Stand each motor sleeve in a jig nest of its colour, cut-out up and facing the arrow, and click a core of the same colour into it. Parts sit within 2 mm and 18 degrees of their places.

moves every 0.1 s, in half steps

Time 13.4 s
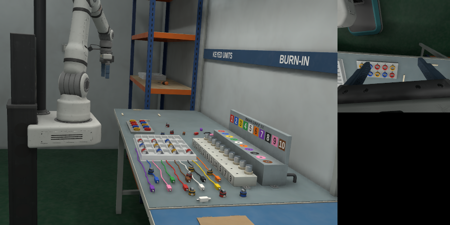C511 R415549734500600500463500593110e404452649

hold
R500504500
R500512500e500512500
R500524500e500526500
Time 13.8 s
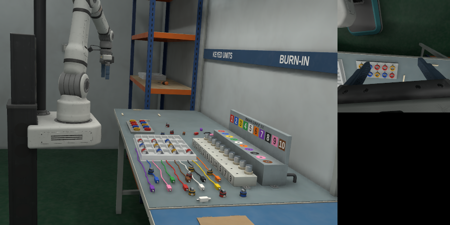C511 R415551734500600500463500593110e404452649

R500538500e500540500
R500548500e500544500
R500554500e500546503
R500552500e500544503
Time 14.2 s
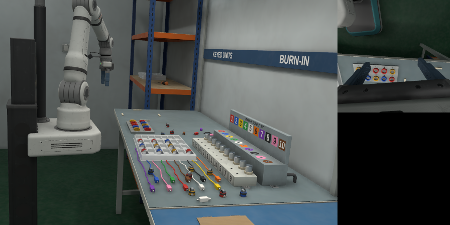C511 R415561734500600500463500593110e404461650

R500544500e500544500
R500544500e500544500
R500542500e499544498
R500544500e500544500
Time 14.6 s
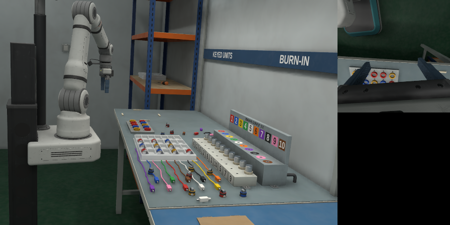C511 R415569734500600500463500593110e404470650

R500542500e499544498
R500542500e500544500
R500542500e499544498
R500544500e500544500
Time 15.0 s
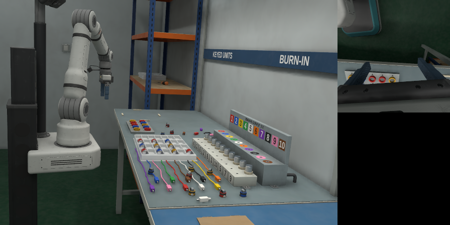C511 R415579734500600500463500593110e404479650

R499544498e500544500
R500544500e500544500
R500544500e500544500
R500540500e500544497
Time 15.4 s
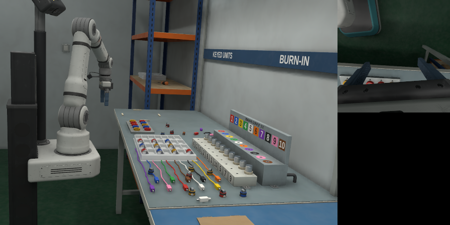C511 R415588734500600500463500593110e404488650

R500530500e500542493
R500514500e499526496
R500504500
hold
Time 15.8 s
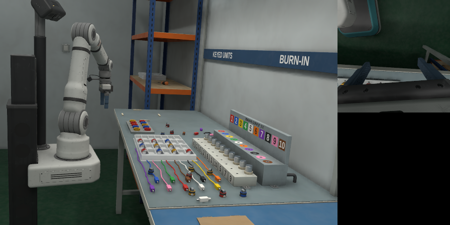C511 R415591734500600500463500593110e404494649

hold
hold
hold
R518502494500500500460
R537504486500502500460
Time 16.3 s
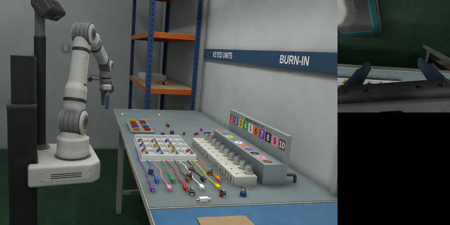C511 R416591733500600500463500593110e404494649

R568506473500502500460
R590508463500502500500
R603508453500504500460
R603508446500504500460
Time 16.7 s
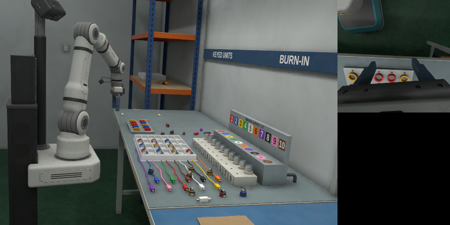C511 R435593725499600501465499594078e408493646

R598508440499504498460
R594508435499504498460
R590510430
R585510427499504498500
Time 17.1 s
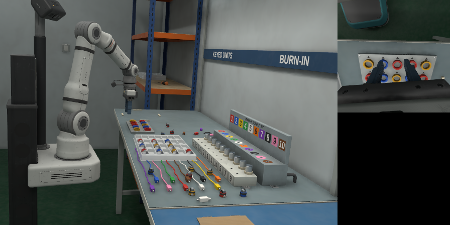C511 R452595714499600500467499594046e411493641

R580510423499504498500
R575508420
R571508415500504500500
R562508420
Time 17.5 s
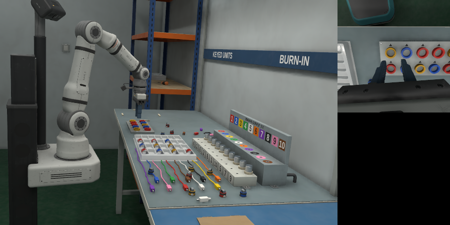C511 R469597695499600501470499595033e413492637

R540506447499502498500
hold
R500500497
hold
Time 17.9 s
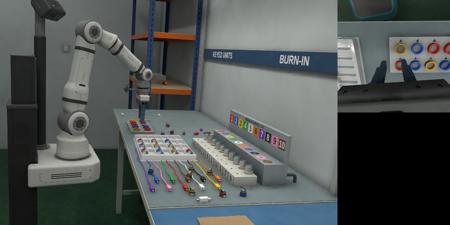C511 R473597690500600500470500595033e413492635

hold
R502500499
R505502494
R516504478500502500500
R528506458
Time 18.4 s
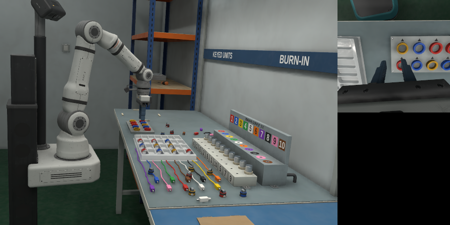C511 R474598689500600500471500596033e414492635

R543508434502504499500
R552510417500506500500
R559512406499506498500
R562514404499504498500
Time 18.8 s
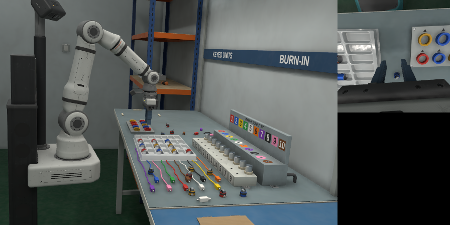C511 R482599675500600501473499596033e415492632

R564514403499506498500
R566514402
R566514402499506498500
R564514403499506498500
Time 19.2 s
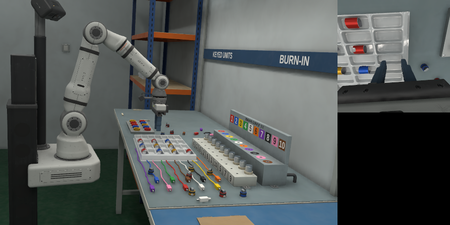C511 R497603653500600501477499597033e422493630

R558514412497506500500
R550514424
R536510445500502500500
R523506465500502500500
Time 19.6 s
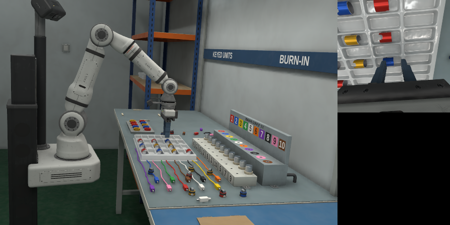C511 R507605637500600500480500598033e430495627

R511502484
R504502495
R500500500499500498500
R500500500
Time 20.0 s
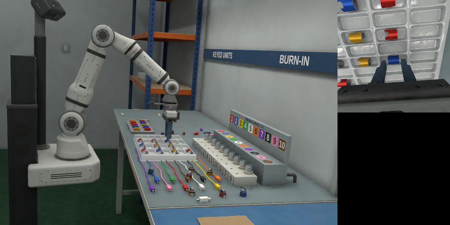C511 R509606635500600500481500598033e431495627

hold
R500502500
R500512500
R500524500
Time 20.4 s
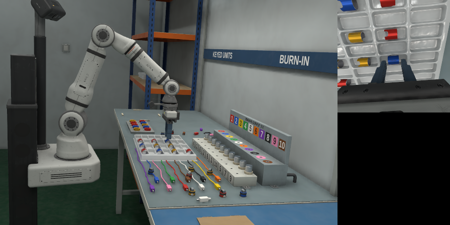C511 R509607635501600500481500598033e432495627

R502526499
R502520499
R500512500
hold
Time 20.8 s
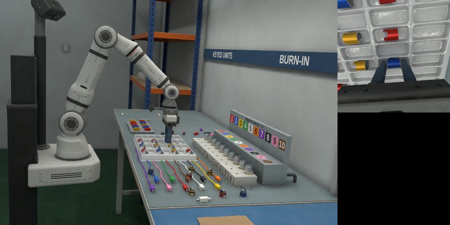C511 R509611635500600500481500598033e434496627

hold
R500500500500498500490
hold
R500500500500500500500
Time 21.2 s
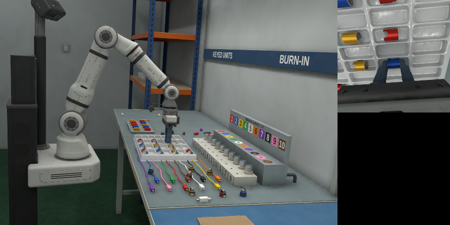C511 R509611635500600500480500598027e434496627

hold
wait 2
R500486500
R501472502
R508464514500492500500
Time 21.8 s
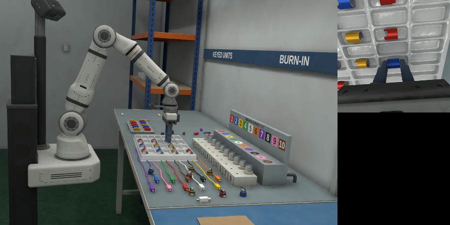C511 R509608636501600500480500598027e433496627

R520468530500484500500
R539480554500472500500
R549492571500464500500
R555500581500460500500
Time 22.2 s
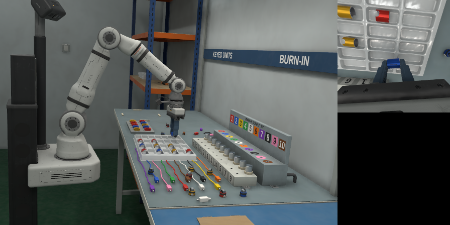C511 R517604647500600499460501592027e437497630

R555502581500460500500
R555500581502458499500
R557500580502458499500
R555502581500458500500
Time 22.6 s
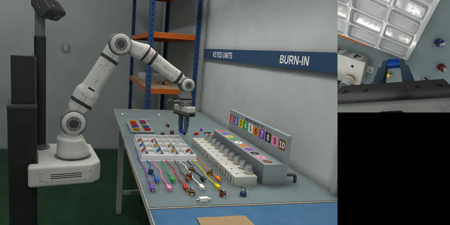C511 R528604664501600500435501576027e447503638

R555510581500460500500
R551524577500462500500
R546534566502466499500
R530536542502478499500
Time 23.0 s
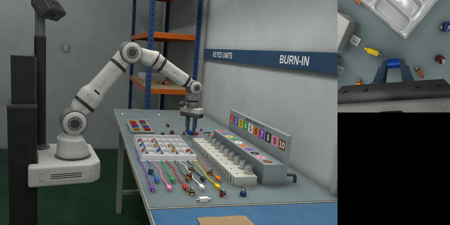C511 R538610679500600499418501557027e458511646

R516530521502490499500
R504520505
R501512502
R500506500500500500500
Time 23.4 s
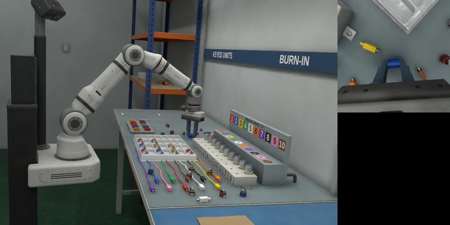C511 R539613680501600500417501555027e461514648

hold
hold
R499498498500500500514
hold
hold
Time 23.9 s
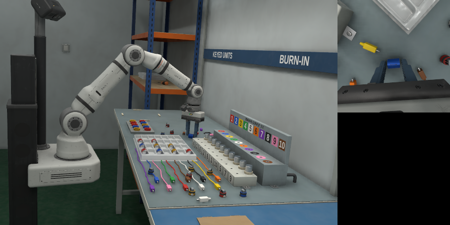C511 R539613680501600500416501555040e461514648

R500500500
R500500500500508500500
R500500500500546500500
R500500500500586500500
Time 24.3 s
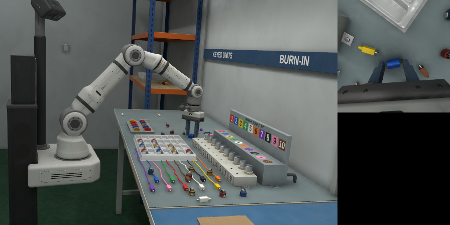C511 R539613680501600500429501571041e461514648

R500500500500610500500
R500500500500616500500
R500500500500616500500
R500500500500610497500
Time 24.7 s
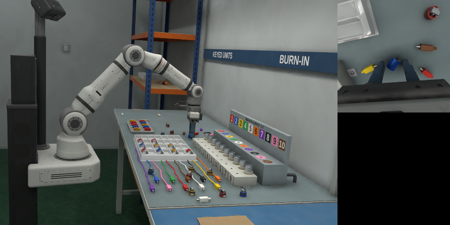C511 R539614680500600500502500600041e461514648

R497498500499578486500
R496498501495540474500
R494496502492518466500
R497498502490514467500
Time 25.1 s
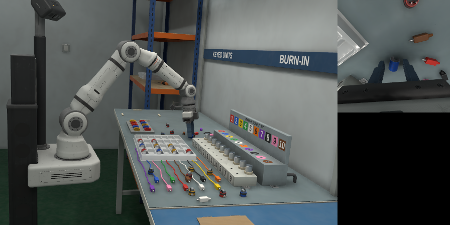C511 R539613680518598494531500595041e456510649

R497498502490514467500
R497498502487514467490
R497500502486514468500
R498500501486516468500
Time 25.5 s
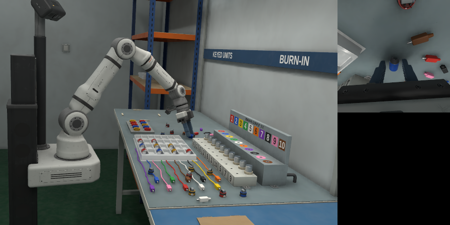C511 R538613681538591483541500591033e450507651

R500502500486516468500
R500502500484516469500
R500502500483514468500
R500502500484514469500
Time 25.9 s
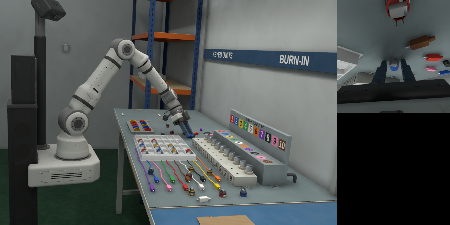C511 R538614681554578468550500587031e448508656

R500500500486512475500
R500502500489508483500
hold
R499500498498502497500
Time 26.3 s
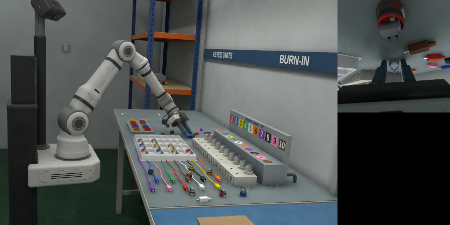C511 R538614681560570461554500584031e448510661

hold
R500500500500500500485
hold
hold
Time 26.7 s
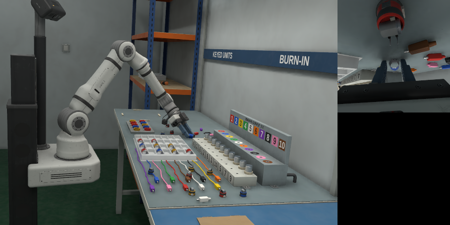C511 R538614681560570461554500584026e448510661

hold
hold
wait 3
R498484501501500502500
R494468505501498504500
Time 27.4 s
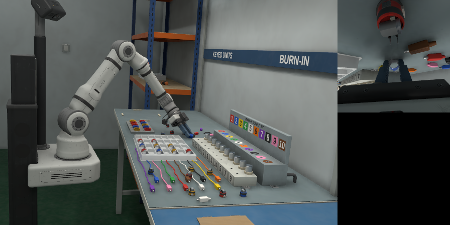C511 R538613681560570461554500584022e448510660

R478452517501492514500
R465446530500488526500
R454452538500484533500
R451468541502482536500
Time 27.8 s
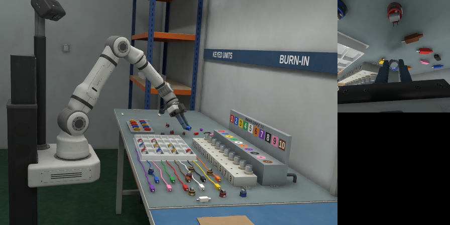C511 R532603686552578465547507588022e442505657

R449486542504482538500
R449494542502482539500
R449500542501480537500
R449500542501480537500
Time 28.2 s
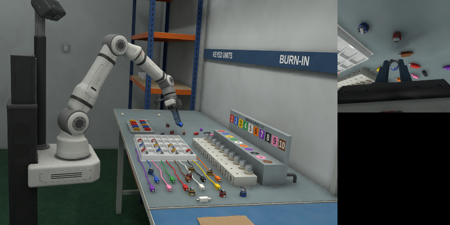C511 R521601695534590472532517593022e439504657

R449500542502482536500
R449500542502482539500
R448500540502482539500
R449502542501482537500
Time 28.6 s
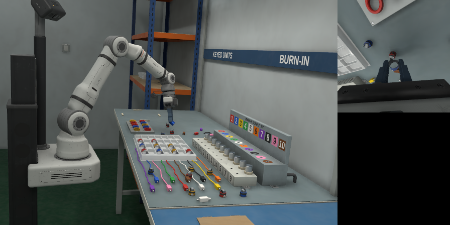C511 R511601703512596477514522597022e441506660

R449500542502482536500
R449500542502482536500
R448500540502482539500
R448500540502480539500
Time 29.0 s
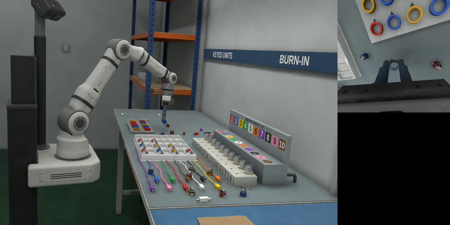C511 R501601711493597478498522598022e443510665

R449500542501482537500
R449500542502482536500
R447500543502482536500
R449500542502482539500
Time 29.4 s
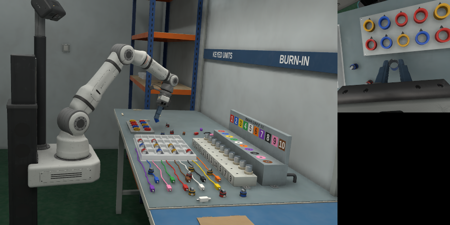C511 R489602720468592476477517596022e447515671

R448502540502482539500
R449504542501482537500
R446508541502482536500
R451512541502482536500
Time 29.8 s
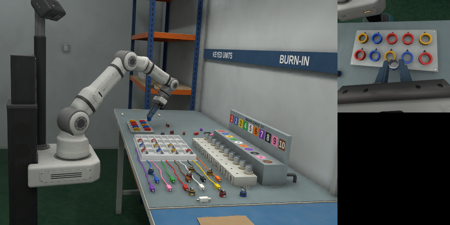C511 R479602729449581472461508592022e450523679

R460512533500486530500
R470510523501490522500
R483506511501494512500
R494502502501498504500
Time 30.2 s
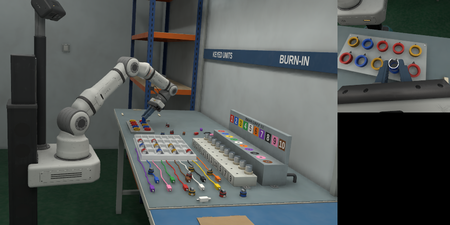C511 R472605734439572468453500588022e452530685

hold
R500498500
hold
hold
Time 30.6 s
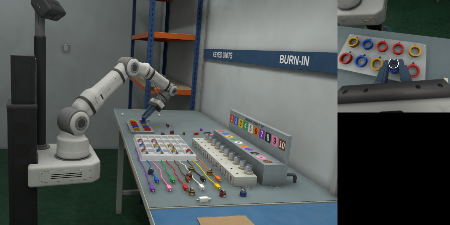C511 R472604734439572468453500589022e452530685

R500506500
R500512500
R500516500
R500514500
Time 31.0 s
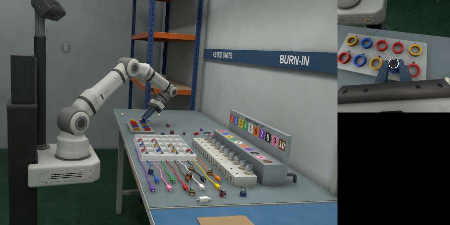C511 R472606734439572468453500589022e453531686

R500514500
R500512500
hold
hold
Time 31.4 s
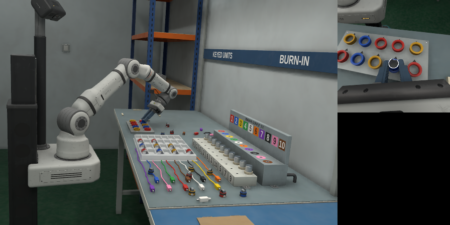C511 R472609734439572468454500589022e453532686

hold
R500500500500500500510
R500500500500500500506
hold
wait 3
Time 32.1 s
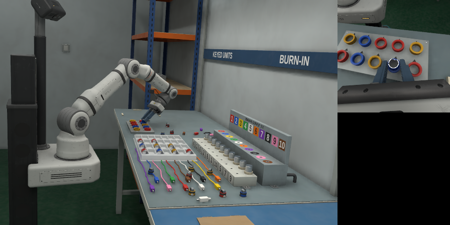C511 R472609734439572468454500589028e453532686

R499492498
R499478498
R501466494502500499500
R503462485502500496500
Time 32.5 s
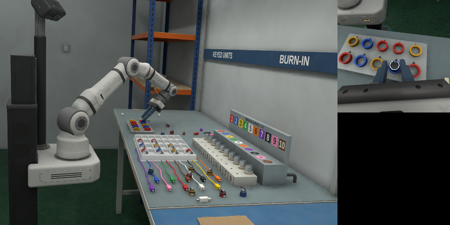C511 R472604733439573468454500589028e452530685

R508472464504500492505
R512484437506500485500
R517496414510500480500
R520498399513502475500
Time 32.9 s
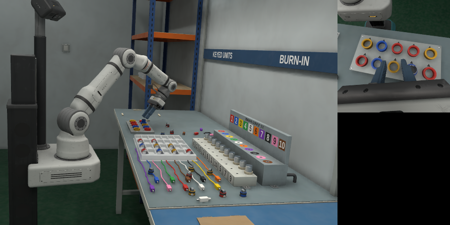C511 R475602720447580473454500589033e448519675

R521498393513502475500
R521498390513500475500
R521500390512500473500
R523498389514502472500
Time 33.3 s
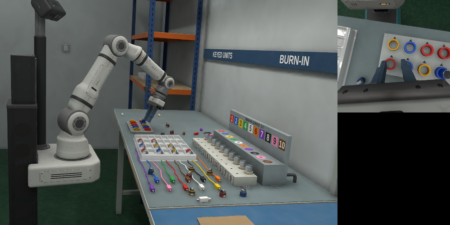C511 R480601697463591482455500589033e440505657

R523498389512504473500
R521498390512504473500
R521500390510506474500
R521498390510508474500
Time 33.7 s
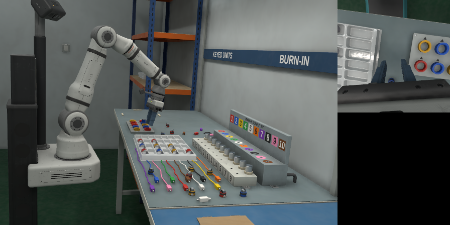C511 R484601675480598491459499591033e429496641

R524500390509514478500
R523498392505520484500
R523500389501524492500
R523502389501526494500
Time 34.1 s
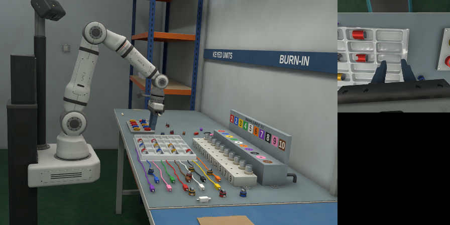C511 R489601652489599497472499596033e420493631

R523508396501522492500
R519516407502514486500
R515518428501506484500
R509518450500504487500
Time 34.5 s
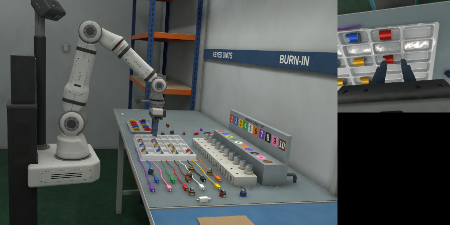C511 R492604634498600500480500598033e418492626

R506514472500502493500
hold
hold
hold
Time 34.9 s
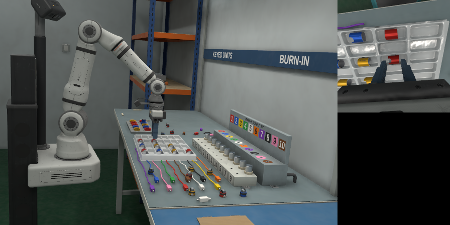C511 R493606632500600500481500598033e418492625

hold
R500512500
R500524500
R500528500
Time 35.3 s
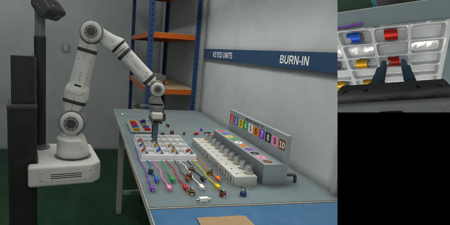C511 R493609632500600500481500598033e419492625

R500520500
R500510500
R500506500
hold
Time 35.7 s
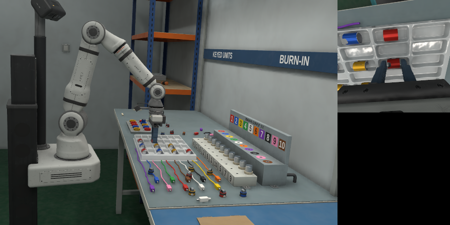C511 R493611632500600500481500598033e421493626

hold
R500498500502500499491
hold
R500500500
hold
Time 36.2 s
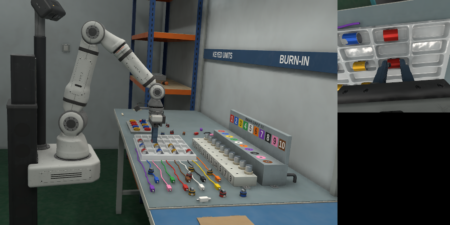C511 R493611632501600500481500598028e421493626

hold
R500500500500500500495
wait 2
R500486500
R501470502
R503460510500496500500
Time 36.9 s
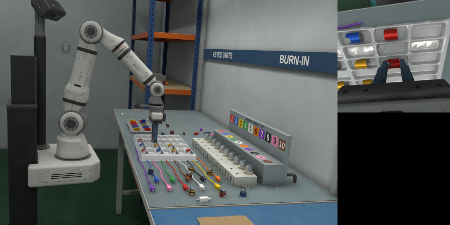C511 R493607632501600500481500598027e419492625

R507462525500490500500
R512476549498484501500
R521490570500476500500
R527500590500470500500
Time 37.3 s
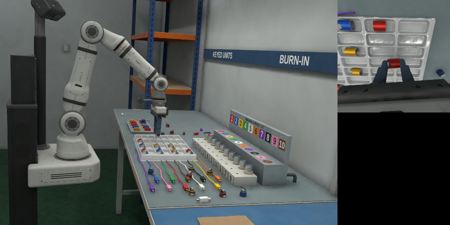C511 R496603643500600500468500595027e419492627

R528500602500466500500
R529500609500464500500
R531500610503464500500
R533500608503464500500
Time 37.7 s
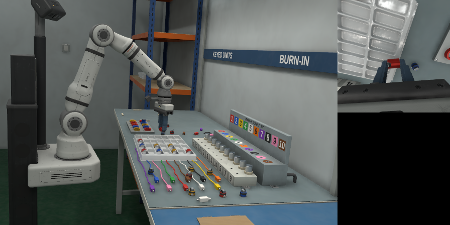C511 R502603666500600500445500584027e428495634

R530500608502464499500
R530500608502462499500
R530500608502462499500
R530500608500464500500
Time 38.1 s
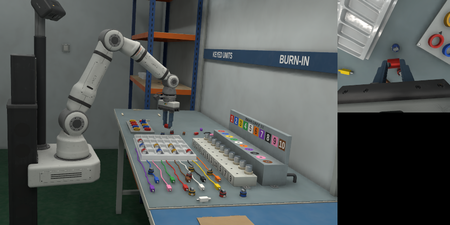C511 R508603688501600500425501566027e436499644

R530500608500464500500
R531504605501466502500
R528510599503466500500
R523526583502472499500
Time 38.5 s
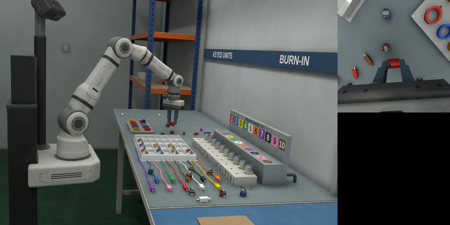C511 R514605709500600500411500546027e445507656

R516538563502480499500
R511540537502488499500
R505532516
R500522503
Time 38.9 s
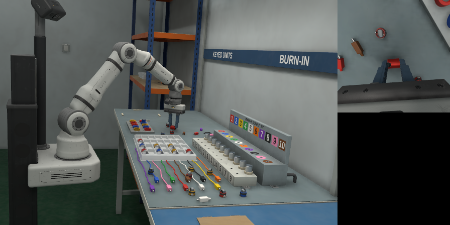C511 R516612716501600500408500539027e450512663

R500514500500500500500
hold
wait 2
R499500498500500500514
hold
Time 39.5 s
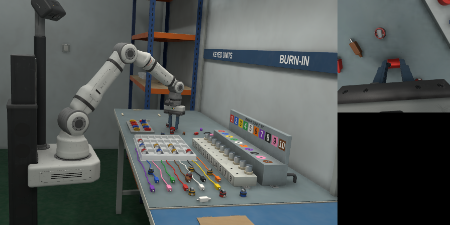C511 R516613716501600500408500539027e450513663

hold
hold
hold
hold
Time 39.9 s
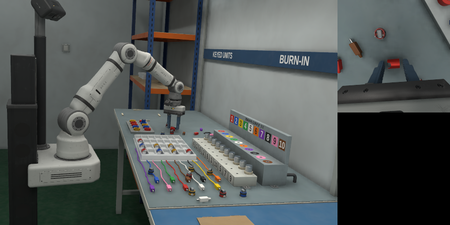C511 R516613716500600500408500539041e450513663

R500500500500524500500
R500500500500568500500
R500500500500602500500
R500498500500614500500
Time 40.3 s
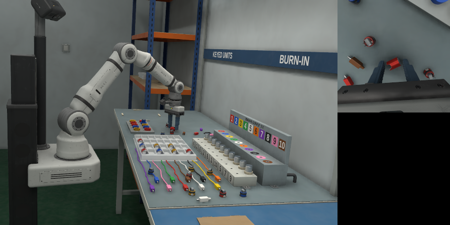C511 R516613716500600500438500579041e450513663

R500498500500616500500
R500500500500618500500
R500500500500596507500
R500500500500554520500
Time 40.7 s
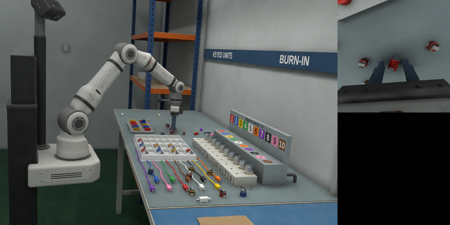C511 R516613716497600501506500600041e451513663

R503498500502524532500
R503498500504512535500
R502498499504510535500
R502498499506510534500
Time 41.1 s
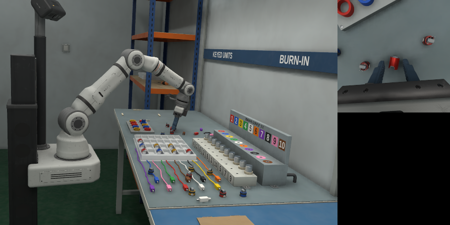C511 R516613716474596504515500599041e459520664

R503500500507512535500
R502500499507512535500
R500502500508510534490
R498502501508510534500
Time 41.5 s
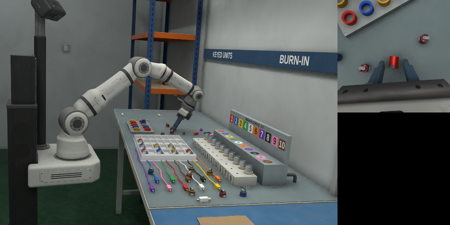C511 R516613716452587512523500597041e468528664

R500502500508512534500
R500500500508512534500
R500500500511512534500
R500502500511512534500
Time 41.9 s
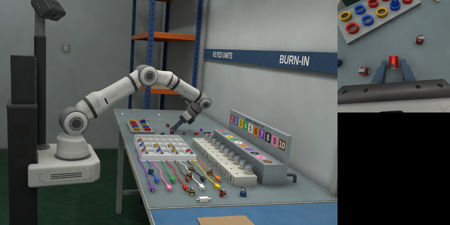C511 R516613716434572522531500595031e476538663

R500502500513512533500
R500502500513510533500
R499502498512510529500
R500502500509508521500
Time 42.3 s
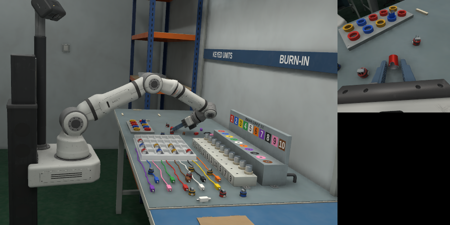C511 R517614716422554532538499592031e483546661

R498498501505504514500
R500500500502502506500
hold
hold
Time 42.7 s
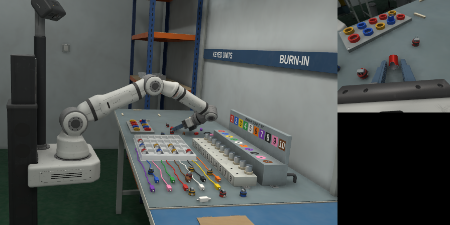C511 R517614716421550534540500592031e484549660

R500498500500500500485
hold
hold
hold
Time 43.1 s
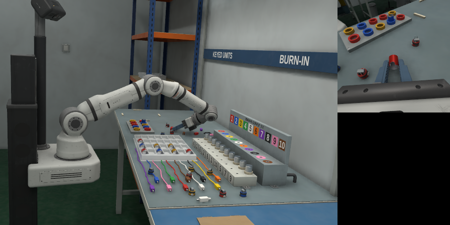C511 R517614716421550534539500592022e484549660

hold
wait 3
R491488505497498492500
R481472512493496485500
R469452519490494475500
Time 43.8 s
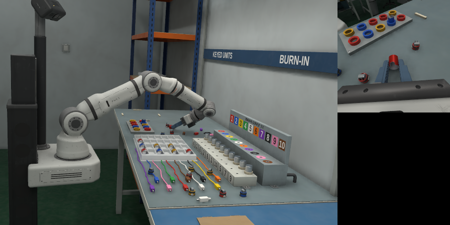C511 R514610717424556531538500593022e482544661

R463444524487492467500
R460444526486490463500
R458454527485490461500
R461474528486490463500
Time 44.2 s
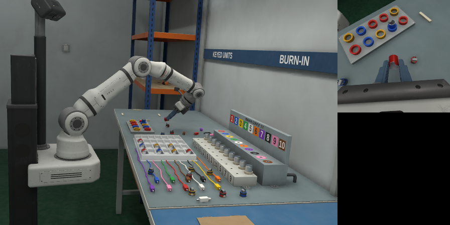C511 R506600722440577521532500595022e468528663

R458488527488490461500
R458498527488490461500
R458498527488490461500
R459500529489490460500
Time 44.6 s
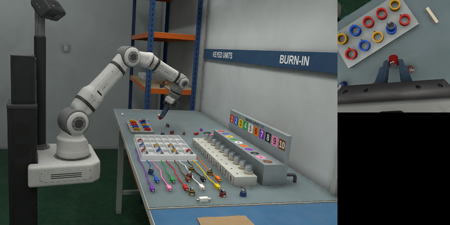C511 R498600728462592510525500597022e454517666

R458500527491490462500
R458498527492492460500
R458498527492492460500
R458498527492490460500
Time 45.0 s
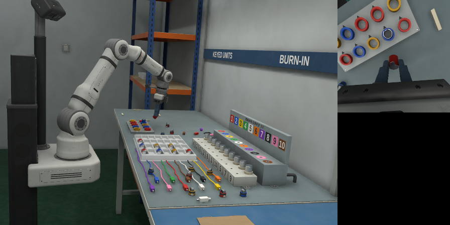C511 R489600734488599503519500598022e440509667

R458498527492490460500
R459500529494490459500
R459500529495490461500
R458500527495490461500
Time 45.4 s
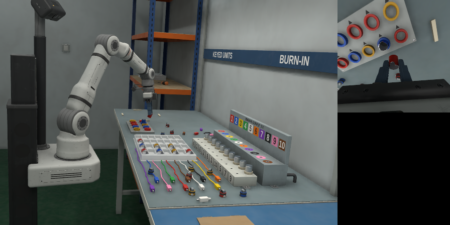C511 R481600740516599498512500599022e428505667

R458504527495490461500
R458514527497490460500
R460522526498492461500
R469524522498494468500
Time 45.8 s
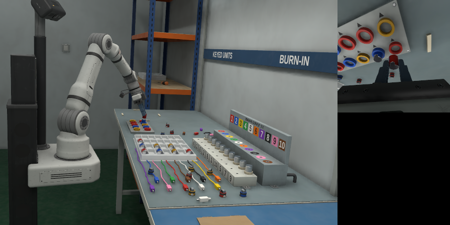C511 R472603745543590498506500600022e419504670

R477520515499494478500
R489512509499496488500
hold
hold
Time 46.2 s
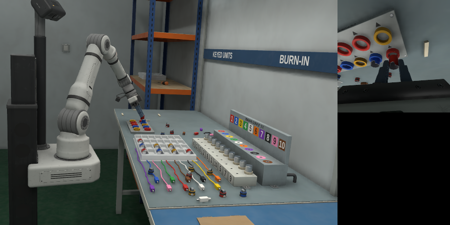C511 R470605747550587498503500600022e417504672

hold
hold
R500506497
R500512497
R500516500
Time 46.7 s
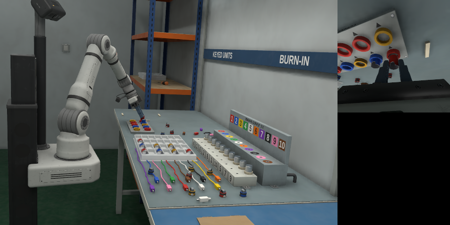C511 R470606747550587498503500600022e417505673

R500514500
R500512500
R500510500
R500508500
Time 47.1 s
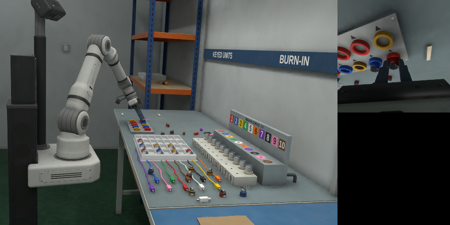C511 R470609747550587498503500600022e417505674

hold
hold
R500500500500500500510
R500500500500500500506
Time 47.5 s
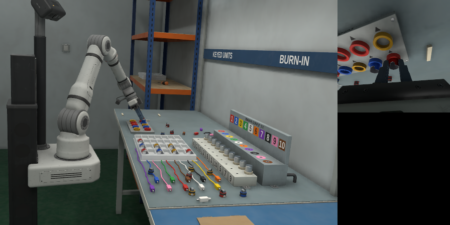C511 R470609747550587498503500600023e417505674

hold
hold
R500498500
R500486500
R500472497
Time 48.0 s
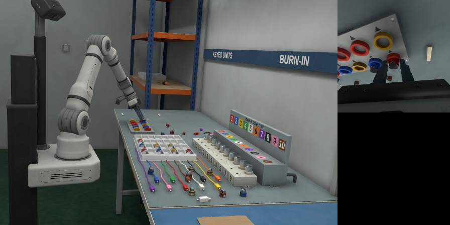C511 R470608747550587498503500600028e417505674

R501462489501500502500
R505464476501500504505
R509478450500500507500
R515492425500500510500
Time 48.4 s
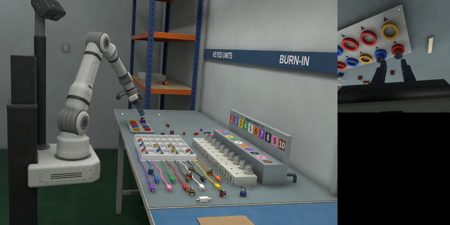C511 R471602742547588499503500600033e416502667

R520498404500500513500
R521498393499500516500
R522500387501500517500
R522500385501500517500
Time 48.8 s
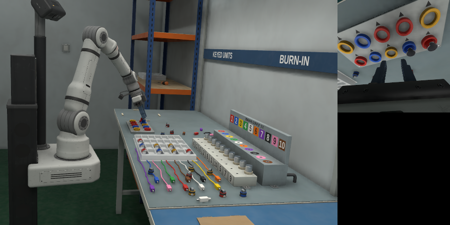C511 R475602721538592499503499600033e416496652

R522500385499500516500
R522500387499498516500
R522500387499498516500
R522500387499498516500
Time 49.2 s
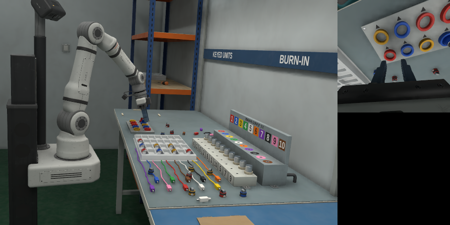C511 R480602697527596500502499600033e414492639

R522500387499498516500
R522498387499498516500
R523498386498496517500
R523500386497494515500
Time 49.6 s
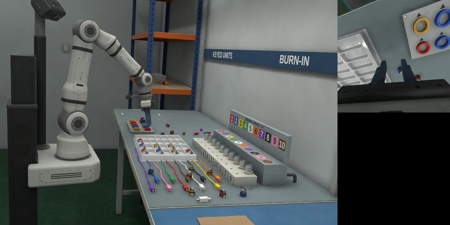C511 R485602674516599501500499600033e411491631

R523500386497492512500
R522500387499490511500
R522500387498488507500
R523500386497486502500
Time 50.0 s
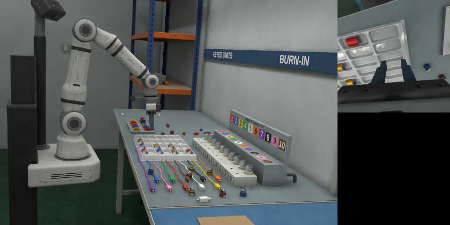C511 R489602651508600502493499600033e410491627

R522500385497484500500
R523500386498484501500
R523502389496488505500
R522504395496492511500
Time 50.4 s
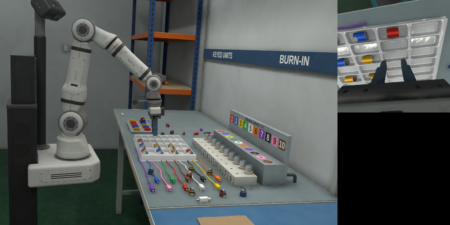C511 R494602628507600502483499599033e412491624

R518510413496496511500
R514518433496498508500
R509518460496498505500
R505516481
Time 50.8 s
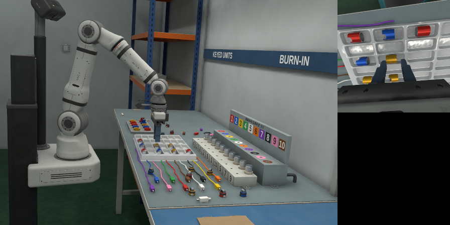C511 R497605613501600500481500598033e420492622

hold
hold
hold
R500514500
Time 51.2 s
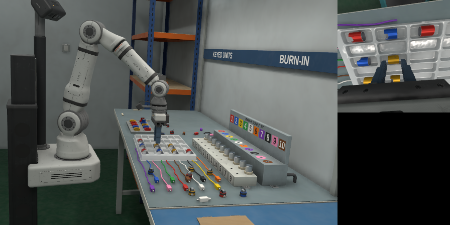C511 R497606613501600500481500598033e421493621

R500526500500498500500
R500528500
R500518500500498500500
R500510500
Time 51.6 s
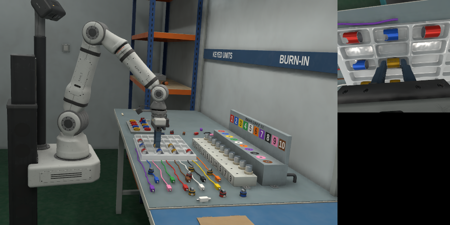C511 R497611613500600500479500598033e424493621

R500506500
hold
hold
R500500500500500500491
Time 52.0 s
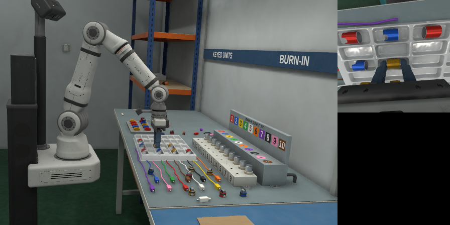C511 R497611613500600500479500598033e425493621

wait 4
R500500500500500500495
hold
hold
R500486500
R501472502
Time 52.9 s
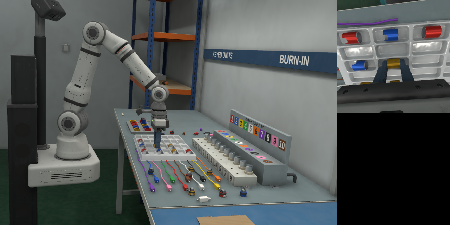C511 R497611613500600500479500598027e424493621

R507464512500494500500
R515468526500486500500
R531480550500476500500
R541492569500466500500
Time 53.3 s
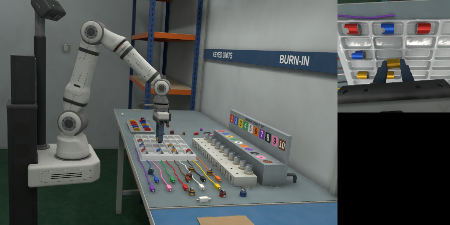C511 R500604618500600500471501596027e423493623

R548500582500460500500
R547500585500458500500
R546500583503458500500
R549500583503458500500
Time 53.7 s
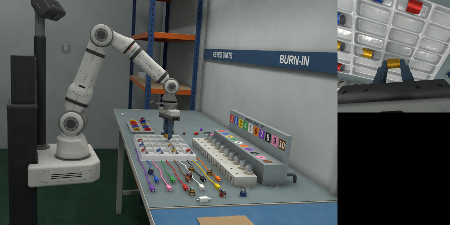C511 R509604635500600499444501583027e431495627

R549500583502460499500
R547500585500460500500
R547500585500458500500
R549500583502458499500
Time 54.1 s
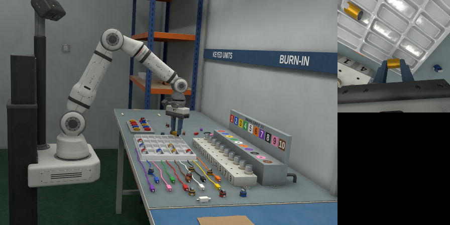C511 R519604652500600499423500563027e441499633

R549500583502458499500
R548500582502460499500
R548504582500460500500
R544508577500462500500
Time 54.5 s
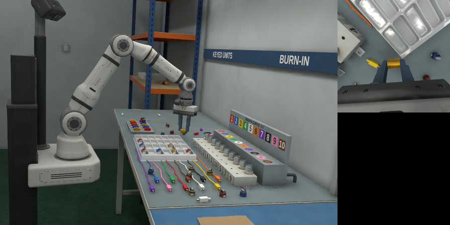C511 R529605669500600500408500538027e450505641

R535522562502470499500
R523534540502480499500
R510536520502490499500
R505530506
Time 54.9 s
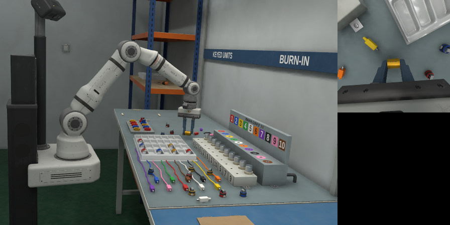C511 R535610679500600500403500523027e457511647

R500520500
R499512498
R499506498
hold
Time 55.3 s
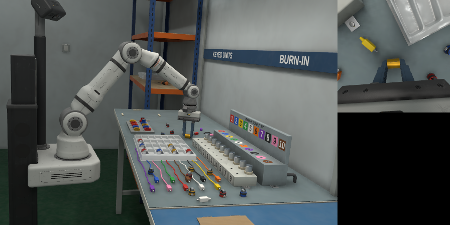C511 R534614679501600500403501523027e458511647

hold
R500500500500500500514
hold
hold
hold
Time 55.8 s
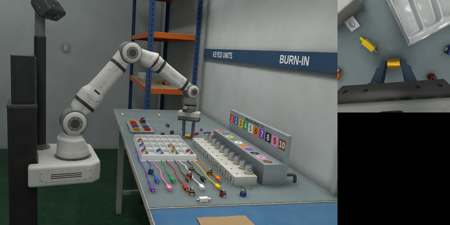C511 R534614679501600500403500523038e458511647

hold
hold
R500498500500508500500
R500498500500546500500
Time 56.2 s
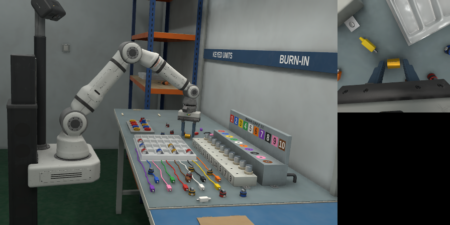C511 R534614679501600500403500525041e458511647

R500500500500586500500
R500500500500610500500
R500500500500616500500
R500500500500616500500
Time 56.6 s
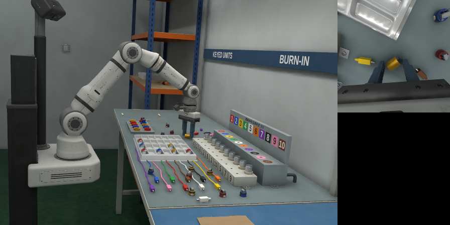C511 R535614679501600500441500581041e458511647

R500500500502610499500
R497498500503578488500
R496498498503540475500
R494498499502518466500
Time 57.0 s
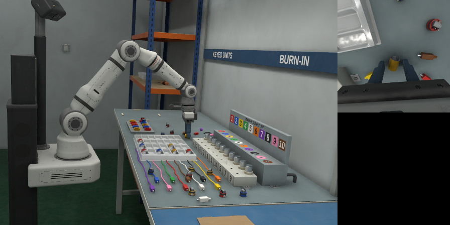C511 R534614679509600500493500600041e454509646

R497498500502514463500
R497498502500514464500
R496498501499514466490
R497500500499516466500
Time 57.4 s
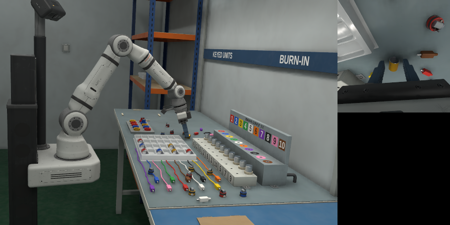C511 R534613679533594498504501600041e446504646

R497500500498516464500
R498502501496514465500
R498502501496514465500
R500502500496516465500
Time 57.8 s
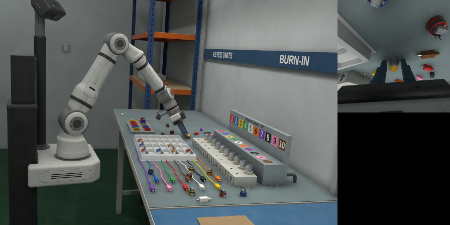C511 R533614679555583492514501599031e442502648

R500500500494516466500
R503500500494512472500
R503500500497508480500
R500500500499504488500
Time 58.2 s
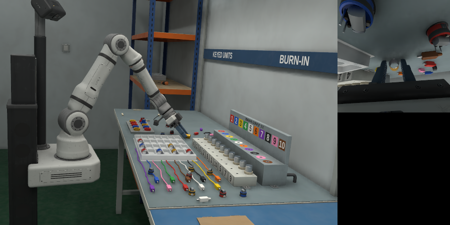C511 R533614679569571484522500597031e441504652

R500500500
hold
R500498500500500500485
R500500500
hold
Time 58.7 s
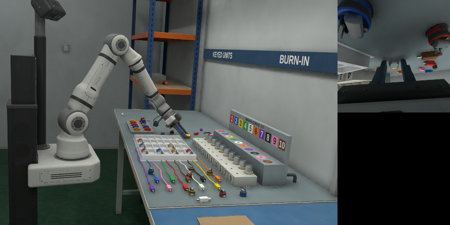C511 R533614679570569483523500597031e441504653

hold
hold
hold
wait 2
R498484501
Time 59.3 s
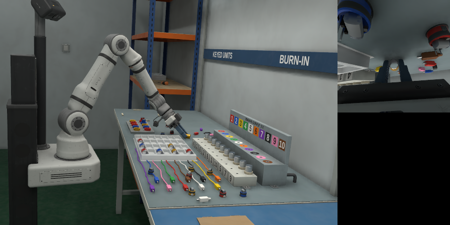C511 R533614679570569483523500597022e442504653

R494468502498498504500
R480450503494492515500
R465444507491486525500
R455452510488480530500
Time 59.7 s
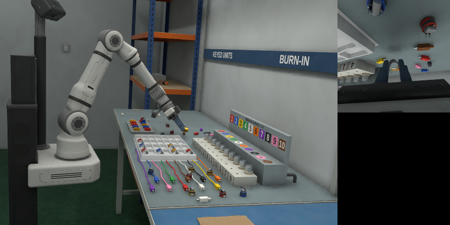C511 R528604680563576485516507598022e435500648

R451468512487478533500
R450484513486478534500
R449494512487480535500
R450500511487480535500
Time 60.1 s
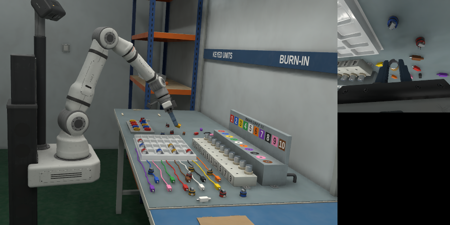C511 R518601683546588485498518598022e430497645

R449502509486478534500
R450502511486478534500
R449500512487478533500
R450500511487480535500
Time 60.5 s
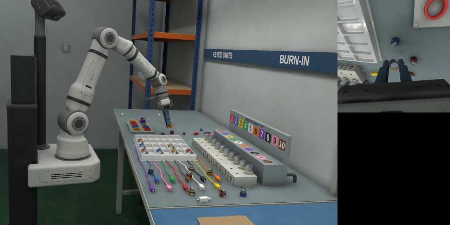C511 R508601685527595482478524595022e429497646

R450500511486480534500
R450500511486480534500
R450500511487478533500
R450500511487480533500
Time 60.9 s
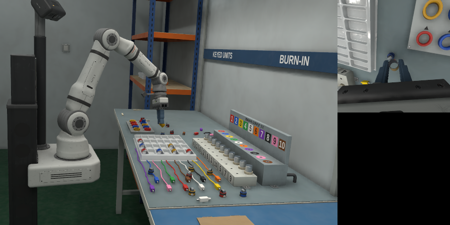C511 R497601687508597475459526587022e431498649

R450500511486480534500
R450500511486480534500
R450500511487480535500
R450500511487480533500
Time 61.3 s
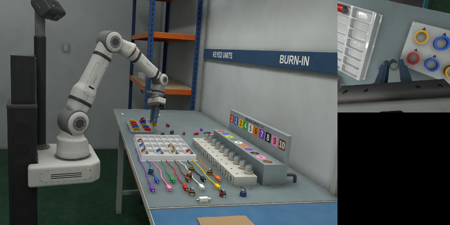C511 R487601690489593465441522578022e433501654

R450500511486480534500
R450500511486478534500
R450500511486478534500
R450502511487480533500
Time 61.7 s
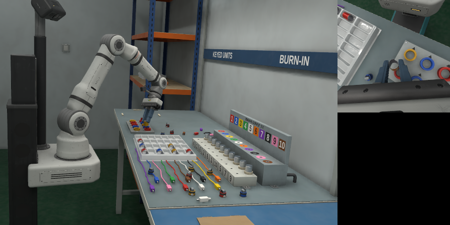C511 R477601692474585454426513565022e436504660

R450502511487480533500
R453508511487482533500
R457512510488484530500
R472514506492488519500
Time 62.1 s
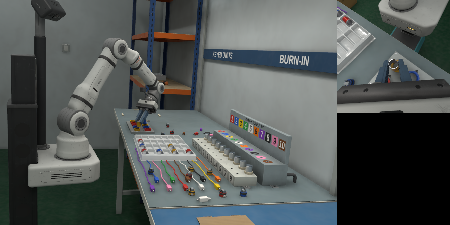C511 R468603694464574443416502555022e438508667

R487512503497494510500
R494506499
hold
R500498500500500500500
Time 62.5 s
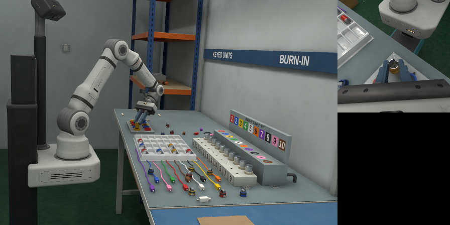C511 R466605694463572442416500554022e439510669

hold
R500502500
R499506498
R499512498
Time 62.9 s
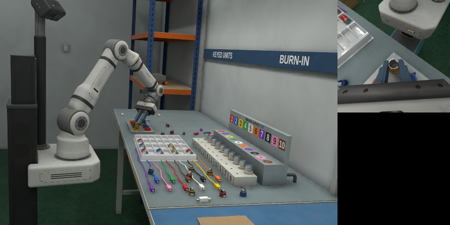C511 R466605694463572442415500553022e439510669

R500514500
R500514500
R500512500
R500512500
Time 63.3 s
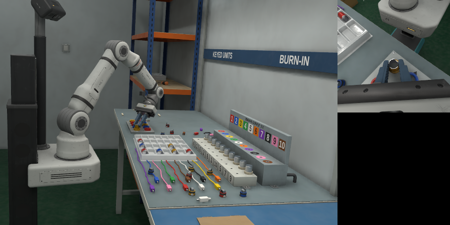C511 R466608694463572442416500553022e440511670

hold
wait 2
R500500500500500500510
R500500500500500500506
hold
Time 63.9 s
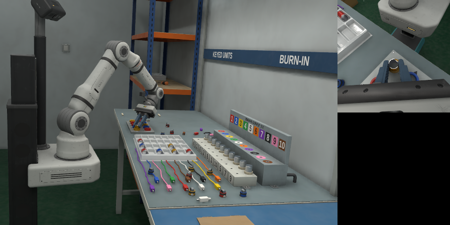C511 R466609694463572442416500554023e440511670

hold
R500492500
R500478500
R504466489503502498500
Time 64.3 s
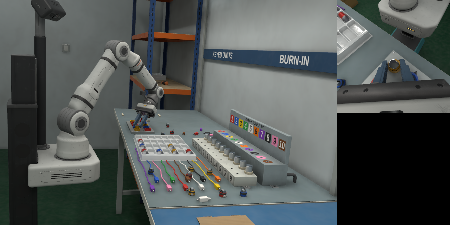C511 R467607694463572442416500553028e440510670

R516464472510504493500
R530472447519508488505
R544484423525512483500
R553494409529516478500
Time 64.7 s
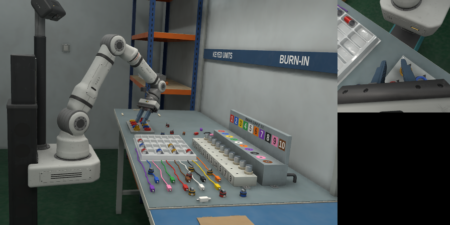C511 R472601684466581452418500558033e436503658

R555498404529518478500
R556500406527520476500
R556500406524522476500
R555500404522524476500
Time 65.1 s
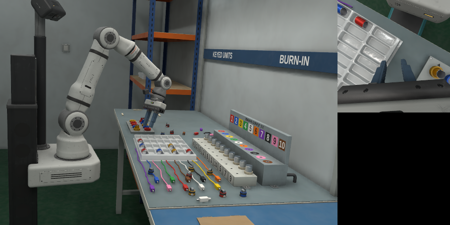C511 R484601665475593474428500569033e430496641

R555500404520528477500
R558500405517530479500
R558498405514532479500
R556500406511534481500
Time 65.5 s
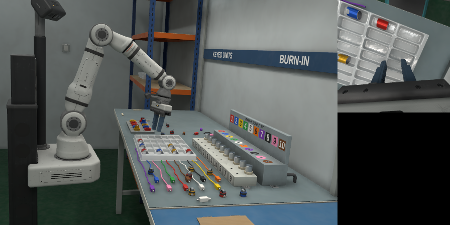C511 R495601645485598491444500583033e427494631

R555502404509536483500
R558510405505538484500
R558516405503540485500
R551520415503536488500
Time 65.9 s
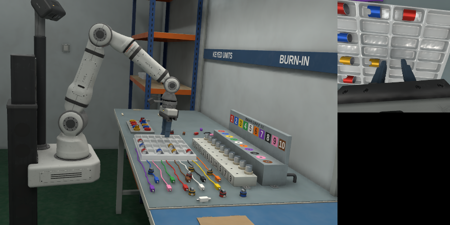C511 R507603626496600499467500595033e430495624

R540520434503528490500
R524514459501518494500
R511506481
hold
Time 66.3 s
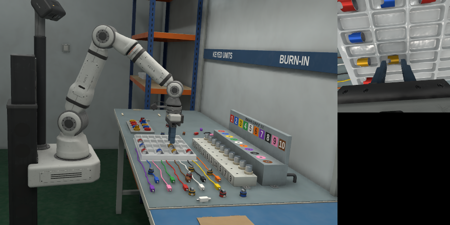C511 R512606616500600501481499598033e434496621

hold
hold
hold
R500512500
R500524500
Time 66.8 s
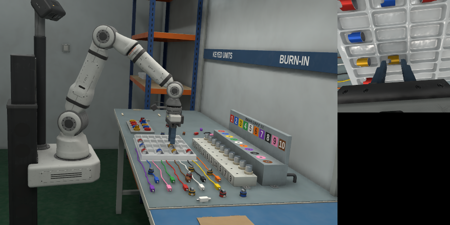C511 R513607616500600500481500598033e435496621

R500528500
R500522500
R500512500
R500506500
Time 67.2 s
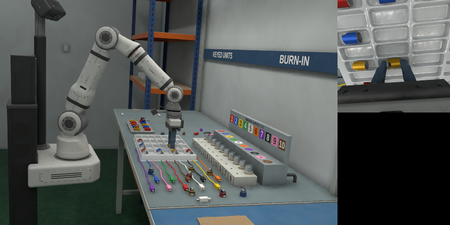C511 R513611616500600500481500598033e437497621

hold
R500500500499500498491
hold
hold
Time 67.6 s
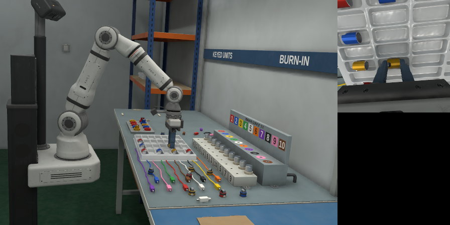C511 R513611616501600500481501598028e437497621

hold
hold
R500500500500500500495
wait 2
R500484503500498500500
R500468510500496500500
R500460533500492500500
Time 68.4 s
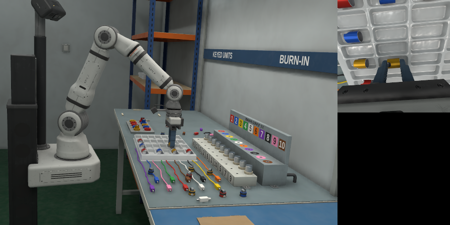C511 R513608617501600500480501598027e435497622

R501464554500486500500
R503476583501476502500
R504490603501470502500
R505500618500468500500
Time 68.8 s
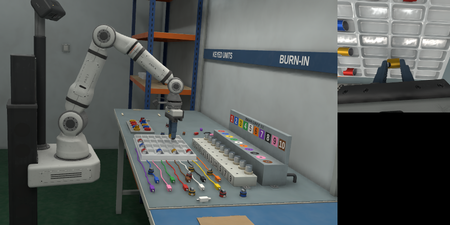C511 R513603632500600500465500594027e434496626

R504502620502468499500
R504500620502466499500
R506500619503466500500
R504500620501466502500
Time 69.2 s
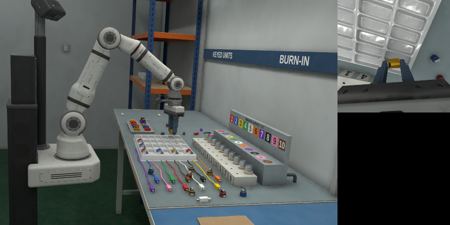C511 R514603657501600500444501583027e436498634

R503500619501466502500
R504500620502466499500
R504500620502468499500
R504500620502468499500
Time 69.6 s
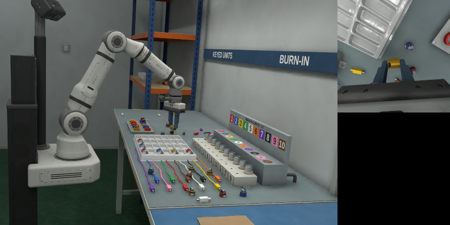C511 R515603681500600500426501568027e441501644

R505500618501466502500
R505504618501466502500
R504510613502468499500
R503524596502474499500
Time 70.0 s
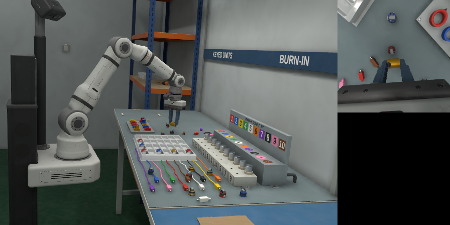C511 R516604706500600500413500549027e446507656

R502536572502480499500
R503540543500488500500
R500534520
R501522504
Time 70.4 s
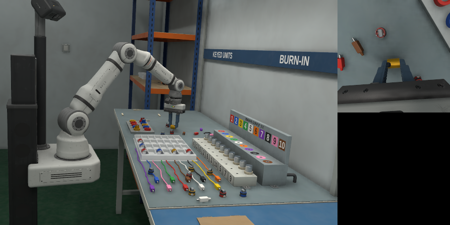C511 R516612716500600500408500540027e450513663

R502514499
hold
R499502498
hold
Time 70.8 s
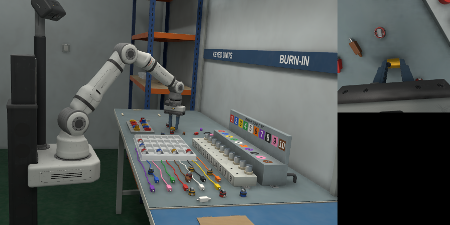C511 R516614716500600500408500540027e451513664

hold
R500498500500500500514
hold
hold
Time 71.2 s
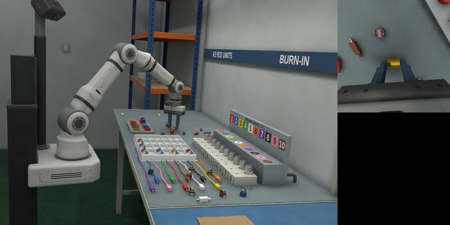C511 R516613716500600500408500540037e451513664

hold
R500500500500506500500
R500500500500544500500
R500500500500586500500
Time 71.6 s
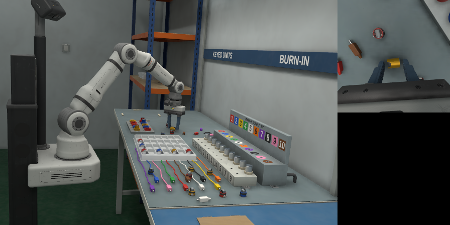C511 R516613716500600500413500550041e451513664

R500500500502612499500
R500500500502616499500
R499500498500616500500
R499500498500610503500
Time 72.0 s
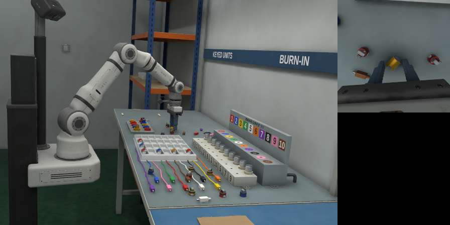C511 R516613716501600500465500594041e451513664

R500498500499576516500
R502498499502538526500
R504498499503516533500
R500498500504510535500
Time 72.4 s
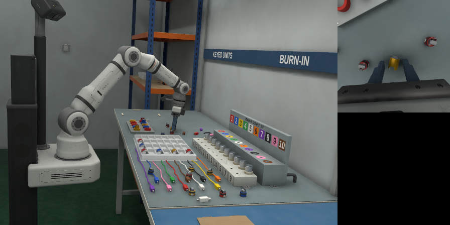C511 R516613716485599502512500599041e456517664

R500498500507510535500
R502500499507510535500
R502500499507512535500
R502500499507512535490
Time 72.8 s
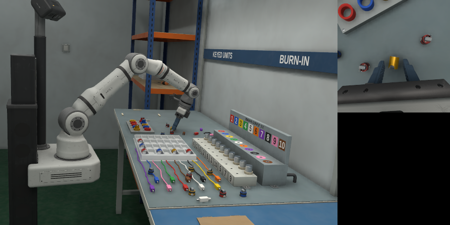C511 R516613716462592508519499598041e465525664

R502500499508512534500
R500500500508512534500
R500502500508510534500
R500502500510510533500
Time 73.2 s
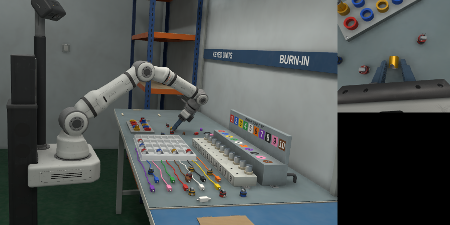C511 R517613716442580517527500596031e474534663

R500502500510512533500
R500500500511512534500
R499502498513512533500
R500502500513512530500
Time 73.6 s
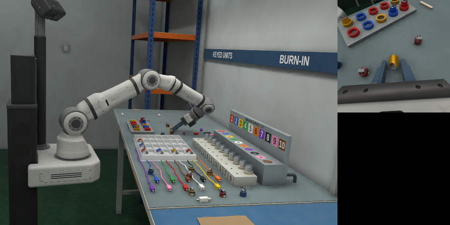C511 R517614716427563528535499594031e481543662

R500500500511510524500
R500500500507506520500
hold
hold
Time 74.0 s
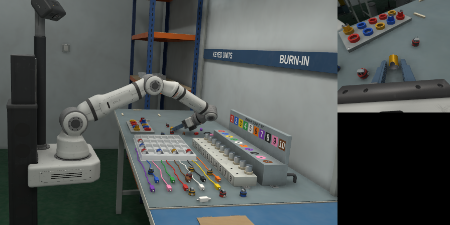C511 R517614715421550535540500592031e484548660

hold
R498500501500500500486
hold
hold
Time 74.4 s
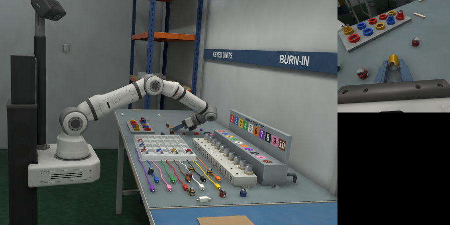C511 R516614716421550535540499592022e484548660

hold
hold
R500498500500500500495
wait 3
R490488503498498494500
R479474509493496485500
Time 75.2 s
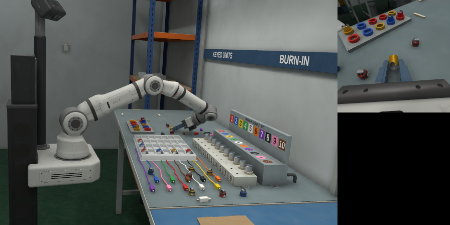C511 R516613716421551534540500592022e484547660

R462454516489494473500
R451444522487492467500
R446440524486490463500
R446448524486490463500
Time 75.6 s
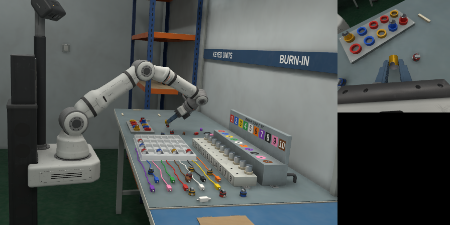C511 R507603720433570525535499594022e470529662

R446464524486490463500
R446480524486490463500
R446492524488490461500
R446498524489490460500
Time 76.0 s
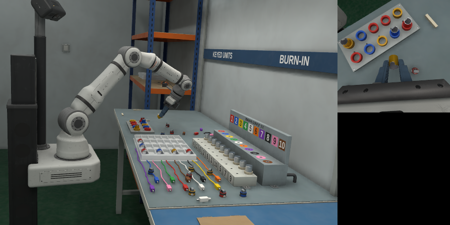C511 R496598725453587514528499596022e454515664

R446498524489492460500
R447498526489492460500
R446498524491490462500
R446500524491490462500
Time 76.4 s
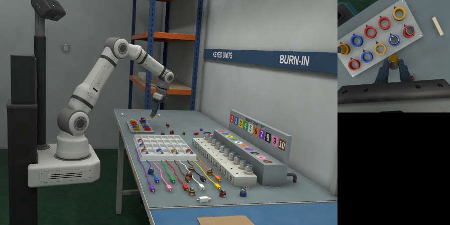C511 R485598730478597505521499598022e438507664

R446500524492490460500
R447498526494490459500
R446498524495490461500
R446500524495492461500
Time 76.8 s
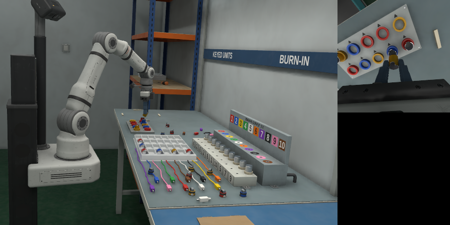C511 R474598735506600500514499599022e425502663

R446504524495492461500
R447506526495490461500
R446518524495490461500
R447528523496490462500
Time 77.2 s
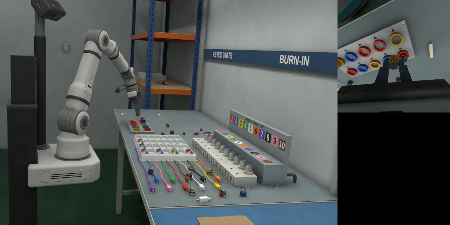C511 R463600741534594498508500600022e415500664

R457532520498492468500
R471526515500496477500
R485514507499498488500
R494504502
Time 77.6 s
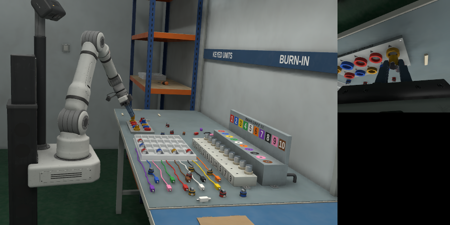C511 R456605744549587498504500600022e411502669

R500500500500500500500
R502500499
hold
hold
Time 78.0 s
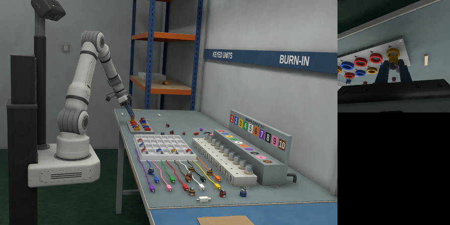C511 R456605744549587499504500600022e411502669

hold
R500506500
R500512500
R500516500
R500514500
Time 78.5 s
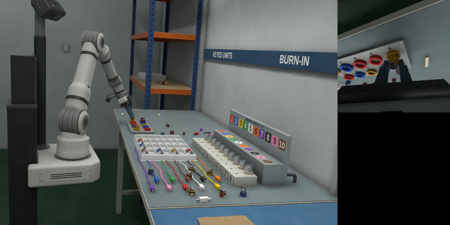C511 R456607744549587498504500600022e411502670

R500514500
R500512500
hold
hold
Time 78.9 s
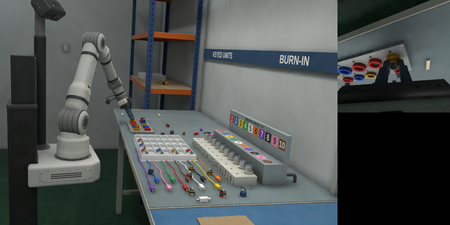C511 R456609744549587498504500600022e411503671

hold
R500500500500500500510
R500500500500500500506
hold
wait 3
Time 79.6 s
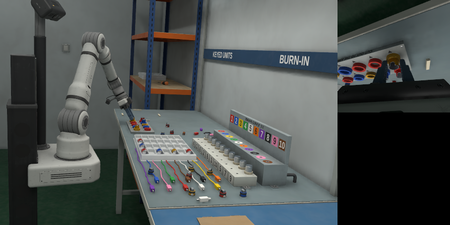C511 R456609744549587498504500600028e411503671

R500492500
R500478500
R508466494
R521462484500500503500
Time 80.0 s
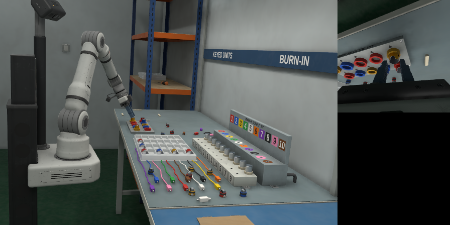C511 R457604743549587498504500600028e411502669

R542472465501500504505
R563486447500500507500
R576496429500500510500
R582500419499500511500
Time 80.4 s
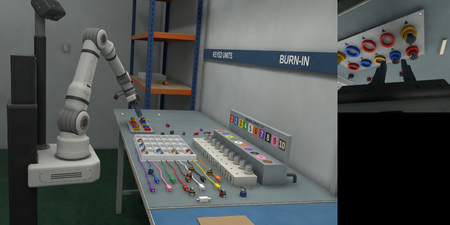C511 R470602732544590499504500600033e414498661

R578498415500500510500
R574500413500500510500
R569498409501500512500
R565498407501500512500
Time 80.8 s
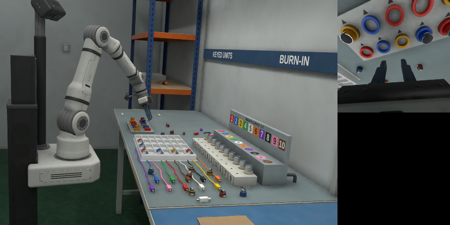C511 R485602713537593500503499600033e419496651

R559500406500500510500
R552500404499498511500
R548500402499498511500
R544498400500500510500
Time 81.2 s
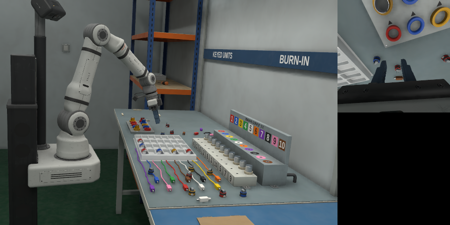C511 R496602693529596500502499600033e421494642

R537500401500500510500
R532500400499498511500
R529498400499498511500
R523498399499498511500
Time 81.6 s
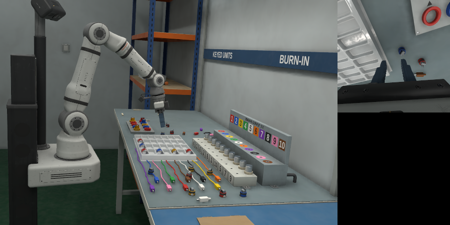C511 R503601673521598501502499600033e421493636

R518500398497498510500
R512500400497498510500
R507500401500498510500
R503500402500496510500
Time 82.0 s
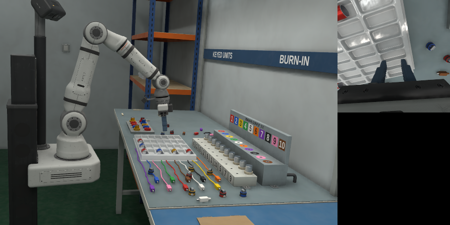C511 R505602652514599501500499600033e421493630

R497500401499494508500
R494500404499492508500
R490500405498492507500
R485500405498492504500
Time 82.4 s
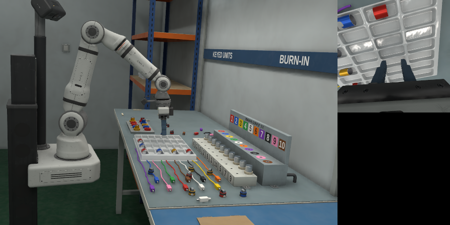C511 R504602632509600501494499600033e420492626

R478500409498490501500
R474498411497488500500
R471500414497488500500
R468500416500490500500
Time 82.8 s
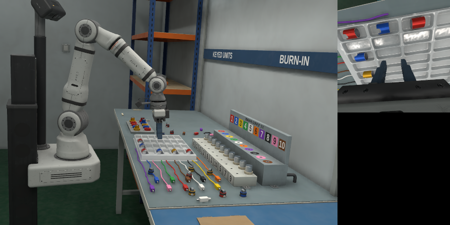C511 R498602614509600501486500599033e416492622

R465500418500492503500
R462502421496492505500
R460508425496494508500
R455514429497496510500
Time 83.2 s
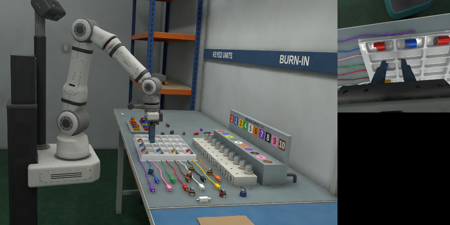C511 R490603598505600501482500598033e413491620

R460518442497498510500
R471518459498500507500
R483512478498500504500
R493506490
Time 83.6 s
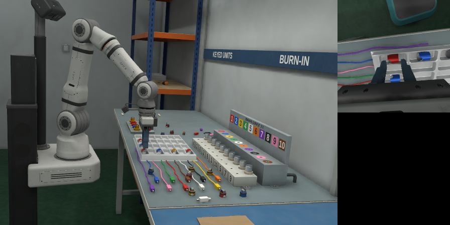C511 R485606590501600500481500598033e414492618

hold
hold
hold
R500512500
R500524500
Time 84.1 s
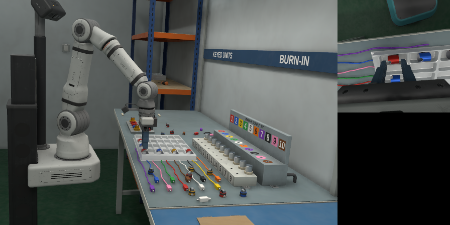C511 R485606590501600500481500598033e415492618

R499528498
R500520500
R500512500
hold
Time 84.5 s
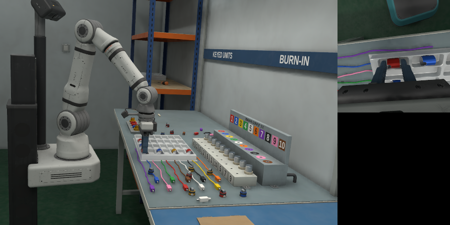C511 R485611590501600500481500598033e418492617

hold
R500500500500498500491
R500500500
hold
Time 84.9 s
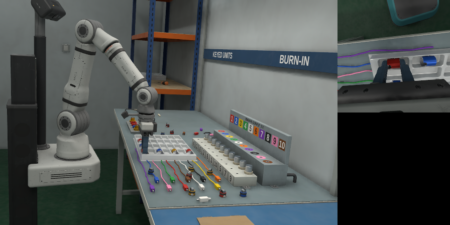C511 R485611590501600500480500598028e418492617

hold
hold
R500500500500500500495
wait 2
R500482503
R502464509500498500500
R505454526500494500500
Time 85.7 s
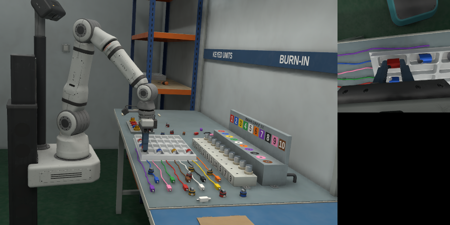C511 R485607591501600500479500598027e416492618

R509458548500488500500
R513474576500480500500
R513490596500476500500
R517500608501472502500
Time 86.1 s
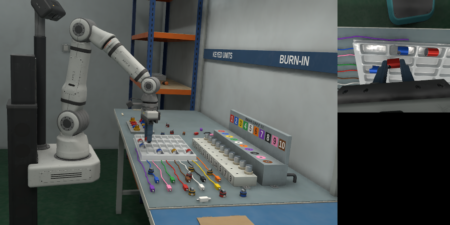C511 R488602608501600499466501594027e411491622

R518500612501472502500
R519500614503470500500
R518502615502470499500
R518502615502470499500
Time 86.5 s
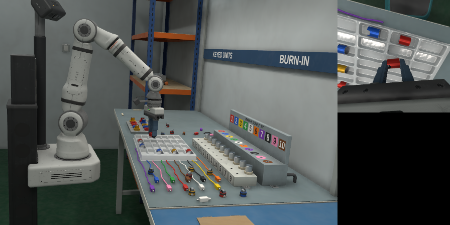C511 R491602628501600499449501586027e413491624

R519500617501470502500
R519500614501470502500
R519500614503472500500
R519500614502472499500
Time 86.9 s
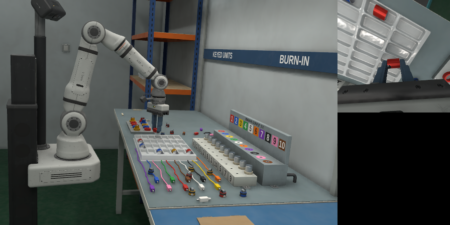C511 R495602654500600500431500572027e419492629

R521500615502470499500
R521502615503470500500
R518502615503470500500
R519502614500470500500
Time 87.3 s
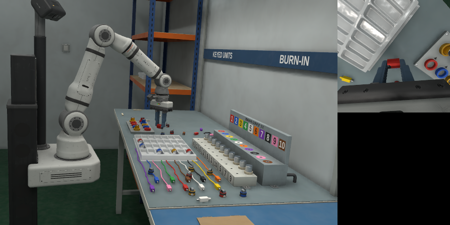C511 R498602678500600500417500556027e427495638

R521502615500470500500
R521502615501472502500
R519502614503472500500
R517506611502472499500
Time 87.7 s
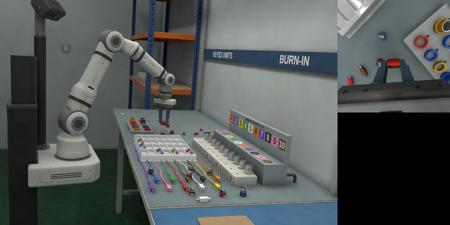C511 R502602701500600500407500538027e436500649

R518516605502472499500
R514532587500478500500
R510544565500484500500
R506542538502490499500
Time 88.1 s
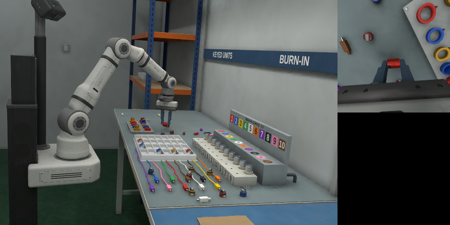C511 R505609718500600499403500524027e443507661

R503532518
R502522503
R500514500
R499506498
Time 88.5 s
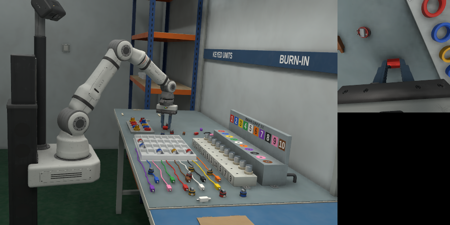C511 R505614719501600500403500523027e445510664

hold
hold
hold
R500500500500500500514
hold
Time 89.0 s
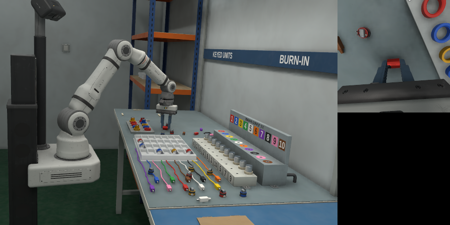C511 R505614719501600500403500523032e445510663

hold
hold
hold
hold
R500498500500524500500
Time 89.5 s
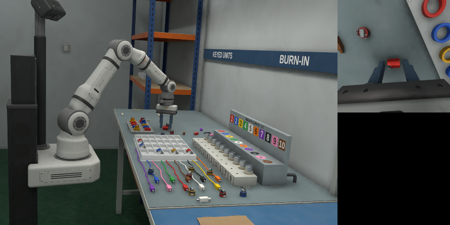C511 R505614719501600500403500524041e445510664

R500498500500568500500
R500500500500602500500
R500500500500614500500
R500500500500616500500
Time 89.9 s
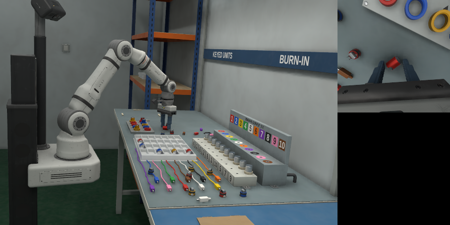C511 R505614719500600500441500581041e445510664

R499498498500616500500
R499500498499594508500
R500498500497556520500
R503500500496524531500
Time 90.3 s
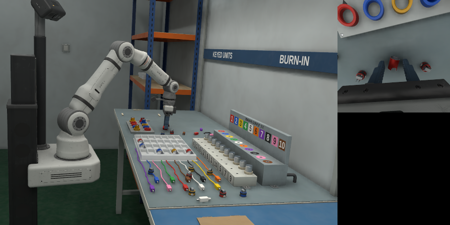C511 R505613719492600500493500600041e447511664

R503500500498512534500
R502498499500510536500
R502498499500510536500
R502500499500510536500
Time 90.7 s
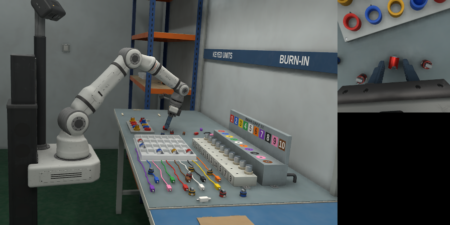C511 R506613719467594500500500600041e456519666

R502500499501512534500
R502498499502512536490
R500500500502512536500
R500502500502512536500
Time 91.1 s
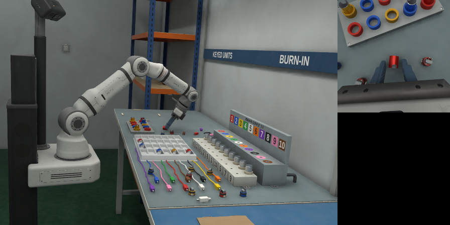C511 R506613718445583505509500600032e466528667

R500500500504512535500
R500500500504510535500
R500502500506510534500
R498502501506512534500
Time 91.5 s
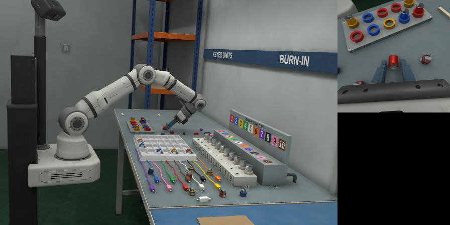C511 R506614718427567512516499599031e474537667

R499502498507512535500
R499502498506510531500
R500502500505508524500
R498498501504504515500
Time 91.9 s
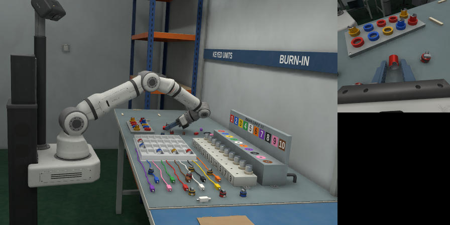C511 R506614718417551520523499597031e480545666

hold
hold
hold
R500500500500502500486
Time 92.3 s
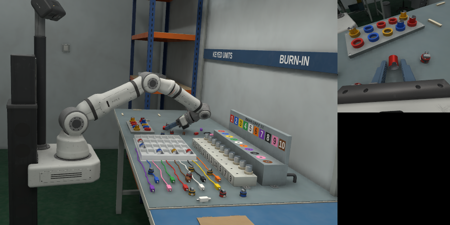C511 R506614718416550520523499597031e480546666

hold
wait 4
R500500500500500500495
hold
hold
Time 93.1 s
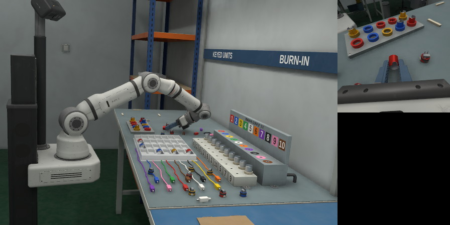C511 R506614718416550521524499597022e480546666

R496484495498496494500
R492468493497494487500
R486450488495490476500
R482448486494486469500
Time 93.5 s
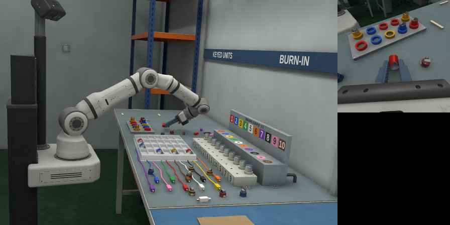C511 R504609717420557517520499598022e476539665

R479458483495482464500
R479478483495482464500
R479492483496482462500
R479498483496482462500
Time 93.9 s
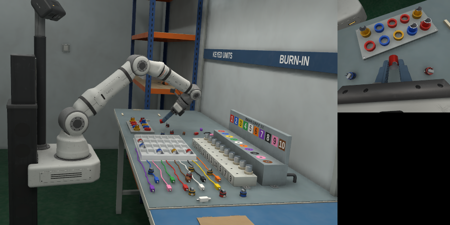C511 R500603714436576506508499600022e465524664

R478498481498482461500
R479498483498482461500
R479498483501482462500
R479498483502484463500
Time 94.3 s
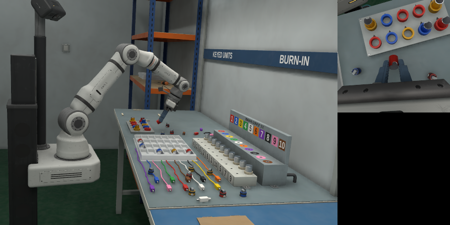C511 R496603711458591498495500600022e452512661

R478500481504484462500
R480500480504482462500
R479498483505482464500
R479498483506484462500
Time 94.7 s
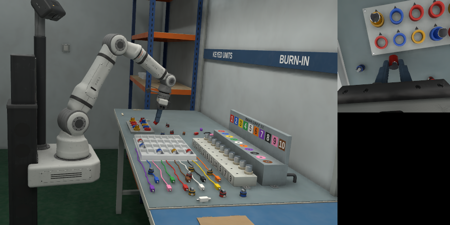C511 R492603707484599498483500598022e438503655

R479498483508484464500
R478498481509482463500
R479500483510482464500
R479500483510482464500
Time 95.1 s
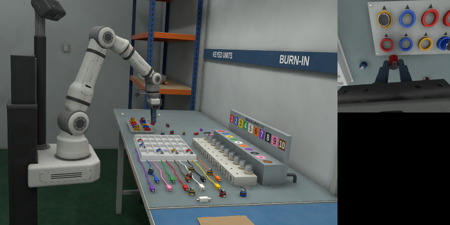C511 R488603703510599504471500596022e424496646

R479500483512484466500
R479502483513484465500
R478506481513484465500
R481508482513484467500
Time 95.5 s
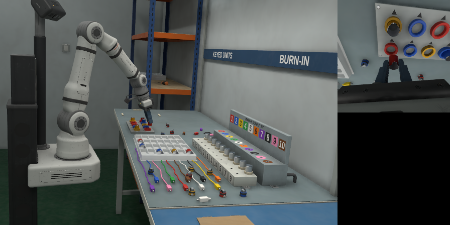C511 R484603700534593515460500592022e413492637

R486510488512488476500
R490508493509492485500
R495506496504496492500
hold
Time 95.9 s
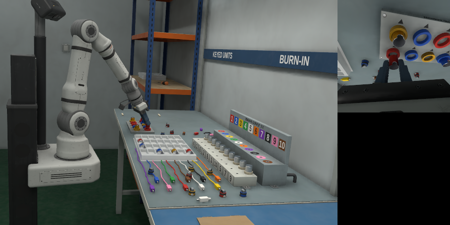C511 R481605698544587523454500589022e409491633

hold
hold
R500504500
R500512500
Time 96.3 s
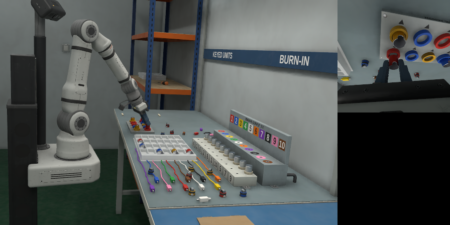C511 R481605698544587523454500589022e409491633

R500516500
R500514500
R499512498
R500510500
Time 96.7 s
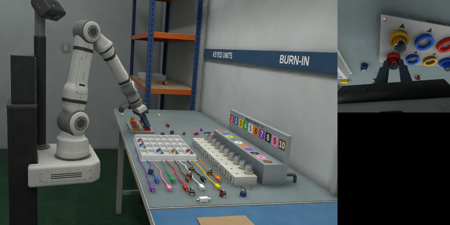C511 R481608698544587523454500589022e411492635

R500506500
hold
hold
R500500500
R500500500500498500510
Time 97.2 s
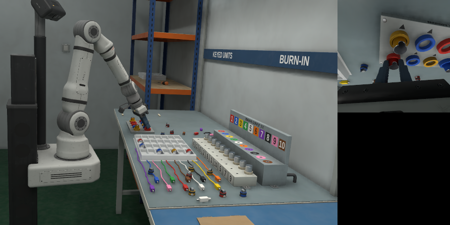C511 R481609698544587523454500589022e411492636

R500500500500498500506
hold
hold
R500498500
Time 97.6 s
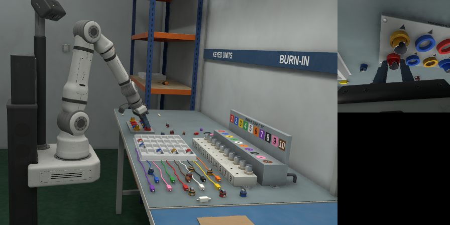C511 R481609698544587523453500588028e411492635

R500486500
R503472498
R512462486500502503500
R526466468498502507505
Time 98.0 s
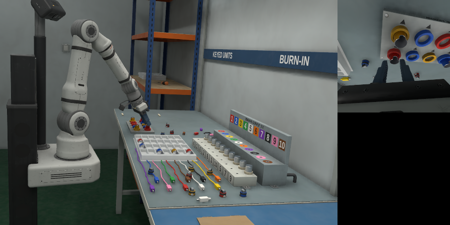C511 R482604697544587523453500588028e409491632

R543478441494500512500
R557492416492500516500
R561500402489502519500
R556500396489502519500
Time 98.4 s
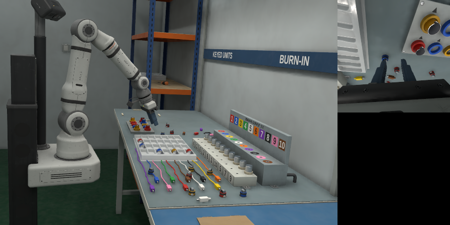C511 R492601682534592518454500589033e410491630

R551500393489502519500
R546500389489502519500
R539500387489502519500
R533502386489504519500
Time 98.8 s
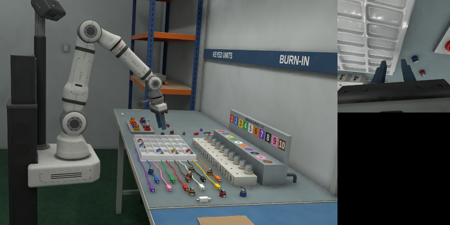C511 R502601659522597512455499589033e416492629

R525500385489506519500
R519502384489508519500
R513500382491512515500
R507502381493518510500
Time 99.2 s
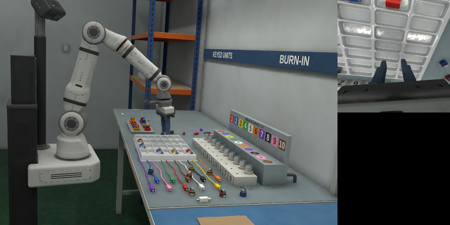C511 R506601636510599505461499592033e422493626

R497500381495520506500
R493500382497520502500
R485502383497520502500
R481506386496520505500
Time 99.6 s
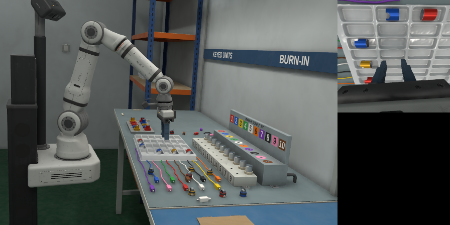C511 R505602612508600503474499597033e423493621

R476512397495514509500
R476518413494508512500
R482520443496502511500
R491516472
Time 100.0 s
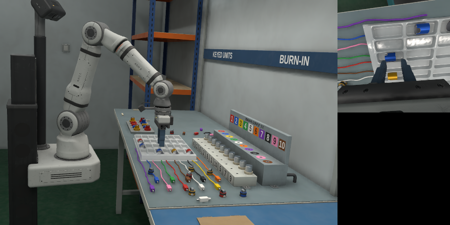C511 R501605595501600501481499598033e426494616

R495508491
R498504497
hold
hold
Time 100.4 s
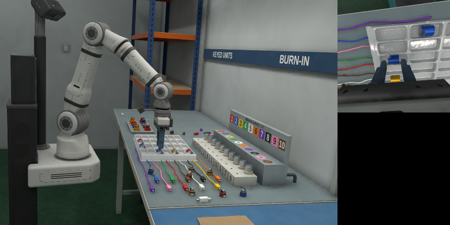C511 R500606593500600500480500598033e427494616

R500512500
R500524500500498500500
R500528500
R500520500
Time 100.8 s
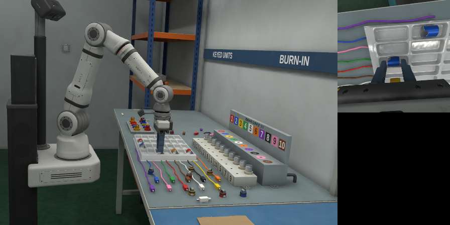C511 R501610593500600500479500598033e429495615

R500512500
hold
R500502500
R500500500500500500491
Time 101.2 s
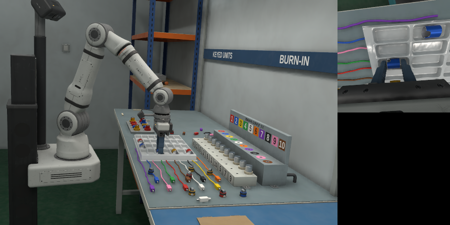C511 R500611593500600500480500598033e430495615

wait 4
R500500500500500500495
hold
hold
R500484503
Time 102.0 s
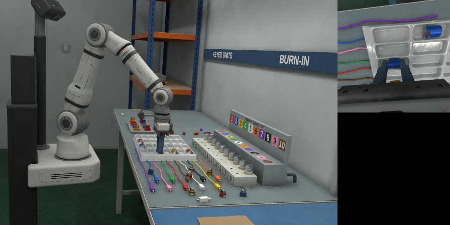C511 R501611593500600500479500598027e430495615

R500468510
R501460527500498500500
R501464550
R501478577500496500500
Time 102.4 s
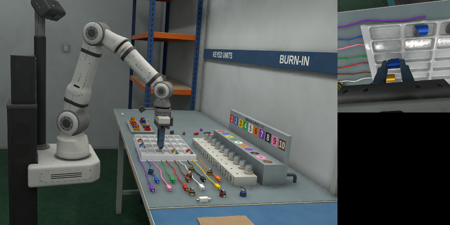C511 R501605599500600500479500598027e425494618

R500490598500496500500
R501500610500496500500
R501500616501496502500
R501500616503494500500
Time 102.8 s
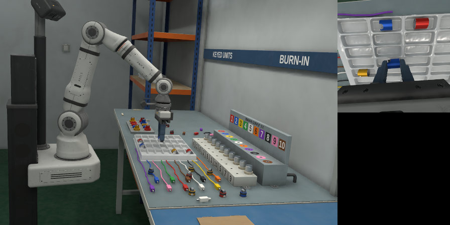C511 R501603620500600499476501597027e423493623

R502500617503494500500
R502500617502496499500
R502500617500496500500
R502500617502494499500
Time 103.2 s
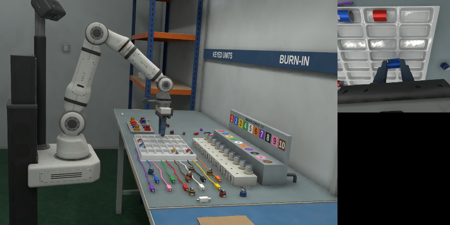C511 R501603644500600499473501596027e424493629

R502500617503494500500
R502500617503496500500
R502500617501496502500
R502502617500496500500
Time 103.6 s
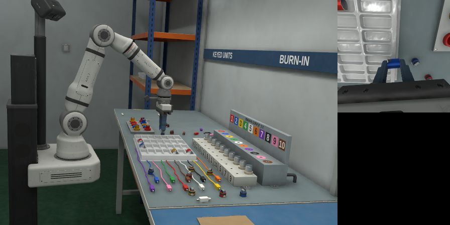C511 R501603668500600500469500595027e429495636

R502502617502494499500
R502500617
R502500617503496500500
R502504614501496502500
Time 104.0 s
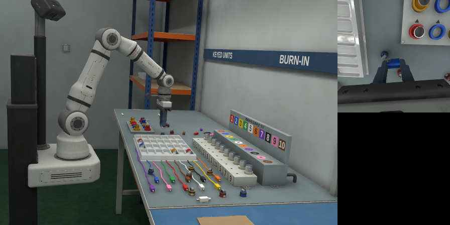C511 R501603692500600500466500594027e434499646

R503510609500494500500
R501524590
R500538566502496499500
R501542537
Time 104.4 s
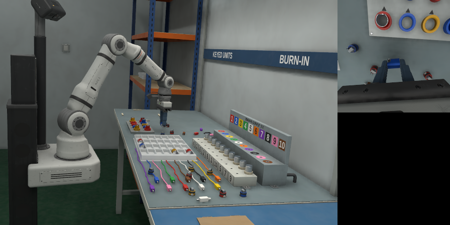C511 R501608710500600500463501593027e439504657

R501534517
R499522506
R500514500
hold
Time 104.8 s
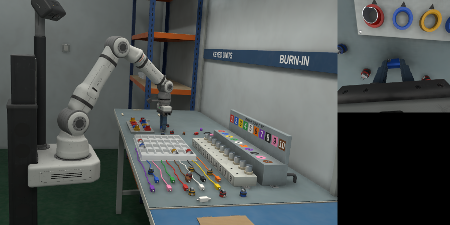C511 R501614713501600500463500593027e441506660

hold
hold
R500500500500500500514
hold
hold
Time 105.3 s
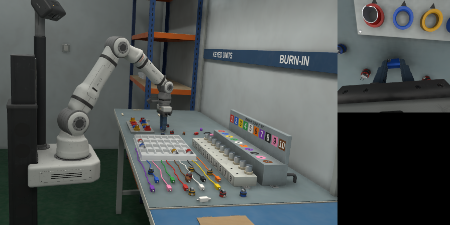C511 R501614713500600500463500593032e442506660

hold
hold
hold
R500498500500524500500
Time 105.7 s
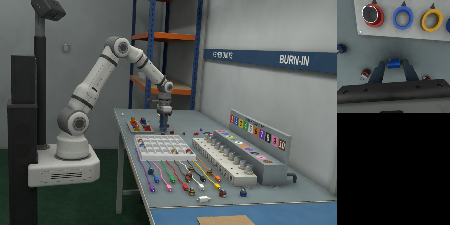C511 R501614713500600500464500593041e442506660

R500498500500568500500
R500500500500602500500
R500500500500616500500
R500500500500616500500
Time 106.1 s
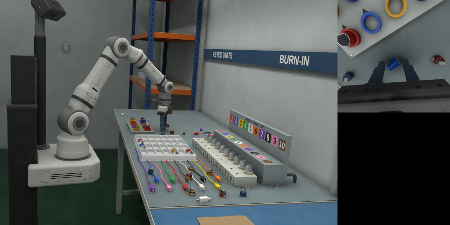C511 R502614713500600500533500595041e442506660

R500500500500616500500
R499500498505594506500
R499498498515556516500
R500498497523524520500
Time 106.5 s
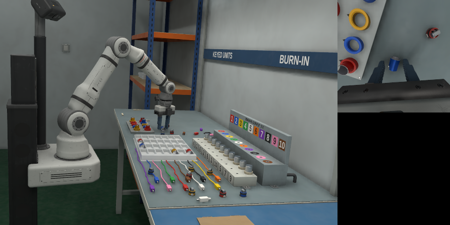C511 R501614713494600507577500563041e443506659

R502498499529512521500
R500498500529510521500
R500498497529512521500
R500500497529512521500
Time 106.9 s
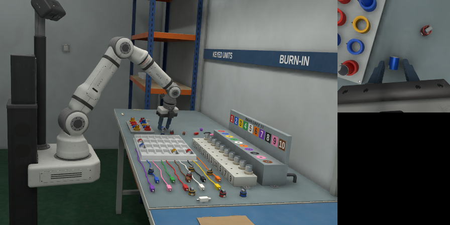C511 R502613712481594528582500557041e446507654

R499500498529510521500
R500498500529510518490
R500500500529510518500
R499500498531512517500
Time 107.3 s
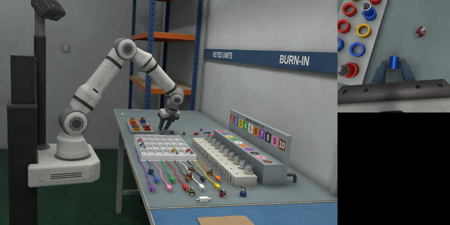C511 R502613712472583548586500551031e451508650

R500500500531512517500
R500500500531512517500
R500502500531510517500
R500502500532510516500
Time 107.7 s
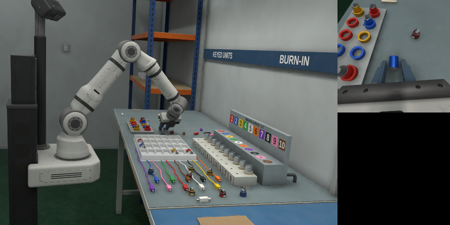C511 R502614712468567567590500544031e456510647

R499500498534512514500
R500500500530510512500
R500502500522508509500
R500502500512504506500
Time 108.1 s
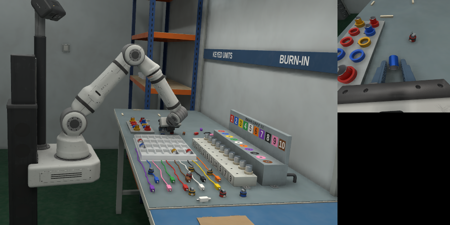C511 R502614712468551580593499537031e462514645

hold
hold
hold
R500500500500500500485
hold
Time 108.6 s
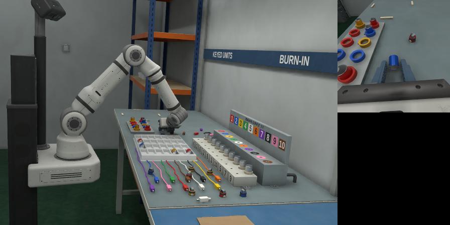C511 R502614712468550581593500537028e462514645

hold
hold
hold
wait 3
R494484499495500496500
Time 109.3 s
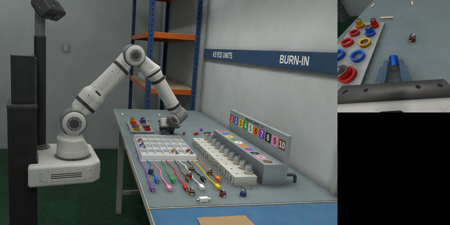C511 R502614712468550581593500537022e462514645

R489468499488500494500
R478450497477500490500
R472446496469500489500
R466456496463498485500
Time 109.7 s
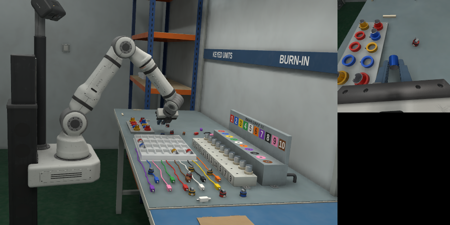C511 R497604711472565570593499537022e451506643

R465476494461498485500
R466492496461498485500
R466496496462498484500
R466498496462498484500
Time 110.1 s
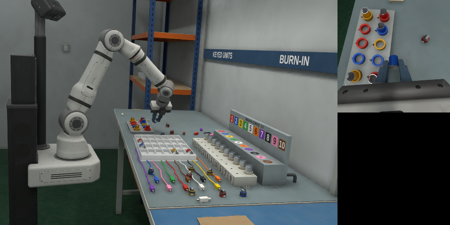C511 R490602710480585550592499539022e437499643

R465498494462500484500
R465500494461500485500
R465500494461498485500
R466500496461498485500
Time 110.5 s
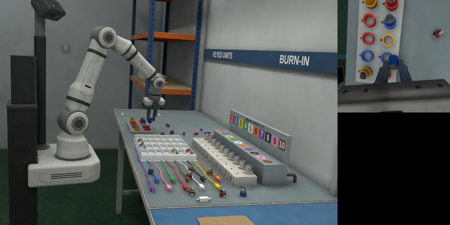C511 R483602709490596524592500539022e428497645

R466500496462498484500
R465500494462498484500
R465500494462498484500
R466500496462496484500
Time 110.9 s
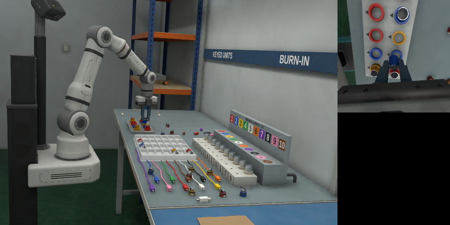C511 R476602709502600498591499541022e423496648

R466500496462496484500
R466502496462496484500
R465502494462496484500
R465508494462496484500
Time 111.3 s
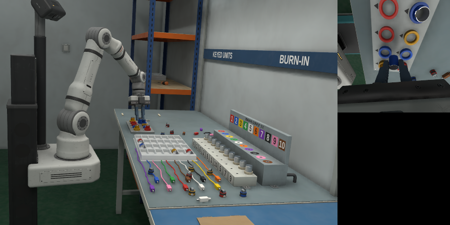C511 R469603708514595472590500544022e420497655

R468512494465494484500
R475512497473496488500
R483508498483496491500
R493506498
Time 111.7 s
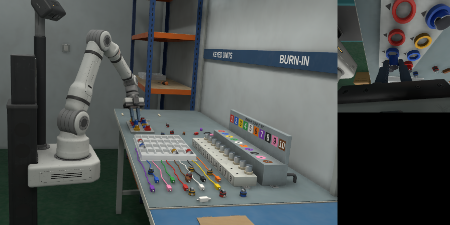C511 R464605707523587457589500546022e419500662

R497502500
hold
hold
R500506500
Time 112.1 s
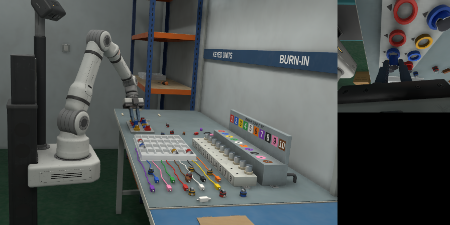C511 R464605707523587457589500547022e419500663

R499512498
R499516498
R500514500
R500514500
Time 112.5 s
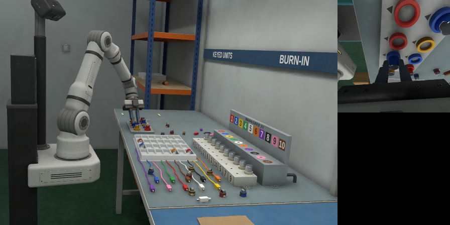C511 R464608707523587457589500547022e419501664

R500512500
hold
R500502500
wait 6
R500500500500500500510
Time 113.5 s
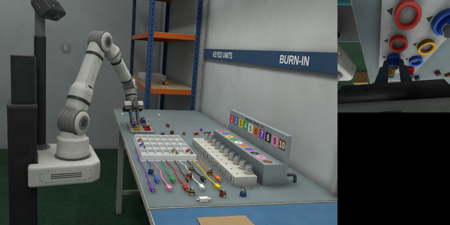C511 R464609707523587457589500547022e420501665

R500500500500500500506
hold
hold
R500494500
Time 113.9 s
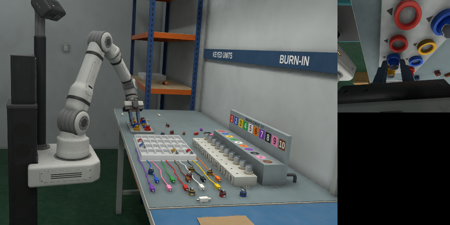C511 R464609707523587457589500547028e420501665

R500480500
R505468496
R516464488505500504500
R536470478513498507505
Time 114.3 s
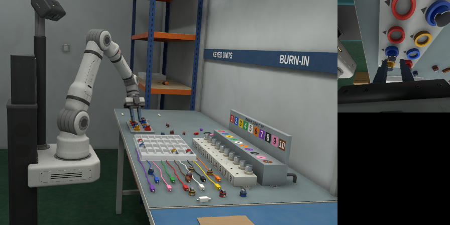C511 R466603706521589459588500547028e419500661

R559482459523496513500
R576494444528494516500
R583498434531488517500
R579500429529482515500
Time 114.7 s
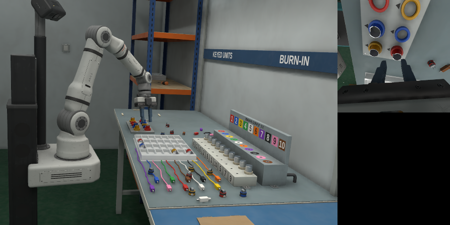C511 R482602694513597479585500552033e421496649

R575498424524474514500
R572500419518470514500
R569500416514466512500
R566500412512464509500
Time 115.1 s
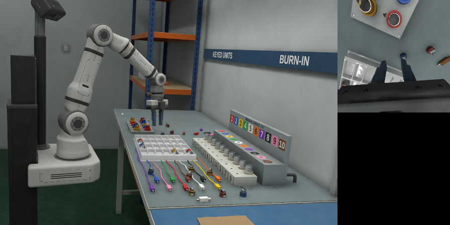C511 R496602677506600494572500569033e425495640

R562498407508462507500
R557498403505460506500
R552500400504460505500
R545500397501460504500
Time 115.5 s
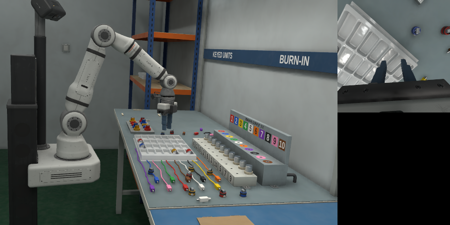C511 R508602657503600499551499586033e429495634

R541500395500460503500
R535500392500460503500
R530500388500460503500
R525500388498460501500
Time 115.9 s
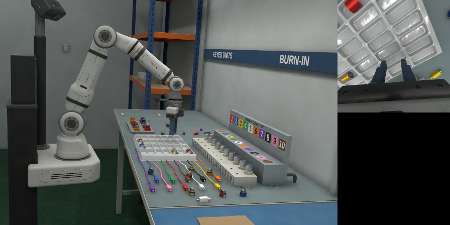C511 R515602634501600500525499597033e433496628

R519500387500460500500
R512500385500460500500
R505502382498460501500
R502506388497462500500
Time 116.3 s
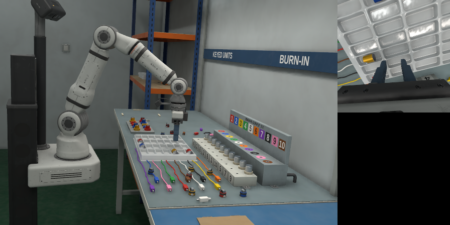C511 R517602611500600501497499600033e436497621

R498512398498466501500
R495516421498472501500
R496516452498484501500
R497512480499494498500
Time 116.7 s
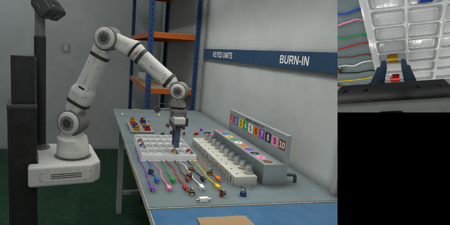C511 R516605597500600501481499598033e438498615

R499508496499498498500
hold
hold
hold
R500512500
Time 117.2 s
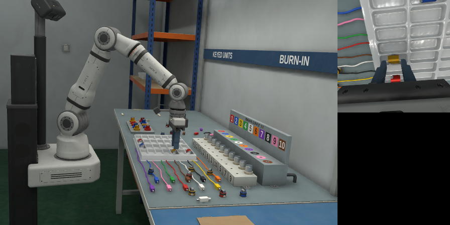C511 R516606596501600500481500598033e438498615

R500524500
R500526500
R500518500
R498512501
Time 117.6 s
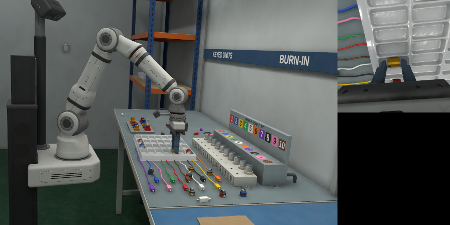C511 R516610596501600500481500598033e441499614

hold
R500502500
hold
R500500500500498500491
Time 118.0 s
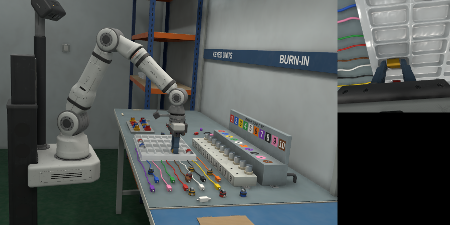C511 R516611596501600500481500598033e441499614

R500500500
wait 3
R500500500500500500495
hold
hold
R500484500
R500468503
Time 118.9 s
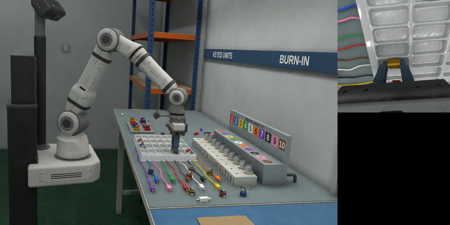C511 R516610596501600500480500598027e441499614

R499460518501500494500
R499464538503500488500
R501476573504498479500
R500490601506496472500
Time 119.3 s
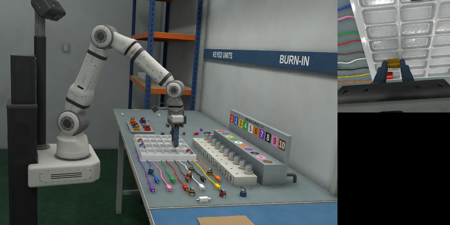C511 R516603604509600502480500598027e433496618

R499498617507492467500
R499500620509488465500
R499498620511482469500
R502500620509478473500
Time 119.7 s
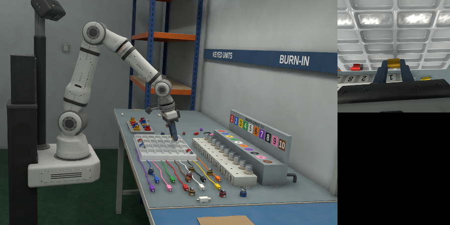C511 R516603628530595508472500596027e423493624

R502500620509472478500
R500500621509468483500
R500500621507466487500
R500500621505464491500
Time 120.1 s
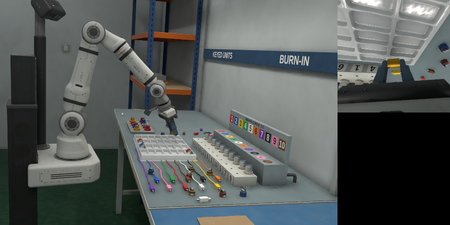C511 R516603653539590520453501588027e421493627

R501500623505462494500
R500500621506462495500
R500498621505462496500
R501500623503462498500
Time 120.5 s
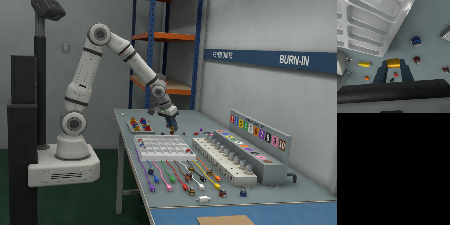C511 R516603677536587533432501573027e426494633

R501500623502462499500
R503500622503462500500
R502502620503462500500
R502510614503464500500
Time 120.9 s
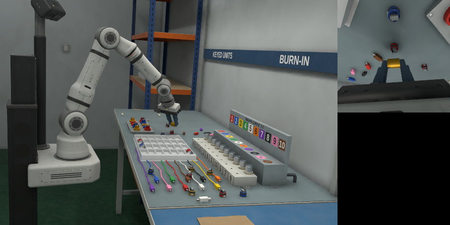C511 R516603702526587542415500553027e434498641

R501524590502472499500
R499538561502480499500
R500540530
R501534512
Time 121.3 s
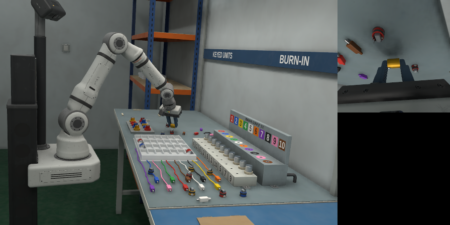C511 R516610716521587546408500540027e441502649

R500522500
R500514500
R500506500500498500500
hold
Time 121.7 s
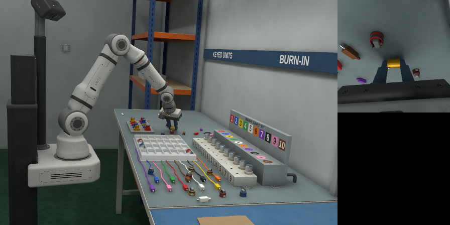C511 R516613716520586546408500540027e443504650

hold
R500500500500500500514
hold
hold
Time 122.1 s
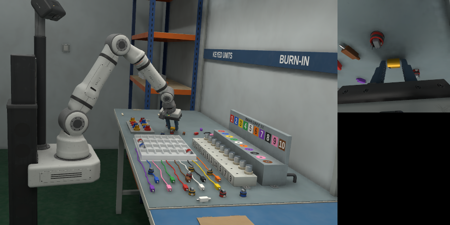C511 R516613716520586546408500539040e443504650

hold
R500500500498502501500
R500500500489512506500
R500498500480522510500
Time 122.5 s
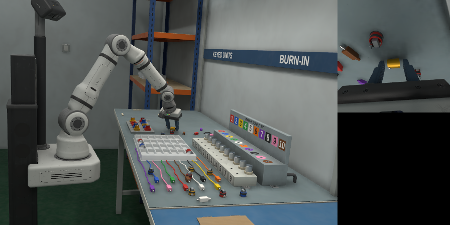C511 R516613716520589541410500544041e443504651

R500498500475528514500
R502498499475528514500
R502500499477530515500
R502498499478530517500
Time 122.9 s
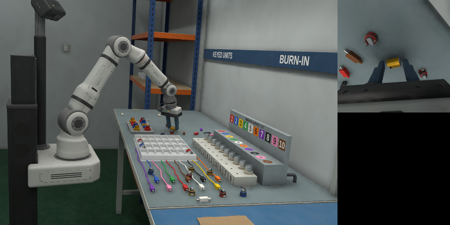C511 R516613716517596522421500561041e443506655

R502500499479530519500
R502498499479528519500
R500500500479528521500
R500500500480528523500
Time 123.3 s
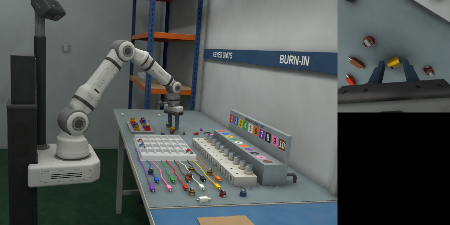C511 R516613716505600505435500576041e448510661

R500500500483528523500
R500500500484528522500
R500500500486530524500
R502500499487530525500
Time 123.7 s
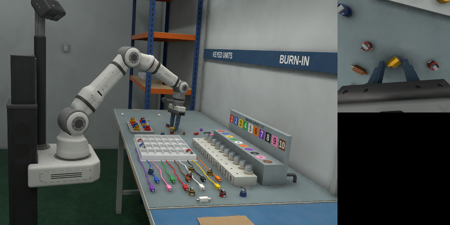C511 R516613716488599494452500588041e455517666

R502500499487528525500
R500500500488528527500
R500500500491528527500
R500500500491528527500
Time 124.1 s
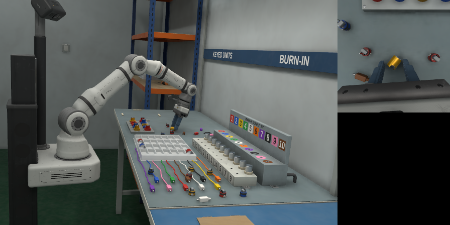C511 R517613716468594491471499596041e463526669

R499500498494528528500
R498502501494528528500
R500500497496528528500
R500500500496528528500
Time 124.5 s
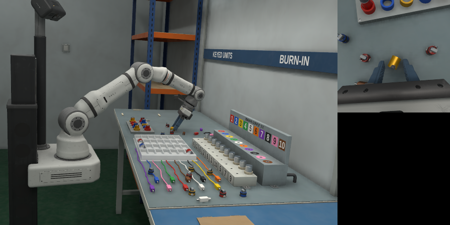C511 R517613715449586495490500600041e471535670

R500500500499528528500
R500502500500528530500
R500502500502528529500
R500500500502530529500
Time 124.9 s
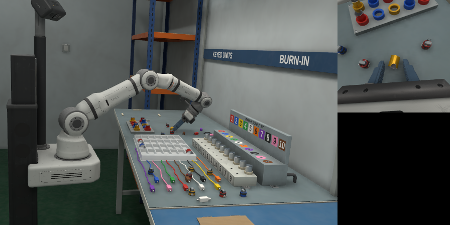C511 R517614715433574507510500599041e478543667

R498500501505530529500
R499502498506528528490
R500502500508528527500
R500500500508528527500
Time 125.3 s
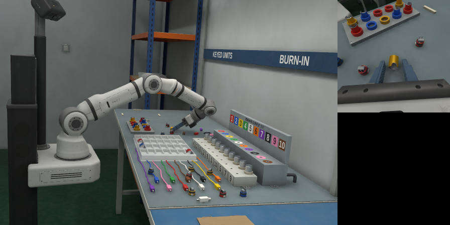C511 R516614716423559525531499595034e482547663

R500500500507522522500
R500498500507516515500
R499498498503508508500
R499500498
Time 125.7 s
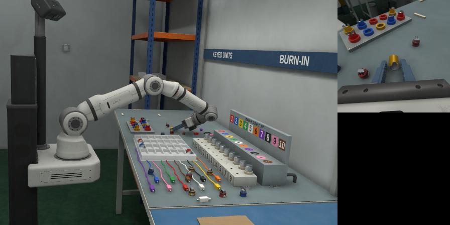C511 R517614715421550534540500592031e484549660

R500500500
R498500501500500500486
hold
hold
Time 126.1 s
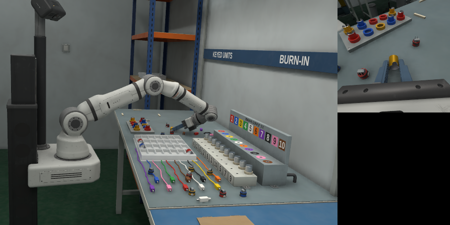C511 R516614715420550535540500592022e484549660

hold
hold
R500498500500500500495
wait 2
R500500500
R500498500500500497500
R493484500500498493500
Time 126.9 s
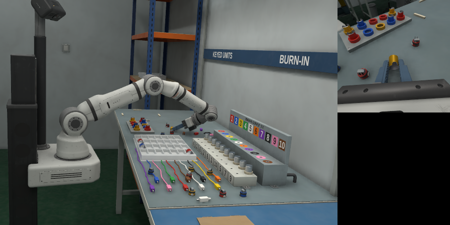C511 R517614715421550535540499592022e484548660

R486468501502494486500
R477452503500488474500
R471448505500484467500
R466460506501484462500
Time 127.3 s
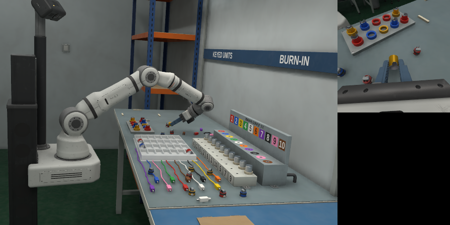C511 R512606716427562530533493594022e477536660

R466480506501484462500
R466494506501484462500
R466498506501482462500
R465498504501482462500
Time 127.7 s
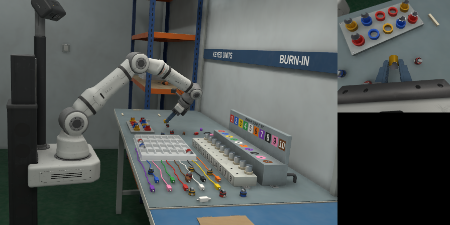C511 R506603717444579523518485597022e464522660

R466498506501484462500
R466498506501484462500
R466498506502484463500
R465498504502484463500
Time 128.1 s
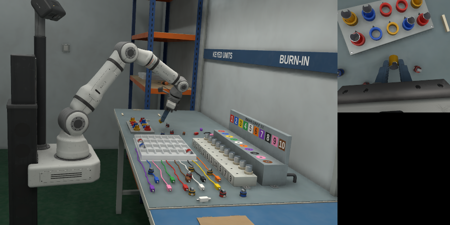C511 R499603719465592518502482598022e450511659

R466500506501484462500
R466500506501484462500
R466500506501484462500
R465498504502484463500
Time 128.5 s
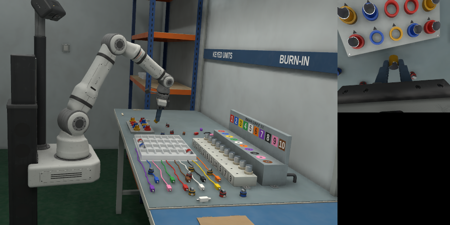C511 R492603720489598516486482597022e437502655

R466498506501482462500
R466498506501484462500
R466498506501484462500
R465500504502484463500
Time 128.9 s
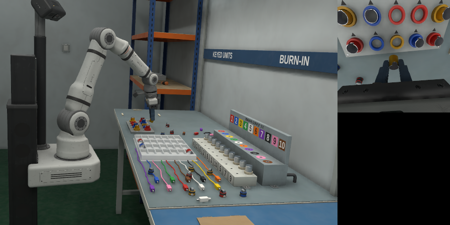C511 R485603721514598517471488595022e424497651

R466502506502484463500
R466506506501484462500
R468508504500484464500
R474508502501486472500
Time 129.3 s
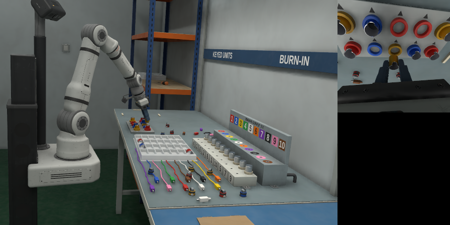C511 R479604722534592520459495591022e416494647

R482506503501490479500
R490504503
hold
hold
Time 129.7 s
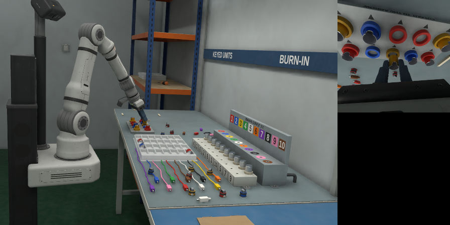C511 R475605723544587523454500589022e414494647

hold
R502506499
R502512499
R502516499
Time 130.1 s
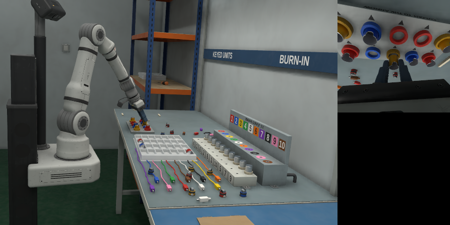C511 R476606722544587523454500589022e415494647

R500514500
R500512500
R500510500
R500506500
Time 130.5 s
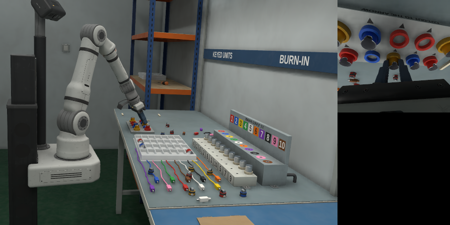C511 R476609722544587523454500589022e415495649

hold
hold
R500500500500500500510
R500500500500500500506
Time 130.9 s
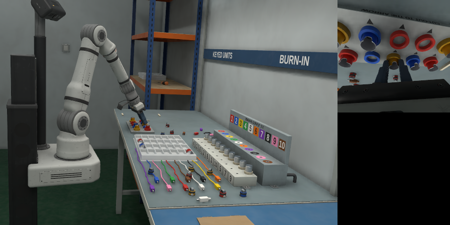C511 R476609722544587523454500589027e416495649

hold
hold
R500498500
R500486500
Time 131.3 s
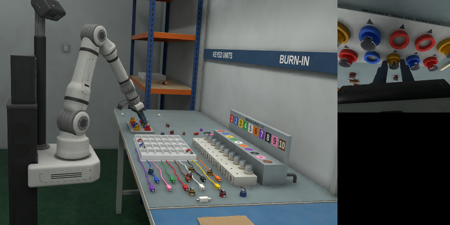C511 R476609722544587523454500589028e416495649

R502472499
R504462489
R510464474498500504505
R522478450496500508500
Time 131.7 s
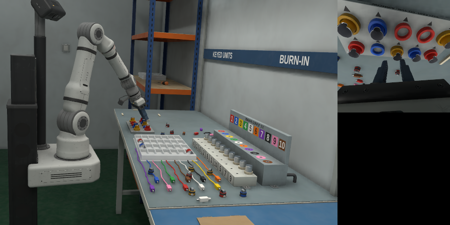C511 R477602719542588522454500589028e413493644

R534492429495500509500
R542500410493500513500
R548498398491502515500
R551498393492502516500
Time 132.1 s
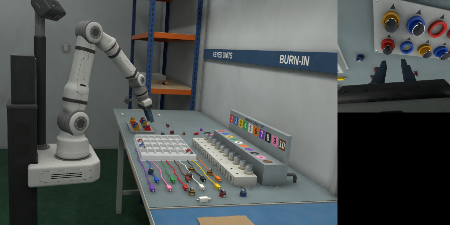C511 R486601700534592518455500589033e413492637

R550500391491502515500
R549500389491502515500
R550500391489502516500
R550500391491502517500
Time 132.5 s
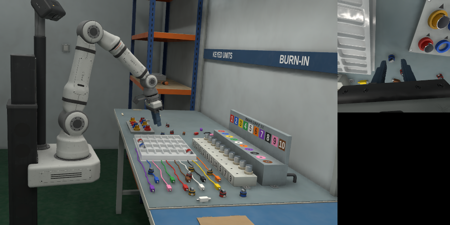C511 R496601678524596512456499590033e415492633

R550502391492502516500
R551502390491504515500
R551500390491506515500
R551500390491508515500
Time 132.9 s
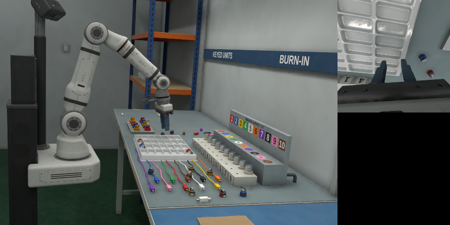C511 R507602656513599507459499591033e422493630

R551500390491510512500
R551500390493514508500
R551500390496516505500
R550500388497518502500
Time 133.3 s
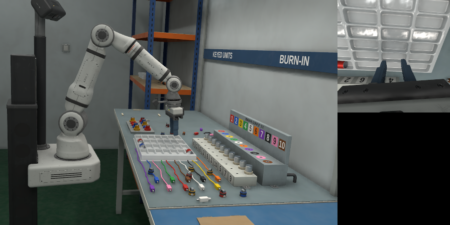C511 R517601633508600504468499595033e431495626

R549502389497518500500
R550502391497518500500
R551504393496514505500
R547512401496510508500
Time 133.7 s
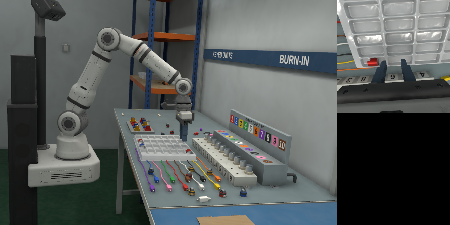C511 R527602611506600502479499598033e440499620

R540520414496506511500
R526518439496504508500
R518514464496502505500
R508508484
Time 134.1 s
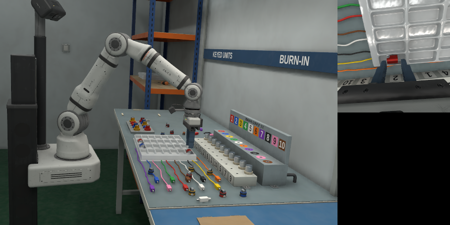C511 R532605600501600500481500598033e450504615

hold
R500500500500500500500
hold
R500502500
R500514500500498500500
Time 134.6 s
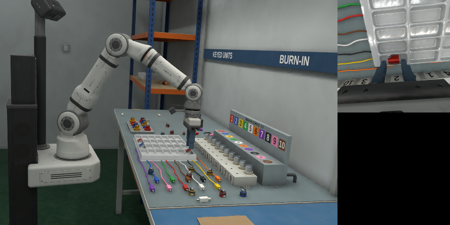C511 R532606599500600500481500598033e450504614

R500524500500496500500
R500526500
R498520501
R500512500
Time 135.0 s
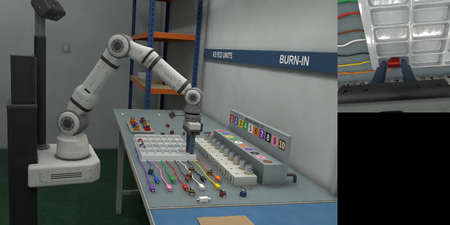C511 R532611599500600500479500598033e452505614

hold
hold
R500500500500500500491
hold
hold
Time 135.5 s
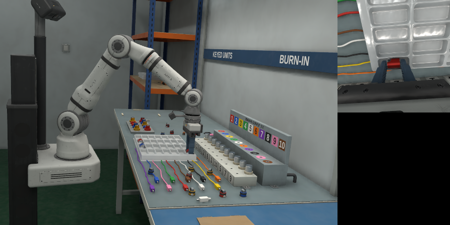C511 R532611599500600500479500598031e453505614

hold
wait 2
R497498500500500500495
hold
R500500500
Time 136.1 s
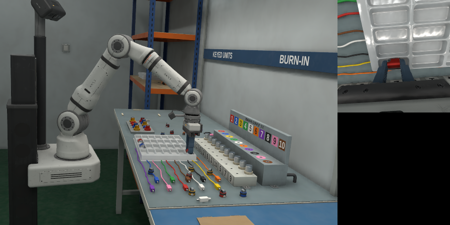C511 R532611599500600500479500598028e452505614

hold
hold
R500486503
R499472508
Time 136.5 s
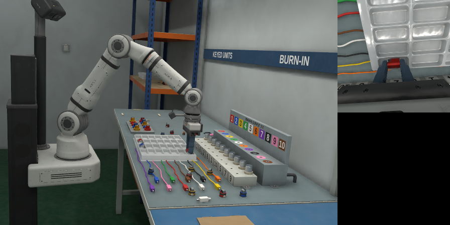C511 R532610600500600500479500598027e452505614

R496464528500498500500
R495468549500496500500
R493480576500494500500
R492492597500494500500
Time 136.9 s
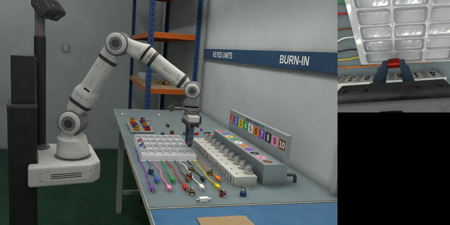C511 R531604611500600500477500597028e449503618

R491498610500494500500
R489500614501492502500
R489500614503492500506
R491500616502492499505
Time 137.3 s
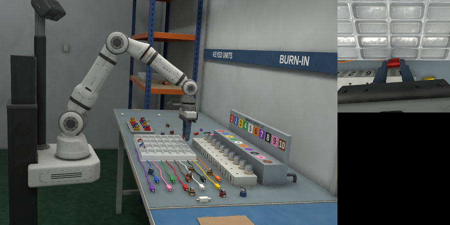C511 R529604635500600500472500596028e447502627

R491498616500492500500
R489500617500492500500
R489500614503492500500
R489500614503492500500
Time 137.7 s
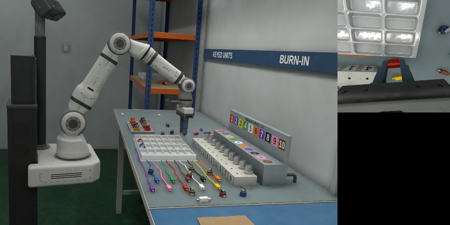C511 R527604659500600500466500594027e447502635

R489500614501492502500
R491500616500492500500
R491500616500492500500
R491500616502492499500
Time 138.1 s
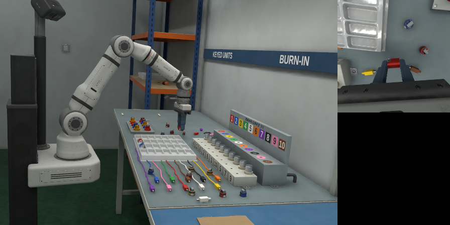C511 R525604683500600500461500592027e448505645

R491502616502494499500
R490508611502494499500
R491522603501494502500
R493534589501494502500
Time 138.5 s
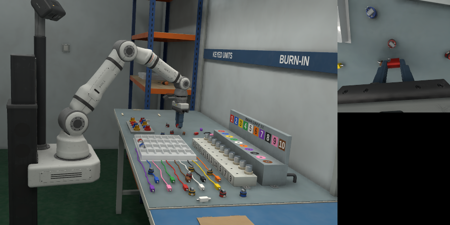C511 R523607705500600500457500590027e451510656

R494536565
R496530541502496499500
R498520517
R499512506
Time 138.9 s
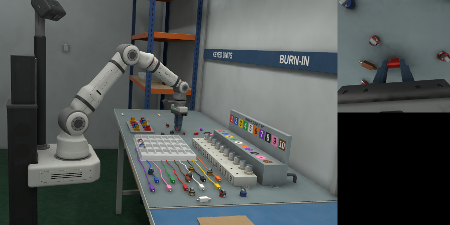C511 R522613712500600500455500589027e454514662

hold
R500502500
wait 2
R500500500500500500514
hold
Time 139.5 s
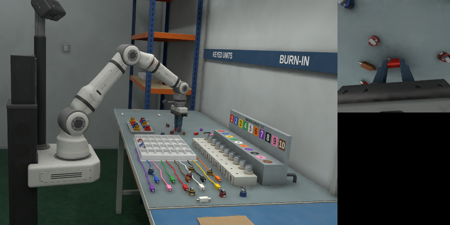C511 R522614712500600500455500589027e454515662

hold
hold
hold
hold
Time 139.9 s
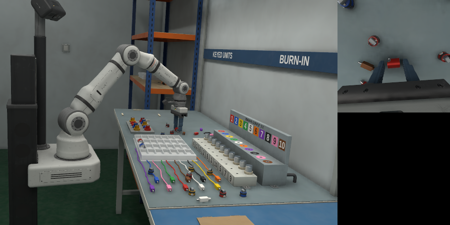C511 R522614712500600500455500589041e454515662

R499498498500524500500
R499498498500568500500
R500500500500602500500
R500500500500614500500
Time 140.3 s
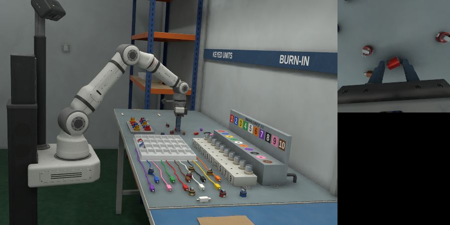C511 R522614712500600500504500600041e454515662

R500500500500616500500
R500498500500618500500
R500500500505596506500
R499500498512556516500
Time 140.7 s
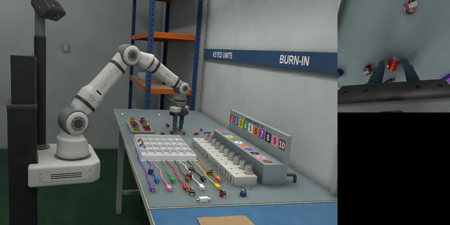C511 R522614712498600503569499573041e454515662

R500498497520524523500
R500498497525512523500
R502498499528510524500
R500498497528510524500
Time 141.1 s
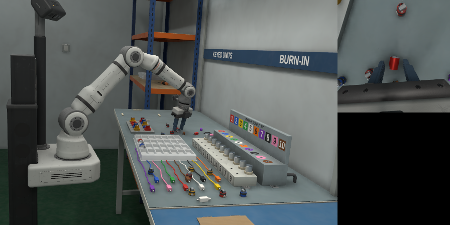C511 R522613712483596521576499565041e459516658

R502498499527510522500
R499500498527510522500
R499500498527512522490
R499500498529512521500
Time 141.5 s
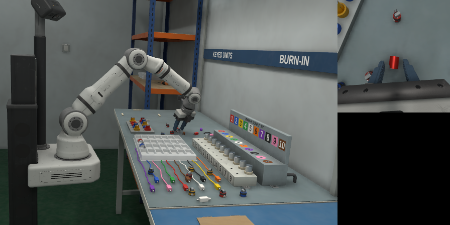C511 R522613711471587541581500559039e464518653

R500500500529512521500
R500500500529510521500
R500502500529510518500
R500502500529512518500
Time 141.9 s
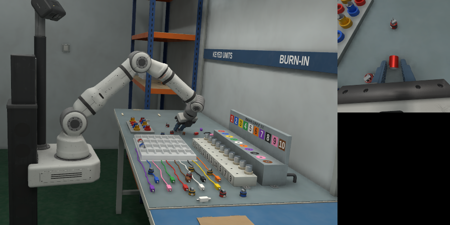C511 R522614711464572559585499553031e469521649

R499500498531512517500
R502500499531512517500
R500500500527510515500
R500502500521508511500
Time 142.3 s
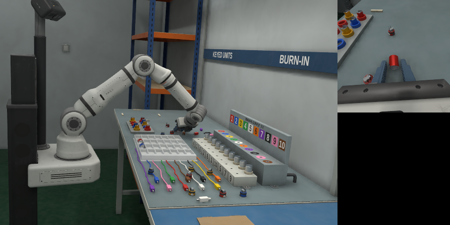C511 R522614711462554575589500546031e473525646

R500500500515504506500
hold
hold
hold
R500500500500500500485
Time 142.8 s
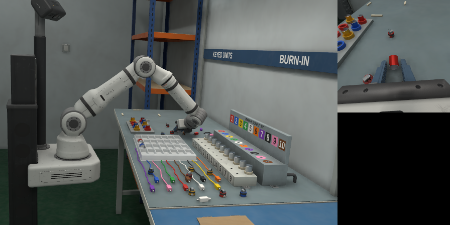C511 R522614711462550578589499545031e475526645

hold
hold
hold
hold
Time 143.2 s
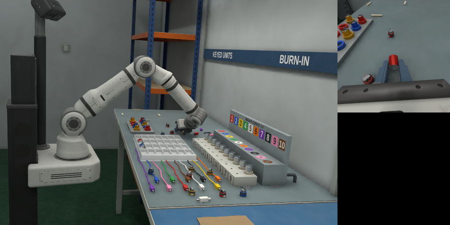C511 R522614711462550578589499545022e475526645

hold
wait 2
R491488502493500498500
R481472502488500494500
R465454504479500489500
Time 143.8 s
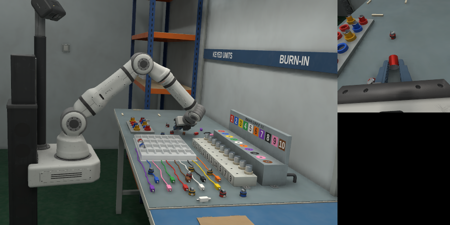C511 R520610712463555575589499545022e472523645

R455444504471500485500
R445442507464498482500
R444448506463498481500
R444466506463500481500
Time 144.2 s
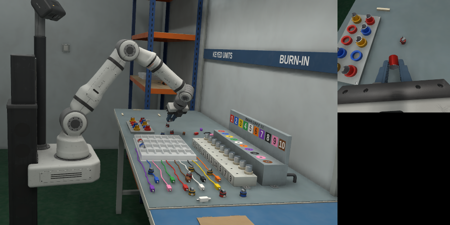C511 R509600713471576559589499545022e455509646

R444482506463500481500
R443494508463500481500
R445498507464500482500
R445500507464500482500
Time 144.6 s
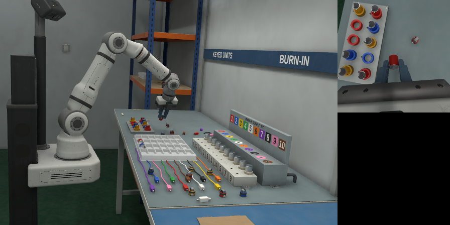C511 R498598714482591537589499545022e440502648

R445500507463498481500
R442500507463498481500
R442498507463500481500
R444498506464500482500
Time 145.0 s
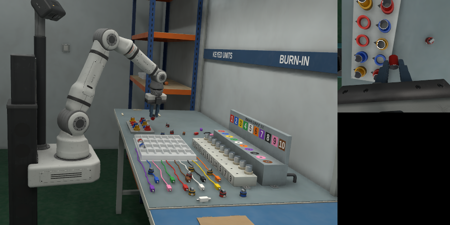C511 R486598716496599511589499546022e430498650

R445500507464500482500
R445500507461500482500
R445500507461500482500
R445502507463500481500
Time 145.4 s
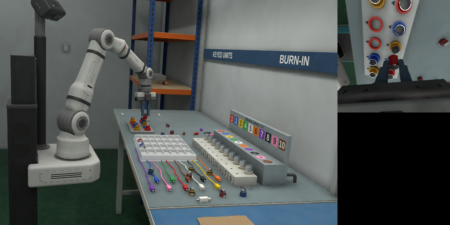C511 R475598718508598485589500546022e424499656

R444508506464500482500
R444518506464500482500
R449528506465500484500
R461530505475500487500
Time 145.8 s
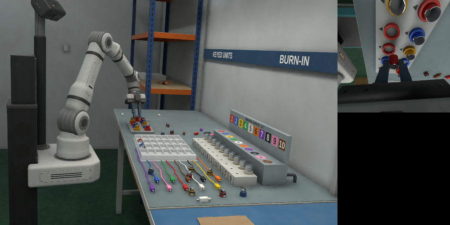C511 R464602719520590461588500547022e420502666

R474524502484500492500
R487514500492500496500
hold
hold
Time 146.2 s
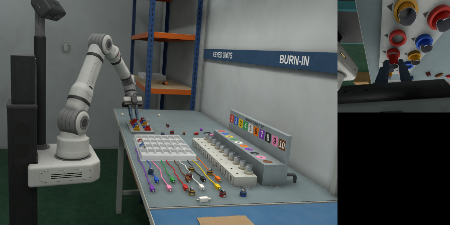C511 R461605719523587457588500547022e419504671

hold
hold
R498504501
R498508504
R498512504
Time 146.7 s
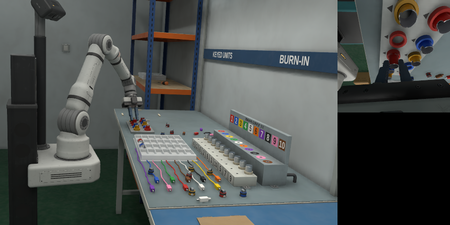C511 R461606719523587457589500547022e419504671

R498510501
R498512501
R498514501
hold
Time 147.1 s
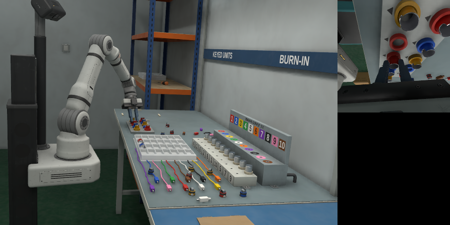C511 R461608719523587456588500547022e420505672

R498502501
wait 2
R498500501500500500510
R498500501500500500506
hold
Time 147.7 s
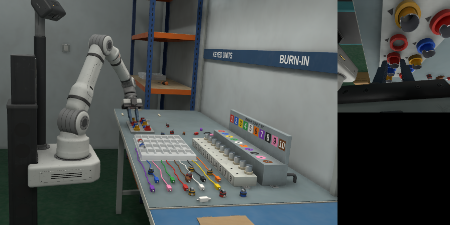C511 R461608720523587456588500547031e420505672

R500500500
R502494499
R500482500
R501472492504498502500
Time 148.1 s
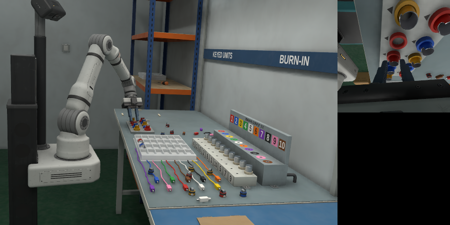C511 R461606720523587457588500547028e419505672

R503468475508494504500
R511474446515490509505
R515486418521482514500
R518496398525476516500
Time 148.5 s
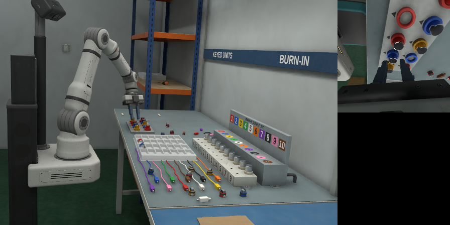C511 R463602710521592467585500553028e417498658

R519498390522472516500
R519498390518468514500
R520500391514464512500
R519500390511462511500
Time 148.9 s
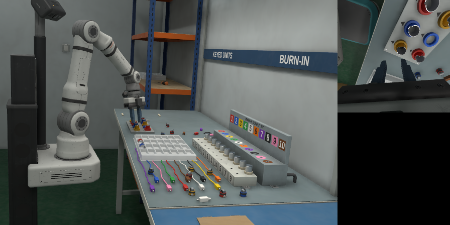C511 R467602684516598486568499573033e410492636

R520500391507460510500
R520498391503460508500
R519498390502458506500
R519500390501458504500
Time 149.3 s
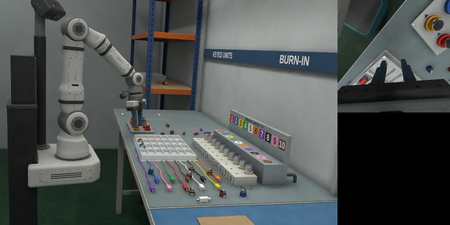C511 R472602662513599494545499589033e401490624

R519500390500458503500
R520500391500458503500
R521498390498458504500
R521500390499458506500
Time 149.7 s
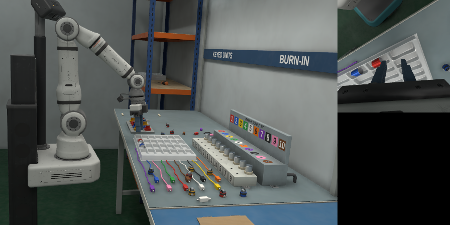C511 R476601639513599499517499599033e393491622

R521502390498460507500
R521508390497460510500
R520514391497460512500
R518518405498466514500
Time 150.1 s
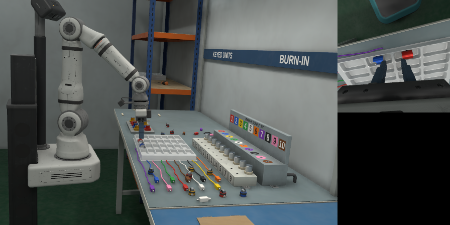C511 R479604617506600501489499599033e399490624

R514516429497476512500
R510512457497486510500
hold
hold
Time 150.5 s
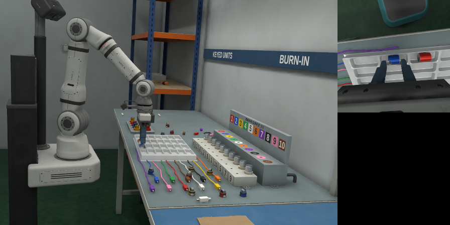C511 R481606609500600501481499598033e408491623

hold
hold
R500512500500498500500
R500524500500496500500
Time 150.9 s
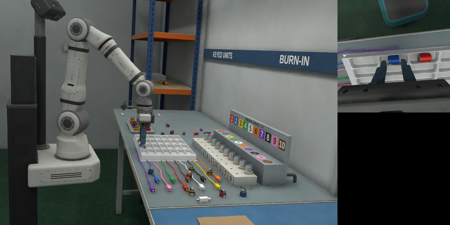C511 R481607610500600501480500598033e408491623

R500528500
R500520500
R500512500
hold
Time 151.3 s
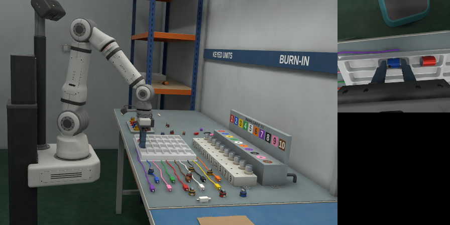C511 R481611610500600500479500598033e411491622

hold
hold
R500500500500500500491
hold
hold
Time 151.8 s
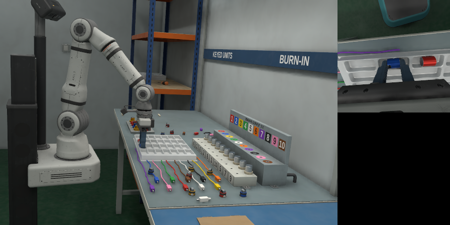C511 R481611610500600500479500598027e412491622

hold
hold
R500500500500500500495
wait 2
R500484503499500498500
R503468510499500496500
R509460528503500490500
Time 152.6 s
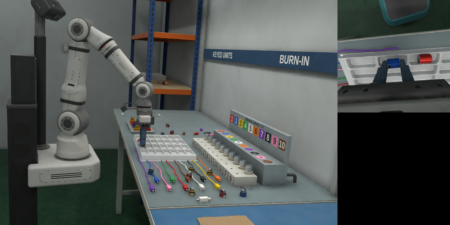C511 R481607611502600500479500598027e409491622

R518464549505498484500
R527476578506496475500
R531490600507494467500
R537498610509490465500
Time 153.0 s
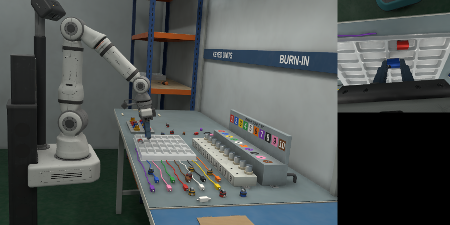C511 R487603628521598504476501597027e400490624

R538500615512484466500
R538500615511478471500
R538500615510472474500
R541500615510466480500
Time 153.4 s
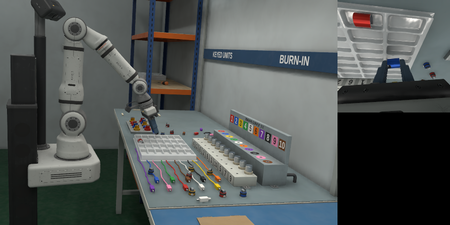C511 R495603651537591515461501592027e401490624

R541500615509464485500
R538500615507462490500
R538500615507462492500
R539500616505460494500
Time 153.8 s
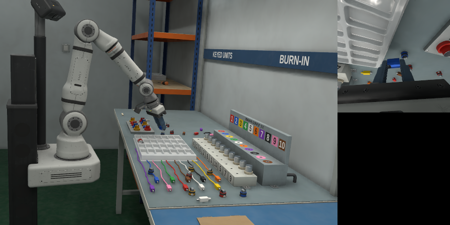C511 R502603674538588529438500579027e412491628

R539502616505460496500
R539500616503460498500
R539500614503460498500
R539504614502460499500
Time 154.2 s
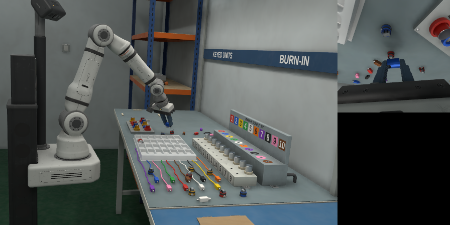C511 R510603697529587540419500559027e426495637

R537510608502462499500
R531524592502468499500
R524538570502476499500
R515542542502486499500
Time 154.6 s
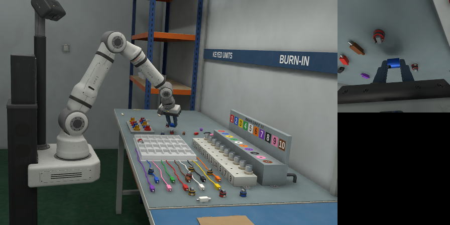C511 R516609715521587545409501541027e439501647

R506536518500492500500
R502522503
R501514502
hold
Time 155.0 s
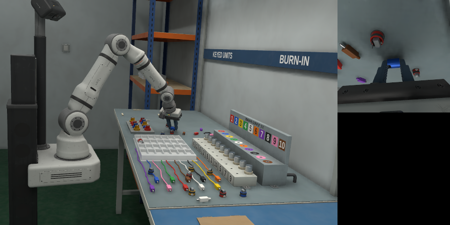C511 R516613716520587546408501539027e443504650

hold
hold
R500500500500500500514
hold
hold
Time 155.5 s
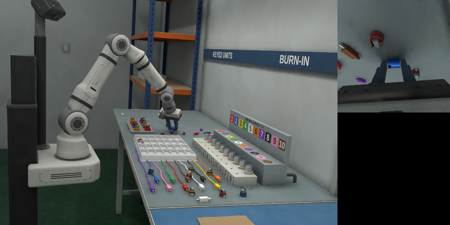C511 R516613716520587546408501539036e443504650

hold
hold
hold
R499500498495506504500
R499498498486518508500
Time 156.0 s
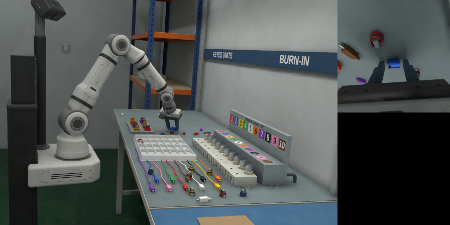C511 R516613716520587545409500541041e443504650

R500498500479526511500
R503498500475528514500
R503500500475528517500
R502498499475530517500
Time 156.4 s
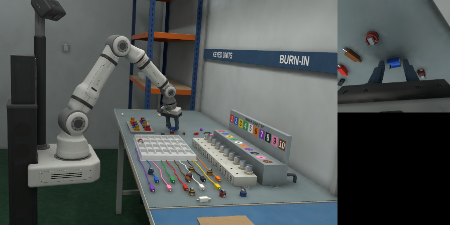C511 R516613716518595527418500557041e443505655

R500500497478530517500
R502500499479530519500
R500500500480528520500
R501498502480528520500
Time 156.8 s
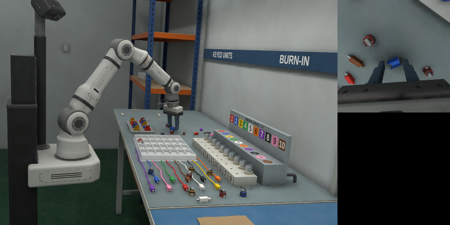C511 R516613716509599509431500573041e447510660

R500498500481528522500
R502500499483528523500
R500502500484528525500
R500500500486530524500
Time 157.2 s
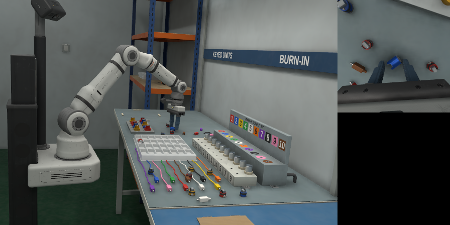C511 R516613716493600496447500585041e454516665

R500500500487528525500
R500500500488528527500
R502500499490528526500
R500500500491528527500
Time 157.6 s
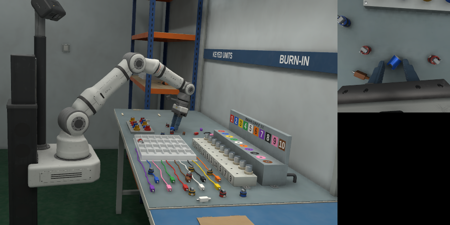C511 R517613716476597491463500593041e462525669

R499500498492528526500
R500502500494528528500
R500500500495528529500
R500500500498528530500
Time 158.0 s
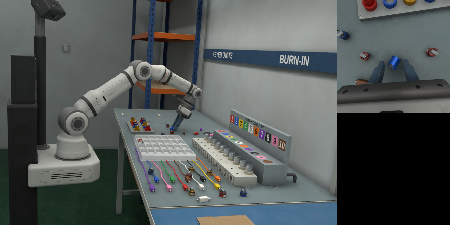C511 R517613716454588493485500599041e470534670

R500502500498528530500
R499500498499530528500
R500502500499530528500
R500500500502528529500
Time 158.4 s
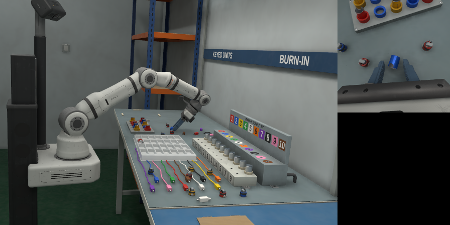C511 R517613716436577504506500600041e477542668

R500502500505528529500
R500500500506528528500
R499500498506528528490
R500500500508528527500
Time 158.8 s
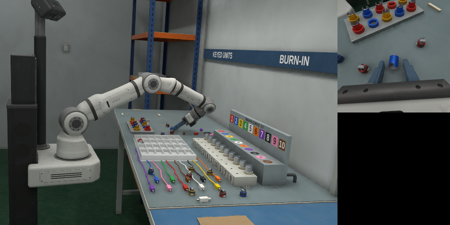C511 R517614716425563520525500597040e482547664

R500502500508526524500
R500500500506520518500
R500500500504512512500
hold
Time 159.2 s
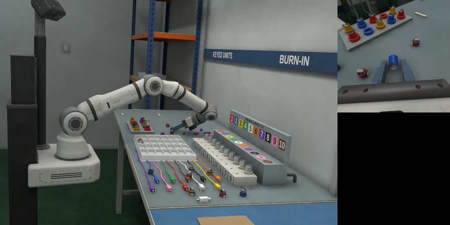C511 R517614716421551534539500592031e484549661

hold
hold
R498500501500500500485
hold
hold
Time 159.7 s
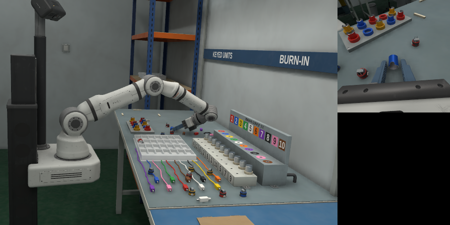C511 R517614716420550534539500592030e485549660

R499498498
hold
hold
hold
hold
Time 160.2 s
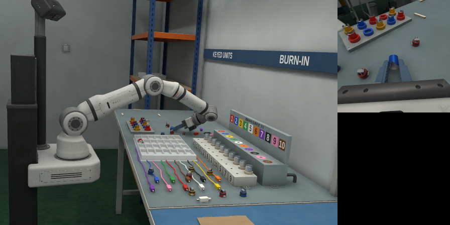C511 R516614715420550534539500592022e484549660

R494484499497498492500
R486468498493496485500
R475450497490494475500
R469448496487492467500
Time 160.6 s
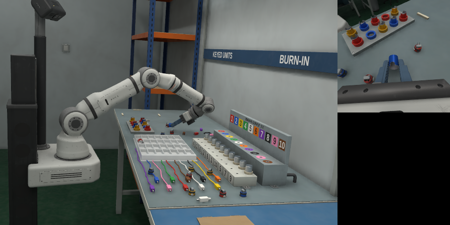C511 R513607715427561529537499593022e479540660

R466460496486490463500
R465478494485490461500
R467494493486490463500
R465496494488490461500
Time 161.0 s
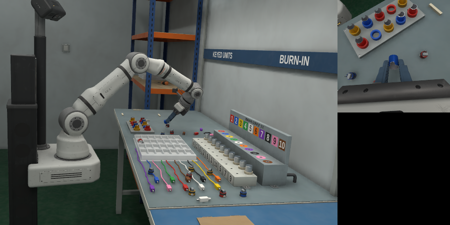C511 R506603714444581518530500595022e466523660

R465498494488490461500
R465498494488492461500
R468500494489492460500
R466500496489490460500
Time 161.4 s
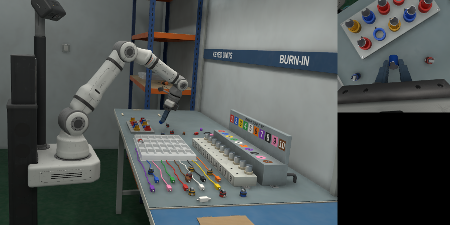C511 R499603713468594508524499597022e451511658

R465498494489490460500
R465498494492490460500
R465498494492492460500
R466498496492492460500
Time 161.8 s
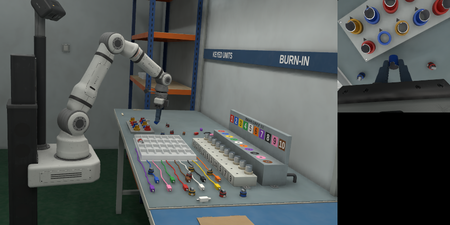C511 R492603712496600501518500598022e436502655

R465500497492490460500
R465500494495490461500
R465500494495490461500
R466500496495492461500
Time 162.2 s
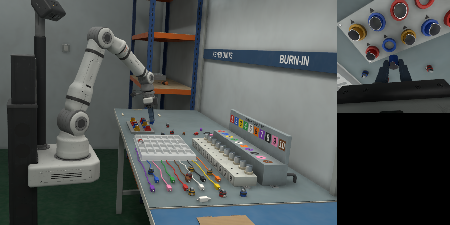C511 R485603711524597498511500599022e423497651

R466504496495492461500
R468508494495492461500
R472508494497492467500
R480508497500494477500
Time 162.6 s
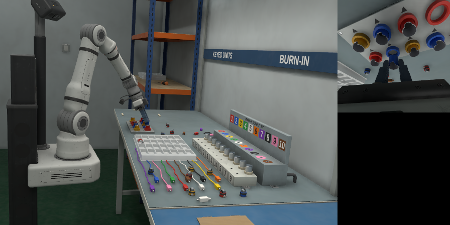C511 R479604710545589497506500600022e415495648

hold
R499502498499500496500
hold
hold
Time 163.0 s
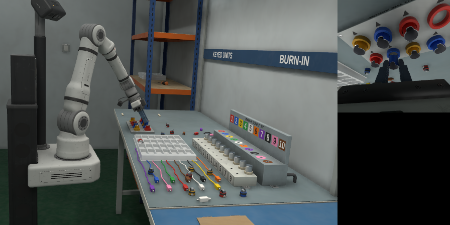C511 R478605710550586498504500600022e414494648

R500504500
R500510500
R500514500
R500514500
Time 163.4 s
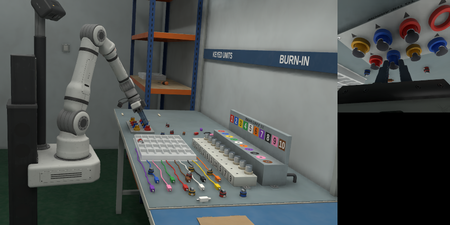C511 R478607710550587498505500600022e415495649

R500514500
R500512500
hold
R500502500
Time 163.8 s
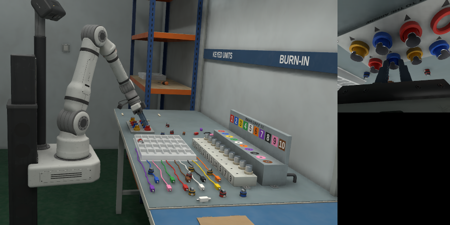C511 R478609710550587498505500600022e416495651

hold
hold
R500500500500500500510
R500500500500500500506
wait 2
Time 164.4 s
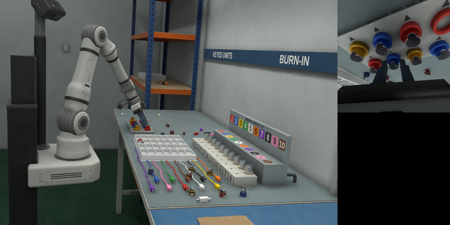C511 R478609710550587498505500600028e416495651

R500492500
R500478500
R500466493501500502500
R499462483501500504500
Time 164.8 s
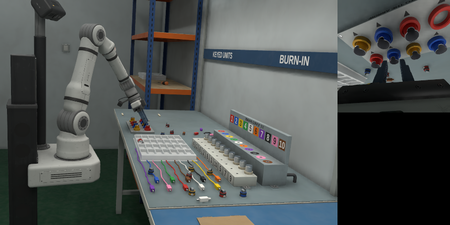C511 R478604709549587498505500600028e414494648

R499470463500500510505
R499486440499500516500
R498496416500500520500
R498500398501498524500
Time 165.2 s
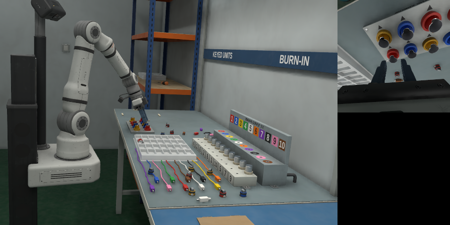C511 R478602696539592498504500600033e411492638

R497500388502498526500
R499500387501498527500
R497500388500496526500
R497500388500494526500
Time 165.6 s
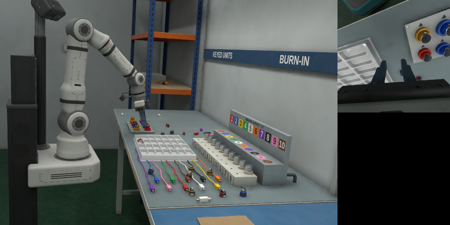C511 R478602673522598501502499600033e405491627

R496500387498492524500
R499498387497486522500
R498500386497480515500
R498502386498476507500
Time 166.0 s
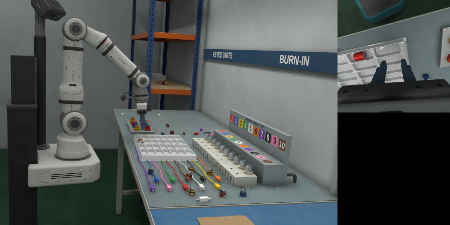C511 R478602650509600502491499600033e400490624

R497508391498478504500
R498516403496484508500
R499520423494492512500
R500518447494496512500
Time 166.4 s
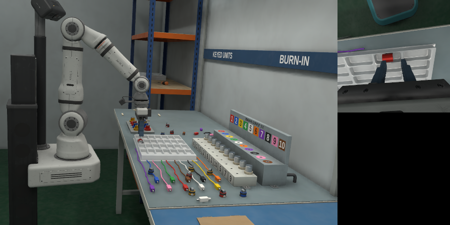C511 R477604632503600501482499598033e400490624

R500512470496498508500
hold
hold
hold
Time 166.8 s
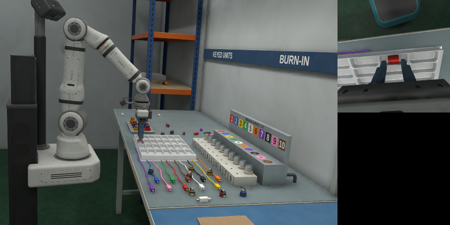C511 R477606629500600500481500598033e403490624

R502512499500498500500
R500524500500496500500
R500528500
R500520500
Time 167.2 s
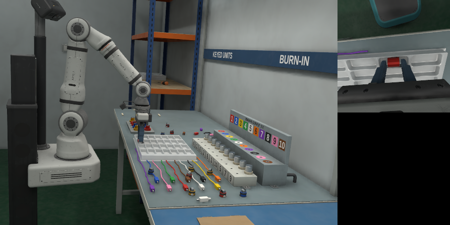C511 R477610629500600500479500598033e406491624

R500512500
R500506500
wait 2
R500500500500500500491
hold
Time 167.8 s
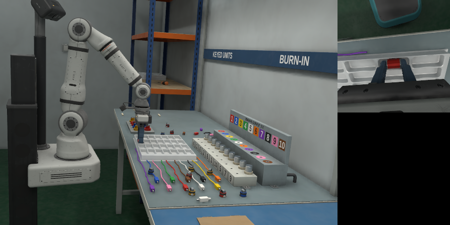C511 R477611629500600500479500598033e407491624

hold
hold
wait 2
R500498500500500500495
hold
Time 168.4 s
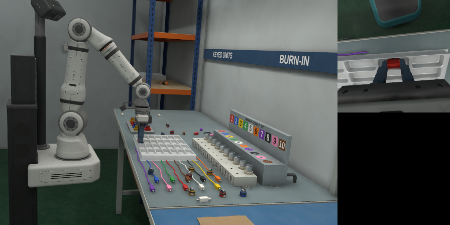C511 R477611629500600500479500598027e407491624

R500500500
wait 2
R500480500
R500466500500492500500
R500470500500454500500
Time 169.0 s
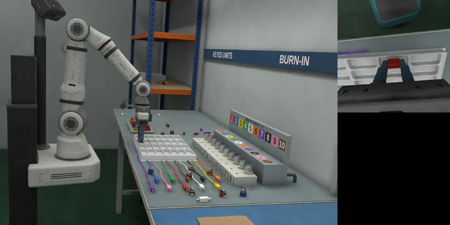C511 R477608629500600500478500597027e404491624

R500490500500412500500
R502498499500390500500
R500500500500386500500
R500500500500384500500
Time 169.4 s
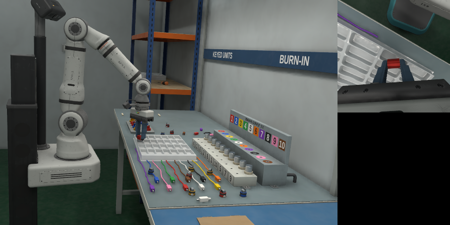C511 R477606629500600500421500561027e404491624

R500500503500390500500
R504494515500424500500
R510488533500458500500
R520484558500470500500
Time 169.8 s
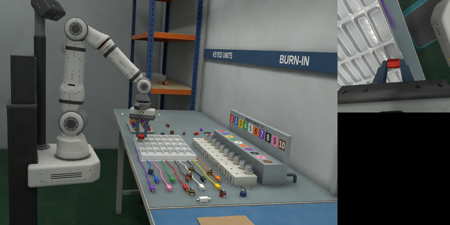C511 R478605632500600500400500509027e404491624

R527486580502466499500
R533490596502462499500
R532496601500460500500
R532500601500460500500
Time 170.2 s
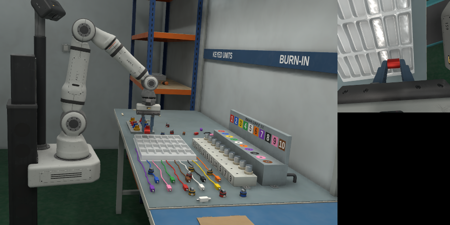C511 R484603650500600499401500483027e411491627

R532500601503458500500
R534500600503458500500
R535500602502458499500
R534502603500460500500
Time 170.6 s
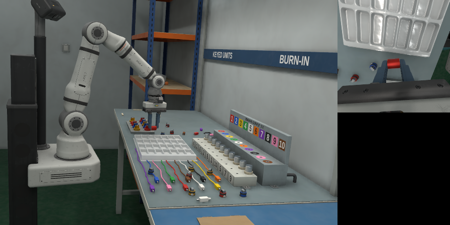C511 R491603671500600500411500455027e421493635

R532502601500460500500
R532504601503458500500
R534508600503458500500
R533524598502460499500
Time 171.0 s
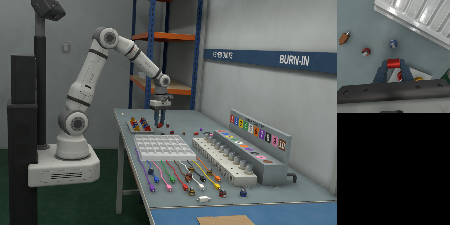C511 R497604692500600500428500431027e432498645

R531538592500464500500
R522542571502470499500
R515534546502480499500
R507522522
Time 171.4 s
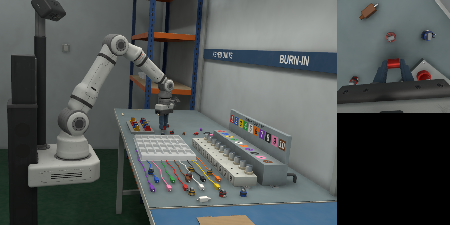C511 R502612707500600500444500417027e440504656

R503514508
R500506500500500500500
hold
hold
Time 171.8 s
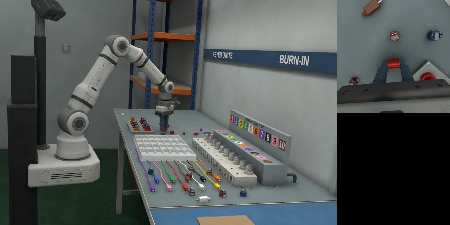C511 R502614708500600500445500417027e441505657

hold
R500500500500500500514
hold
hold
hold
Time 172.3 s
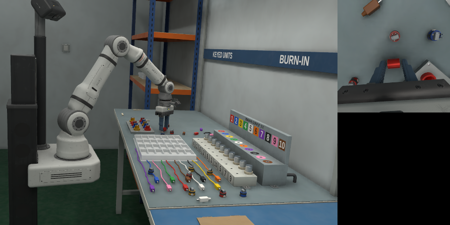C511 R502614708500600500445500417041e441505657

hold
hold
R500500500500524500500
R500498500500568500500
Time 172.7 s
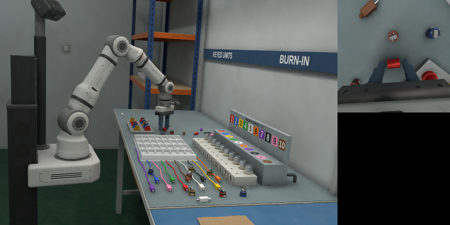C511 R502614708500600500436500423041e441505657

R500498500500602500500
R500500500500614500500
R500500500500616500500
R500500500500616500500
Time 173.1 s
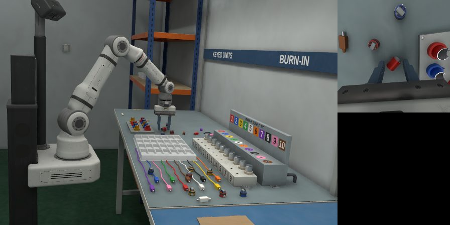C511 R503614708500600500400500493041e441505657

R499498498507594500500
R499498498520558497500
R498498497532528493500
R498498497534516489500
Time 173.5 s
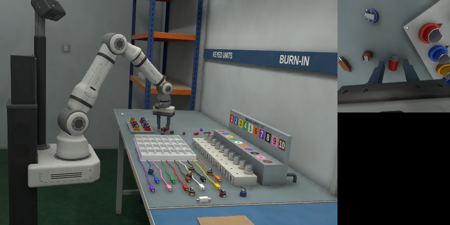C511 R502613708505599515405500531041e439503653

R498498497534514489500
R498498497533514487500
R498500497533514487490
R499500498532514486500
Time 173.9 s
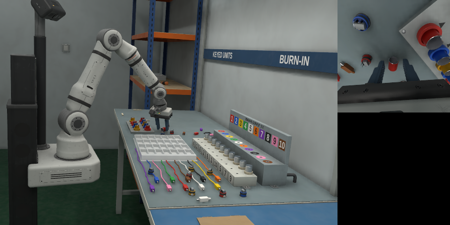C511 R502613707516592536408500540041e434499647

R500500500530514487500
R500500500526512488500
R500502500523512487500
R500502500521510489500
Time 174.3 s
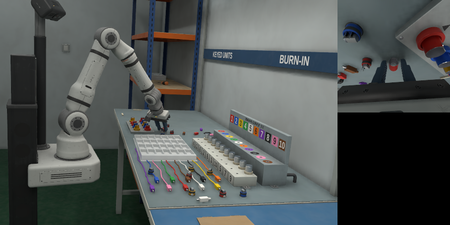C511 R502614707528582550412500548031e432497643

R498500501521510489500
R500500500521510489500
R500500500519510488500
R503500500514508489500
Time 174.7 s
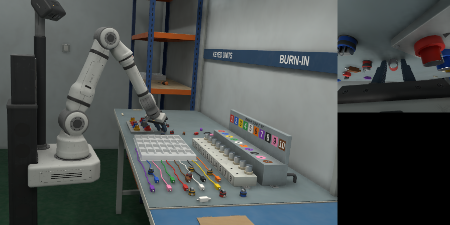C511 R502614707537572558416500554031e432497643

R503500500510506493500
R502500499505502496500
hold
R500500500500500500485
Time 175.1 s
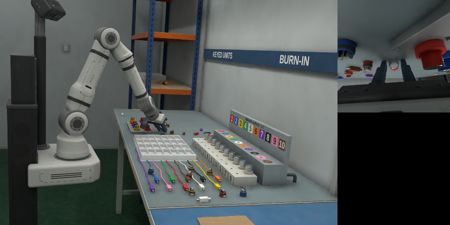C511 R502614707540569560417500555031e432497643

hold
hold
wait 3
R500498500
hold
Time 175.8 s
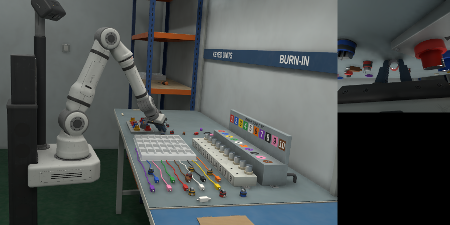C511 R502614707540569560417500555022e432497643

hold
R500498500
R500488500
R500474500
R497458502500494500500
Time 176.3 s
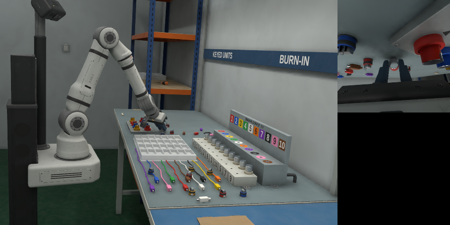C511 R502612707540569560417500555022e430497642

R489446506500488500500
R481440512498476501500
R472444516494468502500
R468462517488464504500
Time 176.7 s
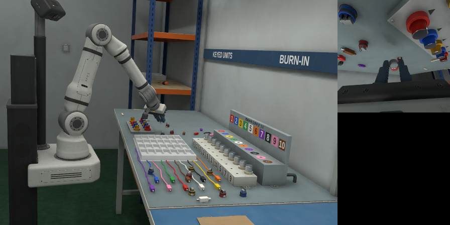C511 R499600709530571564409501542022e423494637

R465480517483464508500
R466492518475468510500
R466498518469472509500
R465500520465478507500
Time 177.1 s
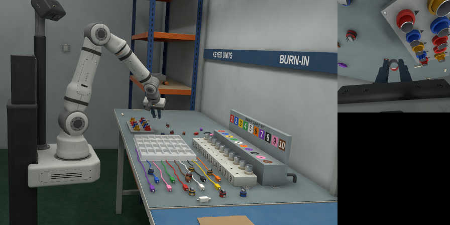C511 R492597713512582556402500521022e422494638

R465502517463484508500
R468502517460488508500
R468500517459490506500
R468500517460492503500
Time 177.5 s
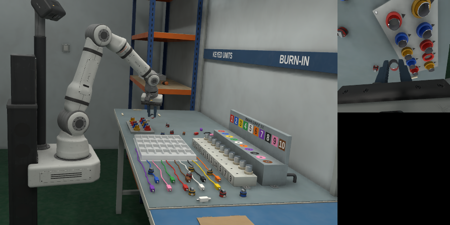C511 R485598717504594533401500511022e423495643

R466500518460494503500
R466500518458494505500
R468500517458494505500
R468500517458496502500
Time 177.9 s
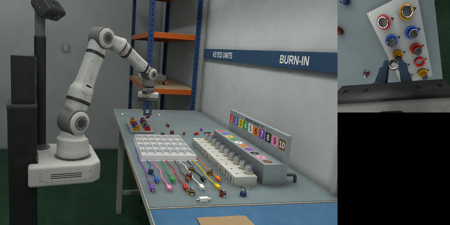C511 R478597720500600505400500507022e424498653

R466500518458498502500
R465500520460498503500
R466502518460498503500
R466502518460498503500
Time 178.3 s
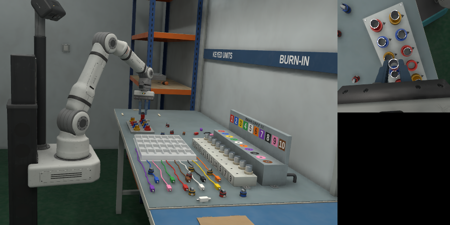C511 R471598724499597476400500505022e427503665

R466500518457498503500
R466502518457500503500
R466508518458500502500
R466520518461500502500
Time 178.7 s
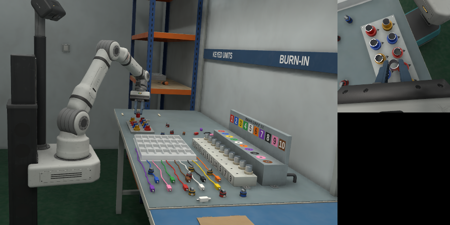C511 R464598728498586448400500505022e428512680

R469528516464500502500
R477530513471500502500
R485526507481500502500
R492514503490500500500
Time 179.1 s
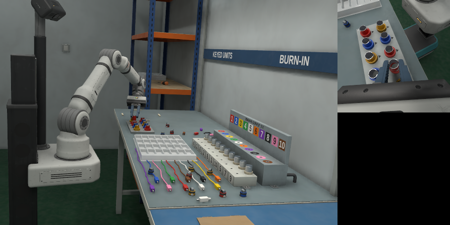C511 R459603731497574433400500504022e429522692

hold
R500500500
hold
hold
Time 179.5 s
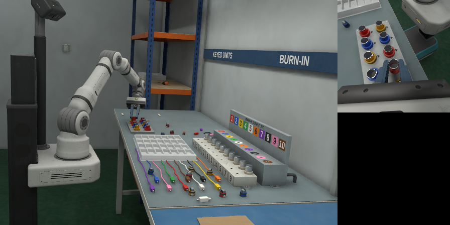C511 R458605731497572431400500504022e429523693

hold
R500506500
R499512498
R499516498
R500514500
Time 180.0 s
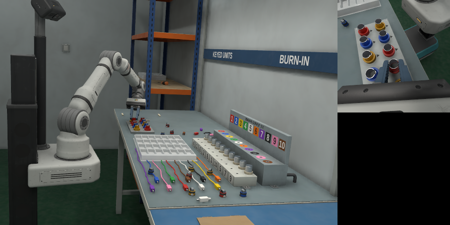C511 R458607731497572431400500504022e429524693

R500512500
R500510500
hold
R500502500
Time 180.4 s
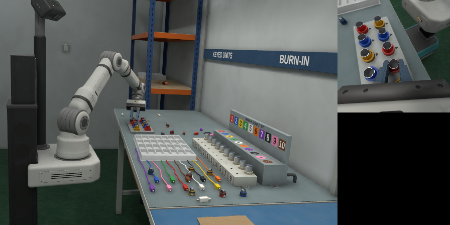C511 R458609731497572431400500504022e429525694

hold
hold
R500500500500500500510
R500500500500500500506
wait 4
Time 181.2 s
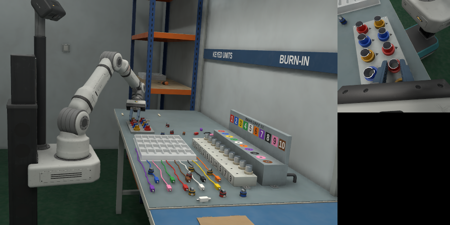C511 R458609731497572430400500504028e429525694

R500492500
R500480500
R504468499506500501500
R513464500513500500500
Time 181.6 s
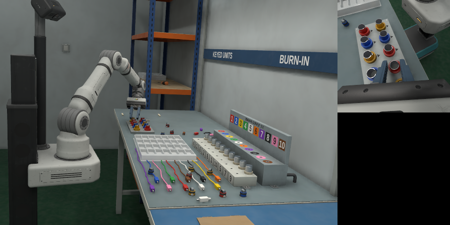C511 R459604731497574432400500504028e429523692

R524472502522500499503
R535486506532498498500
R540496507539498498500
R543498507543498497500
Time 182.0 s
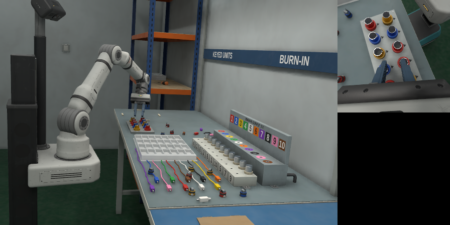C511 R466602732498587451400500503031e430516684

R545500506542500498500
R545500506542498498500
R543500507542498498500
R542498505543496500500
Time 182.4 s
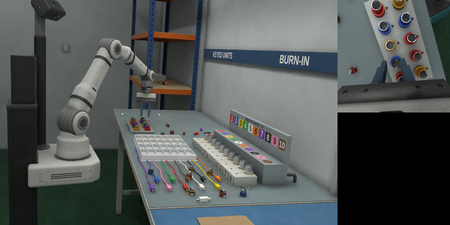C511 R475602733500598478400500502031e431509674

R545498506540492499500
R545500506536484500500
R543500507531480501500
R543500507530478502500
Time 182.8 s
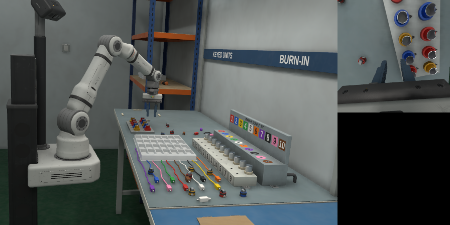C511 R484602735500600503400500491031e432505666

R543500507532482503500
R543500507538488504500
R543498507539494505500
R542498505540498507500
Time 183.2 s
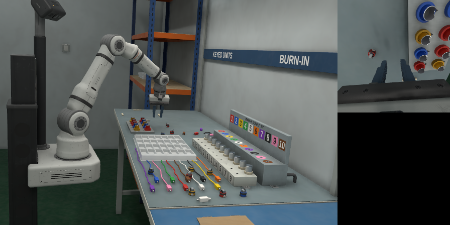C511 R493602736495596528401500483031e436504660

R543500507540498507500
R545504506542498505500
R543510507540498507500
R543520507542500508500
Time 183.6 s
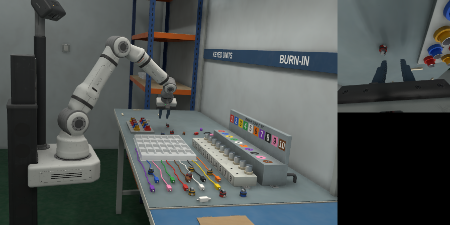C511 R502603737490584554402500482031e443506657

R539524505538500506500
R532522503531500504500
R520512503520500503500
R507506502
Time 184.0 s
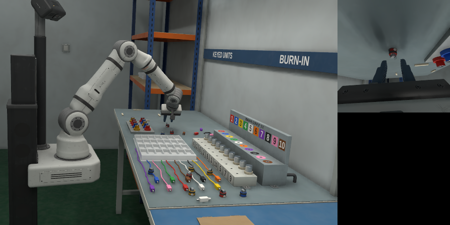C511 R508607738488572569402500482031e451510656

hold
hold
hold
R500516500500504500500
R500532500500508500500
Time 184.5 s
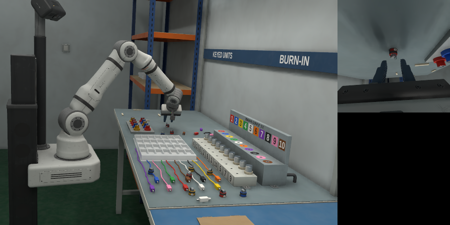C511 R508607738488572569402500482031e452511656

R500536500
R500526500
R500514500
R500508500
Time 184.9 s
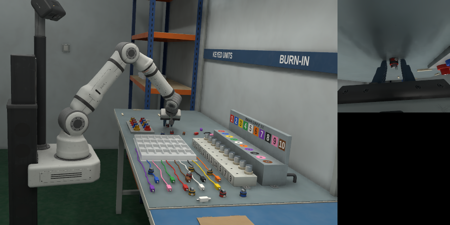C511 R508614738490572569401500486031e453512658

hold
hold
R499500498500500500485
hold
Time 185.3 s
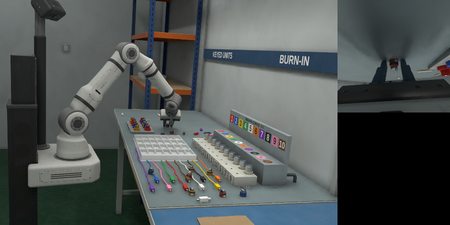C511 R508614738490572569401500486027e454512658

hold
R500498500
hold
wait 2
R500494500499500498500
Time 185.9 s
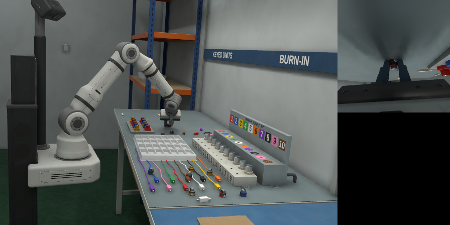C511 R508614738490572569401500486019e453512658

R500486500496500498500
R498482501488496494500
R500484500477492490500
R500490500469490486500
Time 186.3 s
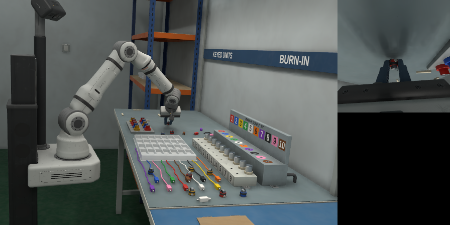C511 R508611738492579560402504482019e451511658

R500496500465490484500
R500498500464488482500
R502498499464488482500
R502500499464488482500
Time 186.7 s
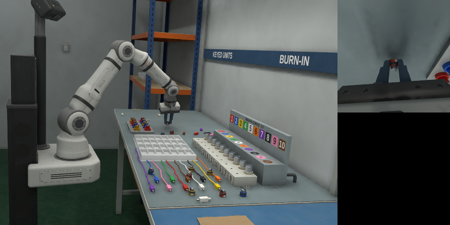C511 R508610738498592538404510473019e447510662

R502500499462488484500
R500500500462488484500
R500500497464490482500
R499500498464490482500
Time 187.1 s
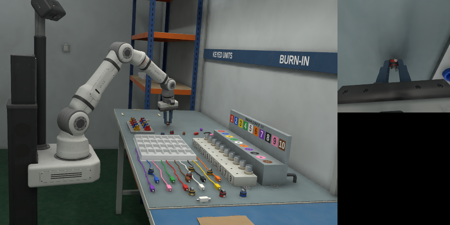C511 R508611738508599514408512462019e445512668

R500500500464488482500
R500500500464488482500
R502500499464488482500
R500500497462488484500
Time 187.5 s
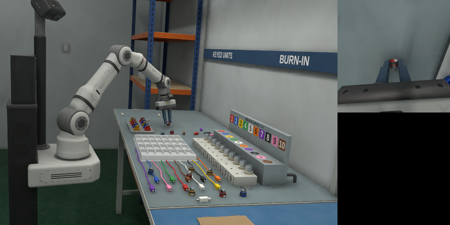C511 R508611738520597489413512452019e443516676

R500500500462488484500
R500500500464488482500
R500500500464490482500
R502500499465490484500
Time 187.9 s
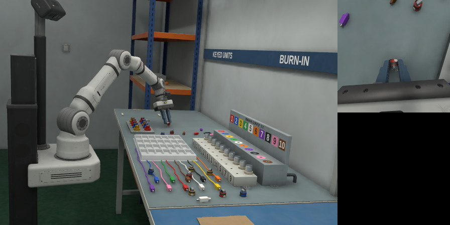C511 R508611737532589467419508443019e442522684

R502502499465488484500
R500504497465488484500
R497508500465490484500
R500510500472492486500
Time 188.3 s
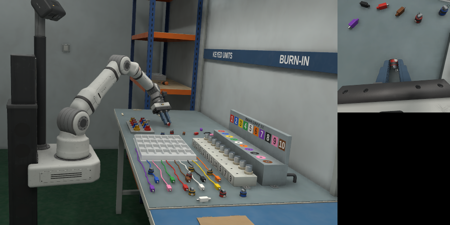C511 R508612737545574450424502435019e440528692

R500508500481494492500
R502506499492496496500
R500508500
hold
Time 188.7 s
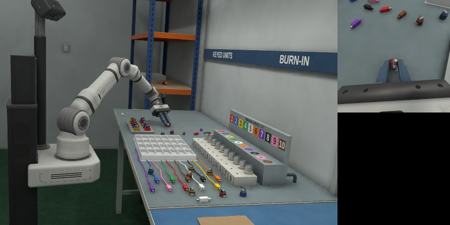C511 R508614737548570447425500433019e440532695

hold
hold
R499500498500500500513
hold
hold
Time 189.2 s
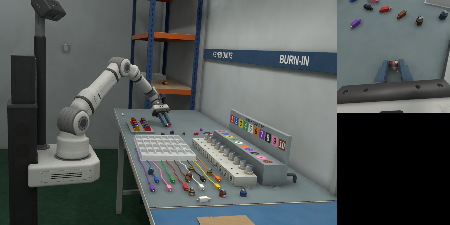C511 R508614737548570447425500433030e440532695

hold
hold
hold
R500500500506500505500
R500498500518500517500
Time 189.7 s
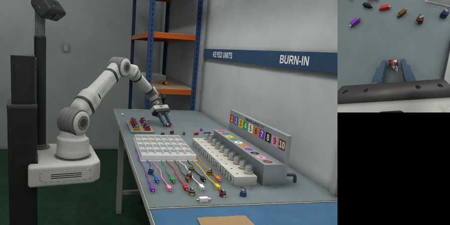C511 R508614737546572449426500433032e440531694

R502496499527500525500
R503496498531500527500
R502498499532500528500
R502498499532498528500
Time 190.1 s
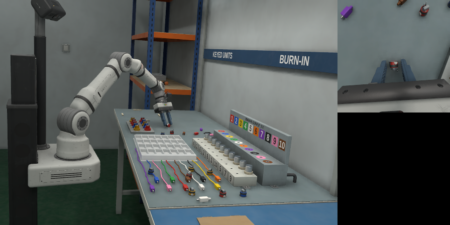C511 R509613737530589466426500433032e443525687

R500500500532498528500
R500500500532500528500
R502502499531500527500
R503502498531500527500
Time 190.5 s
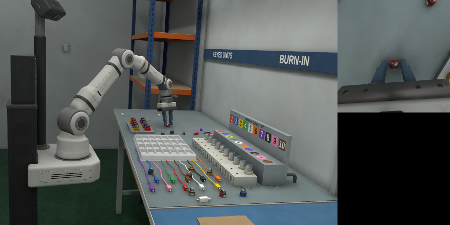C511 R509614737513598487426501433032e446520679

R502502499527500525500
R500500500520498520500
R498502501513498513500
hold
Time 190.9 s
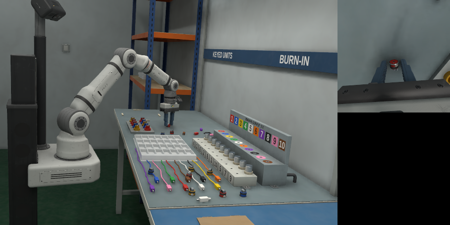C511 R509614737500600500427500432032e449519675

hold
hold
R499498498510500510500
R499498498522502519500
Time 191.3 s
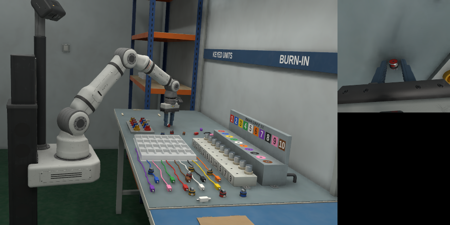C511 R509614737496600504427500432032e450519674

R503496498528502524500
R500498500527500525500
R500498500527500525500
R500500500527500525500
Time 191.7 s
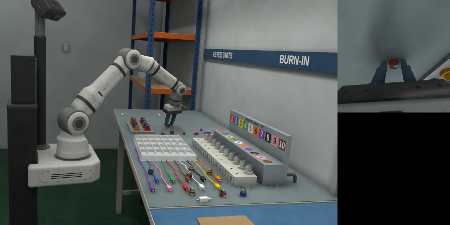C511 R509613737479595523426500433032e455519669

R500498500527500525500
R500500500527500525500
R500502500528502524500
R500502500525502523500
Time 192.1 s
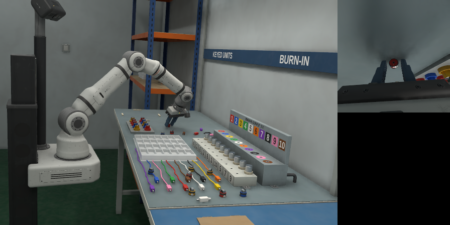C511 R509614737464584541426501433032e461522666

R500500500522500519500
R502500499515500513500
hold
hold
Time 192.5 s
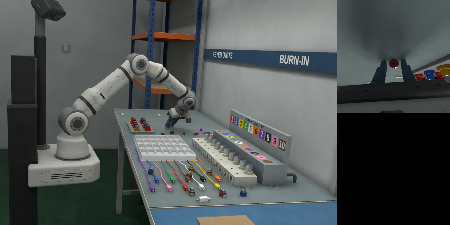C511 R509614736457577548426501433032e465525664

hold
R498500501500500500480
hold
hold
hold
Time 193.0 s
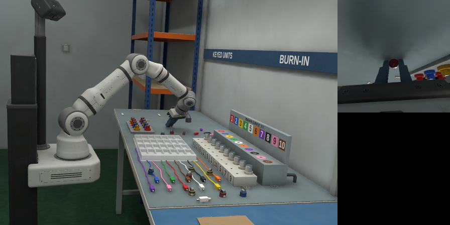C511 R509614737457577548426501433021e465525664

hold
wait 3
R494488499496498495500
R487474503490498490500
R476454505481498482500
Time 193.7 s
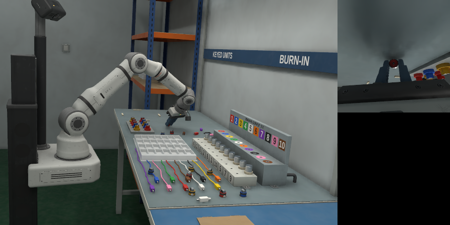C511 R508611737459579545426501433021e462523664

R470444508475496477500
R465440510472494474500
R465446510471494472500
R463462508470494470500
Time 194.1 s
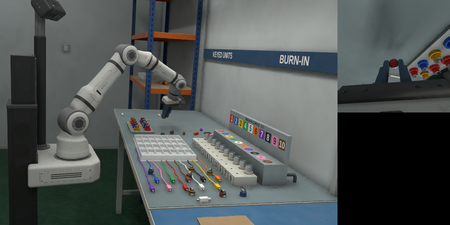C511 R502600739474592528429501430021e450514665

R465478510471492472500
R465492510472486471500
R465498510475482471500
R463498508479478473500
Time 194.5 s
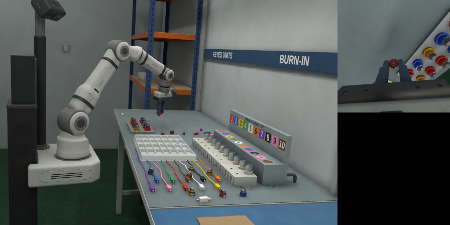C511 R494597741492599508435501424021e440510669

R463500508482474476500
R465500510482474476500
R465500510482474473500
R463500508484478469500
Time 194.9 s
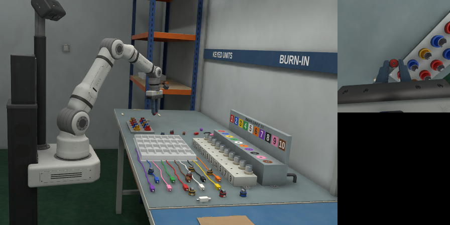C511 R487597742510599495450501413021e433508672

R463500508484482467500
R463498508483486465500
R465500510483490465500
R465500510485492464500
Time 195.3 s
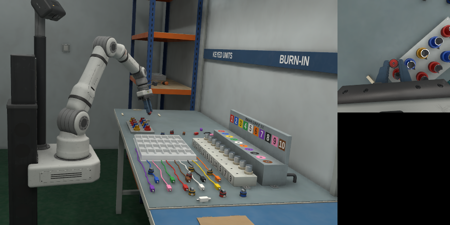C511 R480597744535593486460502408021e424507674

R463502508484494462500
R463506508485494461500
R467510510486496463500
R475510507488496471500
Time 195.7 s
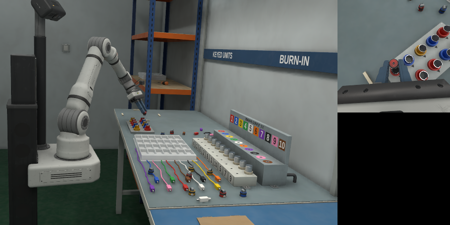C511 R472599746559578479464502407021e416508679

R484508505493498480500
R491504502
hold
hold
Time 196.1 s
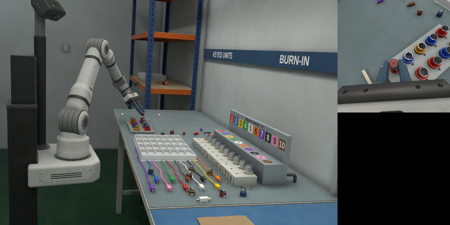C511 R470600747565572477465502406021e414510682

hold
R502508499
R502518499
R502522499
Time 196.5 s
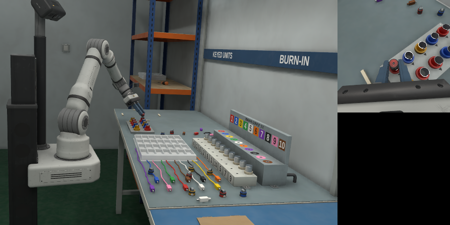C511 R470602747565572477465502406021e414510682

R500518500
R499512498
R500508500
R500504500
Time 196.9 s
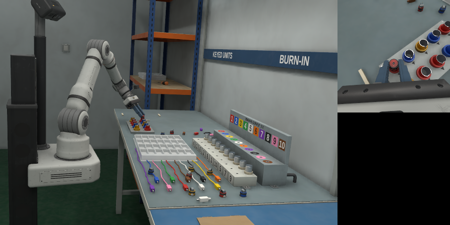C511 R470604747565572477465502406021e414511683

hold
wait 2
R500504500
R500506500499500498510
R500506500499500498507
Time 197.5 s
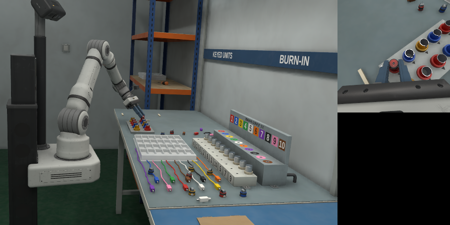C511 R470605747565572477465502406021e415511684

hold
hold
R500498500
R502490499
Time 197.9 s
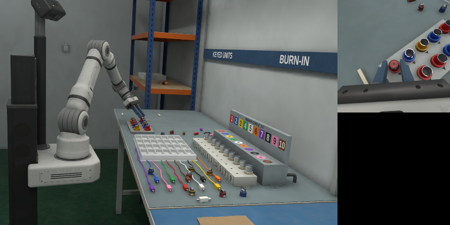C511 R470605747566572477465502406028e415512684

R503484498
R505484496
R506490498
R506496498
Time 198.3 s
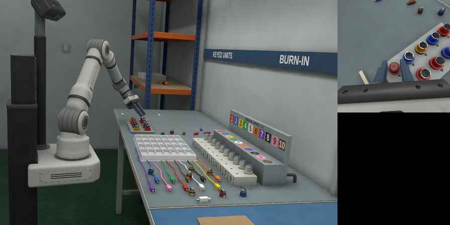C511 R471603746566572477465502406028e415511683

hold
hold
R500498500500500500485
hold
hold
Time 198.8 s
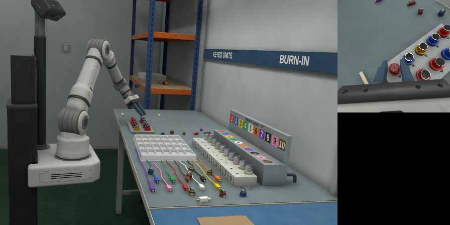C511 R471602746566572477465502406025e415510682

hold
hold
hold
R500502500
R500506500
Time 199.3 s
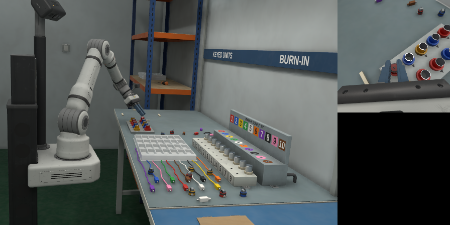C511 R471602746566572477465502406013e415511682

R500512500
R500514500
R500514500
R502516499
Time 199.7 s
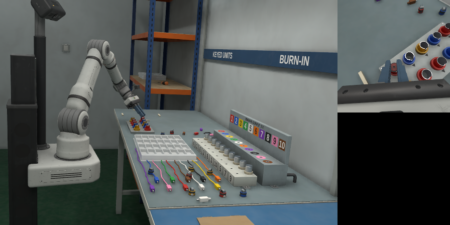C511 R471604746566572477465502406013e415511683

R502520499
R502520499
hold
hold
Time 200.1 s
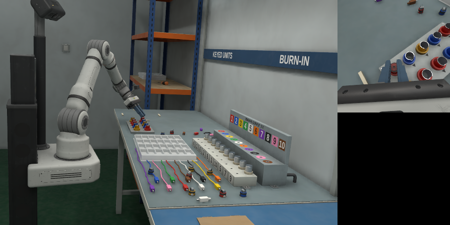C511 R471604746567571477465502406013e415511684

R502508496501500504500
R504498492502500509500
R511486479505500516500
R518478464510500525518
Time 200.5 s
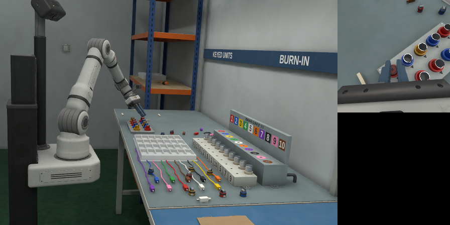C511 R473603743561576479465502406013e416510681

R522480453513500533500
R524490446514500537500
R526498445515500539500
R526500445515500539500
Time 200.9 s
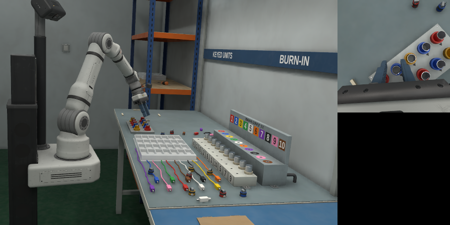C511 R478601733539591487465502406031e420503668

R526500445512498539500
R527500444512498539500
R527498444515498539500
R524498443515500539500
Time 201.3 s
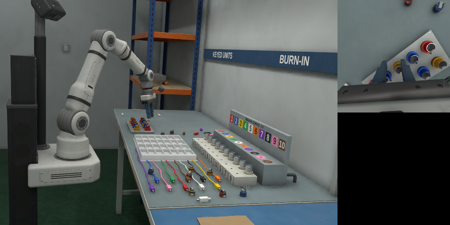C511 R484601721513599497466502406031e425500658

R524500443513498540500
R526502445513498540500
R526502445512496539500
R526500445512496539500
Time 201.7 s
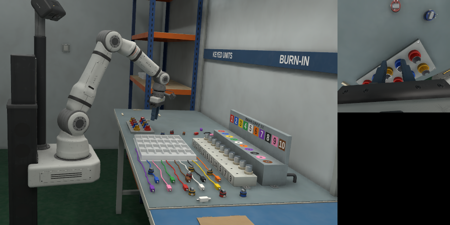C511 R489601710485599506467501406031e433500652

R526498445512496539500
R526500442513496540500
R524500443512494539500
R526502445512492539500
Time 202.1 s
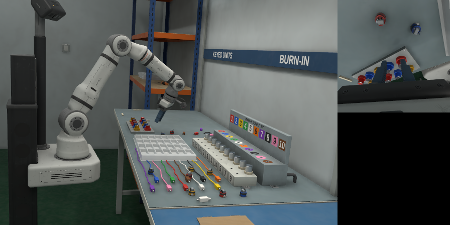C511 R494601698458590514470501405031e445504649

R526504445509490538500
R524506443509486538500
R523516445507480532500
R524526449505474526500
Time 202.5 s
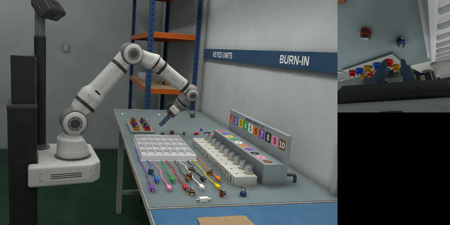C511 R499603687436576513481501402031e459513648

R518528461502476516500
R512522473500482507500
R505512486500490503500
hold
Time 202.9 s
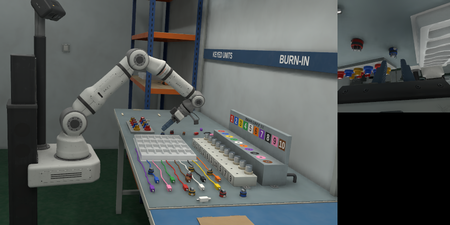C511 R502607682431572506492501400031e466519649

hold
hold
hold
hold
R500516500500494500500
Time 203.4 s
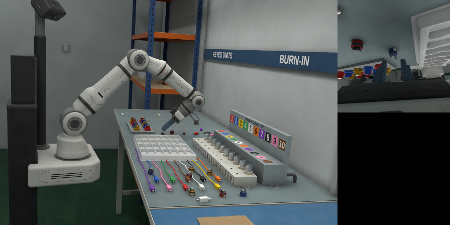C511 R502607682431572506492500400031e466519649

R500530500500490500500
R500534500500492500500
R500524500
R499516498
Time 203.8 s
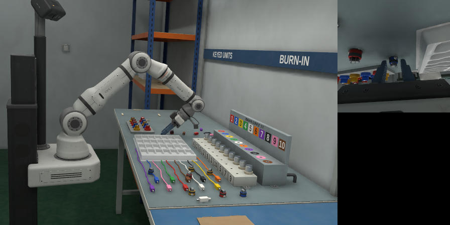C511 R502613682431572502497500400031e469522651

R500510500
hold
hold
R500500500500498500485
hold
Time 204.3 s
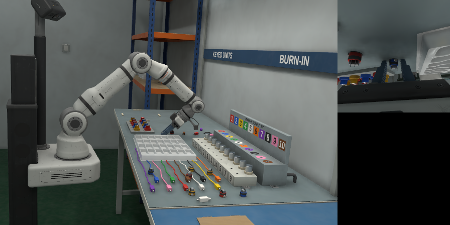C511 R502614682431572502497500400031e469522651

hold
hold
hold
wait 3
R501490504500504493500
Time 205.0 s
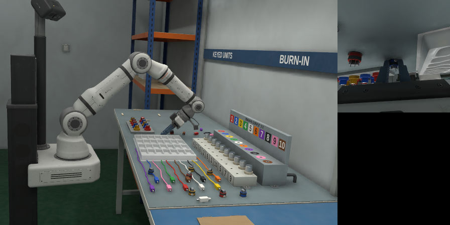C511 R502614682431572502498500400019e469522651

R501484512499506486500
R502478519499508473500
R504482525499510466500
R505486526497512460500
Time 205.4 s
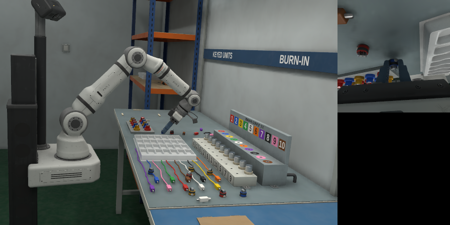C511 R502611685443582505492501400019e462515650

R504494528495510461500
R505498529494508459500
R505500529494508459500
R506500528494506459500
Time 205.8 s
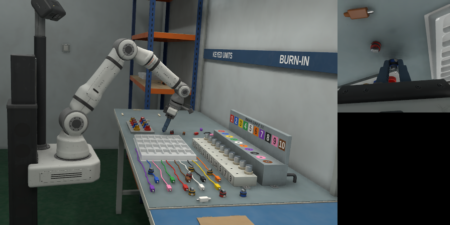C511 R503610691469595504486500401019e450508650

R506500528494506459500
R505500529494504459500
R504498528494504459500
R504498528494504459500
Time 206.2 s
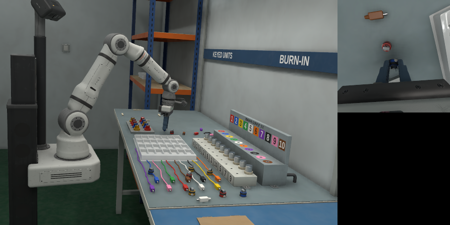C511 R504610697497600501482500402019e441503651

R506498528491504459500
R505500529491504459500
R505500529491502459500
R504500528491502459500
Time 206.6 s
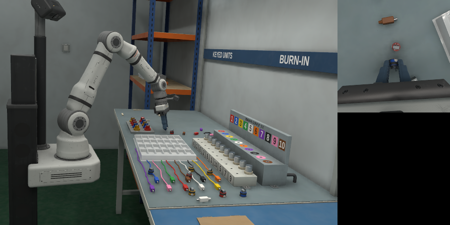C511 R505610702523597495480500402019e433501654

R505500526491502459500
R506502528491502459500
R506502528491502459500
R505506529491502459500
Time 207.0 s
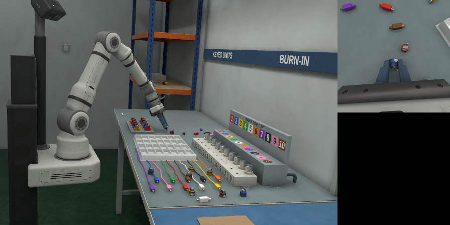C511 R506610709552585488478499402019e430502659

R505508526492502460500
R504510522494502469500
R505508516496502478500
R502508509
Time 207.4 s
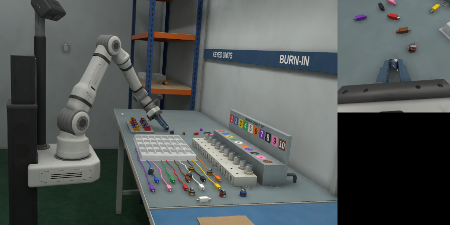C511 R507612713569570484477500403019e430505667

R500508503499500496500
hold
hold
hold
R502500499500500500513
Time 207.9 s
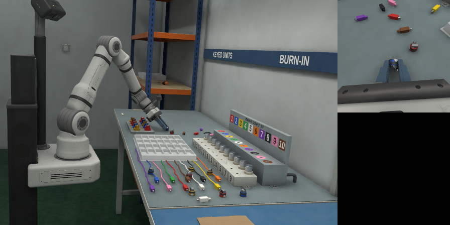C511 R507613714571569483477500403019e430506669

hold
R500500500
hold
hold
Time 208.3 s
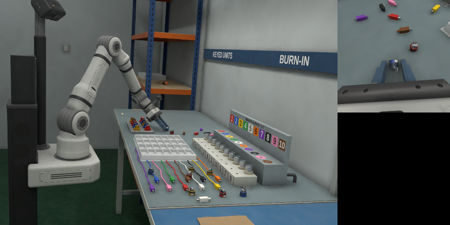C511 R507614714571569483477500403032e430506669

hold
R500500500500500507500
R502498499505500519500
R502498499509500531500
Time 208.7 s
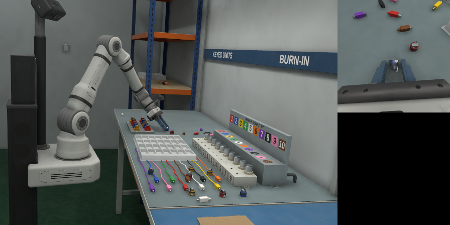C511 R507613714564575485477500403032e431505667

R502496499508500534500
R500498500507500535500
R500498500508500534500
R502498499510500535500
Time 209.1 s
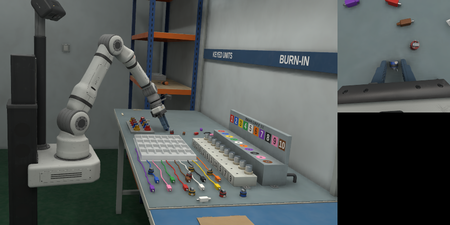C511 R507613713544589489477500403032e433504663

R502500499510500535500
R500502500507498535500
R500502500507498535500
R500502500508500534500
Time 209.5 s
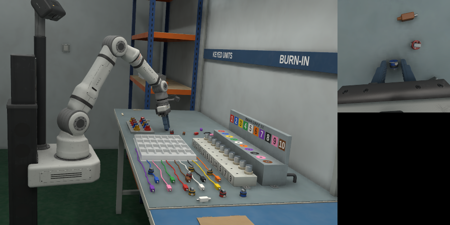C511 R508613713521598495478500402032e438505661

R500502500508500534500
R500502500509500531500
R500502500505498524500
R500500500504500515500
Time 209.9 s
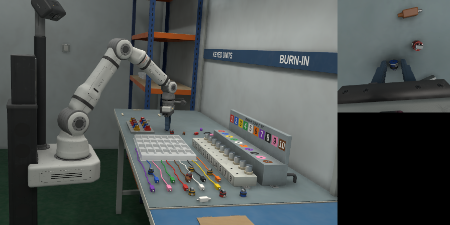C511 R508614713502600500478500402032e444508661

hold
hold
hold
R500500500503500513500
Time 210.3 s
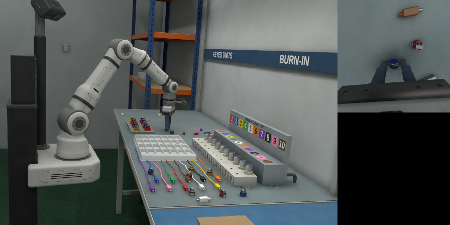C511 R508613713500600500478500402032e445509661

R500498500506500528500
R503498500510500535500
R502498499510500535500
R500498500508500537500
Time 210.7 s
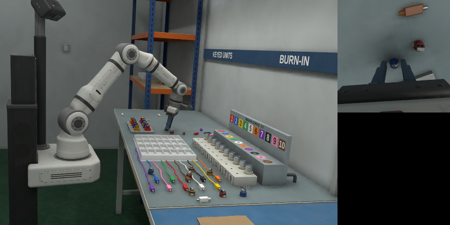C511 R508613713476597506478501403032e453513661

R500500500507500535500
R500500500508502534500
R499500498510502535500
R500502497508502537500
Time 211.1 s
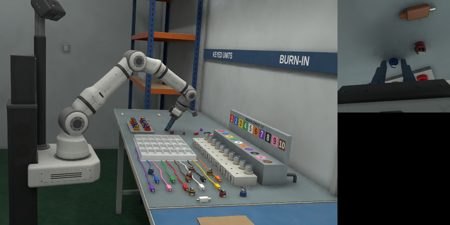C511 R508613713453587512477501403032e462521662

R500504500507500535500
R500502500506500528500
R500500500505500519500
R500500500
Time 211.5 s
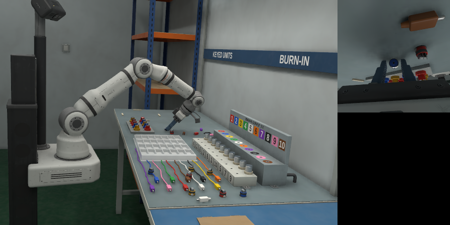C511 R508614713438577515477500403032e470529662

hold
R500500500501500502500
R500500500501500502480
hold
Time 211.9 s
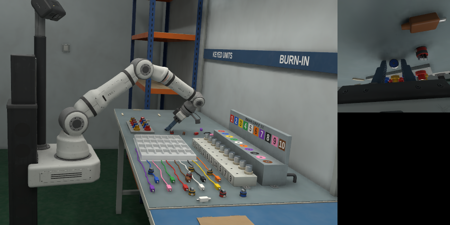C511 R508614713437576515477501403032e471530663

hold
hold
hold
hold
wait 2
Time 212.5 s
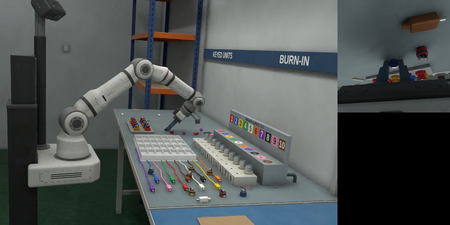C511 R508614713437576515477501403021e471530663

R492488503498500491500
R485474507497502482500
R474454515492502470500
R469444519490502465500
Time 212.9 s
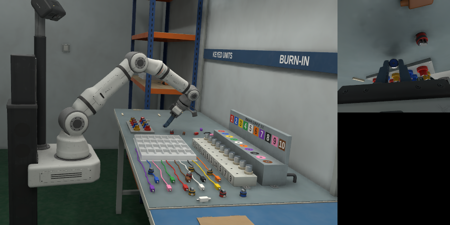C511 R505608715449585513476501403021e464523662

R466440521489502460500
R465444520489502460500
R465460520489502460500
R466478521489502460500
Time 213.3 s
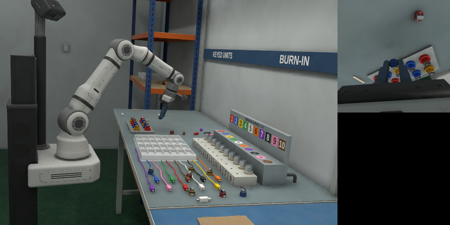C511 R497598719475597507474500403021e447509660

R466490521489504460500
R466496521489506460500
R464498522488508461500
R466500521488510461500
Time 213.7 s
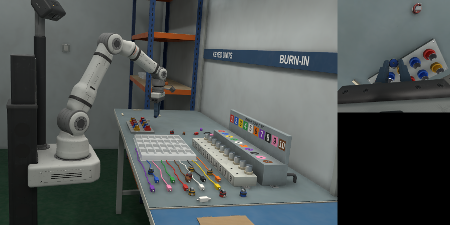C511 R490597724503600499470501405021e433503659

R466500521488510461500
R465500520488508461500
R466498521488504461500
R466500521486504463500
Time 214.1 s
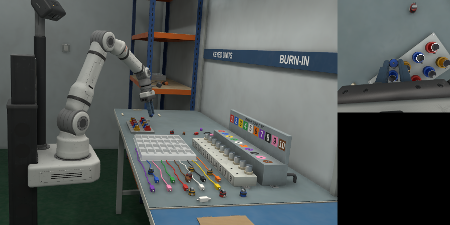C511 R483597728530595491466502406021e424501661

R465500520486504463500
R465502520485502461500
R465506520485502461500
R467510520486502463500
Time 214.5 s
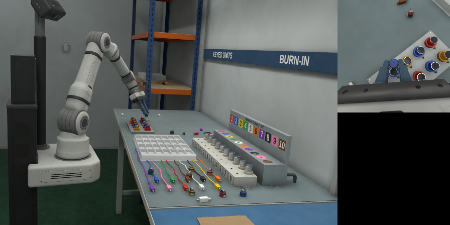C511 R476598732554582481464501407021e418502667

R473510518488502469500
R481508512492500476500
R491504505496500488500
hold
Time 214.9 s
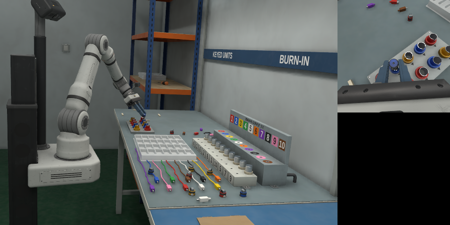C511 R472599735565572476464502407021e414505674

R500500500
hold
hold
hold
R500508500
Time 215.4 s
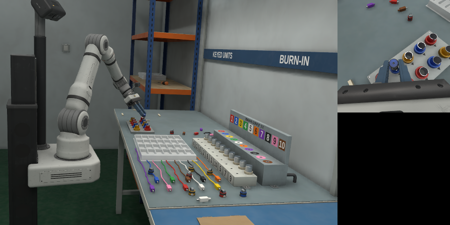C511 R472600735565573477464502407021e414505674

R500516500
R500520500
R500518500
R500512500
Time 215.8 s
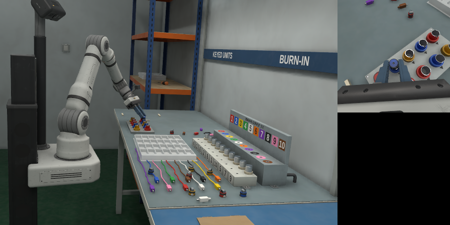C511 R472603735565573476464502407021e415506675

R500508500
R500504500
hold
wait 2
R499502498
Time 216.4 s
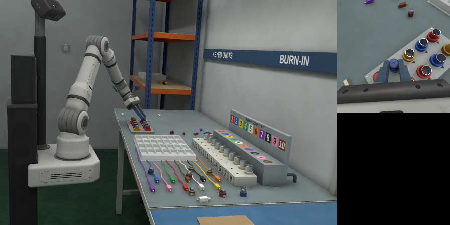C511 R473604735565573476464502407021e415506676

R499506498500500500510
R500506500500500500507
hold
hold
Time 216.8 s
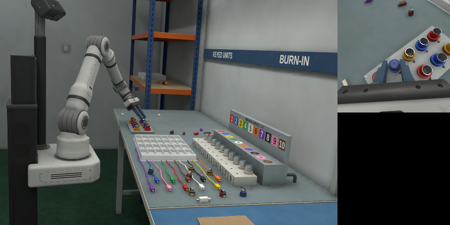C511 R472605735565573476464502407028e415506676

R502498499
R502492499
R503484498
R506484495
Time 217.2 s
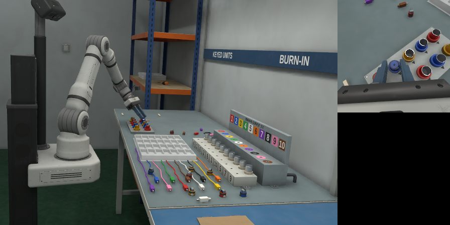C511 R473604734565573476464502407028e415506676

R509490495
R508496497
hold
hold
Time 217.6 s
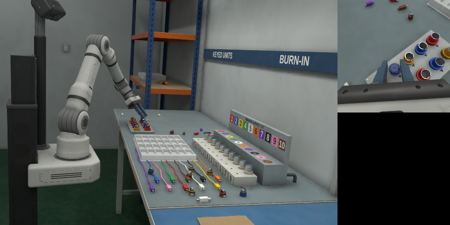C511 R474602734565573476464502407028e415505674

R500500500500500500485
hold
hold
hold
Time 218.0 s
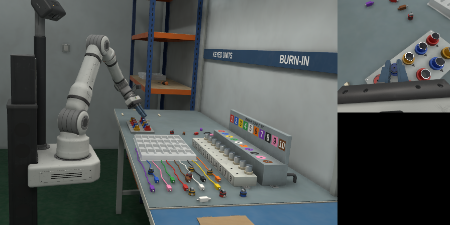C511 R474602734565573476464502407013e416505675

hold
R500506500
R500512500
R500514500
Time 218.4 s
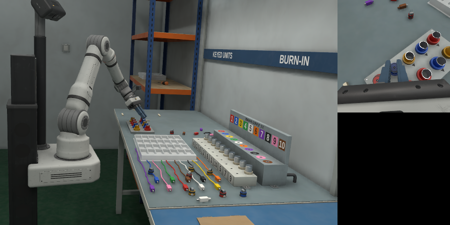C511 R474604734565573476464502407013e416506675

R500512500
R502516499
R502520499
R502520499
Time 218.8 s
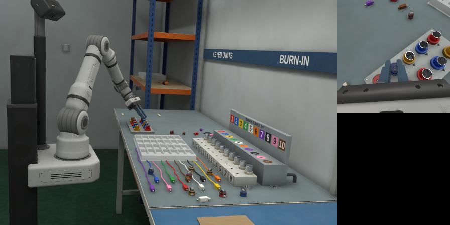C511 R474604734565572477464502407013e416506676

R502520499
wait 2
R503508498
R505498496502502506500
R513486487507504512500
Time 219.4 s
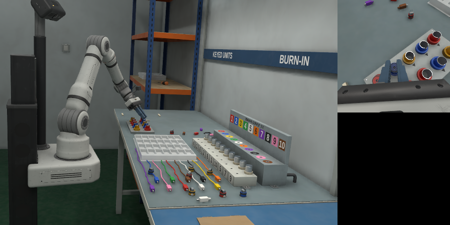C511 R474604734565572476464502407013e416506675

R523478480515508519518
R528480474521510524500
R531492471523512530500
R534498469524512532500
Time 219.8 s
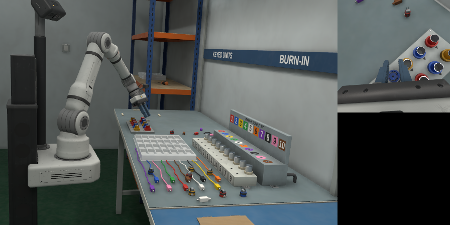C511 R480601729550585483457507410026e419502666

R536500468524512532500
R534500469526512530500
R534500469526512530500
R536498468525512529500
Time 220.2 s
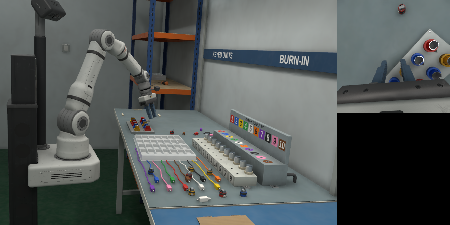C511 R487601722529595496447512416031e424499658

R536500468523512530500
R534500469524512532500
R534500469524514532500
R534500469524514532500
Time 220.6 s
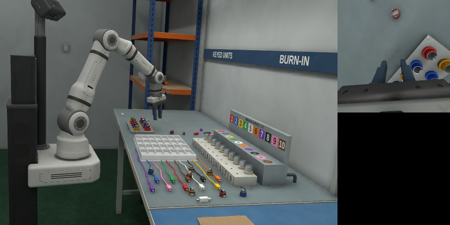C511 R493601717511599509439514422031e430499652

R534500469524512532500
R536500468526512530500
R536500468526512530500
R534500469525512529500
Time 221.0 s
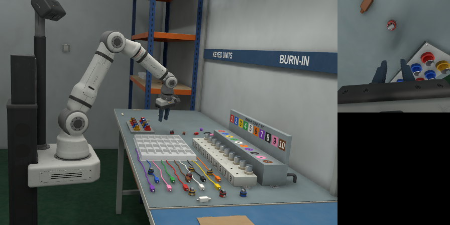C511 R502601709488595528428512431031e439501648

R534502469523512530500
R534502469524512532500
R534506469524512532500
R534516469525512529500
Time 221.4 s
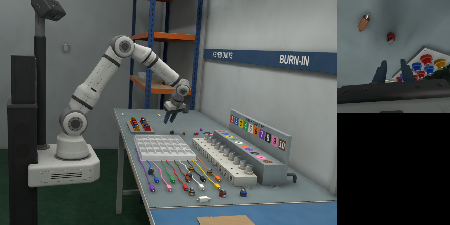C511 R509602703472584546421506440031e450506644

R531526471522512529500
R523528477517510522500
R515522486511506514500
R505510494
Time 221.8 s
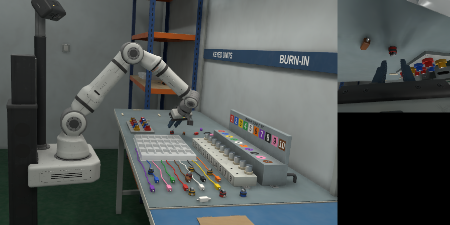C511 R514606698463573558416501445031e461512641

hold
hold
R498500501500500500500
R500502500
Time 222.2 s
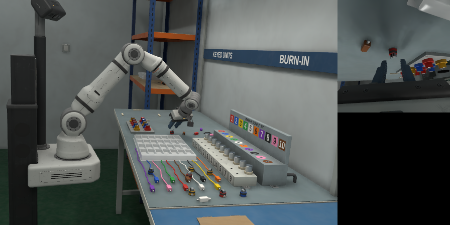C511 R514607698462572558416500446031e462513641

R500516500500496500500
R500530500500492500500
R500534500
R500526500
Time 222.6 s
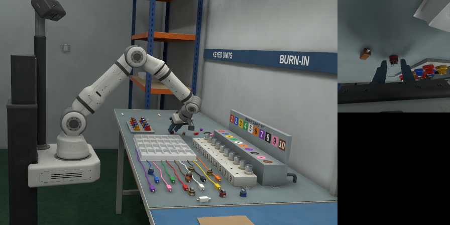C511 R514613698460572557418500443031e464515642

R499514498
R500508500
R500504500
hold
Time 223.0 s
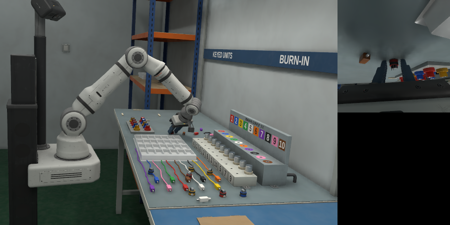C511 R514614698460572557418500443031e465516643

R498500501500498500485
hold
R500500500
hold
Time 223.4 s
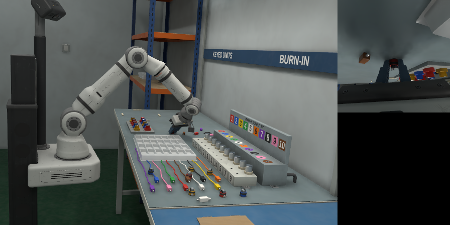C511 R514614698460572557419500442019e466516643

hold
hold
R500492500498502501500
R498484501496504501500
R497478502490510503500
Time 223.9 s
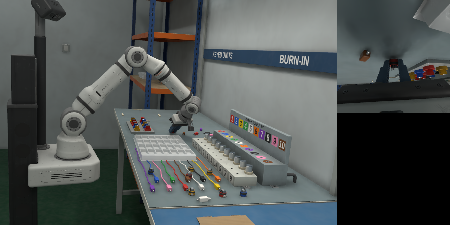C511 R514612698461573556417499444019e465516643

R494480502481516505500
R494488505475520507500
R492496506470522508500
R490498507469524509500
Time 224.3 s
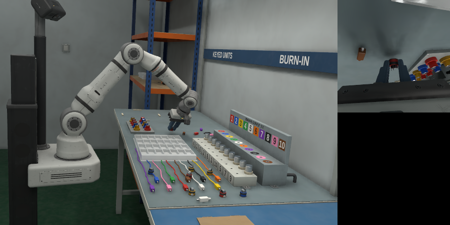C511 R513610699464580548411485458019e460512644

R492498506469526509500
R492498506469526509500
R492500506467526510500
R492500506467526510500
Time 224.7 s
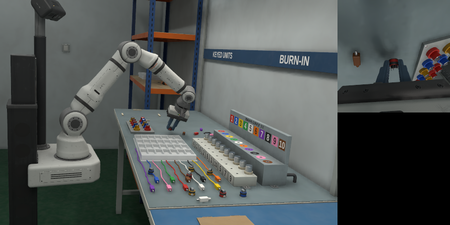C511 R511610700466587535406472480019e457511647

R492500506469526509500
R492500506470526510500
R489500506470526510500
R492500506469524509500
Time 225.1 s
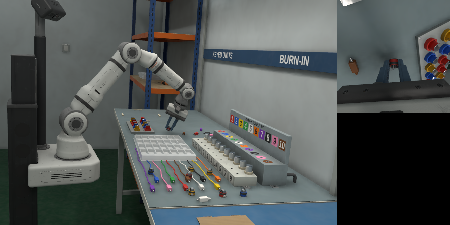C511 R509610701466591522407464504019e456512651

R492498506469524509500
R492500506467526510500
R492500506469526512500
R490500507470526510500
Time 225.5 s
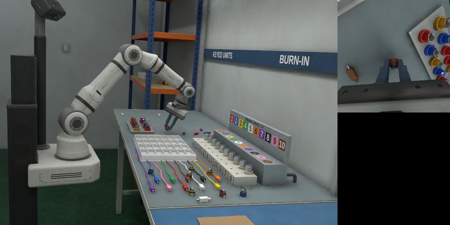C511 R508610703462592508413461529019e457514656

R492500506469526509500
R492500506469524509500
R492500506469524509500
R492500506469526509500
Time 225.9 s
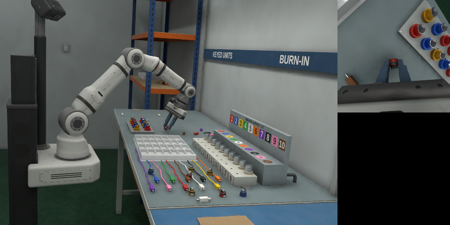C511 R506610704456590495422465552019e460518661

R492500506467526510500
R490500507469526512500
R492500506470526510500
R491498505469526509500
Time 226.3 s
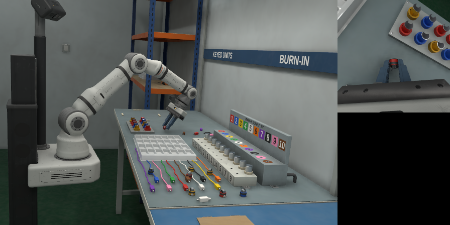C511 R504610705448584484436474572019e463524665

R491500505469524509500
R490502507470524510500
R492504506470526510500
R492506506469526509500
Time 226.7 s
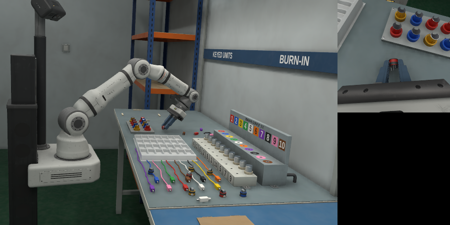C511 R503611706439576477452488587019e467531670

R492510506472524509500
R494510505478518507500
R497510502484512505500
R497508500
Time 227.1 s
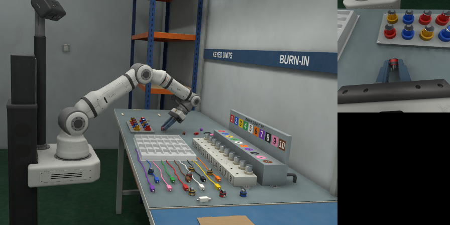C511 R501613707433569473463500593019e470537673

R498510501498502501500
hold
R500502500
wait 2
R500500500500500500513
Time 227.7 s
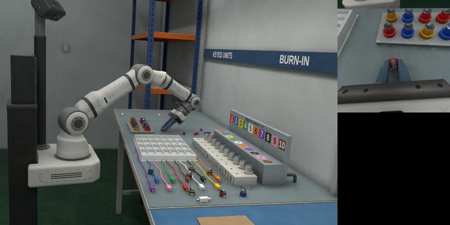C511 R501614707433569474463499593019e471538673

hold
hold
hold
hold
hold
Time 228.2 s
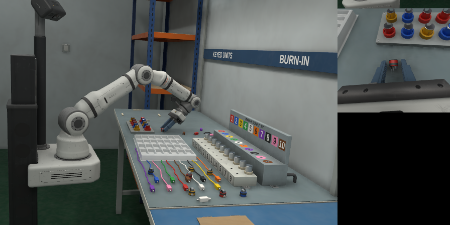C511 R501614707433569474463499593032e471538673

R499498498502500493500
R499498498507500480500
R497494500512500470500
R497496500513500467500
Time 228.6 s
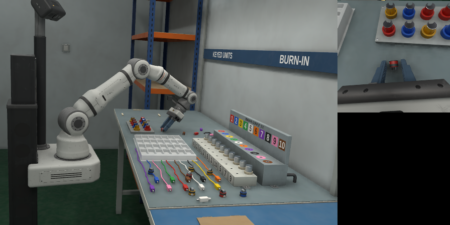C511 R501613707444580478463499593032e466531671

R500498500513500467500
R500498500513500467500
R499498498514500466500
R497498500514500466500
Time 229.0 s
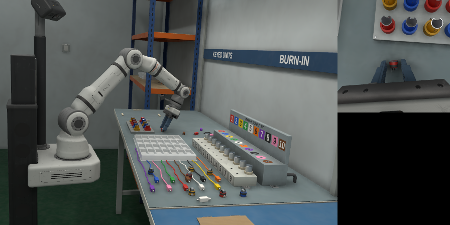C511 R501613707464592486463499593032e457519666

R499498498513500467500
R500500500513500467500
R500502500513500467500
R497500500512498466500
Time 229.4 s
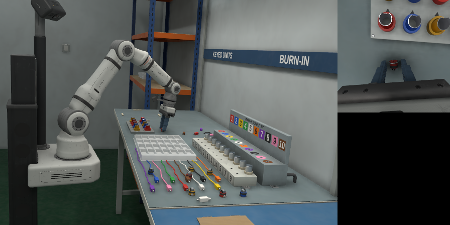C511 R501614707486599495463499593032e447510660

R497500500511498471500
R499500498509500478500
R500500500506500485500
hold
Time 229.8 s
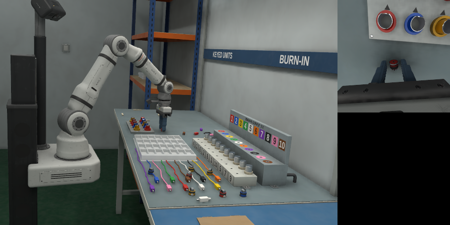C511 R501614707500600500462500593032e441505657

hold
hold
R500500500506500488500
R502498499510500474500
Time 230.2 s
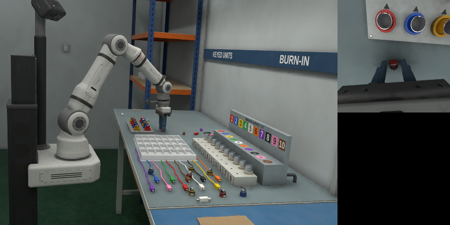C511 R501614707506600503462500593032e439504656

R499496498513500467500
R500498500514500466500
R500500500514500466500
R499498498512500466500
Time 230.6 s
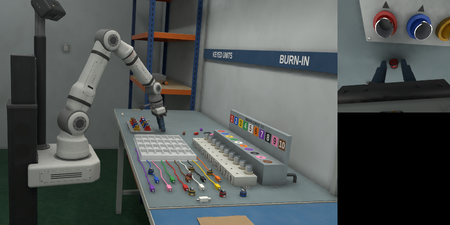C511 R501613707529595512462500593032e431499651

R502498499512500466500
R500500500513500467500
R500500500512500473500
R500500500509500478500
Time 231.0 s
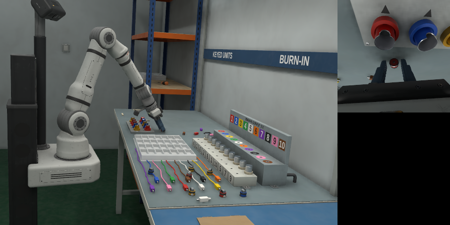C511 R501613707548585520462500593032e426497649

R500502500508500481500
R500502500507500482500
R500500500508500484500
R501500502507500487500
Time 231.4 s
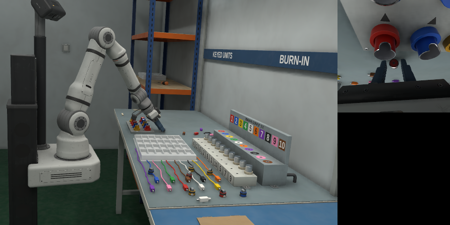C511 R501614707558578524462500592032e425497649

R500500500504500492500
hold
hold
R500498500500500500480
hold
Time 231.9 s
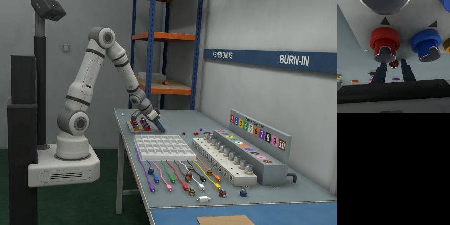C511 R501614707560577524462500593032e425497649

hold
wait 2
R500500500
hold
hold
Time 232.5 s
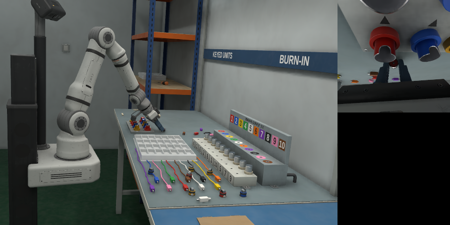C511 R501613707560577524462500593021e425497649

R500488500
R500476500
R500456500
R500444500
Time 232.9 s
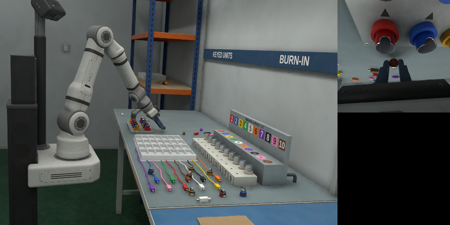C511 R501609707560577524462500593021e422495647

R500440500501504504500
R498446497502506509500
R495460496502510516500
R488476494505514524500
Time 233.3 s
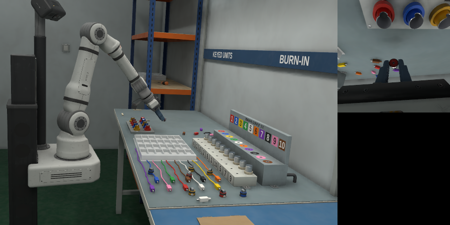C511 R500598707556580523466497594021e417493640

R485490494506520531500
R484498492507522535500
R482500493507522535500
R484502495507520535500
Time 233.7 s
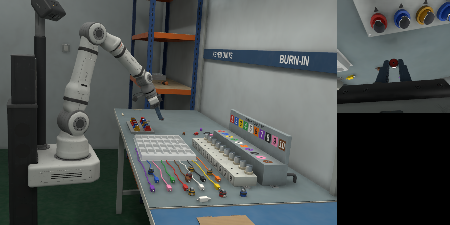C511 R497597705540590520482486597021e417493639

R482500493507520535500
R484500492508522537500
R484500492508522537500
R485500494507522535500
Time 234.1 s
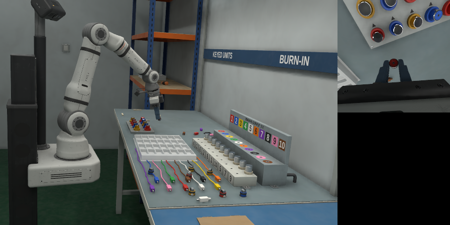C511 R494597704519596521501479598021e420494640

R484500492507522535500
R484500492507522535500
R484500492507522535500
R485500494506522534500
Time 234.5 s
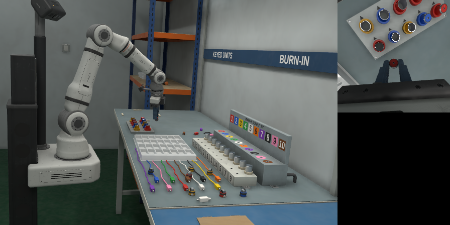C511 R491597702499597524521477595021e425495641

R484500492507522535500
R485500491507522535500
R484500492507520535500
R484500492507520535500
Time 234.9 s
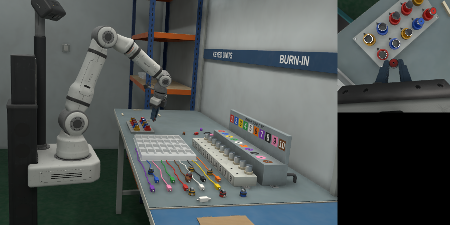C511 R487597701479593530541480589021e430496641

R484500492508522534500
R484500492507522535500
R484502492507522535500
R487502493506520534500
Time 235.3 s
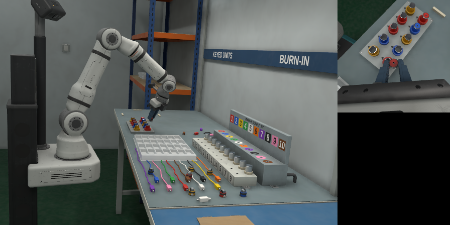C511 R484597699462584539558488581021e435498641

R484506492507520532500
R485510494506518528500
R489512496504514522500
R495508496503508513500
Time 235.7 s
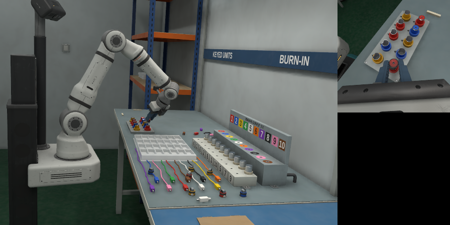C511 R482599698452574548569498572021e441500640

R496504498500504507500
hold
R500500500500500500500
hold
R500502500
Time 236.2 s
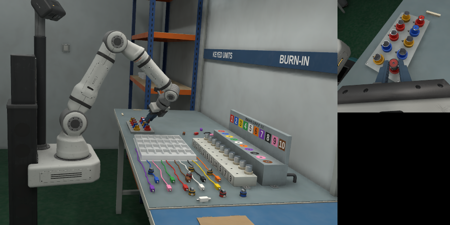C511 R481599698451572549570500571021e441501640

R500508500
R500516500
R500518500
R500518500
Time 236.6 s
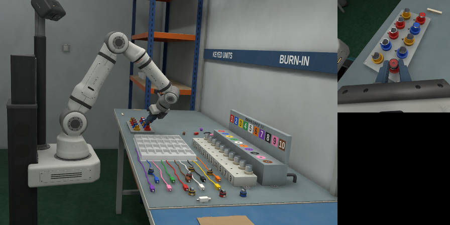C511 R481602698451572549570500571021e443501641

R499512498
R499510498
hold
hold
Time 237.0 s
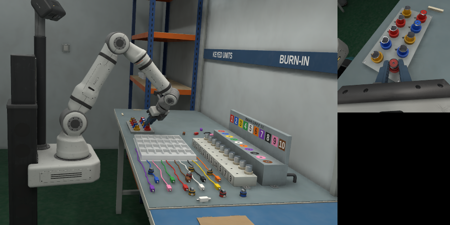C511 R481604697451572549570500571021e444502641

hold
R500502500
R501506502500500500510
R500506500500500500507
R500502500
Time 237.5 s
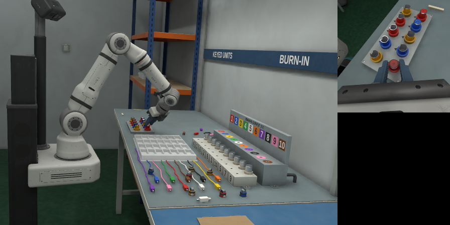C511 R481605698451572549570500571028e445502642

hold
hold
R498492501
R495484504
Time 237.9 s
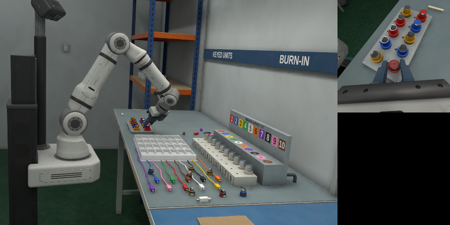C511 R481604698451572549570500571028e444502642

R492484506
R493490508
hold
hold
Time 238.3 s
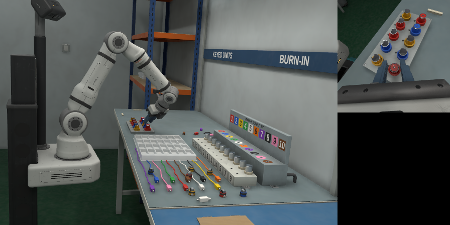C511 R480602699451572549570500571028e442501641

hold
R498500501500500500485
hold
hold
hold
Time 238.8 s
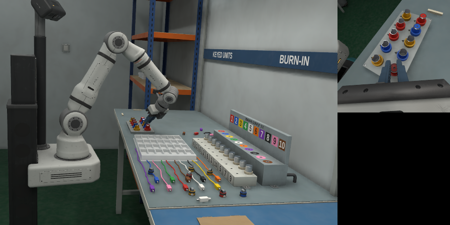C511 R480603699451572549570500571013e442501642

R500502500
R500508500
R500512500
R500514500
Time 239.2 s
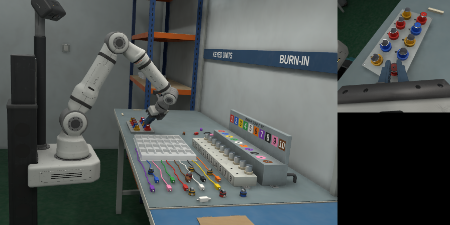C511 R480604699451572549570499571013e443502642

R500514500
R498518501
R498520501
hold
hold
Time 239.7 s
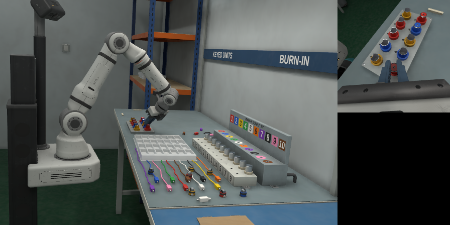C511 R480604699451571550570499571013e444502642

R500510500
R505500496498498497500
R518492484495496491500
R532484470495494486518
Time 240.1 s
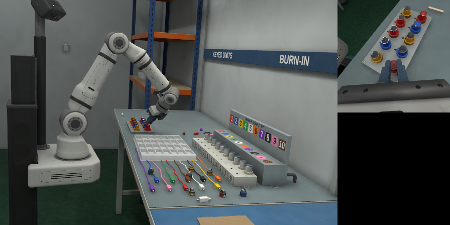C511 R482603697452574548569498573013e443502641

R548486451495490481500
R560494436495486476500
R565500424494484472500
R565500420492484470500
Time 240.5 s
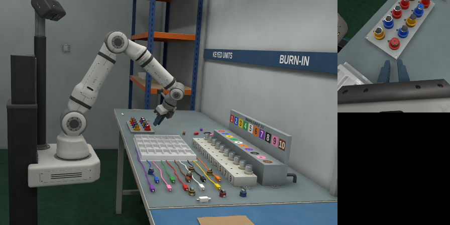C511 R494602684461583541561489579020e443501637

R561500415492484470500
R558500412491484472500
R554500410492484470500
R549500407494484472500
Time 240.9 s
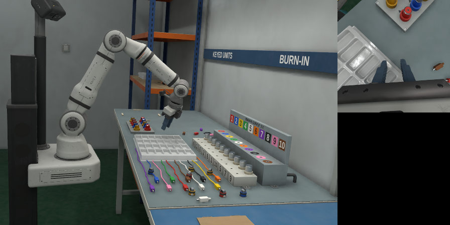C511 R506602666475591533548482586031e443500632

R544500403494486472500
R542500400492486470500
R535500398492484470500
R529500397491484472500
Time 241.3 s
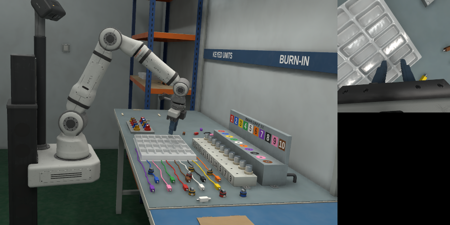C511 R514602645491596527535478591031e440498626

R525500395491484472500
R519500394492484470500
R515500392494484472500
R511500390494484472500
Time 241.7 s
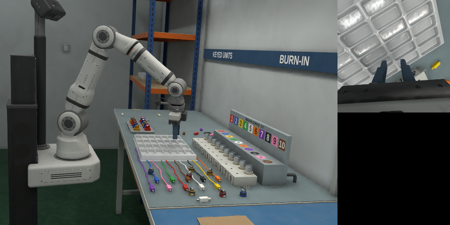C511 R518602623507597522520477595031e435497620

R506500390491484472500
R500500389491486472500
R493500389492486470500
R489500390494484472500
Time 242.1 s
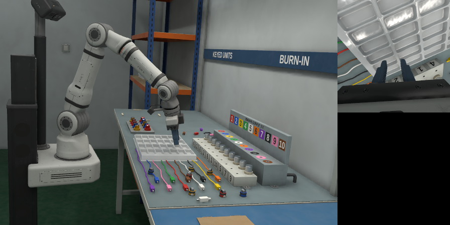C511 R518602600525595519505479598031e430495615

R483498389492484470500
R479500390491484472500
R473500390491484472500
R467500392492484473500
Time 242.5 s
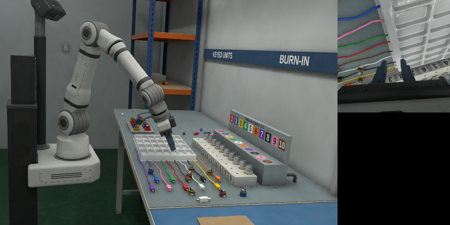C511 R513602577541589518490485598031e425495609

R463500392494484472500
R457502395494484472500
R451504397491484472500
R448506399491484472500
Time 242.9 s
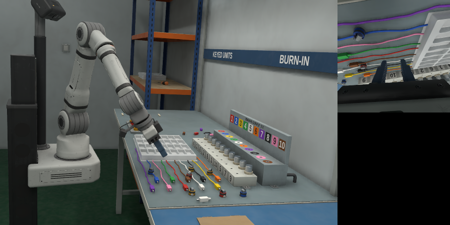C511 R504602556556580519477493597031e423496600

R449514411493486475500
R453522423494488479500
R464522447495492484500
R477518467497494490500
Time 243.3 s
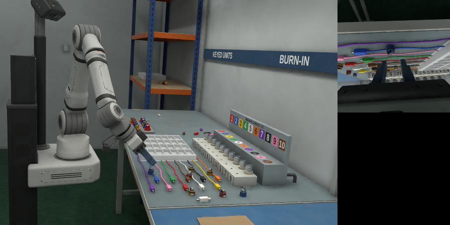C511 R495606541566572522469500595031e422499588

R491510485
hold
R500500500
hold
R500502500500498500500
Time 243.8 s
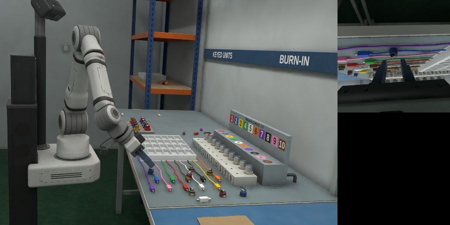C511 R494607540566572522468500595031e422500586

R498516501500490500500
R498530501500482500500
R500534500500484500500
R500526500
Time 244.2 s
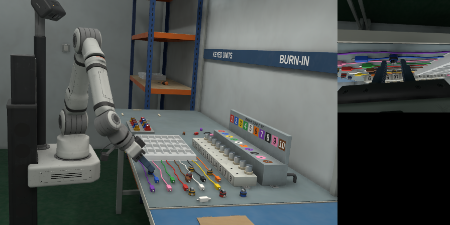C511 R494612540564572528460500591031e424503581

R500516500
hold
R500502500
hold
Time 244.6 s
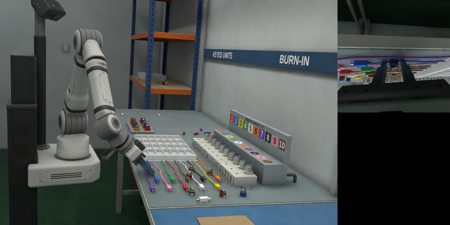C511 R494614540564572528459500591031e425504580

R500500500500500500485
hold
hold
hold
hold
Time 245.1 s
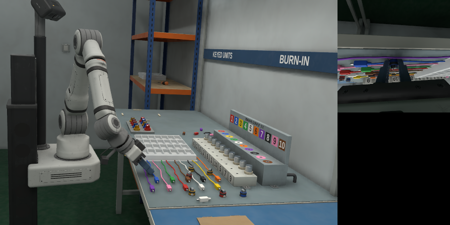C511 R494614540564572528459500591019e425504580

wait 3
R500484500
R500468503
R501452512498502504500
R505448526499502508500
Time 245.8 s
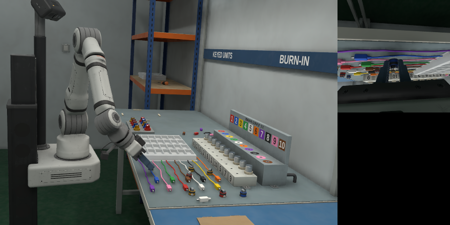C511 R494609541563573528460500591019e423502584

R509462551497504515500
R512482574497504522500
R515494595495506529500
R516498606494508535500
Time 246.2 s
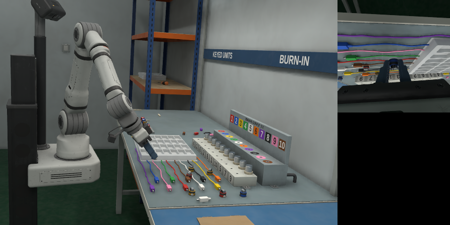C511 R496603555552582524463497593019e421496598

R518500612494508535500
R518500612494508535500
R518498612494508535500
R517498613495508536500
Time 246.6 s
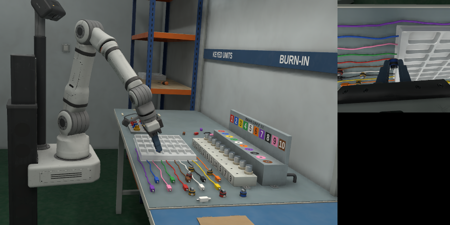C511 R500603578532593517470494595019e420493611

R517500613495510536500
R518500612495510536500
R518500612494510535500
R518500612495508536500
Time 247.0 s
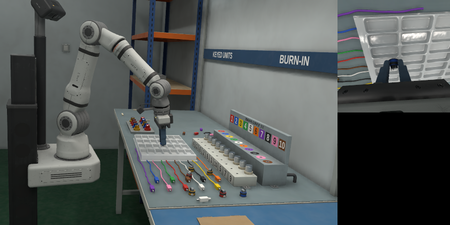C511 R504603601508599511478491597019e424493617

R518500612495508536500
R518500612497510535500
R517502613497510535500
R517500613495510536500
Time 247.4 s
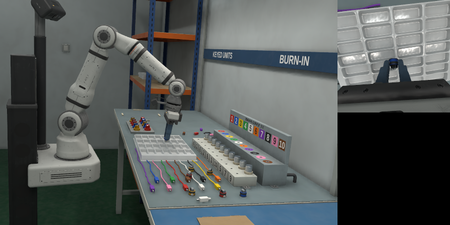C511 R507603625484598507486491599019e437497623

R518500612495510536500
R518500612495508536500
R518502612495508536500
R519502614495510536500
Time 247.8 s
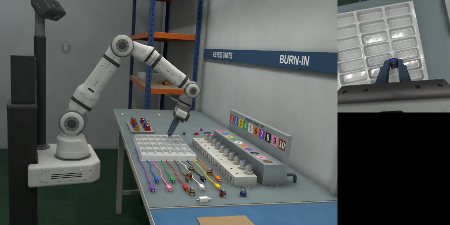C511 R511603648459591504494493600019e453506632

R517500613495510536500
R517500613496510534500
R517504611496508534500
R517510603496508534500
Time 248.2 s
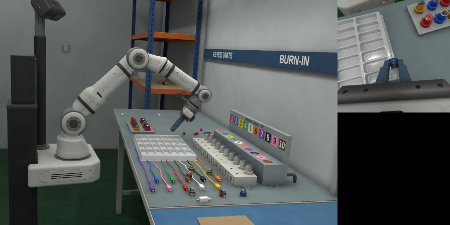C511 R514604671439579503501497600019e469520644

R513526586496508528500
R509540564497506520500
R505542536500504513500
R502534516
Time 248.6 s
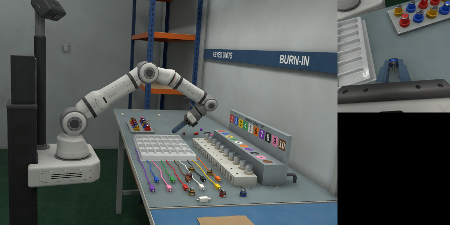C511 R516610685427568504505500600019e479534652

R501522504
R500512500
R500508500
hold
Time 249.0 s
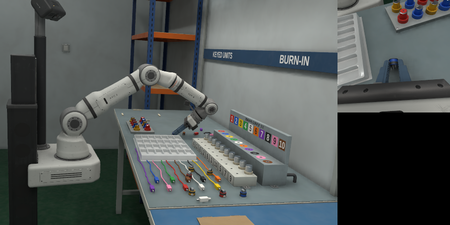C511 R517614686426568505506499600019e480536653

hold
R500500500
hold
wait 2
R500500500500500500513
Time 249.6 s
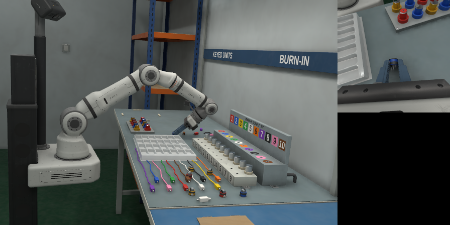C511 R517614686427568505506499600019e480536653

hold
hold
hold
R499498498501500494500
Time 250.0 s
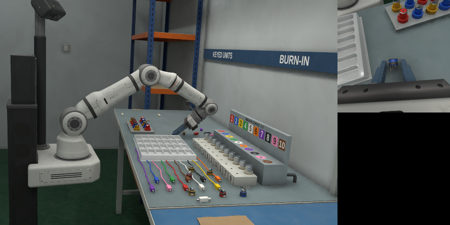C511 R517614686427568505506499600032e480536653

R499498498498500481500
R497498500497500470500
R497498500498500464500
R500498500498500464500
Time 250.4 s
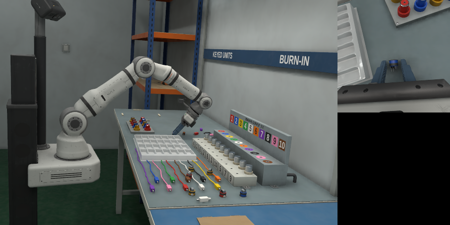C511 R516614686442581504506500600032e473527652

R500498500498500464500
R498498501499500463500
R497498500499500463500
R497498500496500462500
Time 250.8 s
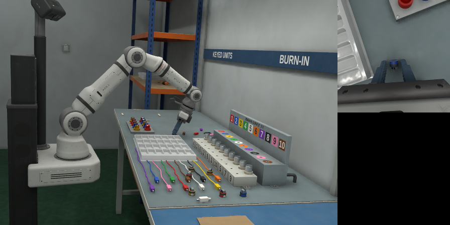C511 R516613686465594503506499600032e463516651

R498500501498500464500
R500500500498500464500
R500500500498500464500
R498500501497500467500
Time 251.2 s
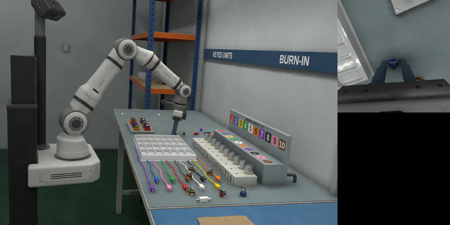C511 R516613686489599501506500600032e452508649

R498500501499500473500
R500500500499500483500
R500500500
hold
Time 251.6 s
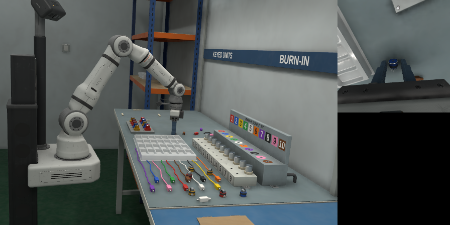C511 R516614686500600500506500600032e447505648

R500500500500500500500
hold
R499500498500500493500
R499500498498500481500
R497498500497500470500
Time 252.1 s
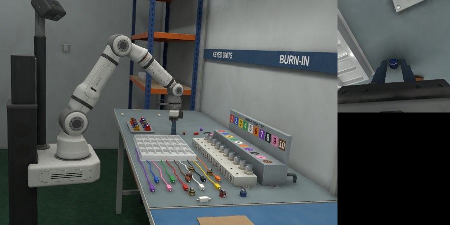C511 R516614686506600500506500600032e444504648

R497496500498500464500
R499496498498500464500
R500498500498500464500
R500500500498500464500
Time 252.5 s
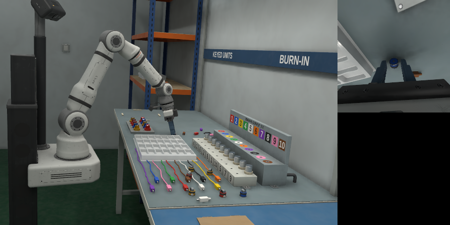C511 R516613686530595498506500600032e436500647

R497500500498500464500
R497500500498500464500
R500502500498500464500
R500502500499498466500
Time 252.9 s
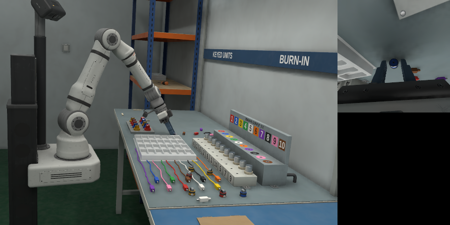C511 R515613686553585496506501600032e432498647

R500500500499498473500
R500498500499500483500
R501500502
R501500502500500497500
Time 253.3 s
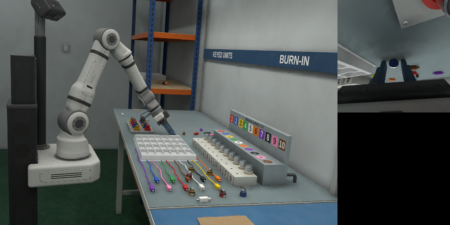C511 R515614686564577496506500600032e431498649

hold
R499500498500500500480
R499500498
hold
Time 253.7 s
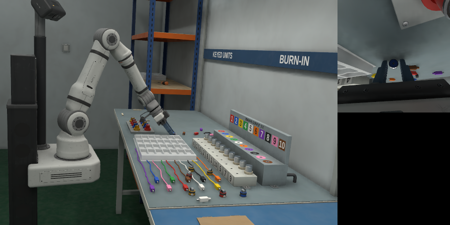C511 R515614686564577496505500600023e431498649

hold
hold
hold
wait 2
R498488501
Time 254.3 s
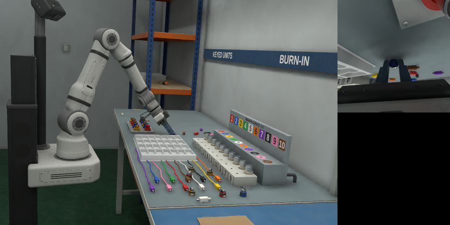C511 R515614686564577496505500600021e431498649

R497476502502502503500
R488458504505504509500
R479446509508508517500
R467438513510512525500
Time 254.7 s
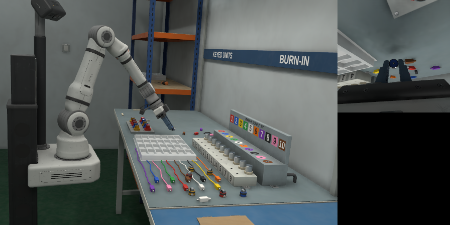C511 R512605687558582497510497599021e425496644

R458442517513514533500
R453454518515514536500
R452468519516514538500
R453484521516514538500
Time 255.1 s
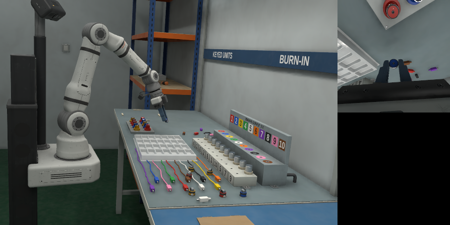C511 R504596690539592501520491598021e420493639

R453496521516514538500
R453500521515514536500
R453500518515514536500
R453500518515514536500
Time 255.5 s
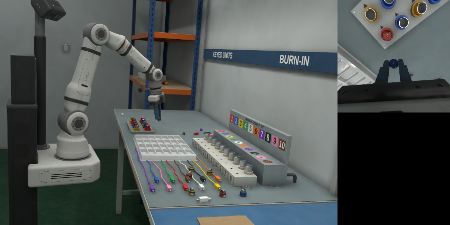C511 R493596695512599510533487593021e421494639

R453502518515514536500
R455500520515516536500
R455500520515516536500
R453500518515514536500
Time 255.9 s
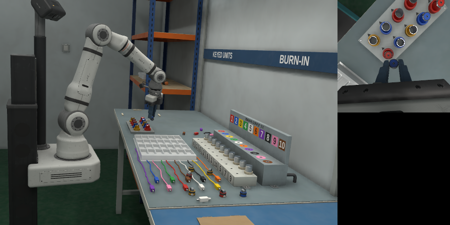C511 R484596699488597520546487588021e423494640

R453500518515514536500
R453500518515514536500
R453500518515514536500
R453502518515514536500
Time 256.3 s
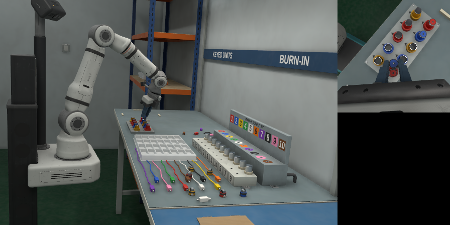C511 R474596703467589533557491581021e426495640

R456504519515514536500
R456510519514514535500
R459514516513514530500
R470514510510510523500
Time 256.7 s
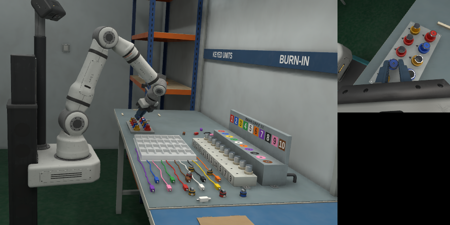C511 R466598706452575545566498575021e430497642

R482512506507506515500
R492508503503502508500
hold
hold
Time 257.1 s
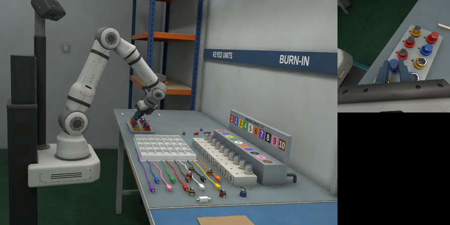C511 R464599707449572547568500574021e433497642

R498508501
R497516502
R498520501
R500518500
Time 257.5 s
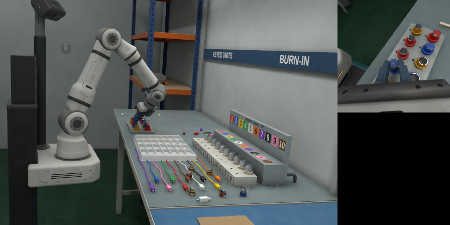C511 R464602707449572547567500574021e434498643

R499514498
R499510498
hold
hold
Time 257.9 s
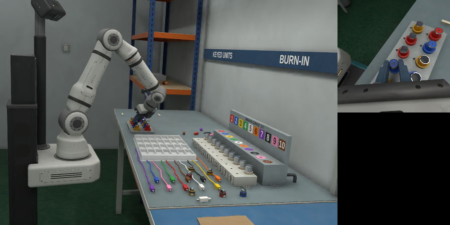C511 R464604707449572547568500574021e435499644

hold
R500502500
R500506500500500500510
R500506500500500500507
hold
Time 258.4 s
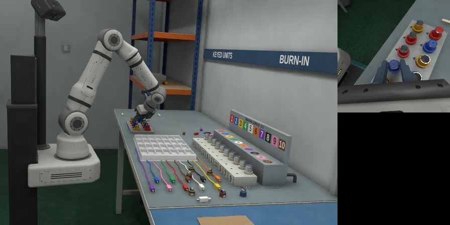C511 R464605707449572547568500574028e435499644

hold
R500498500
R498492501
R498486504
R495486506
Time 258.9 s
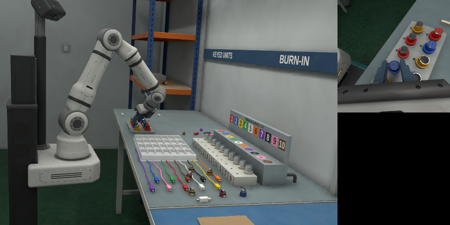C511 R464604707449572547568500574028e435498644

R494490505
hold
R498498501
R500500500500500500485
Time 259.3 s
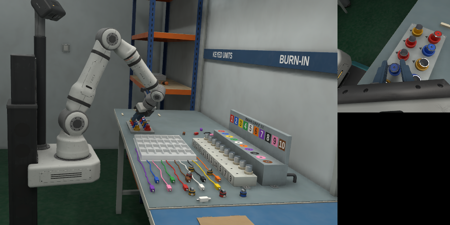C511 R463602708449572547568500574028e433498644

hold
hold
hold
hold
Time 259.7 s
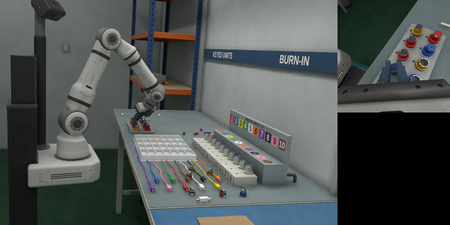C511 R463602708449572547568500574013e433498644

R500504500
R500510500
R498514501
R498514501
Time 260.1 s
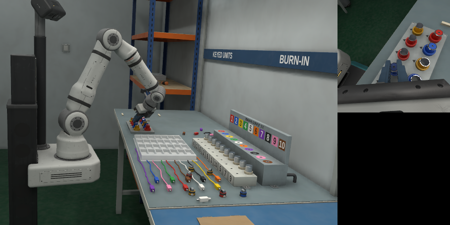C511 R463604708449572547568499574013e434498644

R498516501
R498520501
hold
R498520501
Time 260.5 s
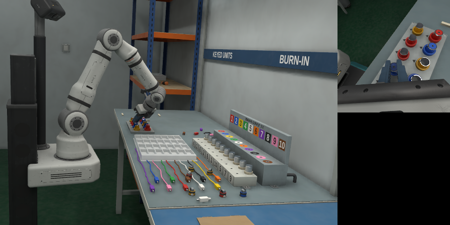C511 R463604708449571548568499574013e435499645

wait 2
R501506502
R506494501496498495500
R524482495495496491500
R543472487496494485518
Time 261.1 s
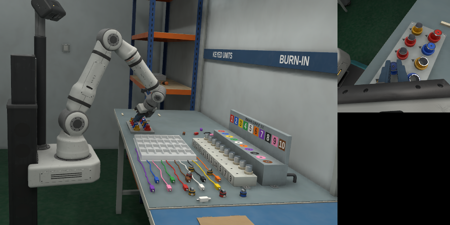C511 R465603708450573546567499575013e434498644

R563480480497490482500
R572492475496488478500
R577500469495488476500
R577500466495488476500
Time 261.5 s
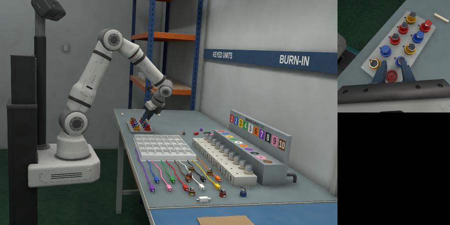C511 R479600703458581540560492579031e436499643

R575500463496488478500
R575500460496488478500
R573500454495488476500
R573500451495488476500
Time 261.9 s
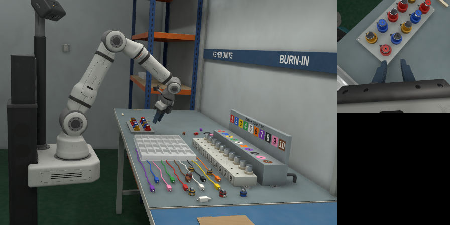C511 R494600694468588535551486585031e440500641

R572500449495488476500
R571500445495488476500
R569500442495488476500
R568500438496488478500
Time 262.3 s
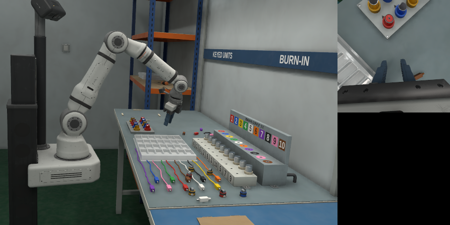C511 R509600683480594529541481589031e443501639

R566500434495488476500
R563500431495488476500
R561500428495488476500
R561500425495488476500
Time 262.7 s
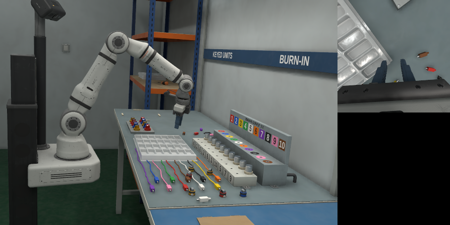C511 R522600669493597525530478593031e445501635

R557500423495488476500
R553500419495488476500
R551500415496488478500
R548500412496488478500
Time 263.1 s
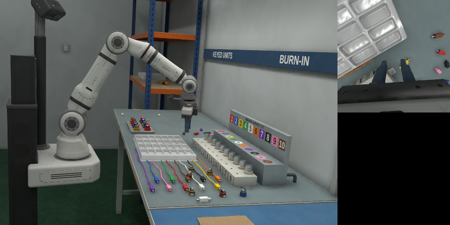C511 R533600653506597522518477596031e447502629

R546500409495488476500
R542500407495488476500
R540500404493488478500
R537500404493488478500
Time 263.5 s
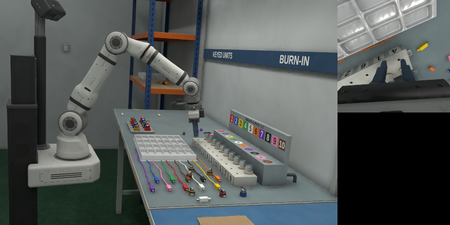C511 R542600634520596520506479598031e447502623

R533500402495488476500
R529500400495488476500
R525500395496488478500
R521500393496488478500
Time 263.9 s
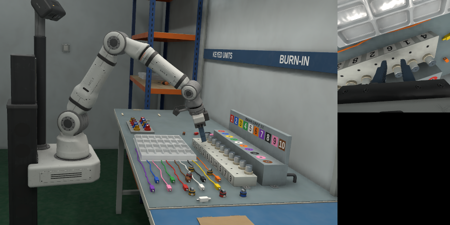C511 R549600613533592519494482598031e447502616

R517500391495488476500
R514498391495488476500
R510498389495488476500
R506500387495488476500
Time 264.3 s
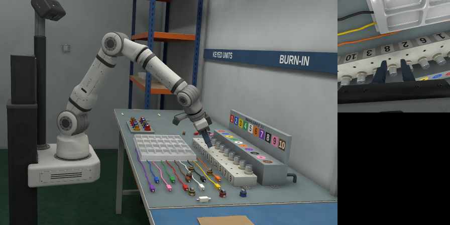C511 R552600590546586519483487598031e448504607

R499500387495488476500
R496500387495488476500
R491502383493488478500
R488508386494488479500
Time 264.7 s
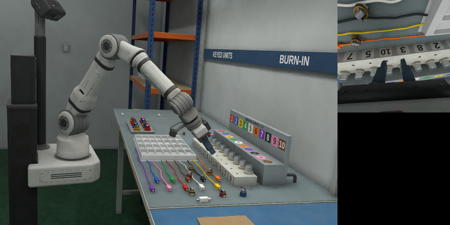C511 R551600567558579521473494596031e448507596

R486518397495490481500
R488528416497492482500
R490530447497494490500
R495524474
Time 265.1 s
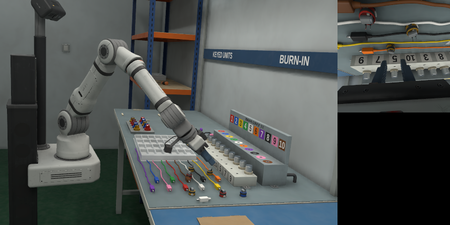C511 R548605549565572523467500594031e449512585

R498514494499500498500
hold
hold
R500498500
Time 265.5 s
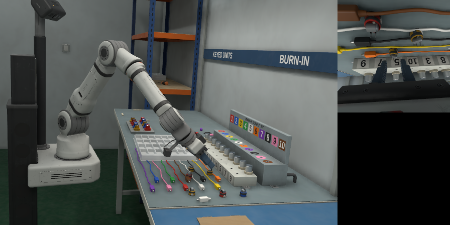C511 R548607548566572523467500594031e449513584

R500502500
R500516500500504500500
R501530502500506500500
R500534503500506500500
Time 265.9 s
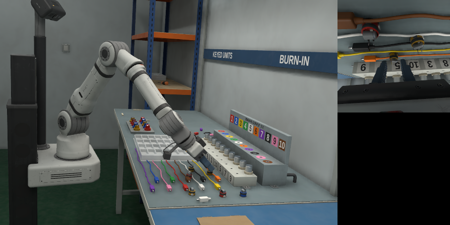C511 R548611549566572521469500595031e450513584

R500526503
R500514500
R500508500
hold
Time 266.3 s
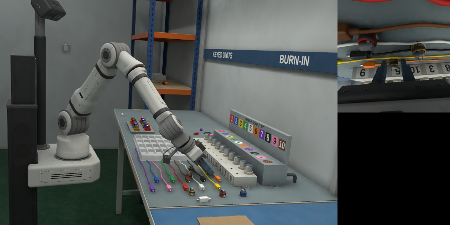C511 R548614549567572520470501595031e451514583

hold
hold
R500500500500500500485
hold
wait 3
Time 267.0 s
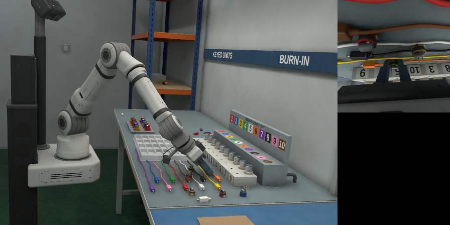C511 R548614549567572520470501595019e451514583

hold
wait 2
R500486503500500503500
R499472511499498506500
R495452536495496514500
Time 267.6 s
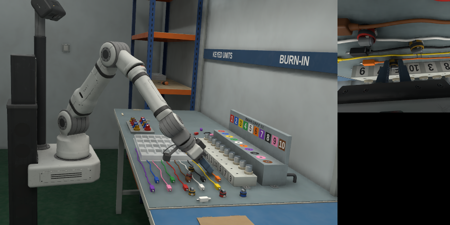C511 R548612550565573520470500595019e451513584

R493444563493494523500
R493444586489494531500
R492454595488492537500
R490472599486492538500
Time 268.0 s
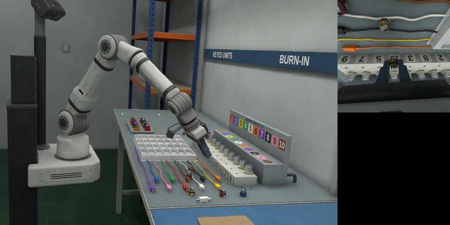C511 R547601565549586517466500594019e447506596

R487490598485492539500
R489500597485490539500
R489500597484490538500
R489500597484490538500
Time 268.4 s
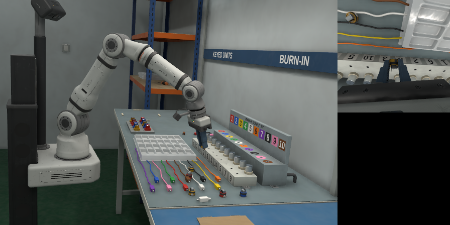C511 R544600585523597510460501591019e450505607

R488500600484488535500
R490502599484488535500
R490500599482486536500
R490500599481486535500
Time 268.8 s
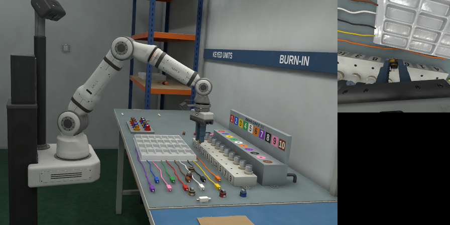C511 R542600606498600498452501588019e457508617

R488502600481484535500
R487500598482482532500
R490500599480480530500
R490500599479480529500
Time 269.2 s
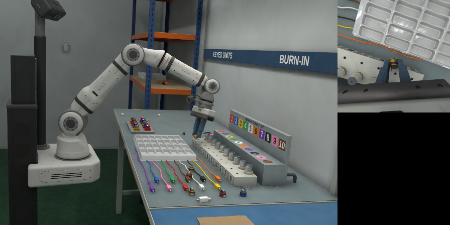C511 R540600626476596482441500581019e465514629

R488500600480478526500
R487500598480476526500
R487500598480474523500
R490504599479470521500
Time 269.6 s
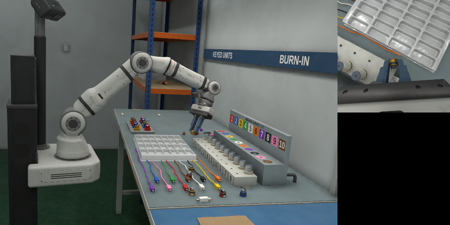C511 R537600646465586463428500570019e472523644

R490506599479470519500
R489520597479468516500
R489534597480468513500
R488546590481470512500
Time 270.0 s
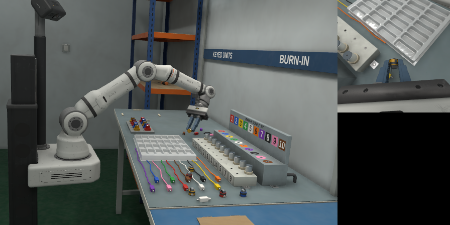C511 R535604666466575443414500552019e475534660

R491550577485474509500
R495542549491482505500
R497530522496490501500
R499518506
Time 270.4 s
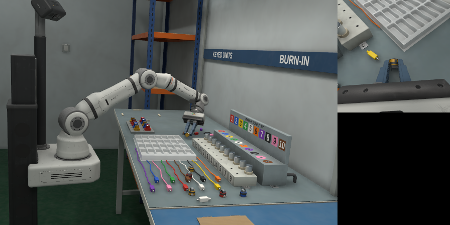C511 R534612678471568433408500540019e476542670

R500512500
R500506500
hold
R500500500
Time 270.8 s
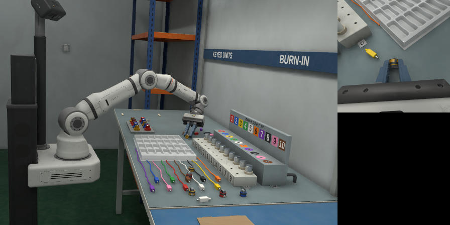C511 R534614678471568433408500539019e476543670

hold
R500500500500500500513
hold
hold
hold
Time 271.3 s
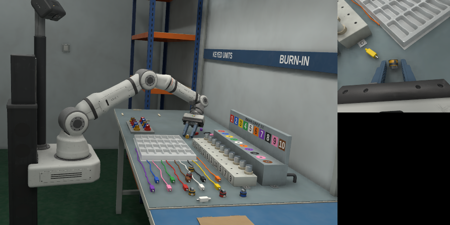C511 R534614678471568433408500539032e476543670

R500498500503500500500
R500498500512500496500
R499496498524500489500
R498494497532500486500
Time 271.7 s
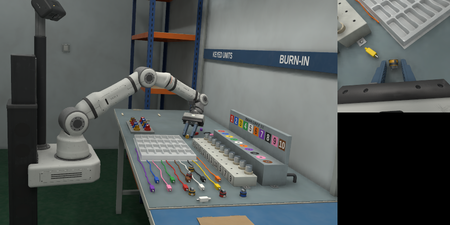C511 R534614678474575439408500539032e474539668

R499496498535500486500
R500500500535500486500
R499498498533500484500
R499498498532500486500
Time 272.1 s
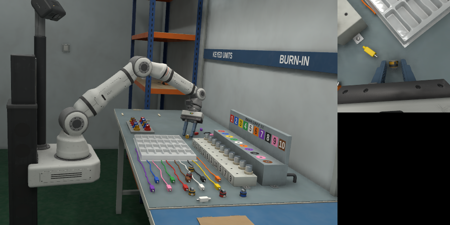C511 R534613678482589458408500539032e468526660

R500498500533500487500
R500500500533500487500
R500498497533500484500
R499500498533500484500
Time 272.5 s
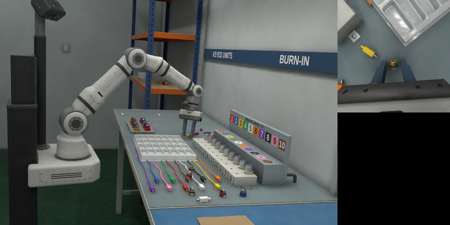C511 R534613678492598480408500539032e462517653

R500500497532500486500
R499502498527500489500
R500500500520500493500
R500500500
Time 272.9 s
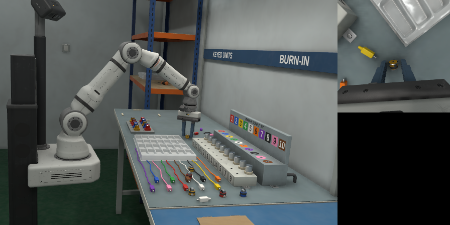C511 R534614677500600499408500539032e458511647

hold
hold
R498500501514498495500
R498500501527498489500
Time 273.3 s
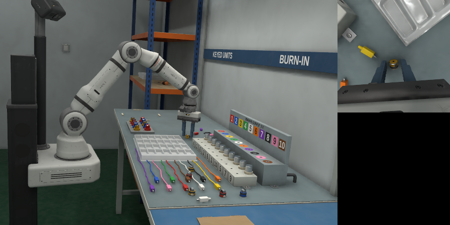C511 R534614678501600503408500539032e457510646

R499496498535500486500
R502496499535500486500
R500498500532500486500
R500500500532500486500
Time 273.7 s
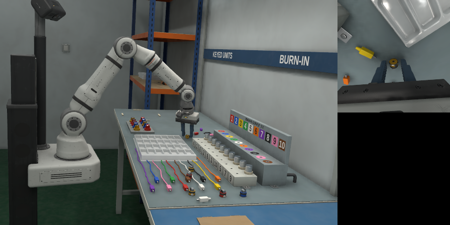C511 R534613677511596526408500538032e452506639

R500500500535500486500
R500500500535498486500
R499500498533498487500
R500502500532500486500
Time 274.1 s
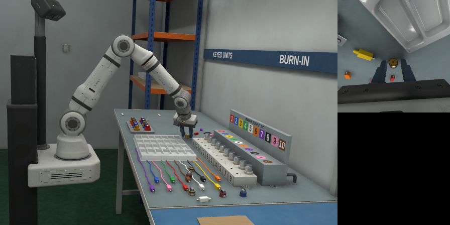C511 R534613677519586548407500538032e451505634

R502502499526500488500
R500500500518500491500
R501498502510500497500
R500498500504500499500
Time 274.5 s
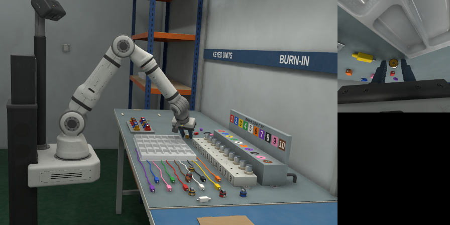C511 R534614677525577559408500538032e452505632

R500500500
R498500501500500500480
hold
hold
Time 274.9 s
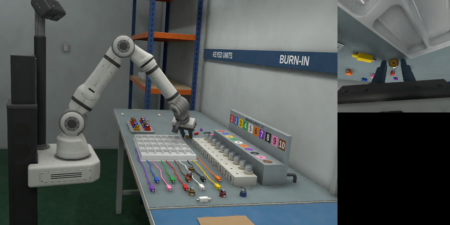C511 R534614677525576560408500538027e452505632

hold
hold
hold
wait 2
R488488501494498502500
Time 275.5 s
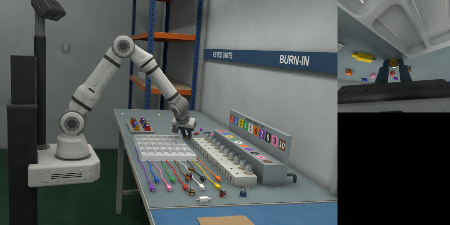C511 R534614677525576560408500538021e452505632

R474474505485496507500
R454456513475496510500
R442446517465498514500
R433440518461498515500
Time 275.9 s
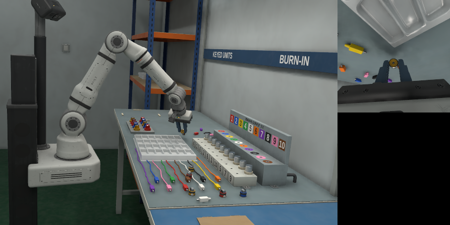C511 R526606679518586547407500536021e442500634

R432444517461500515500
R434460516461500515500
R435476514461500518500
R437490516461500518500
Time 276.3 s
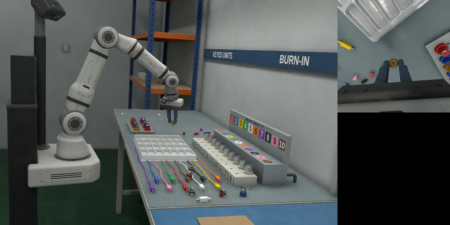C511 R512597683508597522406500535021e432496637

R435498517461500515500
R435500517461500515500
R434500516461500515500
R434500516461500515500
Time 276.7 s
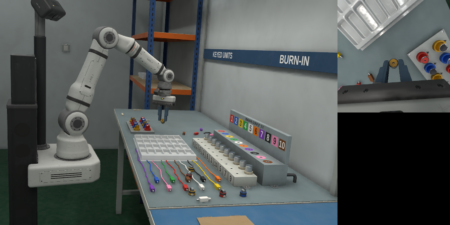C511 R499597686498600494407500535021e430497643

R432500517461500515500
R435500517462500516500
R435500517462500516500
R435502517462500516500
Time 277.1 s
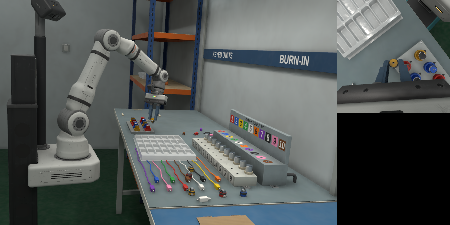C511 R485597690488594467406500535021e431500652

R432504517461500515500
R434508516461500515500
R437510516462500516500
R448512515470502513500
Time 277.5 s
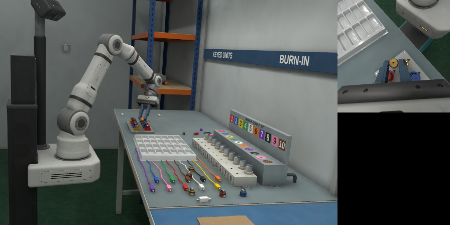C511 R472598693479580443406500535021e433505664

R463510511477502510500
R480506503
R493502500497500502500
hold
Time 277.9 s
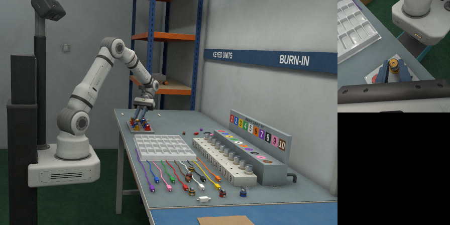C511 R467600695475572436407500536021e434508669

hold
R500508500
R500518500
R500520500
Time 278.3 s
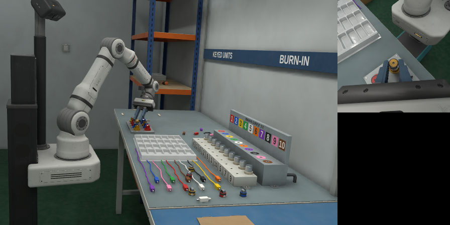C511 R467601695475572436407500536021e435508669

R500516500
R500512500
R500510500
R500506500
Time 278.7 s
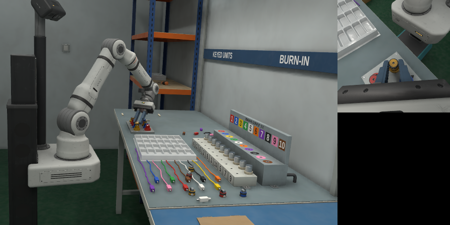C511 R467604695475572436407500536021e436509670

hold
hold
R500502500
R500506500500500500510
R500506500500500500507
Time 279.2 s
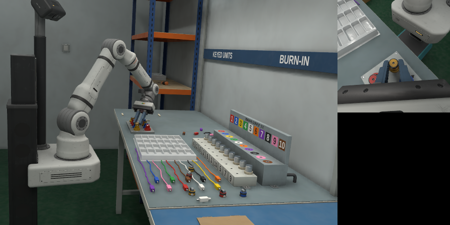C511 R467605695475573436407500536021e436509671

hold
hold
R500498500
R499490498
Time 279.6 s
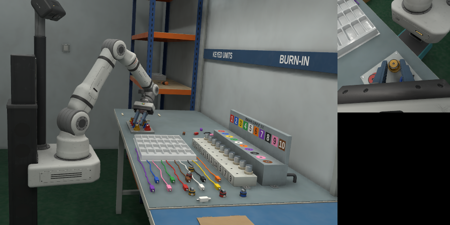C511 R467605695475572436407500536028e436509671

R499484496
R497484492
R497490490
hold
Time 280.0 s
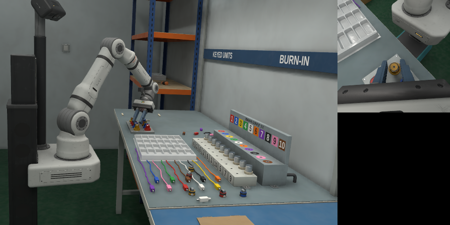C511 R466603693475573436407500536028e435508669

R498498497
hold
R500500500500500500484
hold
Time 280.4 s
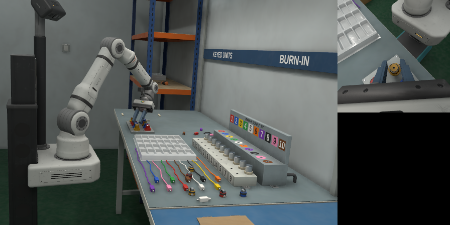C511 R466603693475573436407500536028e435508669

hold
hold
hold
hold
R500502500
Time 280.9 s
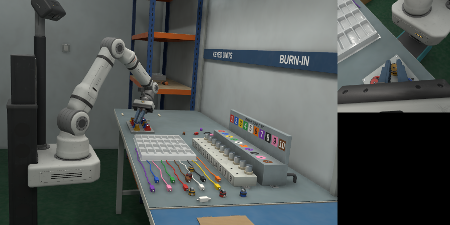C511 R466603693475573436407500536012e435508669

R500508500
R500512500
R499514498
R499514498
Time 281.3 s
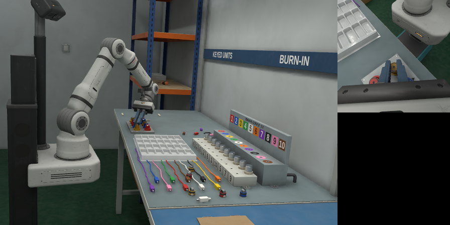C511 R466604693475573436407500536012e435508669

R499518498
R499520498
hold
hold
R500508497
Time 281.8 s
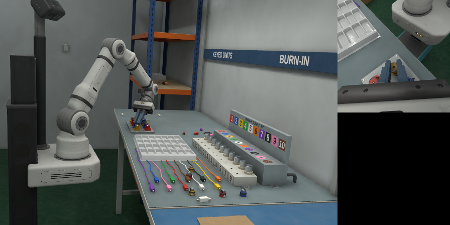C511 R466604693475572435407500536012e435509670

R504496495
R517484489508498497500
R532476483513498497519
R549480478519498495500
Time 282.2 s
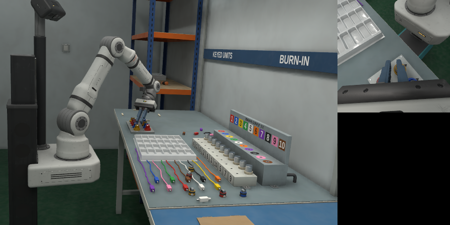C511 R470601691476576439406499535012e435507666

R562494472522496496500
R570498464524496495500
R571500458525496493500
R570500454525496493500
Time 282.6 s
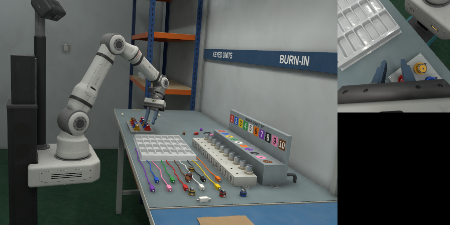C511 R485601683481586453405497532031e436503658

R568500450525496493500
R568498448525496493500
R567498443525496493500
R565500440525496493500
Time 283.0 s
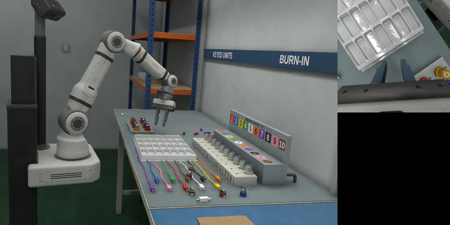C511 R499601672486594469404495529031e438501648

R562500437525496493500
R560500434525496493500
R559500429525496493500
R555500424525496493500
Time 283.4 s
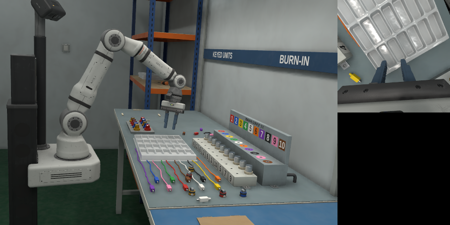C511 R511601658490599486403494525031e439499639

R554500423525496493500
R551498418525496493500
R549500417525496493500
R544500413525496493500
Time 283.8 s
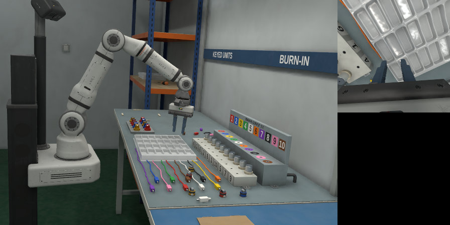C511 R522601641495600504402494521031e442499630

R542500410525496493500
R536500406525496493500
R534500403525496493500
R530500401524496495500
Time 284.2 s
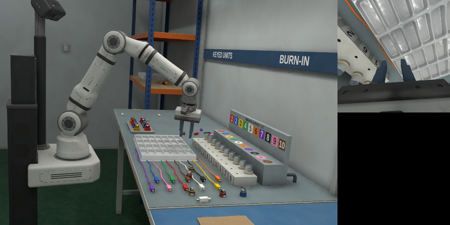C511 R529601622499598522402495518031e446501620

R527500401524496495500
R523500399525496493500
R518500395525496493500
R514500393525496493500
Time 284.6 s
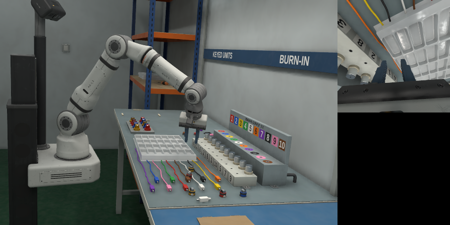C511 R533601600502592539401496514031e452506607

R508500393525496493500
R504500391525496493500
R500502389524496495500
R496504390525496496500
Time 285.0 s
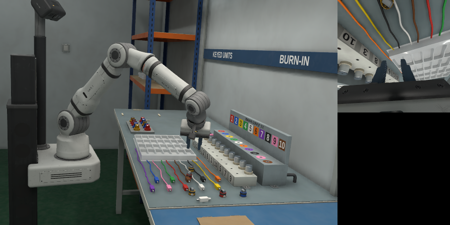C511 R534601578504584555401498510031e457514592

R491508390525498496500
R488518399524498495500
R486526413519498495500
R490528437515498496500
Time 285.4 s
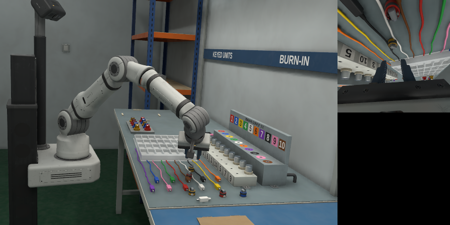C511 R532605558506574567400500509031e461526575

R494524462509498498500
R497514482
hold
hold
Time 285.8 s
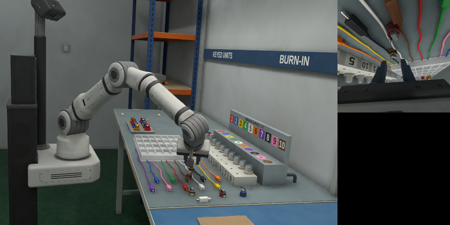C511 R531607554506572569400500508031e462531571

hold
R500516500500516500500
R500530500500530500500
R497532500500526500500
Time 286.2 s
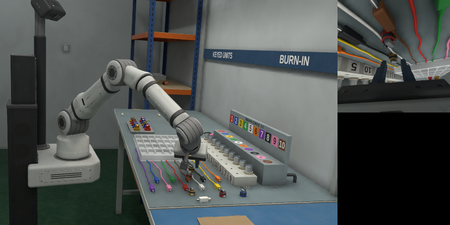C511 R531611554514572568402500520031e460530571

R500524500
R502516499
R500508500
hold
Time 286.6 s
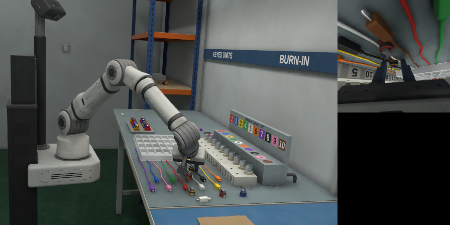C511 R531614554516572568403500522031e460530570

R500500500500500500484
R500500500
hold
hold
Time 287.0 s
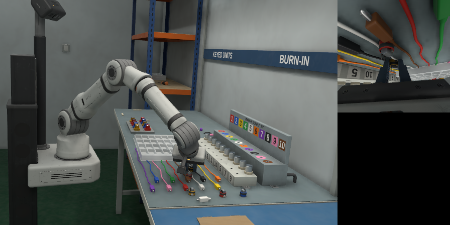C511 R531614554516572568403500523019e460530570

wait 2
R500484503
R499466508497500500500
R498452527491502502500
R497450545485504504500
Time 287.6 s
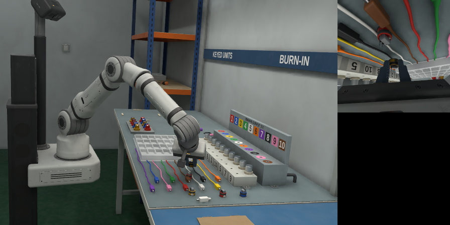C511 R531609557516574566403500523019e458525574

R496462571476506505500
R493480589470508508500
R494494603467508510500
R493498606466508511500
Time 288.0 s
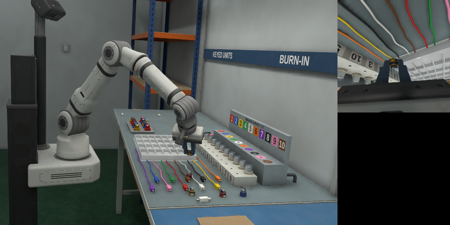C511 R530604574515585550404500528019e452511590

R493498606466508511500
R491498606466506511500
R492498605464506512500
R493500606464504512500
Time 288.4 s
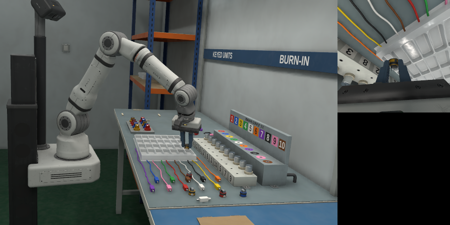C511 R528603595509596526406500533019e446502608

R493500606464504512500
R493500606467504513500
R493498606467504513500
R493500606465504514500
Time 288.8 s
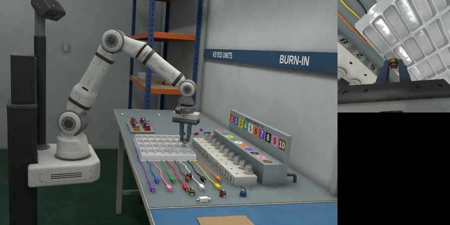C511 R527603617501600502406501535019e444500621

R492500607465504514500
R493500606465502514500
R492500605468502514500
R493500606468502514500
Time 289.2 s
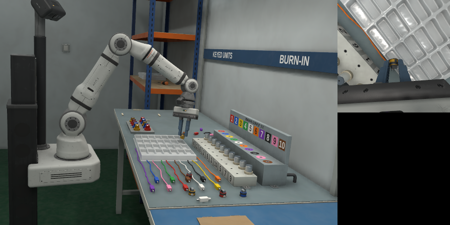C511 R525603639491597477407500537019e449504635

R493500606465504514500
R492500607465502514500
R492502607465502514500
R492502605467502516500
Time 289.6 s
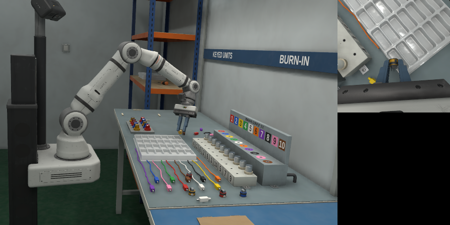C511 R524603661482587455408500538019e458513651

R494504603467502516500
R493510596470502513500
R494526580476502511500
R495540559482502509500
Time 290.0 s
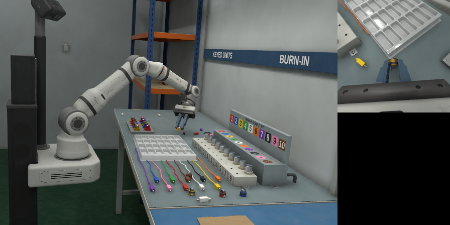C511 R522606681473573437408500539019e466529668

R498542534489500506500
R498534514494500502500
R498522504
R500514500500500500500
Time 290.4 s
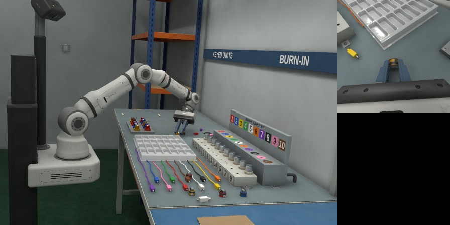C511 R522613686471569433408500540019e469537674

R500506500
hold
hold
R500500500500500500513
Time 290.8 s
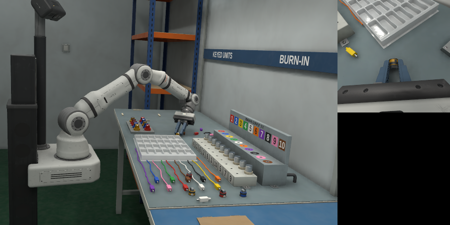C511 R522614686471569433408500540019e469537674

hold
hold
hold
R499498498508500497500
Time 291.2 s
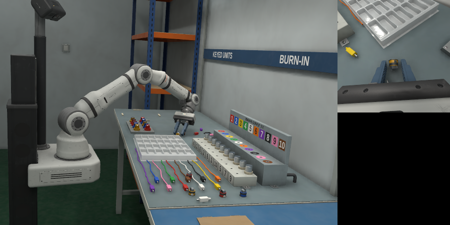C511 R522614686471569434408500540032e469537674

R499498498520500493500
R499496498529500488500
R500498500532500486500
R500498500535500486500
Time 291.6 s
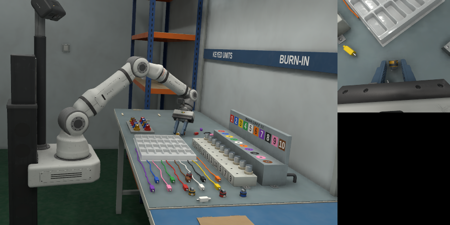C511 R522614686478583448408500539032e465528669

R499498498535498486500
R499498498533498484500
R500498500532500486500
R500498497533500487500
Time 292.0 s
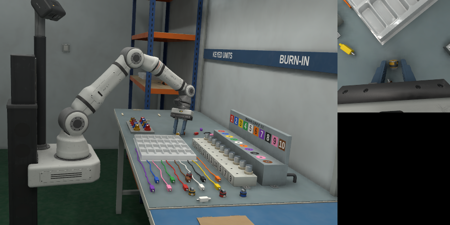C511 R522613686487594469408500539032e459518660

R500500497533500487500
R499500498532500486500
R500502500532500486500
R500502500529498488500
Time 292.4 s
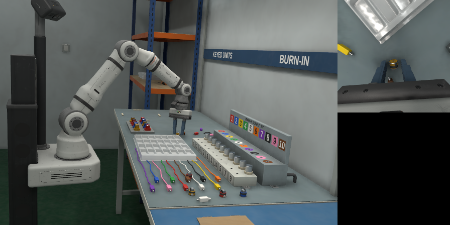C511 R522614685497600491408500539032e453510652

R499500498523500490500
R500500500515500493500
hold
R500500500
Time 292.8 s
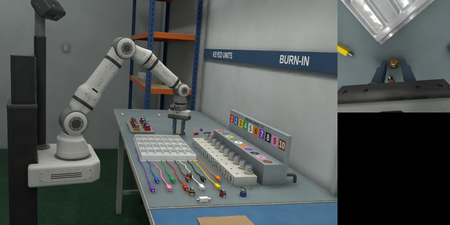C511 R522614685501600500408500538032e450507649

hold
hold
hold
R500500500514500495500
R500498500527500489500
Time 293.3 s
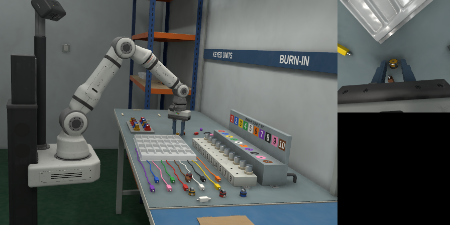C511 R522614685503600506408500538032e450506648

R499496498533500487500
R500496500533500487500
R500498500533500487500
R499498498535500486500
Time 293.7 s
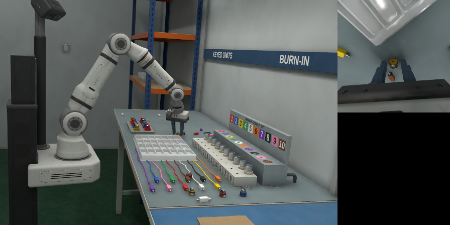C511 R522613685512595529408500538032e445503641

R500500500533500484500
R500502500533500484500
R500500500533500487500
R500500500533500487500
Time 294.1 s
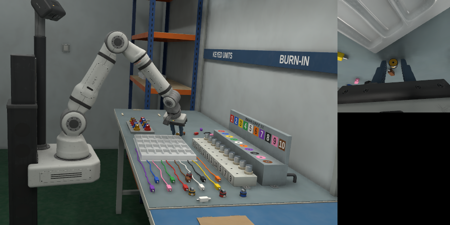C511 R522613685521584550408500538032e444501637

R500500500527500489500
R500502500518500491500
R503500500509500495500
R501500502
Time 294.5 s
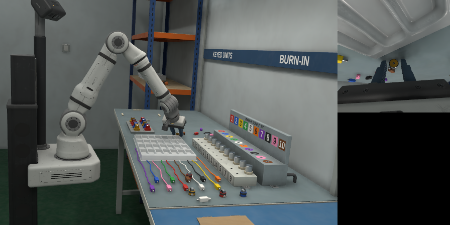C511 R522614685525577559408500538032e445501635

hold
R498498501500500500480
hold
hold
hold
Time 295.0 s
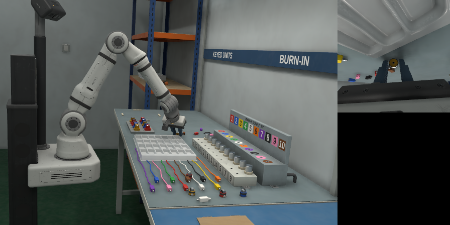C511 R522614685525577559408500538022e445501635

hold
hold
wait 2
R500488500
R499476498
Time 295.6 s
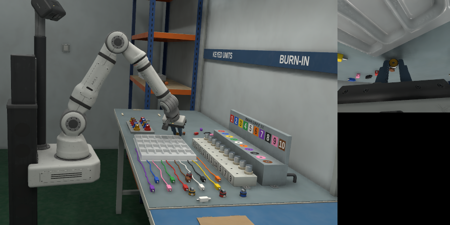C511 R522612685525577559408500538021e444501634

R496458501
R490446507496500501500
R474438525485500507500
R456442541473498511500
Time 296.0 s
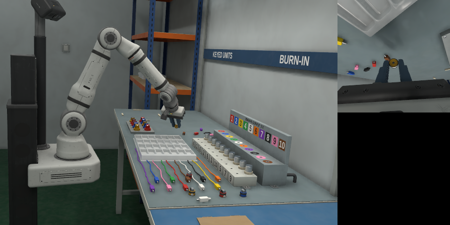C511 R519601688523581554408500538021e436497634

R442456552465498514500
R437472556462500516500
R436488557462500516500
R437496556462500516500
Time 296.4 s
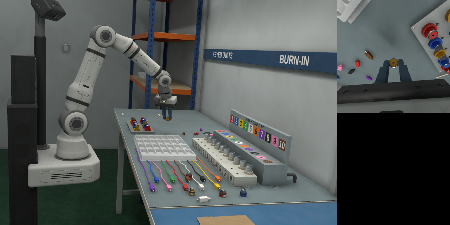C511 R506596700513594531407501537021e428495639

R436500554461500515500
R436500554461500515500
R436500557461500515500
R436500557462500516500
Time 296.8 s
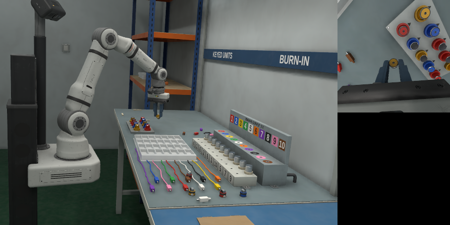C511 R492596712503600504407501537021e429498649

R436502557461500518500
R436502557462498516500
R436500557462498516500
R436500557462500516500
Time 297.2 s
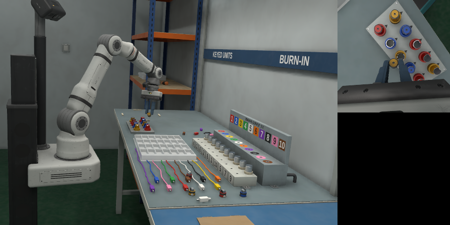C511 R479596723492597477407501536021e432504664

R436500557462500516500
R436502557462500516500
R434502556462500516500
R434504556462500516500
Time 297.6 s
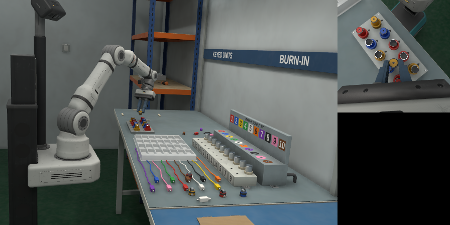C511 R466597735482586452407500536021e434516682

R437510553464498515500
R445516547468498514500
R463516531477500510500
R482512516489502506500
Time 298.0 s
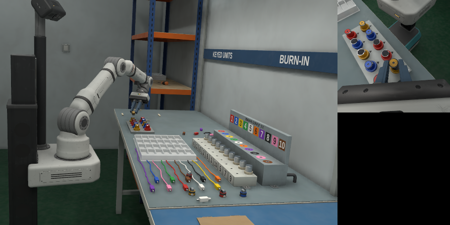C511 R456599743476573436406500535021e434531698

R495506504
R498502501500500500500
hold
hold
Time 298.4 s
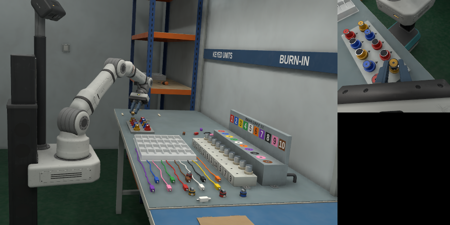C511 R456600744475572435406500535021e434533699

R499510498
R499518498
R500520500
R500516500
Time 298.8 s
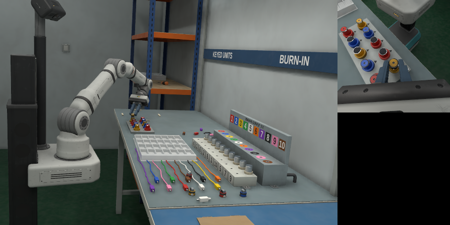C511 R456603744475572435406500535021e434534699

R500512500
R500508500
R500504500
hold
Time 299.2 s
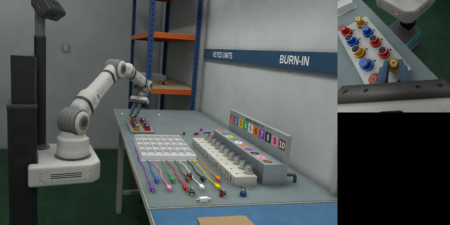C511 R456605743475572436406500535021e434534700

hold
R500504500
R500506500500500500510
R500506500500500500507
hold
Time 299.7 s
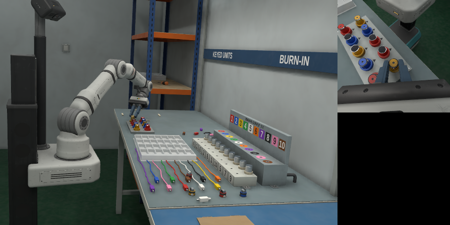C511 R456606744475572436406500535021e435535700

hold
R499498498
R500490497
R499482496
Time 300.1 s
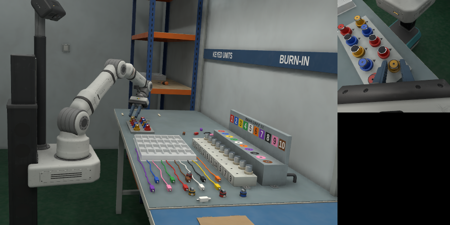C511 R455605743475572436406500535028e434534700

R497482492
R497490490
R497496492
hold
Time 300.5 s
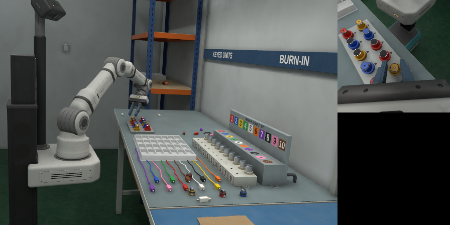C511 R455603742475572436406500535028e434532698

hold
R500500500500500500484
hold
hold
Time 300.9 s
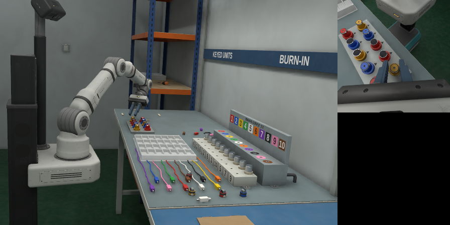C511 R455603742475572436406500535019e434532698

hold
hold
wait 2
R500504500
R500510500
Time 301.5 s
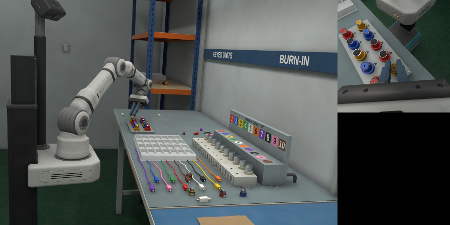C511 R455603742475573436406500535012e434532698

R500514500
R499514498
R499516498
R499520498
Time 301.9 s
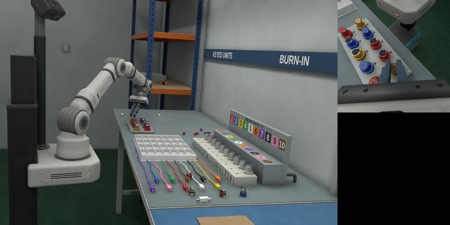C511 R455604742476573436406500535012e434532699

R499520498
hold
hold
R500508497
R505492496
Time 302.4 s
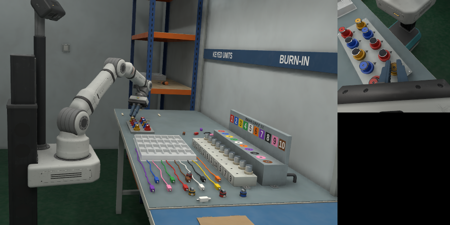C511 R455604742475572435406500535012e434533699

R518470494504502499500
R534448492510504497519
R553440487514504495500
R566448484515504493500
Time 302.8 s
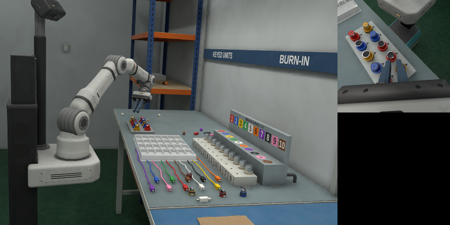C511 R461596740475576440407499537012e436528694

R577464481517506492500
R579480477518506491500
R579492475517506492500
R576498471517506492500
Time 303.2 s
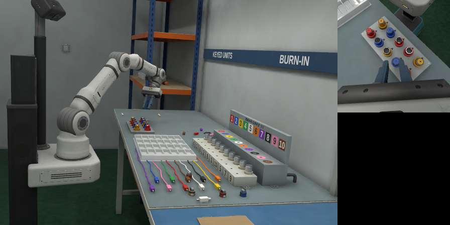C511 R477591736477584451409500541027e441524687

R577500469518508491500
R577500466518508491500
R578500463518508491500
R576500461515506491500
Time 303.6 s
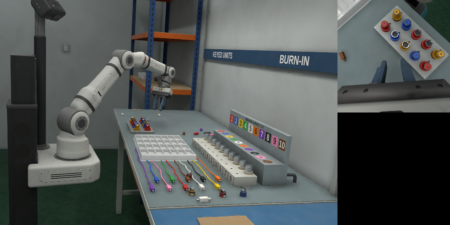C511 R493591729480591463411499546031e447521679

R574500458517506489500
R573500457517508489500
R573500451517508489500
R567498453515508491500
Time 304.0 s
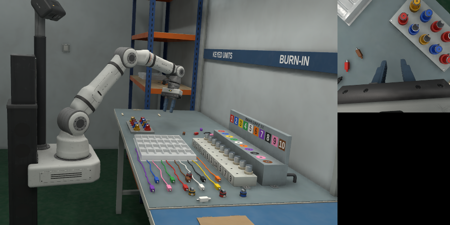C511 R508591720485596475414499551031e451518671

R542498470
R516498488
hold
hold
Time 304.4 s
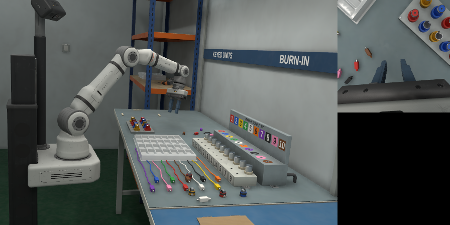C511 R514591716486597479415499552031e452517668

R527500479506504495500
R554500456513506490500
R571500438517508489500
R566500439515510491500
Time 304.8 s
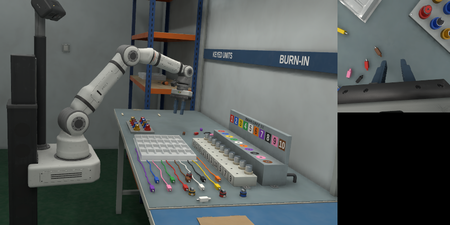C511 R523591709491599487417500555031e454515662

R566500439514510489500
R566500434513510487500
R560498431514510489500
R559498429514510489500
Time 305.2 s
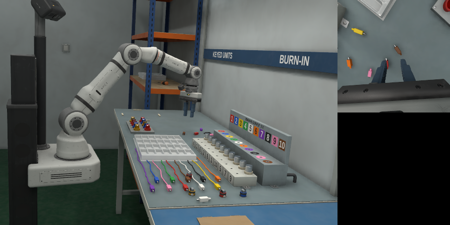C511 R536591696497600497421500561031e457513654

R559498426513510487500
R557500426513512487500
R554500423513512487500
R552500420511512489500
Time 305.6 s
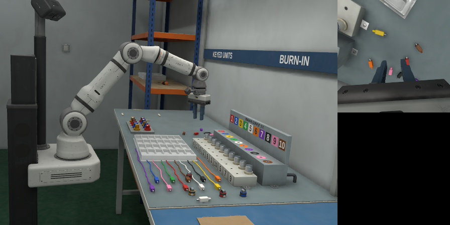C511 R548591680506600507426500567031e459512645

R551498418511512489500
R548498418510514487500
R544500413510514487500
R541500413510514487500
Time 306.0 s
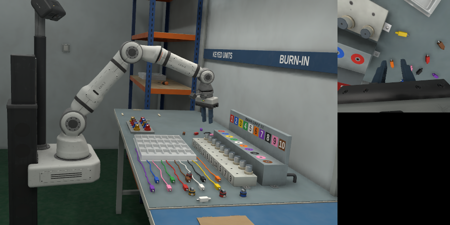C511 R558591663515598514433500574031e460511636

R540500408509514488500
R538498408509514488500
R535500408509514488500
R534500406509516488500
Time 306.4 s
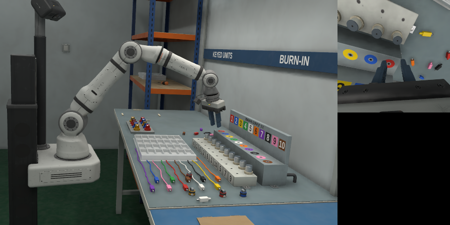C511 R566591644525595518440500580031e461511628

R530500404507516490500
R526500402507516490500
R523500399506516488500
R520500399504516489500
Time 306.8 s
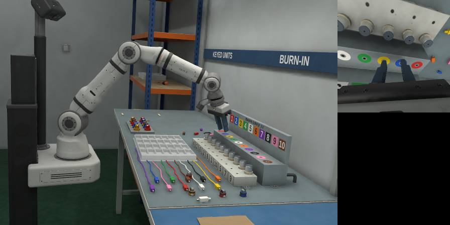C511 R571591624534592520450500586031e462511619

R518498398504516489500
R515498398504518489500
R511500396504518489500
R508500395504518489500
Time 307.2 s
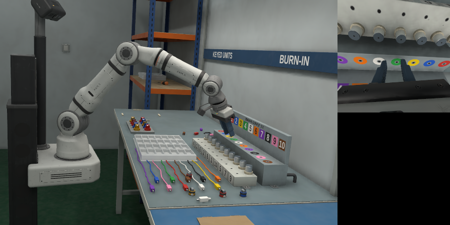C511 R574591603543588518460500592031e462512611

R504500394503518490500
R501500393503518490500
R498500393503518490500
R495500392503518490500
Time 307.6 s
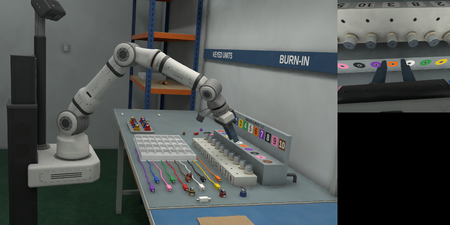C511 R575591581551585515472500596031e461513602

R490498392501520492500
R487498391501520492500
R484500391500520490500
R481500391500518490500
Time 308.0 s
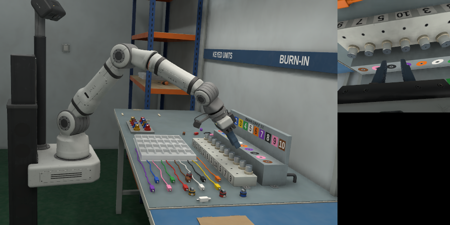C511 R573591559558581508486500599031e459515594

R477500391501518492500
R474500391501518492500
R470500392500520493500
R465502393500520493500
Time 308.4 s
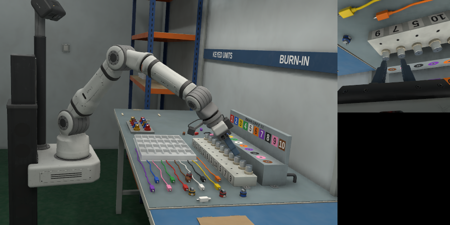C511 R567591537563578501498500600031e457517586

R463514392500520493500
R460528392498520491500
R458538396498520491500
R456546403498518494500
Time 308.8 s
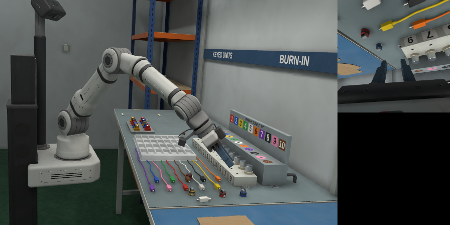C511 R559596515567574492512500599031e454520577

R462550421499514496500
R469548440499512496500
R482538466
R492528483
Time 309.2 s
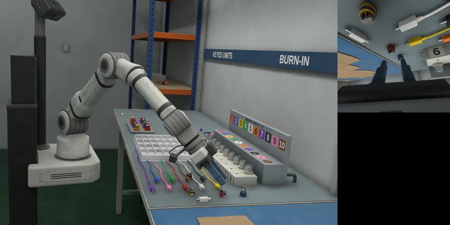C511 R553604502568572486520500598031e453524570

R499514496
hold
hold
hold
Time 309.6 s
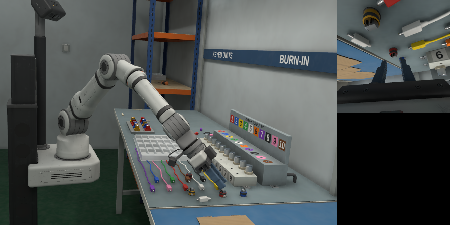C511 R553607501568572486521500598031e454525570

R501516502500492500500
R501532502500484500500
R500536500500486500500
R500526500
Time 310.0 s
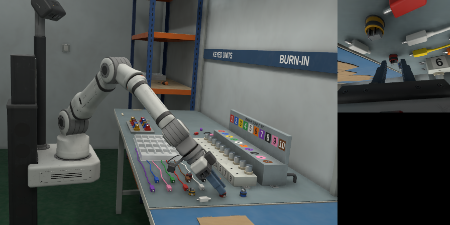C511 R553612501569572491513500599031e455528567

R498514501
R500510500
hold
hold
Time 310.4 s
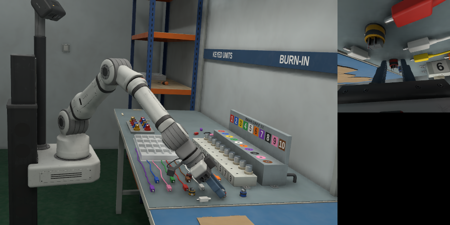C511 R553614501569572491513500599031e455529566

R500498500500498500485
hold
R500500500500500500500
hold
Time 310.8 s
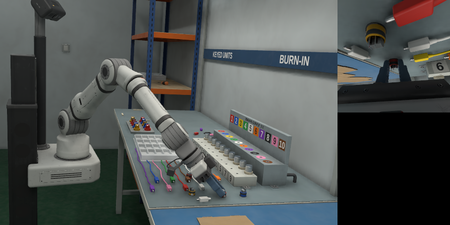C511 R553614501569572491512500599019e455529566

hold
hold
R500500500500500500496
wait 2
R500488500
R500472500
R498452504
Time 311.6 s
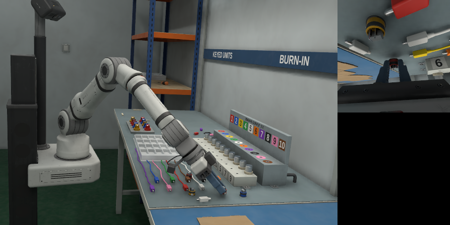C511 R553610501569572491512500599019e454528567

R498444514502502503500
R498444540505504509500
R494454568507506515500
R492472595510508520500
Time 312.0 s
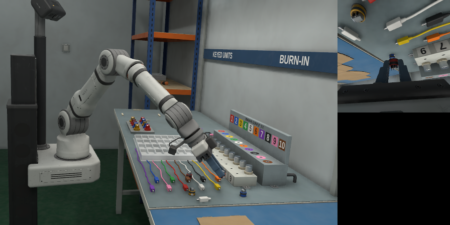C511 R552600511564577492516498599020e452521574

R491488610514508525500
R492498620515510529500
R490500621515510529500
R489500620515510526500
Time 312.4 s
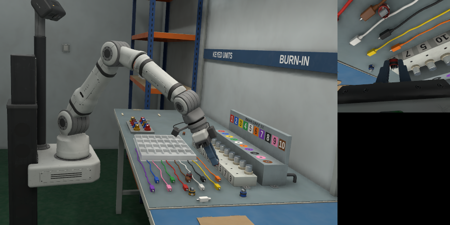C511 R550599535548588496524492597019e452513586

R490500619515510526500
R490500619515510526500
R492500620514510527500
R490500619515512526500
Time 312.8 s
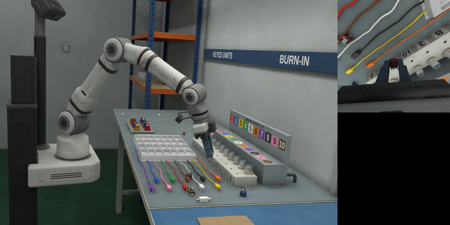C511 R548600559531595502532488594019e452509596

R490500619515512526500
R490500619516510528500
R492500620516510528500
R492500620515510526500
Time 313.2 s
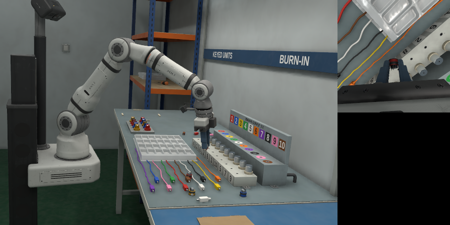C511 R546600584512599510542485589019e455509604

R489500620515510526500
R490500619515510526500
R490500619515510526500
R490500619515510526500
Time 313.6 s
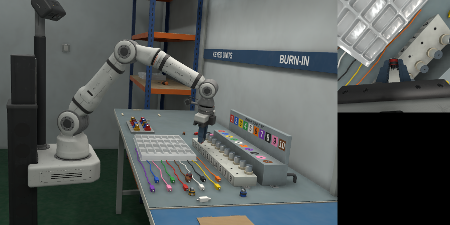C511 R544600608495598519551486585019e460510612

R490500619515510526500
R490500619515510526500
R492500620515510526500
R490500619515512526500
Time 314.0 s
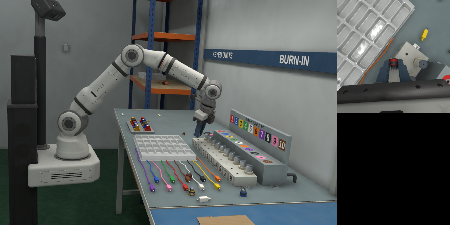C511 R542600633479593530560488579019e465514619

R490500619515512526500
R490500619515510526500
R490500619515510526500
R490502619515510526500
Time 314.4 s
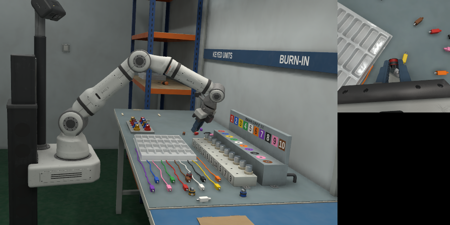C511 R540600657465584541568493573019e472520627

R490506619515512526500
R491520616515512526500
R490536609514510525500
R493546583512508519500
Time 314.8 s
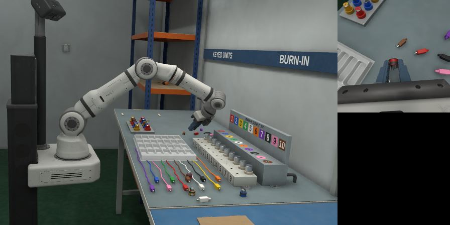C511 R538605680454573551573499568019e478528635

R496548554509506511500
R498540524
R499530508501500502500
R500520500
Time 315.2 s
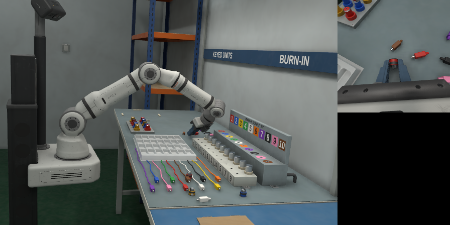C511 R538613686452569554574500567019e482533638

R500514500
hold
hold
R500500500500500500513
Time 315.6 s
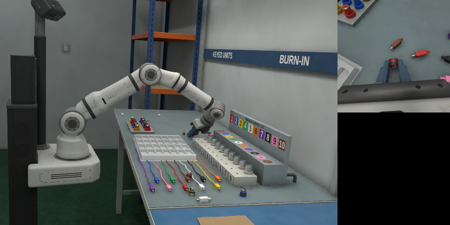C511 R538614685452570554574500567019e482534638

hold
hold
hold
R499498498499500498500
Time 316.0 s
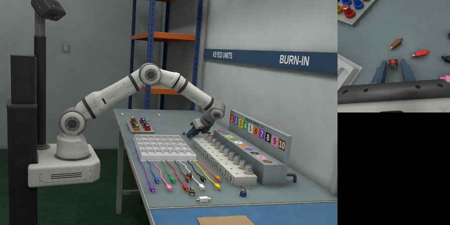C511 R538614685452570554574500567032e482534638

R497498500487500490500
R498498501476500478500
R498496504469500473500
R500496500468500472500
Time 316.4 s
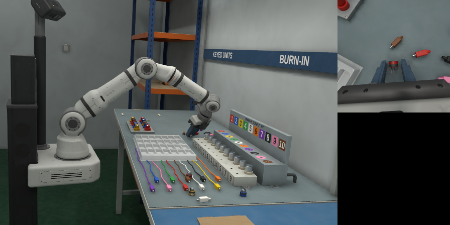C511 R537614686463583541575500567032e477528641

R500498500468500472500
R498498501468500472500
R498500501469500473500
R498500501469500473500
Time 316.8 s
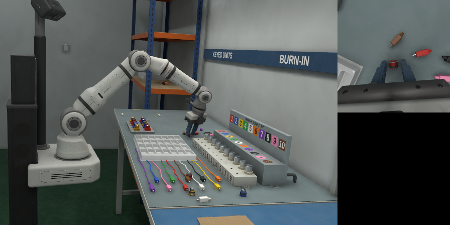C511 R537614686481596521575500567032e469520646

R498500501468500472500
R498500501471500472500
R498500501476500478500
R500502500483500485500
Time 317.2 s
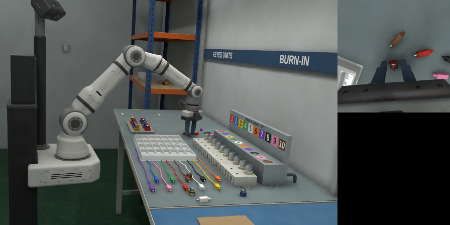C511 R537614686498600503575500566032e462515650

R500502500491500492500
hold
hold
hold
R500498500488500491500
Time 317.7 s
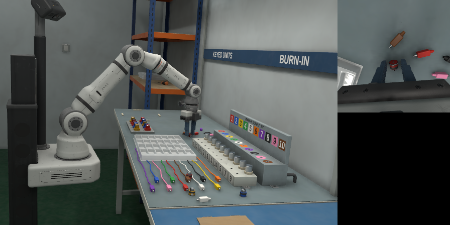C511 R537614686500600500575500567032e460515651

R500498500478500481500
R498496501473500475500
R499496498473500475500
R499498498472500476500
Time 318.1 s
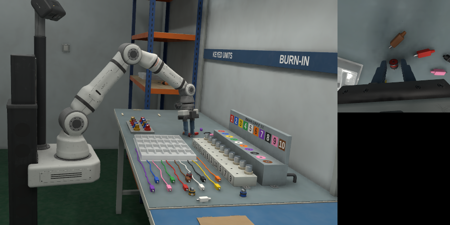C511 R537613686515598484575500566032e456513655

R501498502472498476500
R500500500473498475500
R500500500473500475500
R500502500473500475500
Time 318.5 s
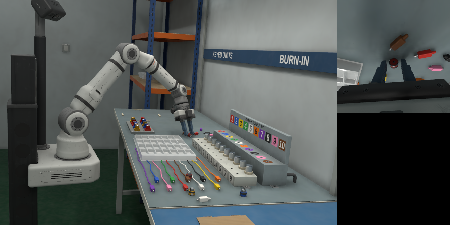C511 R537613686531589466574500567032e453513660

R501502502475500477500
R500500500478500481500
R499500498485500487500
R499502498492500493500
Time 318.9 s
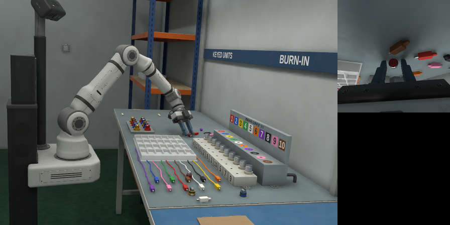C511 R537614686542578453574500567032e452515665

hold
hold
R500498500500500500480
hold
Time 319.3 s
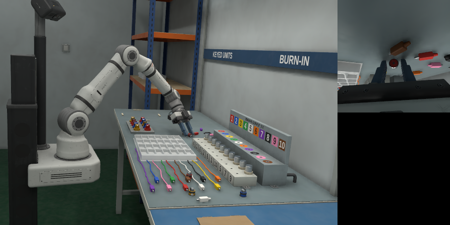C511 R537614686543577452574500567028e452515666

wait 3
R500500500
hold
hold
R497488502
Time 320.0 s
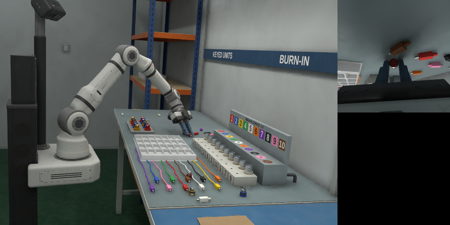C511 R537614686543577452574500567021e452515666

R492476503502500503500
R476456511510500510500
R459446516517500515500
R441438525524500522500
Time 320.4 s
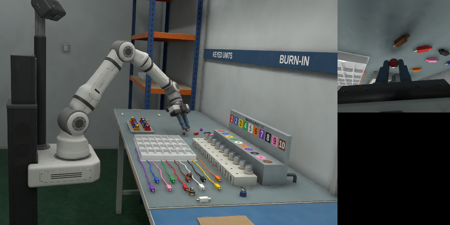C511 R531605689537583459574500567021e448511662

R432444530528500526500
R428458531532500528500
R426474532532500528500
R426488532530500530500
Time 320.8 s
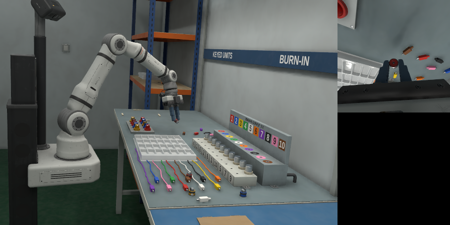C511 R516597695520596478574499567021e439503655

R424496533530500530500
R426500532530500530500
R425500530532500528500
R426502532533500530500
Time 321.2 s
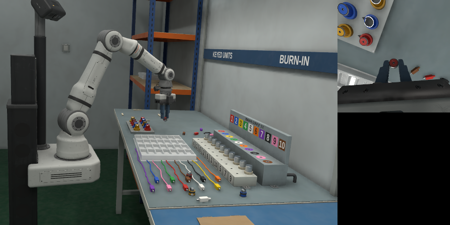C511 R501596702501600500574500568021e434500650

R426500532532500531500
R426502532530500530500
R426502532530500530500
R426500532532500528500
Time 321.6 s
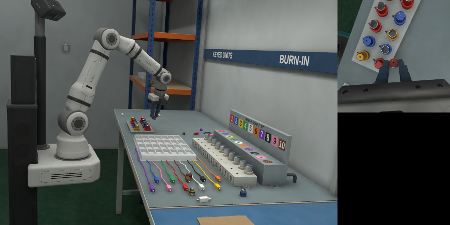C511 R486596709481596521574500568021e431498647

R426500532530498530500
R425502530530498530500
R426504532530498530500
R429508529529496528500
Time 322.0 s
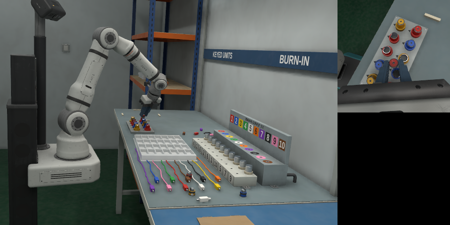C511 R471597715462583540573500569021e430497645

R434512528528494526500
R449514522520492520500
R467512513513492513500
R485506507
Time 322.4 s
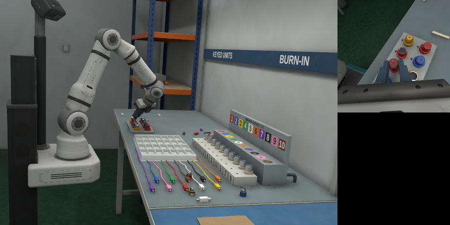C511 R462600719450572548569500572021e432498647

R494502502
hold
hold
R500508500
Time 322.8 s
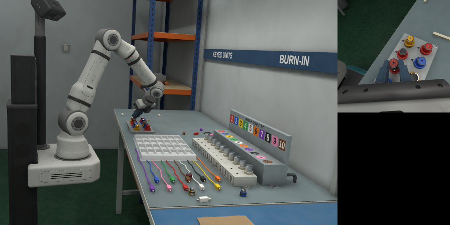C511 R462600719450572548569500573021e433499647

R499516498
R499520498
R502518499
R502514499
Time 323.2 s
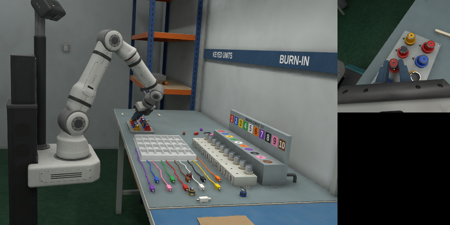C511 R462603719450572548569500573021e434500649

R500510500
hold
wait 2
R500502500
R500506500500500500510
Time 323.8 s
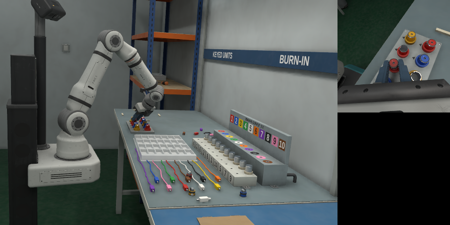C511 R461605719450572548569500573021e435500649

R500506500500500500507
hold
hold
R500498500
R498492501
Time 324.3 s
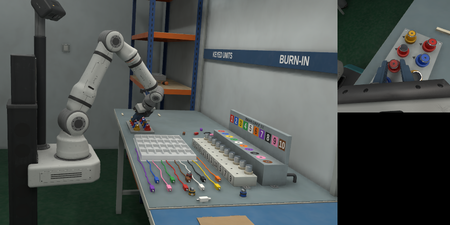C511 R461605719450572548569500573028e435500649

R497484502
R495484506
R493490508
R494496505
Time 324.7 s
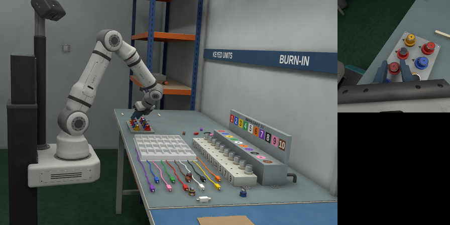C511 R461603720450572548569500573028e434499649

hold
hold
R500500500500500500485
hold
hold
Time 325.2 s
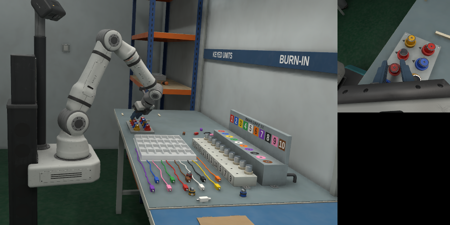C511 R460602720450572548569500573024e433499649

hold
hold
hold
hold
R500506500
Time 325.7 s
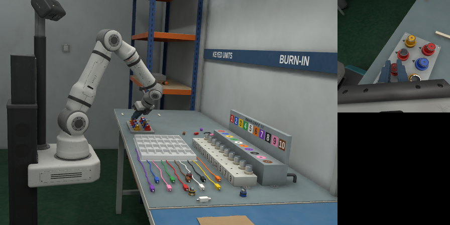C511 R460603720450572548569500573013e433499649

R500510500
R500514500
R498514501
R498516501
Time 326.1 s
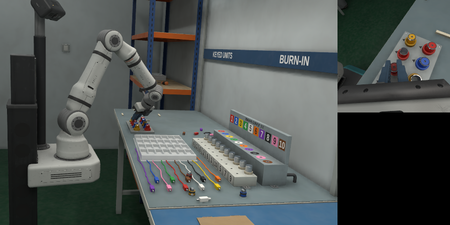C511 R460604720450572548569499573013e434500650

R498520501
R498520501
hold
hold
R500508503
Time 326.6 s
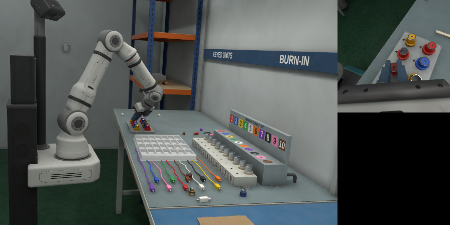C511 R460604720450571549569499573013e435500650

R504494502
R516470501497496500500
R529446498499492498518
R545440493499488498500
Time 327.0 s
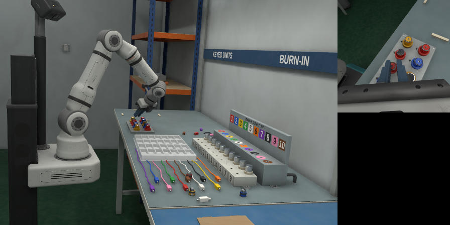C511 R464597720448572546566500575013e434500649

R557448492499486498500
R566466487499484498500
R567482486498484497500
R568496483498484497500
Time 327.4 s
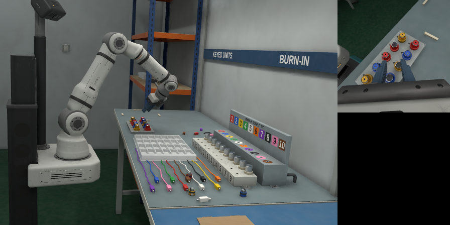C511 R477591718445574539557500582031e440502650

R569500482498484497500
R570500479496484495500
R569500478497484492500
R568500473497486492500
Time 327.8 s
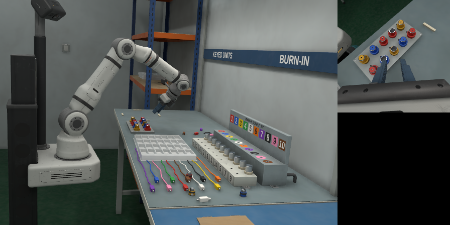C511 R492591713444577531548500588031e450508652

R568500470497486492500
R568502468495488491500
R567502469494488489500
R566500464493488488500
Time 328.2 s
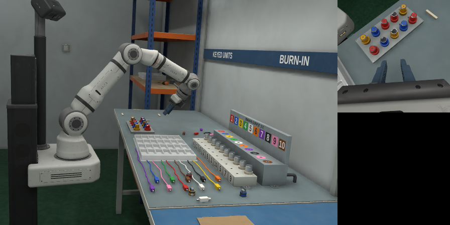C511 R506591706446581523540500592031e457513653

R563500464495490486500
R540500477
R514500489
hold
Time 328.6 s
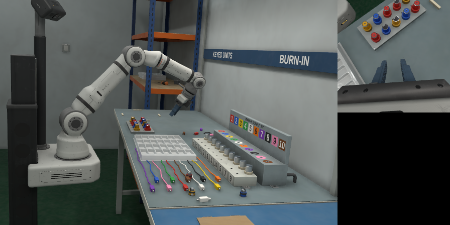C511 R513591702450584520537500593031e461516652

hold
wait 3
R500498503
hold
R498500501
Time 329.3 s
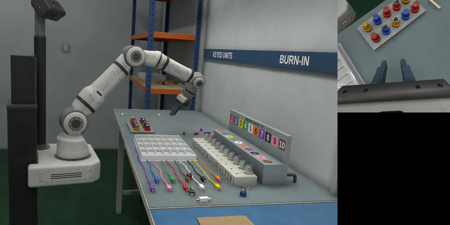C511 R513591703450584520537500593031e461516652

hold
hold
R527498482498496494500
R552498463496492488500
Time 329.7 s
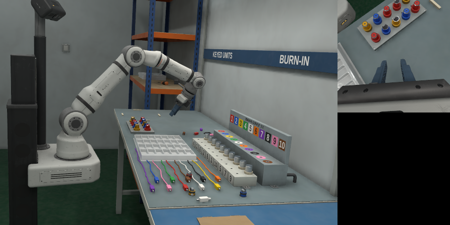C511 R514591702451585519536500593031e462516652

R566500452493492485500
R565502450493494485500
R564500448495494484500
R564500446495494484500
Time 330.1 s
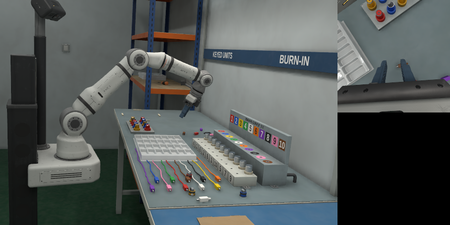C511 R527591691459590513531500595031e466519650

R560500444495494484500
R559500442495496484500
R558500438495496484500
R557500436495496484500
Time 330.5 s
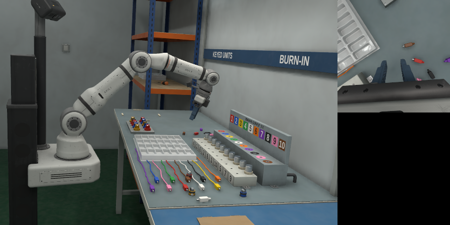C511 R540591679469595509528500596031e470521646

R557500436495496484500
R554500433495498484500
R552500430495498484500
R549500427495498484500
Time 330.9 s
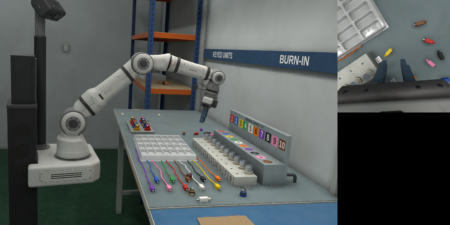C511 R551591666480598506526500597031e473523641

R548498425495498484500
R548498425495498484500
R546500422495498484500
R542500420495498484500
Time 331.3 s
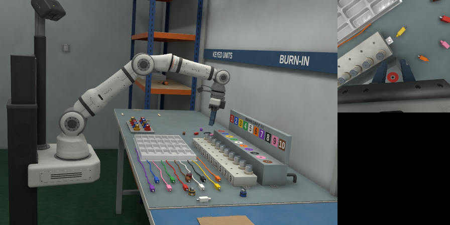C511 R561591650491600502525500597031e474523635

R539500417497498482500
R538498415497498482500
R537500414495498484500
R534500413495498484500
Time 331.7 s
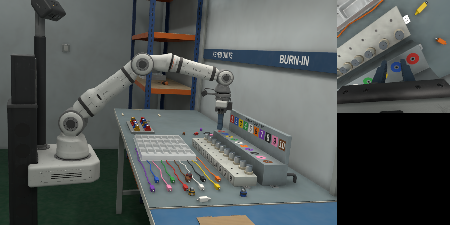C511 R568591635501600500524500597031e475523628

R532500410495498484500
R529498407495500481500
R526498406497500482500
R524498406497500482500
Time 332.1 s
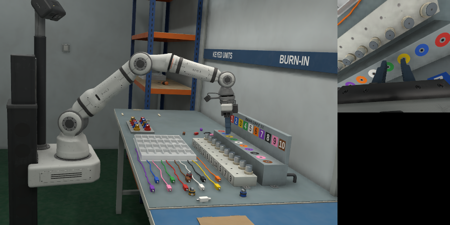C511 R575591614515599497523500597031e474522620

R522500405495498484500
R518500403495498484500
R516498402495500484500
R513498399497500482500
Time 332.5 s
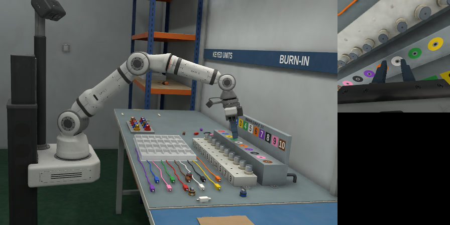C511 R579591594526596494522500598031e473522612

R510500399497500482500
R506500397495500484500
R505500398495500484500
R501498396495500484500
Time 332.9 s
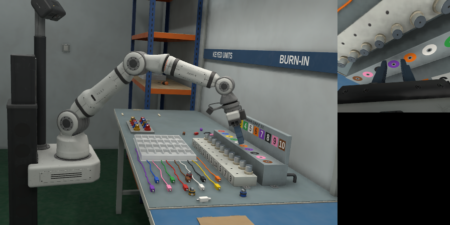C511 R581591573537593492522500598031e471521604

R498500393497500482500
R494500394497500482500
R492500395497500482500
R489500395495500484500
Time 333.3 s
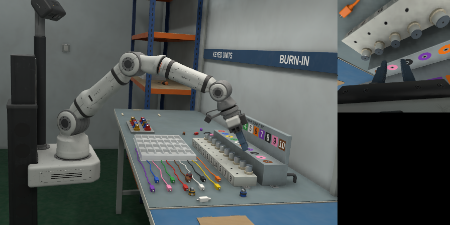C511 R580591552548587490521500598031e468522594

R485500393495500484500
R483502392495500484500
R478512393497500482500
R475526393497500482500
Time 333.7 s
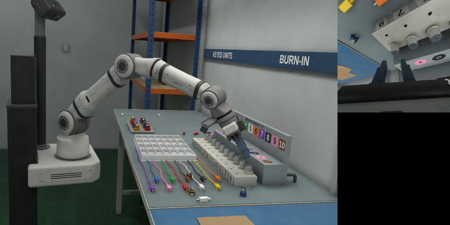C511 R577592530558581487521500598031e465524584

R472540395497500482500
R472546401495500484500
R475550418496500488500
R480548437497500490500
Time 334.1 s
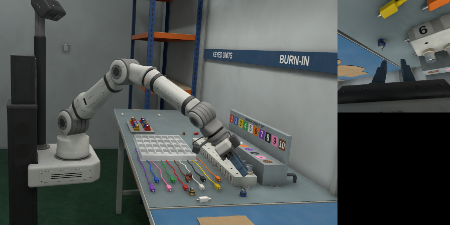C511 R572600511566574486521500598031e463530574

R489538463
R494526482
R499512496
hold
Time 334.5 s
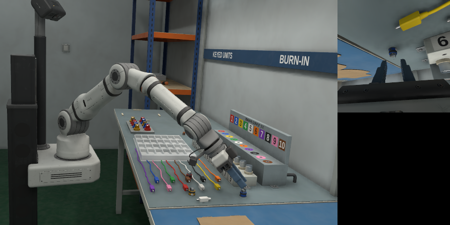C511 R570607504568572485521500598031e463533570

hold
hold
R498516501500506500500
R498530501500512500500
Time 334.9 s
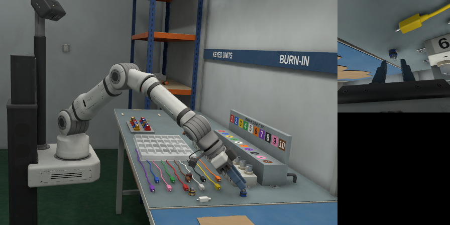C511 R569609504568572483524500597031e463533570

R500534503500510500500
R501524502
R500516500
R500508500
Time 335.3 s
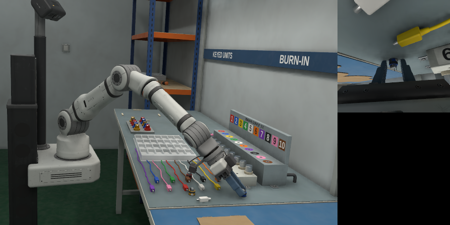C511 R569614505567572481527500596031e464534570

R500502500
hold
R500500500500500500485
hold
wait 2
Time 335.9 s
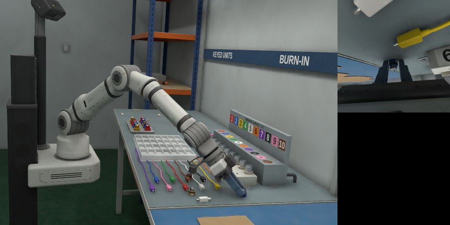C511 R569614505567572481527500596021e464534570

hold
hold
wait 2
R500492503
R499478508501500504500
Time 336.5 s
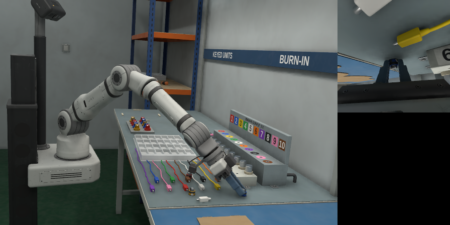C511 R569614505567572481527500596019e464534571

R496458528503498510500
R494446548506498521500
R488440570508496530500
R485440582508494537500
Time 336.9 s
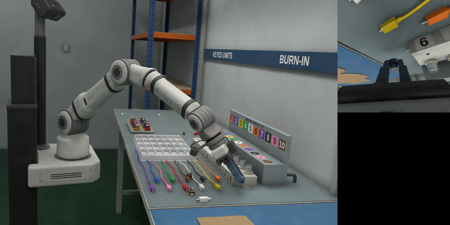C511 R568604514558580485525500597019e463528576

R484446591509492538500
R484456593509490541500
R484474593509488541500
R484488593508484540500
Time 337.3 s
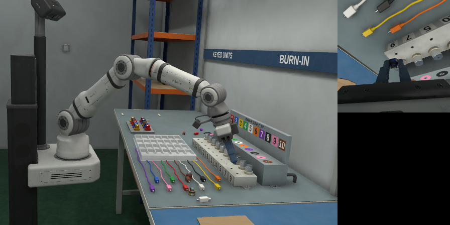C511 R565595532534594493519501598019e466525584

R484498593505480536500
R485500595506474534500
R485502595503470530500
R485502595501466524500
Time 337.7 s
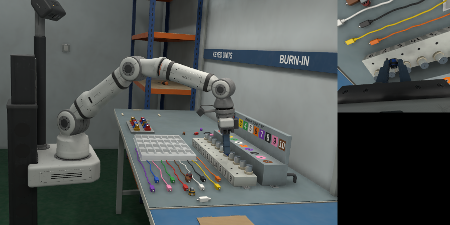C511 R561595551512599499502501600019e470526591

R482500595499464518500
R482498595500462513500
R482500592499460508500
R485500592499458506500
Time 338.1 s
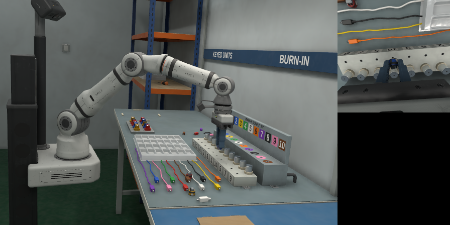C511 R558595570502600500475501597019e470521600

R484498593500458503500
R484500593501458502500
R484498593501460502500
R485500592501460502500
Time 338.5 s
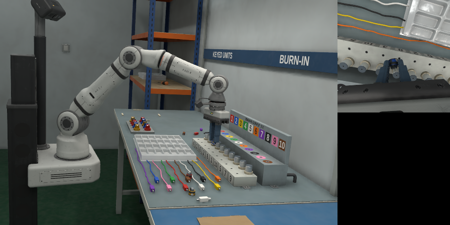C511 R555594590500600500448501585019e466515609

R484500593500458500500
R484500593500458500500
R484498593498460501500
R484500591496460505500
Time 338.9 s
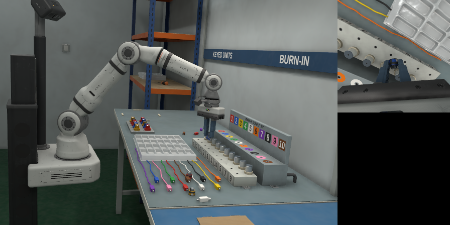C511 R552595609500600499425501567019e462511618

R484498591494460505500
R484500593490460507500
R484500593486464508500
R484500593480466510500
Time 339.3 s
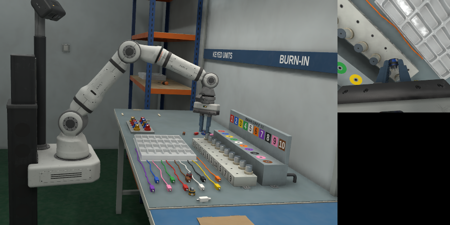C511 R548595628496600491410501543019e461510627

R484500593476470511500
R484500593470474510500
R485504592467480510500
R484510593465484510500
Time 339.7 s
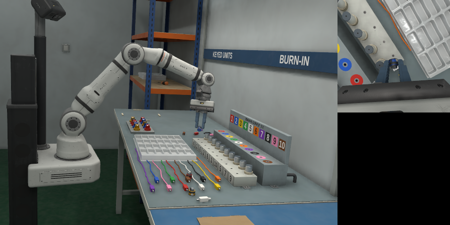C511 R545595647493595470403501525019e462513640

R484526593462486509500
R484538593460488508500
R484546591460492508500
R484550588462494506500
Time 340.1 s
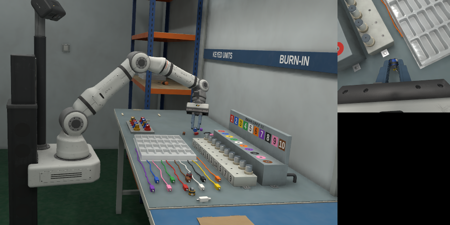C511 R541602666491583445402500517019e468524658

R486552577466496506500
R489548561474496505500
R492536536484498502500
R498524517493498500500
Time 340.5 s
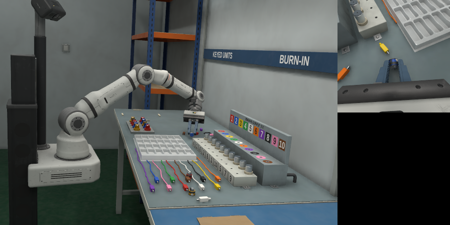C511 R539611679490570430401500515019e472538671

R498514504
R500512500
R500506500
hold
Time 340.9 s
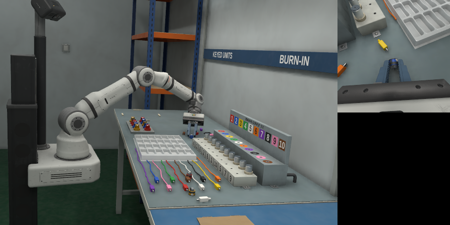C511 R539614680490570429401500514019e473540672

hold
R500500500500500500512
hold
hold
hold
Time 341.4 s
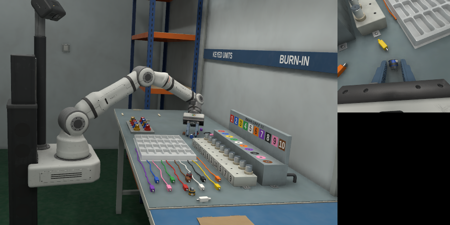C511 R539614680490570429401500514031e473540672

R499498498507500500500
R499498498520500497500
R500496497530498497500
R499498498535498496500
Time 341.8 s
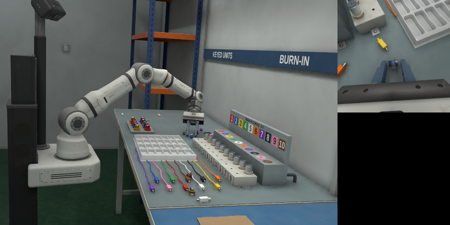C511 R539613679492578438401500514031e471534669

R500498500535498496500
R500498500536498495500
R500498497536498495500
R500500497535496496500
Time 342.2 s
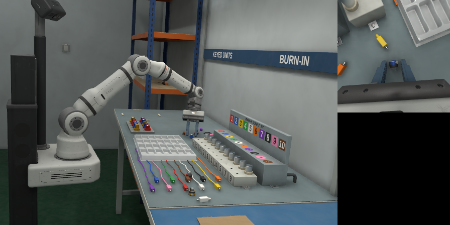C511 R539613679495591459401500512031e467525661

R499500498535496496500
R500500500535498496500
R500500497535498496500
R499502498536498498500
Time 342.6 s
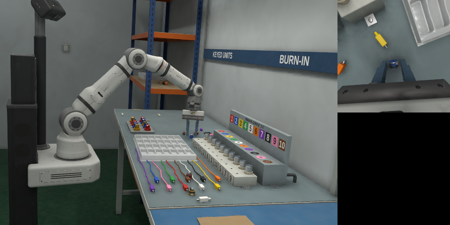C511 R539613679499598482400500510031e463518653

R499502498532498498500
R500500500525498496500
R500500500515498496500
hold
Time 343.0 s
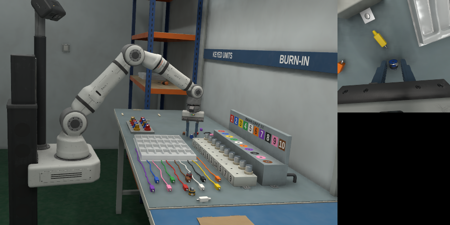C511 R539614679501600500400501509031e461514648

hold
hold
hold
R500498500516500501500
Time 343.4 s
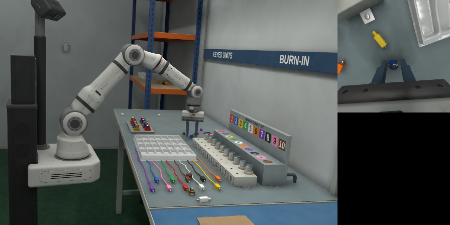C511 R539614679501600501400501508031e461514647

R500498500530500500500
R500496497536498498500
R498498501536498498500
R498500501536498498500
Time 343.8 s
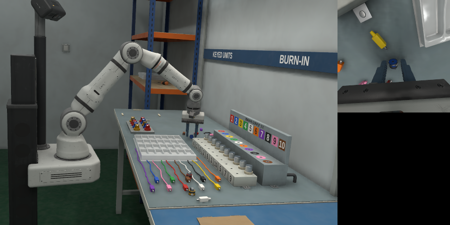C511 R539613679502597526400500507031e460511642

R500498500536500498500
R503498500536500498500
R500500500536498498500
R500502500536498498500
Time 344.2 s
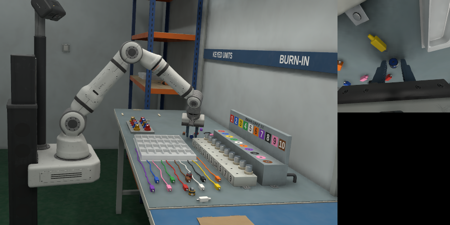C511 R539613679503587549400500506031e460511636

R500502500535500496500
R500502500529500498500
R502500499520500497500
R500500500510498500500
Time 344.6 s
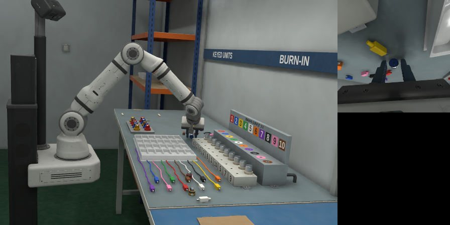C511 R540614679505577564400501507031e463512632

hold
R500500500500500500500
R500500500500500500480
R500500500500500500500
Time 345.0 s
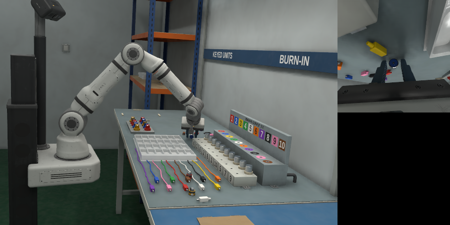C511 R539614679504576564400500506031e463512631

hold
hold
hold
hold
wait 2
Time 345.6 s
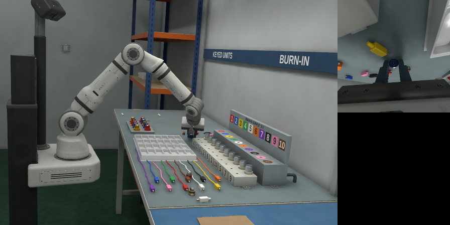C511 R540614679504577564400500506021e463513631

R492486503496498501500
R483472508490494500500
R469454516480488500500
R460446521472484499500
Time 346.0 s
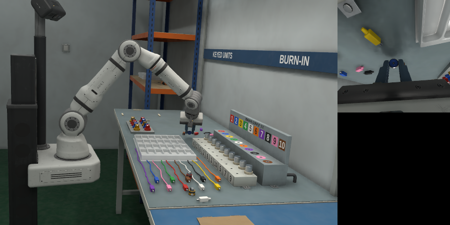C511 R535607681501582557400500500021e459509633

R452442527466480498500
R448446527465480497500
R447462526465480497500
R447478526465480497500
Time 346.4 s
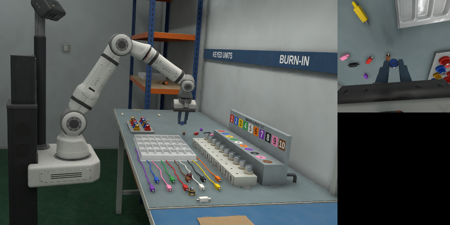C511 R525598686496594534401501486021e448503638

R450492526464478495500
R450498526465478494500
R447500526465480491500
R447500526467480490500
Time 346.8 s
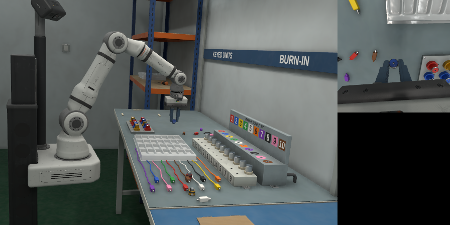C511 R514598692498600510404501472021e441501644

R448498527466480488500
R448500527466478488500
R448500527467478487500
R447500526468480484500
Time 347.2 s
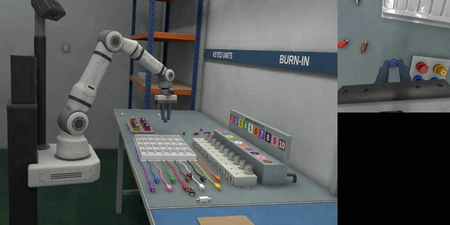C511 R504597697508599487410501457021e435500650

R448500525469480483500
R447500526469480483500
R448498527469480483500
R448500527470480480500
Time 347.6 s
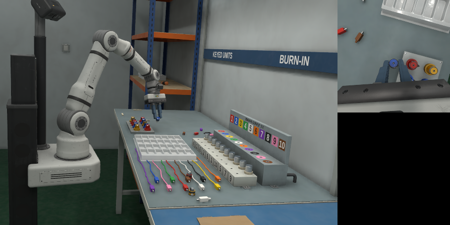C511 R493597703523592467417501445021e428500656

R450502526471478479500
R448502525473478478500
R450506523473480478500
R453510524476482478500
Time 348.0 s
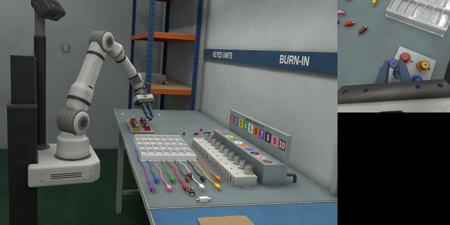C511 R482598708543579456426502433021e422501663

R465510520482486483500
R477506513490490490500
R490504503495496496500
hold
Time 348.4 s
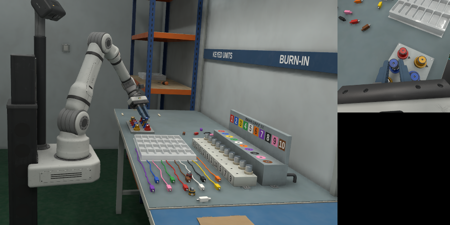C511 R478600710551572453431502428021e419502668

hold
hold
R500500500
hold
hold
R502500499
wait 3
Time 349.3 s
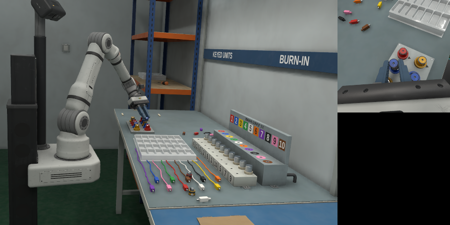C511 R478600710550573453430502428021e419503668

R499508498
R499516498
R499520498
R500516500
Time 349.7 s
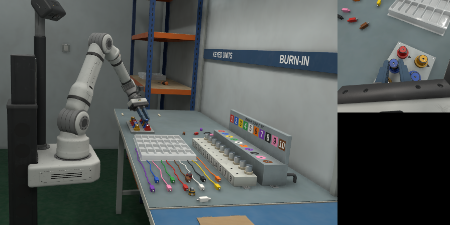C511 R478602710550573453430502428021e420503669

R500514500
R500510500
hold
hold
R500500500
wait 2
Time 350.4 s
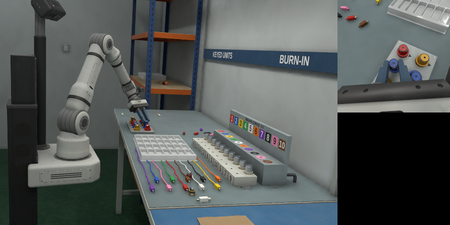C511 R478604710550573453430502428021e420504670

R500504500
R500506500500500500510
R500506500500500500507
hold
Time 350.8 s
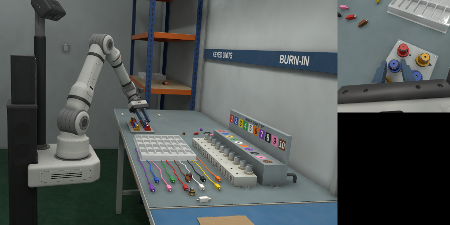C511 R478606710550573453430502428028e421504671

hold
R499498498
R500490497
R502484496
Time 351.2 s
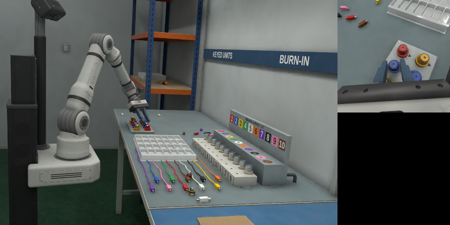C511 R478604710550573453430502428028e420504670

R506484495
R508490494
hold
hold
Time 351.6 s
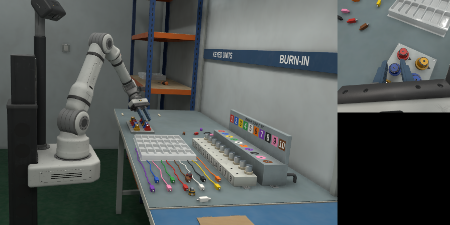C511 R479603709550573453430502428028e420503668

hold
R500500500499500498485
hold
R500500500500500500500
hold
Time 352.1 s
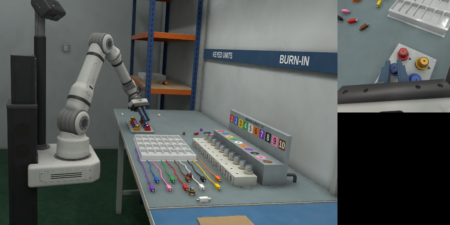C511 R479603709550572453430502428013e420503669

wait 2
R500502500
R500508500
R500512500
R500514500
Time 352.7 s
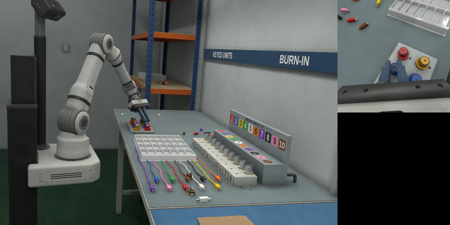C511 R479604709550572453430502428013e421504669

R502514499
R502520499
R502522499
hold
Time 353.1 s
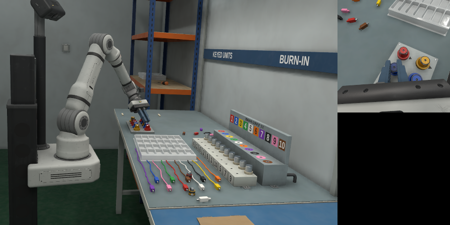C511 R479604709551572453430502428013e421504670

hold
R508508494502506503500
R517496489505512506500
R533484480509522508500
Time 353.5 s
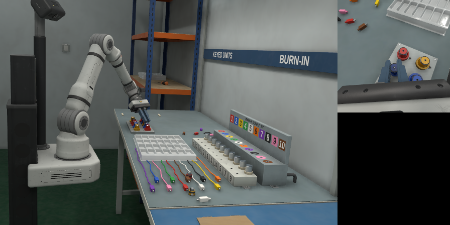C511 R480604708548573451428502431013e422504670

R544476471512530509514
R546480467512536509500
R547492466513538507500
R549500465513540507500
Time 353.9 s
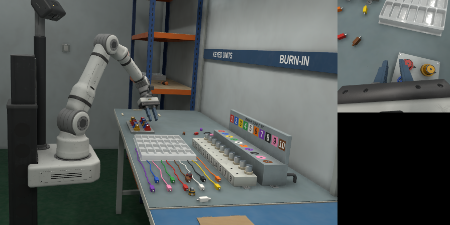C511 R490601702532580448413502450027e428504666

R548500463513540507500
R546500462514538505500
R546500462515538503500
R544498461514538502500
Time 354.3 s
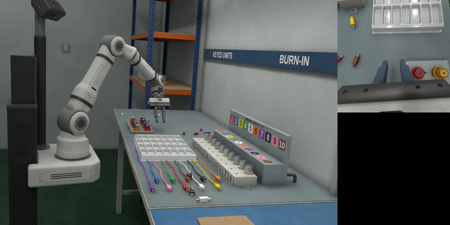C511 R499601694514586450403502476027e436505663

R541500461512536503500
R525500473508524501500
hold
hold
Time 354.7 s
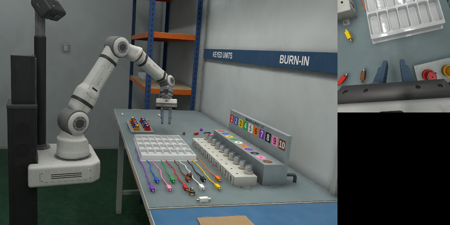C511 R505601689504589454400502494027e441506660

hold
R518500481506514501500
R533500464513530500500
R543500451516538501500
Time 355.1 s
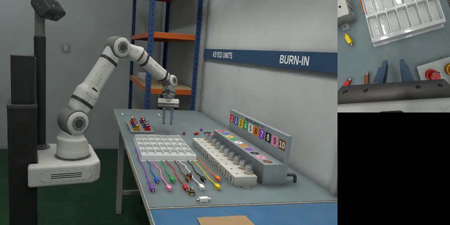C511 R508601685500591458400502503027e443506658

R539500452514538499500
R539498452515538496500
R538500451515538496500
R537500449514538495500
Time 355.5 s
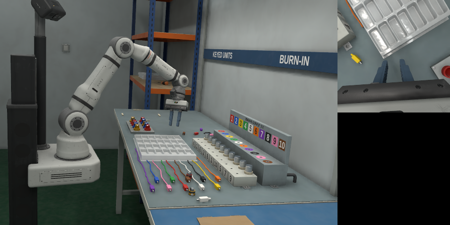C511 R516601675491595469405501530027e448506651

R535500448514540495500
R534498446512540493500
R534498446514538492500
R531500446513538490500
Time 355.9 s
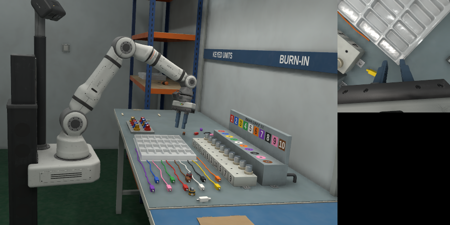C511 R524601665489598481417501555027e451506644

R529500442511538491500
R528500441510538490500
R528500441510538490500
R525498440510538487500
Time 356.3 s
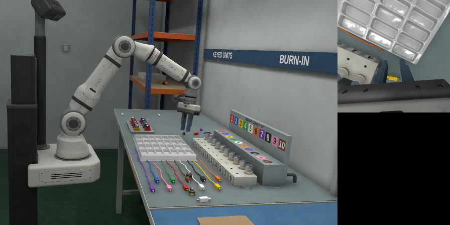C511 R530601653492599492435501576027e452505636

R525500440509538488500
R524500439507538487500
R522500437507538487500
R520498437506538485500
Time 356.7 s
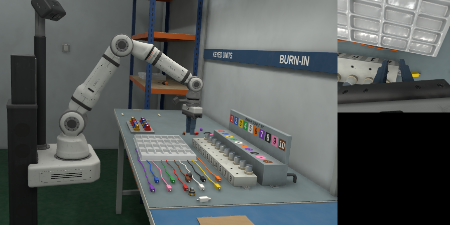C511 R535601640499600499458500591027e450504630

R518500435505538486500
R518500435503538485500
R514500433502538486500
R512498433501538484500
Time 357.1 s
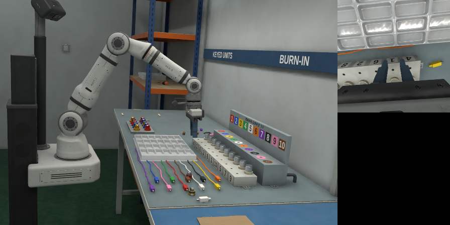C511 R538601627510600501484500599027e448502624

R513500435501538484500
R512500433501540484500
R510498431499540486500
R508498431496538485500
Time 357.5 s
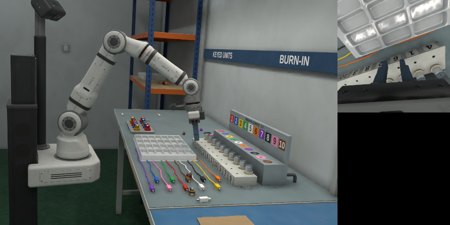C511 R541601613520598497512500599027e446501620

R505500431496538485500
R504500429496538485500
R501500429495538486500
R500500432493538485500
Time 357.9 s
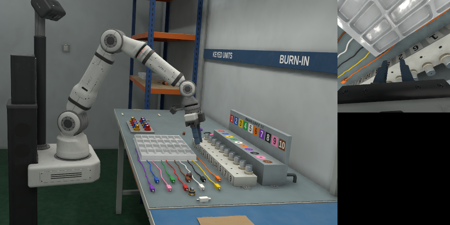C511 R542601598528595488538500592027e444500617

R499500430492538486500
R496500430492538486500
R495498428490538487500
R494498429489540489500
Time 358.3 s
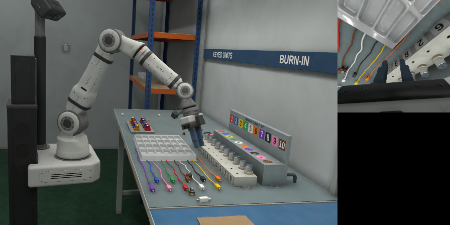C511 R541601584532591475562500579027e443500615

R491500429490540490500
R488500429490538490500
R487500427487538490500
R485500428485540491500
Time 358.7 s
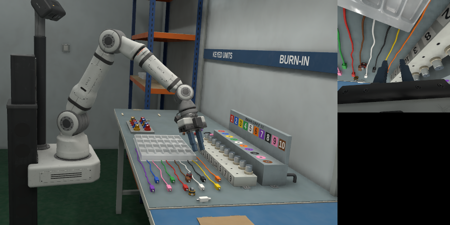C511 R539601569530587460581500559027e444501613

R484500429487540493500
R481498429487538493500
R479498427485538494500
R479502430485538494500
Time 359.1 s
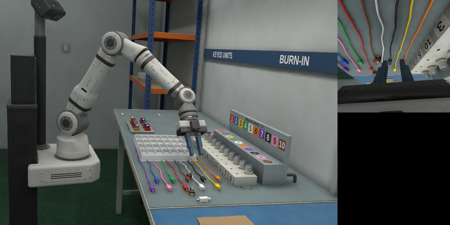C511 R535601554521581445594500535027e447503610

R476506430485540497500
R473518432486538498500
R476526436486536498500
R481528452489526499500
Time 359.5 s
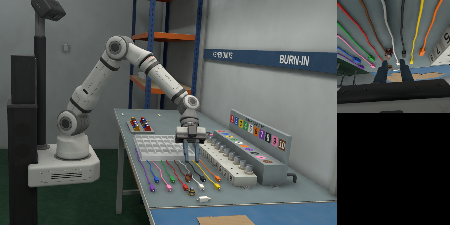C511 R530604541506575434600500509027e454508605

R487522467492518499500
R492514486
hold
hold
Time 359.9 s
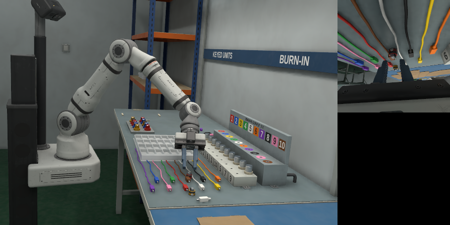C511 R528607536501572431600500501027e457510603

hold
R502516499498490501500
R502530499500480500500
R500534500500482500500
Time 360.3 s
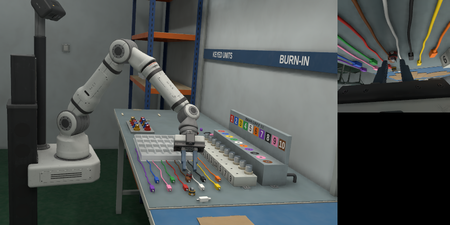C511 R528609536503572430600500505027e457510603

R498524501
R498516501
R500510500
hold
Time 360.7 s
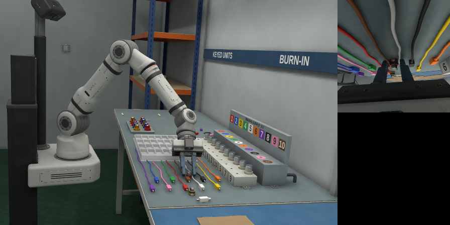C511 R528614536508572431599500511027e458511602

hold
R500498500500500500489
hold
hold
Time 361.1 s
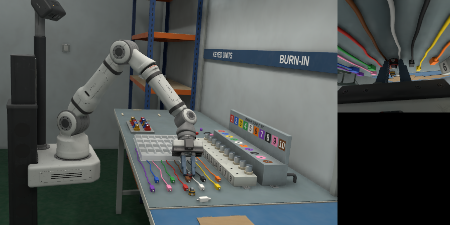C511 R528614536508572431599500511020e458511602

R500500500
hold
R500500500500500500496
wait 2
R498484504501500502500
R499468511501496504500
R494452532501490512500
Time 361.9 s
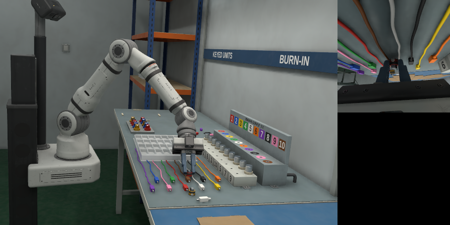C511 R528611537507572431599501512019e456510603

R491450555502482519500
R489462574504476525500
R488480583504472528500
R487494585503472530500
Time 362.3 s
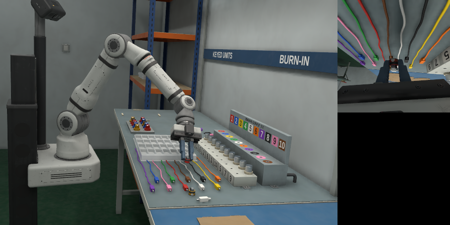C511 R526604551506574433595516527019e450504610

R487498585503472530500
R486500587503472530500
R487502585505472529500
R487500585505472529500
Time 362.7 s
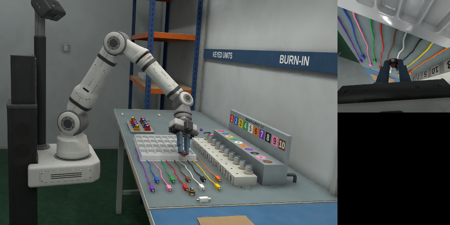C511 R524603569504577436582534546019e447502617

R487500585503472530500
R486500587503472530500
R486500587505472529500
R486500584505472529500
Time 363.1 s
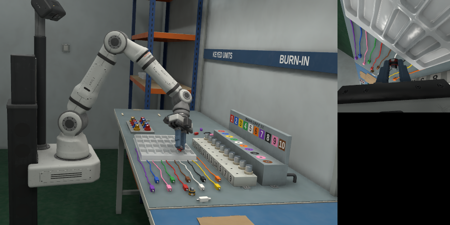C511 R521603586500579438562548562019e446501623

R487500585503472530500
R487500585503472530500
R487500585503472530500
R487500585505472529500
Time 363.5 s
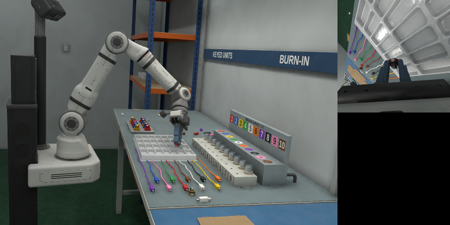C511 R518603604496579439537558573019e446501630

R487500585505472529500
R487500585505472529500
R486500587503472530500
R486500587503472530500
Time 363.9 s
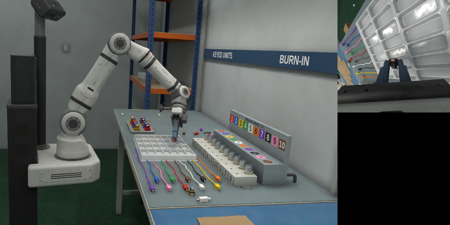C511 R515603622491580440509561579019e447503637

R487500585503470530500
R486500584505472529500
R487502585505472529500
R487500585503472530500
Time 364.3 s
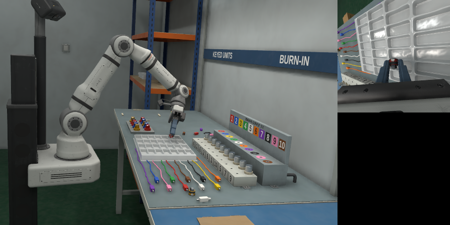C511 R513603639487579440480557579019e449505644

R487500585503472530500
R486500587503472530500
R486500587505472529500
R487500585505472529500
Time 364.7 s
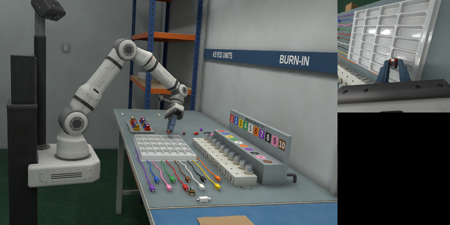C511 R510603657483577438453549573019e451509653

R486500584503472530500
R487500585503472530500
R487500585504472528500
R487500585504472528500
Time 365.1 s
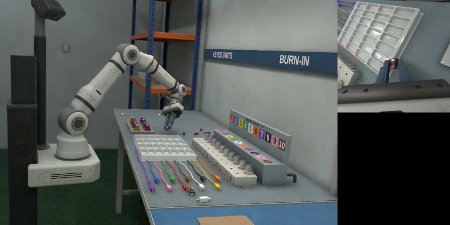C511 R507603675480574436430535562019e453515663

R485502585503470530500
R487504585503470530500
R487510585503472530500
R486524584505472529500
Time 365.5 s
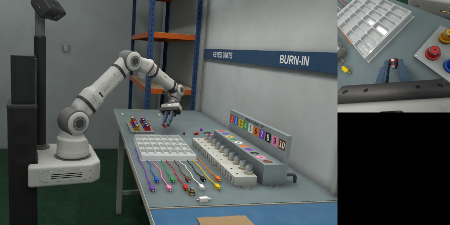C511 R504604693478571433413517546019e455523674

R487540581504474528500
R490542563501480522500
R493536543501486514500
R496522521502492509500
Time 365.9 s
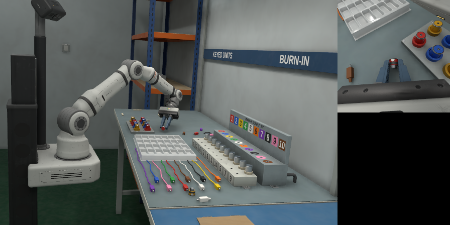C511 R502612706477568431405501533019e457534684

R498512507
R500506500
hold
hold
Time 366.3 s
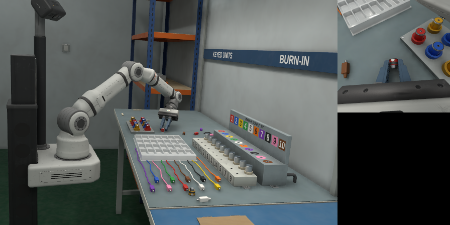C511 R502614707477568431405500531019e458535685

hold
R502500499502500499513
hold
hold
hold
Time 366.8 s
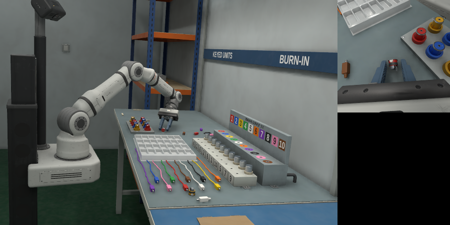C511 R502614707477569431405500531032e458535685

R497498500506500498500
R497496500520500493500
R499494498530500490500
R500496497534500489500
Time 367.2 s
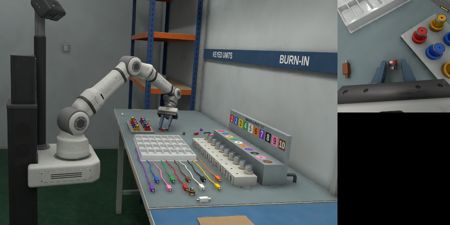C511 R502613707481579442405500531032e455529681

R500500500534498489500
R499498498534498489500
R499496498534500489500
R500498497534500489500
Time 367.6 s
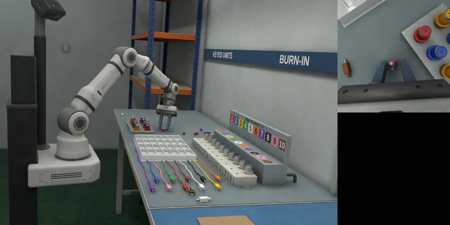C511 R502613707488592463405500531032e450518672

R500500500534500489500
R499500498534500489500
R499500498534498489500
R500500497534498489500
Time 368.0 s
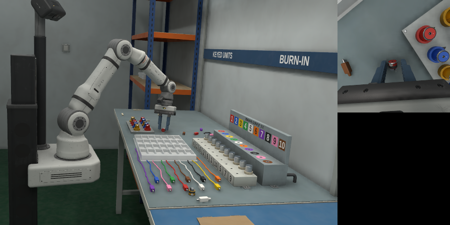C511 R502613706496599486405501530032e444509662

R502500499530500490500
R500500500522500493500
R500500500515500496500
hold
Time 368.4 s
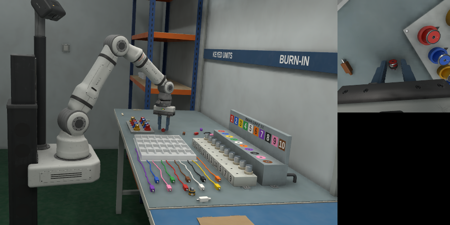C511 R502614706501600500405500530032e441505656

hold
hold
R498500501513498497500
R498498501527498492500
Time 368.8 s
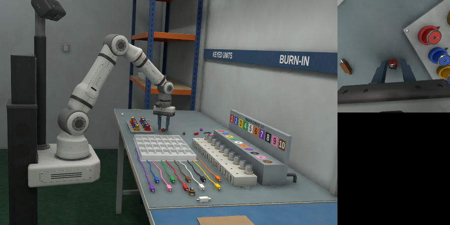C511 R502614706502600506404500529032e440504655

R500496497534498489500
R500498497534500489500
R500500500535500490500
R500498500535498490500
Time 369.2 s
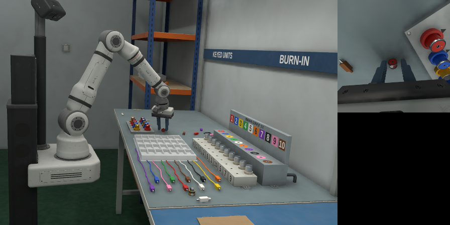C511 R502613706509595530404500529032e436500648

R502498499535498490500
R502500499534500489500
R500502500534500489500
R500502500533498490500
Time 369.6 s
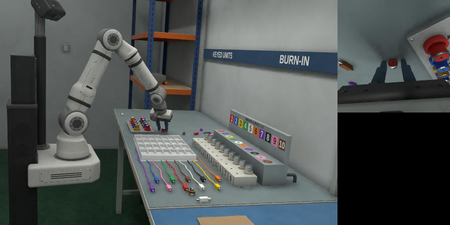C511 R502613706515584552404500528032e435498643

R502500499527498492500
R503500500521500494500
hold
hold
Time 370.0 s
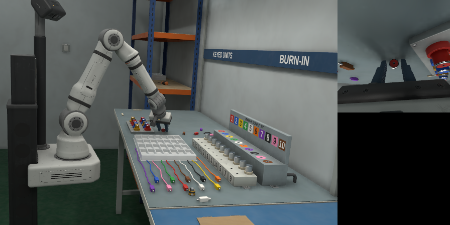C511 R503614706518577562404500528032e437499642

hold
R498498501502500499480
hold
R500500500500500500500
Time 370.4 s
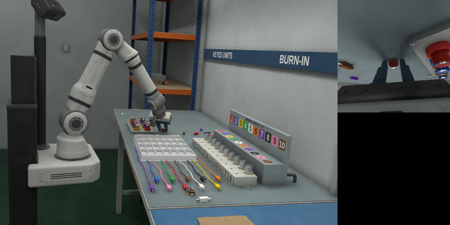C511 R502614706518576562404500528023e436499642

hold
R500500500
hold
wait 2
R500488500499498498500
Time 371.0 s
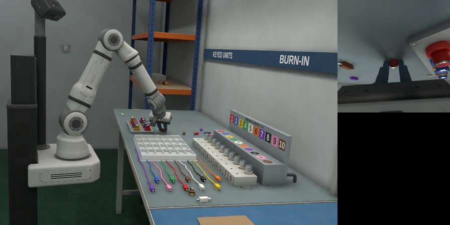C511 R502613706518576562404500528021e437499642

R496476501498496497500
R491456505494490492500
R485446509487482487500
R480440513484474482500
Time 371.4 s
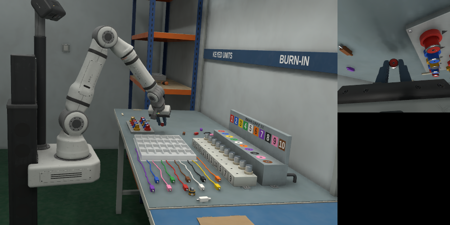C511 R500604707518579559402508519021e430496639

R475444514483472478500
R475456514483470478500
R475472514481470479500
R477488515481470479500
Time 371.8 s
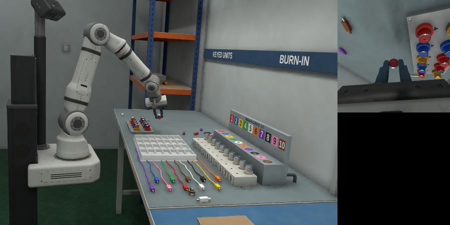C511 R495597710519583552403524496021e421494637

R477496515480470477500
R474500515482470476500
R475500514483470478500
R475500514481472479500
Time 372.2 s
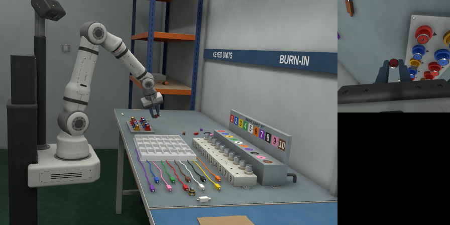C511 R490596713522586545412538472021e418493637

R475498514481472479500
R474500515481470479500
R475500514481470479500
R475500514481470479500
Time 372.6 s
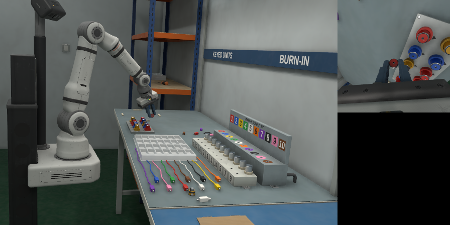C511 R486596716526588539424544452021e415492638

R475500514483470478500
R475500514482470476500
R474500515482472476500
R474500515481472479500
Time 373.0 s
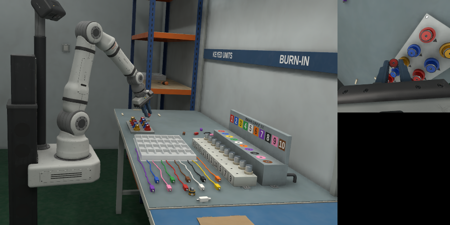C511 R480596719534588533446547430021e413492638

R475498514481470479500
R477498513481470479500
R475500514483470478500
R475500514483470478500
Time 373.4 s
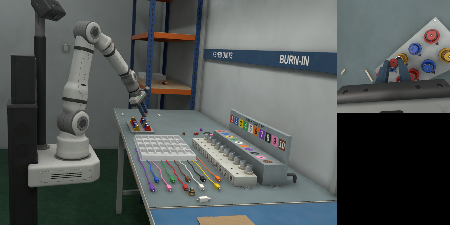C511 R475596722541586530470544415021e411492639

R474500515480470477500
R475500514480470477500
R475500514481470479500
R475500514481472479500
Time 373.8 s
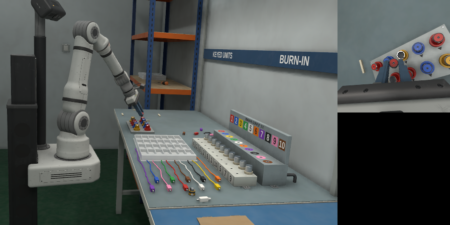C511 R470596725548583528495534406021e409492640

R475500514483472478500
R475500514482470476500
R475500514481470479500
R474502515481470479500
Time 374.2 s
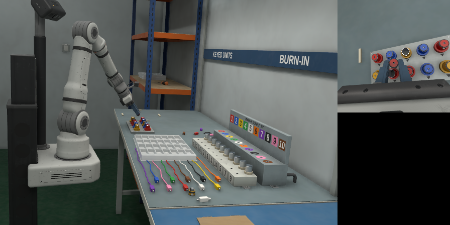C511 R464596728555579528519520404021e408492642

R477504515481470479500
R475508514483470478500
R477512513483472478500
R480514510487478483500
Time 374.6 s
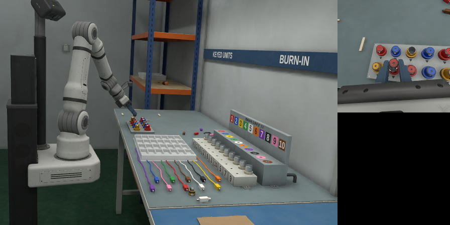C511 R459598731561573530541503409021e407493645

R488510507490486490500
R495506504
R498502501499498498500
hold
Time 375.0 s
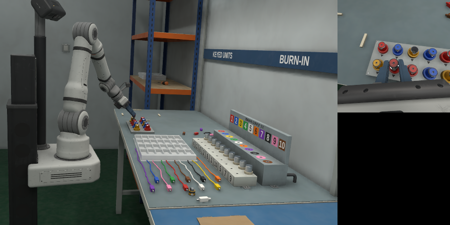C511 R458599731562572531545500411021e406493647

hold
R500508500
R503516500
R503520500
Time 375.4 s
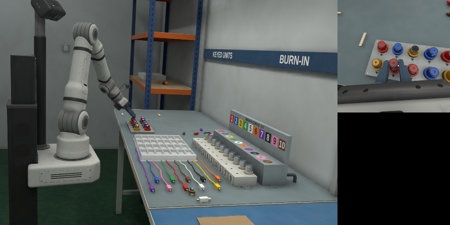C511 R459601732562572531545499410021e407494648

R500518500
R499514498
R500510500
R500504500
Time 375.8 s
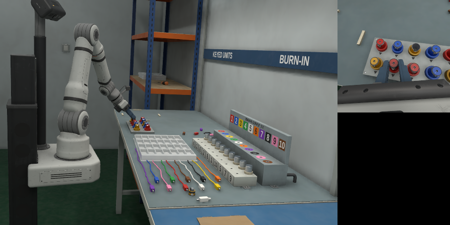C511 R458604731562572531545500410021e407494651

hold
hold
hold
R500504500
R500506500500500500510
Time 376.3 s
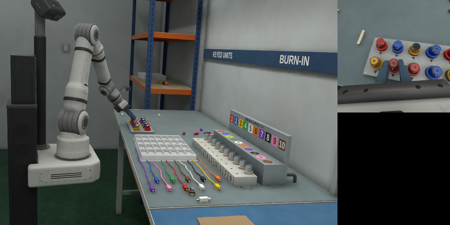C511 R458605732562572531545500411021e407494651

R500506500500500500507
hold
hold
R500498500
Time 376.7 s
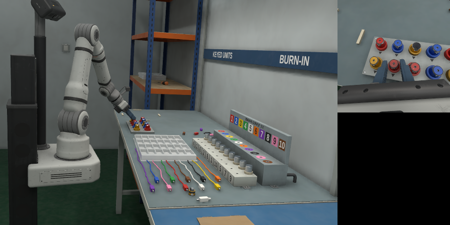C511 R458605732562572531545500410028e407495652

R503490500
R504484502
R507484502
R508490504
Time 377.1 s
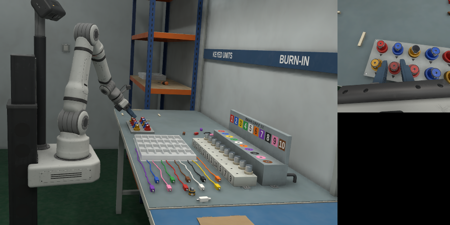C511 R459603732562572531545500410028e407494650

hold
hold
R501500502
R501500502500500500485
hold
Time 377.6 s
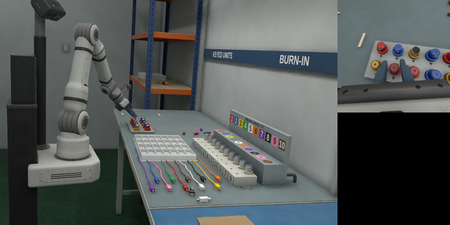C511 R460602732562572531545500410028e408494650

hold
hold
hold
hold
R500502500
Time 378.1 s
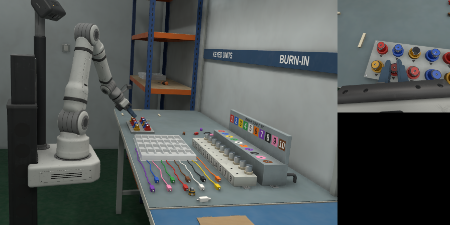C511 R460602732562572531545500410013e408494650

R500508500
R500512500
R500514500
R500514500
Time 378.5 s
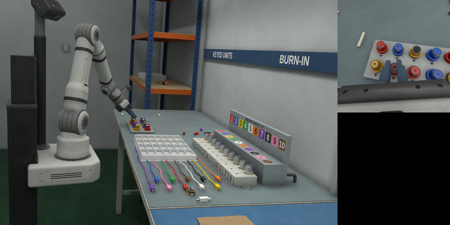C511 R460604732562572531545500410013e408495651

R502518499
R502520499
hold
hold
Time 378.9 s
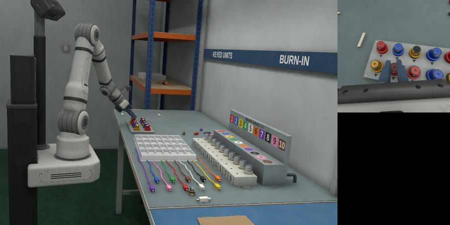C511 R460604732563571532545500410013e408495652

hold
R503522500
R503524500
hold
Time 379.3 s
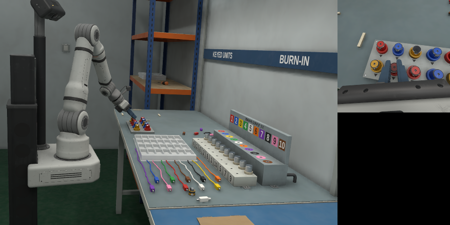C511 R460604732563571532545500410013e408495652

hold
R503508500
R504492499
R515470496496500505500
R527448492496500508518
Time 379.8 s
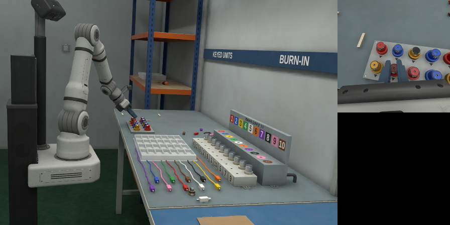C511 R461603732562572531545499410013e408494650

R548452483496502511500
R567470476493504513500
R578488470492504516500
R581494468492504516500
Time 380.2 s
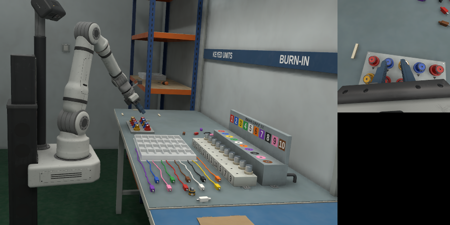C511 R473595728556579526543500410031e410493644

R580498463492504516500
R579500459492504516500
R577500456492504516500
R571500458493506513500
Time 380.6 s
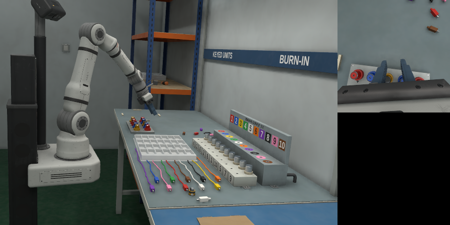C511 R490595720546586520540500408031e416494644

R545500473495504509500
R517500489
hold
hold
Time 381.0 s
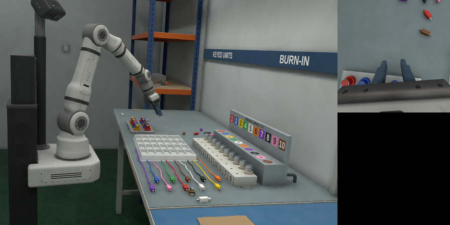C511 R496595716543589517539499408031e419494645

R529500478498504504500
R559500455496508511500
R576502441495510516500
R572502442495510516500
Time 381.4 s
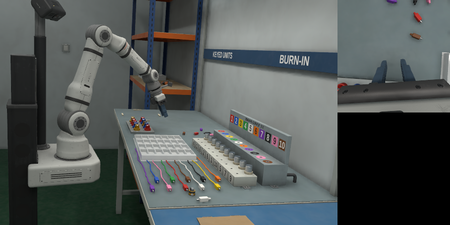C511 R505595709538592514535500406031e424495645

R569500439495510514500
R568500435494512512500
R567500433496514511500
R565500430496516511500
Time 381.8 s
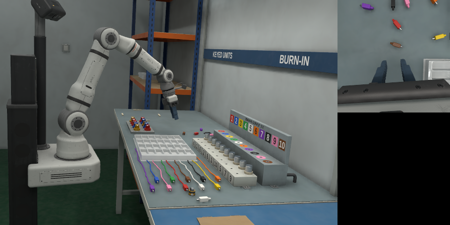C511 R519595696530595508527500404031e432498645

R562498427497516510500
R560500424497516510500
R556500422498516507500
R555500420498518507500
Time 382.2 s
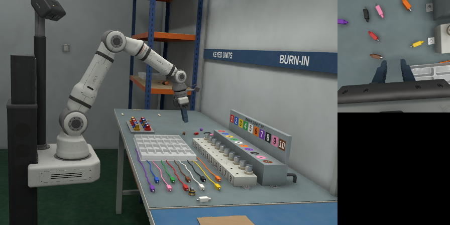C511 R532595680524597504516500401031e440500642

R552498417499518506500
R550500414499518506500
R546500412500518503500
R543500411500520503500
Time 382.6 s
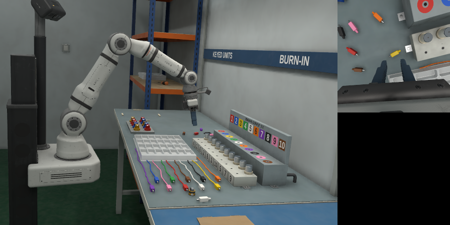C511 R542595663520598501503500400031e447503638

R542500407500520503500
R538500405500518503500
R535500405500518503500
R531498403498518501500
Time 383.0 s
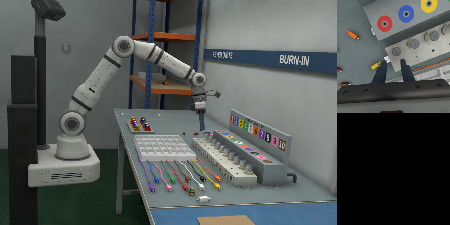C511 R550595644518598499490500401031e453505631

R529500400498518501500
R525500398500518500500
R522500397500520500500
R516500397499520498500
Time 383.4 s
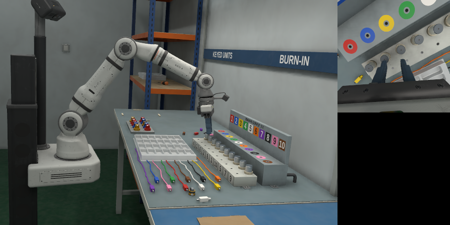C511 R555595623517599496476500403031e457508624

R515500395499520498500
R509498394499518498500
R508500393499518498500
R503500392499518498500
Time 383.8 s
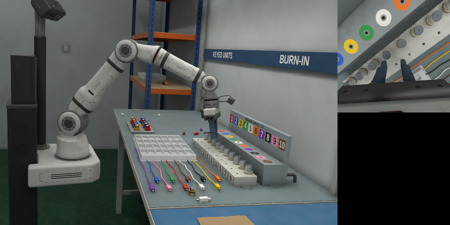C511 R558595601517598494464500407031e459510616

R499500390499520498500
R494500391498520497500
R491500390498518497500
R489498390498518497500
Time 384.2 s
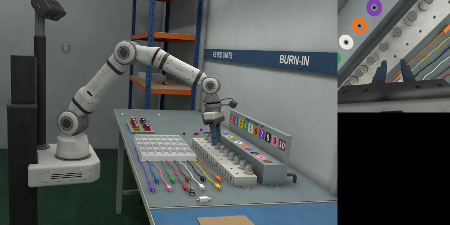C511 R557595579518598491451500413031e460512608

R483498389498518497500
R479500390498518497500
R474500391498518497500
R471500391496518498500
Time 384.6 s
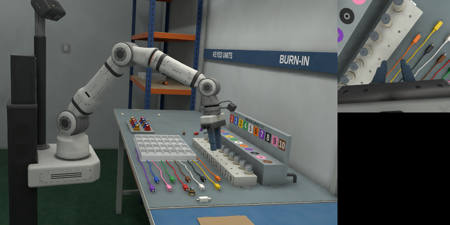C511 R553595556518598487441501420031e459513599

R469498390495518496500
R464498391494518495500
R460500392495518494500
R455500393495518494500
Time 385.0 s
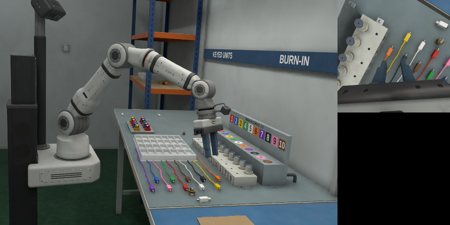C511 R546595534519596482431500428031e457515590

R451502394494518495500
R448504396492516496500
R445514399491514495500
R444528404491512492500
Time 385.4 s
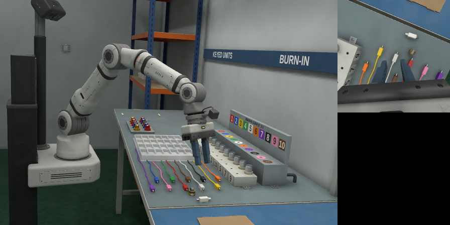C511 R535596512520595475423500436031e453516582

R454542427492510493500
R468548452494506495500
R486542478
R494530492497502500500
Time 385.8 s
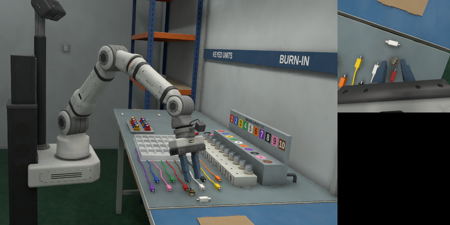C511 R528605501523593470420500440031e451517577

R500516500
hold
hold
hold
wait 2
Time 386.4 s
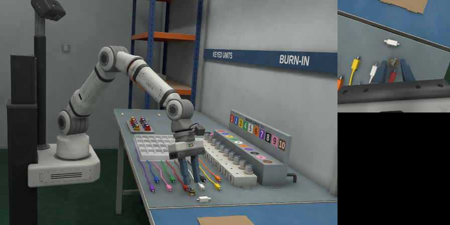C511 R528607501522593470420500440031e451518577

R500498500
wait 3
R500516500
R500530500
R500534500
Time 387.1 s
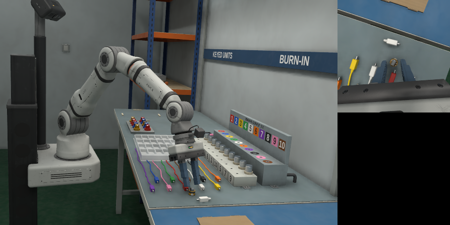C511 R528610501522593470420500440031e452518577

R500526500
R500516500
R500510500
hold
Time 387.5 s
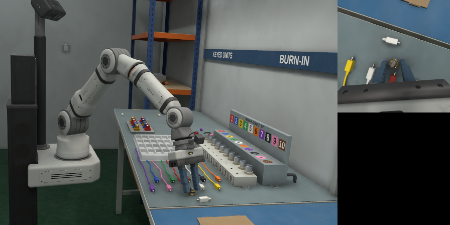C511 R528614501522593470420500440031e453520576

hold
R500500500500500500485
hold
hold
hold
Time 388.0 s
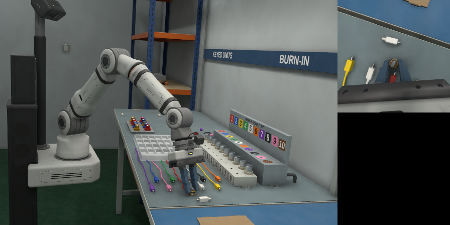C511 R528614501522593470420500440020e453520576

hold
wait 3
R500486503
R500470510
R502450529500498500500
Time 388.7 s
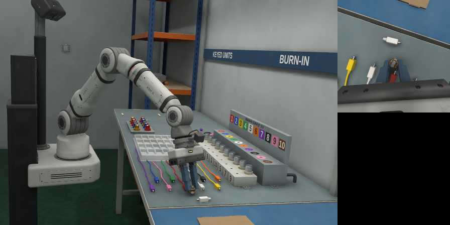C511 R528611502522593470420500440019e452518577

R503444550500496500500
R505448579500492500500
R505464602500490500500
R505480615500490500500
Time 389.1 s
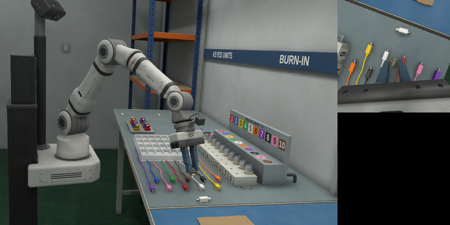C511 R529601516524592470423500437019e448510587

R506492619500492500500
R506500619503490500500
R506502619503490500500
R507500618500490500500
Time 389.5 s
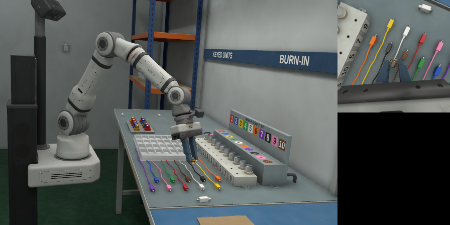C511 R531601540526592472427500432019e444504599

R507498621500490500500
R507500621500490500500
R506500619503490500500
R506500619503490500500
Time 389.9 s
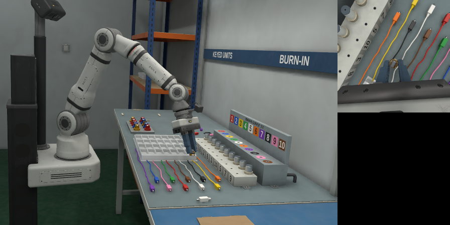C511 R532601565528592474432500427019e440500609

R507500618501490502500
R507500618500490500500
R506500619500490500500
R506500619502490499500
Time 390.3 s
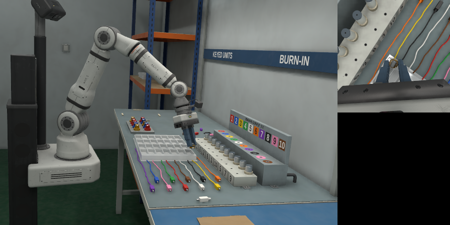C511 R533601590530592476437500422019e437498617

R506500619502490499500
R506500619501490502500
R506500619501490502500
R509500619500490500500
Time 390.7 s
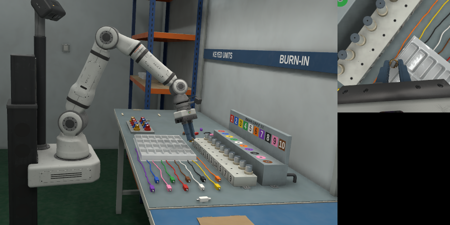C511 R535600614531592478443500418019e437497625

R507500618502490499500
R506500619502490499500
R506500619501490502500
R507500621501490502500
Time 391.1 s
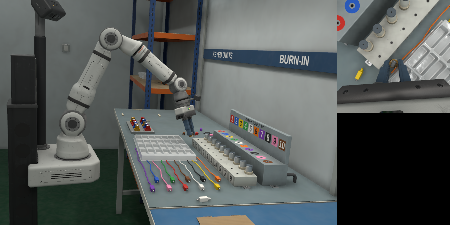C511 R536600639533592480448500414019e439498632

R506500619501490502500
R507500618502490499500
R507504618502490499500
R506516616502490499500
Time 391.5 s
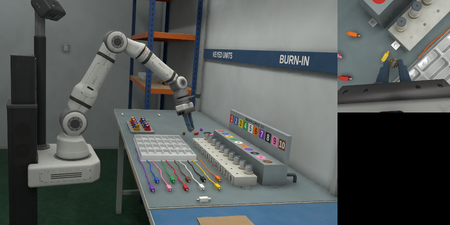C511 R537601663534592483454500411019e442501641

R504530610500490500500
R505544592500492500500
R504548568500494500500
R502542539503496500500
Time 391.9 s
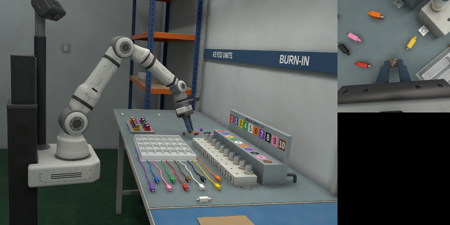C511 R538609683535592484459499409019e448507651

R501530517
R501520504
R501512502
R500506500
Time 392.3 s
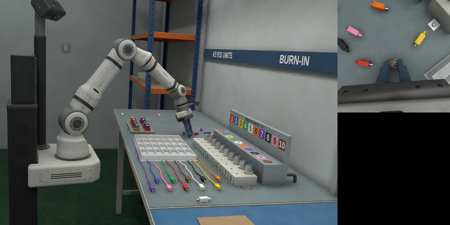C511 R538614685535593485460500408019e451509653

hold
hold
R499500498500500500510
R499500498500500500509
hold
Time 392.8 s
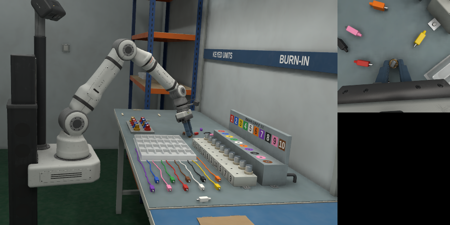C511 R538614685535593485460501408025e451509653

hold
R500496500
R498484501502498506500
R500472500505496514500
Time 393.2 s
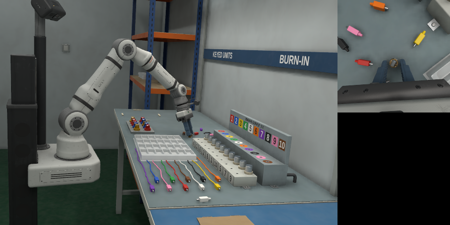C511 R538612685532594487461500408028e450508653

R502466499510496523500
R502466499513498533503
R501478502516498538500
R501492502518498539500
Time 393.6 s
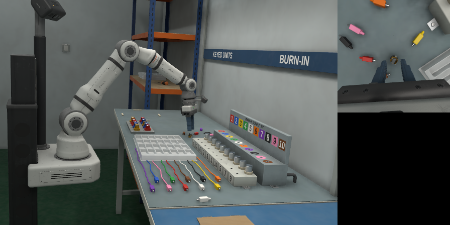C511 R538607685510599496463501407031e454510650

R500500500515498539500
R500500500515500539500
R500500500515500539500
R500500500516500538500
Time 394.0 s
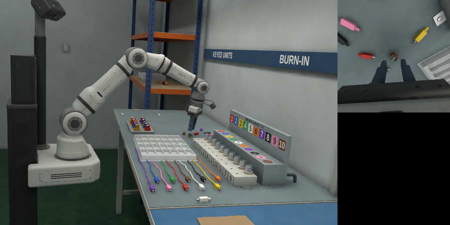C511 R538607685483598507463500407031e465517649

R500502500516500538500
R499500498515500539500
R500500500515500539500
R500500500515500539500
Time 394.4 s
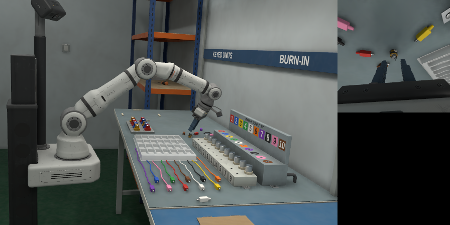C511 R538607685457589517463500407031e476529648

R500502500515500539500
R500502500515500536500
R499502498513500530500
R497500500509500521500
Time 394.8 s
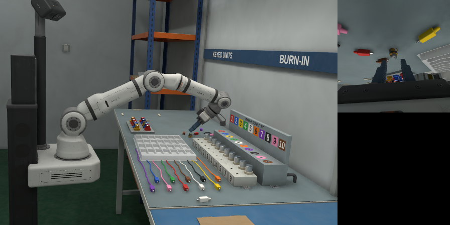C511 R538607685438574525463501407031e486542646

R499500498504500512500
R500500500
hold
hold
hold
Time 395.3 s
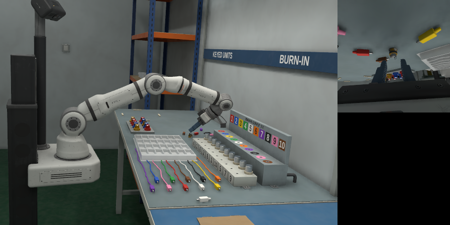C511 R538607685436572526463500407031e488546646

R500516500
R500532500
R500536500
R497526500
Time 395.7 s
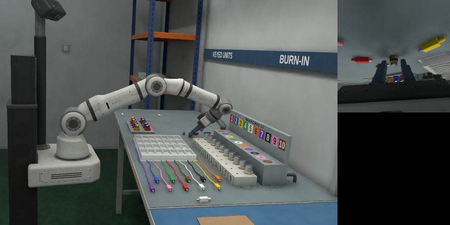C511 R538613685436572526463500407031e489547646

R497514500
R500506500
hold
R500500500
hold
R500500500500500500485
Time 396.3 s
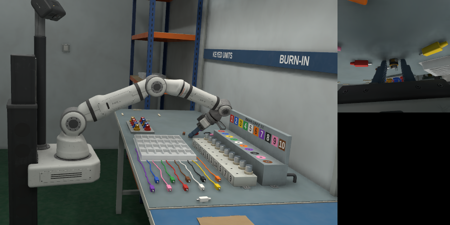C511 R538614685436572526463500407031e489548647

R500500500
hold
hold
hold
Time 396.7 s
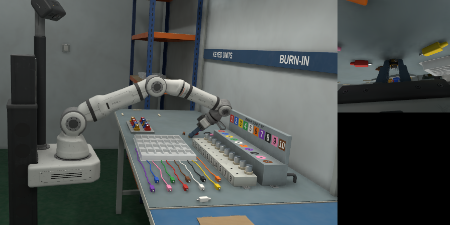C511 R538614685436572526463500407019e489548647

hold
R500500500500500500496
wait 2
R500492500498500494500
R499486498495500486500
R499480498490500475500
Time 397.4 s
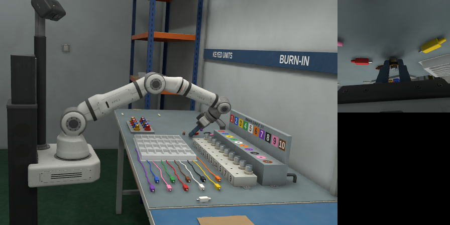C511 R538613685440576524463500407019e487545647

R500484500487500467500
R500488500486500463500
R500494500484500462500
R502498499484500462500
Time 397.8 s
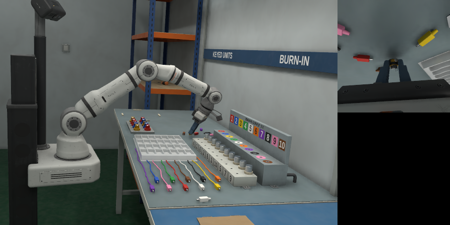C511 R538611685462591515463500407019e477531648

R502500499484500459500
R502500499485500461500
R500498500485500461500
R500498500485500461500
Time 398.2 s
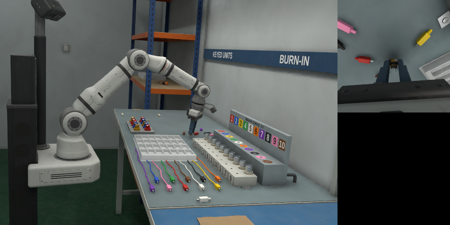C511 R539611685488599505463501407019e466519649

R500498500485500461500
R500498500484500462500
R500500500484500462500
R502500499484500459500
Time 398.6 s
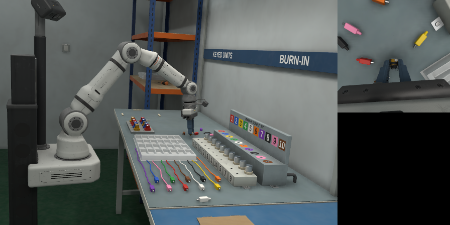C511 R539611685515599494463500407019e456511650

R500498497484500459500
R500500500484502462500
R500500500484502462500
R502500499484500462500
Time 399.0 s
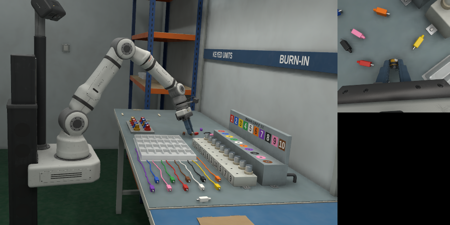C511 R539611684541589483463500407019e449507653

R502500499485500461500
R502504499485502461500
R500508500485502464500
R500508500488504471500
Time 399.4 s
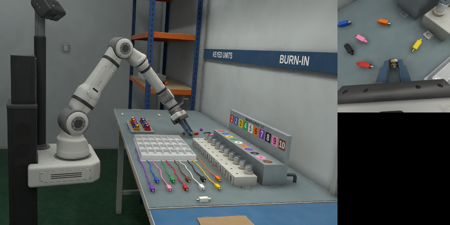C511 R539612685562574474462500408019e446507656

R501506502493504480500
R502506499
R502506499498500497500
R502506499
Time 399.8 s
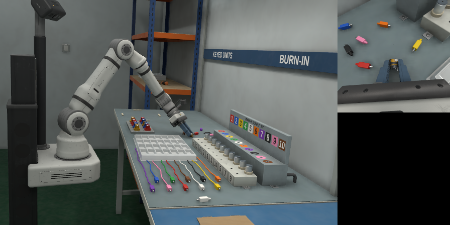C511 R539613684567569471461500408019e446509659

hold
hold
R500500500500500500513
hold
hold
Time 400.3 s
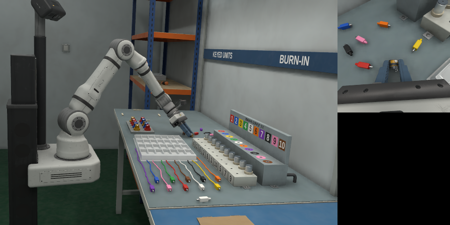C511 R539614684567569471460500408026e447509659

hold
R499500498502500503500
R499498498507500512500
R502496499511500524500
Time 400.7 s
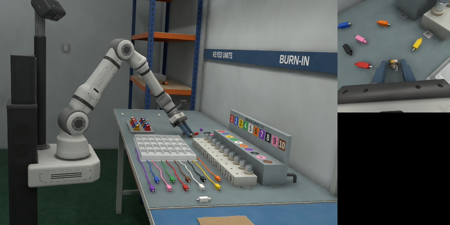C511 R539614684564572472460500408032e447508658

R503496500513500530500
R502498499513500533500
R500498500513498533500
R502498499514498532500
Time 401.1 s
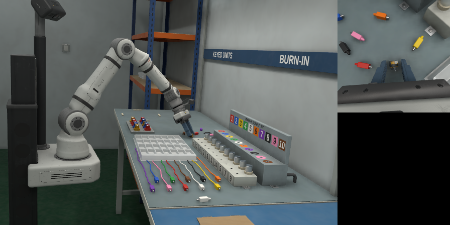C511 R539613684547586480461500408032e449508655

R502500499516498533500
R500500500514500535500
R500502500513500533500
R500502500514500532500
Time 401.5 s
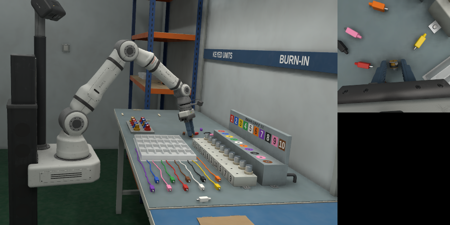C511 R540613684525596489461500408032e454510652

R500502500514498532500
R500502500514498532500
R501502502512498526500
R500500500509500518500
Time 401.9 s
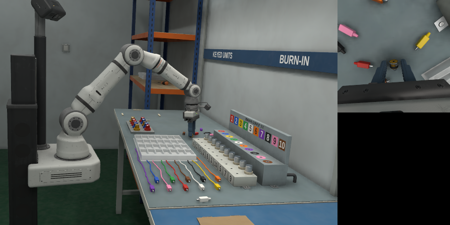C511 R540614684505600499462501407032e460514650

R500500500505500509500
hold
hold
hold
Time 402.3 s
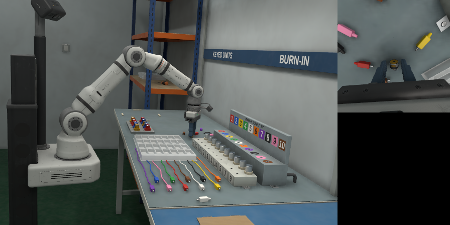C511 R540614684501600501462501407032e462516650

R499498498505500514500
R499498498511502527500
R502498499513502533500
R500498500513502533500
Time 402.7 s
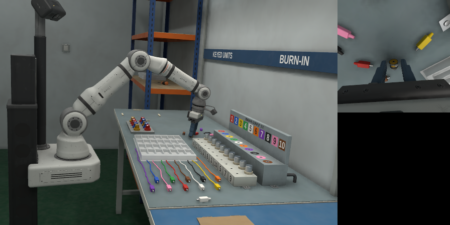C511 R540613684483598507462500408032e467520649

R500498500516502533500
R502500499516502533500
R500500500514500535500
R499500498513500533500
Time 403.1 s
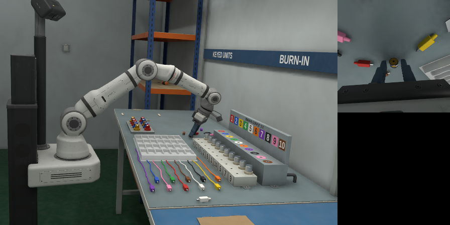C511 R540613684460590517461500408032e477530648

R499504498514502532500
R499502498514502532500
R500502500511502527500
R500502500507500520500
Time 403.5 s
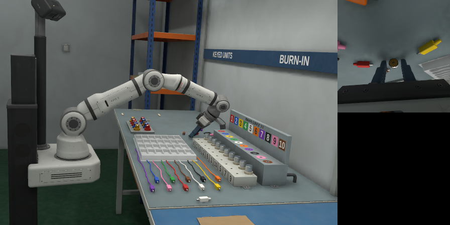C511 R540614684444579525460500409032e485541646

R500500500505500509500
hold
hold
R498500501500500500480
hold
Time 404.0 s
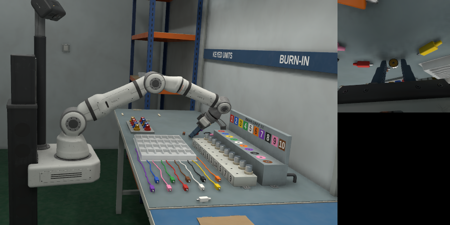C511 R540614684442577526460501408032e487544646

hold
hold
hold
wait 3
R497488500499500498500
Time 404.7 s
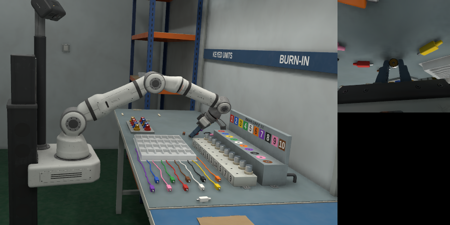C511 R540614684442577526460501408021e487544646

R491474505498500494500
R474456515493500485500
R455442527488500474500
R443438534484500467500
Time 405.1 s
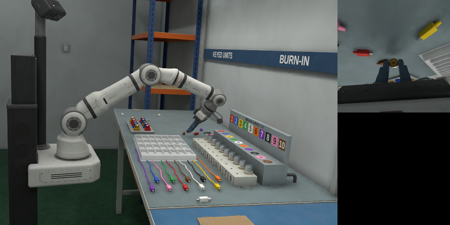C511 R535606687449583523460500409021e479532647

R437444536484500462500
R437462536485500461500
R435478537485500461500
R435492537484500462500
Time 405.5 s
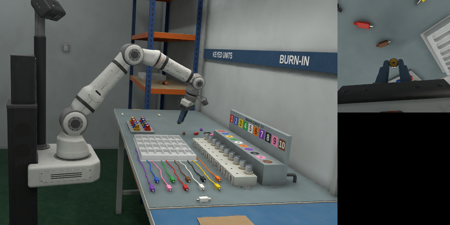C511 R522598694474596513460501409021e457512650

R438498538484500462500
R438498538484500462500
R436498539484500462500
R435498537484500462500
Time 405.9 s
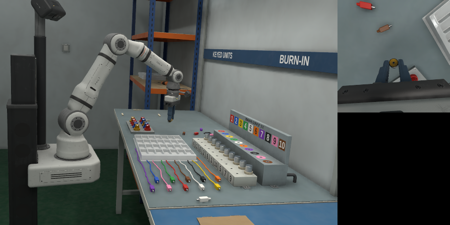C511 R509598702501600501460501408021e439502651

R435498537484500462500
R437500536485500464500
R436500539485500464500
R436500539484500462500
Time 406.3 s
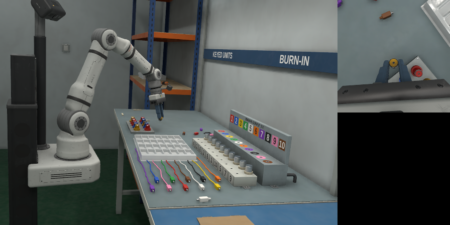C511 R496598710527596490460502408021e426498653

R436498539484500462500
R437500536484500462500
R440502536484502462500
R441508535485502464500
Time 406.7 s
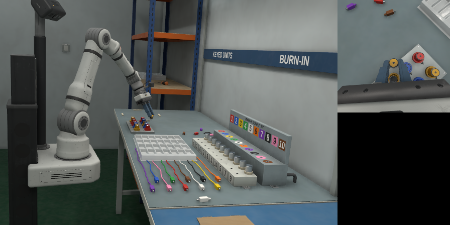C511 R483598718551583479461502408021e418498659

R447510533487500470500
R465510520491500479500
R483508508
R496504501498500497500
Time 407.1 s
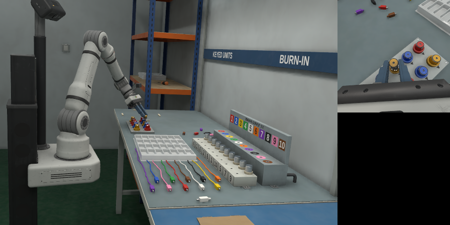C511 R475600722564572474461502408021e415501666

hold
R500500500500500500500
hold
R500502500
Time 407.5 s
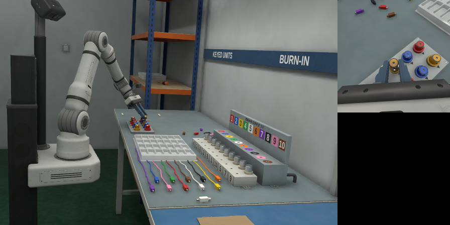C511 R475600722564572474461502408021e415501667

R500508500
R500516500
R502518499
R499516498
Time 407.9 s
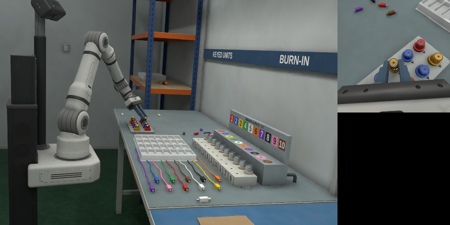C511 R475602722564572474461502408021e415502668

R500512500
R500510500
hold
hold
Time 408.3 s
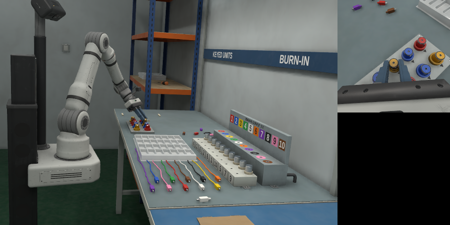C511 R475604722564572474461502408021e416502669

hold
R500504500
R500506500500500500510
R500506500500500500507
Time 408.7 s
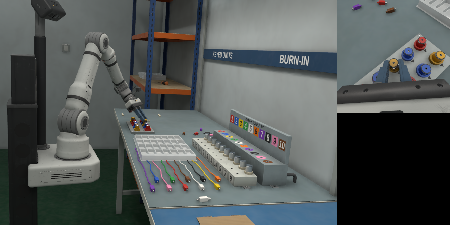C511 R475605722564572474461502408021e416503669

hold
hold
R500498500
R502490499
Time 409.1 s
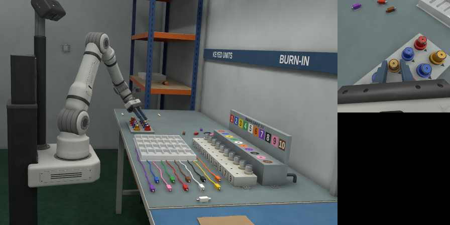C511 R475605722564572474461502408028e416503670

R504484499
R508484497
R510490497
hold
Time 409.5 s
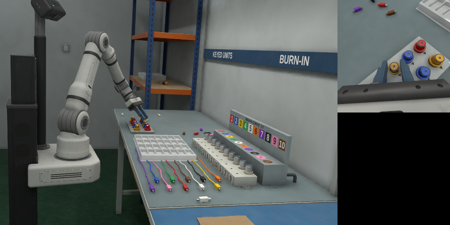C511 R476603722564572474461502408028e416502668

hold
hold
R500498500500500500485
hold
hold
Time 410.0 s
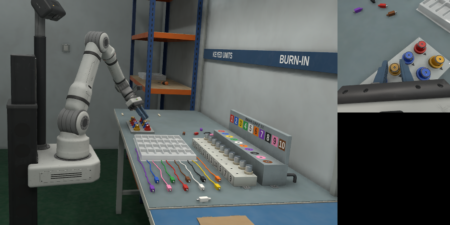C511 R477602722564572474461502408022e416502668

hold
hold
hold
R500504500
R500510500
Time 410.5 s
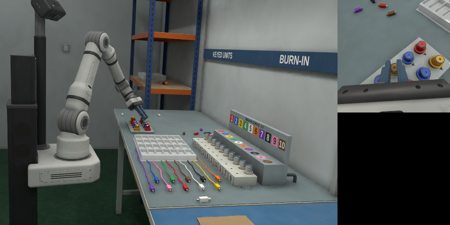C511 R477603722564572474461502408013e416502668

R502514499
R502514499
R500516497
R502522499
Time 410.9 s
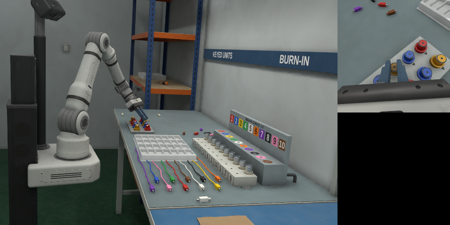C511 R477604722565572474461502408013e416502669

R502524499
hold
hold
R500510497
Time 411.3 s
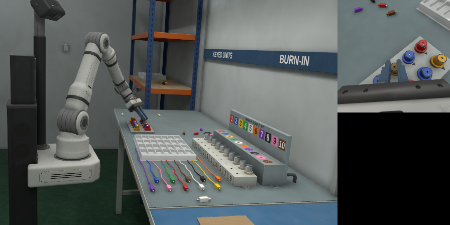C511 R477604722565571474461502408013e416503670

R497494500502500506500
R488462504504500512500
R477426510506500518540
R465408514508500524540
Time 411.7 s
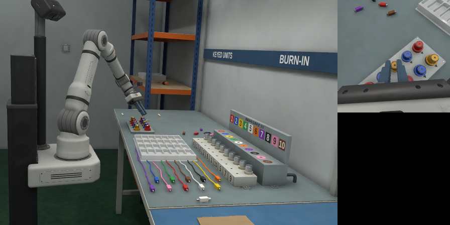C511 R474595723559577476461501408017e415500664

R462412516511500527540
R470432513509500521540
R480456507505500514539
R491482505500500507500
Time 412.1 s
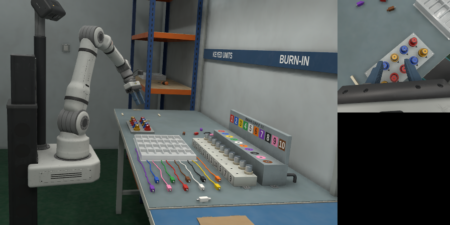C511 R468582725548586480461501408053e412496656

R497494502
hold
hold
hold
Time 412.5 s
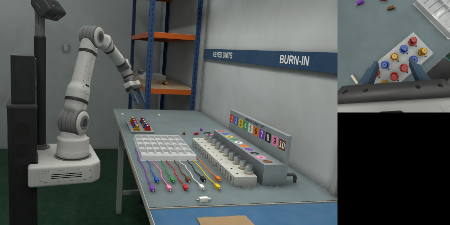C511 R468582725547586480461500408069e412496656

hold
hold
hold
hold
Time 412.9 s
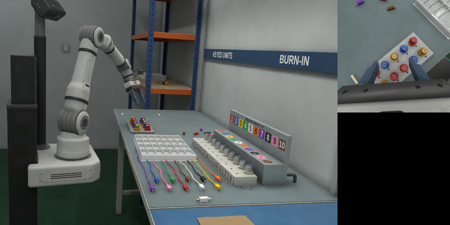C511 R468582725547586480461500408069e412496656

hold
hold
hold
hold
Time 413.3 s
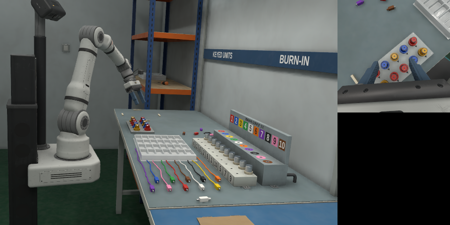C511 R468582725547586480461500408069e412496656

done
